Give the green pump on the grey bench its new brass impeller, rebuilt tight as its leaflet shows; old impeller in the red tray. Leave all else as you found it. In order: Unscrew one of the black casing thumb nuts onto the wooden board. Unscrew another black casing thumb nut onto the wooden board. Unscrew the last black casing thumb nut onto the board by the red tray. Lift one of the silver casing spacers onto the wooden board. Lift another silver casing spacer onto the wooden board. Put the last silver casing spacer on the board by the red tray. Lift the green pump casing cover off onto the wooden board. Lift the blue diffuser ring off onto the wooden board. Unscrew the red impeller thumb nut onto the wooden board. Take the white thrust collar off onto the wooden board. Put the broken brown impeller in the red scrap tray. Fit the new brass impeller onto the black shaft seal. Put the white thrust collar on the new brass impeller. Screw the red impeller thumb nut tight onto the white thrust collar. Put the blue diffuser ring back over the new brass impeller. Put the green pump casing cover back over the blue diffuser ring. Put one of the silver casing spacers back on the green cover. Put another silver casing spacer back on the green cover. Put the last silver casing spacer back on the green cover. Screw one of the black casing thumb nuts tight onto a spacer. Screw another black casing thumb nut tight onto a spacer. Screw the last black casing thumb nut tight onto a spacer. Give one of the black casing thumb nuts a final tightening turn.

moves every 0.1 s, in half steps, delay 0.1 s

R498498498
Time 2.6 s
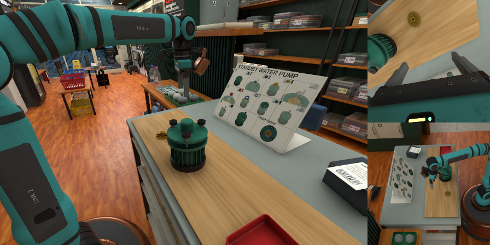C527 R497553427500600500480500598110

E501491
E503469
E505436
E508401
E511372
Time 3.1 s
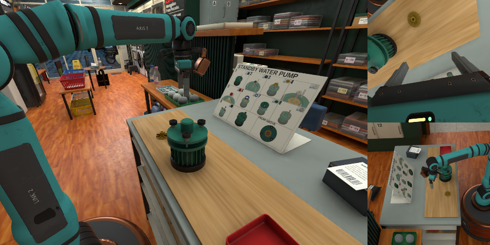C527 R497553427500600500480500598110

E512354
E513349
E512358
E510380
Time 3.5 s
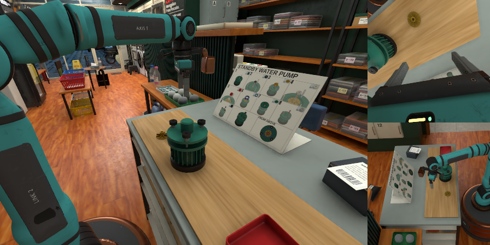C527 R497553427500600500480500598110

E507413
hold
hold
hold
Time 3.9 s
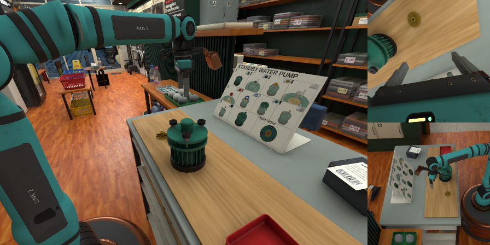C527 R497553427500600500480500598110

hold
hold
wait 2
R498462491500496500460
R500428480500494500460
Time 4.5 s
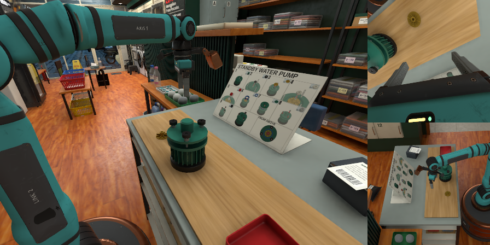C527 R497553427500600500480500598110

R501390453500488498460
R505380423500486500460
R505384390500482500469
R508398366500482500500
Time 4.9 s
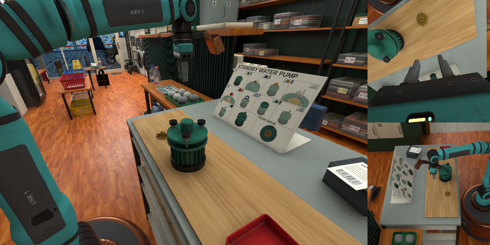C527 R497536419500600500474500596036

R510418351500480500500
R511432342500482500500
R511446336500482500500
R510456339498482499500
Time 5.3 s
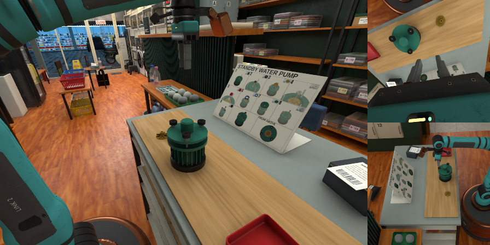C527 R499522395500600501463499593035

R508466354498484499500
R508474379498488499500
R505484420
hold
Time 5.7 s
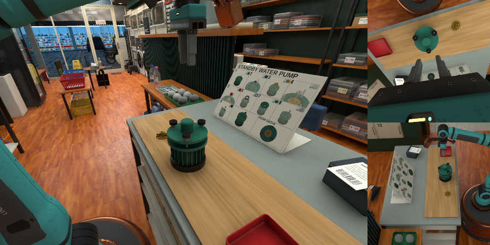C527 R501517372500600501455499589035

hold
hold
hold
hold
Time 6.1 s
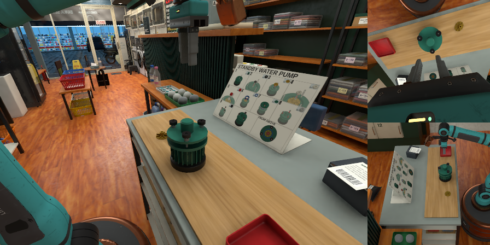C527 R501516369500600501455500589035

R498498499
hold
R498496499
R496496498
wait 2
R498498499
hold
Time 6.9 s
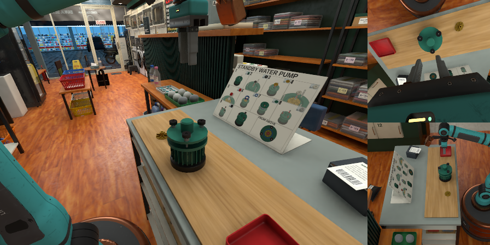C527 R501516369500600500455500589035

hold
E500507
E500529
E500562
E500598
E500627
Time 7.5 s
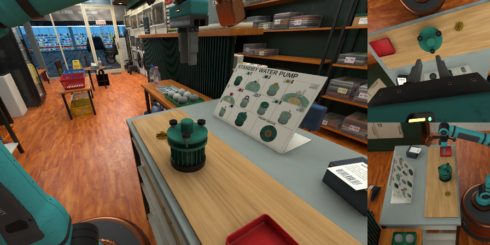C527 R501516369500600500455500589035

E500644
E500647
E500635
E500610
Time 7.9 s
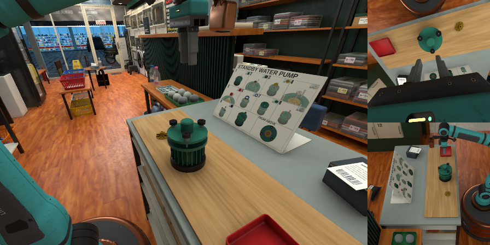C527 R501516369500600500455500589035

E500573
hold
hold
hold
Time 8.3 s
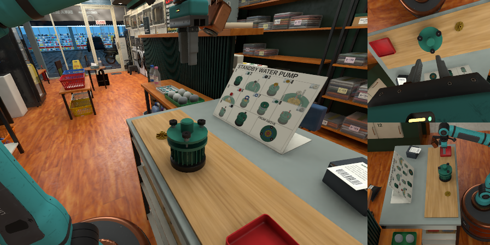C527 R501516369500600500455500589035

hold
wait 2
R503516504500520500500
R510534507500544500500
R514552511500580500500
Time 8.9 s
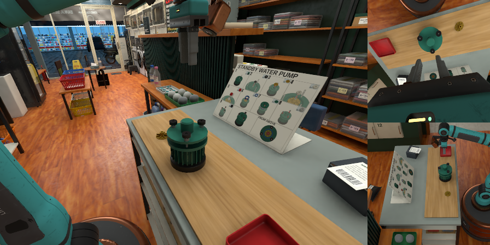C527 R501517369500600500456500590035

R515556512500606500500
R513556512500624500500
R513554511500632500500
R515554513500634500500
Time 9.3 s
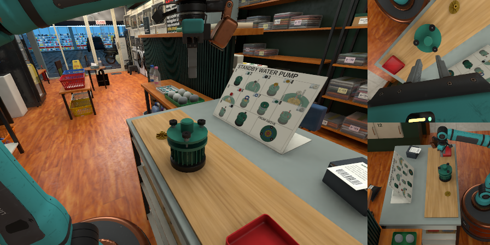C527 R504526371500600500509500600035

R515556514500634500500
R515554512499632498500
R514554512499632498500
R514554512498632499500
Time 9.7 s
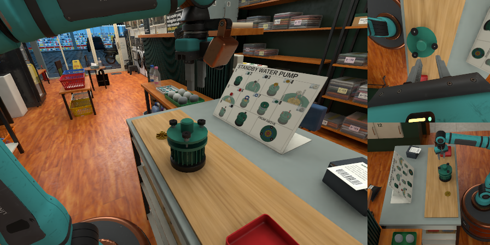C527 R507535373500600500576500565035

R514556512500632500500
R511556510500632500500
R511556507500632500500
R508556505500630500500
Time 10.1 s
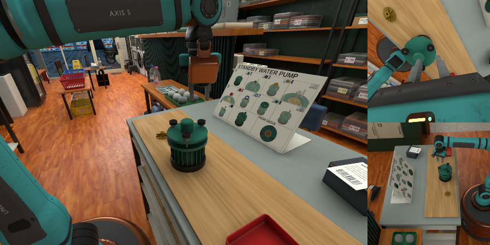C527 R510545375500600500600500493035

R508558506502624499500
R504556503502596499500
R501552502502564499500
R497536500500530500500
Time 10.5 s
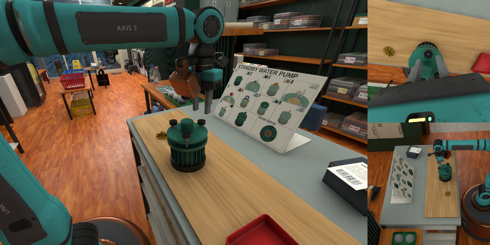C527 R511555376500600500571500429035

R497518500500512500500
hold
R498498499
hold
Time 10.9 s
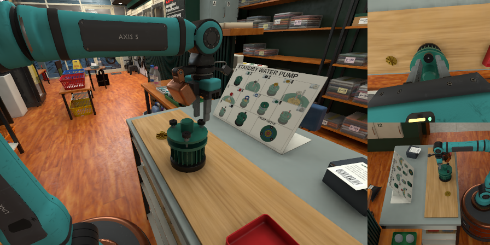C527 R511560376500600500560500420035

hold
R498510499
R497522500
R497528500
R497524500
R498514499
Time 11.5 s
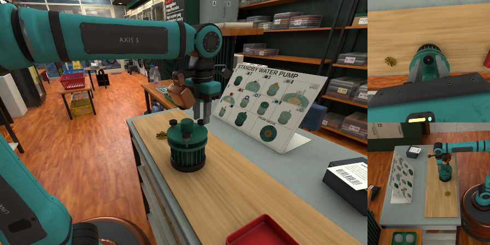C527 R511563376500600500560500420035

hold
hold
R498498499500500500465
hold
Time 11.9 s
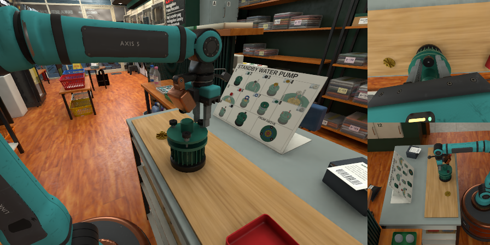C527 R511565376500600500560500420035

hold
hold
R498498499500492500500
R498498499500454500500
R498498499500408500500
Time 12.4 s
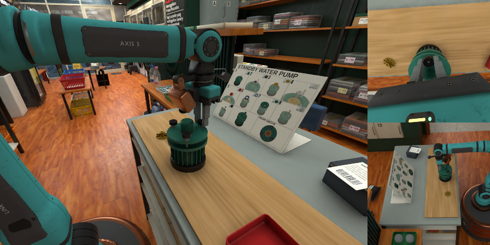C527 R511565376500600500561500421025

R498498499500372500500
R499498498500360500500
R499498498500358500500
R497498499500356500500
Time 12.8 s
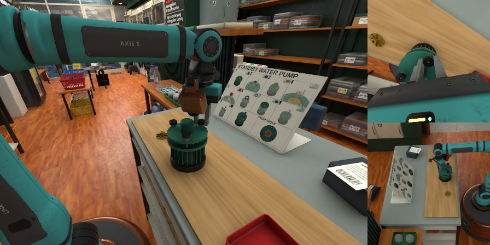C527 R511565376500600500595500470025

R498498500500356500500
R498498500500356500500
R498498499500356500500
R498498499500356500500
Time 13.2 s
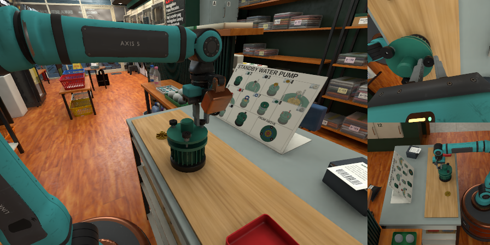C527 R511565376500600500586500551025

R497498500500356500500
R497498500500358500500
R497498499500358500500
R498498498500358500500
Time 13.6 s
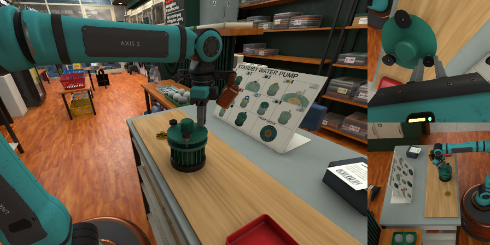C527 R511565377500600500520500598025

R496498498500356500500
R497498497500356500500
R496498498498356499500
R497498498498356499500
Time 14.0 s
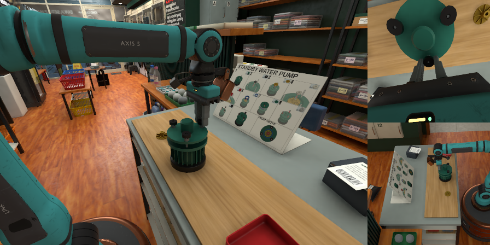C527 R511565377500600500441500580025

R497498497500356500500
R498498497500356500500
R497498497500356500500
R498498496500356500500
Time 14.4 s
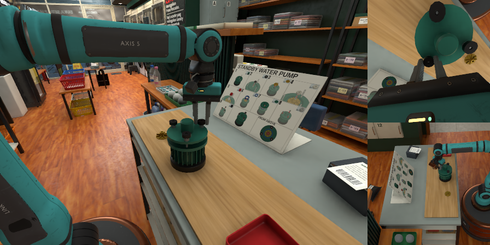C527 R511565377500600500400500509025

R498498498500358500500
R499498497500358500500
R499498497500358500500
R500498497500356500500
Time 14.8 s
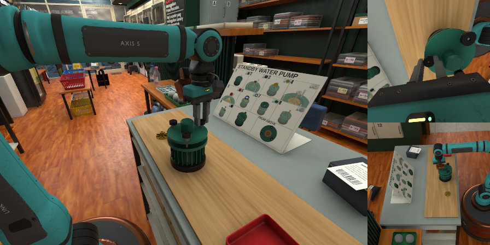C527 R511565377500600500426500433025

R499498498499356498500
R499498498499364498500
R500498498500402500500
hold
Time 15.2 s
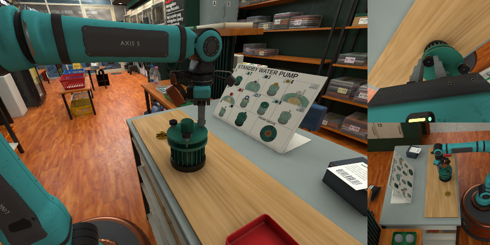C527 R511565377500600500500500400025

hold
hold
hold
R499498498500500498510
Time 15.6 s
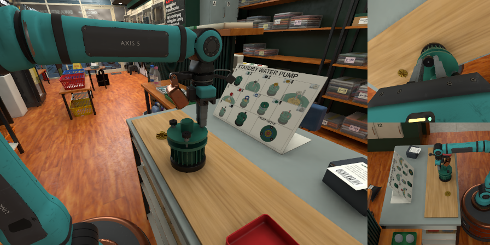C527 R511565377500600500523500403025

R499498498500500498508
hold
R498496500
R498496500500508500500
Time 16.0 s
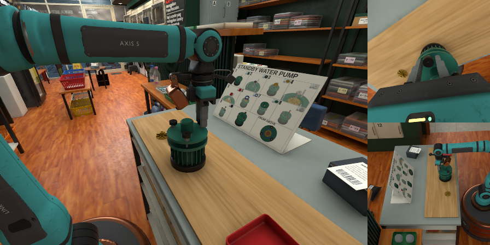C527 R511565376500600500523500403033

R498498500500546500500
R498498500500590500500
R498498500500624500500
R498498500500636500500
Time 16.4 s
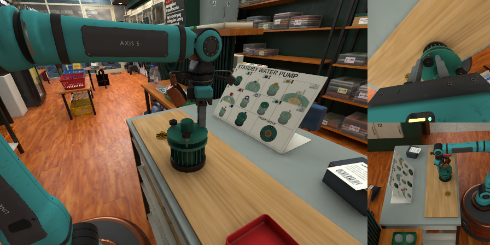C527 R511565376500600500493500400033

R498498498500640500500
R497498499500640500500
R499498498502640499500
R499498499501640499500
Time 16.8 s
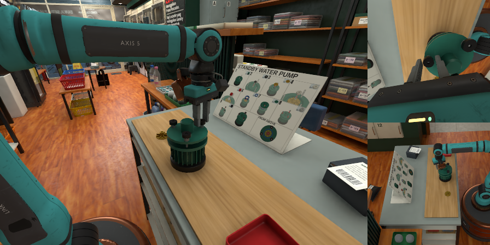C527 R511565376500600499423500436033

R498498499501640498500
R498498499500640500500
R498498500500640500500
R498498500500640500500
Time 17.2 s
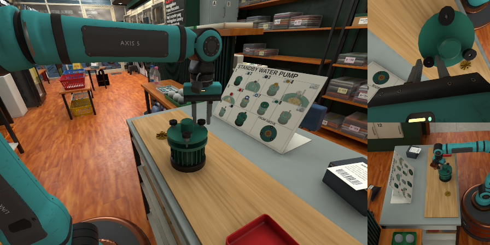C527 R511565376500600500401500513033

R498498499500640500500
R497498499499640498500
R497498500500638497500
R497498500500638497500
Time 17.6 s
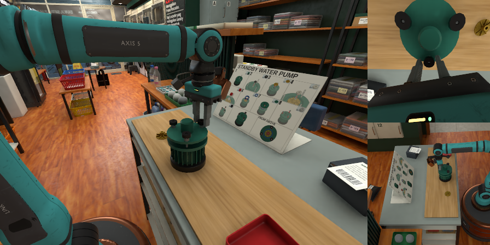C527 R511565376500600500442500581033

R498496499501640498500
R498498499500640500500
R500498500500640500500
R498498500500640500500
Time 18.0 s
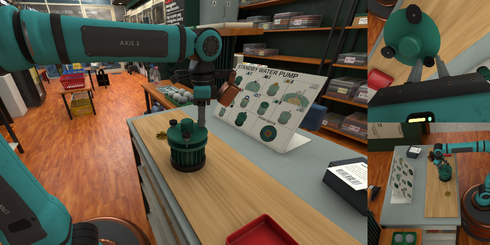C527 R511565376500600500519500598033

R498498499500640500500
R497498499500640500500
R499498498500640500500
R500498500500636500500
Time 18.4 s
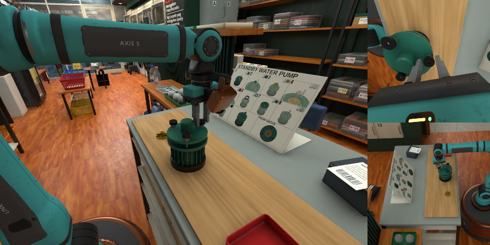C527 R511565376500600500585500553033

R498498499500602500500
R498498499500558500467
hold
hold
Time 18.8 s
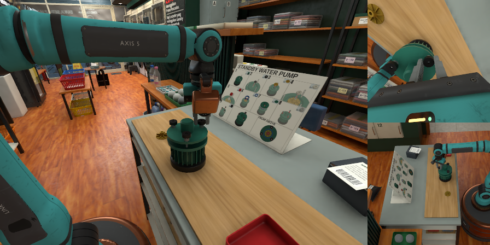C527 R511565376500600500600500501026

hold
R498498500500496500500
R498498500500464500500
R498496500500420500500
R498496500500382500500
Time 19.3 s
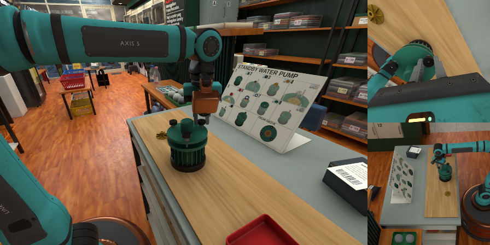C527 R511565376500600500600500504026

R498496500500364500500
R498496499500360500500
R498496499500360500500
R499496499500360500500
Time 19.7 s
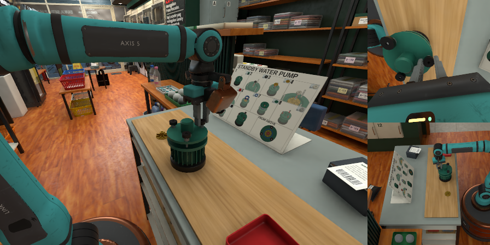C527 R511565377500600500572500569026

R497496499500360500500
R497496499500360500500
R498496498500362500500
R496496498500362500500
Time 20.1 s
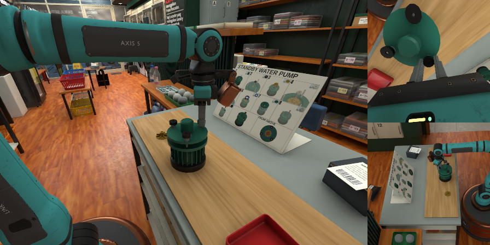C527 R511565377500600500499500600026

R497496497500360500500
R496496498500360500500
R497496498500360500500
R497496497500360500500
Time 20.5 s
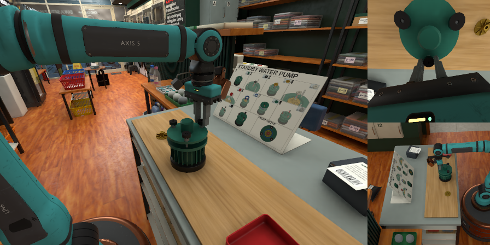C527 R511565377500600500426500568026

R498496497500360500500
R497496497500360500500
R498496498500362500500
R498496498500360500500
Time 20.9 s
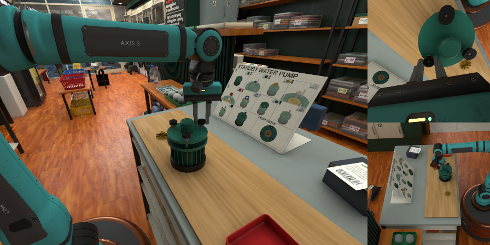C527 R511565377500600500400500493026

R499496498500360500500
R499496497500360500500
R498496499500364500500
R499496498500398500500
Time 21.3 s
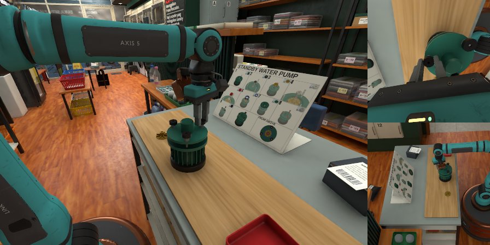C527 R511565377500600500437500422026

R499496498500442500500
hold
hold
hold
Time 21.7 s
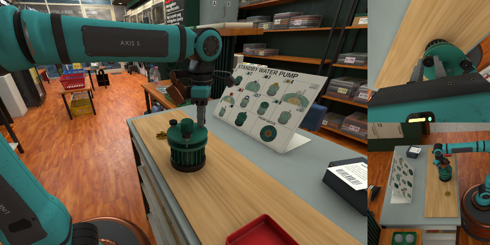C527 R511565377500600500477500403026

R500496498500500500510
R500496498500500500508
hold
R498498498
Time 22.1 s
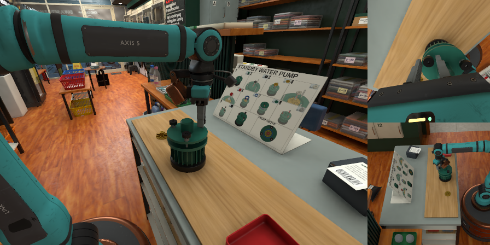C527 R511564376500600500478500402034

R498498498500504500500
R498498498500536500500
R498498499500580500500
R498498501500618500500
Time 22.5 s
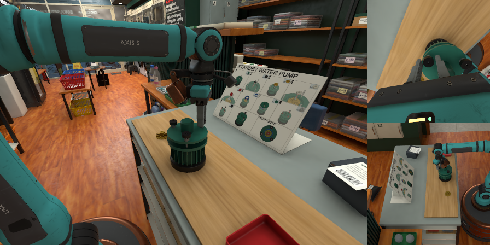C527 R511564376500600500468500405034

R497498499500636500500
R497498499500640500500
R499498499501640499500
R498498499501640498500
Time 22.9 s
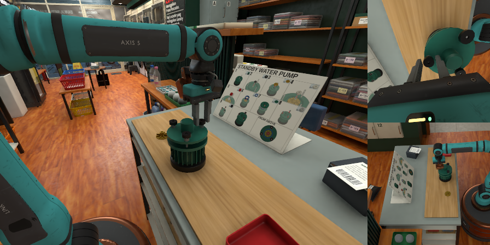C527 R511564376500600500411499454034

R498498499501640498500
R498498500500640500500
R498498500500638500500
R498498499500638500500
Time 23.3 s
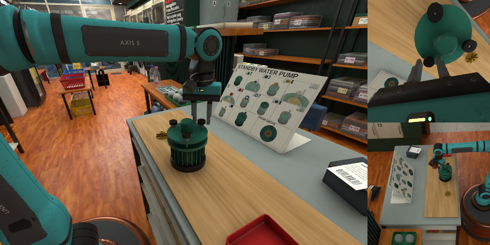C527 R511564376500600500406500533034

R497498499500638500500
R497498500500640500500
R499498499500640500500
R498498499498640499500
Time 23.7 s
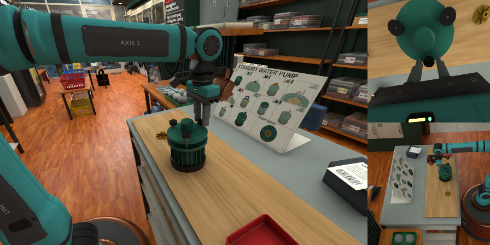C527 R511564376500600500459500591034

R498498499498640499500
R498498500500640498500
R498498500500640498500
R498498499500640500500
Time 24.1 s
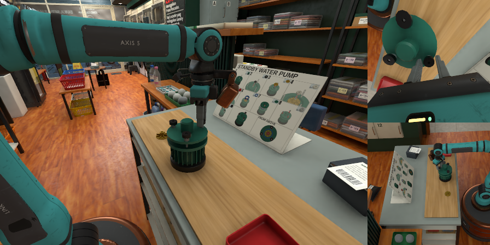C527 R511565376500600500539500592034

R497498499500638500500
R499498498500638500500
R498498499500636500500
R498498499500604500500
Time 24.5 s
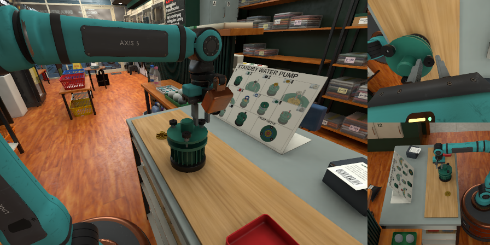C527 R511565376500600500594500535034

R498498499500560500466
hold
hold
hold
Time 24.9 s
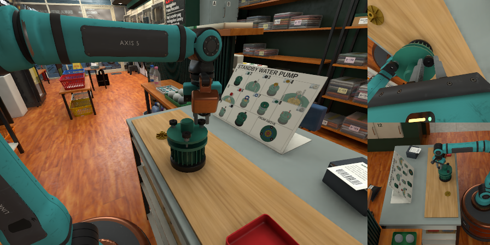C527 R511565376500600500600500500025

R498498500500496500500
R498498500500462500500
R498498500500418500500
R498498500500380500500
R498498500500366500500
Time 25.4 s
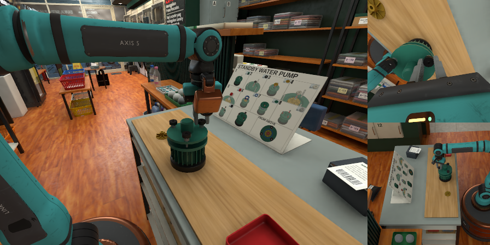C527 R511565376500600500598500517025

R498498499500362500500
R497498501499360502500
R497496500499360501500
R497496499498360501500
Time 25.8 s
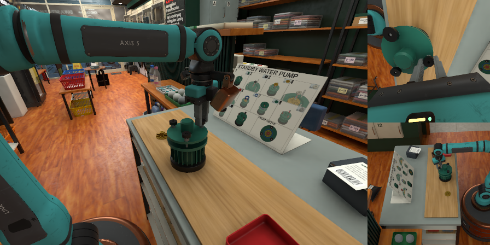C527 R511565376500600500557500582025

R497496499500360500500
R496496499500360500500
R496496498500360500500
R497496497500360500500
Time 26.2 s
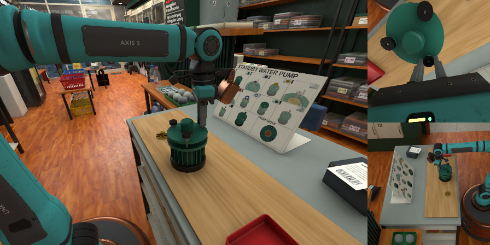C527 R511564377500600500478500598025

R496496498500360500500
R497496498500360500500
R497496497500360500500
R498496497500360500500
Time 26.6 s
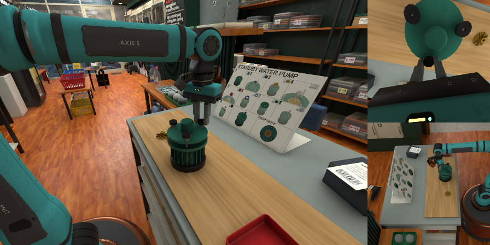C527 R511564377500600500414500551025

R497496497500360500500
R498496496498360500500
R498496498498362500500
R499496498498362499500
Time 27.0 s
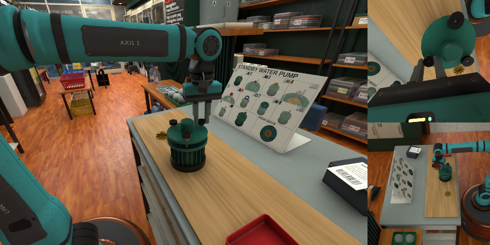C527 R511564377500600500404500472025

R499496497500360500500
R500496497500360500500
R500496497500360500500
R499496498500362500500
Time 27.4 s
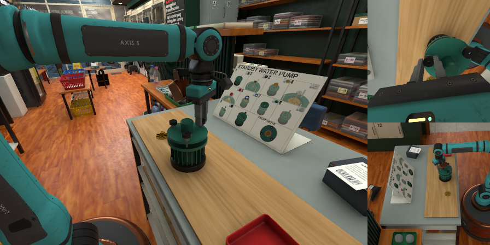C527 R511564377500600500454500411025

R499496498500388500500
R500496498500432498500
hold
hold
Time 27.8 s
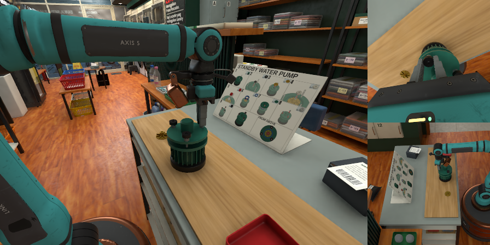C527 R511564377500600500520500402025

hold
R499496498500500500510
R500496498500500500509
R498498500500502500500
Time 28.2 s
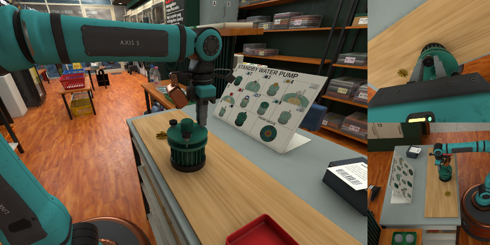C527 R511564376500600500523500403035

R498498500500530500500
R498498500500574500500
R498498500500612500500
R498498500500632500500
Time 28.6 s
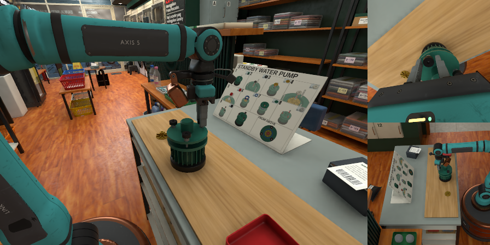C527 R511564376500600500509500400034

R498498498500638498500
R498498499499640498500
R497498499500640500500
R497498500500640500500
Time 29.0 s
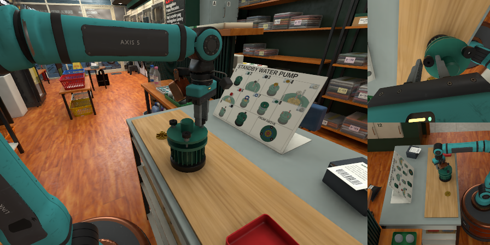C527 R511564376500600500436500423034

R498498499501640498500
R498498499501640498500
R498498499501640498500
R498498500500640500500
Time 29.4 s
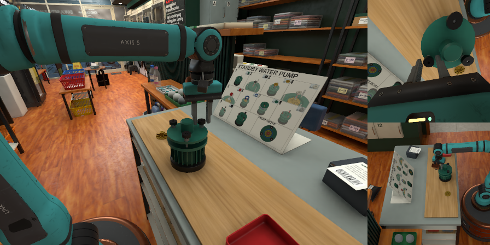C527 R511564376500600500400500494034

R498498498500638500500
R497498499500638500500
R499498498502638499500
R499498499501640499500
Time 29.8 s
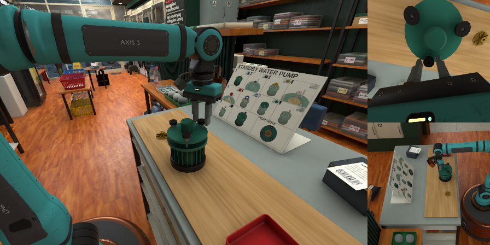C527 R511564376500600500427500569034

R498498499500640500500
R498498499498640499500
R498498500498640500500
R498498500500640500500
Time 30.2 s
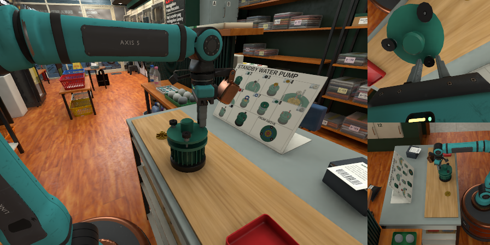C527 R511564376500600500500500600034

R498498500500640500500
R497498499500638500500
R499498498500610500500
R499498499500568500466
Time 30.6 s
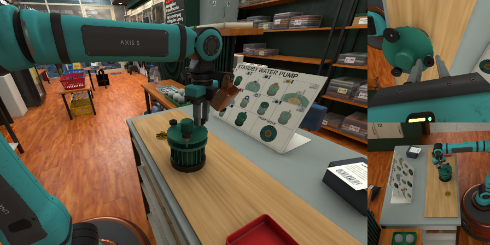C527 R511564376500600500573500568034

hold
hold
hold
hold
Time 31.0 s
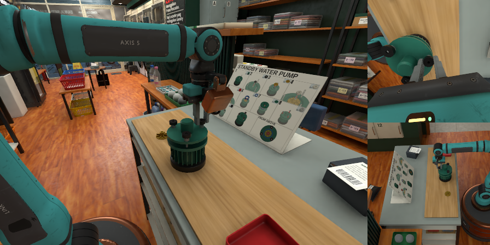C527 R511564376500600500590500544025

R498498499498470499500
R498498499498426499500
R498498499500386500500
R498498499500368500500
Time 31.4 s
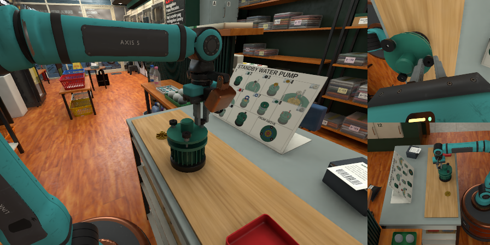C527 R511564376500600500577500563025

R497498500500362500500
R497498499500360500500
R497498499500360500500
R498498498500360500500
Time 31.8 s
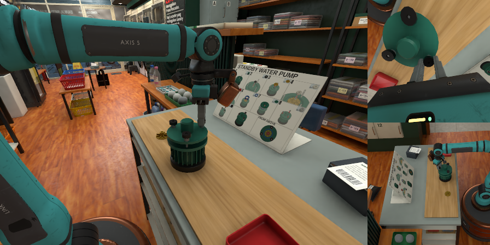C527 R511564377500600500508500600024

R496498498500362500500
R497496497500360500500
R496496498500360500500
R497496498500360500500
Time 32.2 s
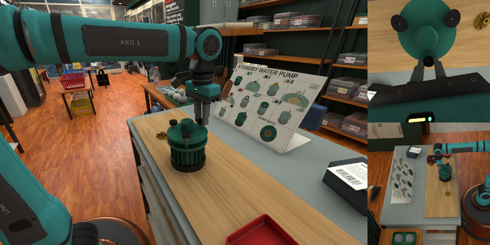C527 R511564377500600500433500574024

R497496497500360500500
R498496497500362500500
R497496497500360500500
R498496498500360500500
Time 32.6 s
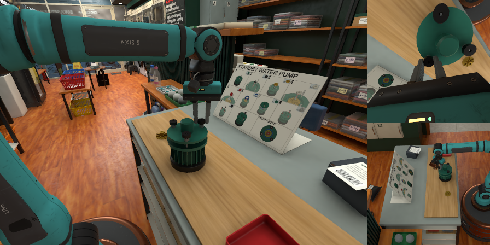C527 R511564377500600500400500503024

R498496498500360500500
R499496498500362500500
R499496497500362500500
R498496499500360500500
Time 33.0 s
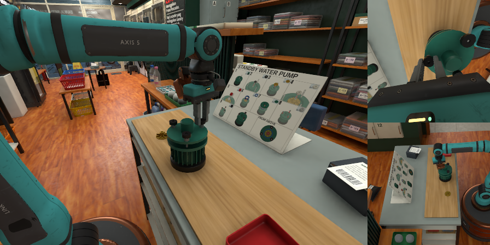C527 R511564377500600500430500429024

R499496498500360500500
R499496498500360500500
R498496499500388500500
R498492498500432500500
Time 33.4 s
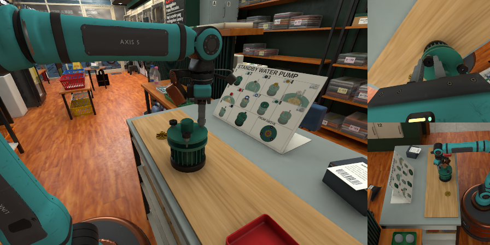C527 R511564376500600500503500400024

R498490498
hold
R498494500
hold
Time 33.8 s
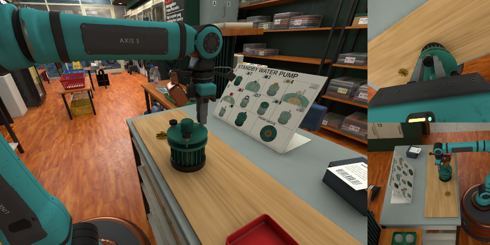C527 R511563376500600500523500403024

hold
hold
R498478500
R495458503500506500500
R486444523500528500500
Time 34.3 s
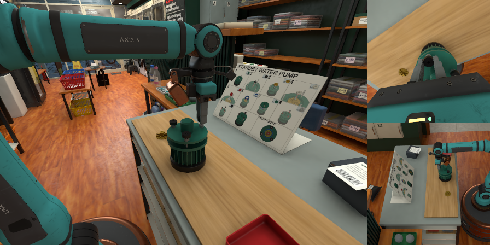C527 R511561376500600500523500403024

R475446546500558500500
R465462567500588500500
R461480575500606500500
R457494580502616500500
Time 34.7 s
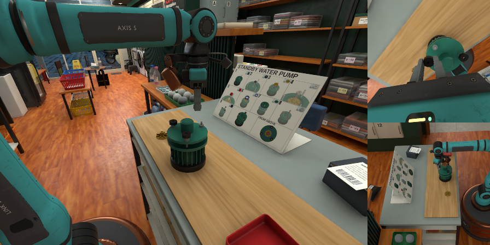C527 R507553384500600499488499401024

R457498580502620500500
R458504581502620499500
R461514578502620499500
R461526574503622500500
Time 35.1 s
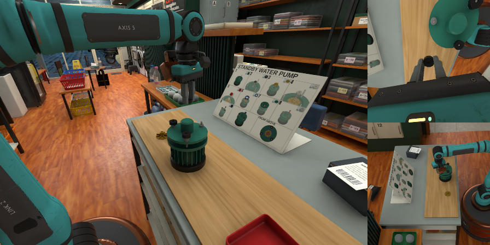C527 R501553398500600499428500431024

R465542567503624500500
R468556558502626501500
R474572546502628501500
R479584536500630500500
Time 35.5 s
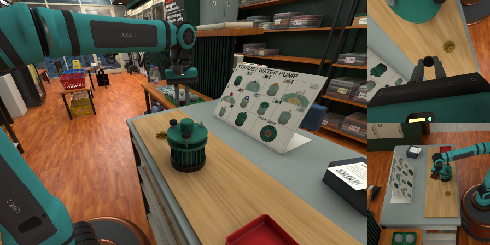C527 R495561409500600499400500496024

R485592523500632498500
R489598515501634498500
R493600508502620499500
R497600502502598499500
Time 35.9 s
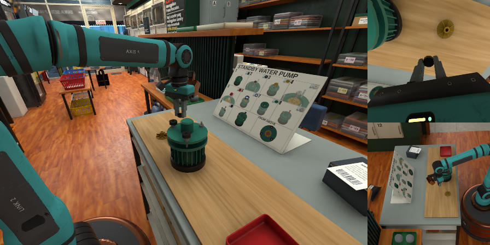C527 R493577413500600499426500567024

R497592500500564500500
R498582499
R497560498
R499540497
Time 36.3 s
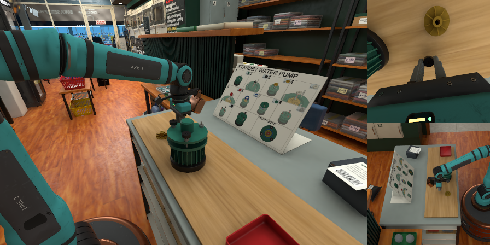C527 R493592414500600500455500589024

R499520497
R499508497501500498511
hold
hold
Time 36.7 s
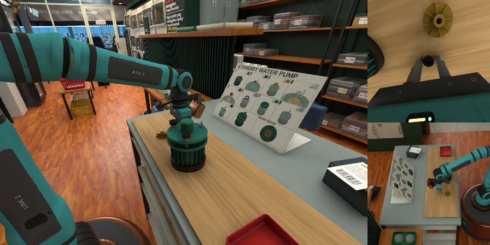C527 R493597413500600500455500589035

hold
R498468499500502500500
R498438499500510500500
R498410499500540500500
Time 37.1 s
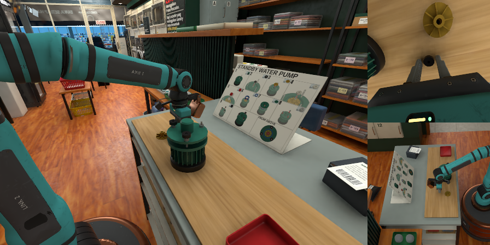C527 R493595413500600500455500589035

R499402497500572500500
R500400496500606500500
R498398493500624500500
R496398485500632500500
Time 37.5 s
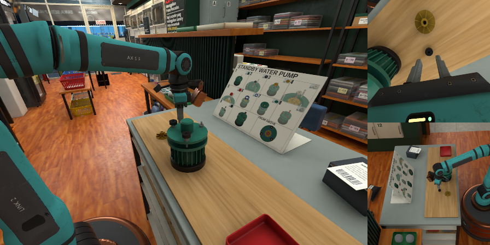C527 R493579413500600500496500600035

R495400476500636500500
R494408462500636500500
R492416448500636500500
R490432432500636500500
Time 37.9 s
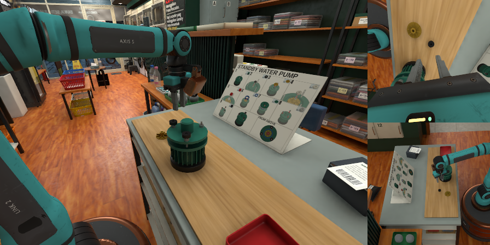C527 R492563409500600500569500573035

R487450417500636500500
R486470407500636500500
R484486402500636500500
R484498399500636502500
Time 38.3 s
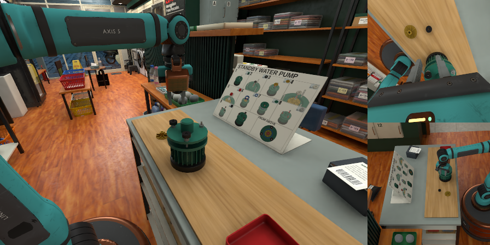C527 R490554396500600501600500502035

R484506403498630502500
R488522420498604501500
R491534444497574499500
R495532469499540498500
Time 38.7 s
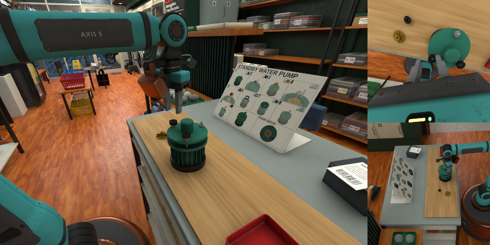C527 R488556380500600501577500436035

hold
R497504494500504500500
hold
hold
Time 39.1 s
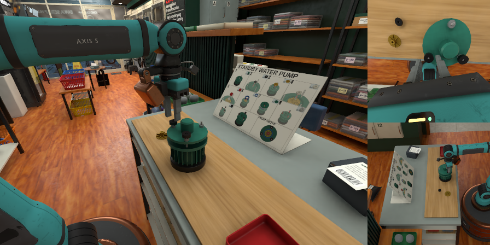C527 R488560378500600500569500427035

hold
R497510500
R499524499
R499530499
R499526499
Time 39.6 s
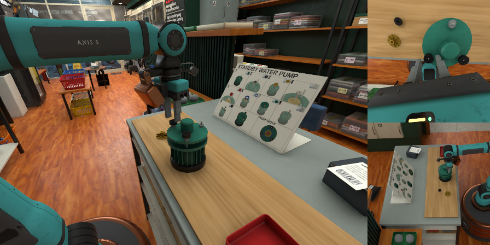C527 R488561378500600500569500428035

R497514500
hold
hold
R499500499500500500465
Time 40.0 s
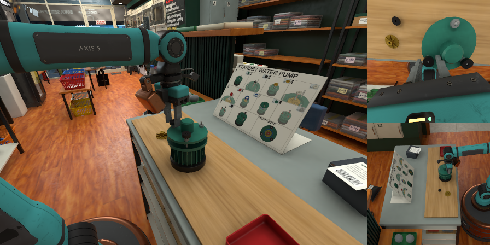C527 R488565378500600500569500428035

hold
hold
hold
R499498499500492500500
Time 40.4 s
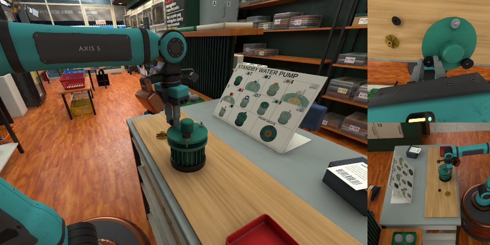C527 R488565378500600500569500428025

R499498499500454500500
R499498499500408500500
R499498499500374500500
R499498498500360500500
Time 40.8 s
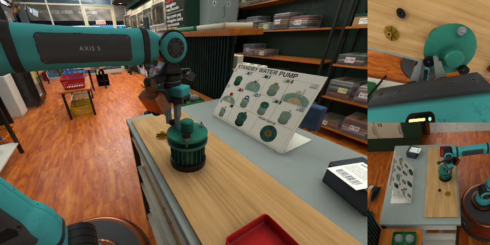C527 R488565378500600500588500452024

R497498499500358500500
R498498498500356500500
R498498498500356500500
R498498500500356500500
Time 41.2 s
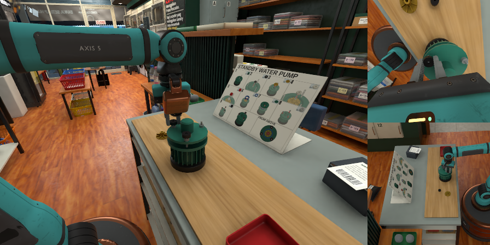C527 R488565378500600500595500532024

R498498499500356500500
R498498499500356500500
R499498498500356500500
R497498499500358500500
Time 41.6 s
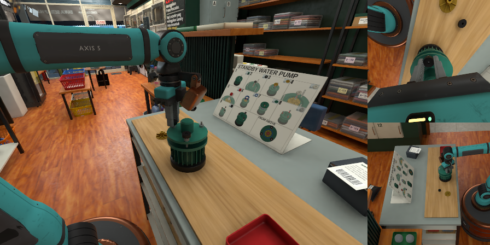C527 R488565378500600500539500592024

R498498499500358500500
R498498498500358500500
R498498498500356500500
R499498497499356502500
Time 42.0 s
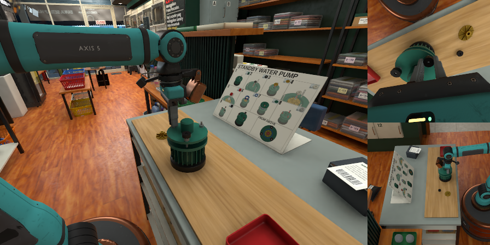C527 R488565378500600500458500591024

R497498498499356502500
R497498497500356500500
R498498497500356500500
R499498498500356500500
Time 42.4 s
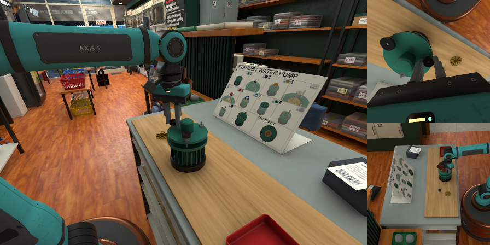C527 R488565378500600500404500529024

R498498498500356500500
R498498498500358500500
R499498498500358500500
R499498497500358500500
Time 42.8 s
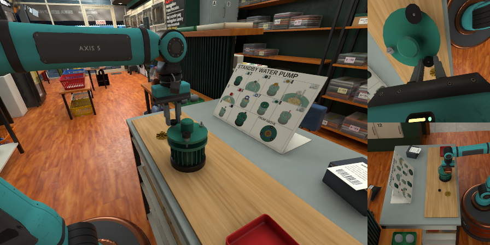C527 R488565378500600500414500449024

R500498497500356500500
R499498498499356498500
R499498498499356498500
R499498498499364498500
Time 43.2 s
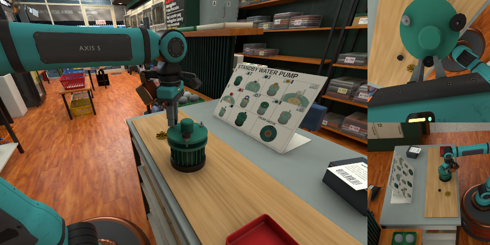C527 R488565378500600500481500402024

R498498498500402500500
hold
hold
hold
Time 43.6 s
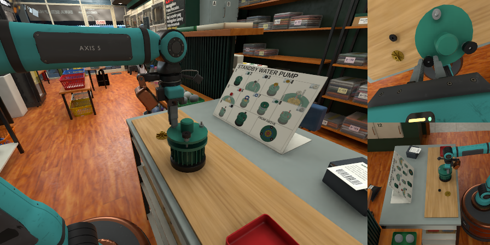C527 R488565378500600500533500406024

hold
R499498497500500500510
R499498497500500500509
hold
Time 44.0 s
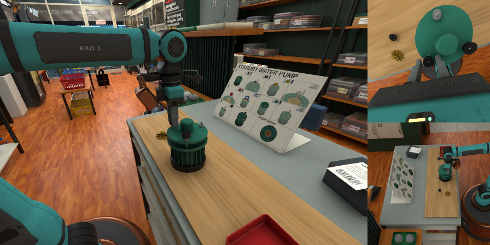C527 R488565378500600500534500406034

hold
R497498501501508498500
R497498501501546498500
R498498499500590500500
R498498499500624500500
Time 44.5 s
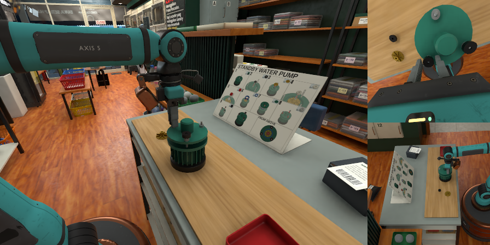C527 R488565378500600500528500404033

R500498500500636500500
R498498500500638500500
R498498499500640500500
R497498499500640500500
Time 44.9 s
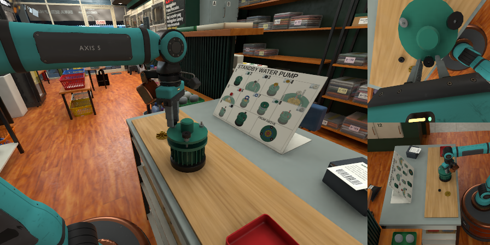C527 R488565378500600500455500411033

R499498498500640500500
R498498499501640498500
R498498499501640498500
R498498499501640498500
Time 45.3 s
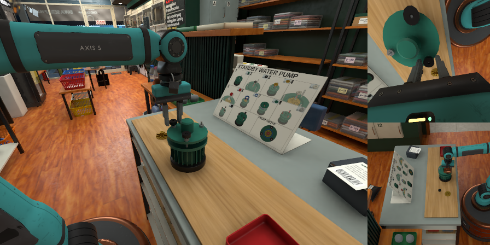C527 R488565378500600500404499472033

R498498500500638500500
R498498500500638500500
R497498499500640500500
R497498499500640500500
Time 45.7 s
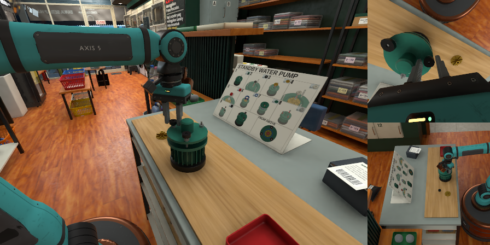C527 R488565378500600500413500550033

R497498500500640500500
R497498500498640499500
R498498499498640499500
R498498500498640500500
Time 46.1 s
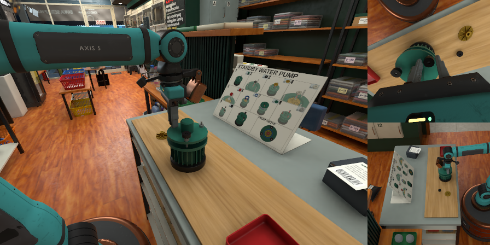C527 R488565378499600500477500597033

R498498500500638498500
R498498500500638498500
R497498499500640500500
R499498498500640500500
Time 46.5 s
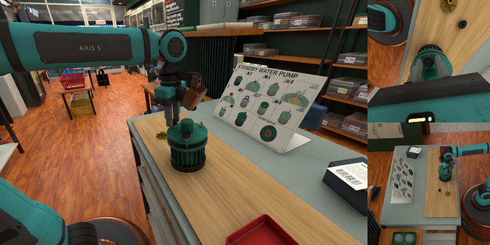C527 R488565378500600500555500583033

R499498499500638500500
R498498499500602500500
R498498499500558500467
hold
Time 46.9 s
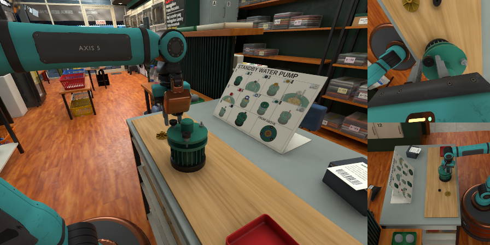C527 R488565378500600500598500520033

hold
hold
R498498500500498500500
R498498500500464500500
R498498500500420500500
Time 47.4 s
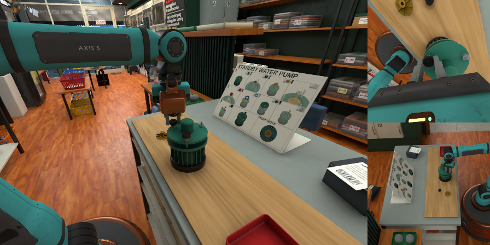C527 R488565377500600500599500512026

R498498500500380500500
R498498499500364500500
R497498501500362500500
R497498500500360500500
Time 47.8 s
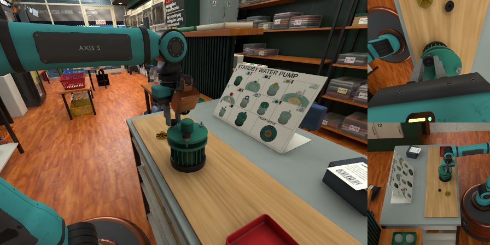C527 R488565378500600500578500563026

R497498500500360500500
R497498499500360500500
R496498499500360500500
R496498498500360500500
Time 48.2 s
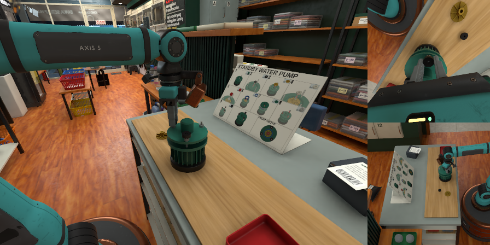C527 R488565378500600500508500600026

R496498498500360500500
R497498497500362500500
R497498498500362500500
R497498497500360500500
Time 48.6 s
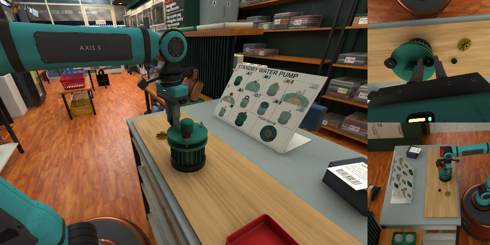C527 R488565378500600500433500574026

R498498497500360500500
R498498496500360500500
R497498497500360500500
R498498496500360500500
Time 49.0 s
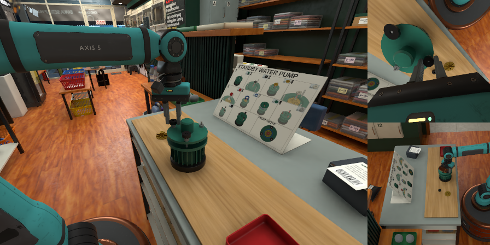C527 R488565378500600500400500502026

R499498496500360500500
R499498497500362500500
R499498497500362500500
R500498497500364500500
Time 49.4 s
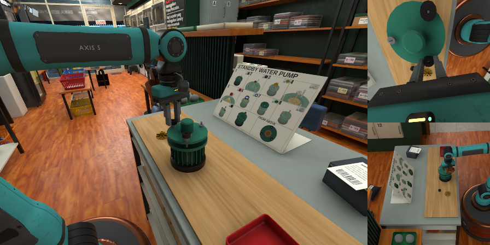C527 R488565378500600500430500428026

R501498497500396500500
R499498498500440500500
R500498498
hold
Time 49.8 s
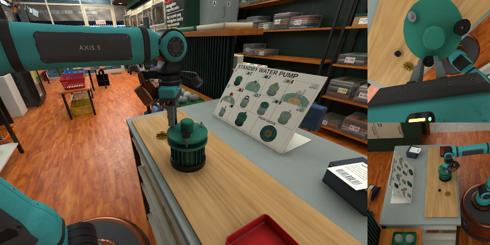C527 R488564378499600500487500401026

hold
R500498498500502498510
R500498498500502498508
R500498498500504500500
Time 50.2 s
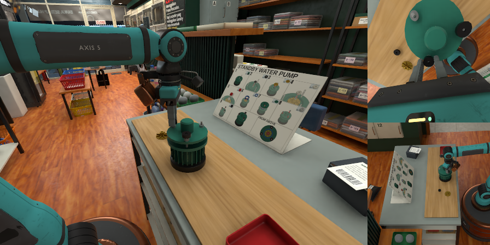C527 R488564378500600500489500401036

R498498498500536500500
R498498500500580500500
R498498500500620500500
R498498501500636500500
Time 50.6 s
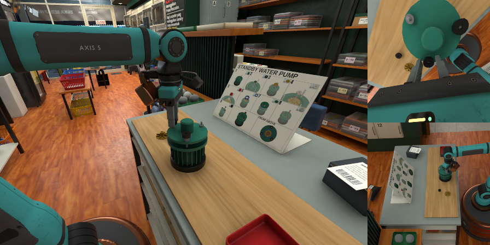C527 R488565378500600500472500404034

R497498499500640500500
R497498500500640500500
R497498497500640500500
R498498499501640498500
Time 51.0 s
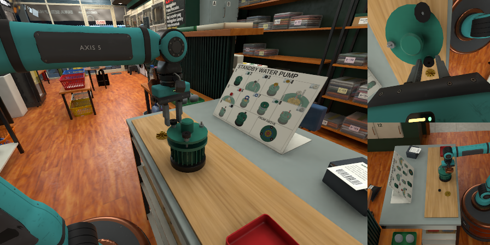C527 R488564378500600500412499453034

R498498499501640498500
R498498500500638498500
R498498498500638500500
R497498499500638500500
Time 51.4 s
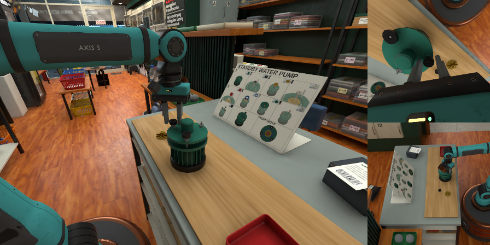C527 R488564378500600500405500532034

R497498499500640500500
R497498500500640500500
R498498499500640500500
R498498499498640499500
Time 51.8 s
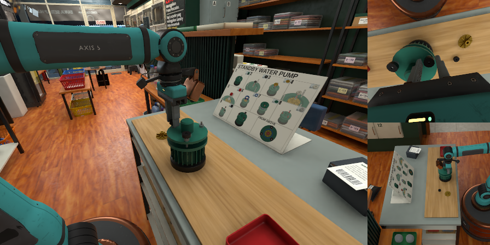C527 R488565378500600500458500591034

R498498500498640500500
R498498500500640500500
R498498500500640500500
R498498501500638500500
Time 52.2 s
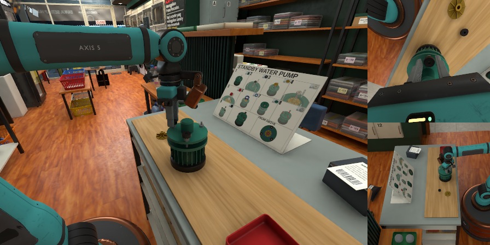C527 R488565378500600500538500593034

R498498501499638498500
R500498500499636499500
R498498499500604500500
R498498499500560500467
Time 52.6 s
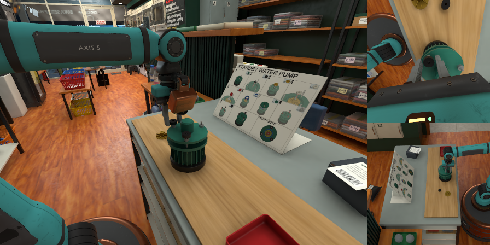C527 R488564378500600500593500537034

hold
hold
hold
R498498500500496500500
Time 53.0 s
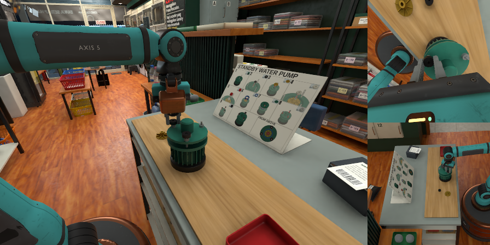C527 R488564378500600500599500511024

R498498500500462500500
R498498500500418500500
R498498500500380500500
R498498499500366500500
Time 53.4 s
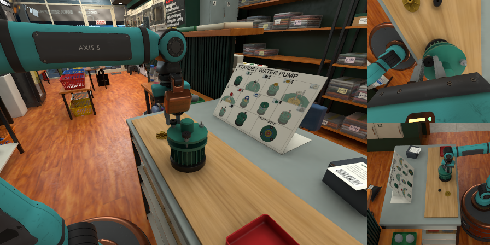C527 R488564378500600500593500537024

R498498499500362500500
R498498499500360500500
R497498500500360500500
R497498499500360500500
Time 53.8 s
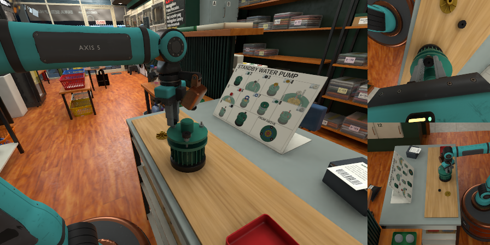C527 R488564378500600500537500593024

R498498499500360500500
R498498498500360500500
R498498498500360500500
R498498499500360500500
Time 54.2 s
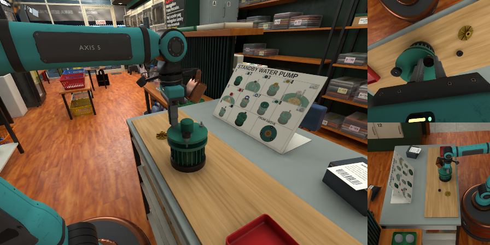C527 R488564378500600500458500591024

R497498498500360500500
R497498497500360500500
R498498497500360500500
R499498498500360500500
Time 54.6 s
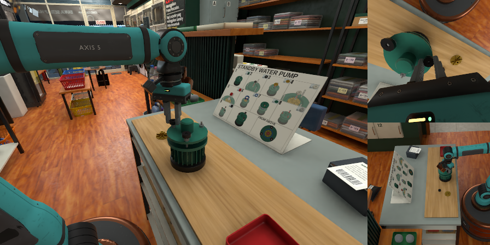C527 R488564378500600500405500531024

R498498498500362500500
R498498498500362500500
R498498498500360500500
R499498497500360500500
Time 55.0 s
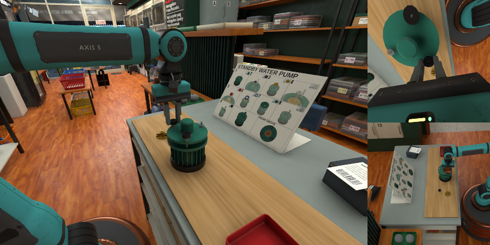C527 R488564378500600500412500453024

R499498497500360500500
R499498499500360500500
R499498498500360500500
R499498498500360500500
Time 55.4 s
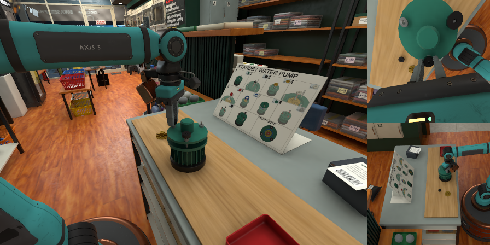C527 R488564378500600500474500403024

R500498498502388500500
R498498498500432500500
hold
hold
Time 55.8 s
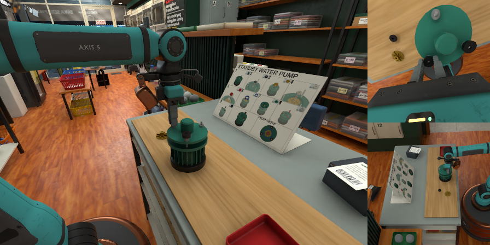C527 R488564378500600500533500406024

hold
R498498499500500500510
hold
hold
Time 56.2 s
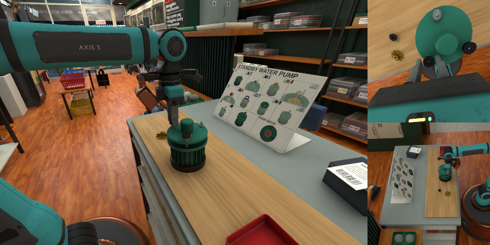C527 R488564378500600500534500406034

R498498499500530500500
R498498499500574500500
R498498499500614500500
R498498500500632500500
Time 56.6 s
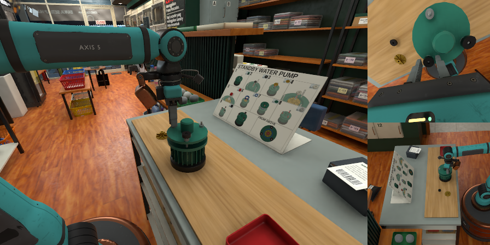C527 R488564378500600500511500401034

R498498498500638500500
R498498498502640500500
R499498498502640499500
R497498499502640499500
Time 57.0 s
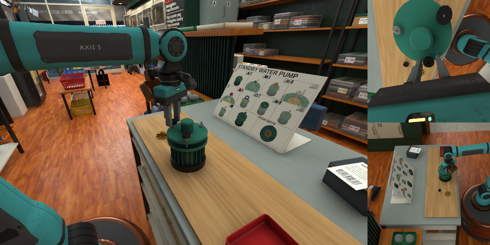C527 R488564378500600500436500423034

R499498499500638500500
R497498501500640500500
R498498499500640500500
R498498500500640500500
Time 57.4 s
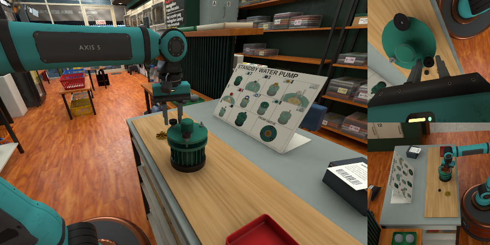C527 R488564378500600500400500493034

R498498500500638498500
R498498500500638498500
R498498501499640498500
R499498498500640500500
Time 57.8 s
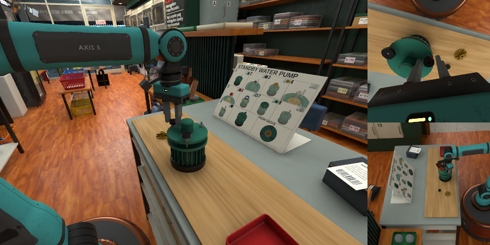C527 R488564378500600500426500568034

R499498499500640500500
R498498499500640500500
R498498499500640500500
R498498500500640500500
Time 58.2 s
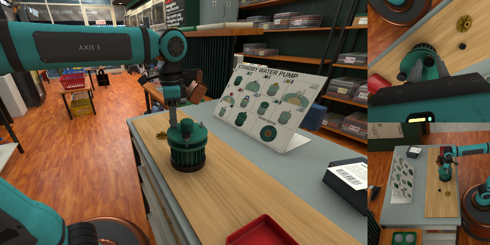C527 R488564378500600500499500600034

R498498500500638500500
R498498501500638500500
R497498499500610500500
R497498500500568500466
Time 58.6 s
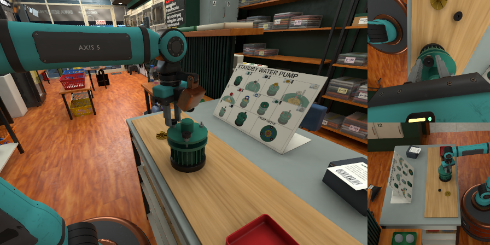C527 R488564378500600500572500569034

hold
R498498499
hold
hold
R498498499498472499500
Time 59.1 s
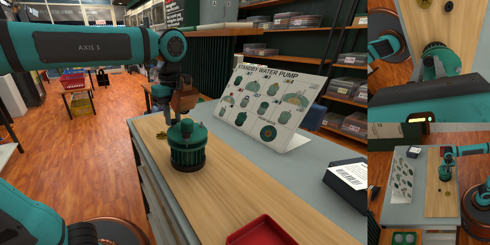C527 R488564378500600501584500554026

R498498499498428499500
R498498499498386499500
R498498499500366500500
R497498500500362500500
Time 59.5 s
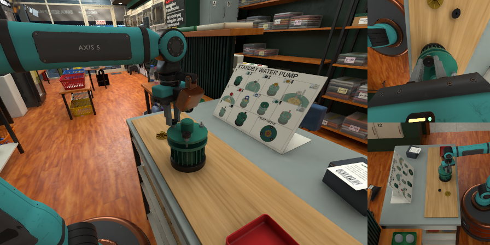C527 R488564378500600500563500578026

R497498499500362500500
R498498499500360500500
R498498498500360500500
R498498498500360500500
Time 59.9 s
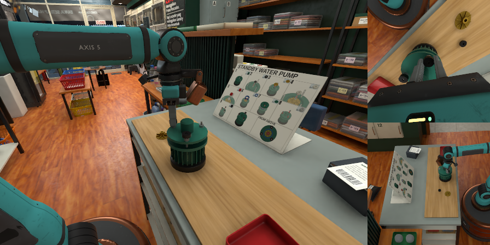C527 R488564378500600500487500599026

R498498499500360500500
R497498498500360500500
R497498497500360500500
R498498497500360500500
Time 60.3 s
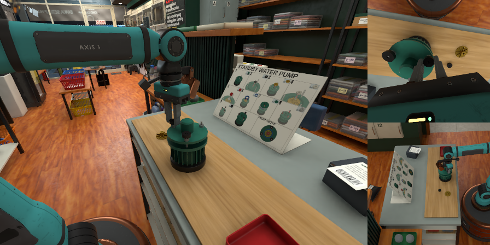C527 R488564378500600500419500558026

R499498498500360500500
R498498498500362500500
R498498498500362500500
R498498498500362500500
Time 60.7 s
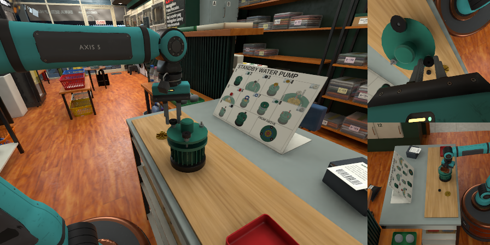C527 R488564378500600500402500481026

R499496497500360500500
R499496497500360500500
R499496499500360500500
R499496498500360500500
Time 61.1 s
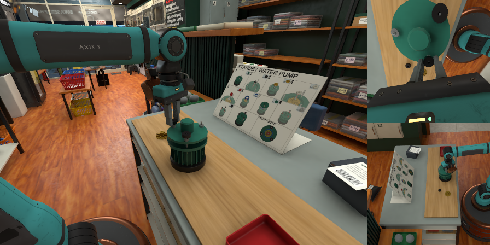C527 R488564378500600500446500416026

R499496498500360500500
R498494498500388500500
R498490498500432500500
R498490500
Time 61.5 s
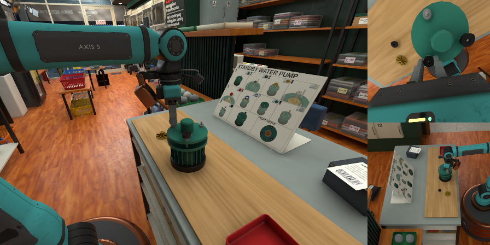C527 R488564378500600500522500403026

R498492499
hold
hold
R498496499
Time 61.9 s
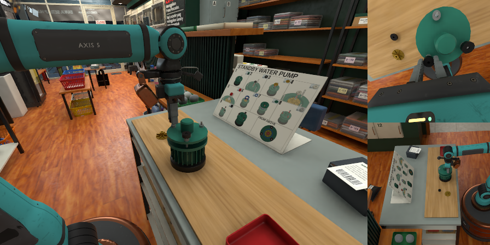C527 R488563378500600500534500406026

R498480499
R497462503500504500500
R494448521500524500500
R492446546500548500500
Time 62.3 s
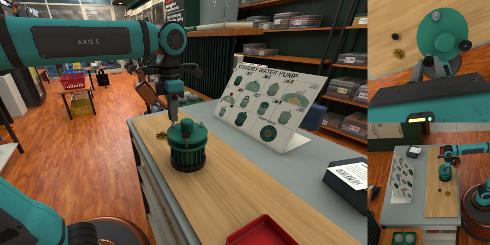C527 R488559378500600500533500406026

R491460568500578500500
R488476584500598500500
R488492589500612500500
R485496591502618500500
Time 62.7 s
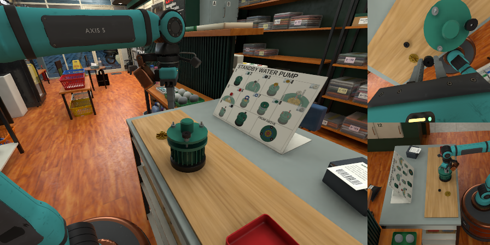C527 R487553389500600499488499401026

R486500591502618500500
R486502589502618499500
R486510588502620499500
R487524588502622499500
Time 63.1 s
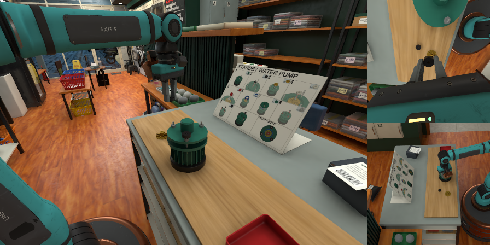C527 R484553404500600499428499431026

R488538582503624500500
R488558573503626499500
R489572559503630499500
R492584543502632500500
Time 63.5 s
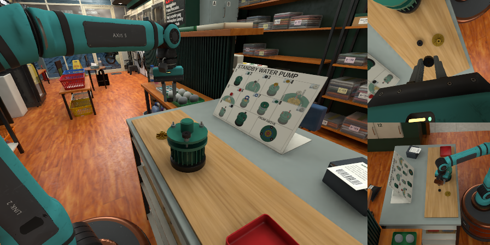C527 R483560418500600499400500496026

R496592530502632500500
R496596517502630500500
R495598509500618500500
R497598502500594500500
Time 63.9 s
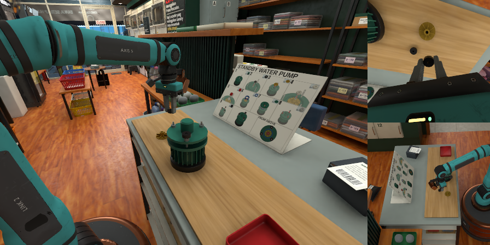C527 R482576423500600500425500566026

R499592499500564500500
R498580499501534498500
R498562499
R498544499501504498500
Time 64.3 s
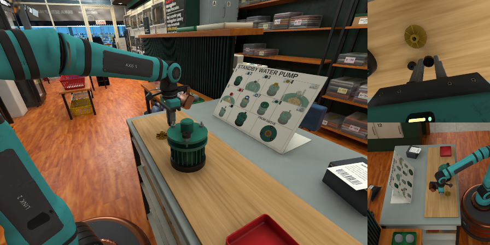C527 R482591424500600500454500589026

R499526497
R499512497
R499504497500500500510
hold
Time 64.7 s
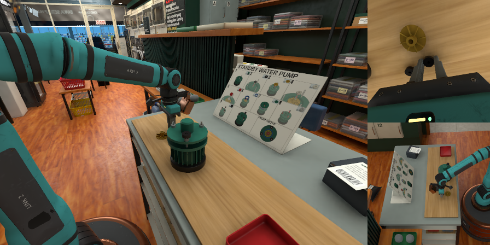C527 R482596424500600500455500589029

hold
hold
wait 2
R498468499500502500500
R498436499500508500500
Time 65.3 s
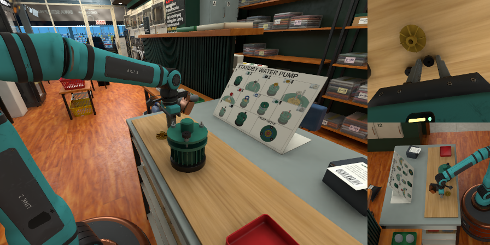C527 R482596424500600500455500589036

R499396497500536500500
R500376496500566500500
R500362489500598500500
R503362478500616500500
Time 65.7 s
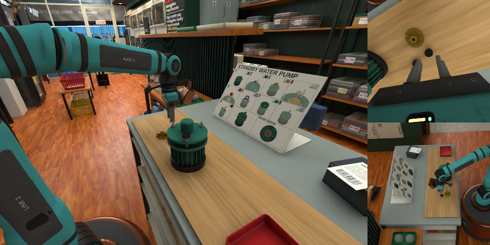C527 R482580424500600500477500597036

R509368457500628500500
R515382434500630500500
R521408406498632500500
R525436385498632501500
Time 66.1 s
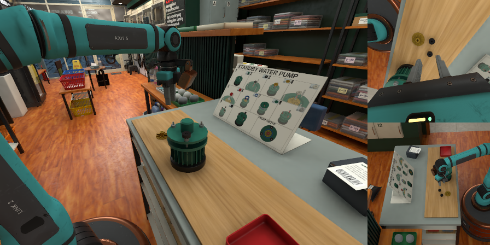C527 R484559416500600501547499588036

R530466369498632501500
R533484363500632500500
R532496360498632499500
R534498360498632499500
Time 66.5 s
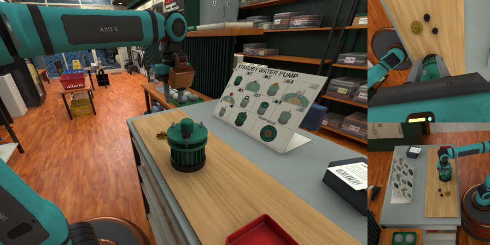C527 R489553395500600501595500530036

R532500360498630500500
R533500361498630500500
R531506365498630500500
R530514374498624501500
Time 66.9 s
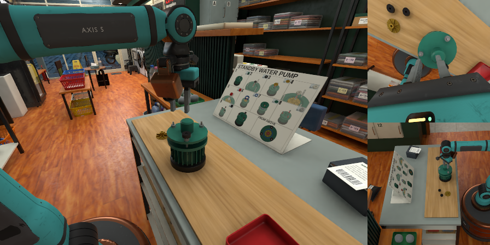C527 R495553372500600501590501456036

R523530407497600499500
R513542440497570500500
R504538473497538500500
hold
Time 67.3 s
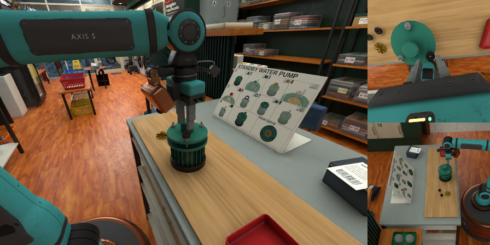C527 R498558357500600501553501415036

hold
hold
hold
R497512501
R497526501
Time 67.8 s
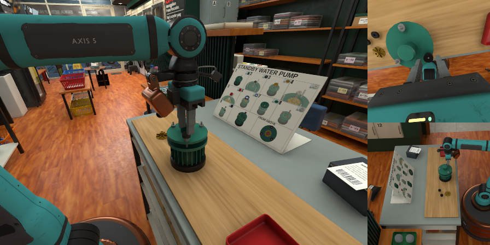C527 R499560357500600500550500413036

R497532501
R498526499
R498516499
R498506499500500500464
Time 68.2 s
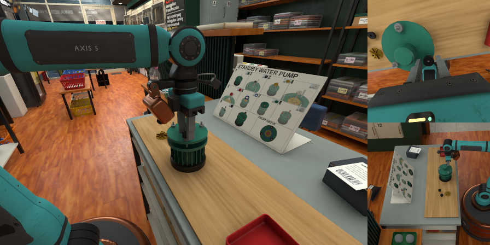C527 R498565357500600500550500413036

hold
hold
hold
R498498499500492500500
R498498499500454500500
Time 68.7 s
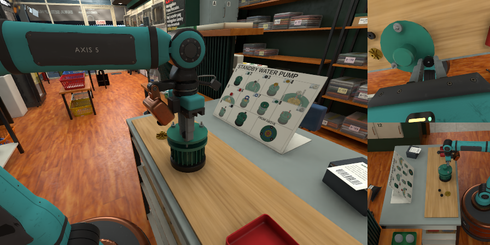C527 R498565357500600500550500413026

R498498499500408500500
R498498499500374500500
R499498499500360500500
R499498498500358500500
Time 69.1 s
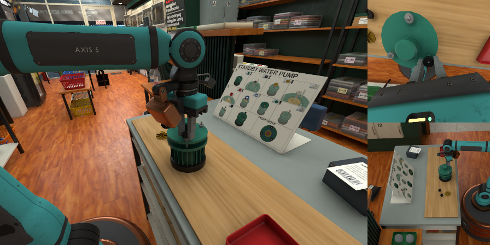C527 R498565357500600500580500440026

R499498498500356500500
R498498500500356500500
R498498500500356500500
R498498500500356500500
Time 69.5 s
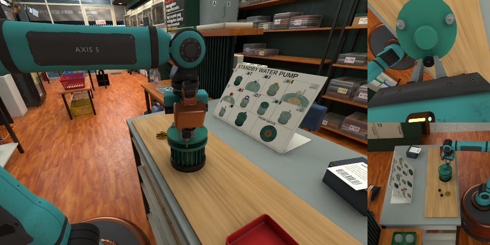C527 R499565357500600500598500519026

R498498499500356500500
R498498499500356500500
R497498500500358500500
R497498499500358500500
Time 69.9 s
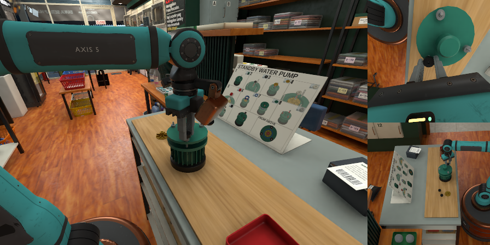C527 R499565357500600500551500586026

R497498499500358500500
R498498498500356500500
R498498498500356500500
R496498499500356500500
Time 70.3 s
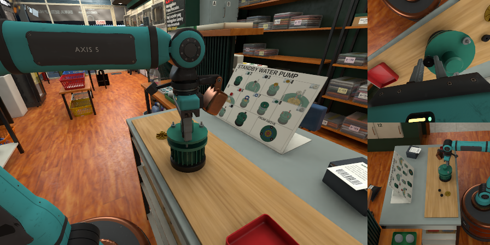C527 R499565357500600500471500596026

R497498498500356500500
R497498497500356500500
R498498497500356500500
R498498496498358501500
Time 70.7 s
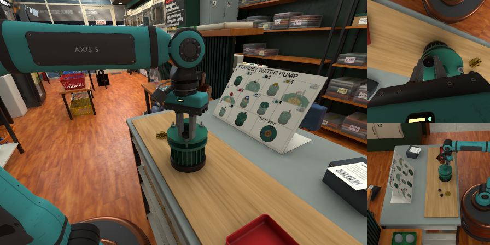C527 R499565357500600500409500542026

R498498498498358500500
R498498498500358500500
R498498498500356500500
R499498497500356500500
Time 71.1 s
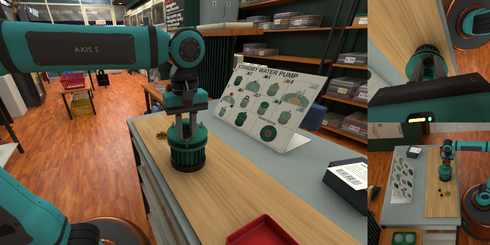C527 R498565357500600500408500461026

R500498497500356500500
R499498499500356500500
R499498498500364500500
R499498498500404500500
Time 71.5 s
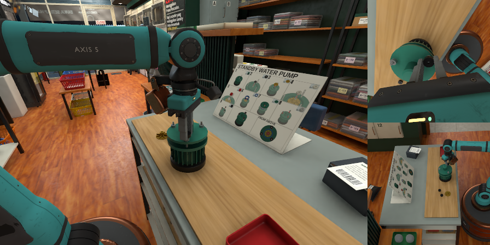C527 R498565357500600500468500405026

R500498498500448500500
hold
hold
hold
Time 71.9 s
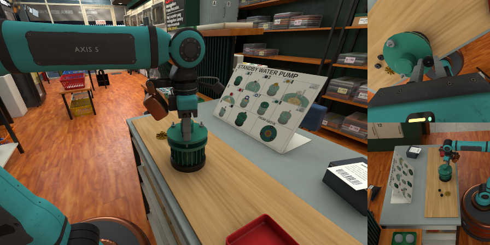C527 R498565357500600500510500401026

R500498498500502500510
R500498498500502500508
hold
hold
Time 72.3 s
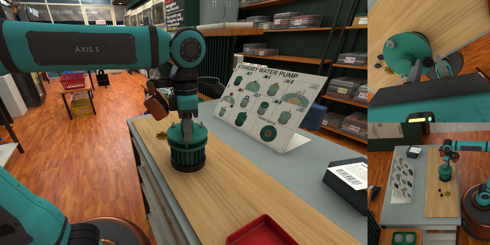C527 R499565357500600500510500401035

R496496500500508500500
R496498500500546500500
R498498500500588500500
R498498500500622498500
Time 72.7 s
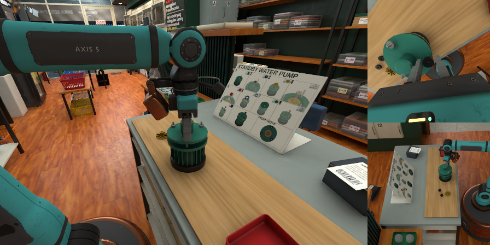C527 R499565357500600500504500400034

R498498500500636498500
R498498501500640500500
R497498499500640500500
R499498498500640500500
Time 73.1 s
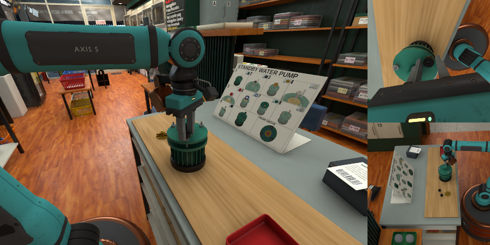C527 R498565357500600500435500424034

R498498499500640500500
R498498499501640498500
R498498499501640498500
R498498500500640498500
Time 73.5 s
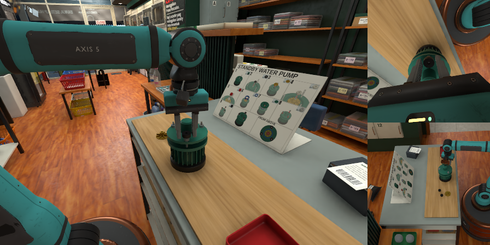C527 R499565357500600500400500495034

R498498500500640500500
R498498501500640500500
R497498499500640500500
R497498500499640499500
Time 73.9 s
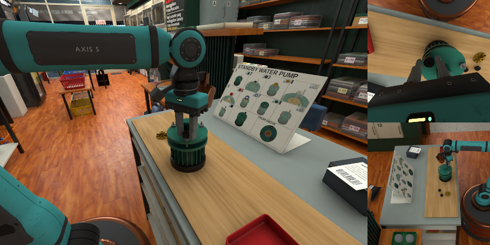C527 R499565357500600500428500570034

R498498499498638499500
R498498499501638498500
R498498500500638498500
R498498500500640498500
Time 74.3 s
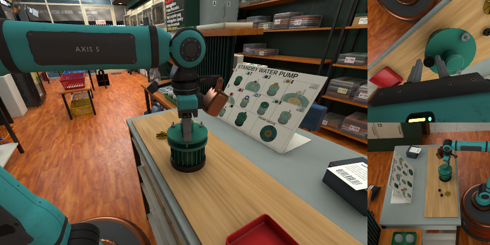C527 R499565357500600500501500600034

R498498500500640500500
R498498501500640500500
R497498500500640500500
R497498500500640500500
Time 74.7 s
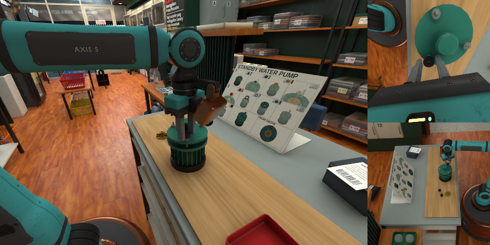C527 R499565357500600500574500568034

R498498499500636500500
R498498499500602500500
R498498500500558500466
hold
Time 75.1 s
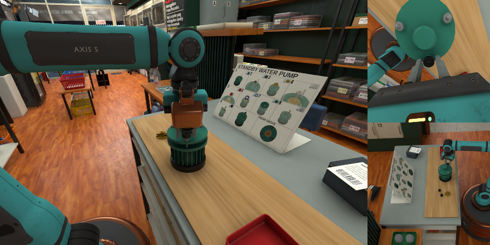C527 R499565357500600500600500497034

hold
hold
R498498500500498500500
R498498500500464500500
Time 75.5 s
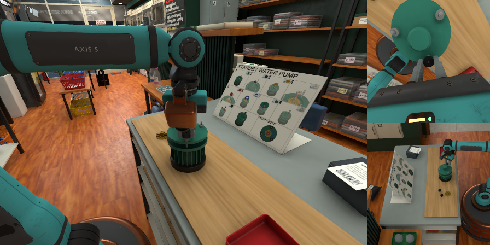C527 R499565357500600500599500488026

R498498500500420500500
R498498500500380500500
R498498500500364500500
R498498500500362500500
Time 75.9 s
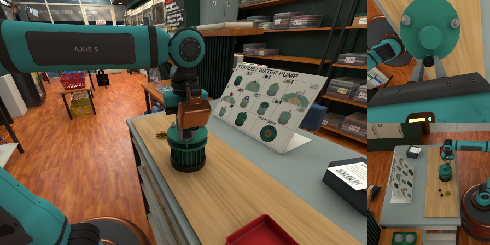C527 R499565357500600500594500533025

R498498499500362500500
R498498499500360500500
R497498500500360500500
R497498499500360500500
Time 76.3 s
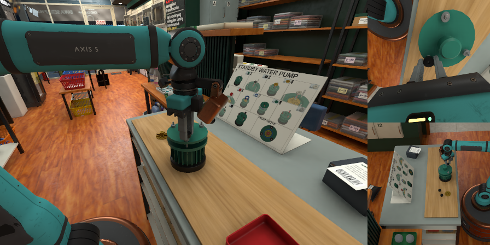C527 R499565357500600500541500591025

R497498499500360500500
R498498498498360500500
R498498498498360500500
R496498499500362500500
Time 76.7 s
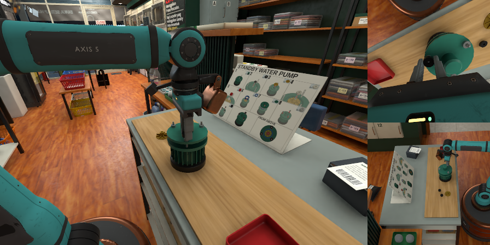C527 R499565357500600500462500592025

R496498498500362500500
R497498497500360500500
R498498497500360500500
R498498496500360500500
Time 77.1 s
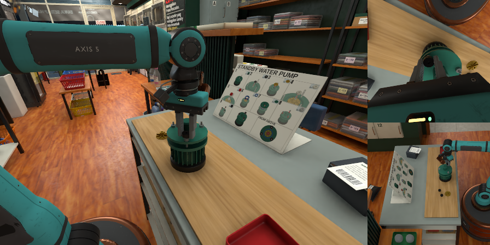C527 R499565357500600500407500536025

R498498499499360498500
R498498498500360500500
R498498498500360500500
R499498497500360500500
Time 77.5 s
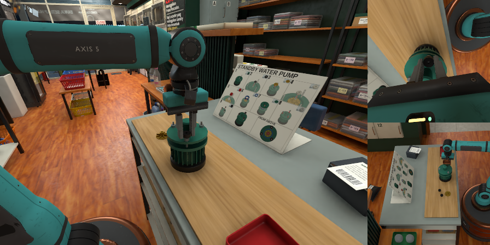C527 R498565357500600500410500456025

R499498497500364500500
R499498499501398499500
R499498498502442499500
hold
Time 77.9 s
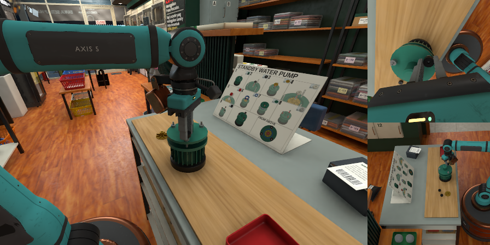C527 R498565357500600500461500408025

hold
hold
R499498498500500500510
R499498498500500500508
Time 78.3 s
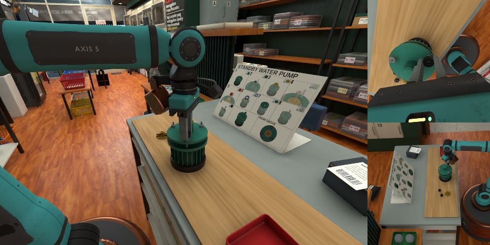C527 R498565357500600500465500406025

hold
hold
R498498501502504499500
R498498501502538499500
R497498499500582500500
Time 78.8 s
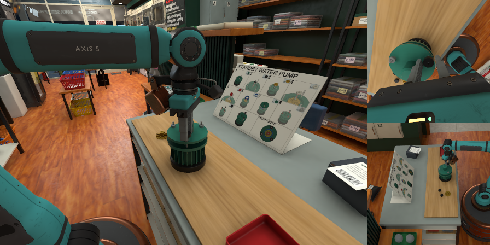C527 R499565357500600500465500406033

R497498499499618498500
R497498499499634498500
R497498500500638500500
R498498499500640500500
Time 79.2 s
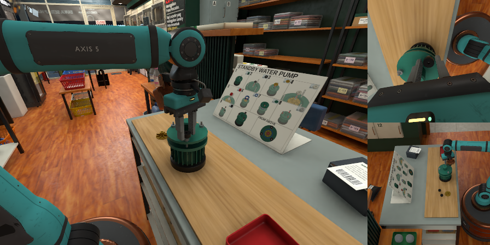C527 R499565357500600500421500439033

R500498500500640500500
R498498500500640498500
R498498500500640498500
R498498498500640498500
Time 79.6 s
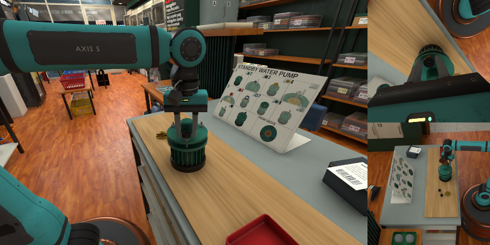C527 R499565357500600500401500516033

R497498499500640500500
R497498499500638500500
R497498500500638500500
R497498501499638497500
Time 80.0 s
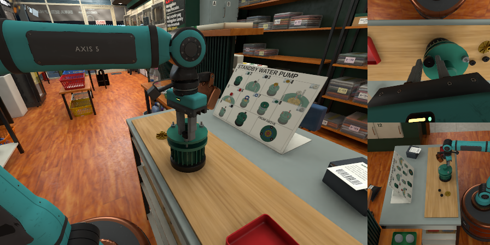C527 R499565357499600500444500583033

R498498499499640497500
R498498500500640498500
R498498500500640500500
R498498500500640500500
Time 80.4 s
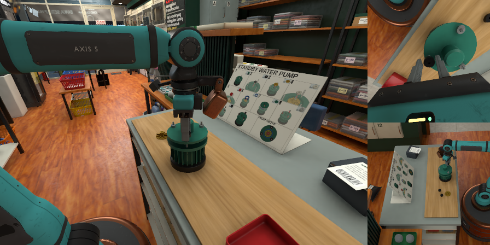C527 R498565357500600500522500598033

R498498501500640500500
R500498500500640500500
R499498499500640500500
R498498499500636500500
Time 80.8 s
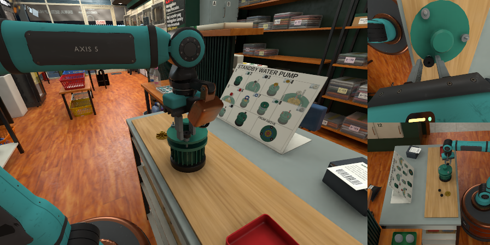C527 R498565357500600500586500551033

R498498499500602500500
R498498500500558500467
hold
hold
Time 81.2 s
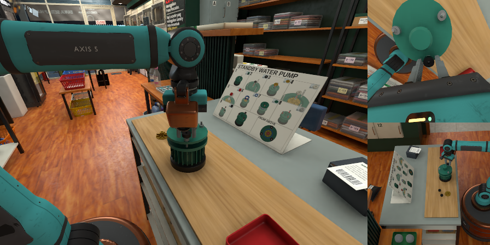C527 R499565357500600500599500489027

hold
R498498500500496500500
R498498500500464500500
R498498500500420500500
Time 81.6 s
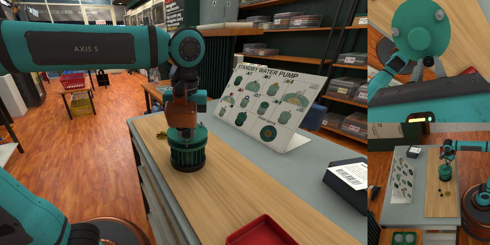C527 R499565357500600500599500488026

R498498500500382500500
R498498500500364500500
R498498500500360500500
R498498499500360500500
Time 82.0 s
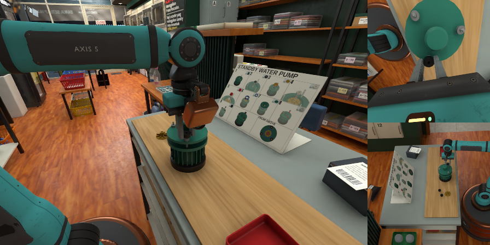C527 R499565357500600500586500551026

R497498500500360500500
R497498500500360500500
R497498499500360500500
R497496499500360500500
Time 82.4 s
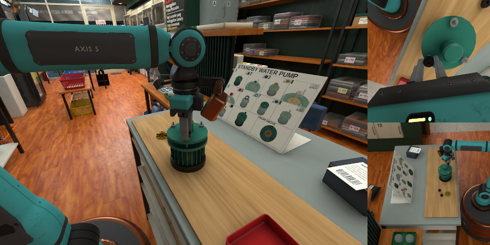C527 R499565357500600500521500598026

R498496498500360500500
R496496498500360500500
R496496499500360500500
R496496498500360500500
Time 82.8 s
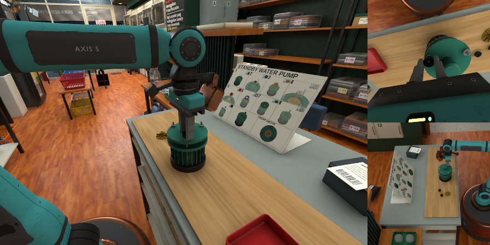C527 R499565357500600500443500582026

R497496497500360500500
R498496497500362500500
R498496496500362500500
R498496499500360500500
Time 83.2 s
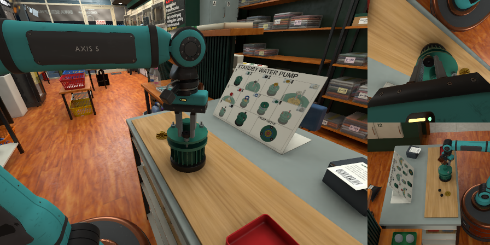C527 R499565357500600500401500516026

R498496498500360500500
R498496498500360500500
R499496497500360500500
R499496497500360500500
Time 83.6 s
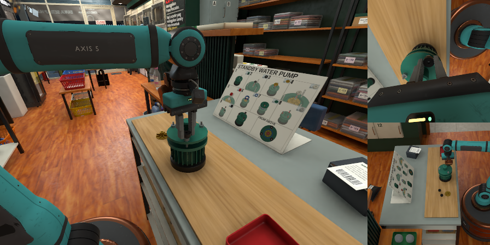C527 R498564357500600500421500439026

R500496497500360500500
R499496498500362500500
R499496498500388500500
R500496498500432500500
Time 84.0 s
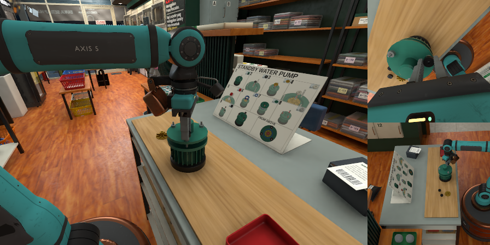C527 R498564357500600500490500400026

hold
hold
hold
R500496498500500500510
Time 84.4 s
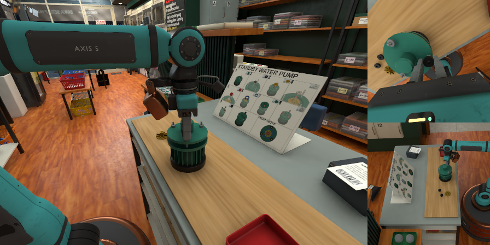C527 R498564357500600500511500401026

R500496498500502500508
hold
hold
hold
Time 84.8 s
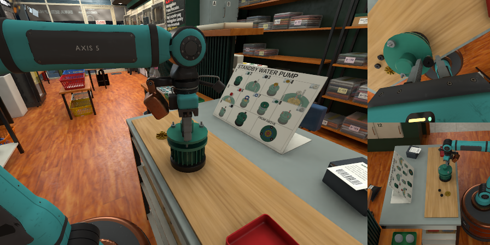C527 R499564357500600499510499400034

R496500500502528500500
R498500500500572500500
R498498500500612498500
R498498500500632498500
R498498500500638498500
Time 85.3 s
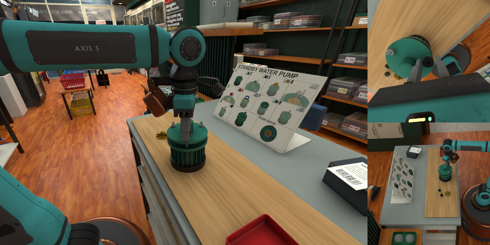C527 R499564357500600500478499402034

R497498499502640499500
R497498500500640500500
R499498499501640499500
R498498499500640500500
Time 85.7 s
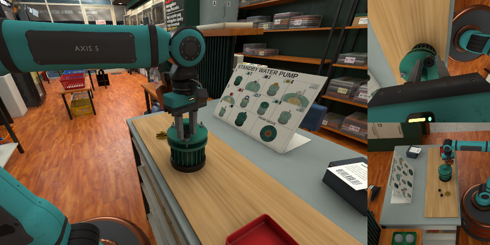C527 R499564357500600500414500449034

R498498499501640498500
R498498500500640500500
R498498500500640498500
R498498501500638500500
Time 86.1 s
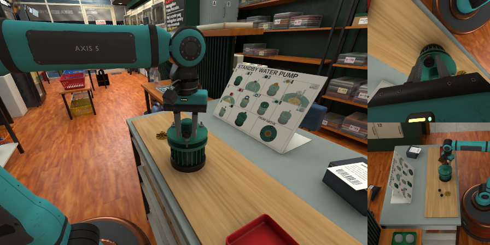C527 R499564357500600500404500527034

R498498501502638499500
R497498500502638499500
R498498499500640500500
R498498499498640499500
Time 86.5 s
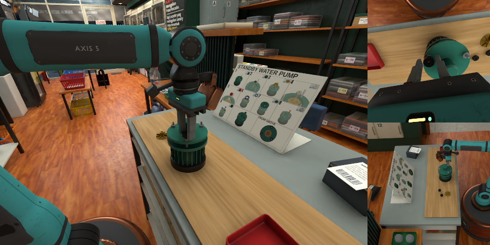C527 R499564357500600500454500589034

R498498499498640499500
R498498500500640498500
R498498500500640500500
R498498501500640500500
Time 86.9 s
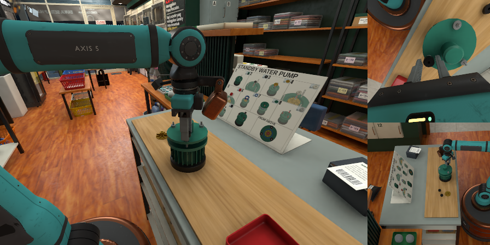C527 R499564357500600500533500594034

R497498499500638500500
R497498500500610500500
R498498499500568500466
hold
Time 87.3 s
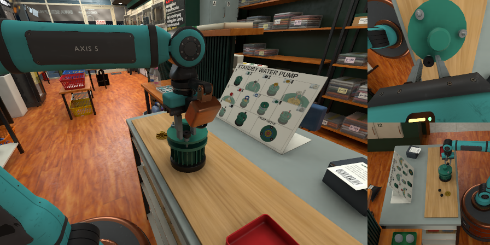C527 R498564357500600500590500543034

R498498499
hold
hold
R498498499500470500500
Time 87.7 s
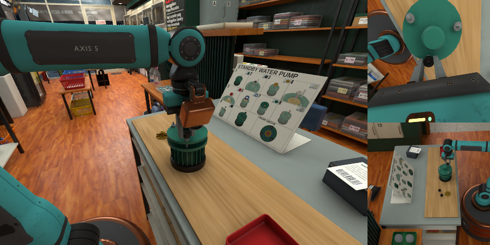C527 R499564357500600500595500532024

R498498499500426500500
R498498499500386500500
R498498499500368500500
R498498499500362500500
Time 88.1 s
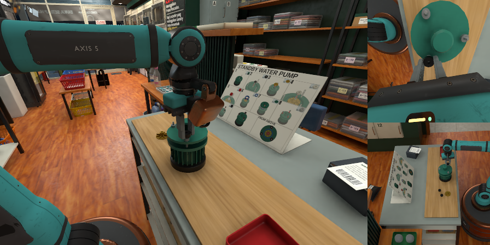C527 R499564357500600500573500568024

R497498500500360500500
R497498499500360500500
R497498499500360500500
R498498498500362500500
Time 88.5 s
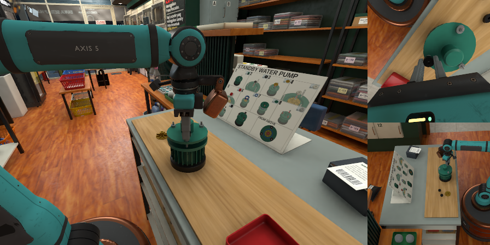C527 R499564357500600500501500600024

R498498498500360500500
R498498499500360500500
R498498499500360500500
R498498499500360500500
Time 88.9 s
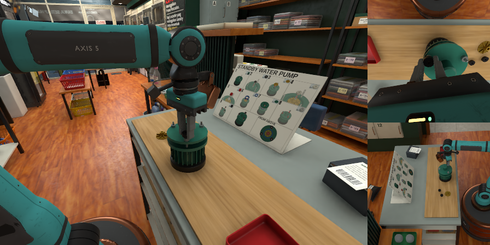C527 R499564357500600500428500569024

R499498498500362500500
R499498498500360500500
R498498499500360500500
R498498498500360500500
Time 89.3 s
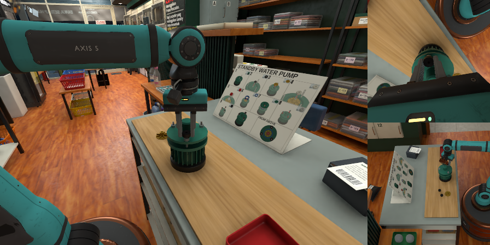C527 R499564357500600500400500495024

R498498498500360500500
R499498497500362500500
R499498497500360500500
R499498499500360500500
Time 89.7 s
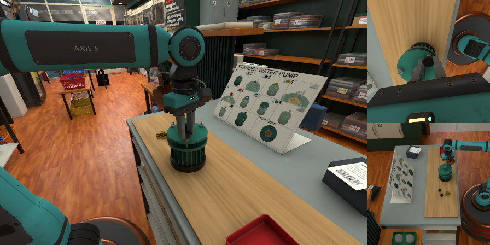C527 R498564357500600500435500424024

R499498498500360500500
R499494498500390500500
R498490498498434500500
R498488498
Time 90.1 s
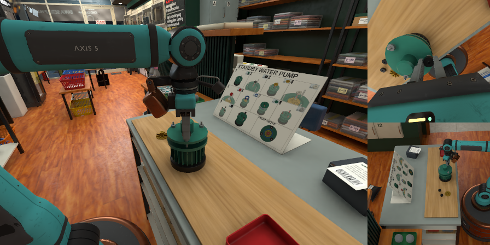C527 R499564357500600501504501400024

hold
hold
hold
R498478500
R502460498500504498500
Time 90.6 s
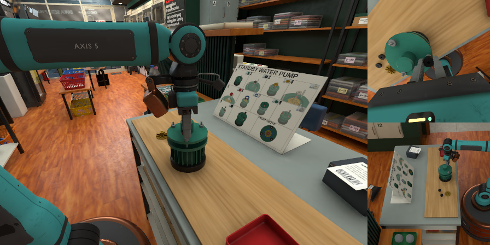C527 R499563357500600500510500400024

R523444486500526498500
R551446471500554500500
R577462455500588500500
R593480448500612500500
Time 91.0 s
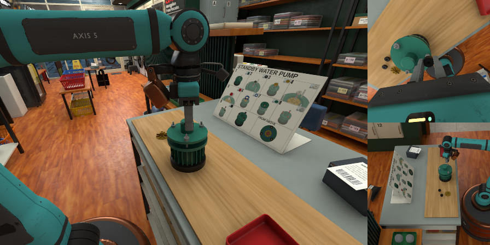C527 R502555355500600500498500400024

R599492444500628498500
R601496442499634498500
R602502441499634498500
R600510442499634498500
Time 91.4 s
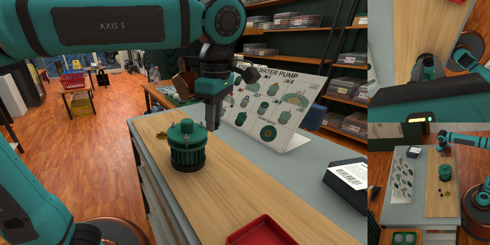C527 R518553346500600500434500425024

R594530446498634499500
R585550451500636500500
R569574460501636498500
R552592467500634498500
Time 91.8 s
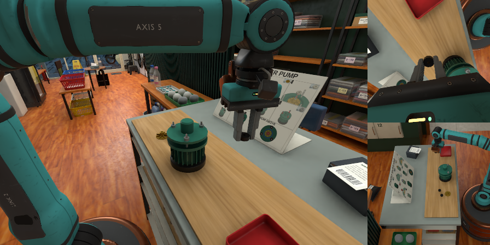C527 R535557337499600500400499494024

R533606479498634498500
R519612487497630499500
R509616495499610498500
R501614499500582497500
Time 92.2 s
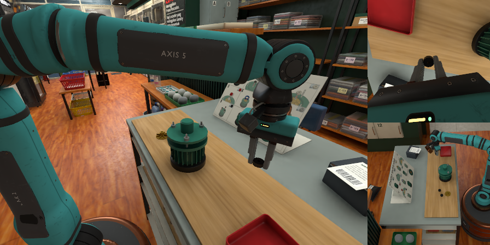C527 R542574332499600500425499566024

R499598502500548497500
R496580502
R496554503
R497534501
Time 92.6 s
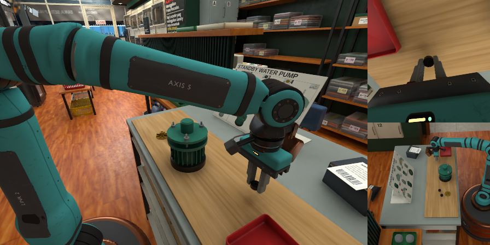C527 R543592332500600500455500589024

R497516501
R498506499500500500511
hold
hold
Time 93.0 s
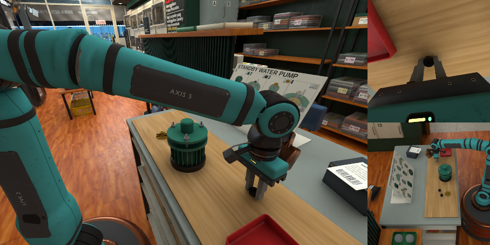C527 R543596332500600500455500589035

hold
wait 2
R497468501
R497436501
R497392501
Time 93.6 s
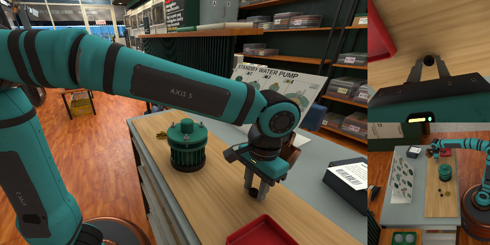C527 R543595332500600500455500589035

R496368504
R491354513
R479352528500500500493
R460366552
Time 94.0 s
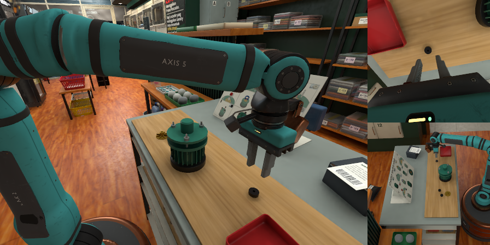C527 R542573333500600500455500589035

R444388575
R425424599
R417456615
R410482625
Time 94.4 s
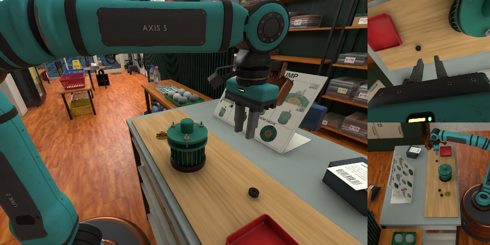C527 R533556346501600499455501589028

R407494626
R409502622
R416508612
R436524586
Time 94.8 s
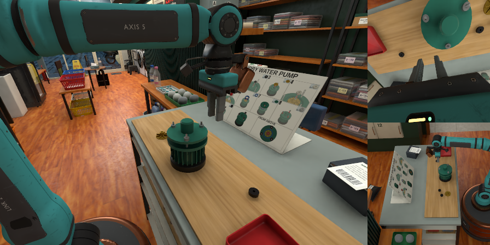C527 R518554367501600499455501589028

R458536557
R478534529
hold
hold
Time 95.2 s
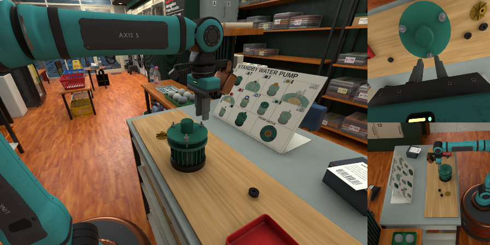C527 R511560376500600499455501589028

hold
hold
R498512499
R498524499
R498534499
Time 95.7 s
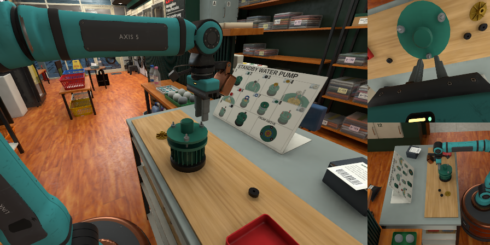C527 R511561377500600500455500589028

R498532499
R496526498
R498518499
R498510499
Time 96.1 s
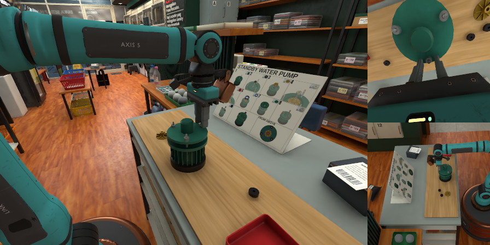C527 R511566377500600500455500589028

hold
hold
hold
R498498499500500500472
hold
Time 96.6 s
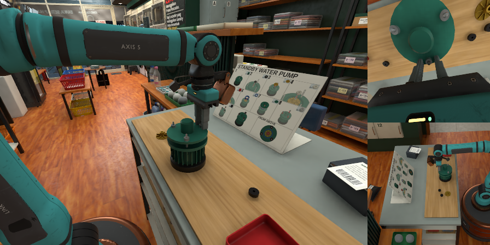C527 R511568377500600500455500589028

hold
hold
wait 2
R498480499
R497462501
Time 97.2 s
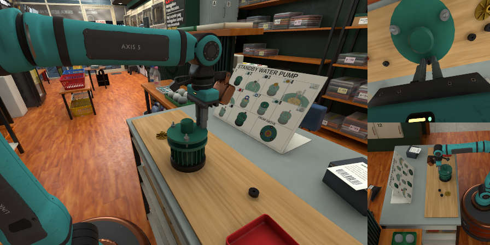C527 R511568377500600500455500589015

R497444501
R495436509
R484442541
R472450582
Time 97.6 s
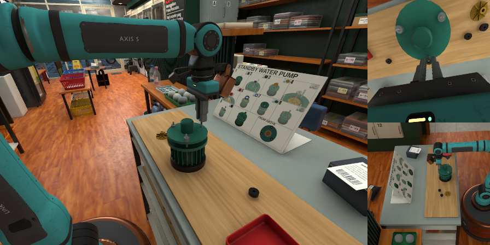C527 R511560377500600500455500589015

R457470622
R450484643
R448498653
R448510653
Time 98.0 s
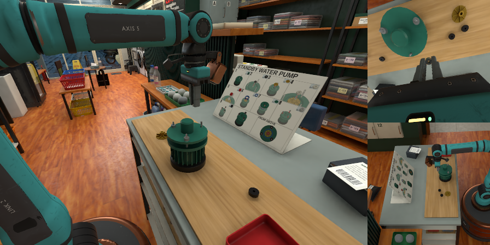C527 R506554394501600499455501589015

R450538643
R456572628
R465610596
R476636566
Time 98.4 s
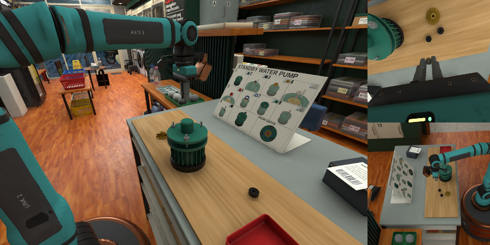C527 R498559418500600499455501589015

R486648533
R493646514
R497624501
R499596497
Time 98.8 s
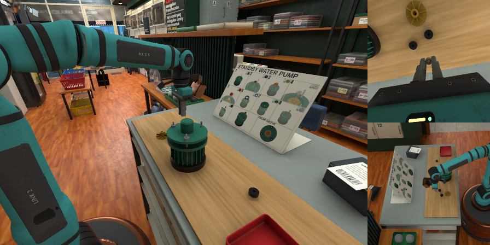C527 R495583427500600499455501589015

R497562496
R499538497
R499518497
R499508497500500500513
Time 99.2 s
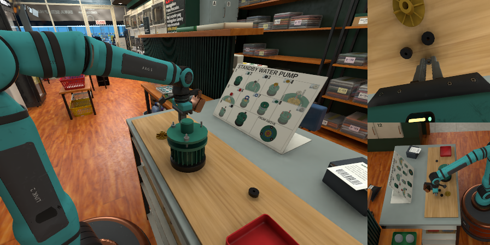C527 R494596427500600500455500589015

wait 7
R499496497
hold
hold
R499468497
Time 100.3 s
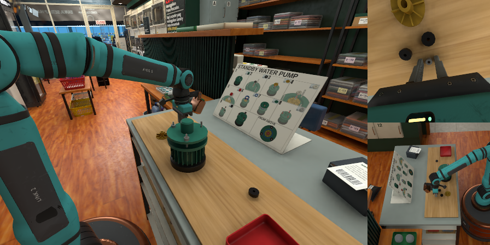C527 R494597427500600499455500589028

R499438497
R497398496
R498374495
R497358487
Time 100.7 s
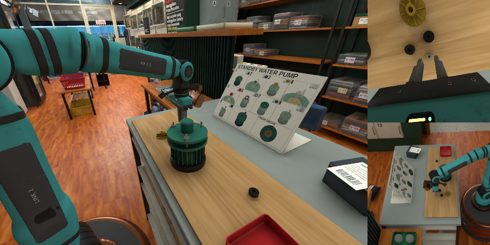C527 R494587427500600500455500589028

R495354475
R490364448
R488380422
R483414391
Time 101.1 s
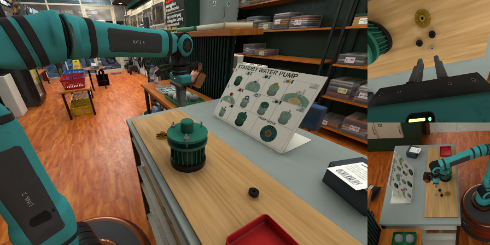C527 R494564422500600500455500589028

R481444369
R479474355500500500500
R479488351
R479500355
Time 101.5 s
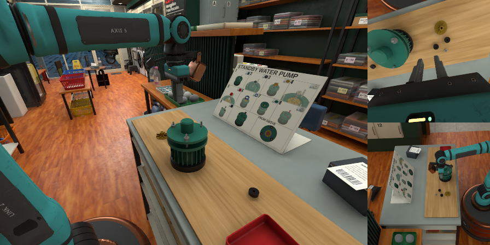C527 R491554401500600500455500589028

R482508368
R485524401
R490536435
R494532468
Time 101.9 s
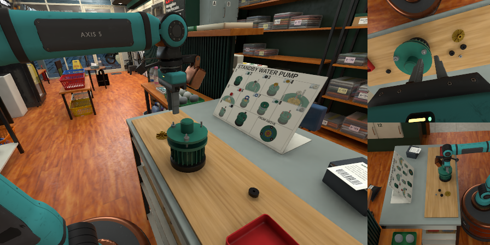C527 R488556380500600501455499589028

hold
hold
hold
hold
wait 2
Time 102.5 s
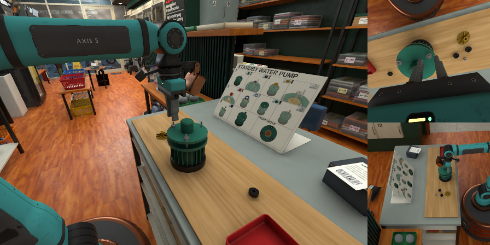C527 R488560377500600500455500589028

R497500501
hold
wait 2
R498512499
R498524499
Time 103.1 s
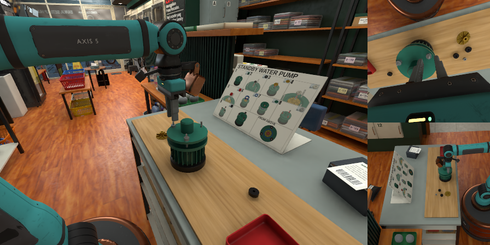C527 R488560378500600500455500589028

R498534499
R498532499
R498526499
R500518500
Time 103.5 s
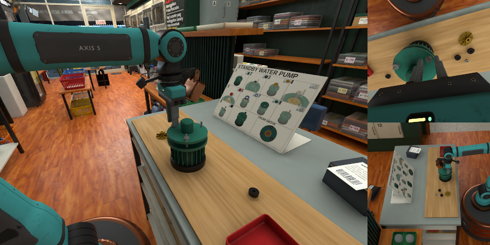C527 R488565378500600500455500589028

R498512499
hold
hold
hold
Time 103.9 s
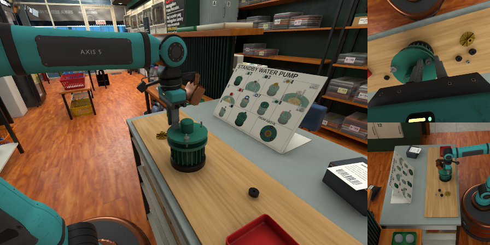C527 R488568378500600500455500589028

R498498499500500500472
hold
hold
hold
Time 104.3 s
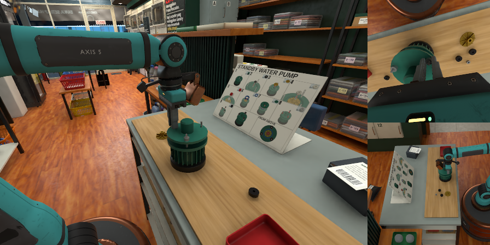C527 R488568378500600500455500589015

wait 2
R498480499
R497462501
R497444501
R492440507
R472442533
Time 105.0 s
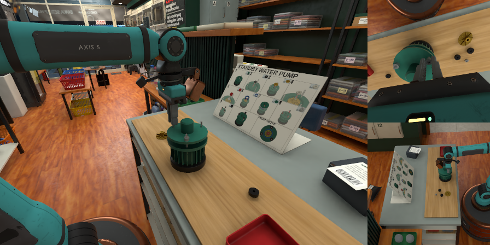C527 R488563378500600500455500589015

R447450565
R423468596
R409484615
R402500623
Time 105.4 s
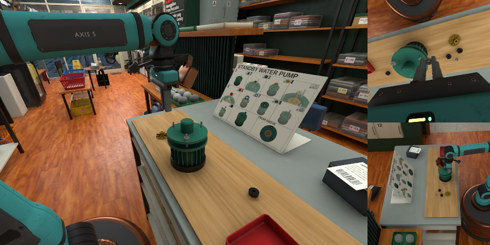C527 R481554386501600499455501589015

R399512624
R406542616
R416576601
R437614576
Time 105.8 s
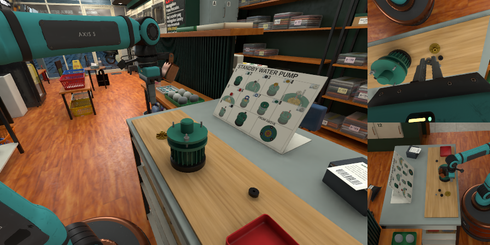C527 R465556407501600499455501589015

R457636550
R476646526
R487644512
R495622502
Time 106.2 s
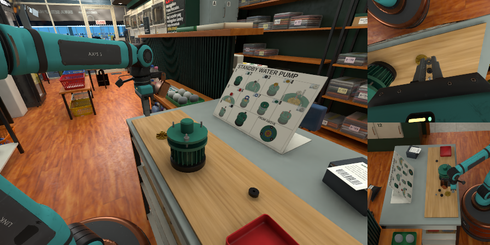C527 R457577417500600499455501589015

R498594499
R499560497
R499538497
R498518499
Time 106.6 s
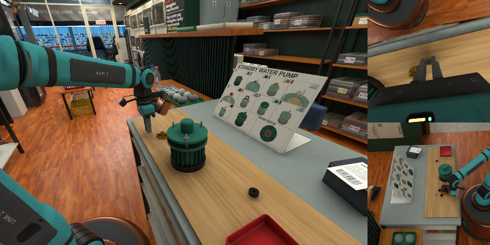C527 R456595418500600500455500589015

R498508499500500500513
hold
hold
hold
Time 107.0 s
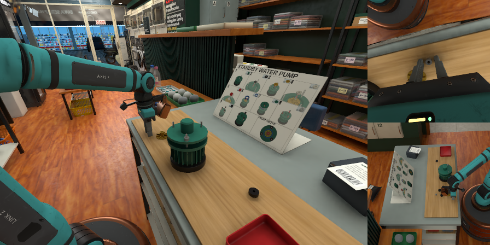C527 R456597418500600500455500589028

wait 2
R498468499
R498436499
R498396499
R500374496
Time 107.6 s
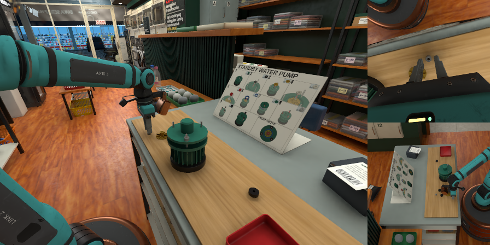C527 R456592418500600500455500589028

R505358489
R513354479
R525362459500500500500
R540376437
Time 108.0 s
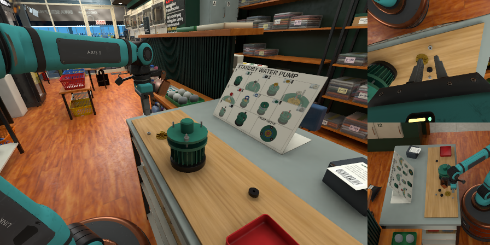C527 R458569416500600500455500589028

R558408411
R572440393
R581472380
R584490374
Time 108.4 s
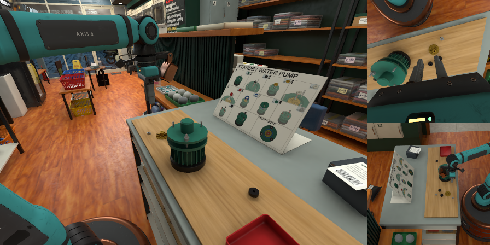C527 R468554402500600501455499589028

R584498372
R585500371
R587500371
R586500373
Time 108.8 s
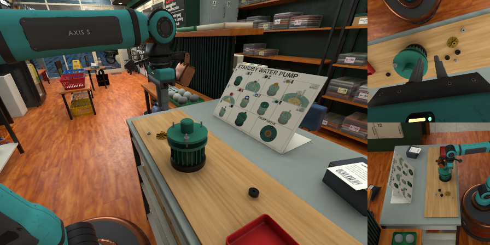C527 R482553381499600501455499589028

R582506378
R575514387
R555532418
R532542449
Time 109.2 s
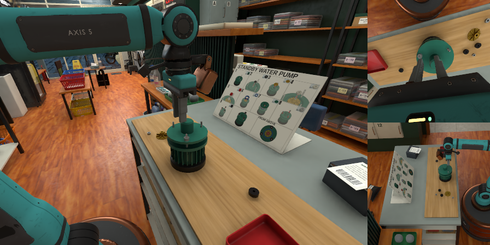C527 R496554361499600501455499589028

R512538477
hold
R499506497
hold
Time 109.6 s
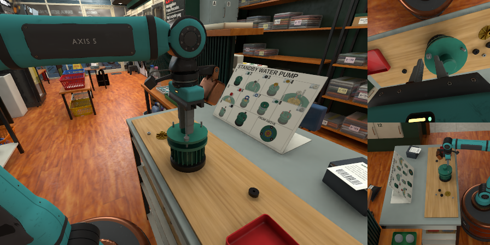C527 R498560357500600500455500589028

hold
R500512500
R498526499
R498534499
R498532499
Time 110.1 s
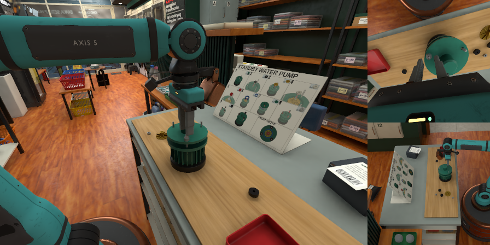C527 R499562357500600500455500589028

R498526499
R498518499
R497510501
R497504501
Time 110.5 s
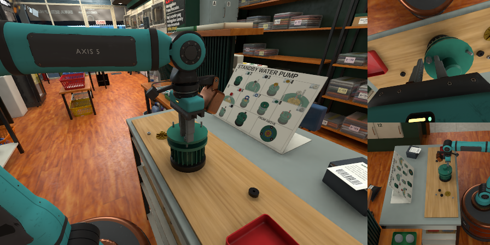C527 R499567357500600500455500589028

hold
R498500499
R498500499500500500472
hold
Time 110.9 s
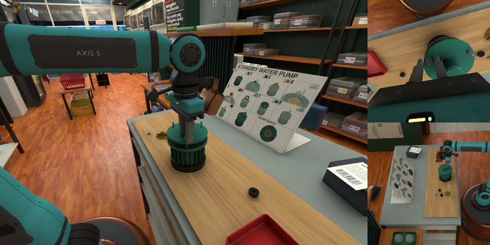C527 R499567357500600500455500589028

R498498499
hold
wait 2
R498482499
R498464499
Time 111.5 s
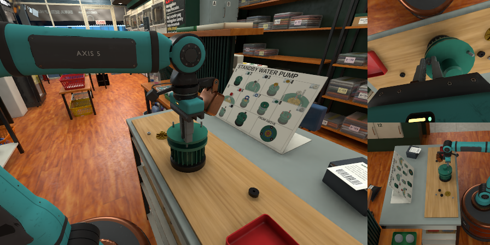C527 R499568357500600500455500589015

R498446499
R504440496
R530442477
R562450453
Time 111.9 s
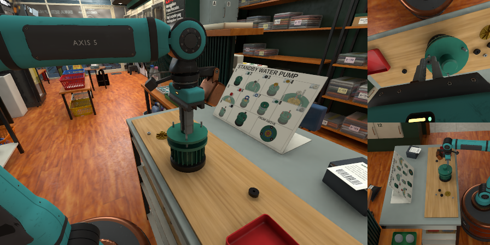C527 R499559356500600500455500589015

R594466429
R614482416
R622494409
R625500406
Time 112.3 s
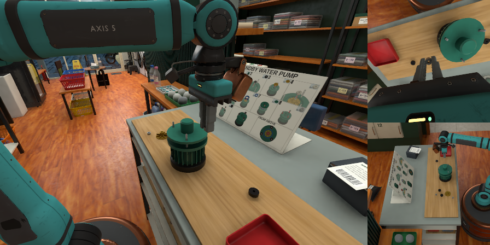C527 R515554345499600501455499589015

R626506405
R623518407
R612548415
R595582427
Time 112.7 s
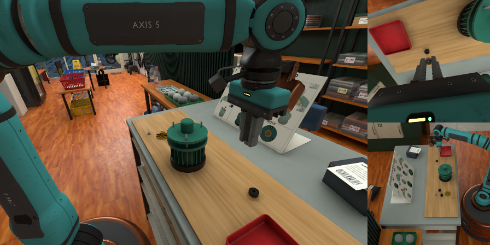C527 R536556330499600501455499589015

R569616447
R544636466
R521642484
R508638493
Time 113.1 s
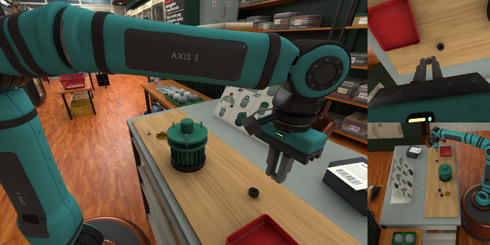C527 R548575321499600500455499589015

R501616498
R497588501
R497556501
R499534502
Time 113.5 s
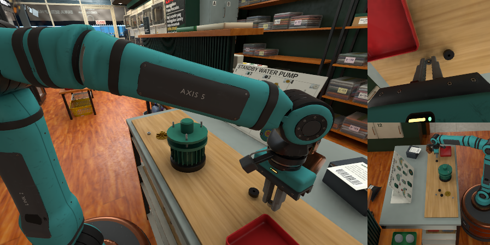C527 R548594320500600500455500589015

R499518502
R499508502500500500513
hold
hold
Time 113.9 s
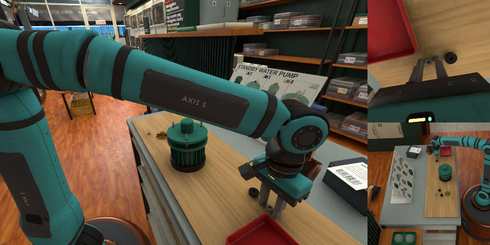C527 R548598321500600500455500589028

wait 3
R497466501
R497432501
R497386501
R495362502501500498528
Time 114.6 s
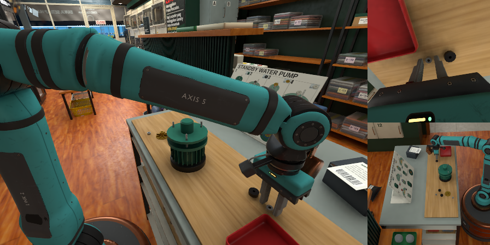C527 R548594321500600500455500589028

R489348508
R478346520
R457358541
R436378564
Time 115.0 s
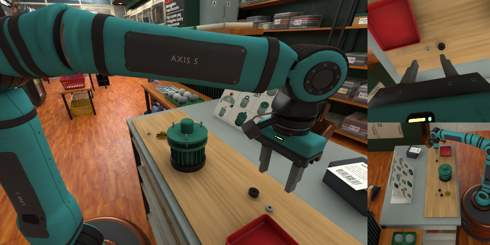C527 R547570322501600500455500589056

R411414587
R397448603
R388478611
R386492615
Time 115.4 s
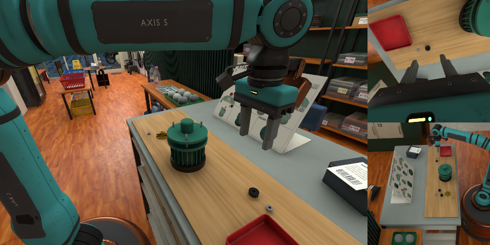C527 R535553334501600500455500589056

R384498614
R384500614
R388502611
R394504603502498501500
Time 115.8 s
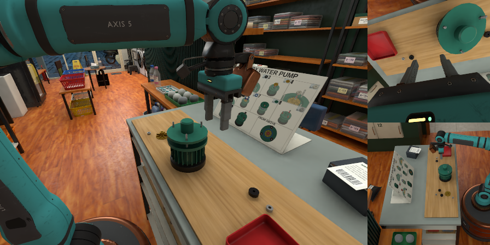C527 R516552353501600500455501589056

R416514583
R439524559
R467522535
hold
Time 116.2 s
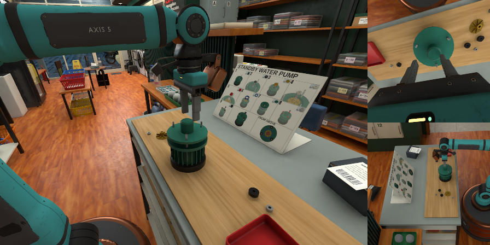C527 R501554368501600500454501589056

hold
hold
hold
R498514499
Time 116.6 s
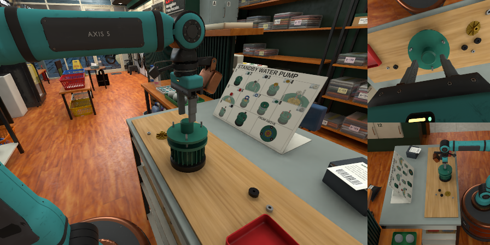C527 R499556370500600500454500589056

R498528499
R498538499
R498538499
R498530499
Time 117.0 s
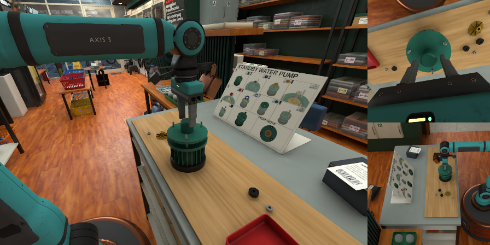C527 R499561370500600500454500589056

R498522499
R498512499
hold
hold
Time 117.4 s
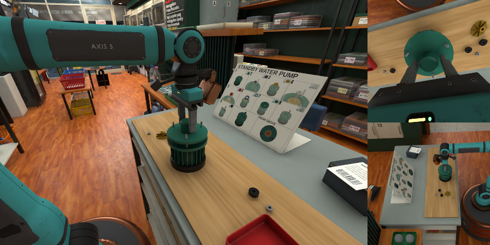C527 R499565370500600500454500589056

hold
R497498501500500500460
R497498501500500500460
R498500499500500500460
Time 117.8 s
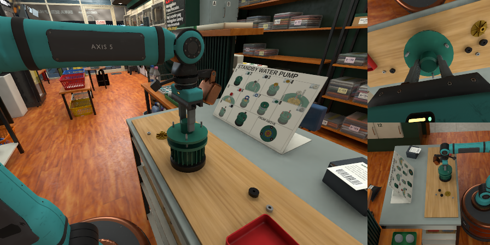C527 R499565370500600500454500589042

R498498499500500500490
R498498499500500500490
R498498499500500500490
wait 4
R498482499
R498466499
R498450499
R499444497
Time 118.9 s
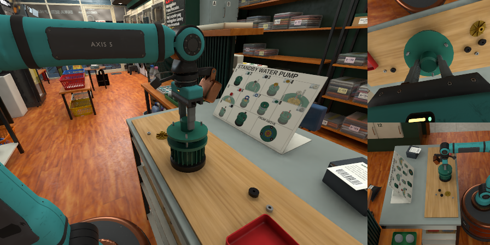C527 R499562370500600500454500589042

R506440483
R517440462
R534454425
R550472393
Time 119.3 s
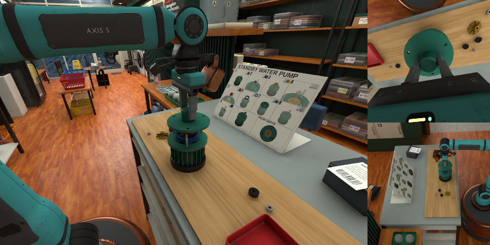C527 R501553367500600500454500589042

R563490368
R567504361
R562534370
R551568387
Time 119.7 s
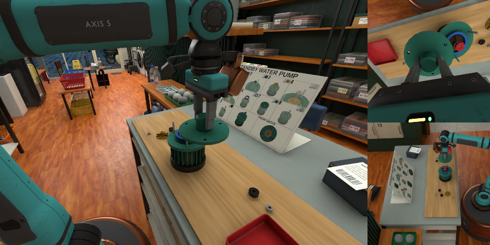C527 R511552346500600501454499589042

R537608420
R520634452
R506644479
R499638493
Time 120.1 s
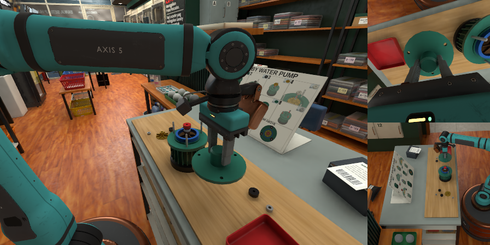C527 R518570333500600501454499589042

R498616499
R497588501500502500500
R497558501
R497534501
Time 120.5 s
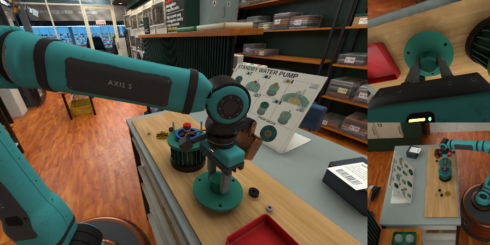C527 R518589333500600500455500589042

R497516501
R497508501500500500514
hold
hold
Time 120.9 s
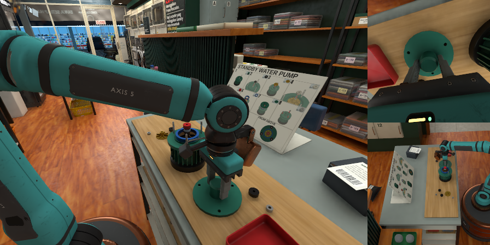C527 R518593333500600500455500589055

hold
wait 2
R498470499
R497440501
R496402503
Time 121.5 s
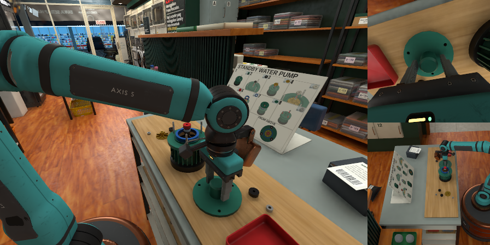C527 R518592333500600500455500589056

R494380508
R489368521
R481368538500498500534
R468384564
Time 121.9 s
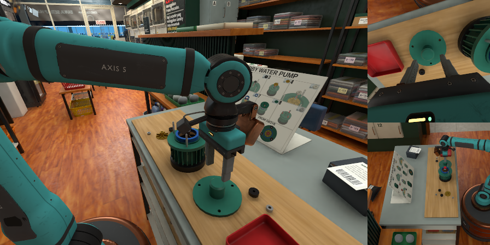C527 R517574334500600500455500589056

R453408588
R442442610
R437470623
R437490623
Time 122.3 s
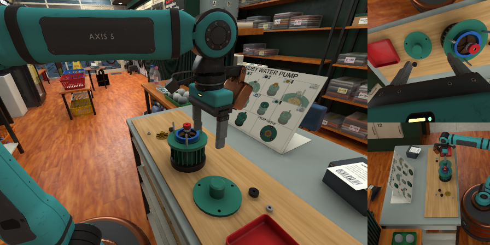C527 R511558347500600500454500589090

R441500616
R453514591
R467524564
R481522533
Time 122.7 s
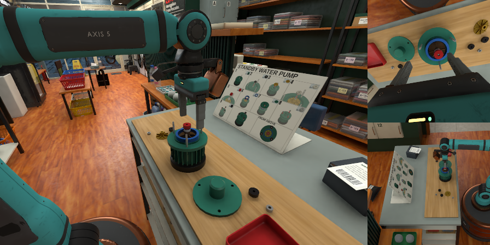C527 R501557366500600499454501589090

R490514515
hold
hold
R498498499
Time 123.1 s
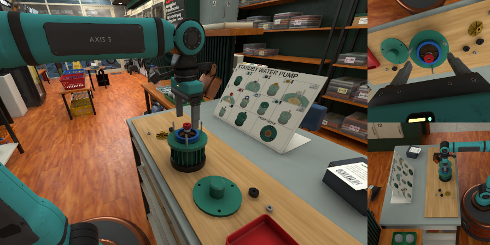C527 R499560370500600500454500589090

hold
R498510499
R498530499
R498548499
R498554499
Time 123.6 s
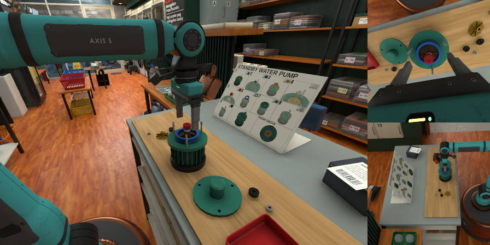C527 R499562370500600500454500589090

R498548499
R498540499
R498526499
R498514499
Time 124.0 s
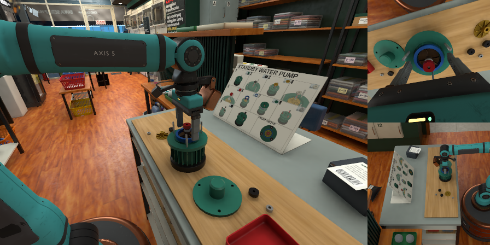C527 R499570370500600500454500589090

hold
hold
R498498499500500500460
R498498499500500500460
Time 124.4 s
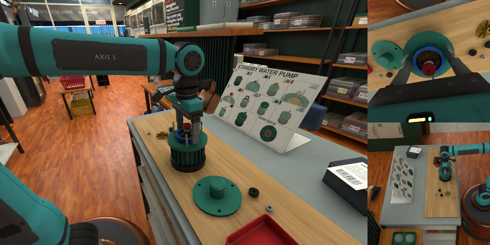C527 R499572370500600500454500589090

R498498499500500500460
R498498499500500500490
R497498501500500500490
R497498501500500500490
hold
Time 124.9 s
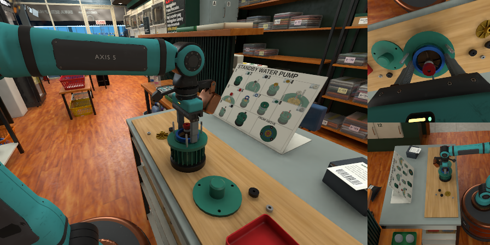C527 R499572370500600500454500589075

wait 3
R498482499
R498464499
R498450499
R498446499
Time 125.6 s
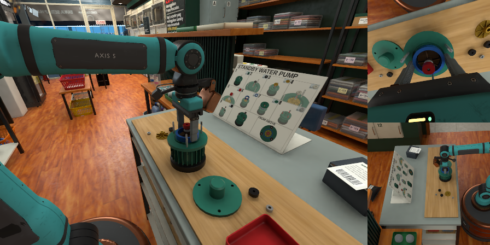C527 R499570370500600500454500589075

R498446499
R496446503
R486446518
R470448541
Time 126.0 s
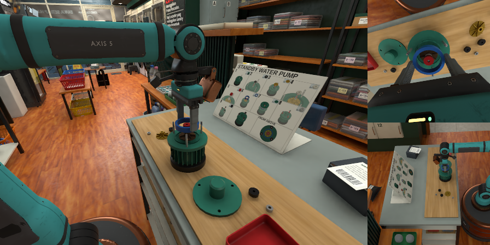C527 R499561370500600500454500589075

R448460575
R429476603
R418490624
R412496632
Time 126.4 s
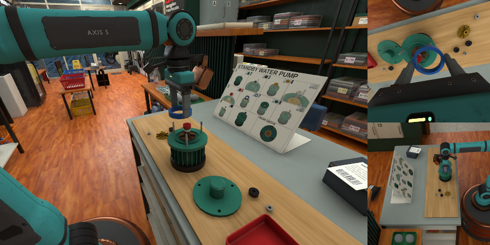C527 R492555381500600499454501589075

R411500634
R411500634
R411500634
R411500634
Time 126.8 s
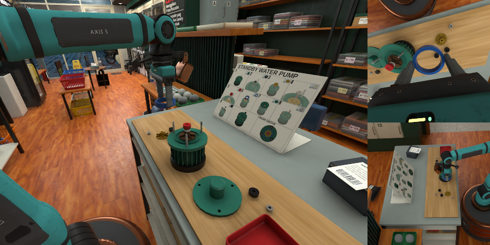C527 R478554403500600499454501589075

R409502633
R413512630
R417540622
R429572607502502501500
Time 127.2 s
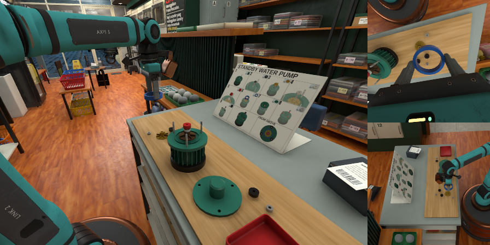C527 R464555425500600499454501589075

R445608582
R461632554
R477642528
R489640512
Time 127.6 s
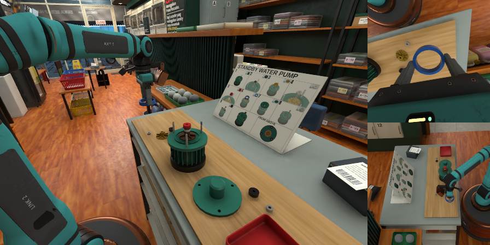C527 R454570441500600499455501589075

R496616503
R499590497
R499556497
R499536497
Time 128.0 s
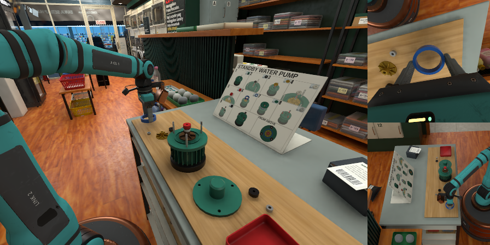C527 R452591443500600500455500589075

hold
R499508497500500500515
hold
hold
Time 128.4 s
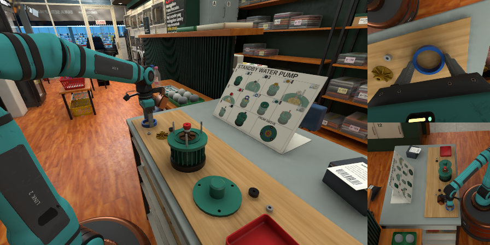C527 R452596442500600500455500589081

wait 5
R499496497
hold
hold
R497466496500502500500
R499434497500508500500
R500390496501534498500
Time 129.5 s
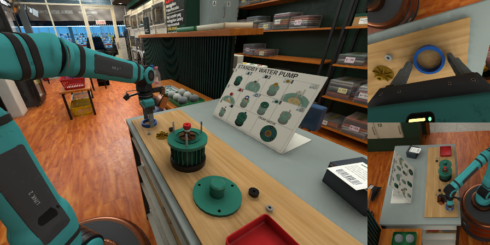C527 R452594442500600500455500590090

R502368492500564500500
R510354478500594500500
R521354460500612500460
R540374434500622500460
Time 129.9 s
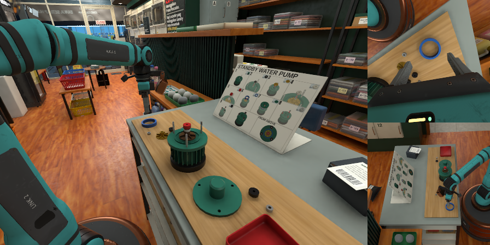C527 R453573441500600500491500600090

R556400408500626500460
R573438385500626500473
R580468373498626501500
R583488367498626501500
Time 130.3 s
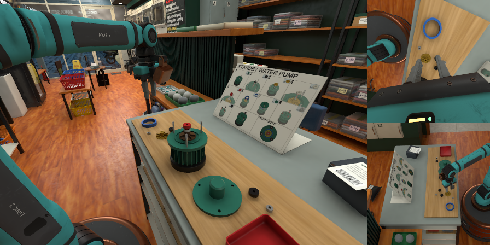C527 R463557426500600501560499580035

R585496364497626500500
R586498365498626499500
R587500365498626499500
R586500365498626499500
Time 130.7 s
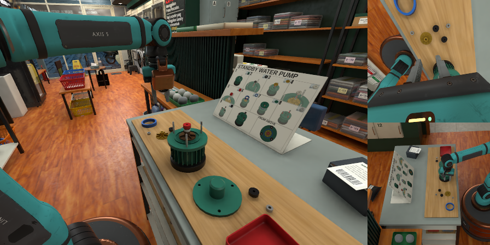C527 R477556404499600501598500520035

R585500364498626500500
R582502369496626500500
R577504376496620499500
R561516400497596499500
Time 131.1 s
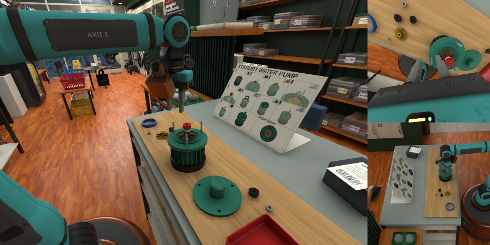C527 R492556382499600501586501449035

R543524430497568500500
R522522459499536499500
R510514482
hold
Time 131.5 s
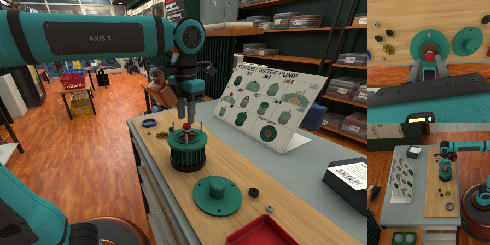C527 R499559370499600501560501420035

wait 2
R498498499
hold
R498504499
R498518499
R498526499
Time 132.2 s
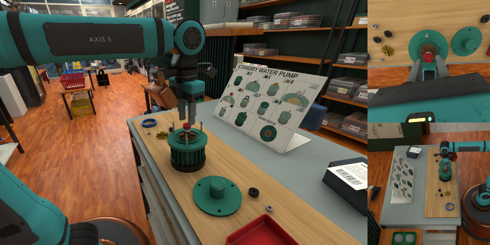C527 R499560370500600500560500420035

R497526500
R497518500
R497510500
R498504499500502500465
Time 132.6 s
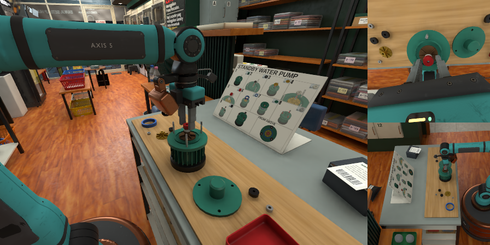C527 R499564370500600500560500420035

R498500499
hold
hold
R498498499500474500500
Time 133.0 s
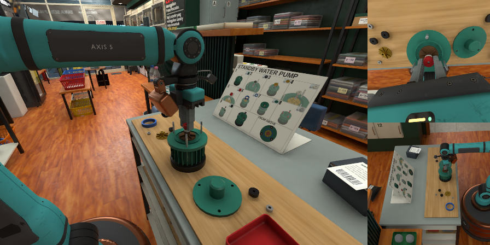C527 R499565370500600500560500420025

R498498499500430500500
R498498499500388500500
R499498499499364499500
R499498498499358498500
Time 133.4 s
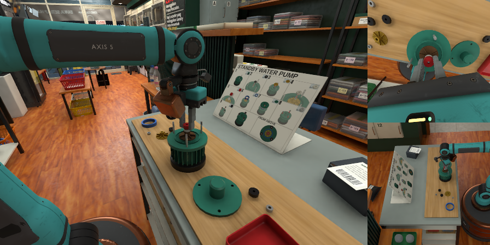C527 R499565370500600500587501450023

R499498498499356498500
R498498498500356498500
R498498498500356498500
R498498498500356498500
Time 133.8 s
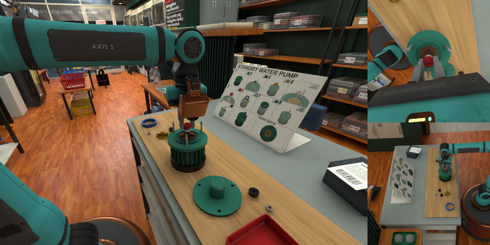C527 R499565370500600500595500531023

R498498499501358498500
R497498498501358498500
R497498497500358500500
R496498498500356500500
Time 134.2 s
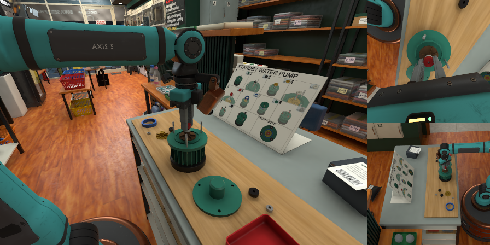C527 R499565370500600500541500591023

R497498497500356500500
R498498498500356500500
R496498498500356500500
R497498497500356500500
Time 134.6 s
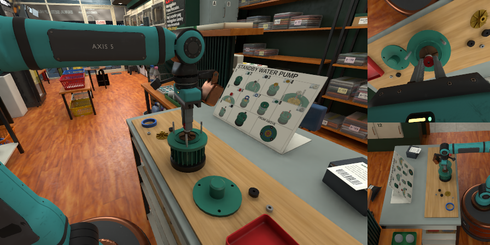C527 R499565370500600500459500591023

R498498496500356500500
R497498497500356500500
R498498497500356500500
R498498496500358500500
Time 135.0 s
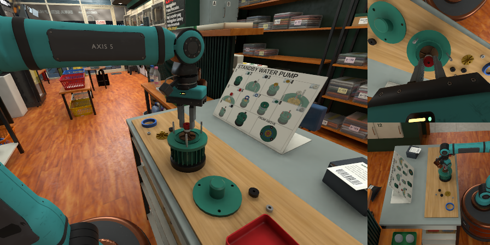C527 R499565371500600500405500530023

R497498496500358500500
R498498496500356500500
R499496496500356500500
R497496497500356500500
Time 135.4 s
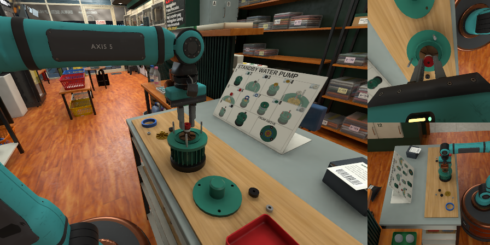C527 R499565370500600500414500450023

R498496496500358500500
R499496496499356499500
R498496497499356498500
R499496496497382499500
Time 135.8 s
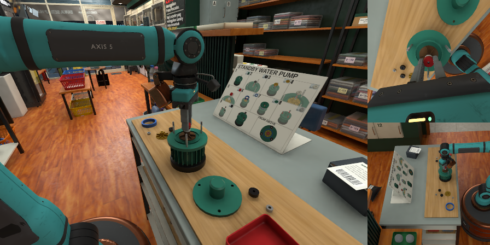C527 R499565370500600501480501402023

R500496498498426500500
hold
hold
hold
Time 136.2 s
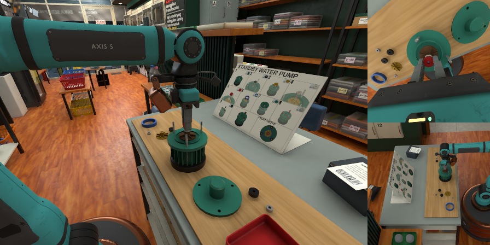C527 R499565370500600500522500403023

hold
R499498498500502500510
hold
hold
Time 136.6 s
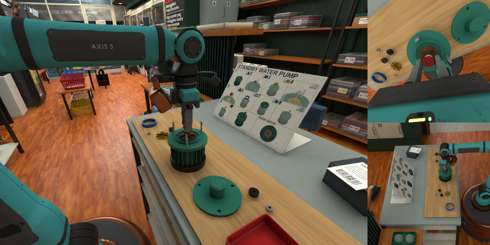C527 R499565370500600500522500403033

hold
R498498500498524498500
R498498500500568498500
R498498500500608500500
R498496498500632500500
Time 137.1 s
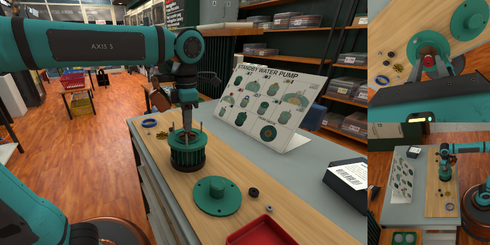C527 R499565370500600500510500400033

R498498498500638500500
R498498499500640500500
R497498499500640500500
R500498500500640500500
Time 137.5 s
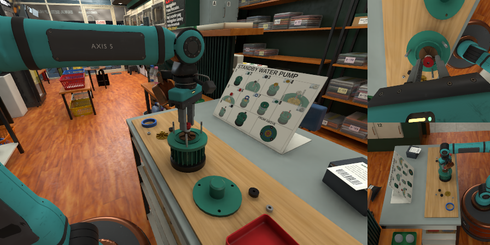C527 R499565370500600500437500422033

R500498500501640498500
R498498499501640498500
R496498499501640498500
R496498500500640500500
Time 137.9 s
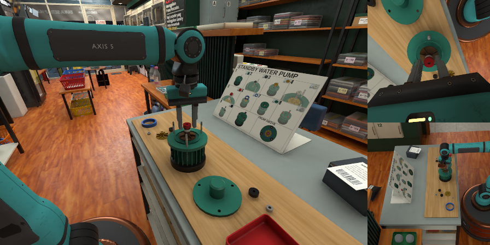C527 R499565370500600500400500493033

R498498500500640500500
R498498501500638500500
R499498498500638500500
R499498499501640499500
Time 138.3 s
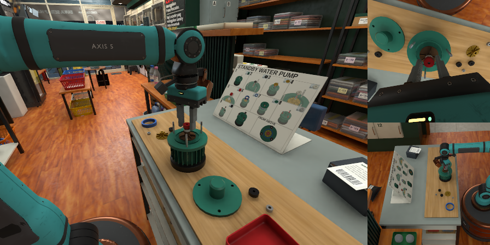C527 R499565370500600500427500568033

R498498499501640498500
R498498499500640500500
R498498500500640500500
R498498500498640500500
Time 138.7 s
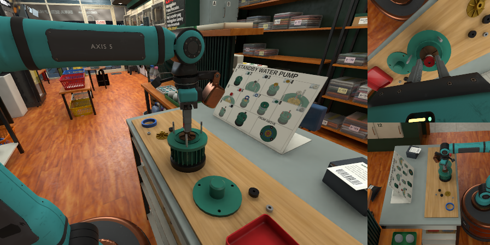C527 R499565370500600501499499600033

R498498500498640500500
R497498499500638500500
R497498499500640500500
R497498500500640500500
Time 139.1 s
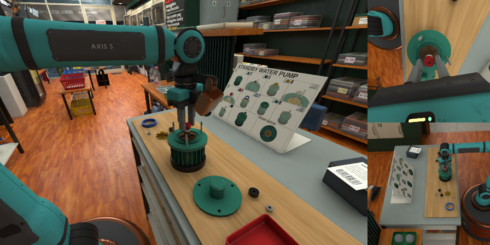C527 R499565370500600500572500569033

R497498501500622500500
R500498500500580500500
R498498500500538500467
hold
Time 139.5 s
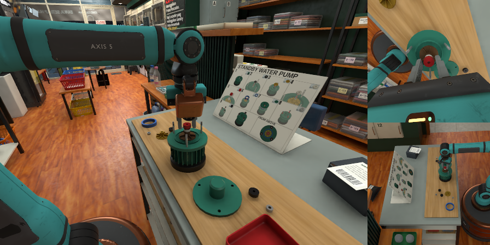C527 R499565370500600500600500504033

hold
hold
R498498498500482500500
R498498498500440500500
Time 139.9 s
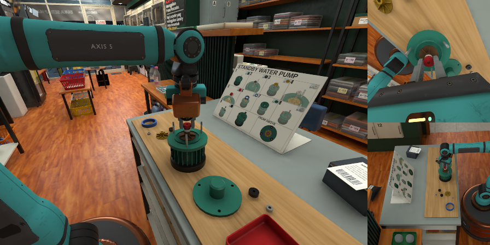C527 R499565370500600500600500500025

R498498500500398500500
R498498500500372500500
R498498499500362500500
R498498499500362500500
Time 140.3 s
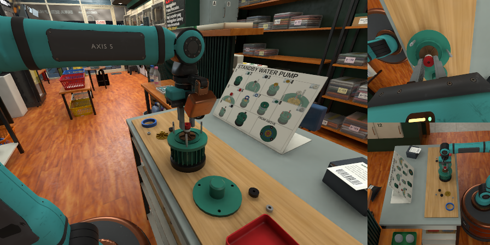C527 R499565370500600500585500553025

R497498498500360500500
R496498498500360500500
R496498497500360500500
R497498499500360500500
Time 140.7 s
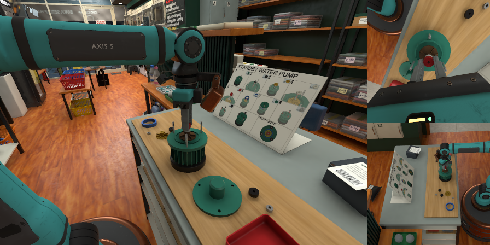C527 R499564370500600500520500598025

R496498498500360500500
R496498498500360500500
R497498497500360500500
R498498496500362500500
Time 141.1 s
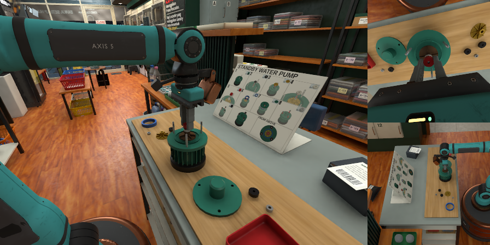C527 R499564370500600500442500581025

R497498497500362500500
R498498497500362500500
R498498496500360500500
R497498497500360500500
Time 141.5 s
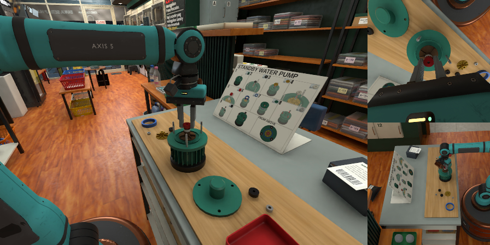C527 R499564371500600500401500514025

R498498496500360500500
R499498496500360500500
R500496496500360500500
R498496496500360500500
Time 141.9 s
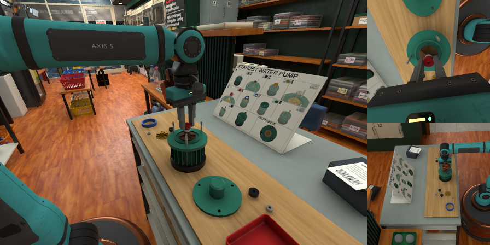C527 R499564371500600500422500437025

R499496496499378499500
R499498496499420498500
R498498496499462498500
hold
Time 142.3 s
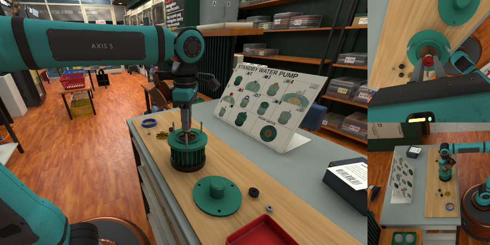C527 R499564370500600500475500403025

hold
hold
R500498498500500500510
R500498498500500500509
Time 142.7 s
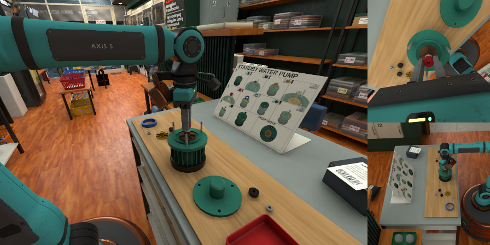C527 R499564370500600500478500403026

R500498498
hold
R498498498500518500500
R498498498500560500500
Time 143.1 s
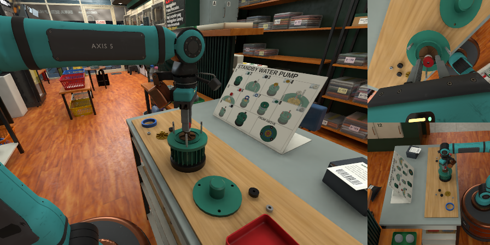C527 R499564370500600500478500403034

R498498500500602500500
R498498501499630498500
R500498500499638498500
R499498498500640500500
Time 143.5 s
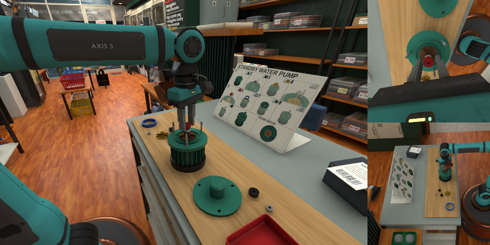C527 R499564370500600500429500430034

R498496499500640500500
R498498499501640498500
R498498499501638498500
R498498500500638498500
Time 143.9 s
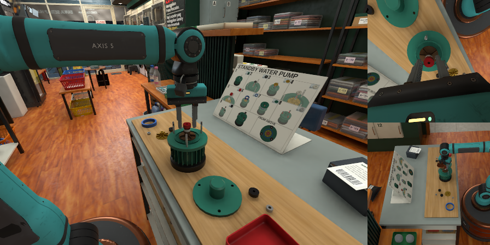C527 R499564370500600500400500504034

R498498498502640500500
R497498499500640500500
R497498499500640500500
R497498500500640500500
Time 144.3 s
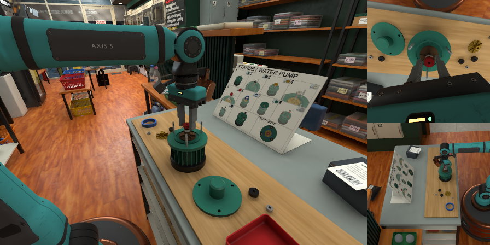C527 R499564370500600500434500575034

R497498500500640500500
R498498499501640498500
R498498500500638500500
R498498500500638500500
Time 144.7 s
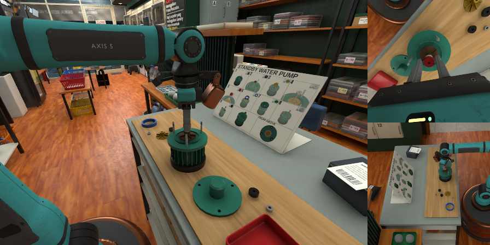C527 R499564370500600500510500600034

R498498498500638500500
R497498499498640501500
R499498498498640501500
R500498500500640500500
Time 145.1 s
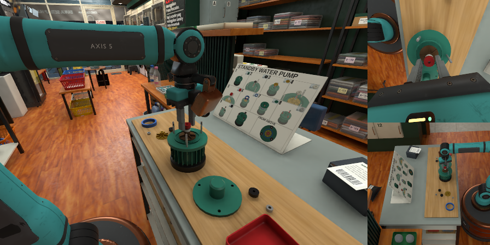C527 R499564370500600500579500561034

R500498500500622500500
R498498499500580500500
R496498499500538500467
R498498500
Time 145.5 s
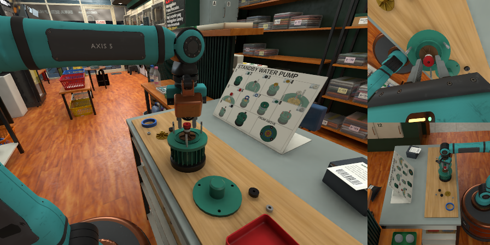C527 R499564370500600500600500502034

hold
hold
R498498500500482500500
R498498500500442500500
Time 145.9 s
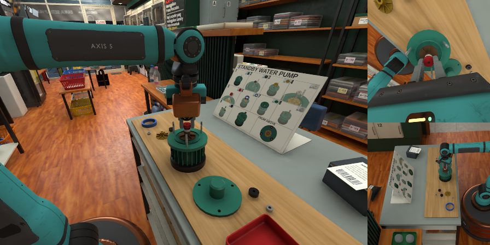C527 R499564370500600500600500500023

R498498500500398500500
R498496500500372500500
R498496499500362500500
R498496499500362500500
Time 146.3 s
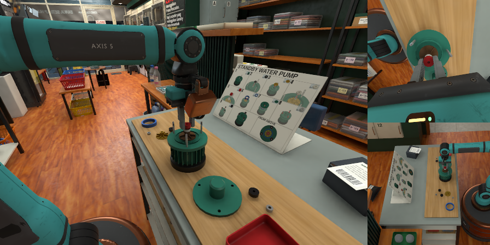C527 R499564370500600500585500553023

R496496499500360500500
R496496498500360500500
R496496497500360500500
R496496499500360500500
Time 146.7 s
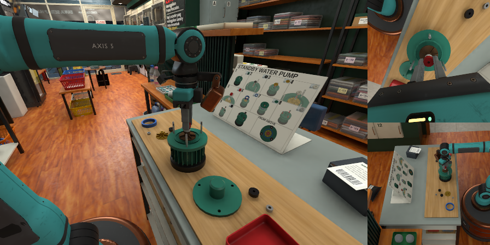C527 R499564370500600500520500598023

R496496498500360500500
R496496498500360500500
R497496497500360500500
R496496495500360500500
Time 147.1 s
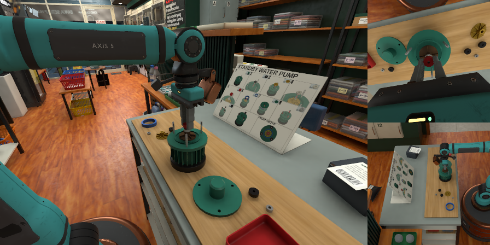C527 R499564371500600500442500581023

R496496496500360500500
R496496495500360500500
R497496495500360500500
R497496497500360500500
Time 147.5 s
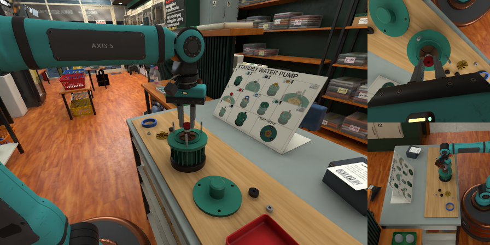C527 R499564371500600500401500513023

R498496496500362500500
R499496496500362500500
R500496496500360500500
R499496494500360500500
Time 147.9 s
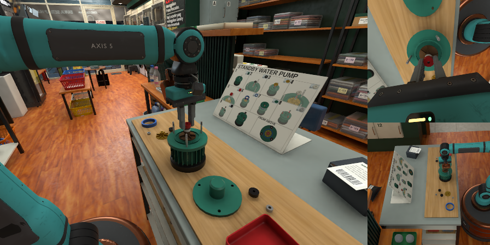C527 R499564371500600500422500437023

R499496496500360500500
R499496496499360498500
R500496496499370498500
R500496498500410498500
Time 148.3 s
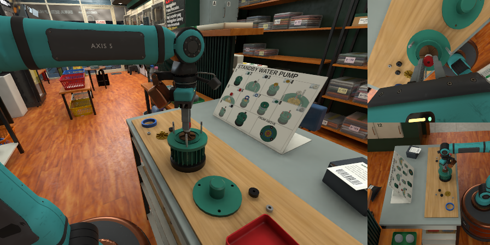C527 R499564370500600500493500400023

hold
R500496498
R500496498500498500500
hold
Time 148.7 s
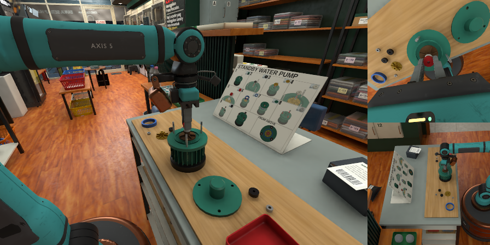C527 R499564370500600500522500403023

hold
R500496498500500498510
hold
hold
hold
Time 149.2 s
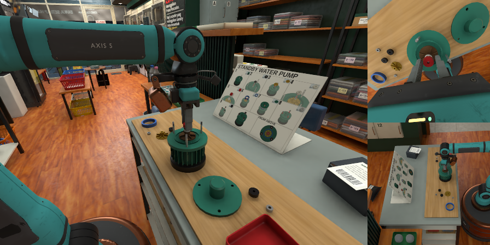C527 R499564370500600500523500403033

R498498500500502500500
R498498500500530500500
R498498500500572500500
R498498500500612500500
R498498500500632500500
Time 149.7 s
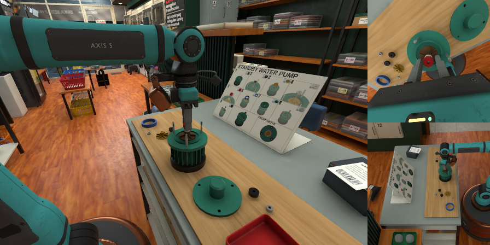C527 R499564370500600500508500400033

R498498498500640500500
R498498499500640500500
R497498499500640500500
R497498500500640500500
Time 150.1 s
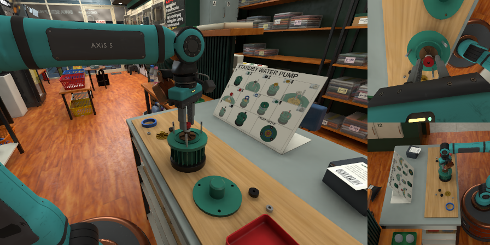C527 R499564370500600500435500424033

R498498499501640498500
R498498499501640498500
R498498499501640498500
R498498500502640500500
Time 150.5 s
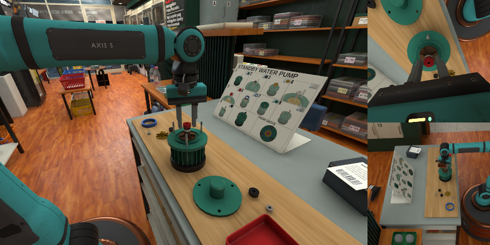C527 R499564370500600500400500495033

R498498500502638500500
R497498499500638500500
R497498499500638500500
R499498499500640500500
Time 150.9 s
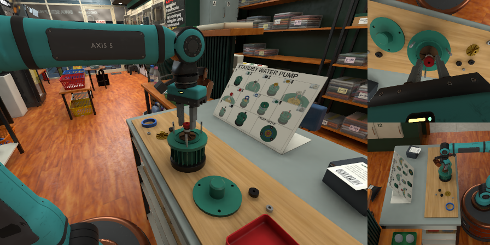C527 R499564370500600500428500569033

R498498499500640500500
R498498499500640500500
R498498500500640500500
R498498500500640500500
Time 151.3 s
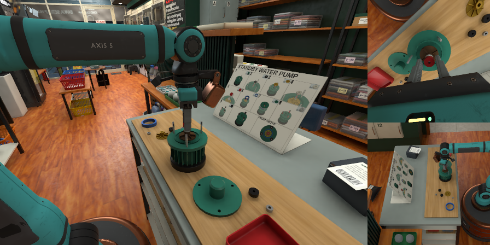C527 R499564370500600500501500600033

R498498500498640500500
R497498499498638501500
R499498498499610498500
R499498499500566500467
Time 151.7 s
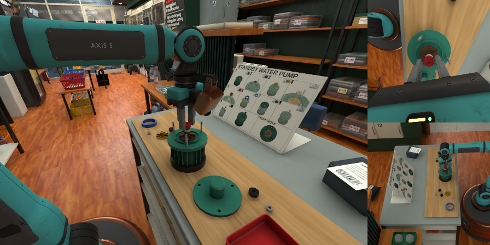C527 R499564370500600500573500568033

R498498499500528500500
hold
hold
R498498499500498500500
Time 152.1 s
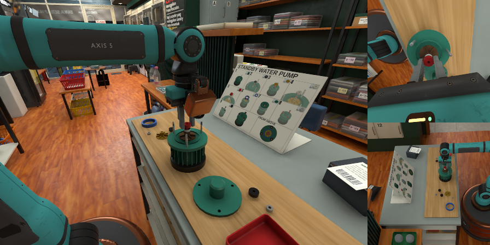C527 R499564370500600500590500543025

R498498499500470500500
R498498499500426500500
R498498499500386500500
R496498499500368500500
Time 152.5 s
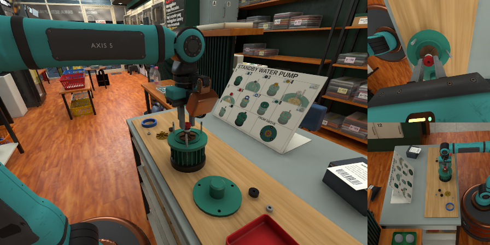C527 R499564370500600500583500556025

R496498499500362500500
R496498498500362500500
R496498500500360500500
R496498499500360500500
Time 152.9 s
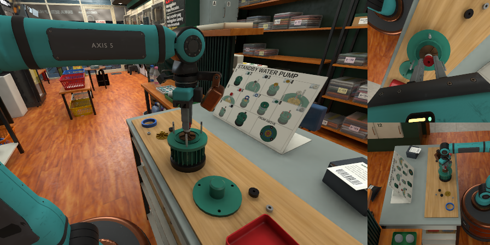C527 R499564370500600500519500598025

R496498498500360500500
R497498497500360500500
R497498497500360500500
R495498497500360500500
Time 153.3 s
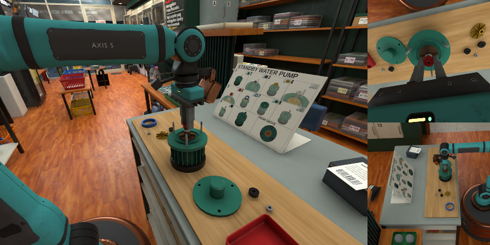C527 R499564371500600500442500581025

R496498496500360500500
R497498495500360500500
R497498497500360500500
R497498496500360500500
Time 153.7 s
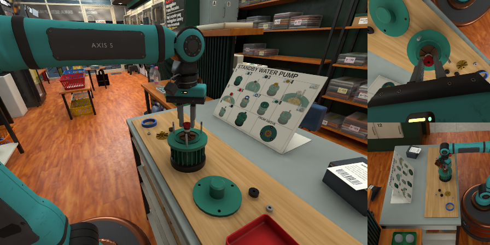C527 R499564371500600500401500513025

R498498496500362500500
R499498496500362500500
R500498496498360499500
R498498496498360499500
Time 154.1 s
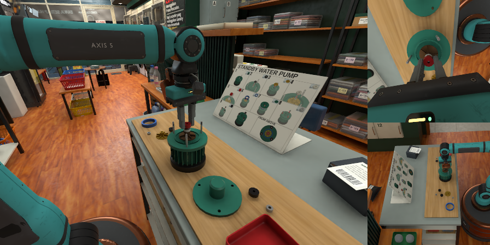C527 R499564371500600500422500437025

R499498496499360498500
R500498496500362500500
R499494498500388500500
R500490498500432500500
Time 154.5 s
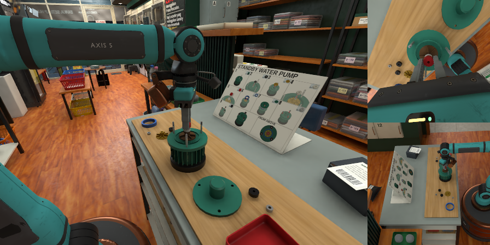C527 R499564370500600500493500400025

R500488498
hold
hold
hold
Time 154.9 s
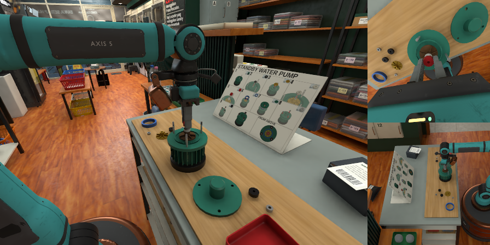C527 R499563370500600500523500403025

R498478500
R496458507500506498500
R491450539500532498500
R483458576500560500500
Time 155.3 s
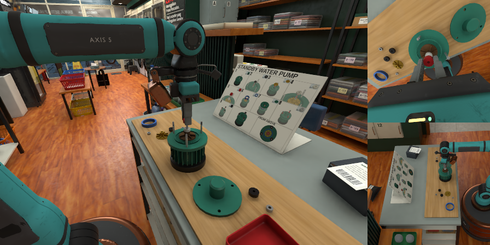C527 R499559371500600500521500402025

R477476603500586500500
R475488612500600500500
R473494611502608500500
R473496611502614500500
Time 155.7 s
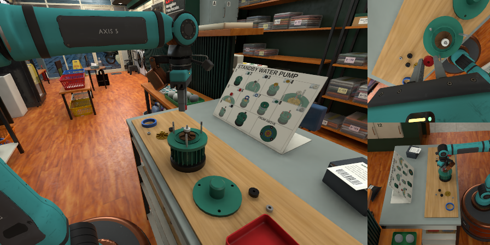C527 R496555387501600499473499404025

R474498614503616501500
R475500613503616501500
R475500614503616500500
R473504614503616500500
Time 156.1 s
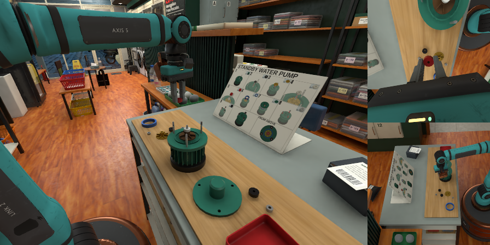C527 R492555406500600499419500441025

R474512615503618499500
R475528611502622501500
R477554599502624500500
R479580585502626500500
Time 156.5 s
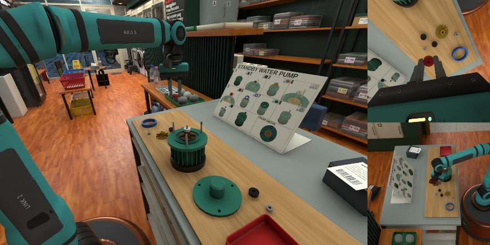C527 R488557425500600499400500506025

R483606563502630500500
R489622542502630499500
R494630522502612499500
R497626508502586499500
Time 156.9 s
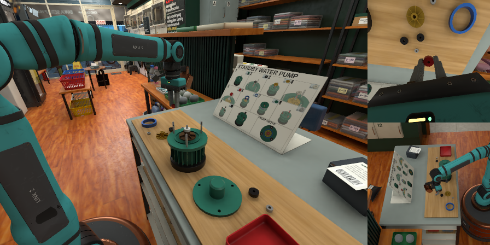C527 R486575436500600500431500572025

R497608500501548498500
R497584498500522500500
R496554498
R498532499
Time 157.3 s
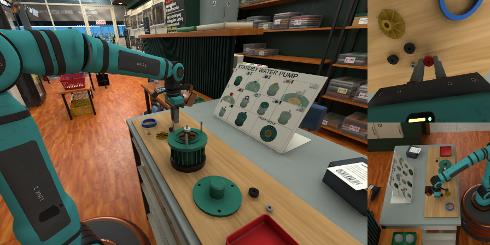C527 R485593437500600500455500589025

R499514497
R499506497500500500511
hold
hold
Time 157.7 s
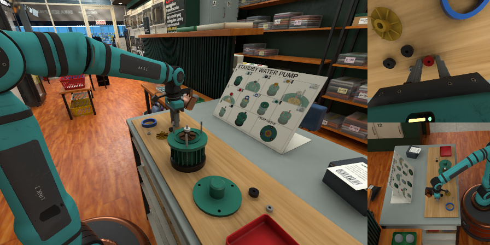C527 R485597437500600500455500589035

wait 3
R499468497
R499436497
R497394496
R499370493
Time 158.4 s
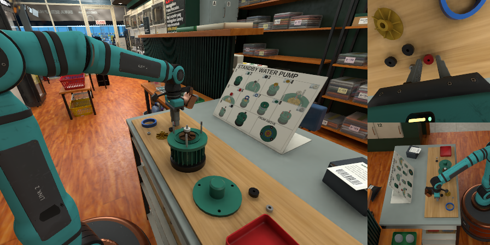C527 R485593437500600500455500589036

R503358481
R507358463500500500497
R511372434
R517392405
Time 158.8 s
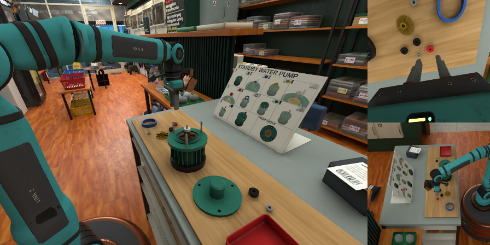C527 R486571434500600500455500589034

R523428379
R528460362
R529484353
R529494349
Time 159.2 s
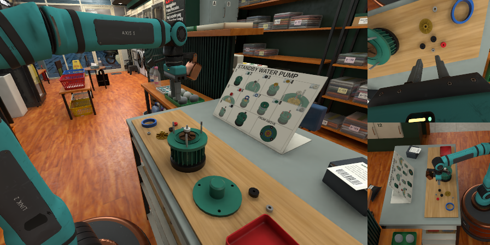C527 R490557417500600500455500589033

R529498349
R529500349
R528502353
R527504363
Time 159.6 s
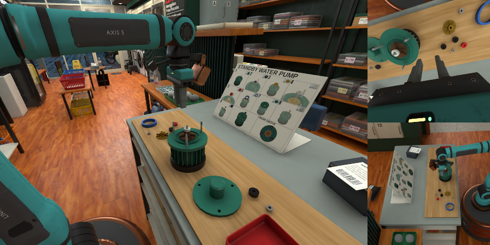C527 R495556392500600501455499589033

R521514392
R514524424
R507522459
R503514481
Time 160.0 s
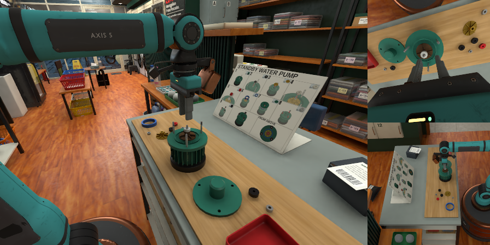C527 R499558372500600501455499589033

hold
hold
hold
hold
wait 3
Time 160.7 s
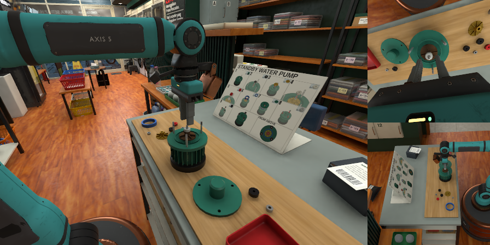C527 R499560370500600500455500589033

R497518501
R497534501
R497542501
R498536499
R498520499
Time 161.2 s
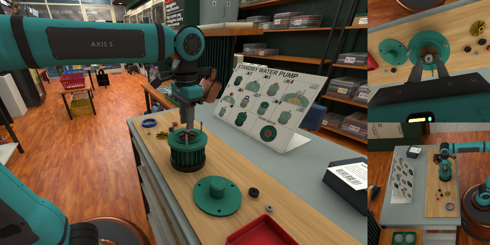C527 R499564370500600500455500589033

R498510499
hold
hold
R498498499500500500468
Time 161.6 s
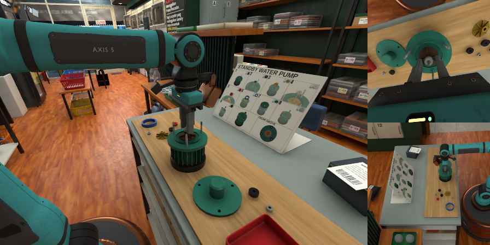C527 R499567370500600500455500589033

hold
hold
hold
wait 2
R498482499
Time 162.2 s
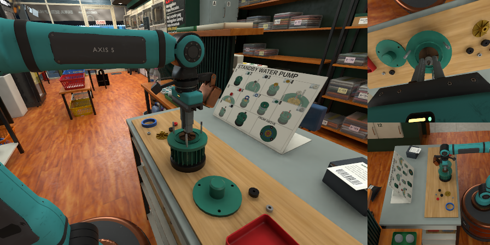C527 R499567370500600500455500589020

R497464501
R496446504
R490440515
R474450547
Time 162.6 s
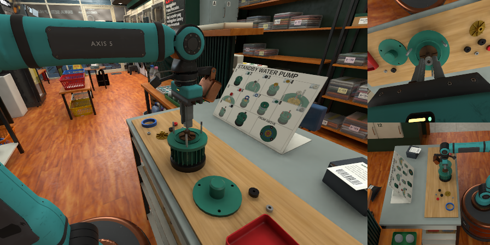C527 R499561371500600500455500589020

R455464585
R439482617
R430492635
R426496642
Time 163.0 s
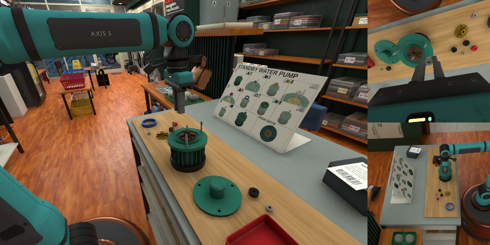C527 R492556385500600499455501589020

R425500644
R423502643
R425512639
R429538630
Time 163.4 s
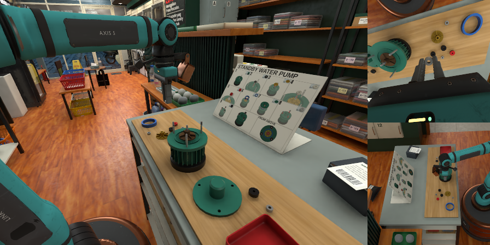C527 R480556408500600499455501589020

R439570617
R452606590
R467630562
R479644532
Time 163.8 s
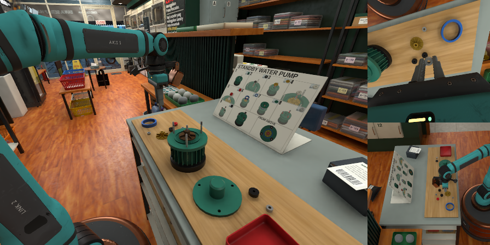C527 R470568427500600499455501589020

R491640513
R495618502503500499500
R498590499
R498560499
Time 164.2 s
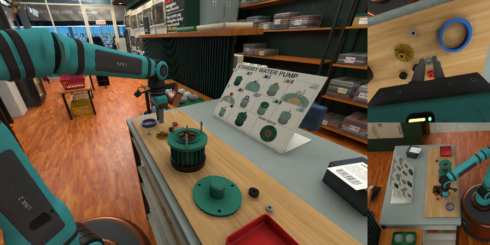C527 R469591430500600500455500589020

R499536497
R499518497
R499506497500500500513
hold
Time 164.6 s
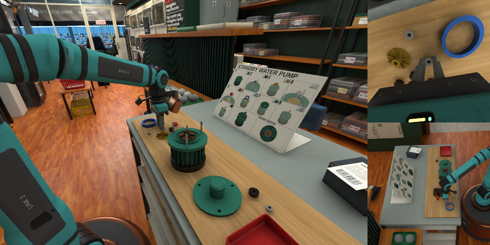C527 R469597430500600500455500589021

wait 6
R497498496
hold
hold
hold
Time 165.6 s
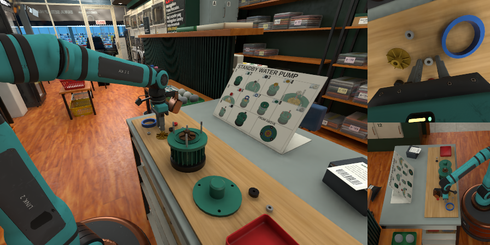C527 R469598430500600500455500589033

hold
R499468497
R499436497
R499394497
R501372494
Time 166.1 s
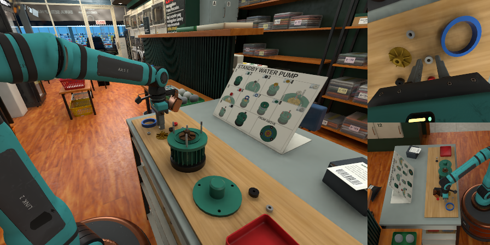C527 R469594430500600500455500589033

R505358485
R514356469500500500497
R527368442
R540390417
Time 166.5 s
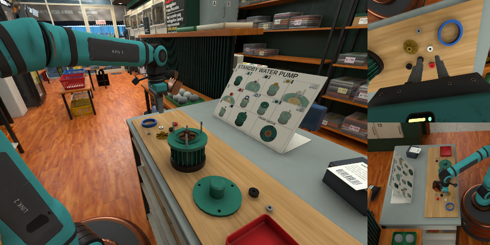C527 R470572428500600500455500589030

R553424390
R560456373
R566480365
R568494362
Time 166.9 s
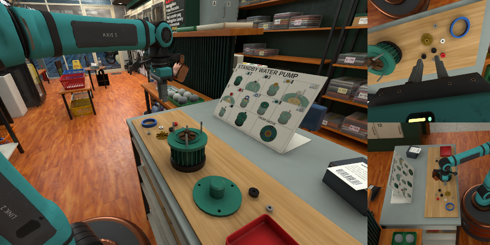C527 R478557413500600501455499589030

R568498362
R568500362
R566502365
R562506374
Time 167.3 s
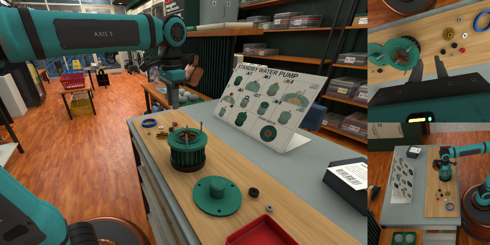C527 R489556390500600501455499589030

R549516399
R533524430
R517522462
hold
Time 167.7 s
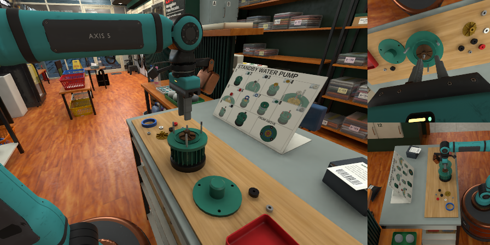C527 R498558372500600501455499589030

hold
R499498497
hold
hold
R498516499
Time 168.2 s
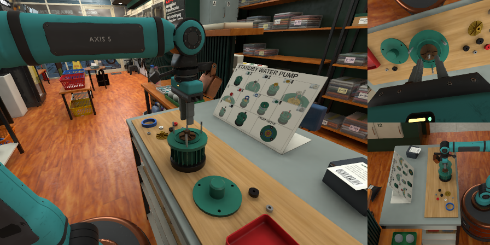C527 R499560370500600500455500589030

R498534499
R498544499
R498542499
R498532499
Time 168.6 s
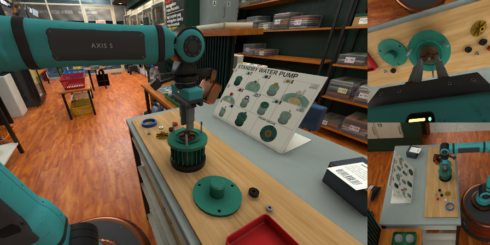C527 R499565370500600500455500589030

R498526499
hold
R498506499
hold
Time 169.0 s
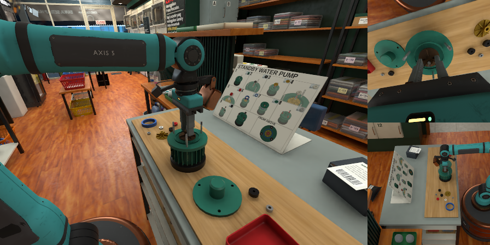C527 R499569370500600500455500589030

R498500499500500500470
hold
hold
R498498499
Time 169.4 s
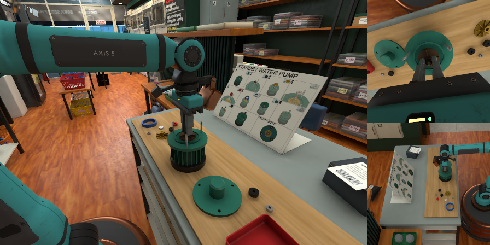C527 R499569370500600500455500589017

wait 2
R498482499
R498464499
R498450499
R498444499
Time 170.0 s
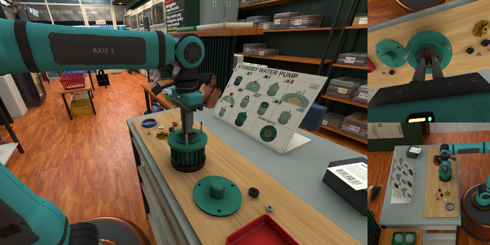C527 R499566370500600500455500589017

R498444499
R501442494
R513446466
R529454434
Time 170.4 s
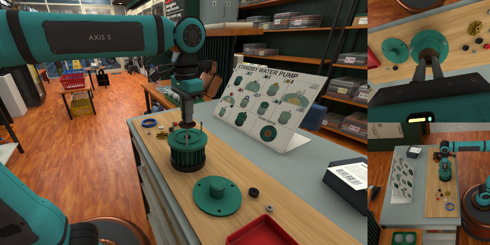C527 R499557370500600500455500589017

R546470396
R558484372
R565494358
R568498353
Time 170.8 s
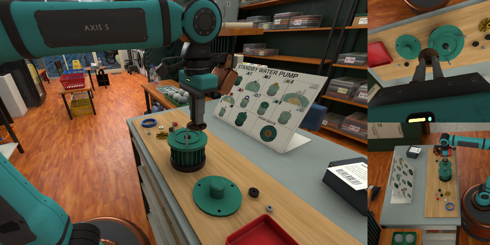C527 R507553353500600501455499589017

R568498353
R568498353
R568498353
R567500350
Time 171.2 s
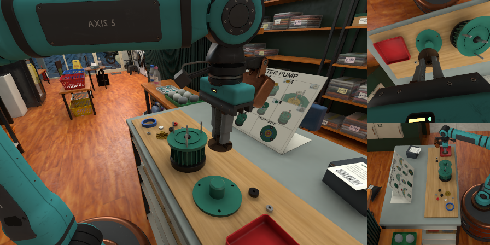C527 R519552329500600501455499589017

R566510352
R565524358
R557556374
R549590395
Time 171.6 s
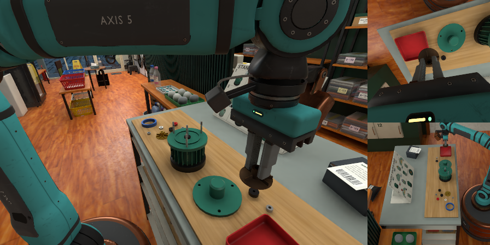C527 R530555305500600501455499589017

R533618425
R521630454
R508618479
R501594494
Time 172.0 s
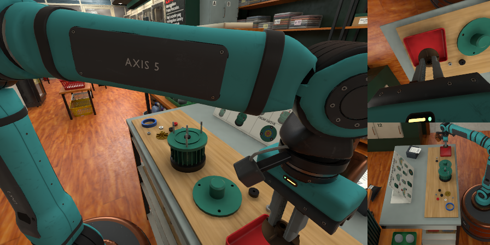C527 R536574292500600501455499589017

R498554499
R497524501
hold
hold
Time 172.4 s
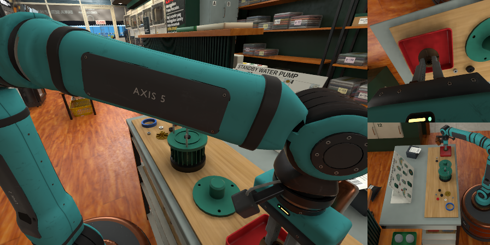C527 R536584291500600500455500589017

hold
hold
hold
R498498504
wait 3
R497514501
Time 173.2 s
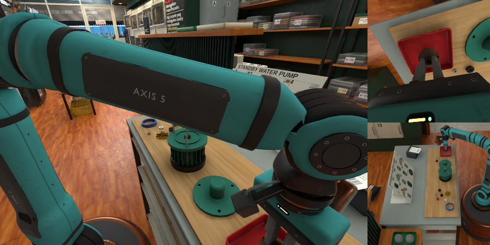C527 R536584292500600500455500589017

R497530501
R499542502
R499540502
R499532502
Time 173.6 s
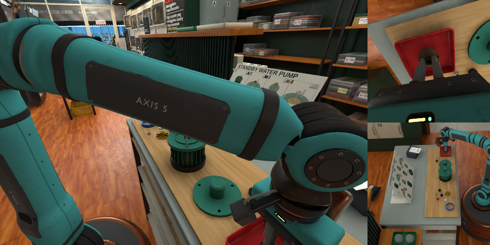C527 R536589292500600500455500589017

R497522501
R497512501
R497504501500500500513
hold
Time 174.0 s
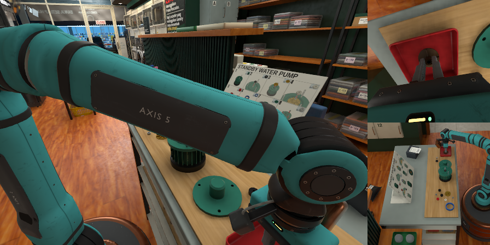C527 R536593292500600500455500589019

hold
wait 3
R497468501
R496434503
R495390506
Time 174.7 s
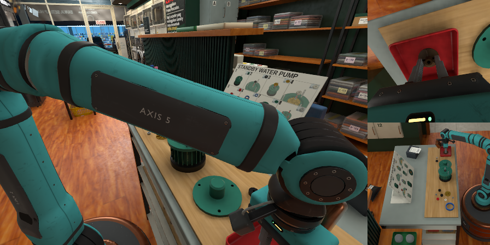C527 R536593292500600500455500589030

R490368515
R480358535
R468366558
R450394589
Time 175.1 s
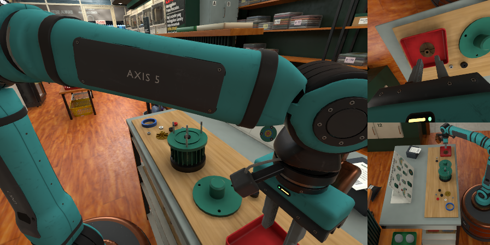C527 R535573294500600500455500589030

R439426612
R430460630
R426482637
R424494641
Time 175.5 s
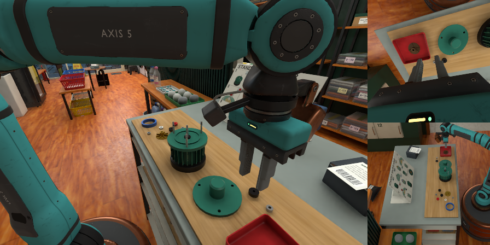C527 R527558310500600500455500589030

R422498640
R421500642
R422500640
R424500641
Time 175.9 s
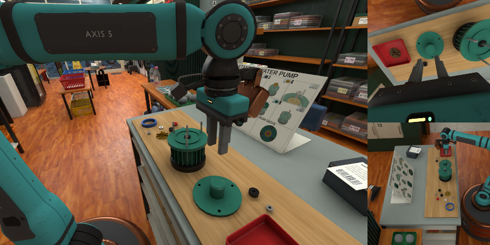C527 R514558334500600499455501589030

R424500641
R423500643
R421500642
R422500640
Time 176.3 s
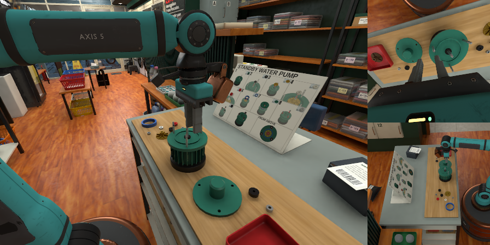C527 R502558357500600499455501589030

R422500640
R424500641
R424502641
R424512641
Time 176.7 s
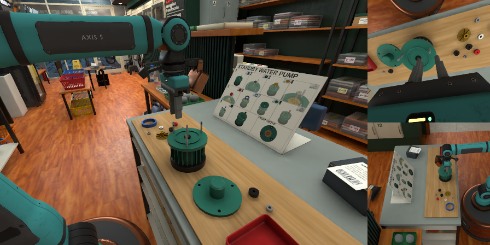C527 R489558381500600499455501589030

R427528635
R435562619
R446594598
R462622566
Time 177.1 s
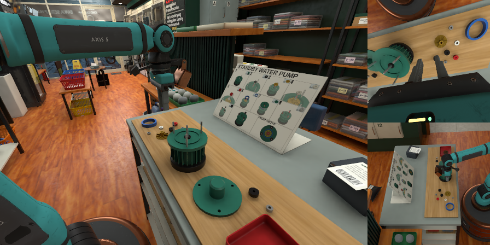C527 R477562403500600499455501589030

R475632541
R488618519
R494594508
R497556501
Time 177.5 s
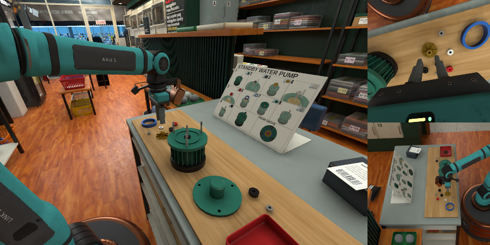C527 R472582412500600499455500589030

hold
hold
hold
hold
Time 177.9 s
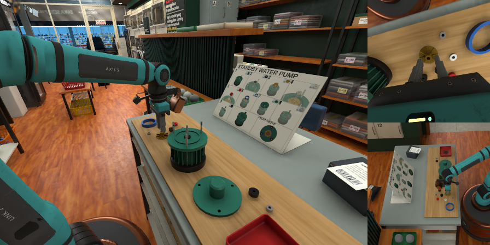C527 R472589413500600500455500589030

hold
hold
R499498497
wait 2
R498510499
R496522498
R496528498
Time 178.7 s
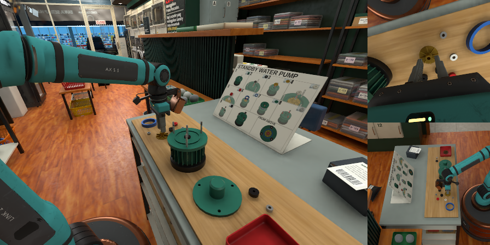C527 R472590413500600500455500589030

R498524499
R498514499
hold
hold
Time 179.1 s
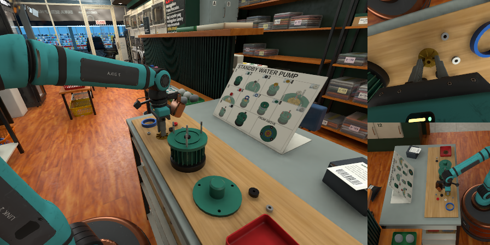C527 R472594413500600500455500589030

hold
R498498499501500498470
hold
hold
R498498499500500500500
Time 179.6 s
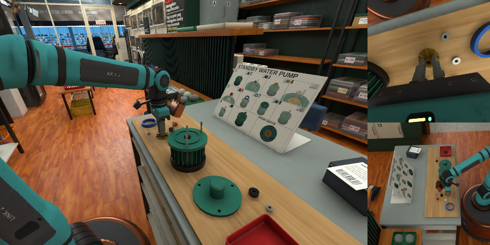C527 R472594413500600500455500589018

hold
hold
R498468499
R498436499
R499394497
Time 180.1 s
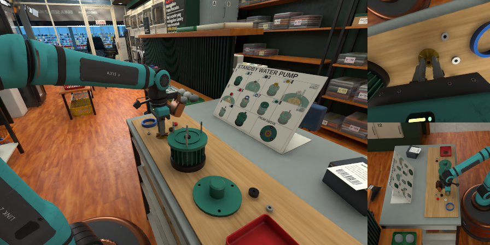C527 R472593413500600500455500589017

R501368494
R508354484
R518354469
R535370444
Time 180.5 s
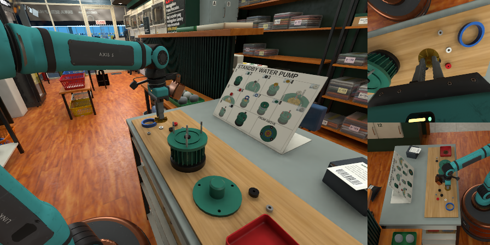C527 R473571411500600500455500589017

R551392418
R565428394
R575460379
R581484371
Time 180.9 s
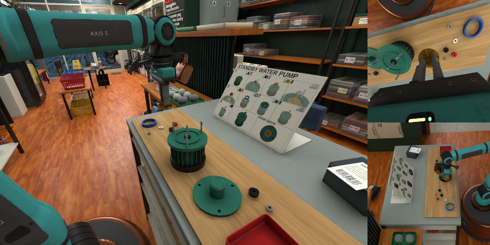C527 R481554398500600501455499589017

R582496369
R575504379
R564512396
R542524430
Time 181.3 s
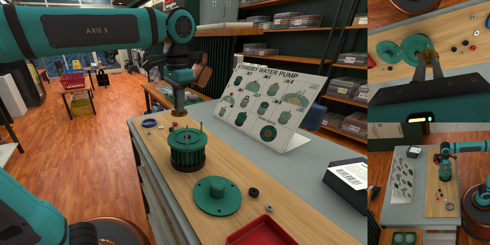C527 R495554377500600501455499589017

R524532461
R508528484
hold
hold
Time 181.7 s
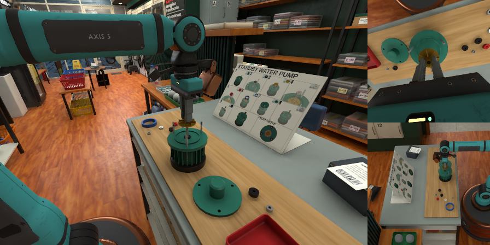C527 R499558370500600500455500589017

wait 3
R498500499
R498504499
R498508499
R498516499
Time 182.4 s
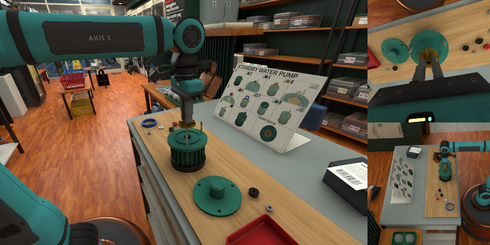C527 R499559370500600500455500589017

R498526499
R498532499
R498536499
R497536501
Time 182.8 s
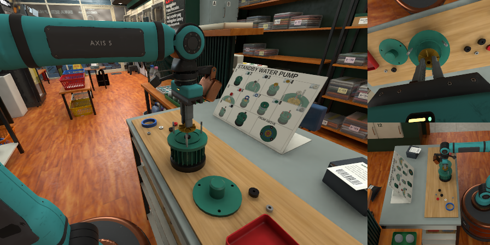C527 R499563370500600500455500589017

R498534499
R498524499
R498514499
hold
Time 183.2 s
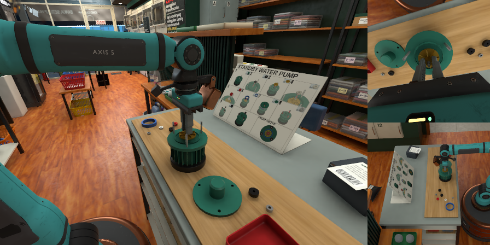C527 R499569370500600500455500589017

hold
hold
R498500499500500500513
hold
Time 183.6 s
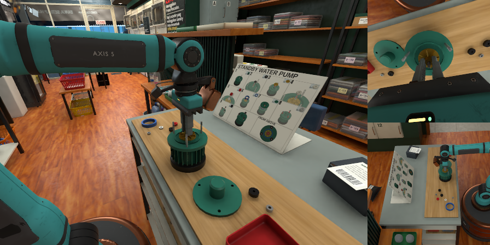C527 R499570370500600500455500589017

hold
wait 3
R498470499
R496440503
R489410517
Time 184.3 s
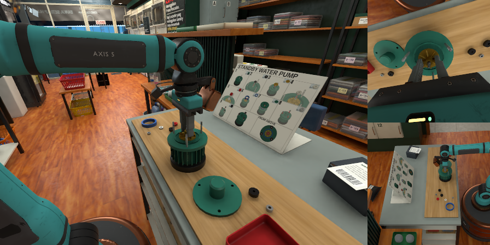C527 R499569370500600500455500589030

R478406538
R460430574
R445460604500500500503
R434486626
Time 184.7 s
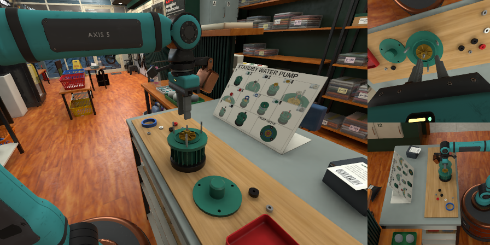C527 R496555375501600500455500589030

R430496633
R430500635
R429500637
R429500636
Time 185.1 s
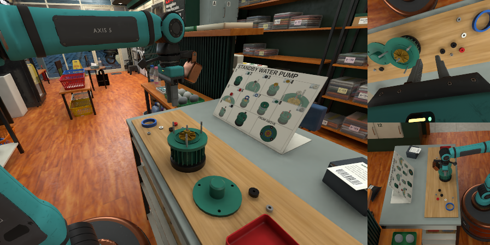C527 R486554397501600499455501589033

R430506635
R434532626
R442562610
R458600579
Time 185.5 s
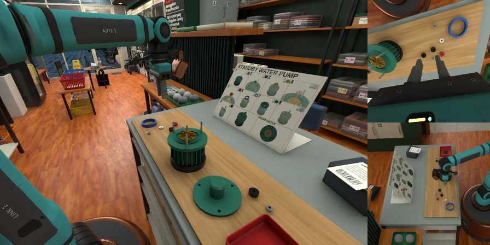C527 R474555419501600499455501589033

R473624549
R486638522
R493634505
R496612498
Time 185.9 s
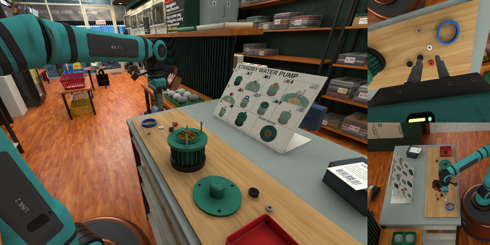C527 R469573430501600499455501589033

R497584496
R499550497
hold
hold
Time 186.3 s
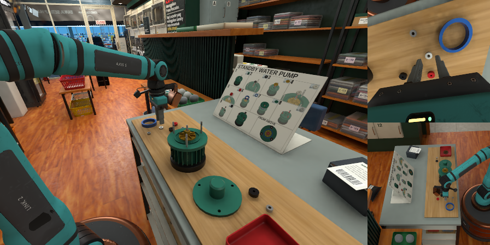C527 R469590430500600500455500589033

hold
hold
R498514499
R498530499
R498536499
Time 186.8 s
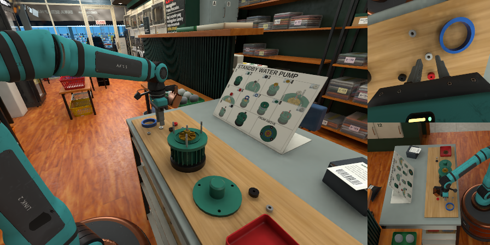C527 R469591430500600500455500589033

R498530499
R499518497
hold
hold
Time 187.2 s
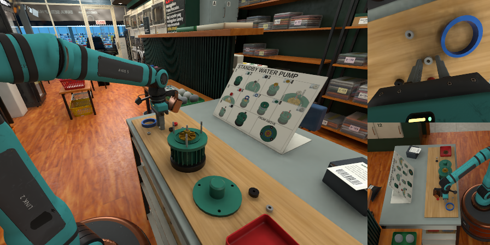C527 R469597431500600500455500589033

hold
R498496499500500500467
hold
hold
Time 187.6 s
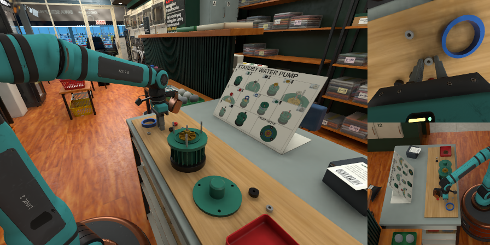C527 R469597430500600500455500589020

hold
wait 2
R499466497
R499432497
R500388496
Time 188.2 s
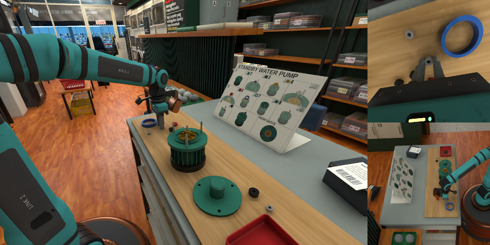C527 R469595431500600500455500589020

R500366491
R508352479
R517352462
R532370431
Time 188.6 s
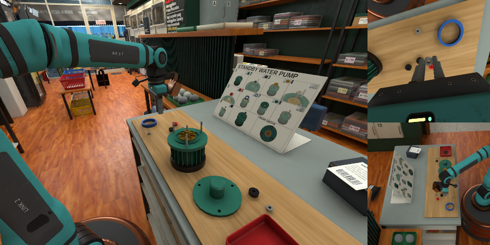C527 R470573429500600500455500589020

R547396403
R560436378
R567466363
R570488356
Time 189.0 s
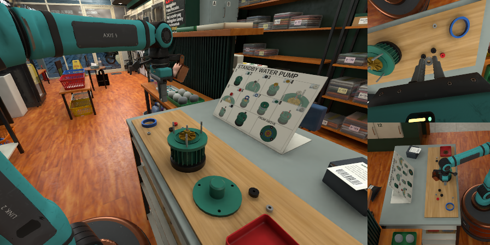C527 R478557413500600501455499589020

R571496354
R571498355
R570500356
R566506365
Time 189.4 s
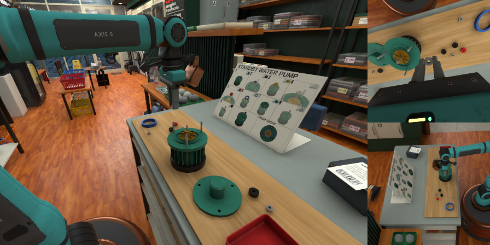C527 R490556389500600501455499589020

R557514383
R539526419
R521532454
R507528481
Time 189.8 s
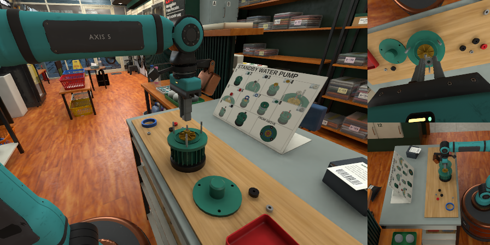C527 R499559372500600501455499589020

hold
hold
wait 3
R498500499
R498504499
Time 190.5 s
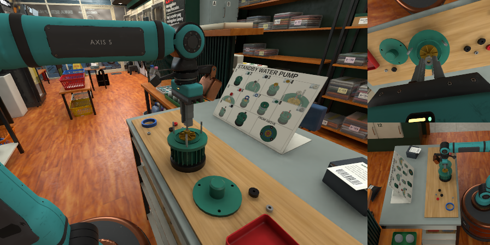C527 R499562370500600500455500589020

R498508499
R497514501
R497518501
R497522501
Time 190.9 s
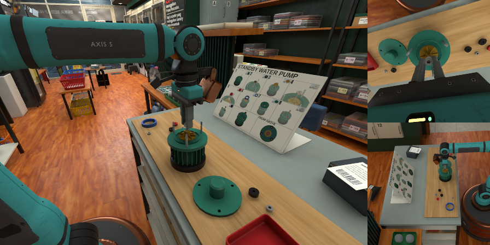C527 R499564370500600500455500589020

R498520499
R498516499
R498510499
hold
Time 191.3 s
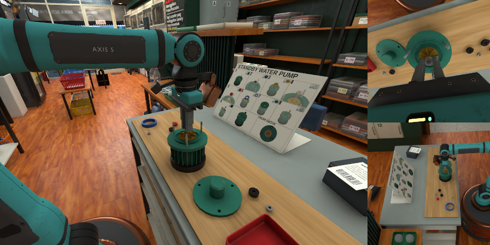C527 R499567370500600500455500589020

hold
R498500499500500500513
hold
hold
hold
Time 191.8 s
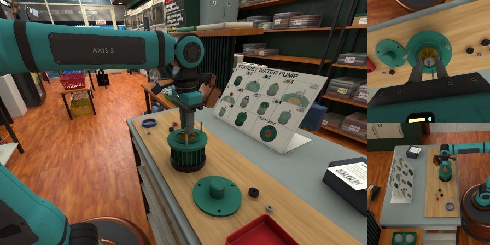C527 R499568370500600500455500589033

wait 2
R498468499
R497442505
R489428539
R481440582500500500503
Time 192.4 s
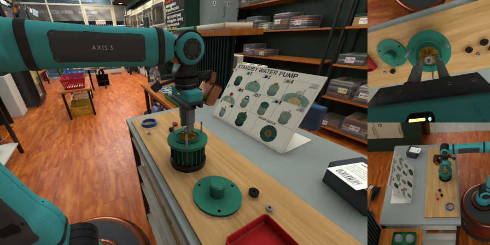C527 R499564370500600500455500589033

R472464622
R469484641
R465494648
R464498650
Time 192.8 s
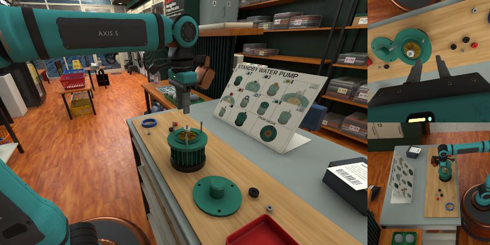C527 R496556387501600499455501589036

R465500653
R466506651
R466522647
R469546637
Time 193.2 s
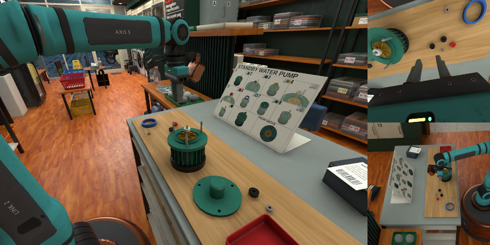C527 R490556412501600499455501589036

R473582612
R479612586
R485630551
R490632529
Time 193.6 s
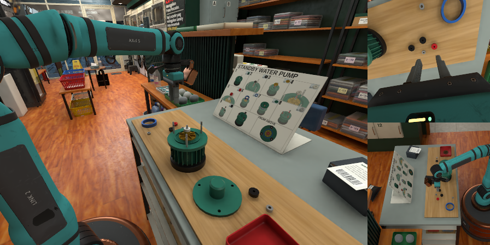C527 R486567433500600499455501589036

R495614509
R497588501
R498550499
R499522497
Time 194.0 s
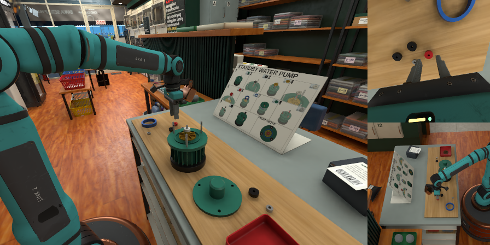C527 R485588437500600499455501589036

hold
hold
hold
R498514499
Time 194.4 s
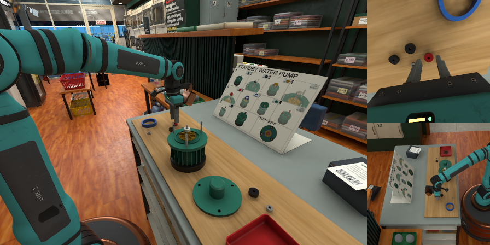C527 R485591436500600500455500589036

R498528499
R498536499
R498530499
R499518497
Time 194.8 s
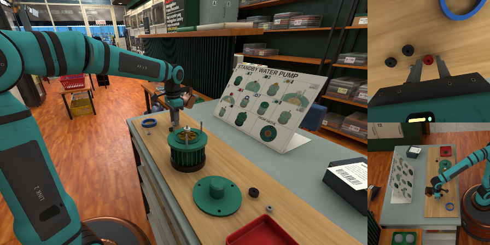C527 R485595437500600500455500589036

hold
hold
hold
R498498499500500500464
hold
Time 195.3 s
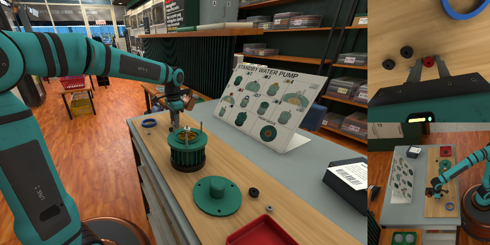C527 R485597437500600500455500589036

hold
hold
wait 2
R499468497502498501500
R499436497502490501500
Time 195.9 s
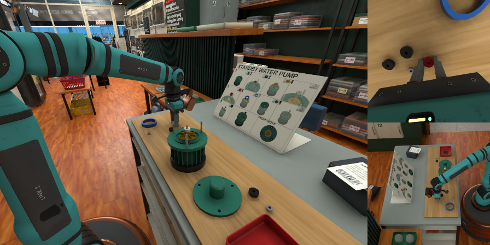C527 R485597437500600500455500589024

R500396496500462500500
R499376493500430500500
R502366485500400500500
R503364472500382500500
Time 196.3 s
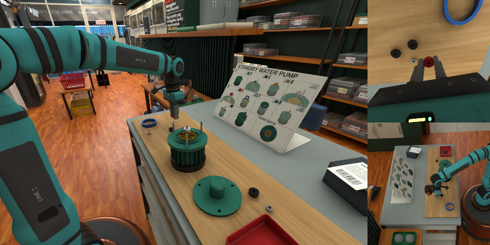C527 R485584436500600500440500580024

R509376449500376500500
R513392426500374500500
R518422405500378500500
R520448393500380500500
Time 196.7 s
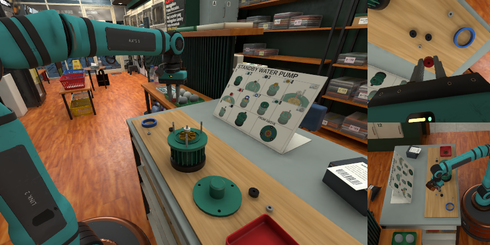C527 R487563430500600500403500522024

R523472385498384500500
R523488382498384500500
R524496380498386499500
R523498382498388499500
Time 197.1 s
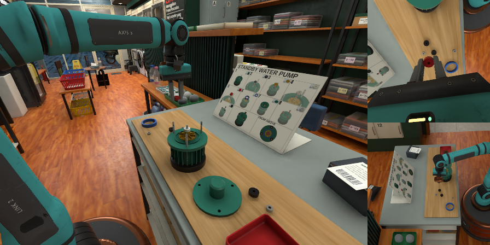C527 R490556412500600501411500455024

R524500383498390499500
R524500384499390499500
R523500383499390498500
R522502385499394498500
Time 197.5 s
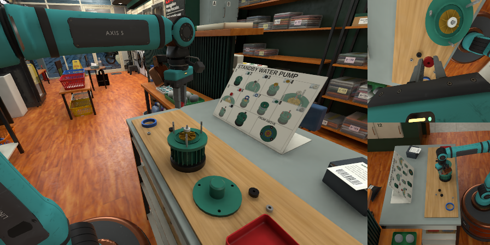C527 R495556392500600501456501410024

R523508389498402499500
R518520409498422498500
R513530440498452498500
R506530472
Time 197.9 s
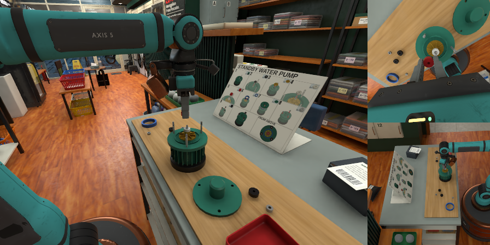C527 R498557374500600501513501401024

R502522492
R498508498498500500500
hold
hold
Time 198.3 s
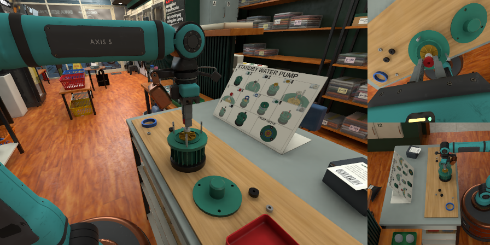C527 R499562370500600500522500402024

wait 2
R498500500
R498502500
R498506500
R498508500
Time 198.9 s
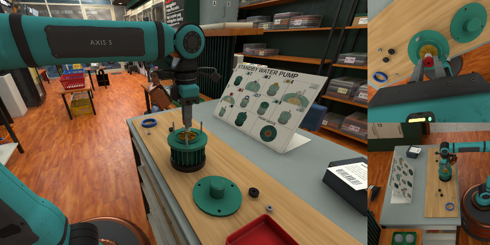C527 R499562370500600500522500402024

R498512500
R498512500
R498510500
hold
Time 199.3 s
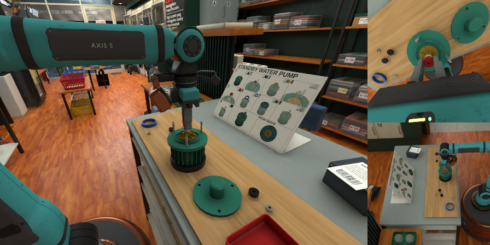C527 R499564370500600500522500402024

R498502500
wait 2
R498502500500546500500
R498502500500592500500
R498502500500632500500
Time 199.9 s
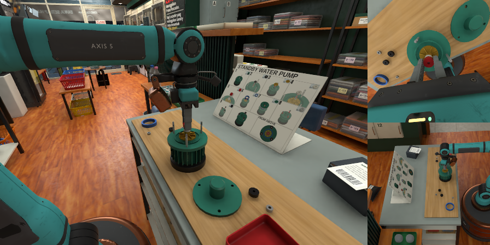C527 R499564370500600500511500401024

R498502500500642500500
R498502498500644500500
R497502499500644500500
R499502498500644500500
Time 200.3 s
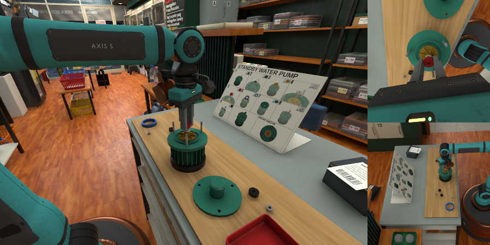C527 R499564370500600500435500424024

R499502499500644500500
R498502499500646500500
R498502499500646500500
R498502500500646500500
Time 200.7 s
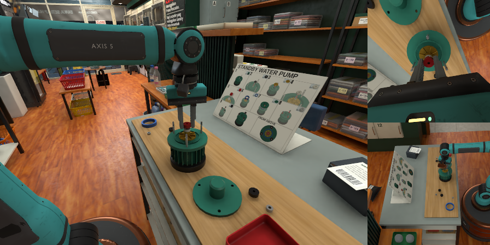C527 R499564370500600500400500497024

R498502498500644500500
R498502499500644500500
R497502499500644500500
R499502498500644500500
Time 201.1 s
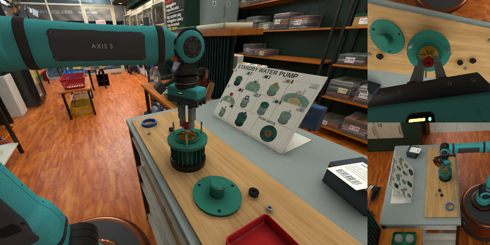C527 R499564370500600500431500572024

R498502499500644500500
R498502499500646500500
R498502500500646500500
R498502500500646500500
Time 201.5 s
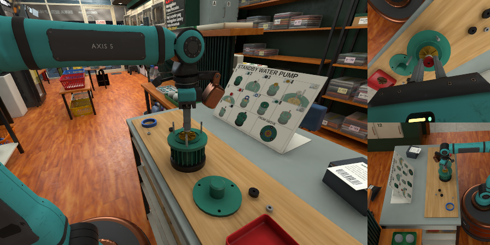C527 R499565370500600500508500600024

R498500498500644500500
R497500499500644500500
R497500499500644500500
R499500499500644500500
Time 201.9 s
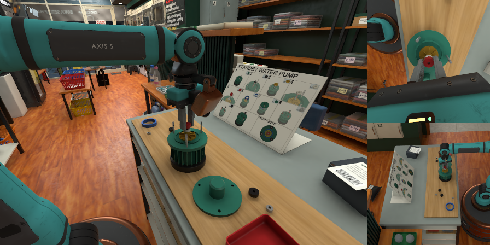C527 R499565370500600500579500561024

R498500499500644500500
R498500499500644500500
R498500500500646500500
R498500500500646500500
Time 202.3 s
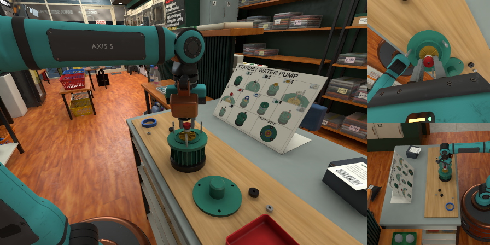C527 R499565370500600500598500482024

R498500499500638500500
R497500499500598500500
R499500498500552500500
hold
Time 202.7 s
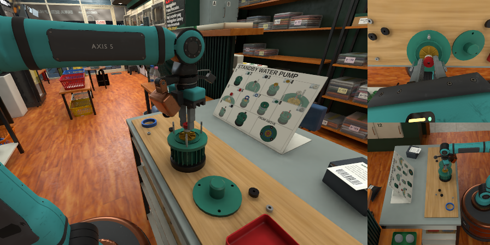C527 R499565370500600500563500422024

hold
hold
R498500499500500500510
R498500499500500500509
hold
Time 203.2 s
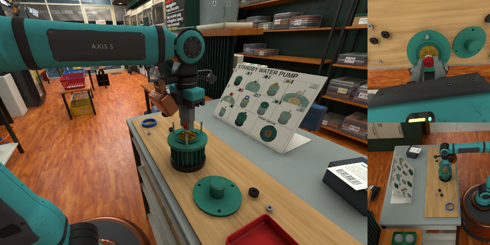C527 R499565370500600500560500420026

hold
R497498500500492500500
R497498500500456500500
R498498499500412500500
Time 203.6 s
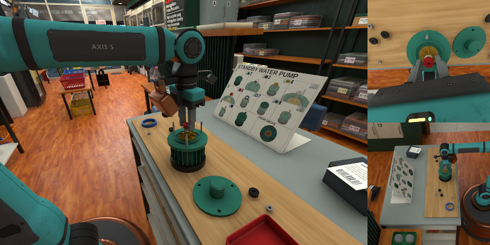C527 R499565370500600500560500420033

R498498499500376500500
R499498499500362500500
R497498499500360500500
R498498501499360498500
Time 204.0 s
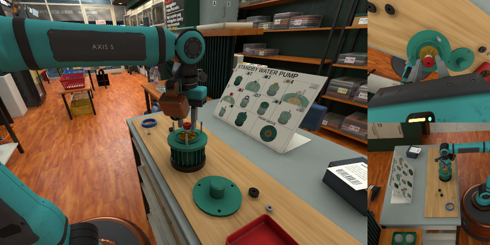C527 R499565370499600500595501468033

R498498500502360498500
R498498500500360498500
R498498499500360500500
R498496499500362500500
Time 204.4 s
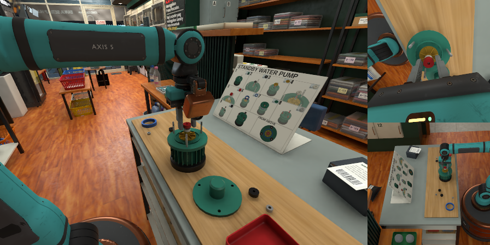C527 R499565370500600500588500547033

R498496499500362500500
R499498498500362500500
R497498499502360499500
R498498499502360499500
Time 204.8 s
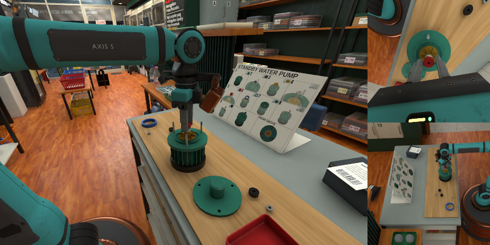C527 R499565370500600500527500596033

R498498498502360500500
R498498500500360500500
R498498499500360500500
R498498499500360500500
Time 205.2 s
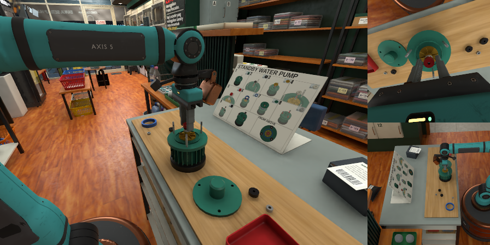C527 R499565370500600500448500585033

R499498499500360500500
R497498500500360500500
R498498501500360500500
R498496500500360500500
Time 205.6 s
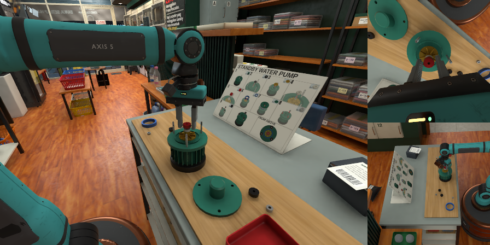C527 R499565370500600500402500520033

R498496500500360500500
R498498500500364500500
R498498499500398500500
R498498499500442500467
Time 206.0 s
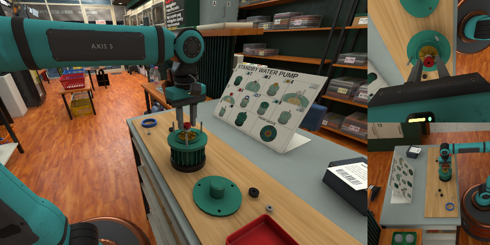C527 R499565370500600500418500442033

R499498499
hold
hold
R499498498500504500500
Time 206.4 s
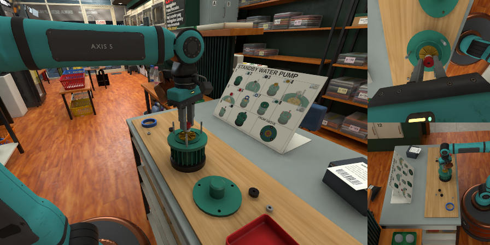C527 R499565370500600500436500424025

R499498498500536500500
R499498498500580500500
R499498499500618500500
R498498499500636500500
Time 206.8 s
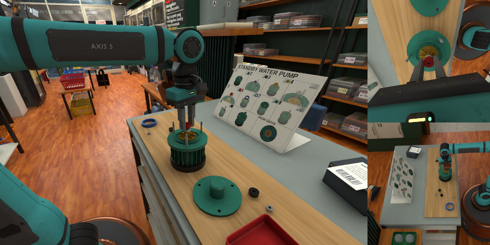C527 R499565370500600500418500443025

R498498499500640500500
R498498499500640500500
R498498500500640500500
R498498498500640500500
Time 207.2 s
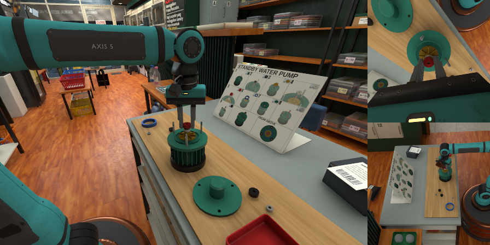C527 R499565370500600500402500520025

R497498499500640500500
R497498499500638500500
R499498498500638500500
R498498499500640500500
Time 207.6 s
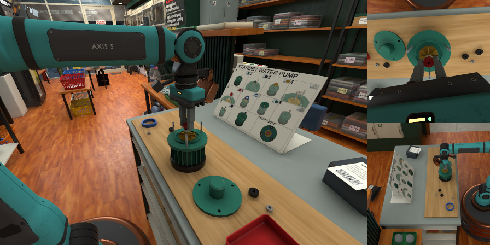C527 R499565370500600500447500585025

R498498499500640500500
R498498500500640500500
R498498500500640500500
R498498498500640500500
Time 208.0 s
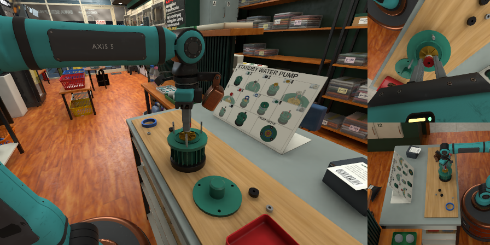C527 R499565370500600500526500597025

R497498499500640500500
R497498499500640500500
R499498499500640500500
R498498499500638500500
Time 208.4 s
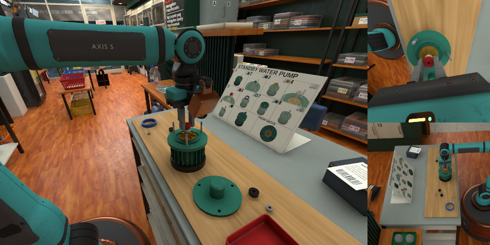C527 R499565370500600500588500547025

R498498499500638500500
R498500500500636500500
R498498500500604500500
R498498500500560500500
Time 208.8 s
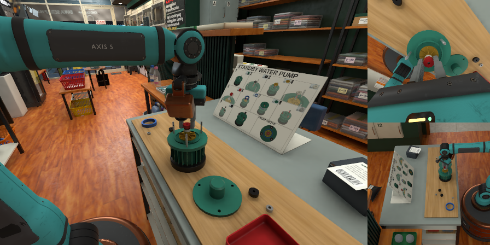C527 R499565370500600500595500469025

hold
hold
hold
R497498499500500500510
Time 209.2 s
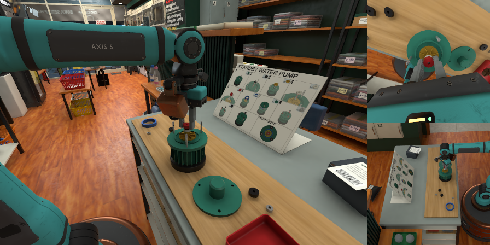C527 R499565370500600500589500454025

R497498499500500500509
hold
hold
R499498498500496500500
R500498500500462500500
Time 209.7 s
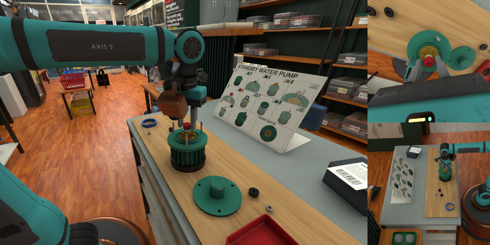C527 R499565370500600500589500454034

R500498500500418500500
R498498501500382500500
R498498499499366498500
R498498498500362498500
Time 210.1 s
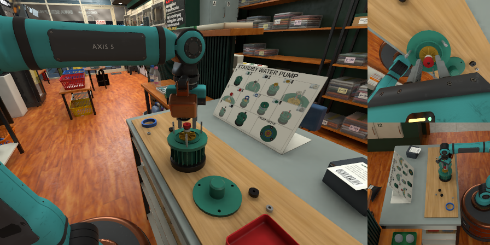C527 R499565370499600500600501498034

R498498500500360498500
R498498499500360500500
R498498499500360500500
R498498499500360500500
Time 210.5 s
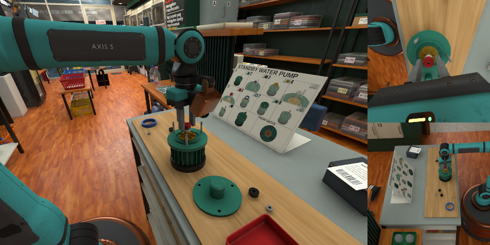C527 R499565370500600500570500572034

R497498500500360500500
R497498499500360500500
R498498499502362499500
R498498498502362500500
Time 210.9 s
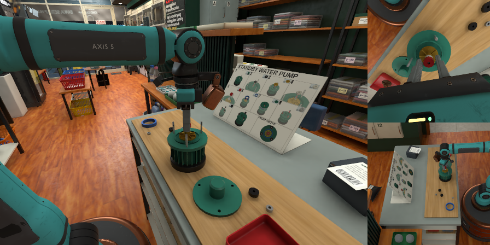C527 R499565370500600500495500600034

R498498500502362500500
R498498499500360500500
R498498499500360500500
R499498499500360500500
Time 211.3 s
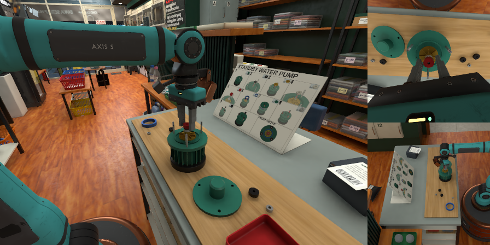C527 R499565370500600500424500565034

R497498500500360500500
R498498501500360500500
R498498500500360500500
R498498500500360500500
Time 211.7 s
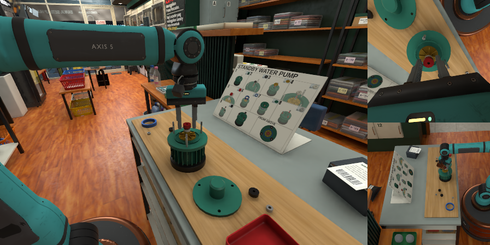C527 R499565370500600500401500489034

R498498500500364500500
R498498499500398500500
R498498499502442501466
hold
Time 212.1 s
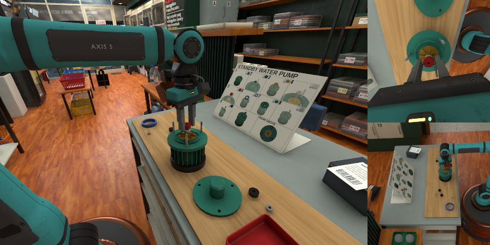C527 R499565370500600500432500427034

hold
hold
hold
hold
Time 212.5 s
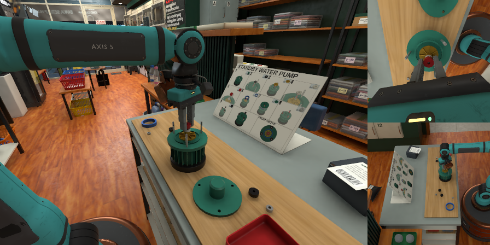C527 R499565370500600500435500424025

R499498498499504498500
R499498498499536498500
R499498498500580500500
R499498499500618500500
R498498499500636500500
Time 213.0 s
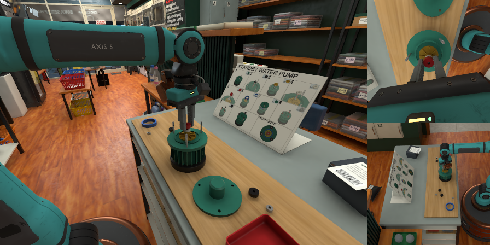C527 R499565370500600500423500436024

R498498499500640500500
R498498499500640500500
R498498500500640500500
R498498498500640500500
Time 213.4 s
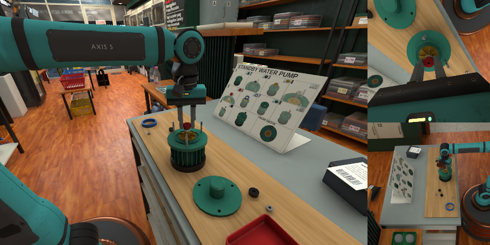C527 R499565370500600500401500510024

R497500499500640500500
R497500499500640500500
R499500498500640500500
R498500499500640500500
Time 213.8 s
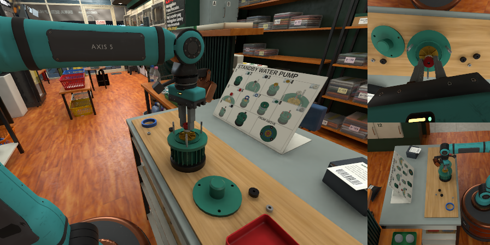C527 R499565370500600500439500580024

R498500499500638500500
R498500500500638500500
R498500500500640500500
R498500498502640500500
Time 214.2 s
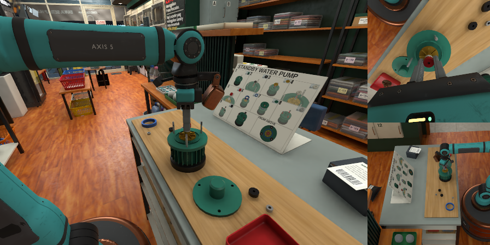C527 R499565370500600500516500599024

R497500499502640499500
R497500499500640500500
R499500499500640500500
R498500499500640500500
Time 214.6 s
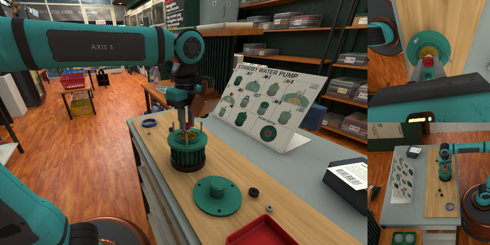C527 R499565370500600500583500556024

R498500499500640500500
R498500500500640500500
R498500500500640500500
R498500498500638500500
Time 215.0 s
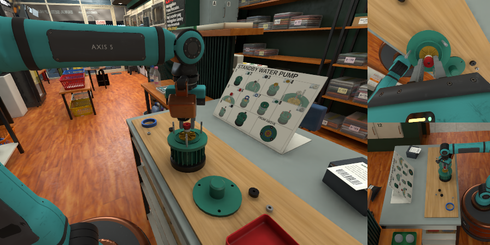C527 R499565370500600500597500478024

R497500499500612500500
R499500498500568500500
hold
hold
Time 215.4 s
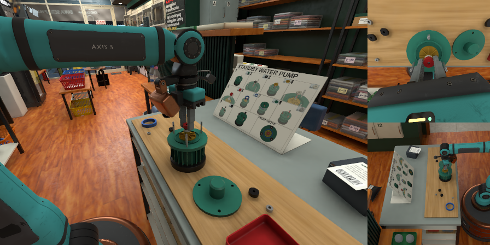C527 R499565370500600500562500421024

hold
R498500499500500500510
R498500499500498500509
hold
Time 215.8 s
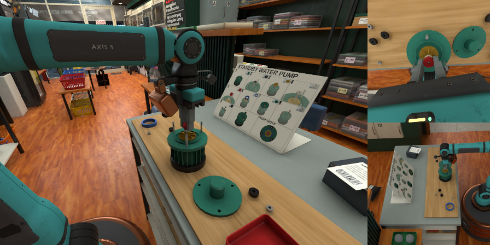C527 R499565370500600500559500420033

R497498500500470500500
R497496500500428500500
R497496500500388500500
R499498499500366500500
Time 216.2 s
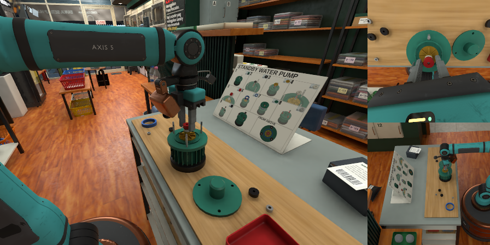C527 R499565370500600500570500429033

R499498498500360500500
R499498498500360500500
R498498500500360500500
R498498500500360500500
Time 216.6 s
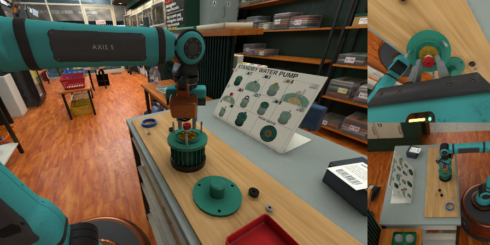C527 R499565370500600500600500500033

R498498500500360500500
R498498499501362498500
R498498499501362498500
R497498500501360499500
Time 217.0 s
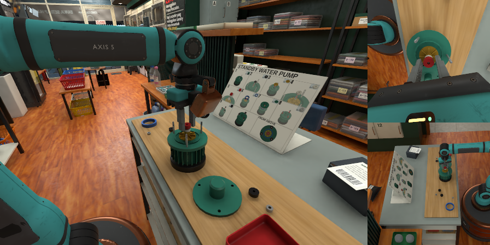C527 R499565370500600500568501573033

R497498499500360500500
R497498499500360500500
R498498498500360500500
R498498498500360500500
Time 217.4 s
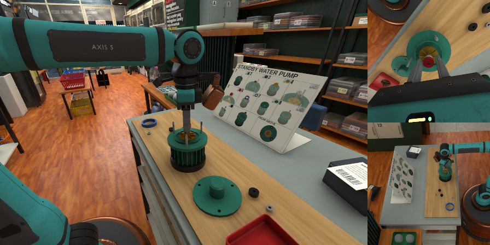C527 R499565370500600500494500600033

R498498499500360500500
R498498499500360500500
R498498499502360501500
R499498498501362502500
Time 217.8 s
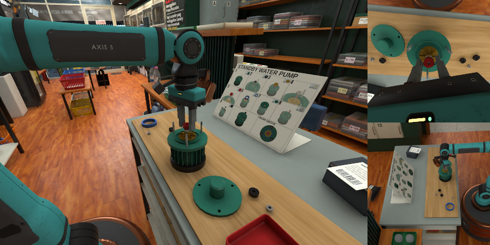C527 R499565370500600500423500564033

R497498499500362500500
R498498501500360500500
R498498500500360500500
R498498500500360500500
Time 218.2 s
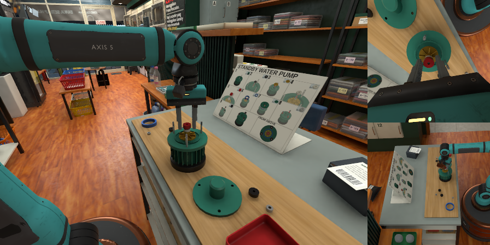C527 R499565370500600500401500488033

R498498499500382500500
R498498499500424500500
R498498499500466500467
hold
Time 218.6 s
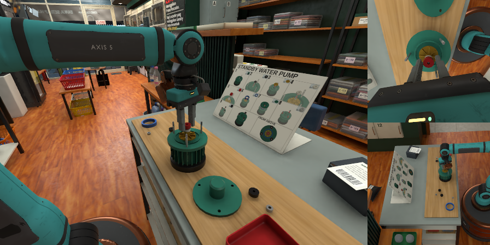C527 R499565370500600500432500426033

hold
hold
R497498500500520500500
R497498500500564500500
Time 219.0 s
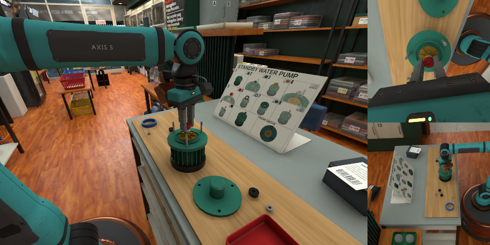C527 R499565370500600500435500424025

R499498498500606500500
R499498499500630500500
R498498499500638500500
R498498499500638500500
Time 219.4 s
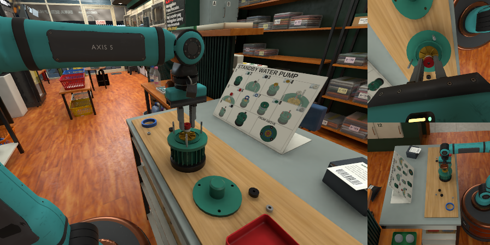C527 R499565370500600500404500472025

R498498500500640500500
R498498500500640500500
R498498498500640500500
R497498499500640500500
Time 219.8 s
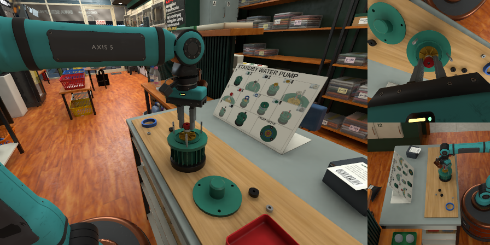C527 R499565370500600500414500551025

R499498498500640500500
R499498499500640500500
R498498499500638500500
R498498499500638500500
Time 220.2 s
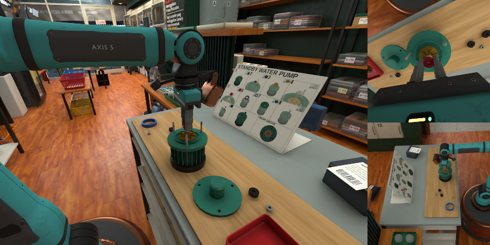C527 R499565370500600500478500597025

R498498500500640500500
R498498500500640500500
R498498499500640500500
R497498499500640500500
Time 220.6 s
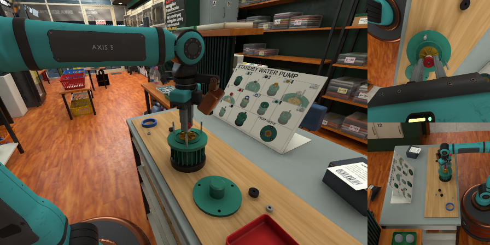C527 R499565370500600500556500583025

R499498498500640500500
R498498499500640500500
R498498499500640500500
R498498499500640500500
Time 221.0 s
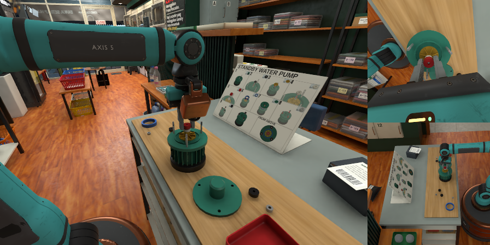C527 R499565370500600500599500517025

R498498500500620500500
R498498498500578500500
hold
hold
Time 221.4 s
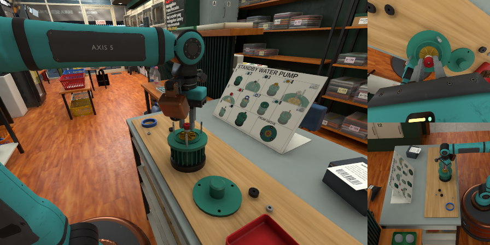C527 R499565370500600500590500456023

hold
hold
R497498499500528500500
R497498499500554500500
R497498499500576500500
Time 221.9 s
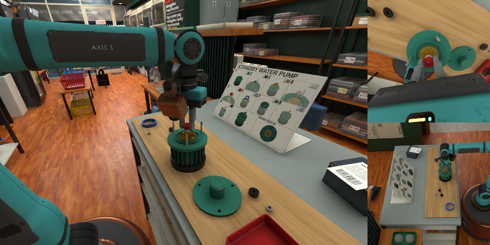C527 R499565370500600500586500450023

R497498499500578500500
R499498498500558500500
hold
hold
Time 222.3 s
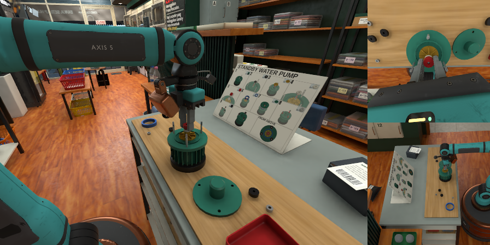C527 R499565370500600500561500421024

R500498500500506500500
hold
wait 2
R498498499500502500511
hold
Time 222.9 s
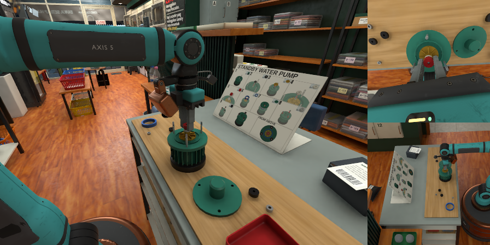C527 R499565370500600500559500419024

hold
hold
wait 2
R496470505
R489444515500494500500
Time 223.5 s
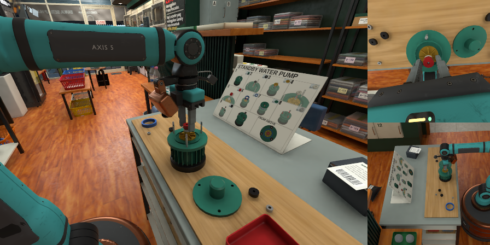C527 R499565370500600500559500419035

R468438548501468498500
R442456586500438500540
R422478617500406500540
R414492629500386500540
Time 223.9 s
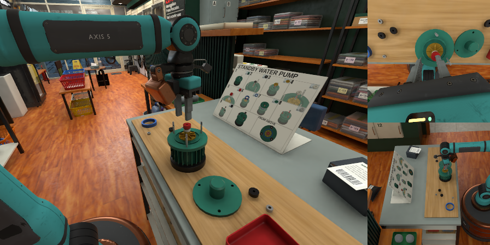C527 R495557377500600500570500428043

R413498632501374502525
R410500632503370501500
R410500633503370501500
R411498633502370502500
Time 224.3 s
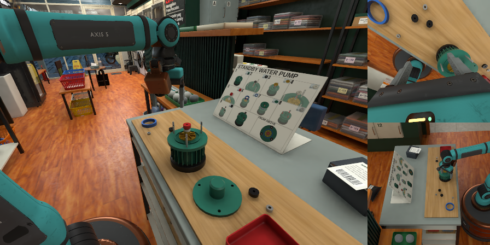C527 R481556398500600499599500488090

R412498632502370502500
R411502632501370502500
R414520629502370501500
R417542623502372501500
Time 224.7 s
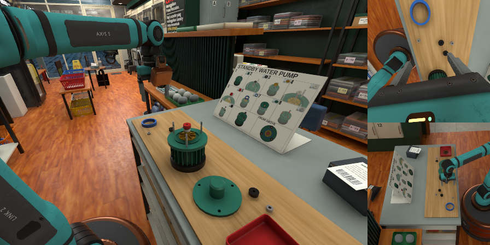C527 R467556421500600499580500559090

R431580602501372501500
R446608579501372502500
R465632548503372501500
R481634526502378502500
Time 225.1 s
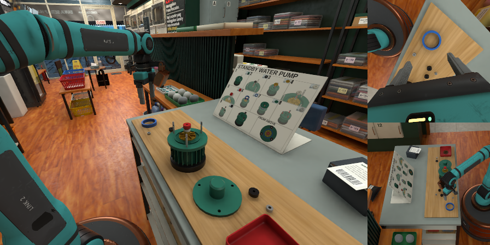C527 R455567439500600499519501598090

R490618510502404500500
R496592501502436500500
R498554499502468501500
R499524497
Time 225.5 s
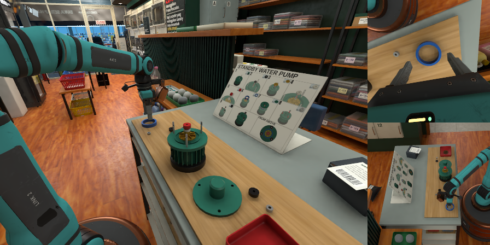C527 R452588443500600499460501592090

hold
hold
R499498497
hold
R499506497
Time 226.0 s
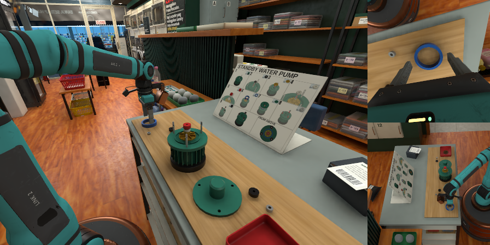C527 R452591443500600500455500589090

R498518499
R498526499
R498526499
R499520497
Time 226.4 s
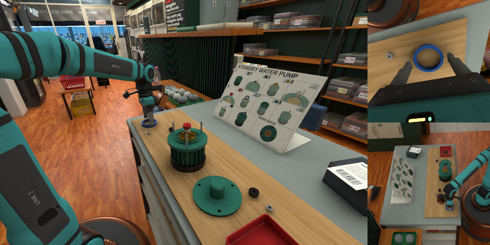C527 R452594443500600500455500589090

hold
hold
hold
R499498497501500498460
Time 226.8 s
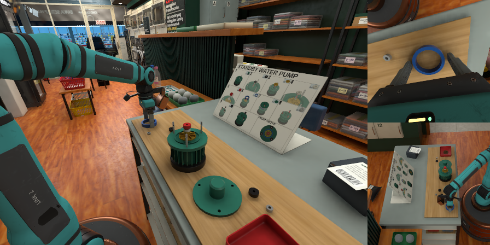C527 R452596443500600500455500589090

R499498497501500498460
R498498499500500500460
R498498499500500500490
R498498499500500500490
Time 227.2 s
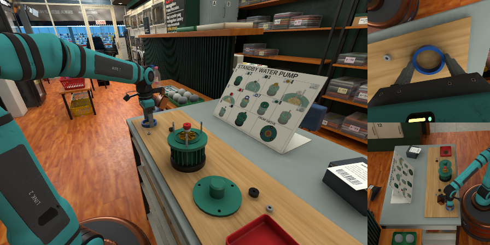C527 R452596443500600500455500589075

R499498497500500500490
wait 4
R499466497
R499430497
R499386497
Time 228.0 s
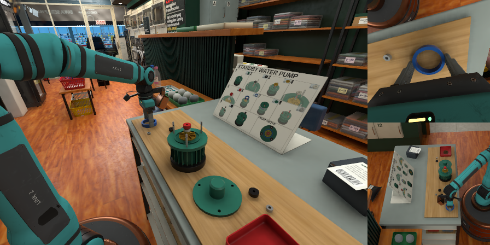C527 R452596443500600500455500589075

R502362492
R510350480
R522350462
R540370430
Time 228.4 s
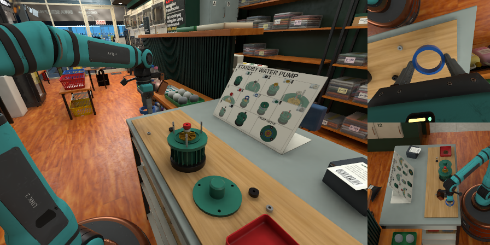C527 R453575442500600500455500589075

R557398405
R573438382
R581468371
R586490364
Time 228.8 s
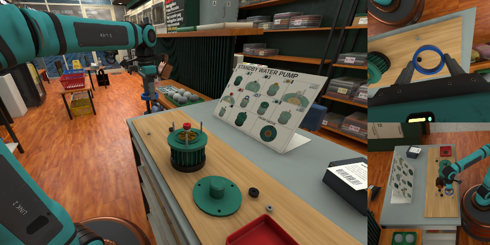C527 R462557428499600500455499589075

R588496361
R588500361
R588500361
R586500360
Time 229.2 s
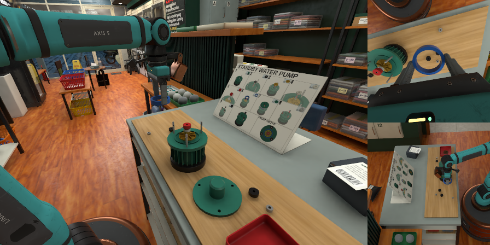C527 R476555406499600501455499589075

R586500360
R587504363
R584516370
R562548404
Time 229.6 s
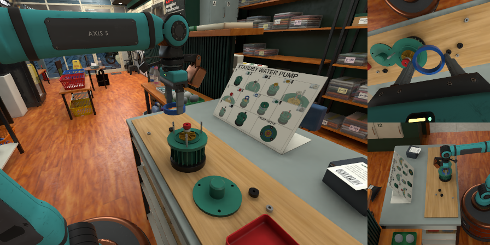C527 R491555383499600501455499589075

R536578442
R513584475
R502568492
R499538497501498498500
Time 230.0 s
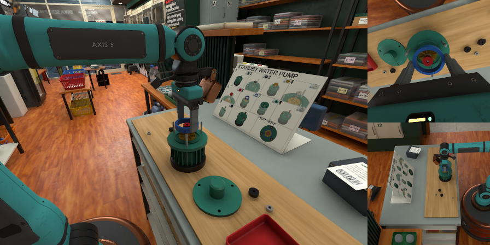C527 R499565371499600500455500589075

R498518499
R498504499
hold
hold
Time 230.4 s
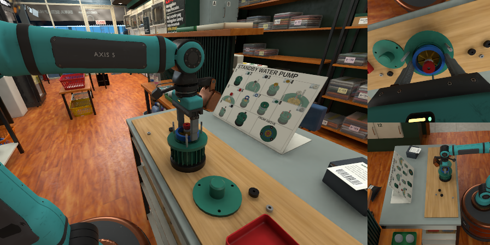C527 R499571370500600500454500589075

hold
R498500499
R498502499
R498506499
R498506499
R498508499
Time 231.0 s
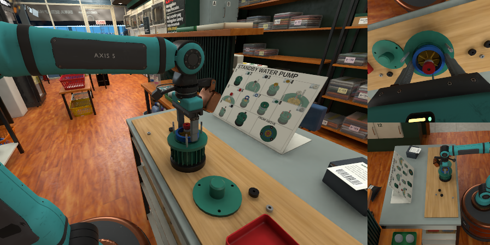C527 R499571370500600500454500589075

R498506499
R498506499
hold
hold
R497500501500500500515
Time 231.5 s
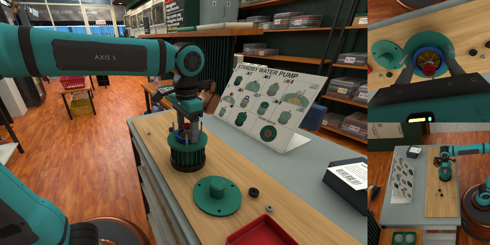C527 R499573370500600500454500589075

hold
hold
R498498499
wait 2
R498466499
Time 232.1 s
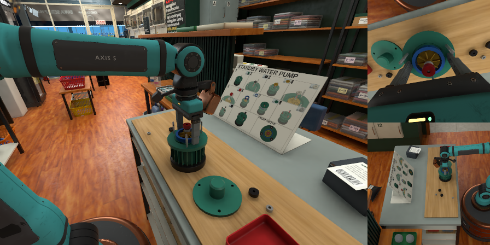C527 R499573370500600500454500589090

R499434497
R505398487
R515390467
R532416429
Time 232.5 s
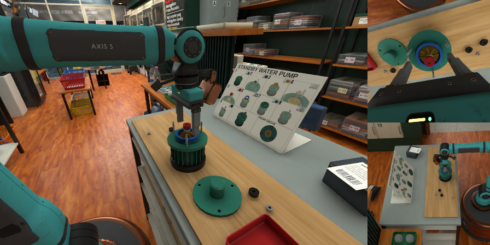C527 R500562369500600500454500589090

R551454391
R564490367
R568514360500500500466
R562548370
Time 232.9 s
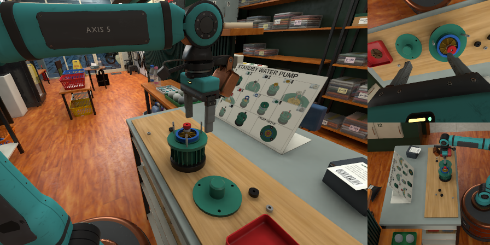C527 R508554352500600501454499589088

R551582387
R536614417
R522628448
R509618473
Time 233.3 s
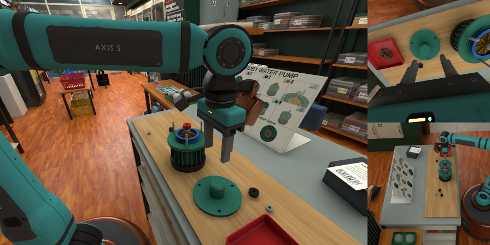C527 R517568335500600501454499589056

R501594489
R499558497
hold
hold
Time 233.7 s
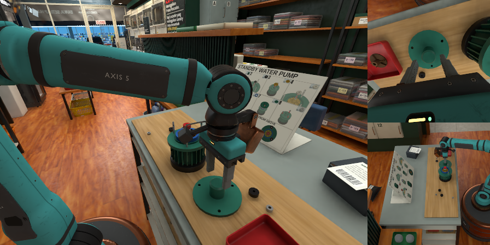C527 R518583333500600501454499589056

R498500499
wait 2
R498514499
R498530499
R498542499
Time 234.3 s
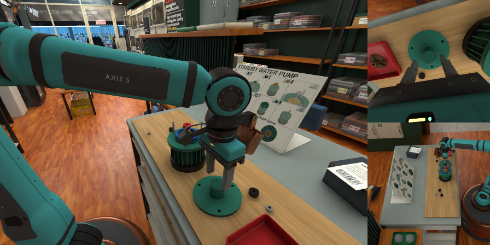C527 R518584333500600500454500589056

R498540499
R497532501
R497524501
hold
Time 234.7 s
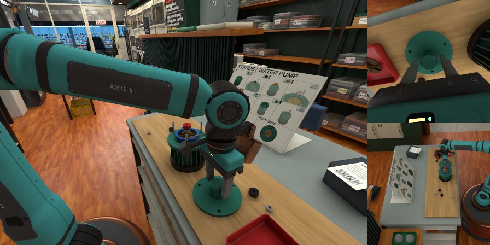C527 R518591332500600500454500589056

R498506499
hold
R498500499500502500460
R497498501500502500460
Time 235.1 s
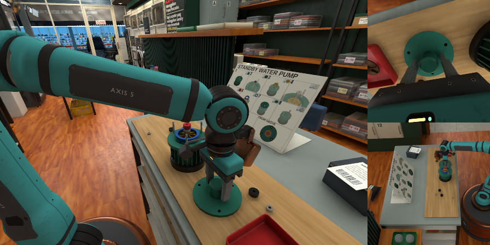C527 R518593333500600500454500589056

R497498501500500500460
R498498499500500500490
R498498499500500500490
R498498499500500500490
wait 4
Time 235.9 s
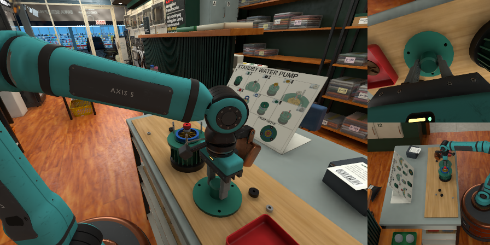C527 R518593332500600500455500589042

R499470502
R499440502
R500400500
R498374499
R496358503
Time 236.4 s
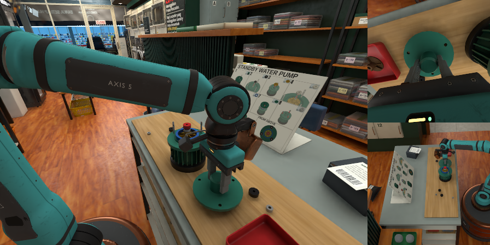C527 R518586333500600500454500589042

R492354512
R480364535500498500500
R469382561
R453418591
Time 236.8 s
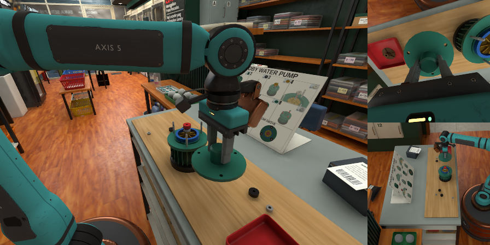C527 R517562334500600500454500589042

R442452612
R434480626
R433494628
R439504617502498501500
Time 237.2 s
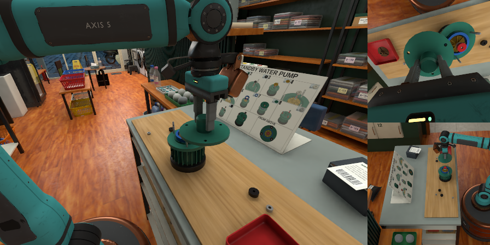C527 R509552351500600500454501589042

R448512599
R466522566
R480528537
R492522514
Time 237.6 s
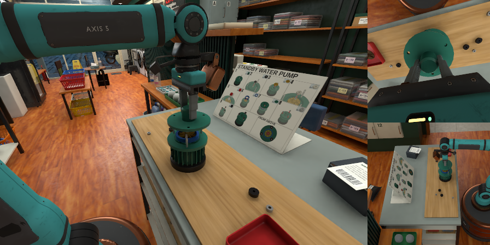C527 R500553369500600500453500588042

hold
hold
hold
R498498499
R498500499500502500500
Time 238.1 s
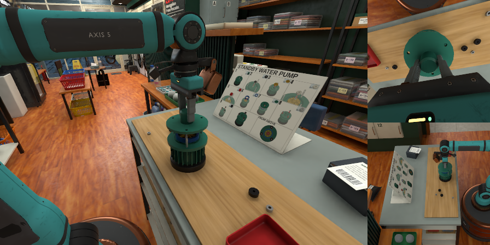C527 R499557370500600500453500588042

R496502498
R496506498
R498512499
R498518499
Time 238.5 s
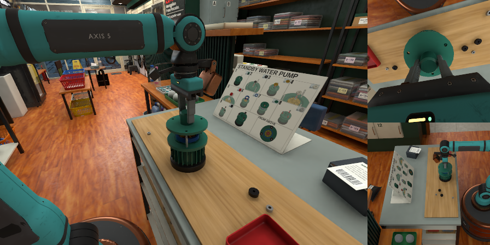C527 R499558370500600500454500589042

R498522499
R498522499
R498522499
R498522499
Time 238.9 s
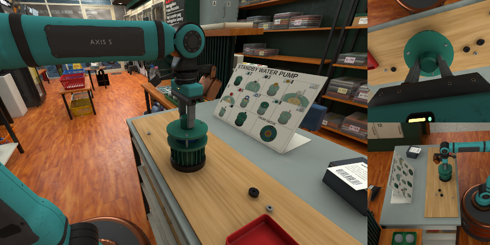C527 R499562370500600500454500589042

R498516499
R498508499
hold
R498498499
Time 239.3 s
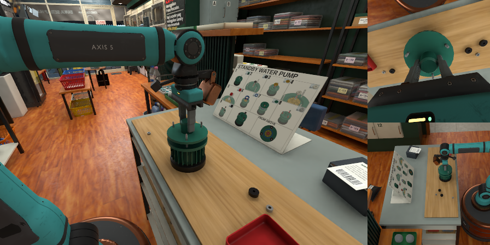C527 R499565370500600500454500589042

hold
hold
R498500499500500500514
hold
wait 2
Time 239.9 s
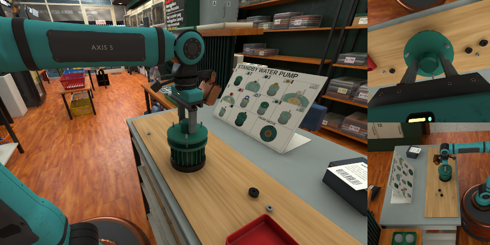C527 R499565370500600500454500589056

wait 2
R498470499
R496440503
R496410516
R494404537
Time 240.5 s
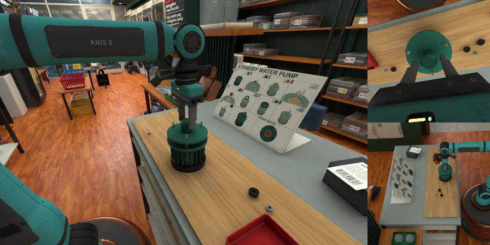C527 R499560370500600500454500589056

R494428576
R491460613
R488488640
R485496650500502500472
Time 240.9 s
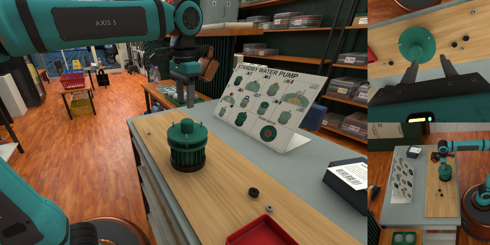C527 R498549383500600500454500589056

R484500652
R484500652
R486502650
R487514644
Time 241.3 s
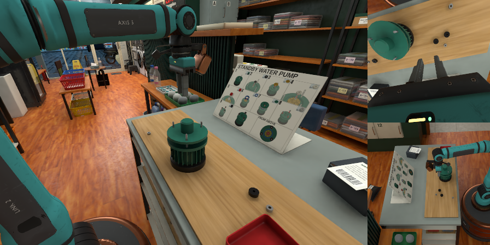C527 R496549409500600499455501589028

R488552611
R491594570
R495630531
R497644510
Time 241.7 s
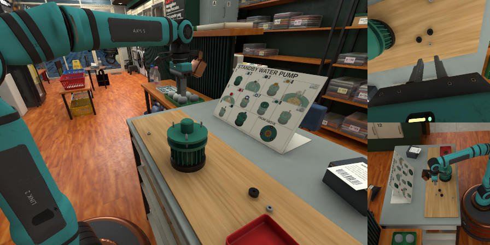C527 R495558426500600499454501589028

R497642501
R497632496
R497608496
R499584497
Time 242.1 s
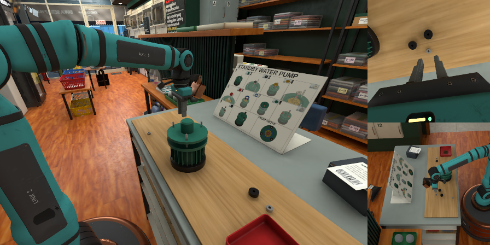C527 R495582427500600500455500589028

R498548499
hold
R499504497
R499498497
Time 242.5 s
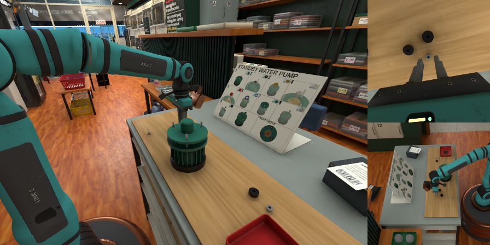C527 R495591427500600500455500589028

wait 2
R498514499
R499528497
R497536496
R499530497
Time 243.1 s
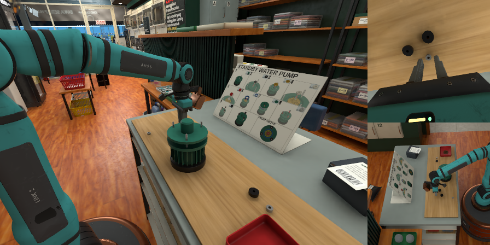C527 R495593427500600500455500589028

R496518498
R498508499
hold
hold
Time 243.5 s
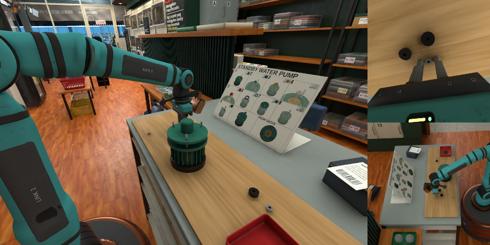C527 R494597427500600500455500589028

R499496497500502500472
hold
hold
hold
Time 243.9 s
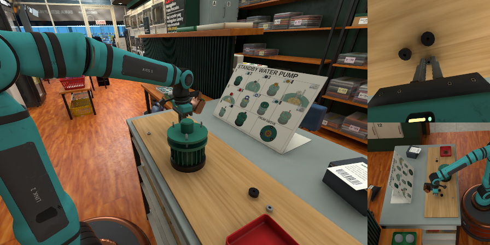C527 R494597427500600500455500589015

hold
hold
R499466497
R499430497
R499384497
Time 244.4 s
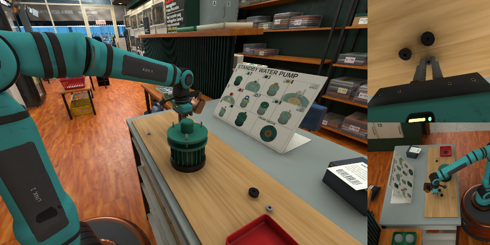C527 R495597427500600500455500589015

R499360493
R504346482
R510344462
R521362430
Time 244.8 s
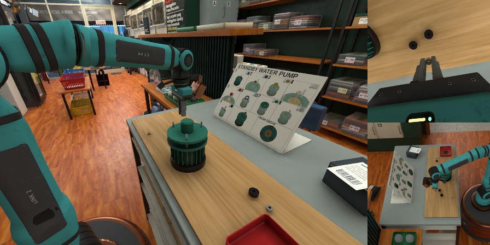C527 R495576426500600500455500589015

R530388399
R541428369
R546460353
R549486343
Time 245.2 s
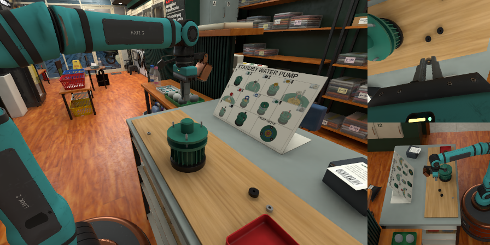C527 R499556412500600501455499589015

R551498344
R545512355
R539524377
R526538417
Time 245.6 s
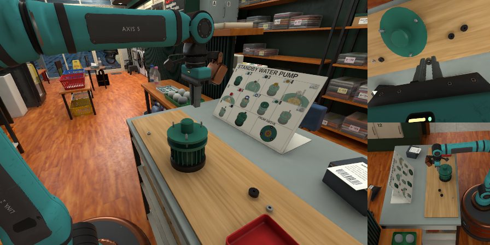C527 R508555387500600501455499590015

R513542455
R504532484
hold
R498504499
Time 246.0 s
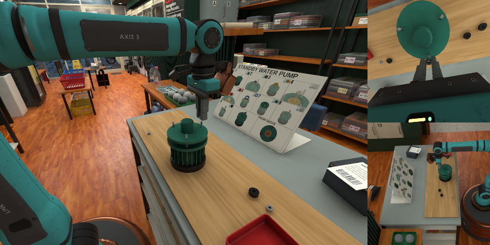C527 R511561377500600500455500589015

hold
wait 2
R496500498
R496504498
R498508499
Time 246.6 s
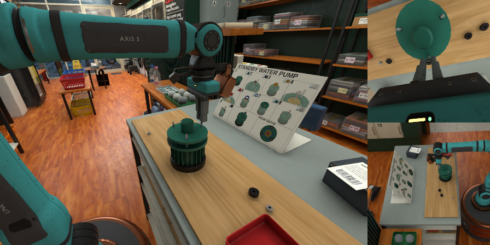C527 R511562376500600500455500589015

R498514499
R498520499
R498524499
R498524499
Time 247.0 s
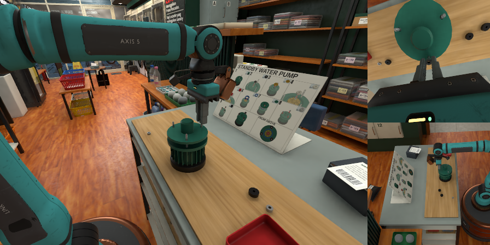C527 R511564376500600500455500589015

R498518499
R498512499
hold
hold
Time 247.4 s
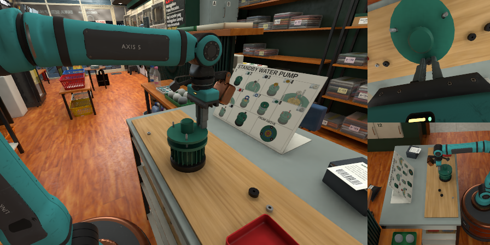C527 R511568376500600500455500589015

hold
R498500499500500500513
hold
hold
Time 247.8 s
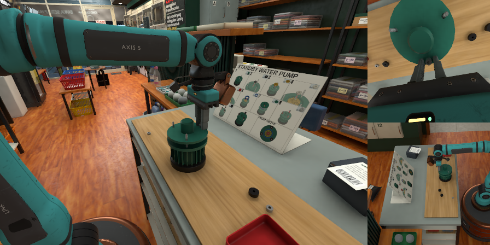C527 R511568376500600500455500589028

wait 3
R497468501
R492438503
R466418523
R434424547
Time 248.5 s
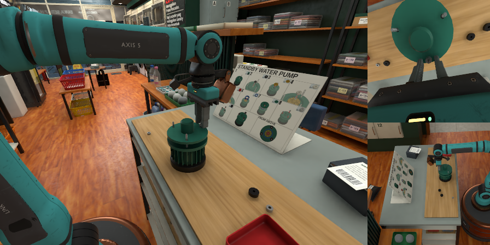C527 R511564377500600500455500589028

R401450573
R381474586
R373492593
R369498596
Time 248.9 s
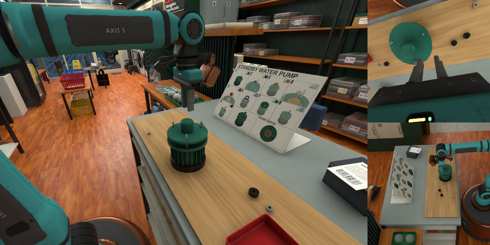C527 R498555387501600499455501589028

R369500596
R371504597
R376524592
R383548587
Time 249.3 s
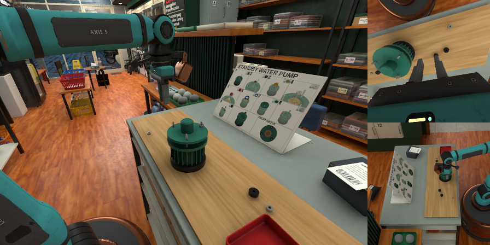C527 R477554403501600499455501589028

R402586570
R427616553
R454636533
R475640519
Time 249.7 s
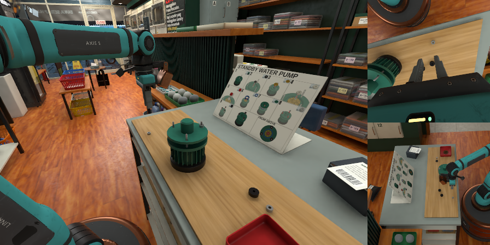C527 R460566415501600499455501589028

R487622507
R495594502
R496554498
hold
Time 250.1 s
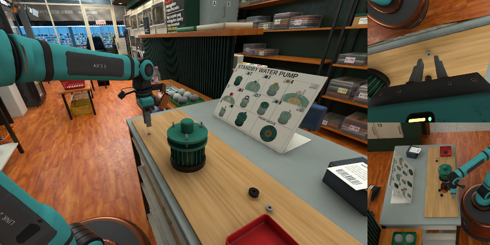C527 R457587418500600499455501589028

R499506497
hold
hold
R498498499
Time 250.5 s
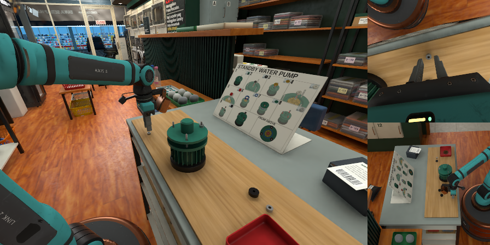C527 R457591418500600500455500589028

R498506499
R498522499
R498534499
R498534499
R498524499
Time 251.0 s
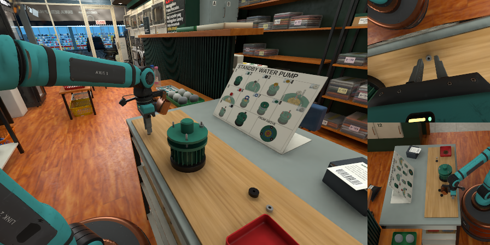C527 R457594418500600500455500589028

R498514499
hold
R498500499
hold
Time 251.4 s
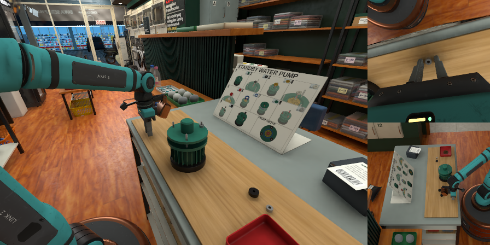C527 R456597418500600500455500589028

R498498499500498500472
hold
hold
hold
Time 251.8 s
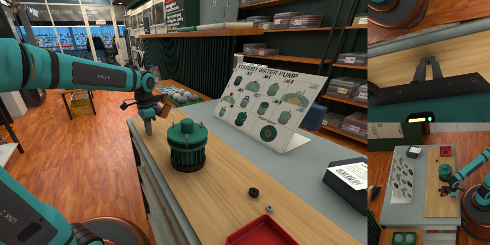C527 R456597418500600500455500589015

hold
hold
R499466497
R499430497
R499388497
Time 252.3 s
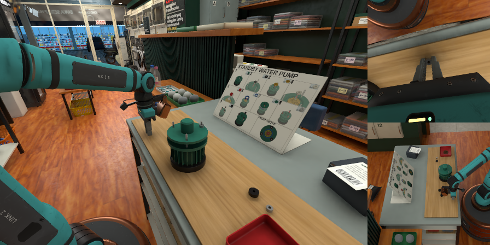C527 R456597418500600500455500589015

R501364494
R507350486
R519348472
R539364446
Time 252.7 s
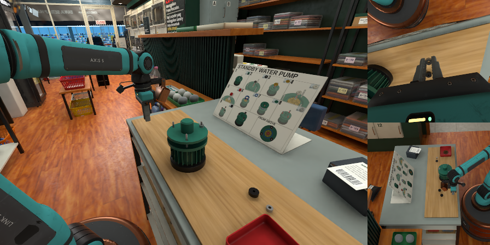C527 R457576417500600500455500589015

R558388422500500500500
R578426396
R589458382
R597482375
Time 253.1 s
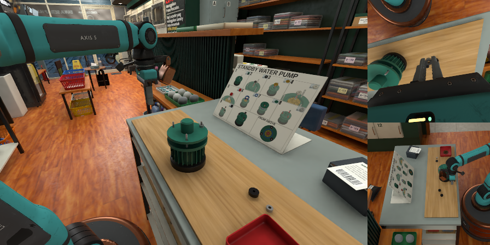C527 R465556406499600501455499589015

R597496374
R588512383
R573528400
R548540432
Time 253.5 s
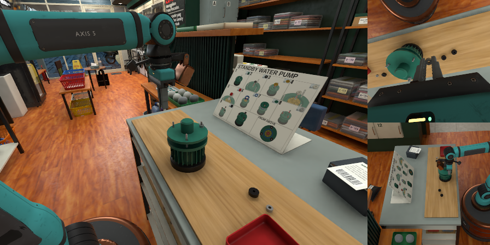C527 R482555386499600501455498589015

R524542465
R508530488
R502516496
hold
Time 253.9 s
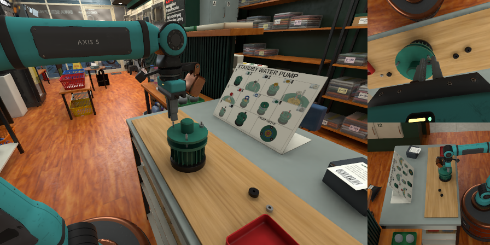C527 R488561378500600500455500589015

hold
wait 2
R496500500
R496504500
R496508498
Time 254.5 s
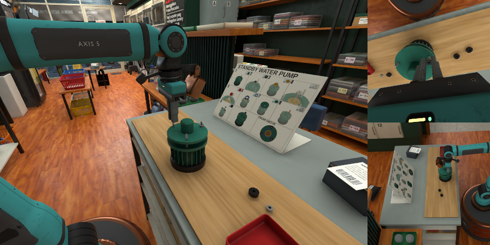C527 R488562378500600500455500589015

R498514499
R498520499
R498524499
R498524499
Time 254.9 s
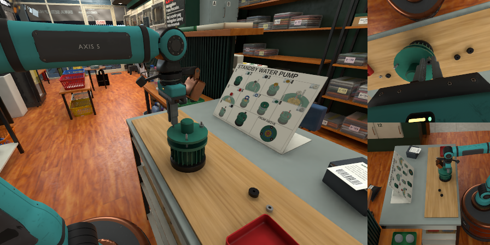C527 R488564378500600500455500589015

R498518499
R498512499
hold
hold
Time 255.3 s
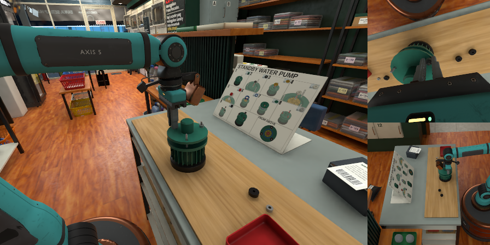C527 R488568378500600500455500589015

R500500500500500500513
hold
hold
hold
hold
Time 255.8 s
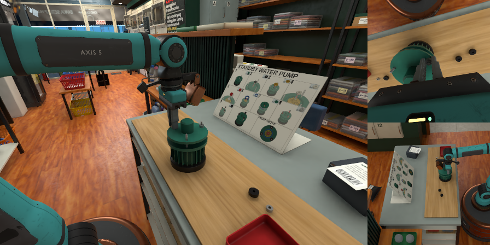C527 R488568378500600500455500589015

hold
hold
hold
R496466498
R499434497
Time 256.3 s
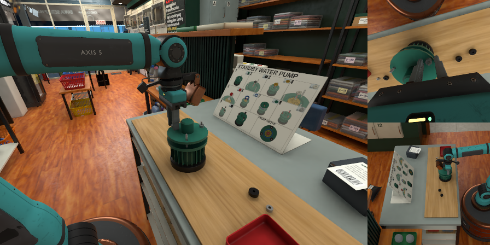C527 R488568378500600500455500589028

R512400486
R532396469
R563422438
R590458411
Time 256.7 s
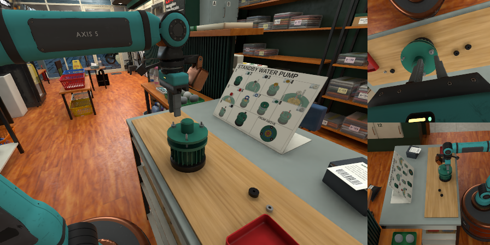C527 R491553375500600500455500589028

R611488393
R619498385
R620500384
R620500384
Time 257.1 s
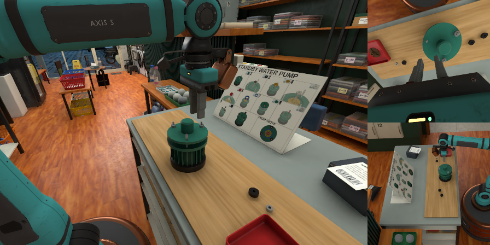C527 R509550358499600501455499589028

R621500382
R621500382
R619500381
R616504386
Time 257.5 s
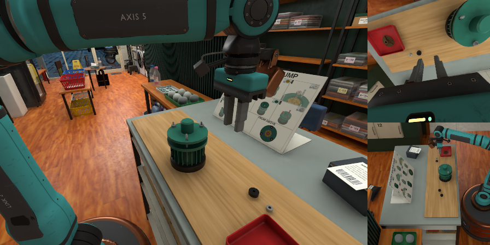C527 R529550339499600501455499589028

R604530398
R585562416
R552606446
R525636472
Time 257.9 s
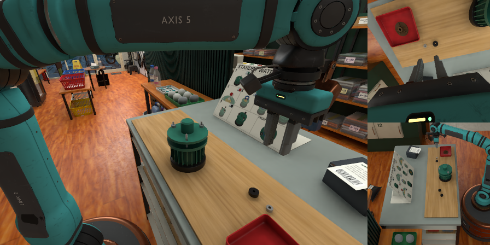C527 R546556322499600501455499589028

R506654492
R500652500
R497628501
R497596501
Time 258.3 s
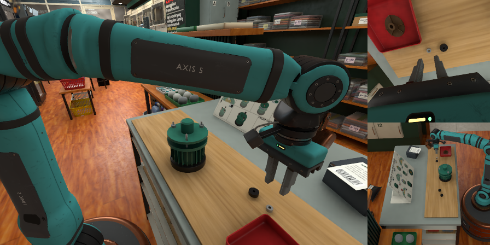C527 R548581320499600500455499589028

R497556501
hold
hold
hold
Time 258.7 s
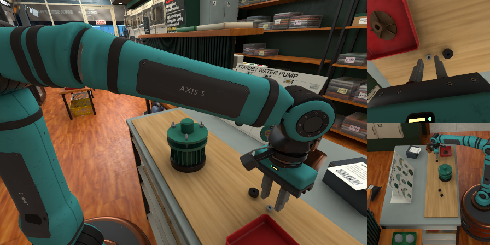C527 R548591320500600500455500589028

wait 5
R497514501
R497528501
R497536501
R497530501
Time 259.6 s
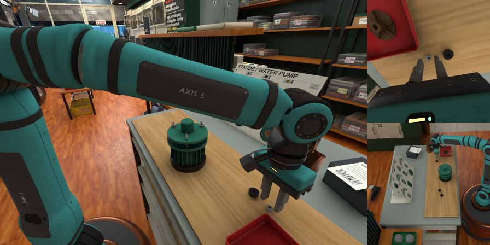C527 R548593320500600500455500589028

R497518501
R499508502
hold
hold
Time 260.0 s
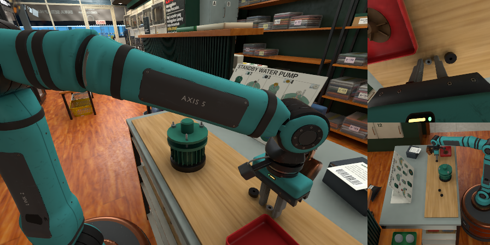C527 R548597321500600500455500589028

R498498499500500500472
hold
hold
hold
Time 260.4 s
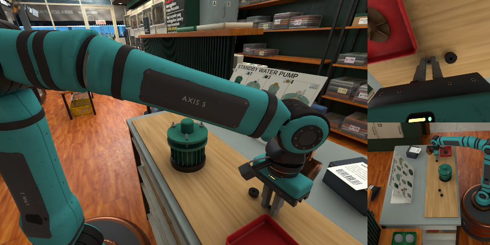C527 R548597321500600500455500589015

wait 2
R497468501
R497434501
R497390501
R495366502
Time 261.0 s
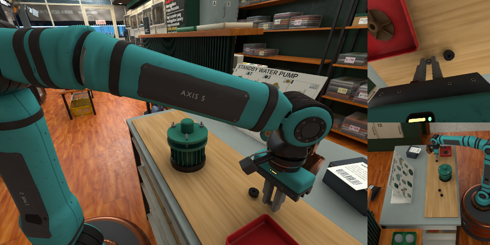C527 R548591321500600500455500589015

R487350509
R473350518
R450362537
R425384554
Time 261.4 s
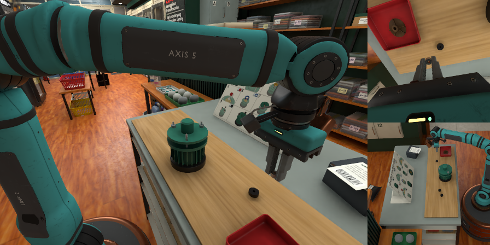C527 R546567322500600500455500589015

R399420575500500500500
R383452584
R375480591
R372492592
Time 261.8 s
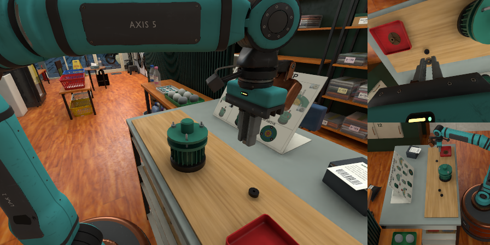C527 R530554334500600500455501589015

R372498594
R372502592
R384514582
R405528568
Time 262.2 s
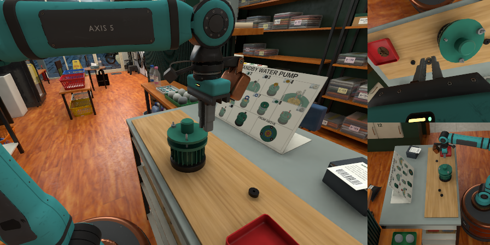C527 R509554350501600499455501589015

R437538544
R468540524
R489530508
hold
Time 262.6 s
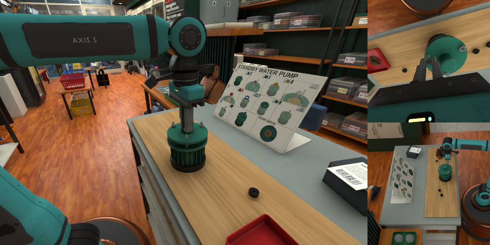C527 R499560357500600500455500589015

hold
hold
R496500498
hold
R496504498
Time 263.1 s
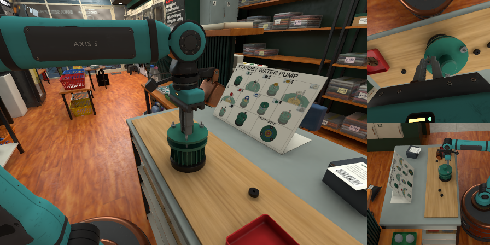C527 R499562357500600500455500589015

R498508499
R498516499
R498520499
R498524499
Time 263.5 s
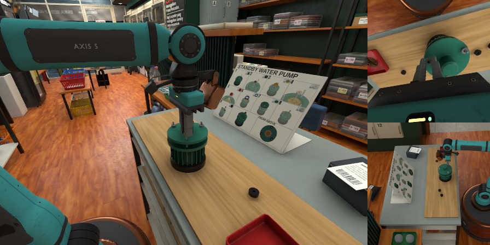C527 R499563357500600500455500589015

R498524499
R498518499
R498512499
hold
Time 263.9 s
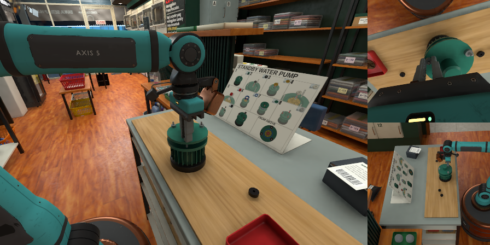C527 R499567357500600500455500589015

hold
R497500501500500500513
hold
hold
hold
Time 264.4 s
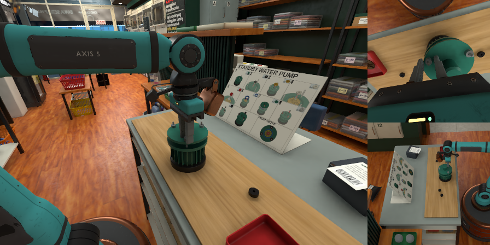C527 R498568357500600500455500589028

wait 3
R498464499
R498432504
R496400521
R493398548500500500507
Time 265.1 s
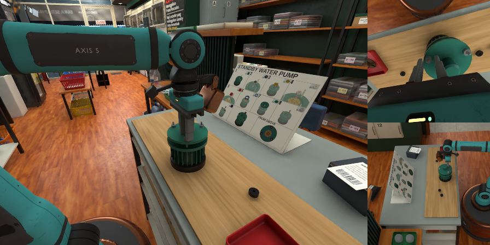C527 R498564357500600500455500589028

R490424591
R486460630
R481488656
R480498667
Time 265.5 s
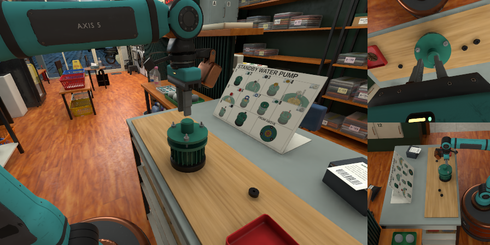C527 R497550369500600500455500589028

R479500669
R481504665
R483528648
R484560624
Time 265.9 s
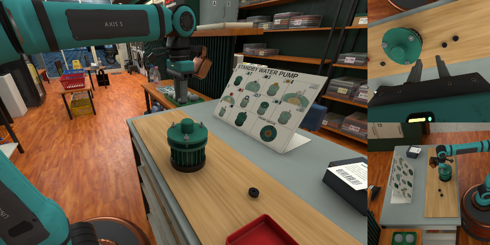C527 R494550397500600499455501589035

R489604580
R493638539
R497654510
R498654499
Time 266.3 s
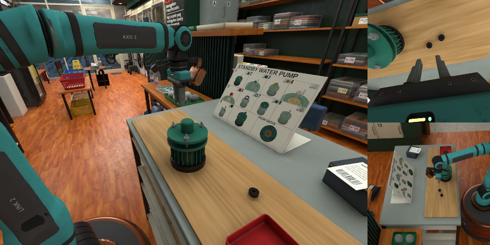C527 R493564413500600499455501589035

R496630498
R496598498
R496556498
R499526497
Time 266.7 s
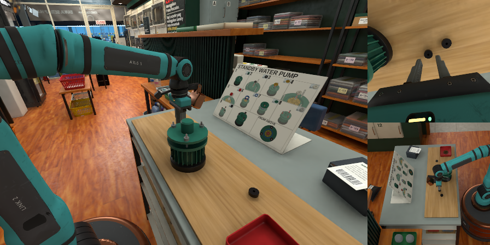C527 R493587414500600500455500589035

hold
hold
hold
hold
hold
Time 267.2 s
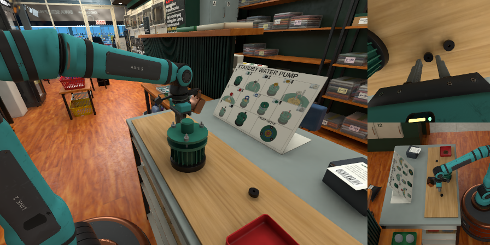C527 R493591414500600500455500589035

hold
R497496496
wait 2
R499514497
R499530497
R499536497
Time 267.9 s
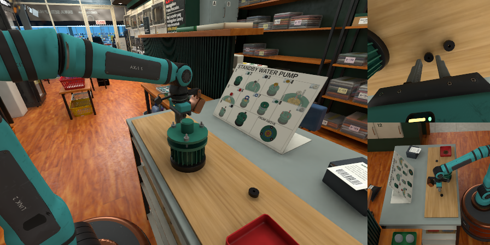C527 R493591413500600500455500589035

R498530499
R498516499
R498508499
hold
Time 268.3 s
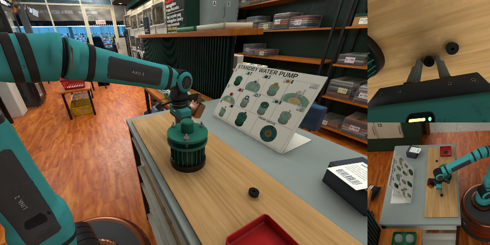C527 R493597413500600500455500589035

hold
R498498499500500500465
hold
hold
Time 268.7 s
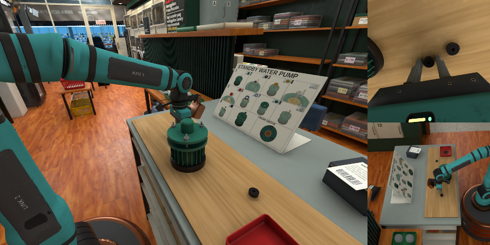C527 R493597413500600500455500589027

R499498497
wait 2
R498470499501498498500
R498440499501492498500
R498410499500464500500
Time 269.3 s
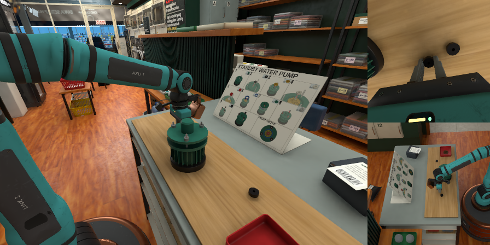C527 R493597413500600500455500589024

R499398497500434500500
R500396496500402500500
R500396493500382500500
R504396484500372500500
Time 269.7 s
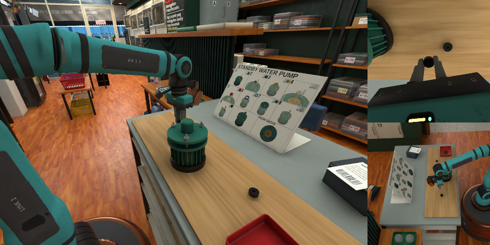C527 R493581413500600500429500571024

R508400477498368501500
R517406464498370501500
R522416454498372500500
R528432441500376500500
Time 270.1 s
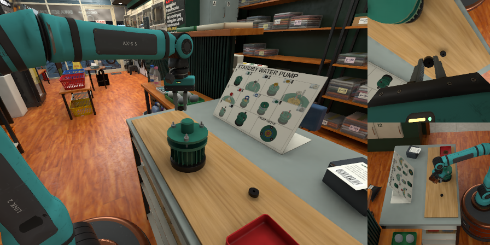C527 R494565410500600500400500503024

R533448430500378500500
R536466421500380500500
R540482417498380499500
R541492415498380499500
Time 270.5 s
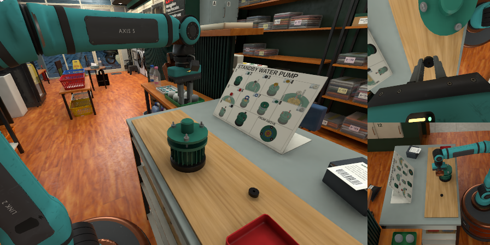C527 R500555399500600501423500437024

R542496414499380498500
R541504416497384499500
R540516419497392499500
R534532431498412498500
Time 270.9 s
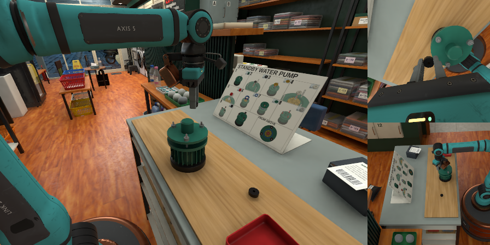C527 R507554385500600501482501402024

R521540453498444498500
R509538477
R501524494498492500500
hold
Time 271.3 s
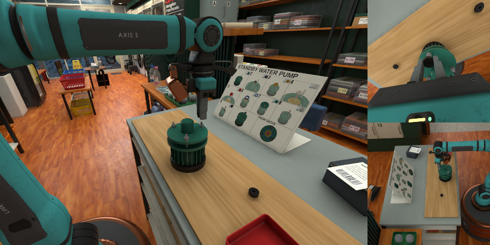C527 R511560376500600500521500402024

hold
hold
R498500500
hold
R498504500
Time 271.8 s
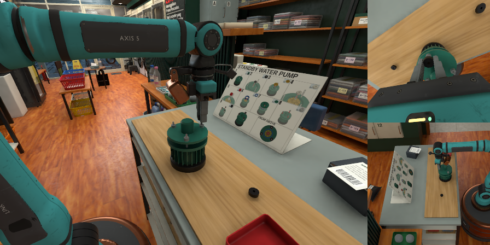C527 R511561376500600500522500402024

R498504500
R497508497
R497512497
R497514497
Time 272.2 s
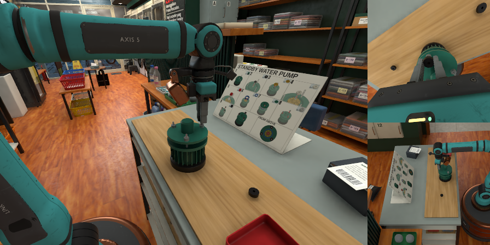C527 R511562376500600500522500402024

R498512500
R498508500
hold
hold
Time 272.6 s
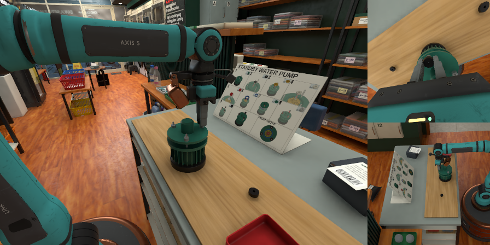C527 R511564376500600500522500402024

R498500498500546500500
R498500498500592500500
R498500498500630500500
R498500498500642500500
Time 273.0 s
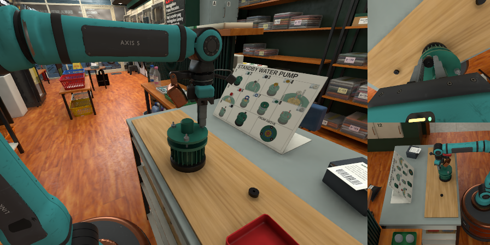C527 R511565376500600500502500400024

R498500498500644500500
R499500496502646499500
R498500497502644499500
R497500497501644499500
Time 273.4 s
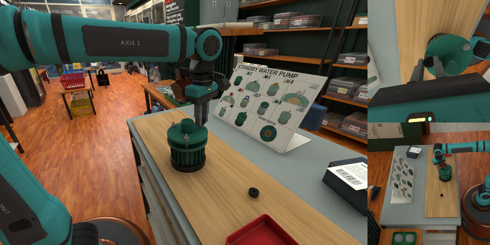C527 R511565376500600500428500431024

R499500497500644500500
R499500497500646500500
R498500498500646498500
R498500498500646498500
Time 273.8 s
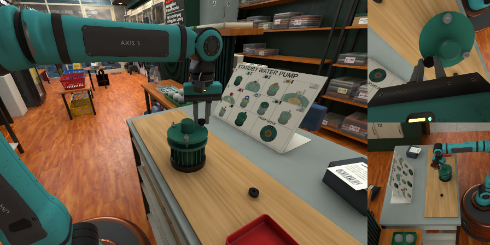C527 R511565376500600500400500507024

R499500498499644498500
R499500498500644500500
R499500498500644500500
R500500497500644500500
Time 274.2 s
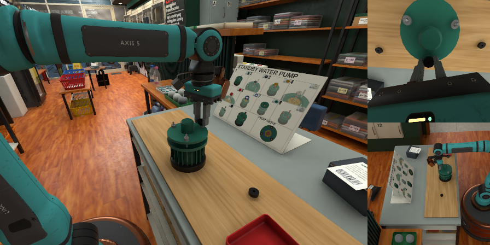C527 R511565376500600500439500579024

R499500497500644500500
R499500498500646500500
R498500498500646500500
R500500498500646500500
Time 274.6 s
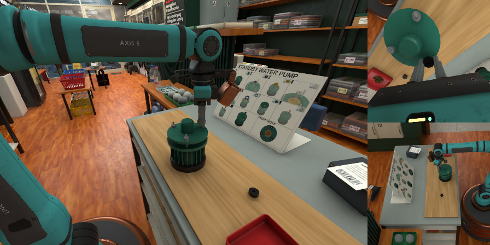C527 R511565376500600500517500598024

R498500496500644500500
R498500497500644500500
R500500497500644500500
R499500497500644500500
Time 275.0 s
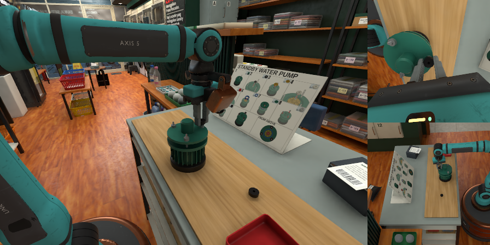C527 R511565377500600500585500553024

R499500497500644500500
R498498498500644500500
R500498496500646500500
R499498496500638500500
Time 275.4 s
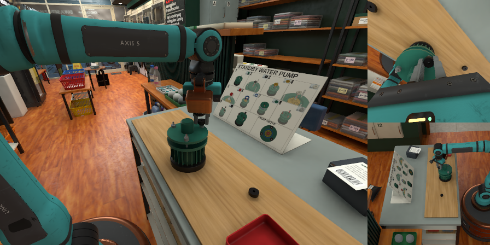C527 R511565377500600500596500472024

R498498496500598500500
R499498496500552500500
hold
hold
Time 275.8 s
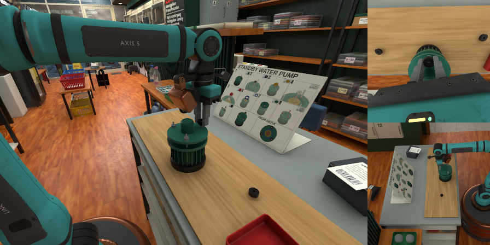C527 R511565376500600500562500421024

hold
R500498497500500500510
R500498497500500500509
hold
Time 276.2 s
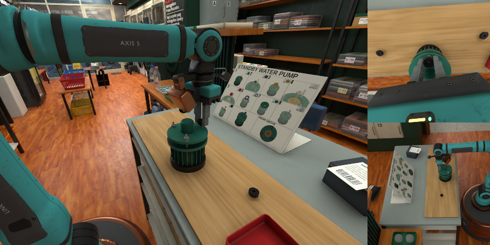C527 R511565376500600500560500420026

hold
R497498500500494500500
R497498500500456500500
R498498499500412500500
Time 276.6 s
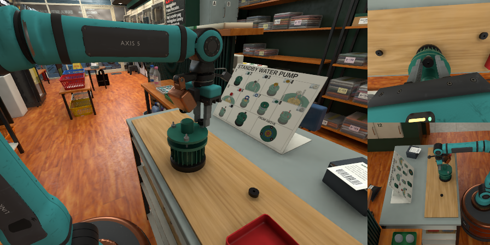C527 R511565376500600500562500421033

R498498499500376500500
R499498498500362500500
R497498499499360498500
R497498499499360498500
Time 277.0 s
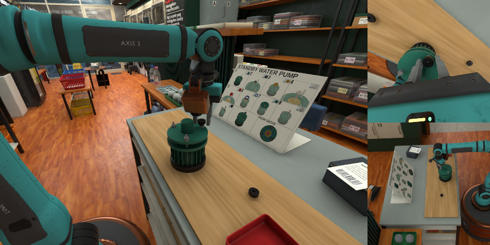C527 R511565376499600500598501478033

R498498498500360498500
R498498500500360500500
R498498499500360500500
R498498499500360500500
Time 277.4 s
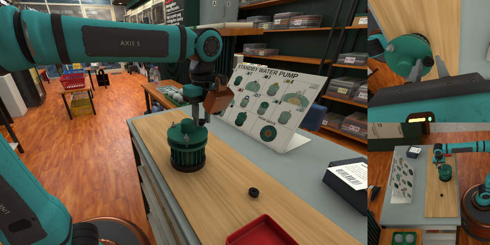C527 R511565376500600500583500556033

R498498499500360500500
R497498500500362500500
R497498499500362500500
R498498499502362499500
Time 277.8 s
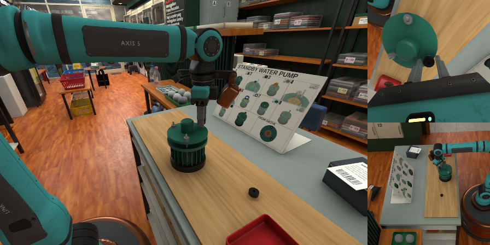C527 R511565376500600499516501599033

R498498498502360500500
R498498498502360500500
R498498499500360500500
R498498499500360500500
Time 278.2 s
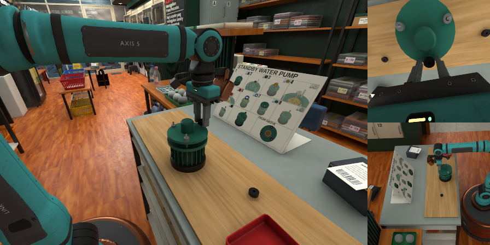C527 R511565376500600500439500579033

R499498499500360500500
R499498498500360500500
R497498499500360500500
R498498500500360500500
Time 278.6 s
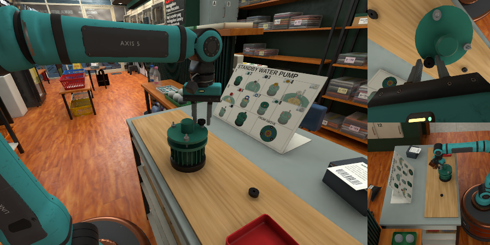C527 R511565376500600500400500510033

R498496500500360500500
R500496500500364500500
R498498499500398500500
R498498499500442500467
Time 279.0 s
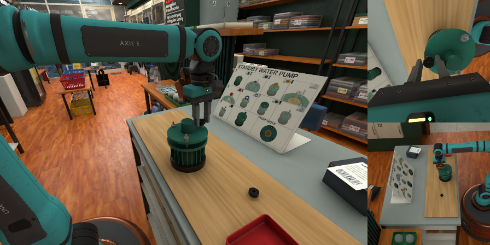C527 R511565376500600500424500435033

hold
hold
hold
R499498498500504500500
R499498498500536500500
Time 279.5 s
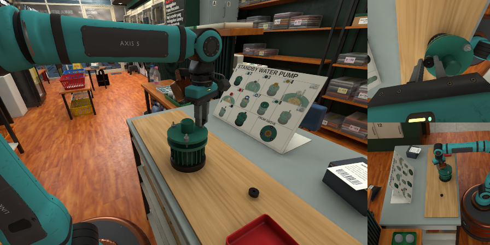C527 R511565376500600500436500423026

R499498498500580500500
R499498499500618500500
R498498499500636500500
R498498499500640500500
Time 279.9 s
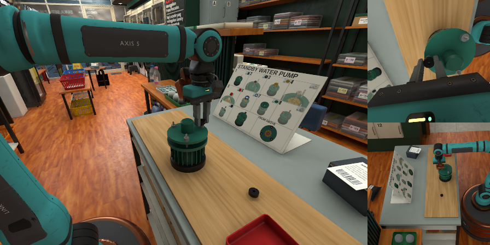C527 R511565376500600500413500451026

R498498499500640500500
R498498500500640500500
R500498498500640500500
R499498498502640499500
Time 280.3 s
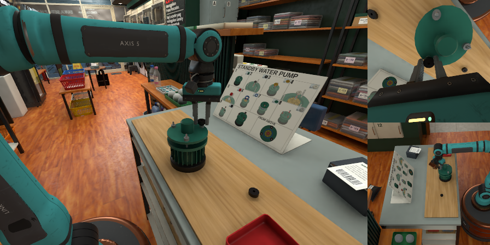C527 R511565376500600500405500530026

R499498498502638499500
R499498498502638499500
R501498498500640500500
R501498498500640500500
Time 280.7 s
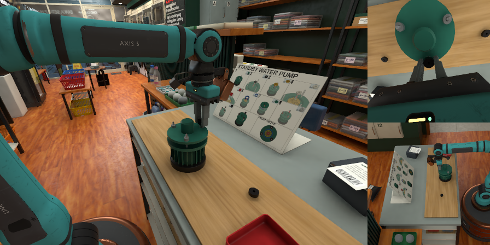C527 R511565376500600500456500590026

R501498498500640500500
R500498498500640500500
R500498498500640500500
R501498497500640500500
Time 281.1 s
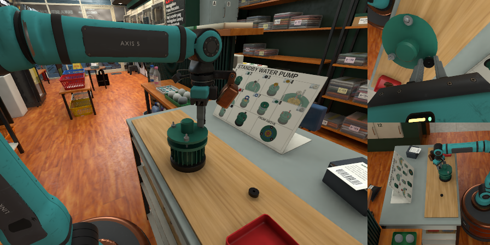C527 R511565377500600500535500594026

R501498497500640500500
R500498497500640500500
R501498496500640500500
R500498496500640500500
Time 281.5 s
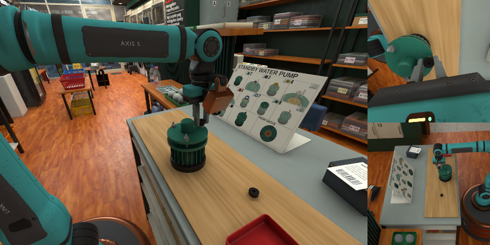C527 R511565377500600500592500538026

R499498496500636500500
R500498496500602500500
R499498496500558500500
hold
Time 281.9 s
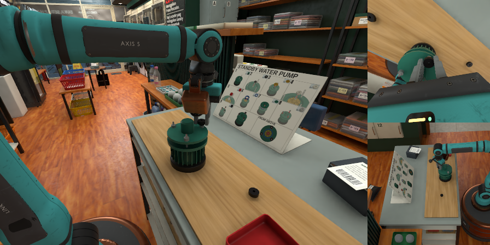C527 R511565377500600500593500463026

hold
hold
R498498496500500500510
R498498496500500500508
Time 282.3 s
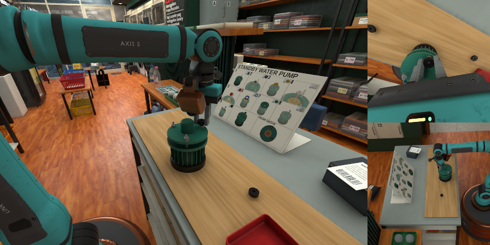C527 R511565377500600500589500454026

hold
hold
R497498499500496500500
R499498498499462498500
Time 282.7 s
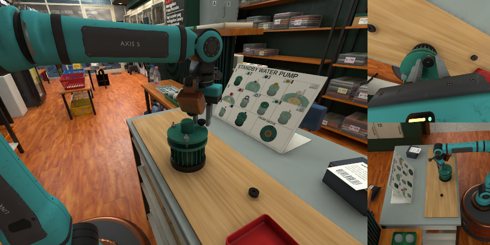C527 R511565376500600500589500454034

R499498498499418498500
R497498499500380500500
R498498499500366500500
R498498500500362500500
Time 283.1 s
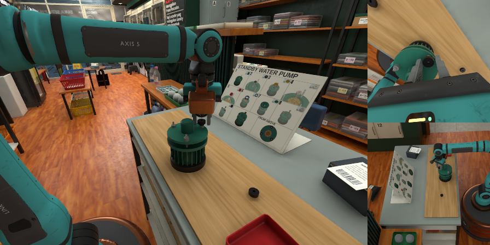C527 R511565376500600500600500499034

R498498500500360498500
R498498499500360500500
R498498499500360500500
R498498499500360500500
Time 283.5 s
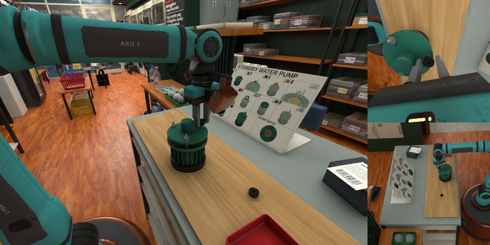C527 R511565376500600500569500572034

R499498498500360500500
R497498499502360499500
R498498499500362500500
R498498500500362498500
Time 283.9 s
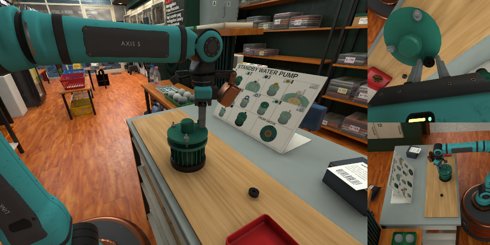C527 R511565376500600500495500600034

R498498500500362498500
R498498499500360500500
R498496499500360500500
R499496499500360500500
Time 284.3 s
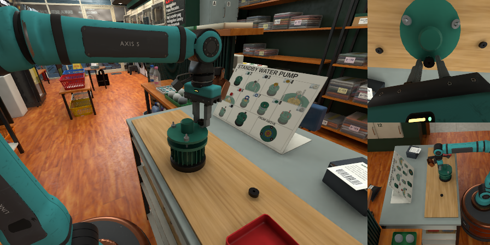C527 R511565376500600500424501565034

R499498498500360500500
R497498499501360502500
R498498498500360502500
R498498500500362500500
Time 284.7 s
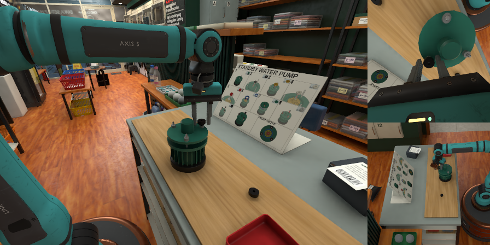C527 R511565376500600500401500489034

R498498500500364500500
R498498499500398500500
R498498499500440500467
hold
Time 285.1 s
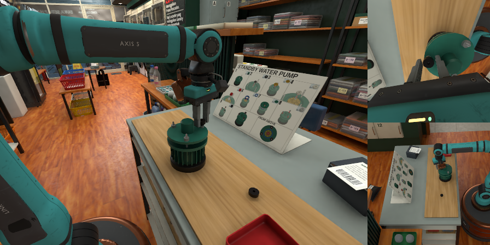C527 R511565376500600500432500426034

R499498498500496500500
hold
R499498498500504500500
R499498498500538500500
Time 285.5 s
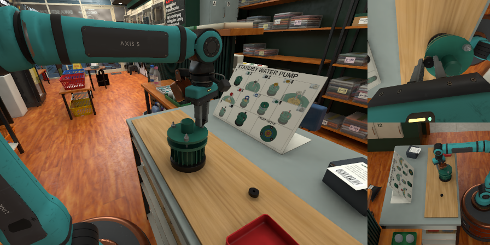C527 R511565376500600500436500423024

R499498498500582500500
R499498499500620500500
R498498499500634500500
R498498499500638500500
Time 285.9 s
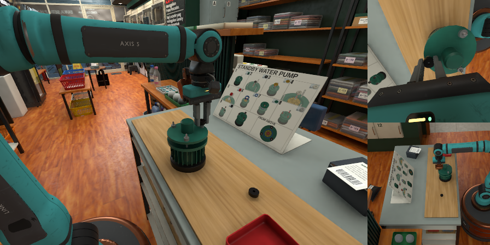C527 R511565376500600500408500460024

R498498499500640500500
R498498498500640500500
R500498498500640500500
R499498498500640500500
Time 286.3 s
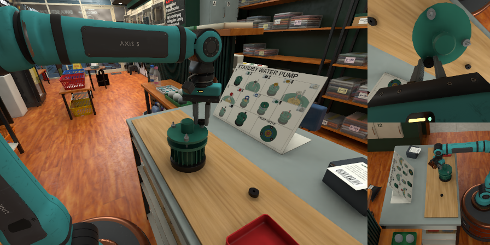C527 R511565376500600500408500539024

R499498498500640500500
R499498498500640500500
R500498497500640500500
R501498498500640500500
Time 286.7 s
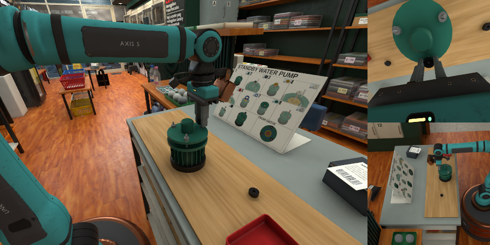C527 R511565376500600500466500594024

R500498498500640500500
R500498498500640498500
R500498498500640498500
R501498497499640498500
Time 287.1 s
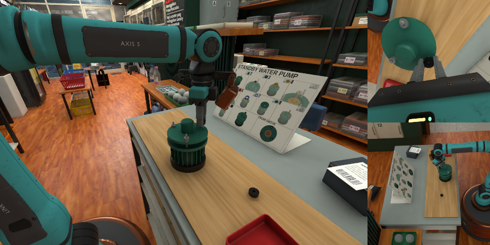C527 R511565377500600500545500589024

R501498497500640500500
R500498497500640500500
R501498496500640500500
R500498496500638500500
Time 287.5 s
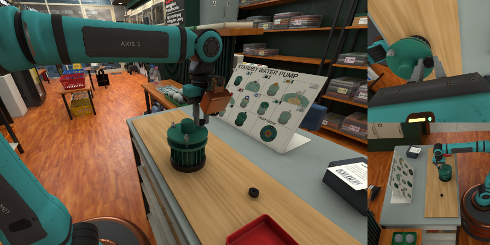C527 R511565377500600500596500528024

R499498496500638500500
R500498496500640500500
R499498496500640500500
R498498496500612500500
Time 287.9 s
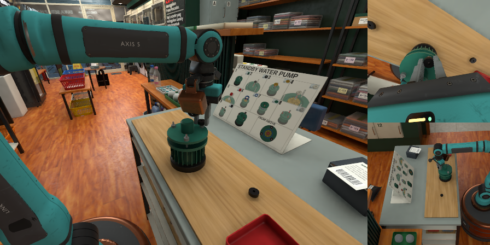C527 R511565377500600501586500450024

R498498497499568498500
hold
hold
R498498496
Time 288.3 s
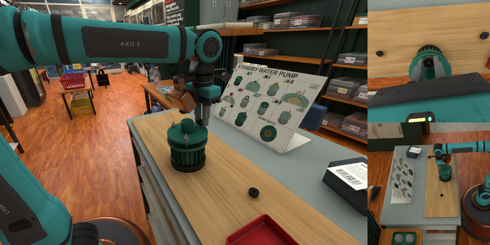C527 R511565377500600501560500420024

hold
R498498496498498499510
hold
hold
R498498499500500500500
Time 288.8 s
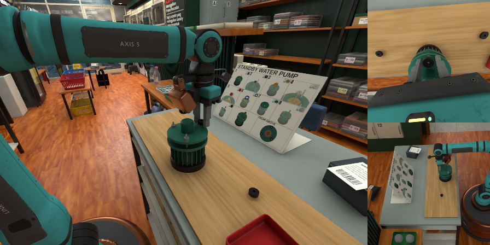C527 R511565376500600500560500420034

R498498499500490500500
R498498499500450500500
R497498500500406500500
R497498500500374500500
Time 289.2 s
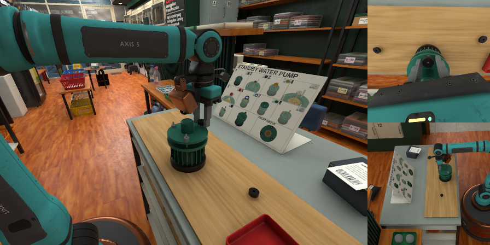C527 R511565376500600500571500429034

R497498500500364500500
R499498498500362500500
R499498498500360500500
R498498500500360500500
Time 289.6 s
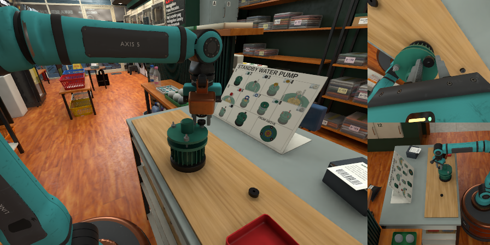C527 R511565376500600500600500500034

R498498500500360498500
R498498499501362498500
R498498499501362498500
R498498499500360500500
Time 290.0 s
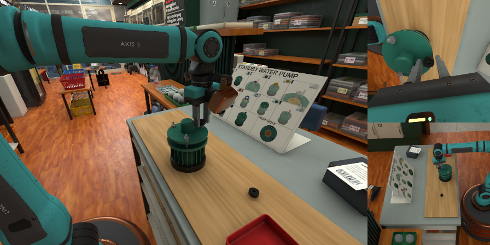C527 R511565376500600500569500573034

R499498498500360500500
R497498499500360500500
R498498499500362498500
R498498500500362498500
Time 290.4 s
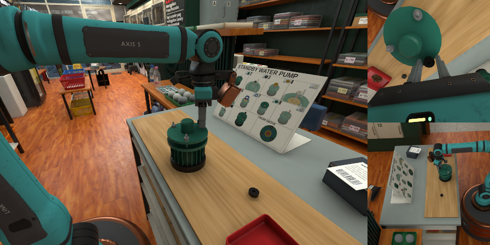C527 R511565376500600500494500600034

R498498500500360500500
R498498499500360500500
R498498499500360500500
R499498499500362500500
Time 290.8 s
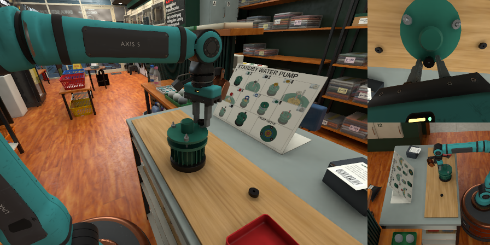C527 R511565376500600500423500564034

R499496498500378500500
R497498499501420502500
R498498498500462502466
hold
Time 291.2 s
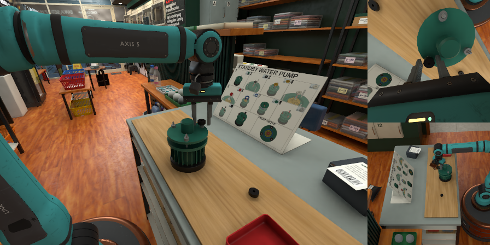C527 R511565376500600500400500506034

R498498500500498500500
hold
R498498500500518500500
R500498500500560500500
R500498500500604500500
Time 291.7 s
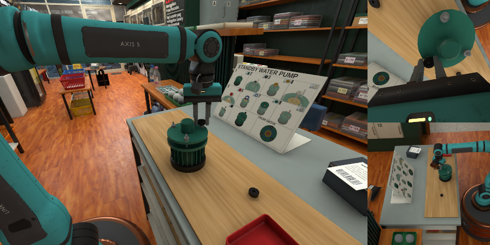C527 R511565376500600500400500505025

R500498500500632500500
R500498500500642500500
R499498498500644500500
R500498500502644499500
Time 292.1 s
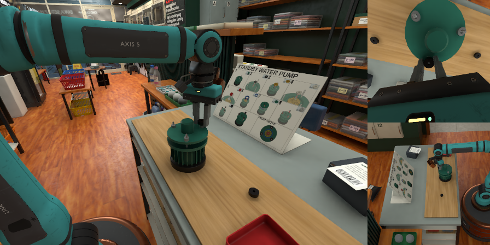C527 R511565376500600500424500565025

R501498498501644498500
R501498498501644498500
R500498498500644500500
R500498498500644500500
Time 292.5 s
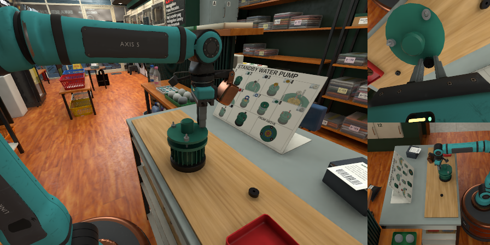C527 R511565376500600500497500600025

R500498498500644500500
R499498498500644500500
R501498497500644500500
R500498497500644500500
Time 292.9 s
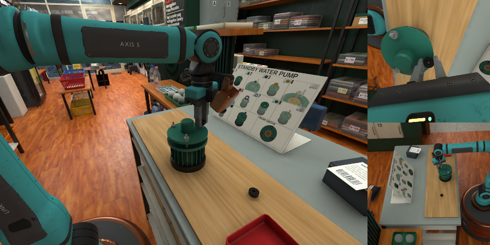C527 R511565376500600500572500569024

R499498497500644500500
R499498497500644500500
R498498498500644500500
R500498496500644500500
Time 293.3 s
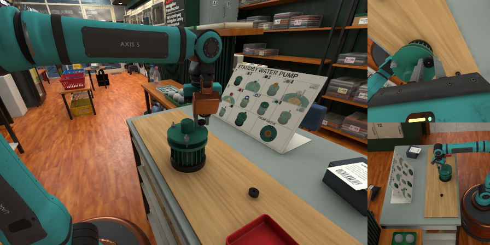C527 R511566377500600500600500493024

R499498496500622500500
R498498496500580500500
hold
hold
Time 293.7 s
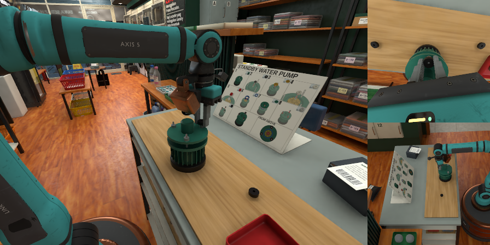C527 R511566376500600500570500429024

hold
hold
R498498496500500500511
hold
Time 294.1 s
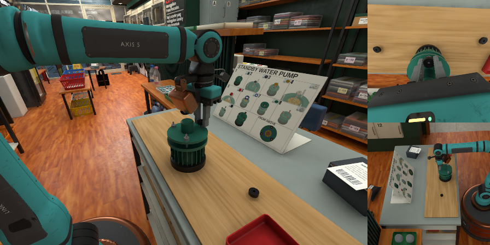C527 R511566376500600500567500426024

hold
hold
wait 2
R497466503500498500500
R491438510500492500500
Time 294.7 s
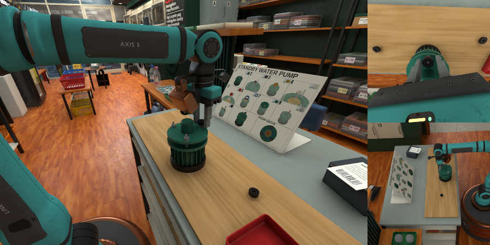C527 R511566376500600500567500426035

R474428538500462500500
R453446568500430500500
R437470596500396500500
R432486607500376500500
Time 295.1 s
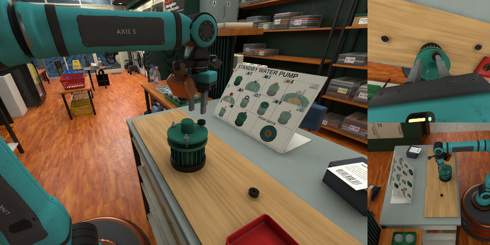C527 R507556383500600500583500444035

R429496611500364500500
R430500610500360500500
R429506610500358500500
R431516607502358500500
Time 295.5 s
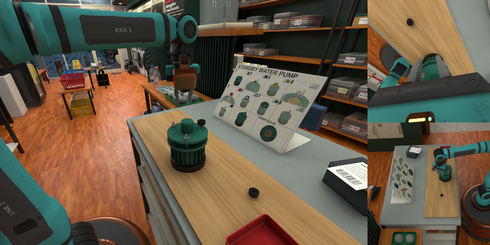C527 R496555402500600499598500518035

R435538600501358502500
R444562588501360503500
R455590569502360501500
R467608549501360502500
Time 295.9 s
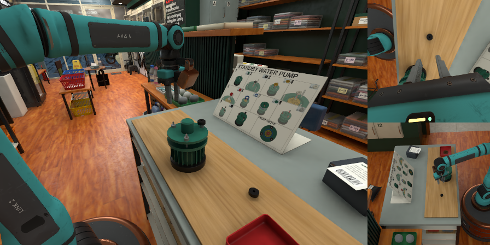C527 R485562418500600499553501584035

R479620529503360501500
R487622514502368499500
R494612504502396500500
R496592499502428500500
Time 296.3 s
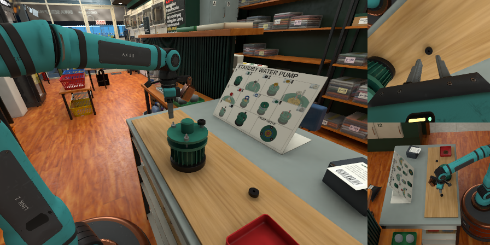C527 R482581424500600500477501597035

R499556497502462501500
R499526497
hold
hold
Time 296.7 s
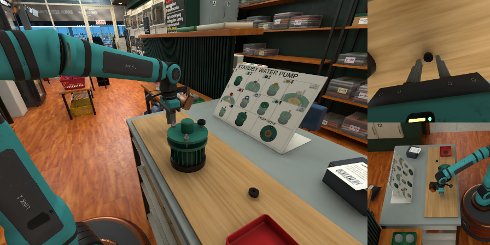C527 R482591424500600500454500589035

hold
R499514497
R499528497
R499536497
R499530497
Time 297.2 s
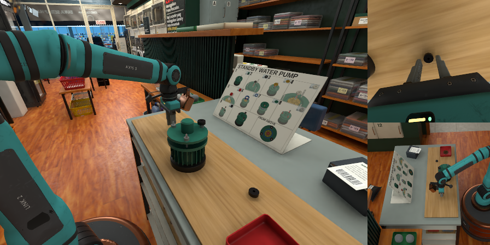C527 R482593424500600500455500589035

R498516499
R496508498
hold
hold
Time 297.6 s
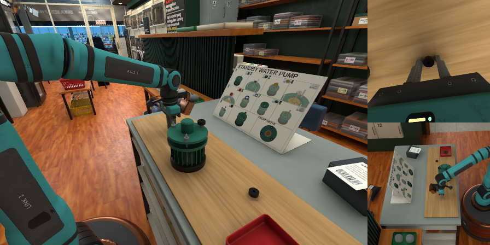C527 R482597424500600500455500589035

hold
R499498497500500500465
hold
hold
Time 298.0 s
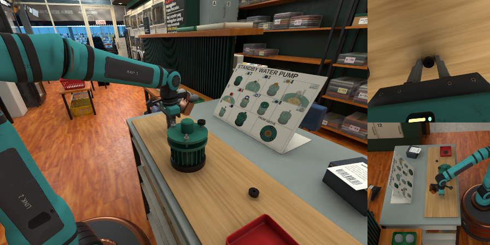C527 R482597424500600500455500589026

hold
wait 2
R498466499500498500500
R498436499500488500500
R498406499500460500500
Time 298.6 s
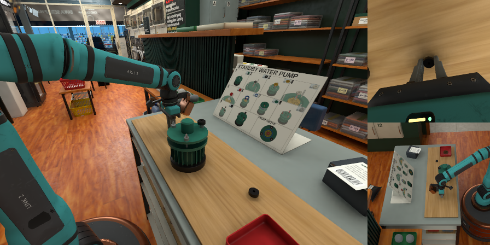C527 R482597424500600500454500589026

R499394497500426500500
R500390493500394500500
R501388488500376500500
R502392479500368500500
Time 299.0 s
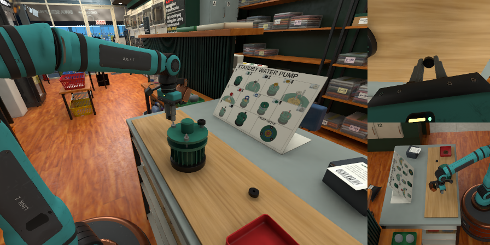C527 R482581424500600500427500568026

R503396467500366500500
R505408451500368500500
R506420438500372500500
R508440424498378500500
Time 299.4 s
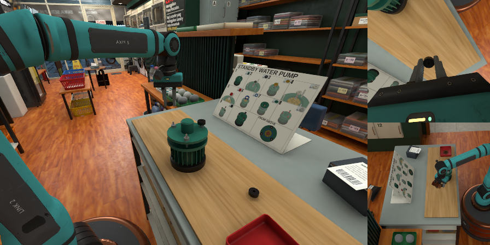C527 R482563419500600500400500498026

R510458416498380500500
R511474409498382499500
R512486406500382500500
R511494405499382499500
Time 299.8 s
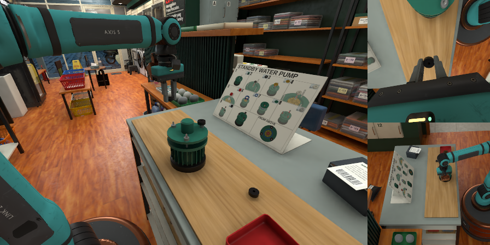C527 R484555406500600501426500433026

R510498403499382498500
R512500403497382499500
R511512406497390499500
R511526411498400500500
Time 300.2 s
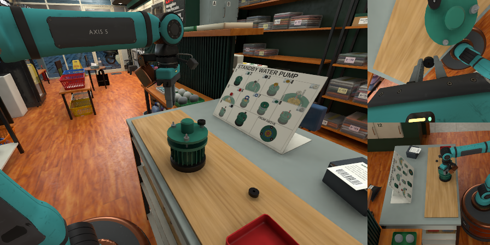C527 R486554390500600501486501401026

R507538434498430498500
R504542462498460500500
R500532485
hold
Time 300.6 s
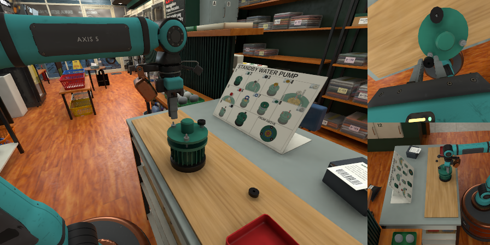C527 R488559378500600501532500405026

hold
hold
hold
hold
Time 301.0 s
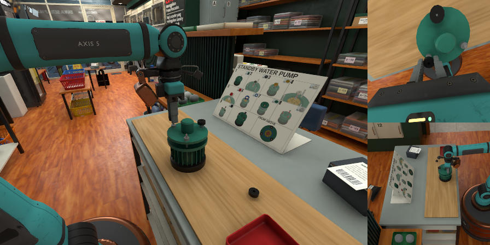C527 R488562378500600500533500406026

hold
R498500499
hold
R498502499
R498506499
R498510499
R498512499
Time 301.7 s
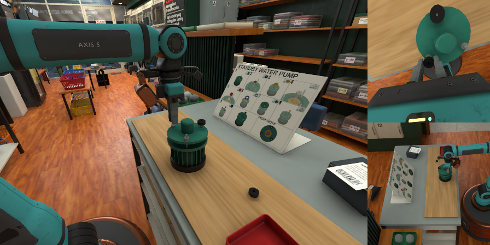C527 R488563378500600500533500406026

R498512499
R498510499
R498508499
R498502499
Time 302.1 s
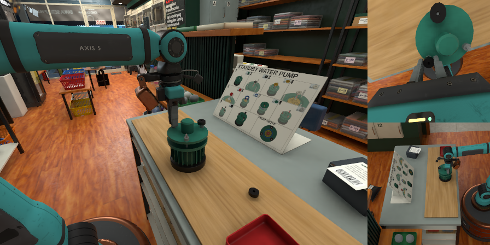C527 R488565378500600500533500406026

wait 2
R498502499500546500500
R498502499500592500500
R498502499500632500500
R498502498500642500500
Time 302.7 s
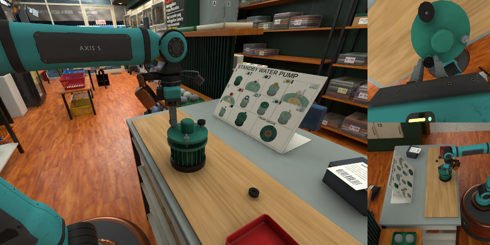C527 R488565378500600500504500400026

R500502498500644500500
R499502498500644500500
R499502498500644500500
R499502498500646500500
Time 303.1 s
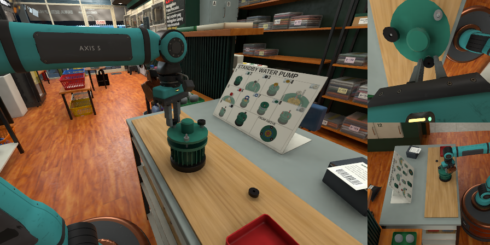C527 R488565378500600500429500430026

R498502499500646500500
R498502499500646500500
R498502500500644500500
R498502500500644500500
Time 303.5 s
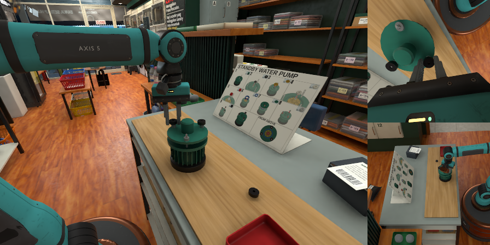C527 R488565378500600500400500507026

R498502498500644500500
R497502499500644500500
R499502498500644500500
R499502499500644500500
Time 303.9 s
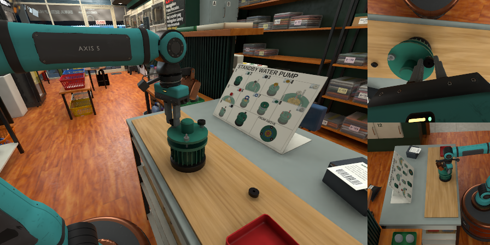C527 R488565378500600500438500578026

R498502499500646500500
R498502499500646500500
R498502500500646500500
R498502500500644500500
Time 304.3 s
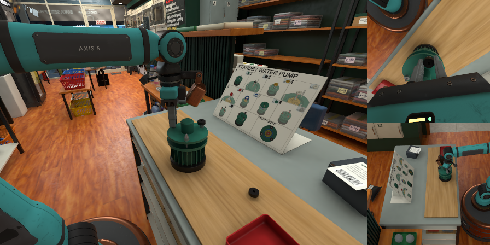C527 R488565378500600500517500599026

R500502500500644500500
R500502500500644500500
R500500500500644500500
R498500499500646500500
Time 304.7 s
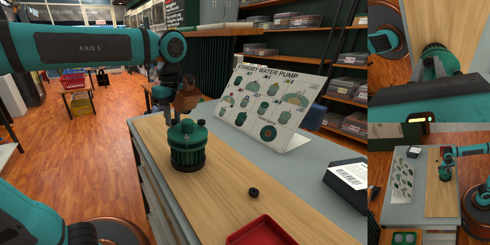C527 R488565378500600500584500554026

R498500499500646500500
R500500500500646500500
R500500500500644500500
R500500498500636500500
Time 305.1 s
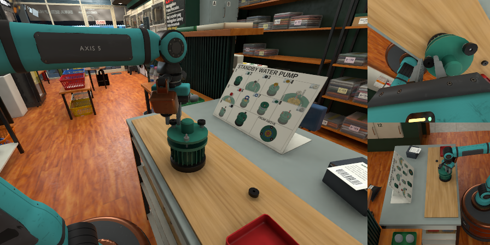C527 R488565378500600500596500473026

R499500498500598500500
hold
hold
hold
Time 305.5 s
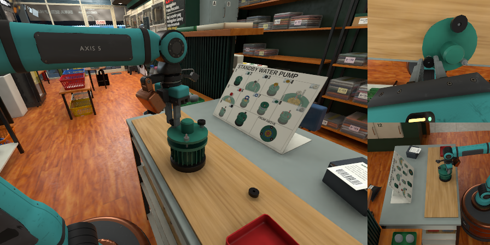C527 R488565378500600500569500428026

hold
R499500499500500500510
R499500499500500500508
hold
hold
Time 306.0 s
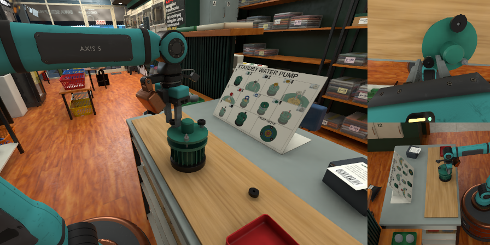C527 R488565378500600500569500428033

R497498500501494499500
R497498500501456499500
R497498500500412500500
R499498499499376499500
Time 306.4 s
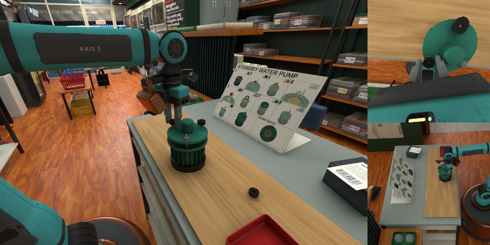C527 R488565378500600500577500436034

R500498500499364498500
R498498501500360500500
R498498500500360500500
R498498500500360500500
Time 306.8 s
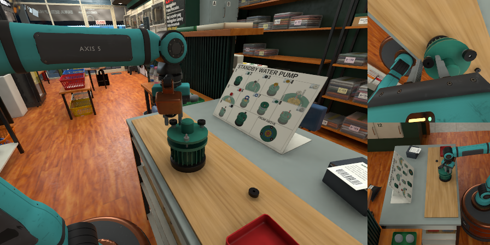C527 R488565378500600500600500509034

R498498498500360498500
R496498498500360500500
R498498499500360500500
R497498500500360500500
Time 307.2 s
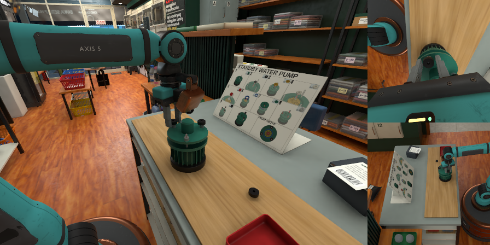C527 R488565378500600500561500579034

R499498498500360500500
R497496499502360499500
R498498498500360500500
R498498500500362500500
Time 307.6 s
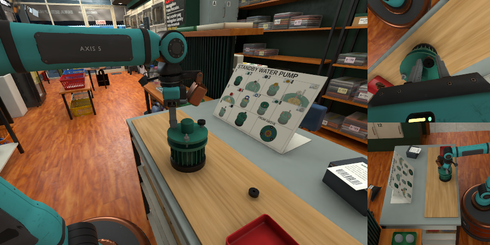C527 R488565378500600500484500599034

R498498499500362500500
R498498499500360500500
R498498499500360500500
R499498498500360500500
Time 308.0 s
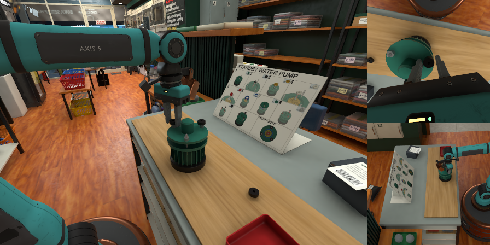C527 R488565378500600499417500556034

R500498500500360500500
R500498500501360502500
R498498500500360502500
R498498500500362500500
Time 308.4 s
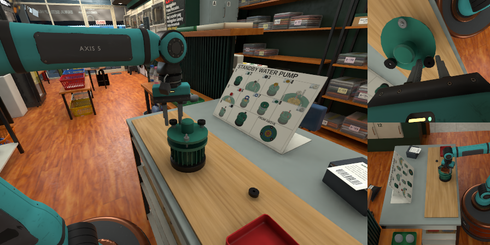C527 R488565378500600500402500478034

R498496499500364500500
R498496499500398500500
R499498499500440500466
hold
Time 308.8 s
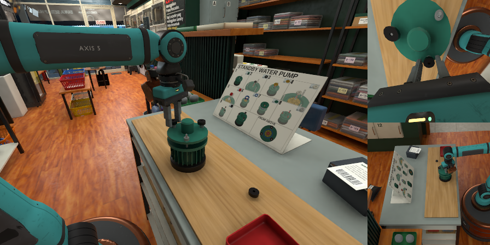C527 R488565378500600500441500419034

R497498499500496500500
hold
R498498501500504500500
R498498501500538500500
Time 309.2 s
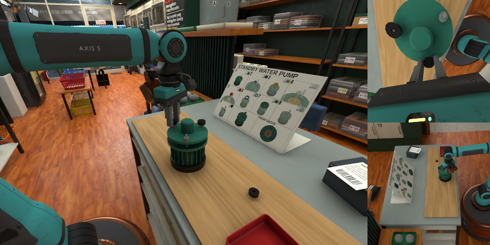C527 R488565378500600500445500416026

R498498501500582500500
R498498501500620500500
R499500501500636500500
R499500502500640500500
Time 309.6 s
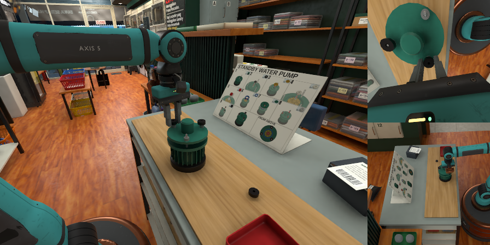C527 R488565378500600500414500449026

R499500502500642500500
R500500500500642500500
R500500500500642500500
R500500500500642500500
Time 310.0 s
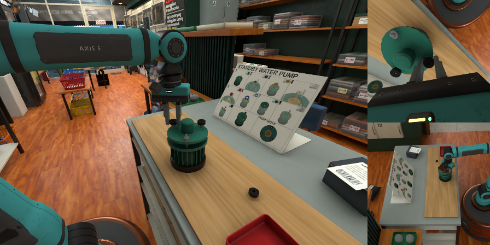C527 R488565377500600500404500528026

R500500500502642499500
R500500500502642499500
R500500500501640499500
R500500500501640498500
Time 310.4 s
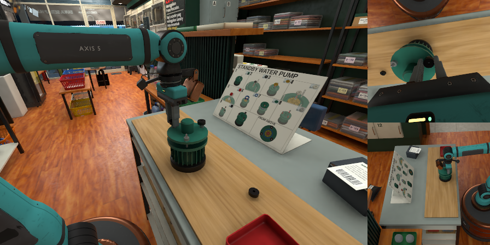C527 R488565378500600500454500589026

R500500500501642498500
R500500500500642498500
R500500500500642498500
R500500500500642498500
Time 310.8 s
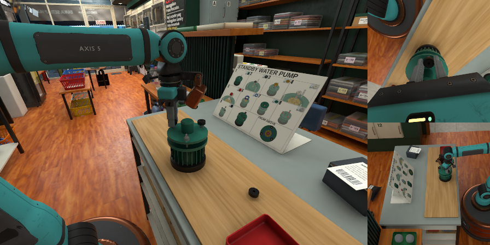C527 R488565378500600500533500594026

R500500500499642498500
R500500500499642498500
R500500500500642500500
R501500498500642500500
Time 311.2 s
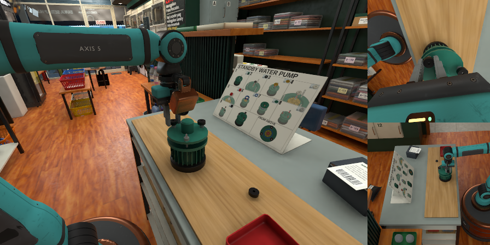C527 R488565378500600500592500540026

R501500498500638500500
R500500498500604500500
R500500498500560500500
hold
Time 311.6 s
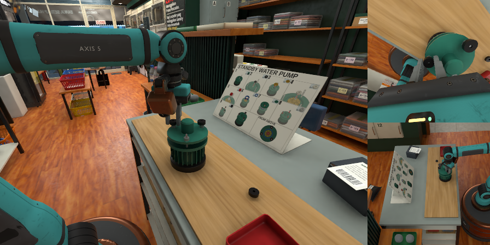C527 R488565378500600500595500470026

hold
hold
R499500498500502500510
R499500498500502500508
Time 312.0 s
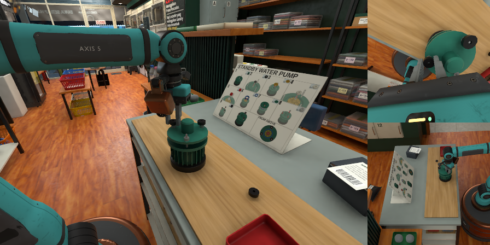C527 R488565378500600500594500466028

R497498499500498500500
R496498500499464498500
R496498500499420498500
R498498501500382500500
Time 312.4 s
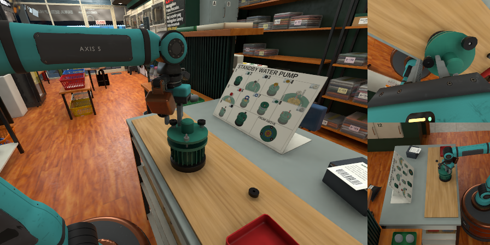C527 R488565378500600500597500474034

R500498500500366500500
R500498500500360500500
R498498500500360500500
R496498498500360500500
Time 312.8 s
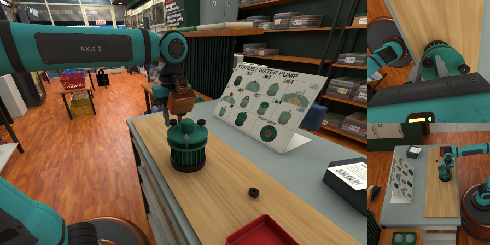C527 R488565378500600500587500549034

R498498499500360500500
R499498499501360499500
R497498499502360499500
R497498499500362500500
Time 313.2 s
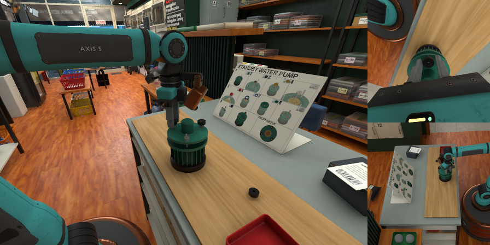C527 R488565378500600500524500597034

R498498500500362500500
R498498500500360500500
R498498499500360500500
R498498499501360498500
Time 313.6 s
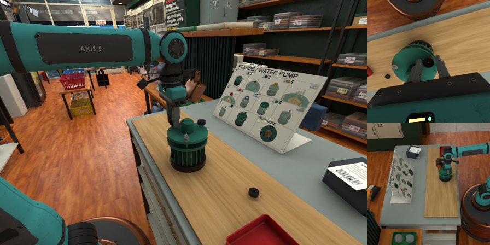C527 R488565378500600500446500584034

R498498499500362500500
R499498498500360500500
R499498498500360500500
R498498499500360500500
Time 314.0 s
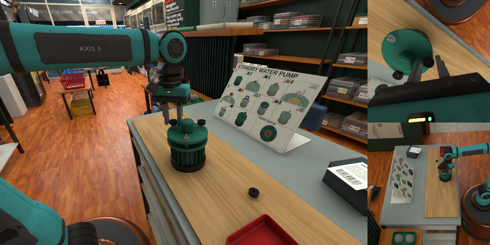C527 R488565378500600500402500519034

R498498500500362500500
R498498500500362502500
R498498499499364502500
R498498499500396500500
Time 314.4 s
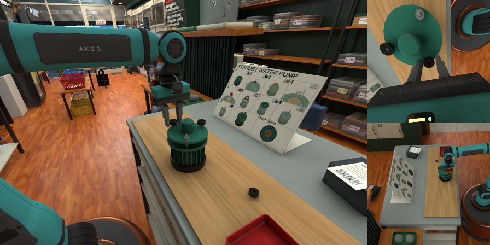C527 R488565378500600500419500441034

R499498499500440500466
hold
hold
hold
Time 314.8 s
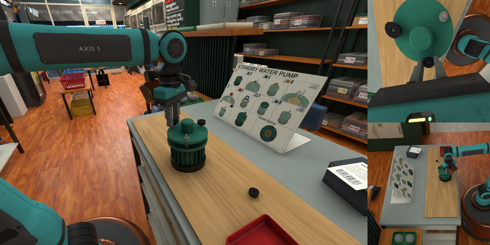C527 R488565378500600500445500416026

R498498501500504500500
R498498501500538500500
R498498501500582500500
R498498501500620500500
R500498500500636500500
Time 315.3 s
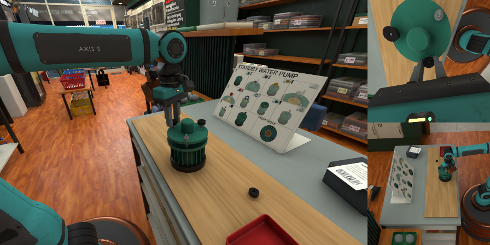C527 R488565378500600500432500427026

R500498500500640500500
R500498500500642500500
R500498500500642500500
R500498500500642500500
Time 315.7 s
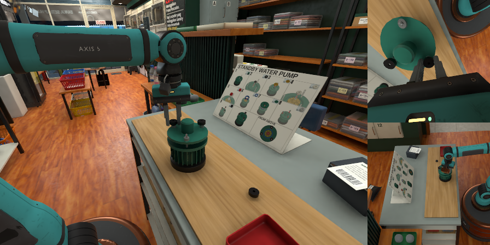C527 R488565378500600500400500497026

R500498500500642500500
R500498500500642500500
R500498500500642500500
R500498500500642500500
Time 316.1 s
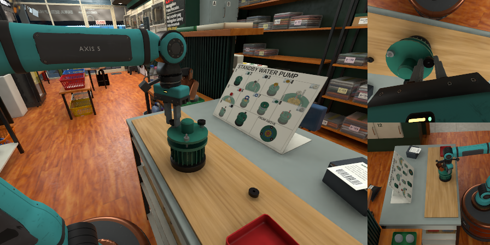C527 R488565378500600500430500571026

R500498500501642498500
R500498500501642498500
R500498500500640498500
R500498500500640498500
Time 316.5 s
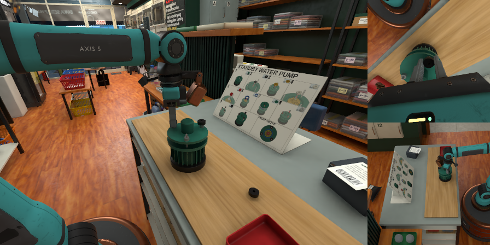C527 R488565378500600500504500600026

R500498500500640498500
R500498500500642500500
R500500500500642500500
R500500500500642500500
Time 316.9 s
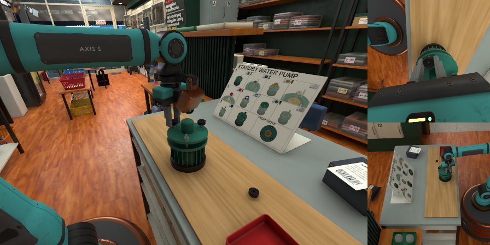C527 R488565378500600500575500566026

R500500500500642500500
R500500500501642498500
R500500500500642498500
R500500500500640500500
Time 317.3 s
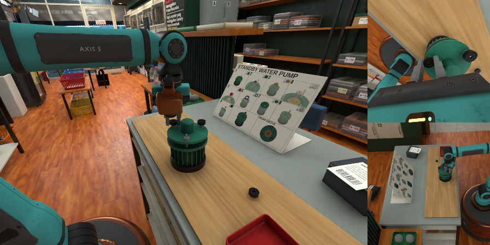C527 R488565378500600500599500490026

R499500498500614500500
R499500498499570498500
hold
hold
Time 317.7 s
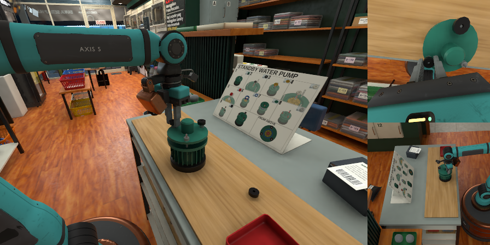C527 R488565378500600500571500430026

hold
R499498499499500499510
R499498499499500499508
hold
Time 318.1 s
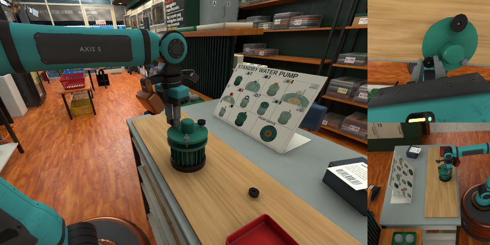C527 R488565378500600500569500427034

R497498500500472500500
R497498500500428500500
R499498499500388500500
R499498498500366500500
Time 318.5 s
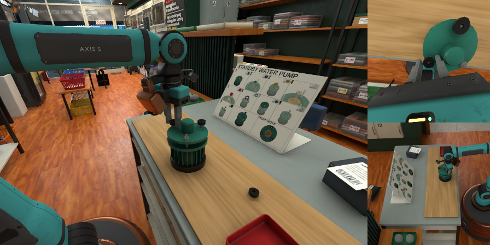C527 R488566378500600500578500438033

R499498498500362500500
R498498501500360500500
R498498500500360498500
R498498500500360498500
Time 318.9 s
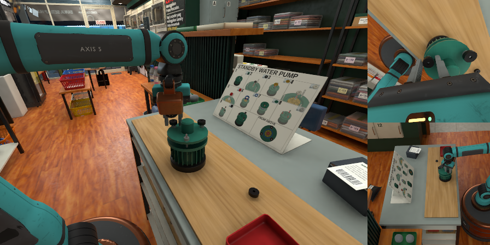C527 R488566378500600500599501511033

R498498499501360498500
R498498499500360500500
R497498500500360500500
R497498500500360500500
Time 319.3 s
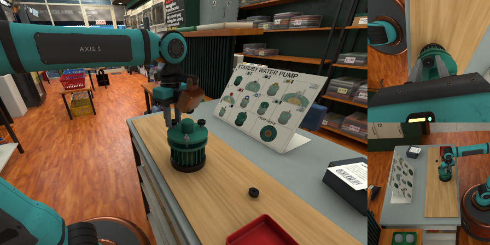C527 R488566378500600500559500580033

R497498499500362500500
R498498499500362500500
R498498498500360500500
R498498500500360500500
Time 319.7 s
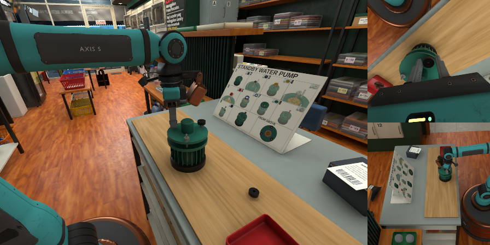C527 R488565378500600500483500598033

R498498499500360500500
R498498499500360500500
R499498499500360500500
R499498498500360500500
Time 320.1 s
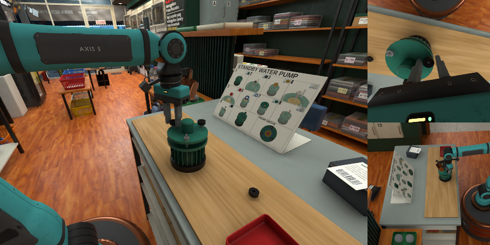C527 R488565378500600500416501554033

R500498500501360502500
R498500500500360502500
R498500500500362502500
R498498500500362500500
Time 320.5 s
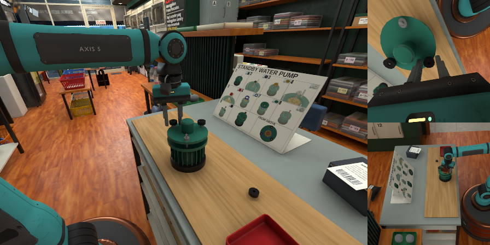C527 R488565378500600500403500476033

R498498499500382500500
R498498499500422500500
R499498499500464500467
hold
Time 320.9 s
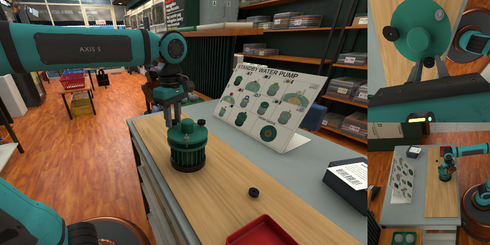C527 R488566378500600500442500419033

hold
hold
R498498501500522500500
R498498501500564500500
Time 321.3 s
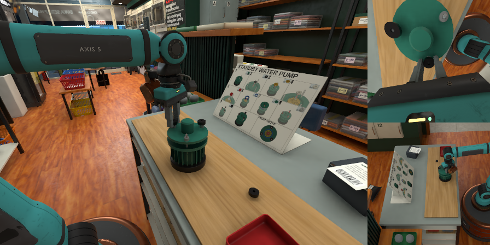C527 R488566378500600500445500416026

R498498501500606500500
R498498501500632500500
R499498502500640500500
R500498500500642500500
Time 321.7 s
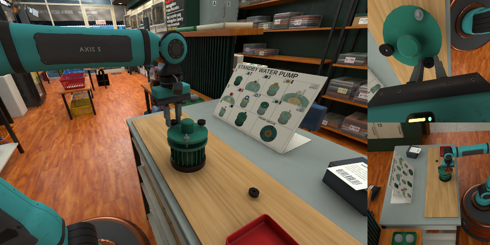C527 R488566378500600500408500460026

R500498500500640500500
R500498500500640500500
R500498500500640500500
R500498500500642500500
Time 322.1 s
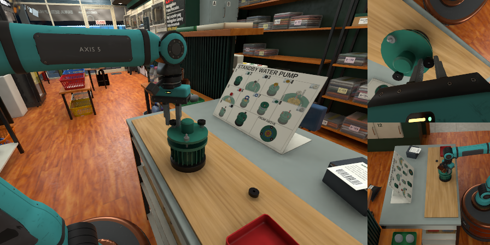C527 R488566378500600500408500539026

R500498500500642500500
R500498500500642500500
R500498500500642500500
R500498500500642500500
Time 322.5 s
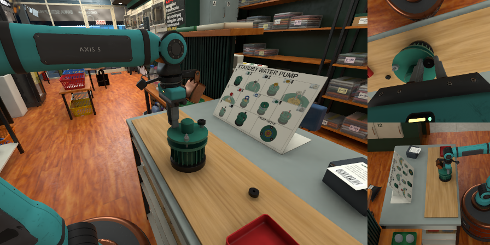C527 R488566378500600500466500594026

R500498500500642500500
R500498500500640500500
R500498500500640498500
R500498500499640498500
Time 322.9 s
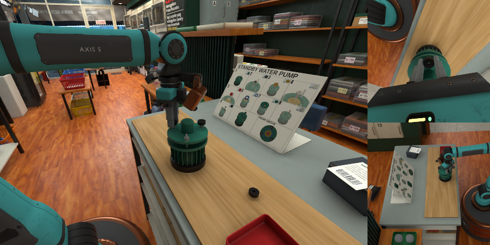C527 R488566378500600500545500589026

R500498500500642500500
R500498500500642500500
R500498500500642500500
R500498500500642500500
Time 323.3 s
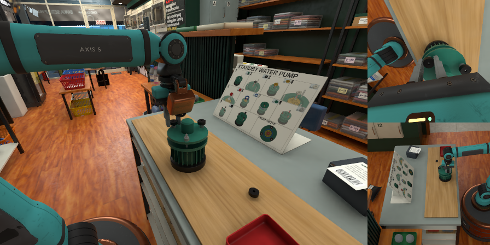C527 R488566378500600500596500529026

R500498498500622500500
R500498498500580500500
hold
R500498500499514498500
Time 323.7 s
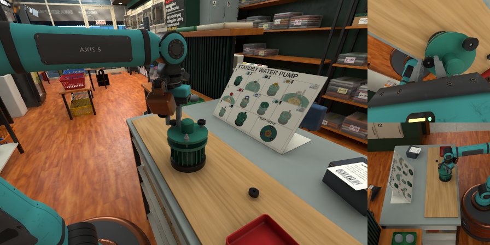C527 R488566378500600500595500468026

hold
hold
hold
R500498500500548500500
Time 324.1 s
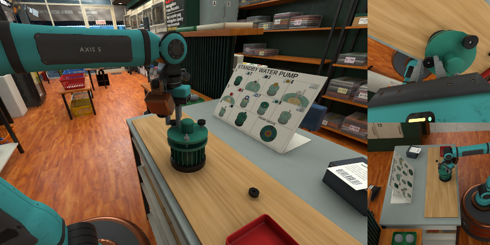C527 R488566378500600500594500466026

R500498500500586500500
R500498500500584500500
R499498498500550500500
hold
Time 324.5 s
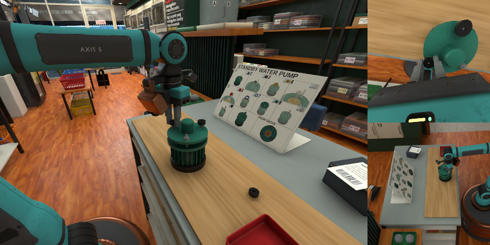C527 R488566378500600500575500434024

hold
hold
R499498499501504499511
hold
hold
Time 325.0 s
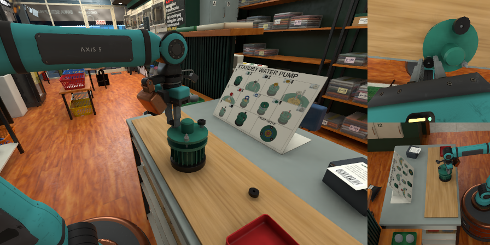C527 R488566378500600500573500432032

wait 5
R497498500
hold
hold
R497470500
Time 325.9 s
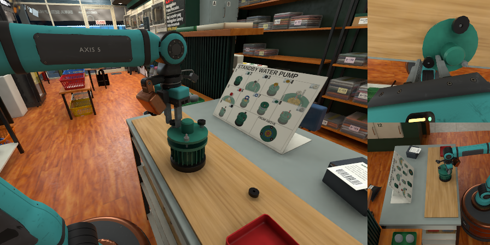C527 R488566378500600501572500431035

R500438500499498499500
R510412490499494499500
R524410479500482500500
R545436460500454500500
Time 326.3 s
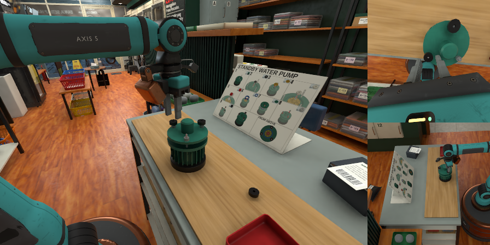C527 R489556377501600500573500432035

R562466447500422500500
R573490437498398501500
R575498435498388501500
R573498437499384498500
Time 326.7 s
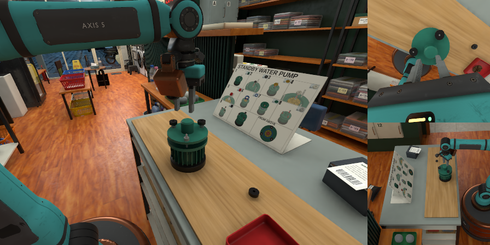C527 R499550369499600500595501469035

R571498436500384498500
R572498436500384498500
R574498436498382498500
R575500434499380498500
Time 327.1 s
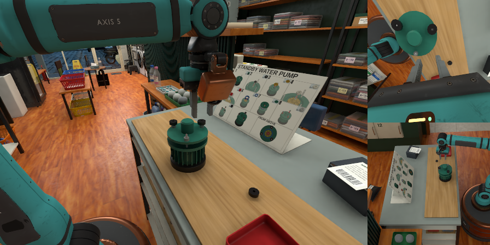C527 R512550358499600501594500535035

R576500434499378497500
R575500433498378499500
R576500435499378499500
R575498436499380498500
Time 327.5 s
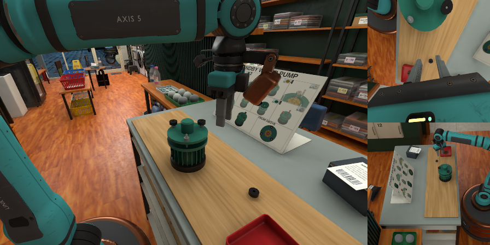C527 R524550348500600500548500588035

R576500434499378498500
R578504432500378500500
R567530442500396500500
R549564458500426500500
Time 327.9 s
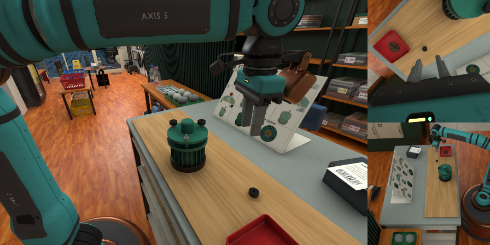C527 R538551336500600500479500598035

R526602476499458498500
R509628489
R501642498
R497642501500500500500
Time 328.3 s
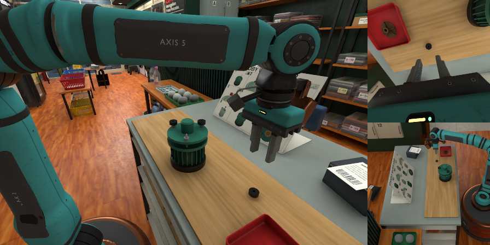C527 R543568332500600500455500589035

R497624501
R497598501
R497562501
hold
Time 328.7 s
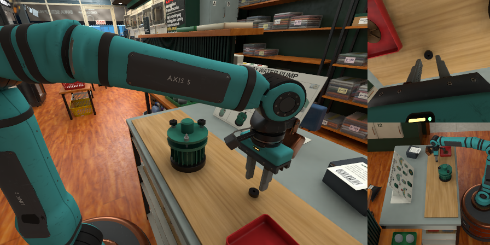C527 R543589332500600500455500589035

hold
R498498499
hold
hold
R498514499
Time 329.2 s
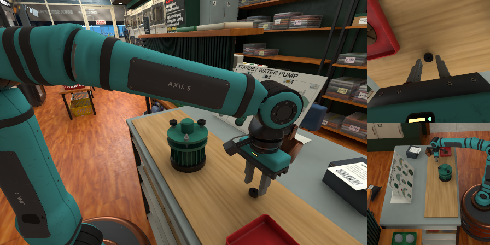C527 R543591332500600500455500589035

R498528499
R498536499
R498530499
R497518501
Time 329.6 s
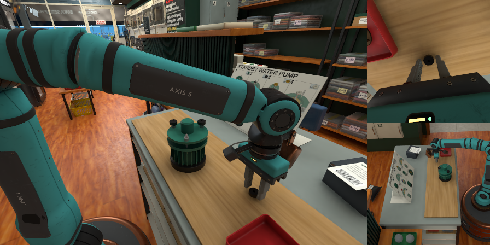C527 R543595332500600500455500589035

R497508501
hold
hold
R500498500500500500465
hold
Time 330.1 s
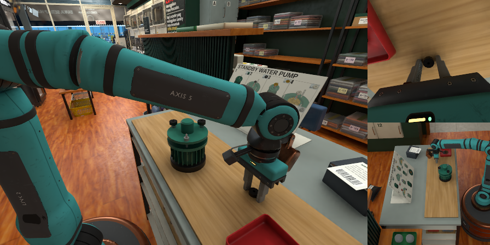C527 R543597332500600500455500589035

hold
hold
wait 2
R497466501500496500500
R497430501500486500500
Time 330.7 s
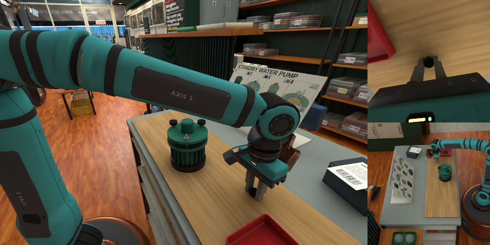C527 R543597332500600500455500589024

R497392501500454500500
R496376500500418500500
R491370504500386500500
R480370509500370500500
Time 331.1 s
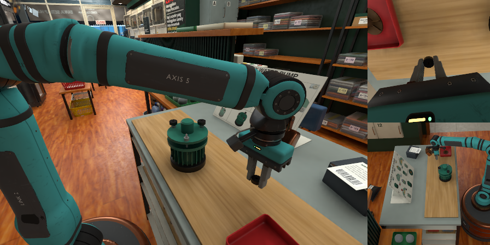C527 R543583332500600500437500578024

R465376520500362500500
R445388529500360500500
R423410542500360500500
R405436553500360502500
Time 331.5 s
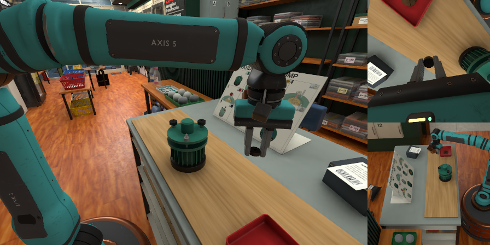C527 R538563335501600500401501511024

R392462560500358502500
R386482563499358502500
R383496563499358502500
R383502565500360500500
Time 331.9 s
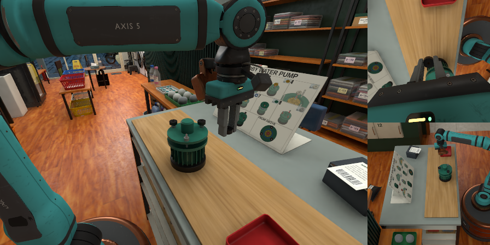C527 R522554344501600500424500434024

R389512562501370502500
R400524554501386502500
R431538536500422502500
R462542519500458502500
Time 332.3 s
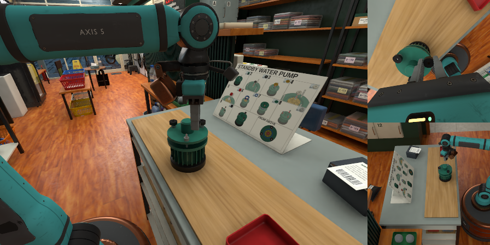C527 R503556354501600500491500400024

R486532508
R496516502
hold
hold
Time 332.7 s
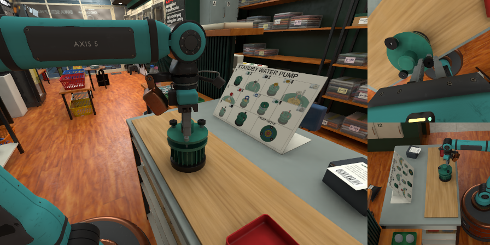C527 R499562357500600500510500401024

R498500500
hold
R498504500
R498506500
R498510500
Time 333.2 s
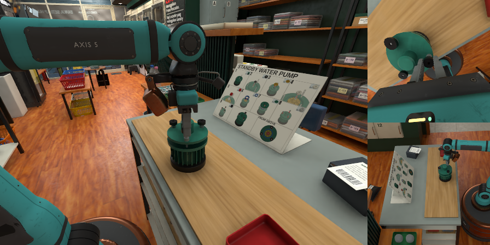C527 R499562357500600500510500400024

R498512500
R498512500
R498512500
hold
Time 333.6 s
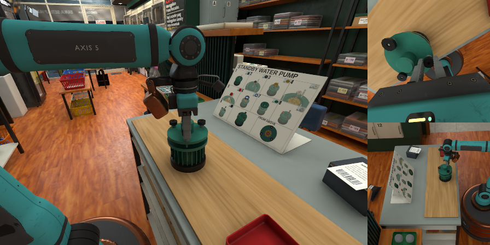C527 R499564357500600500510500400024

hold
hold
R498502500500546500500
R498502500500592500500
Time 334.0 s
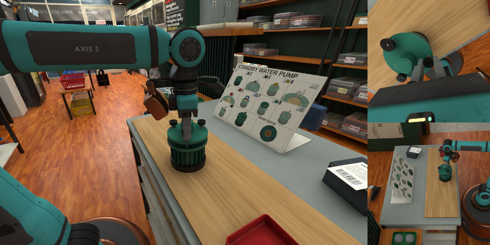C527 R499565357500600500510500400024

R498502500500632498500
R498502500502642498500
R498502501502644499500
R498502501502644499500
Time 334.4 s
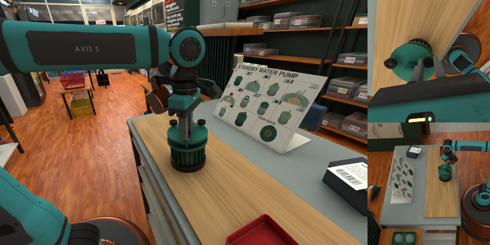C527 R499565357500600500451500413024

R498502501500644500500
R497502500501644498500
R497502501501646498500
R498502502500646498500
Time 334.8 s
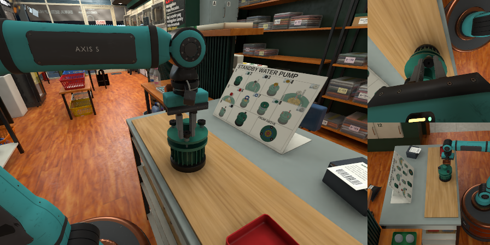C527 R499565357500600500403500478024

R498502500500646498500
R498502500500644500500
R498502501500644500500
R498502501500644500500
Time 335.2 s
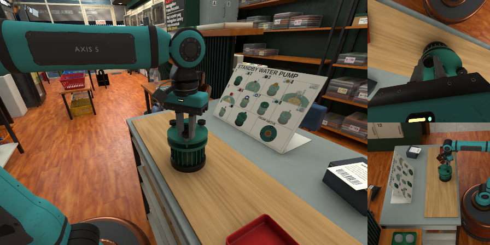C527 R499565357500600500418500558024

R497502500499644499500
R497502501498646499500
R497502501498646499500
R498502500498646500500
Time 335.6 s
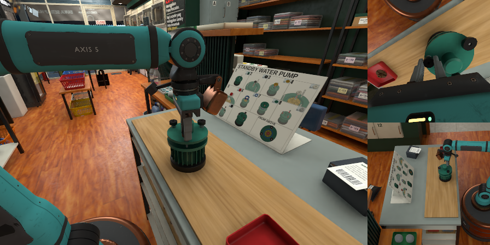C527 R499565357500600500488500599024

R498502500500644500500
R498502501500644500500
R498502501500644500500
R497502500500644500500
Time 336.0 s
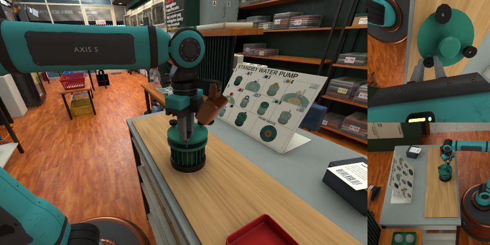C527 R499565357500600500566500575024

R497502500500644500500
R497502501500646500500
R498502502500646500500
R498502500500646500500
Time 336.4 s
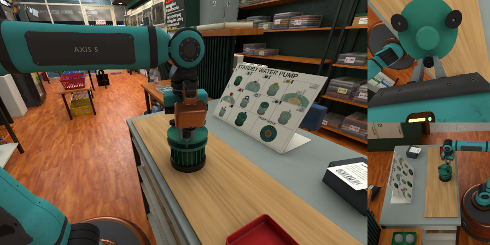C527 R499565357500600500600500502024

R498500500500644500500
R498500501500636500500
R498500501500598500500
R497500500500554500500
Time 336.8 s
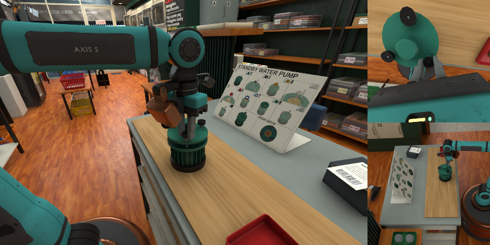C527 R499565357500600500568500427024

hold
hold
hold
R497500501500500500510
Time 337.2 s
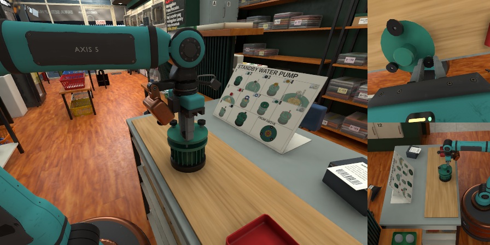C527 R499565357500600500550500413024

hold
hold
hold
R498498499500492500500
R498498499500454500500
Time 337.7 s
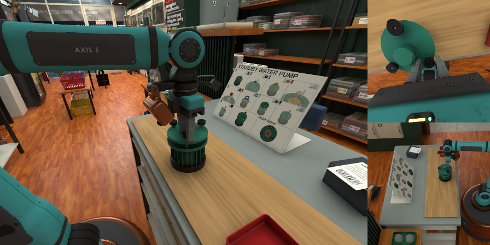C527 R498565357500600500550500413034

R498498499500410500500
R498498499500376500500
R497498500500364500500
R497498500500362500500
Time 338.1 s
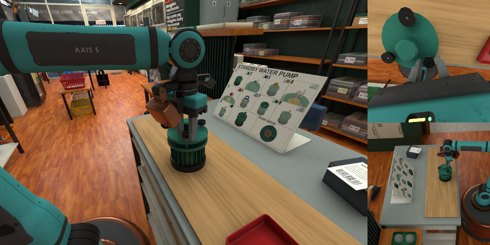C527 R498565357500600500580500440034

R498498501500360500500
R498498500500360500500
R498498500500360500500
R498498500500360500500
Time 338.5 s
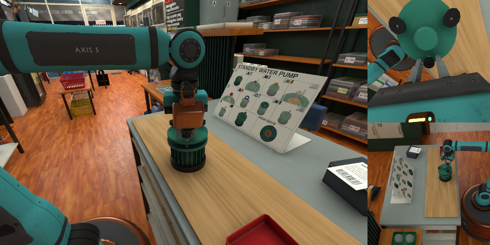C527 R498565357500600500599500516034

R498498499501360498500
R498498499501360498500
R499498499501362499500
R497498499500362500500
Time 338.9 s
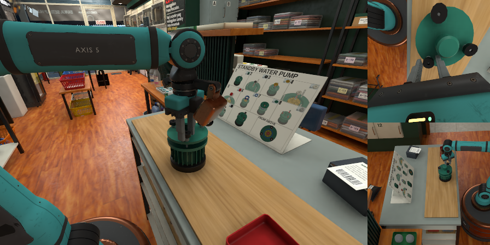C527 R498565357500600500555500583034

R497498499500360500500
R498496500500360500500
R498496500500360500500
R498498500500360500500
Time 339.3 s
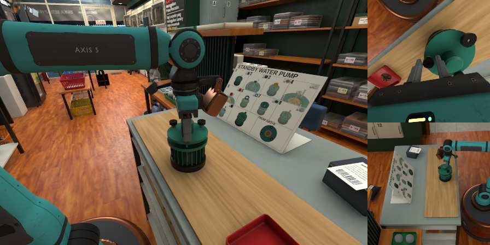C527 R498565357500600500477500597034

R498498499500360500500
R498498499500360500500
R499498499500362500500
R499498498500360500500
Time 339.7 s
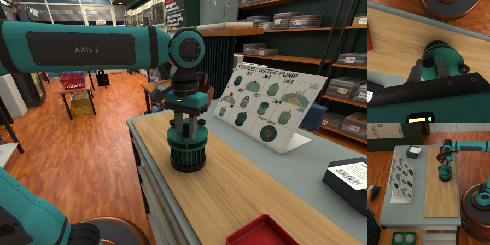C527 R498565357500600500414500550034

R497498499500360500500
R498498500500360500500
R498498500500364500500
R498498499500398500500
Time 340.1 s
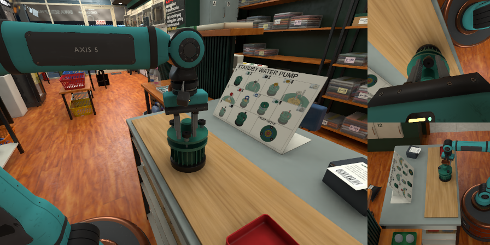C527 R498565357501600500404500471034

R498498499499442502466
hold
hold
R499498499500500500500
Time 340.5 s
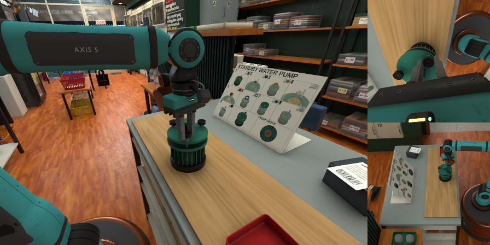C527 R498565357500600500427500432026

R499498499500504500500
R499498499500536500500
R499498499500580500500
R498498499500618500500
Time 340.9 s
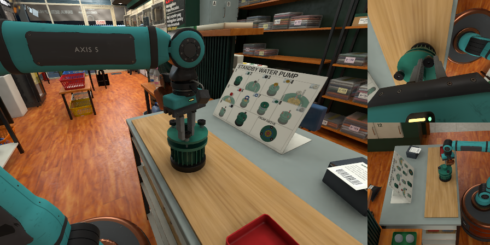C527 R498565357500600500420500439025

R498498499500636500500
R498498499500640500500
R498498500500640500500
R498498500500640500500
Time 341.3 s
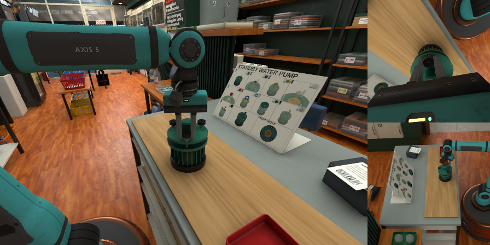C527 R499565357500600500401500512025

R498498498500638500500
R497498499500640500500
R497498500500640500500
R497498500500640500500
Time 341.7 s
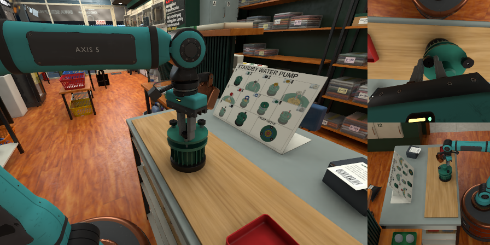C527 R499565357500600500441500580025

R496498500500638500500
R496498501500638500500
R496498499500640500500
R496498500500640500500
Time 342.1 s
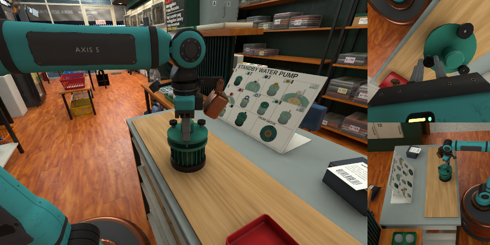C527 R499565357500600500517500598025

R496498501500640500500
R496498502500640500500
R497498503500640500500
R496498502500640500500
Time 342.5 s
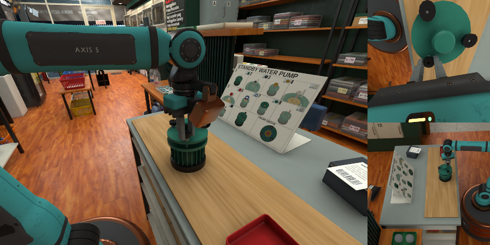C527 R499565357500600500584500554025

R497498501500640500500
R498498501500640500500
R498498502500636500500
R498498502500602498500
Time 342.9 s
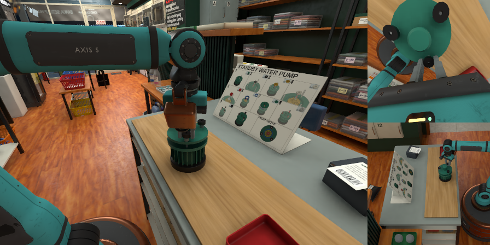C527 R498565357500600500597500476025

R499498503499558498500
hold
hold
hold
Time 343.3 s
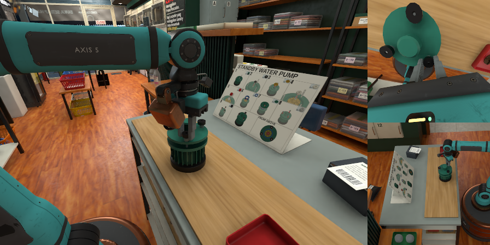C527 R498565357500600500583500444025

R498498501500500500510
R498498501500500500508
R498498501500496500500
R497498499502462499500
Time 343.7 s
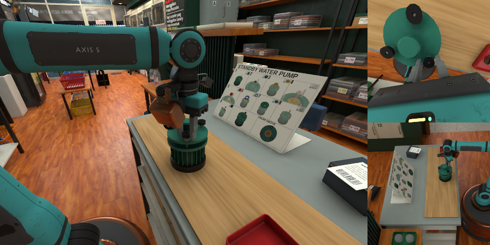C527 R499565357500600500582500443033

R497498499502418499500
R497498499500382500500
R497498499499366498500
R498498500500360498500
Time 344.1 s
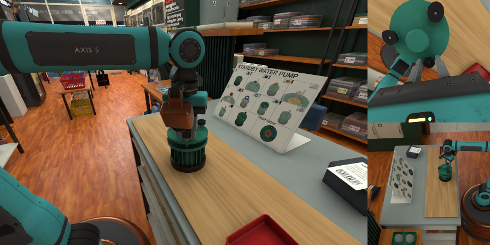C527 R498565357500600500599500486033

R498498500500360498500
R498498500500360500500
R498498499500360500500
R498498499500360500500
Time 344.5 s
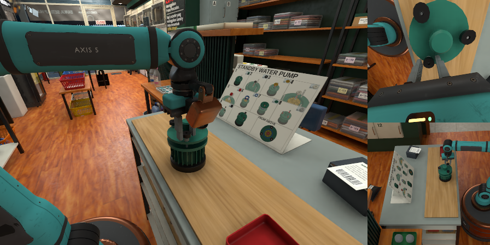C527 R498565357500600500578500563033

R499498499500360500500
R499498498500362500500
R497498499500362500500
R498498500500360500500
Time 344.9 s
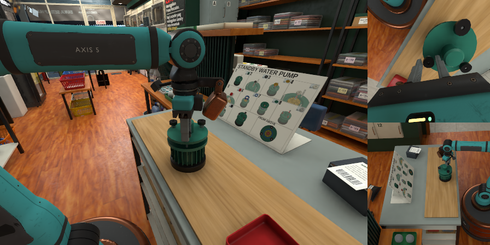C527 R499565357500600500508500600033

R498498500500360500500
R498498500500360500500
R498498499500360500500
R498498499500360500500
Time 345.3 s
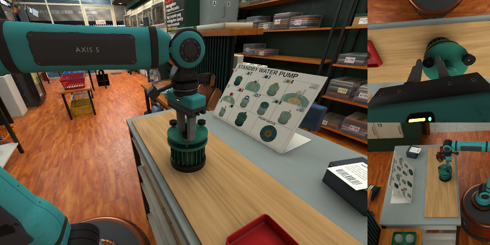C527 R498565357500600499433500574033

R499498499500360500500
R497498499501362502500
R498498501501362502500
R498498500500362500500
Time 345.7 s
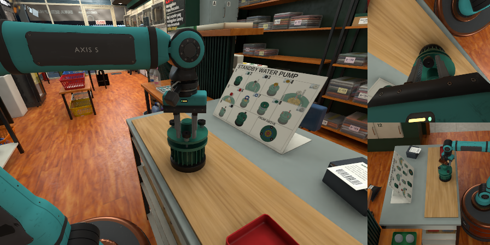C527 R498565357500600500400500502033

R500498500500364500500
R498498499500396500500
R498498499500440500467
hold
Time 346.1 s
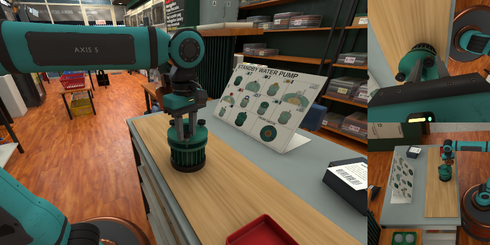C527 R499565357500600500424500435032

hold
hold
R499498499500504500500
R499498499500538500500
R499498499500582500500
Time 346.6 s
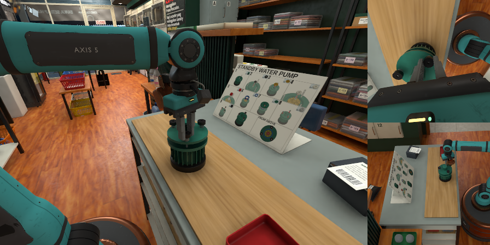C527 R498565357500600500427500432024

R498498499500620500500
R498498499500636500500
R498500499500640500500
R498500500500640500500
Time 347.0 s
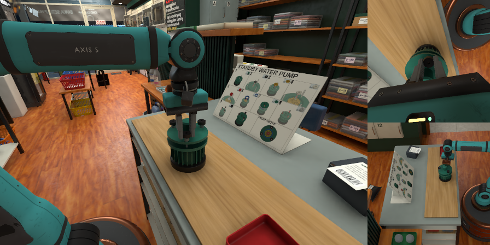C527 R499565357500600500402500482024

R498500500502640500500
R498500498502640500500
R497500499502640499500
R497500500502640499500
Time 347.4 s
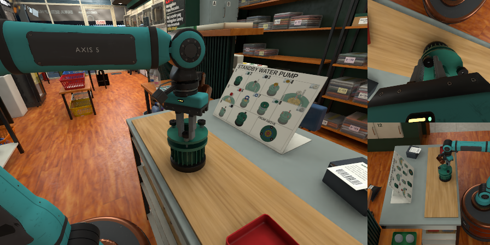C527 R499565357500600500419500559024

R497500500501638499500
R497500501501638498500
R496500501500640500500
R496500499500640500500
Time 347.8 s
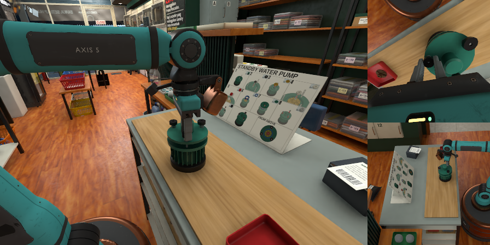C527 R499565357500600500487500599024

R496500500500640500500
R496500501500640500500
R496500502500640500500
R497500503500640500500
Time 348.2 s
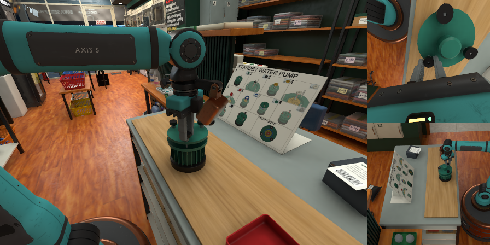C527 R499565357500600500564500577024

R496500502500640500500
R497500501500640500500
R498500501501640498500
R498500502500640498500
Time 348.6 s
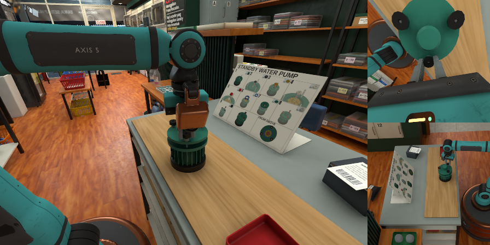C527 R499565357500600500600500506024

R498500502500640500500
R499500503500638500500
R498500501500610500500
R499500501500568500500
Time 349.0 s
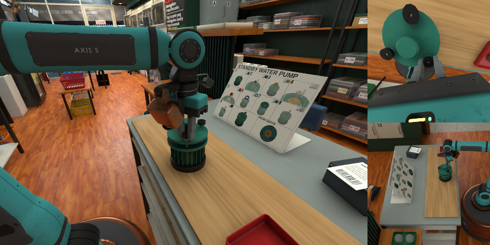C527 R498565357500600500573500431024

hold
hold
hold
R499500502498498499510
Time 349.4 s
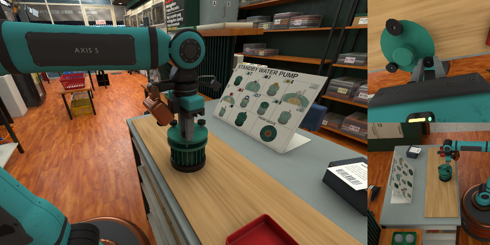C527 R498565357500600500549501413024

hold
hold
hold
hold
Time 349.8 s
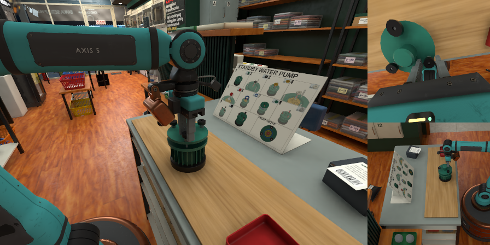C527 R499566357500600500550500413034

R498498499500472500500
R498498499500428500500
R498498499500388500500
R497498500500366500500
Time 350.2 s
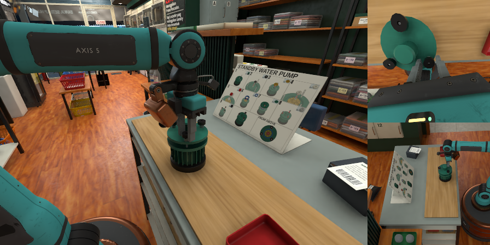C527 R499566357500600500568500427034

R497498500500362500500
R497498499500360500500
R497498499500360500500
R498498498500360500500
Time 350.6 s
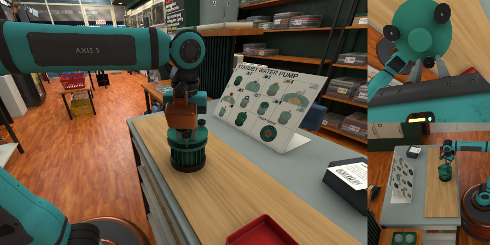C527 R498566357500600500600500498034

R498498500500360500500
R498498499501360498500
R498498499501360498500
R498498499501360498500
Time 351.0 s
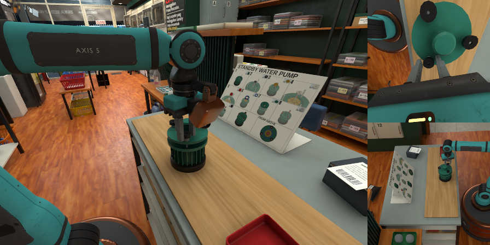C527 R499566357500600500570500572034

R497498500500362500500
R498498501500362500500
R498498501500360500500
R498498500500360500500
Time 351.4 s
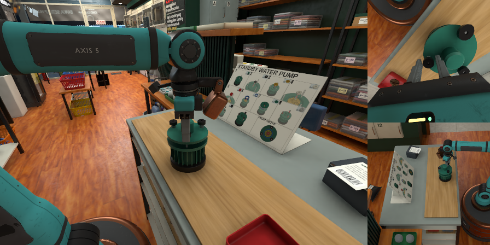C527 R498566357500600500496500600034

R498498500500360500500
R498498499500360500500
R498498499500360500500
R499498499500360500500
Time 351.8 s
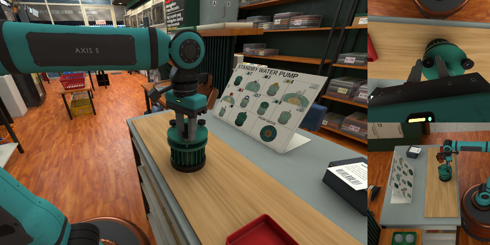C527 R498566357500600500424500565034

R499498498500360500500
R497498499500360500500
R498498498500362500500
R498498500500362500500
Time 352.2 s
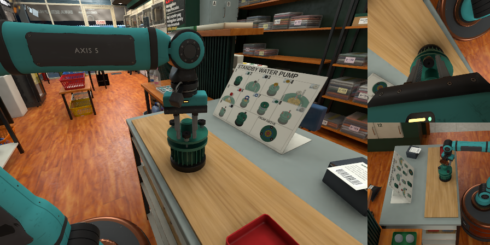C527 R498566357501600500401501489034

R498498500500382502500
R498498499499422502500
R498498499500464500466
hold
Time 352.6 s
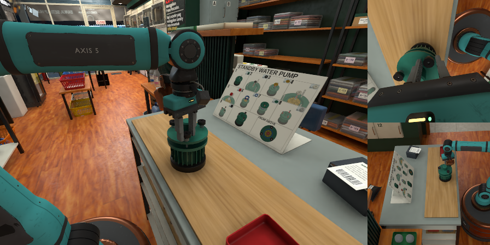C527 R498566357500600500426500433032

R497498500500500500500
hold
R497498500500522500500
R497498500500564500500
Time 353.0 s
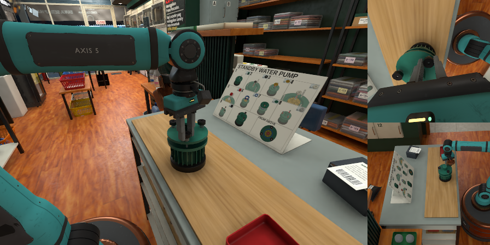C527 R498566357500600500427500432025

R499498499500606500500
R498498499500630500500
R498498499500638500500
R498498499500638500500
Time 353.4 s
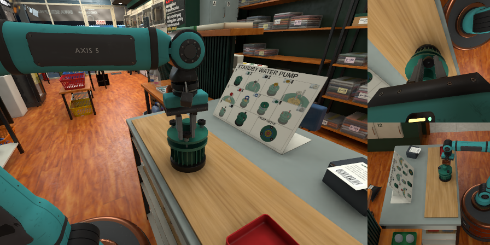C527 R499566357500600500401500483025

R498498500500640500500
R498498500500640500500
R497498499500640500500
R497498499500640500500
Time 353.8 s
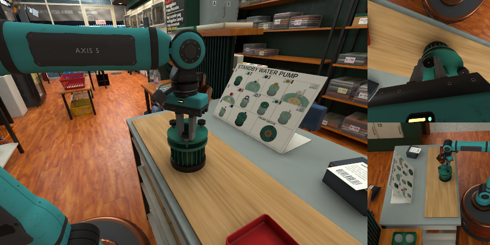C527 R499566357500600500420500561025

R497498500500640500500
R497498500500640500500
R497498501500640500500
R498498500500638500500
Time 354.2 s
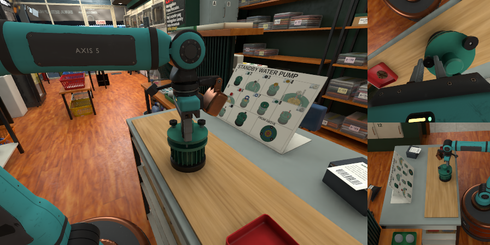C527 R499566357500600500490500599025

R496498500500638500500
R496498501500640500500
R496498502500640500500
R498498501500640500500
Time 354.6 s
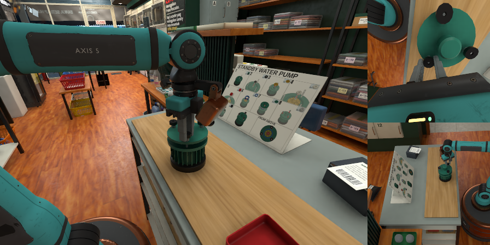C527 R499566357500600500565500576025

R497498500500640500500
R497498501500640500500
R497498501500640500500
R498498502500640500500
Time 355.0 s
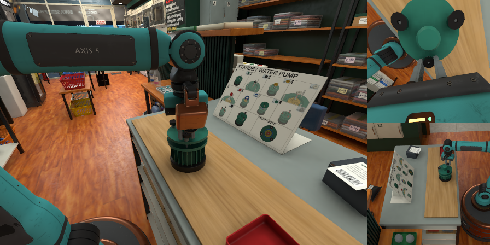C527 R498566357500600500600500505025

R498498500500620500500
R498498501500578500500
hold
hold
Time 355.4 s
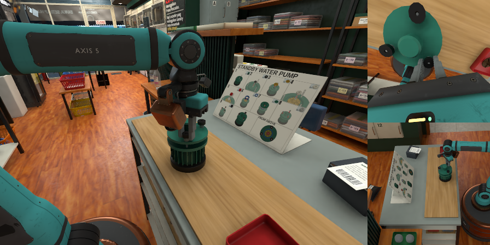C527 R499566357500600500584500446024

R497498499
hold
R497498499500504500511
hold
hold
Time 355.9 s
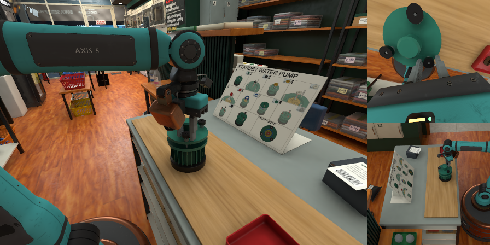C527 R499566357500600500583500444035

hold
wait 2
R497474499
R498450501500494500500
R504438509500476500500
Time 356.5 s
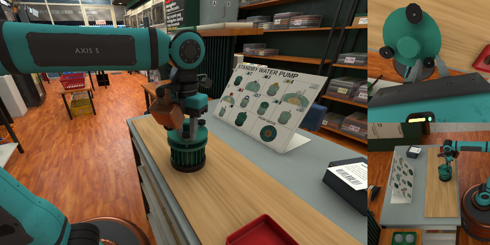C527 R498565357500600500583500444035

R511446519500452500500
R520462532500420500500
R526476541500396500500
R528486545500382500500
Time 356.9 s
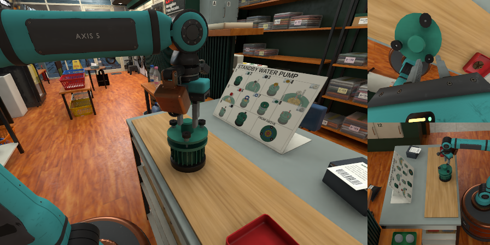C527 R500556360500600500593500464035

R528494547500378500500
R527498547500376500500
R529500547500376500500
R529504546503378499500
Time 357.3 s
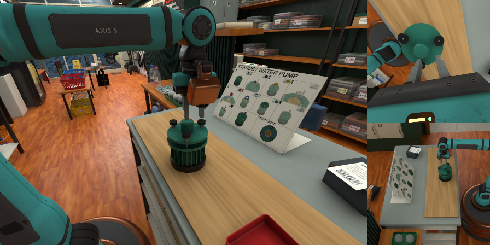C527 R505555367500600499595500532035

R527510542503386499500
R520524535501410498500
R514530525500436500500
R507526515500466500500
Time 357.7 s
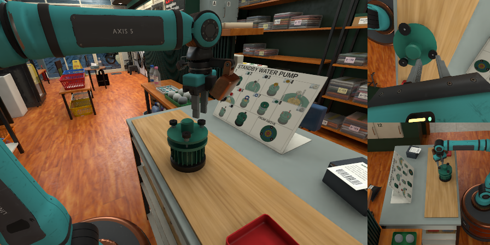C527 R510557375500600500554500584035

hold
hold
hold
R499512498
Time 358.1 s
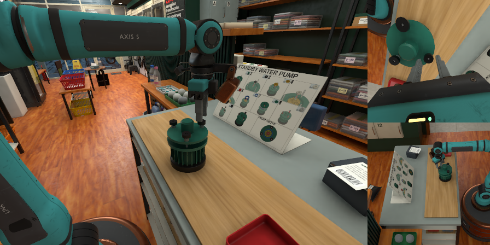C527 R511560377500600500541500591035

R499524498
R499530498
R497524499
R497514499
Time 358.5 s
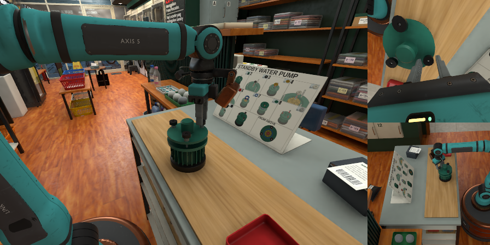C527 R511564377500600500541500591035

R497506499
hold
hold
R499498498500500500465
hold
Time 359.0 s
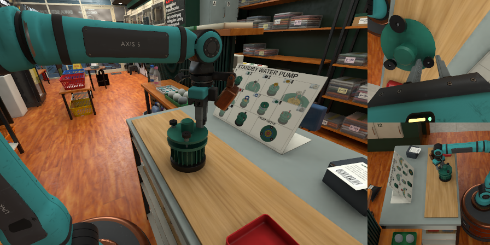C527 R511565377500600500541500591035

hold
hold
R500498500500526500500
R498498501500570500500
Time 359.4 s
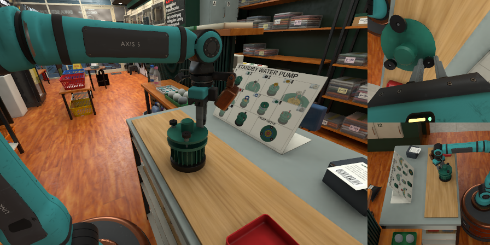C527 R511565376500600500541500591026

R498498501500612500500
R499498498500636500500
R499498498500620500500
R498498499500578500500
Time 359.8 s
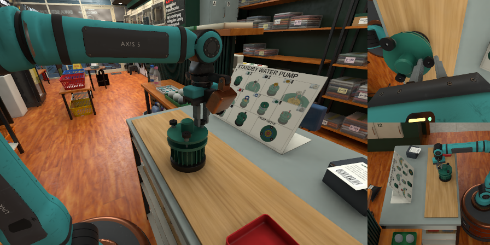C527 R511565376500600500585500552027

hold
hold
hold
hold
R498498499500542500500
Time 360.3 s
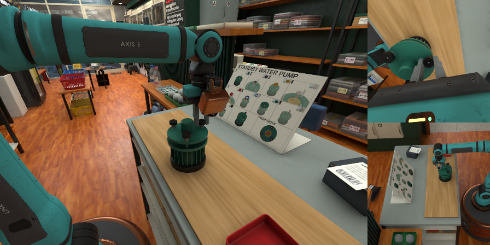C527 R511565376500600500595500531024

R498498499500586500500
R498498499500622500500
R498498500500626500500
R498498500500592500500
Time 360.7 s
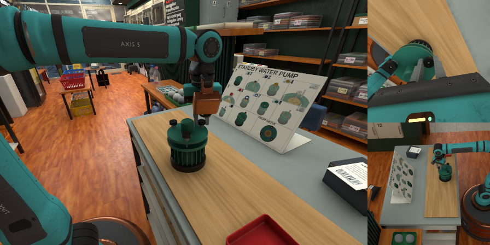C527 R511565377500600500600500495024

R498498498500552500500
hold
hold
hold
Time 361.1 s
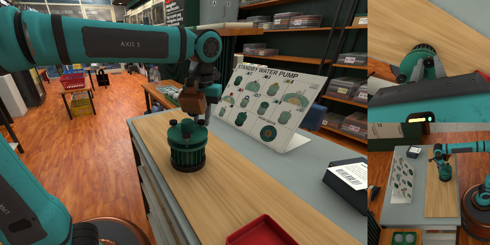C527 R511565377500600500591500458026

R497498499500504500510
hold
hold
hold
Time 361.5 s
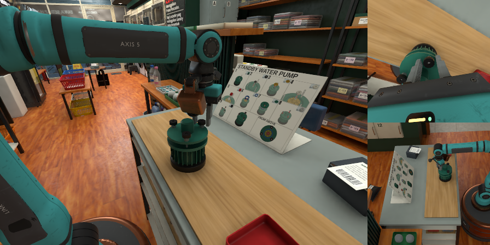C527 R511565377500600500590500456036

hold
hold
R497476499
R497450499
R494412496
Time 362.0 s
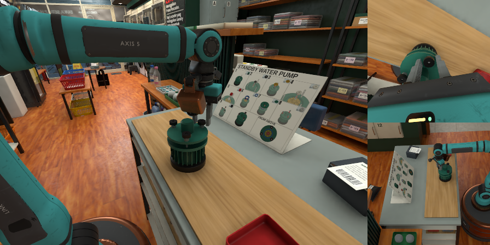C527 R511564377500600500590500456036

R487390491
R464374477
R442376464500500500540
R429392455500500500540
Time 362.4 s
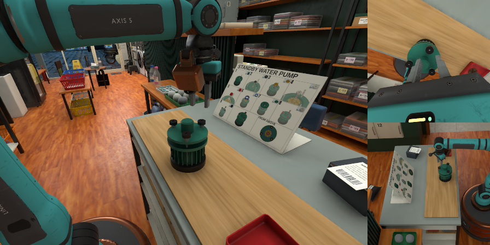C527 R508546375500600500590500456036

R432418458500500500540
R455450471500500500523
hold
hold
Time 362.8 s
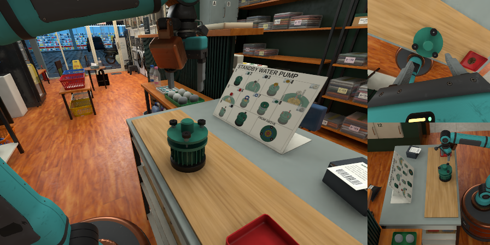C527 R498533368501600500590499456080

hold
hold
hold
R497498499
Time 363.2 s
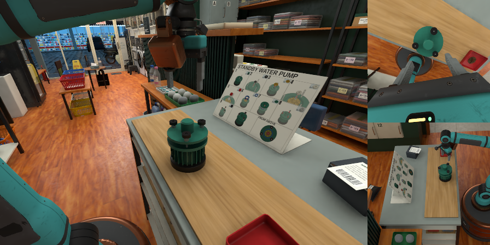C527 R498533368500600500590500456080

hold
hold
hold
hold
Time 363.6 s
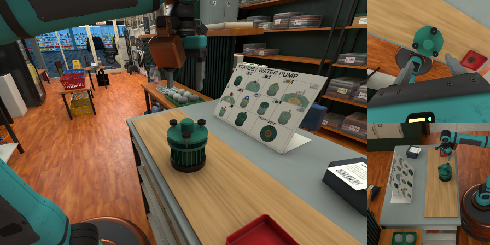C527 R498533368500600500590500456080

hold
hold
hold
hold
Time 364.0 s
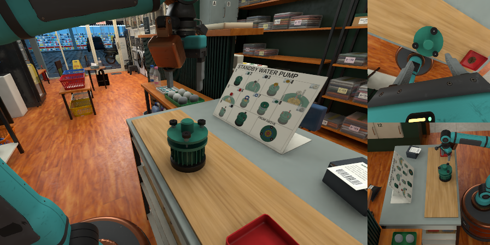C527 R498533368500600500590500456080

done
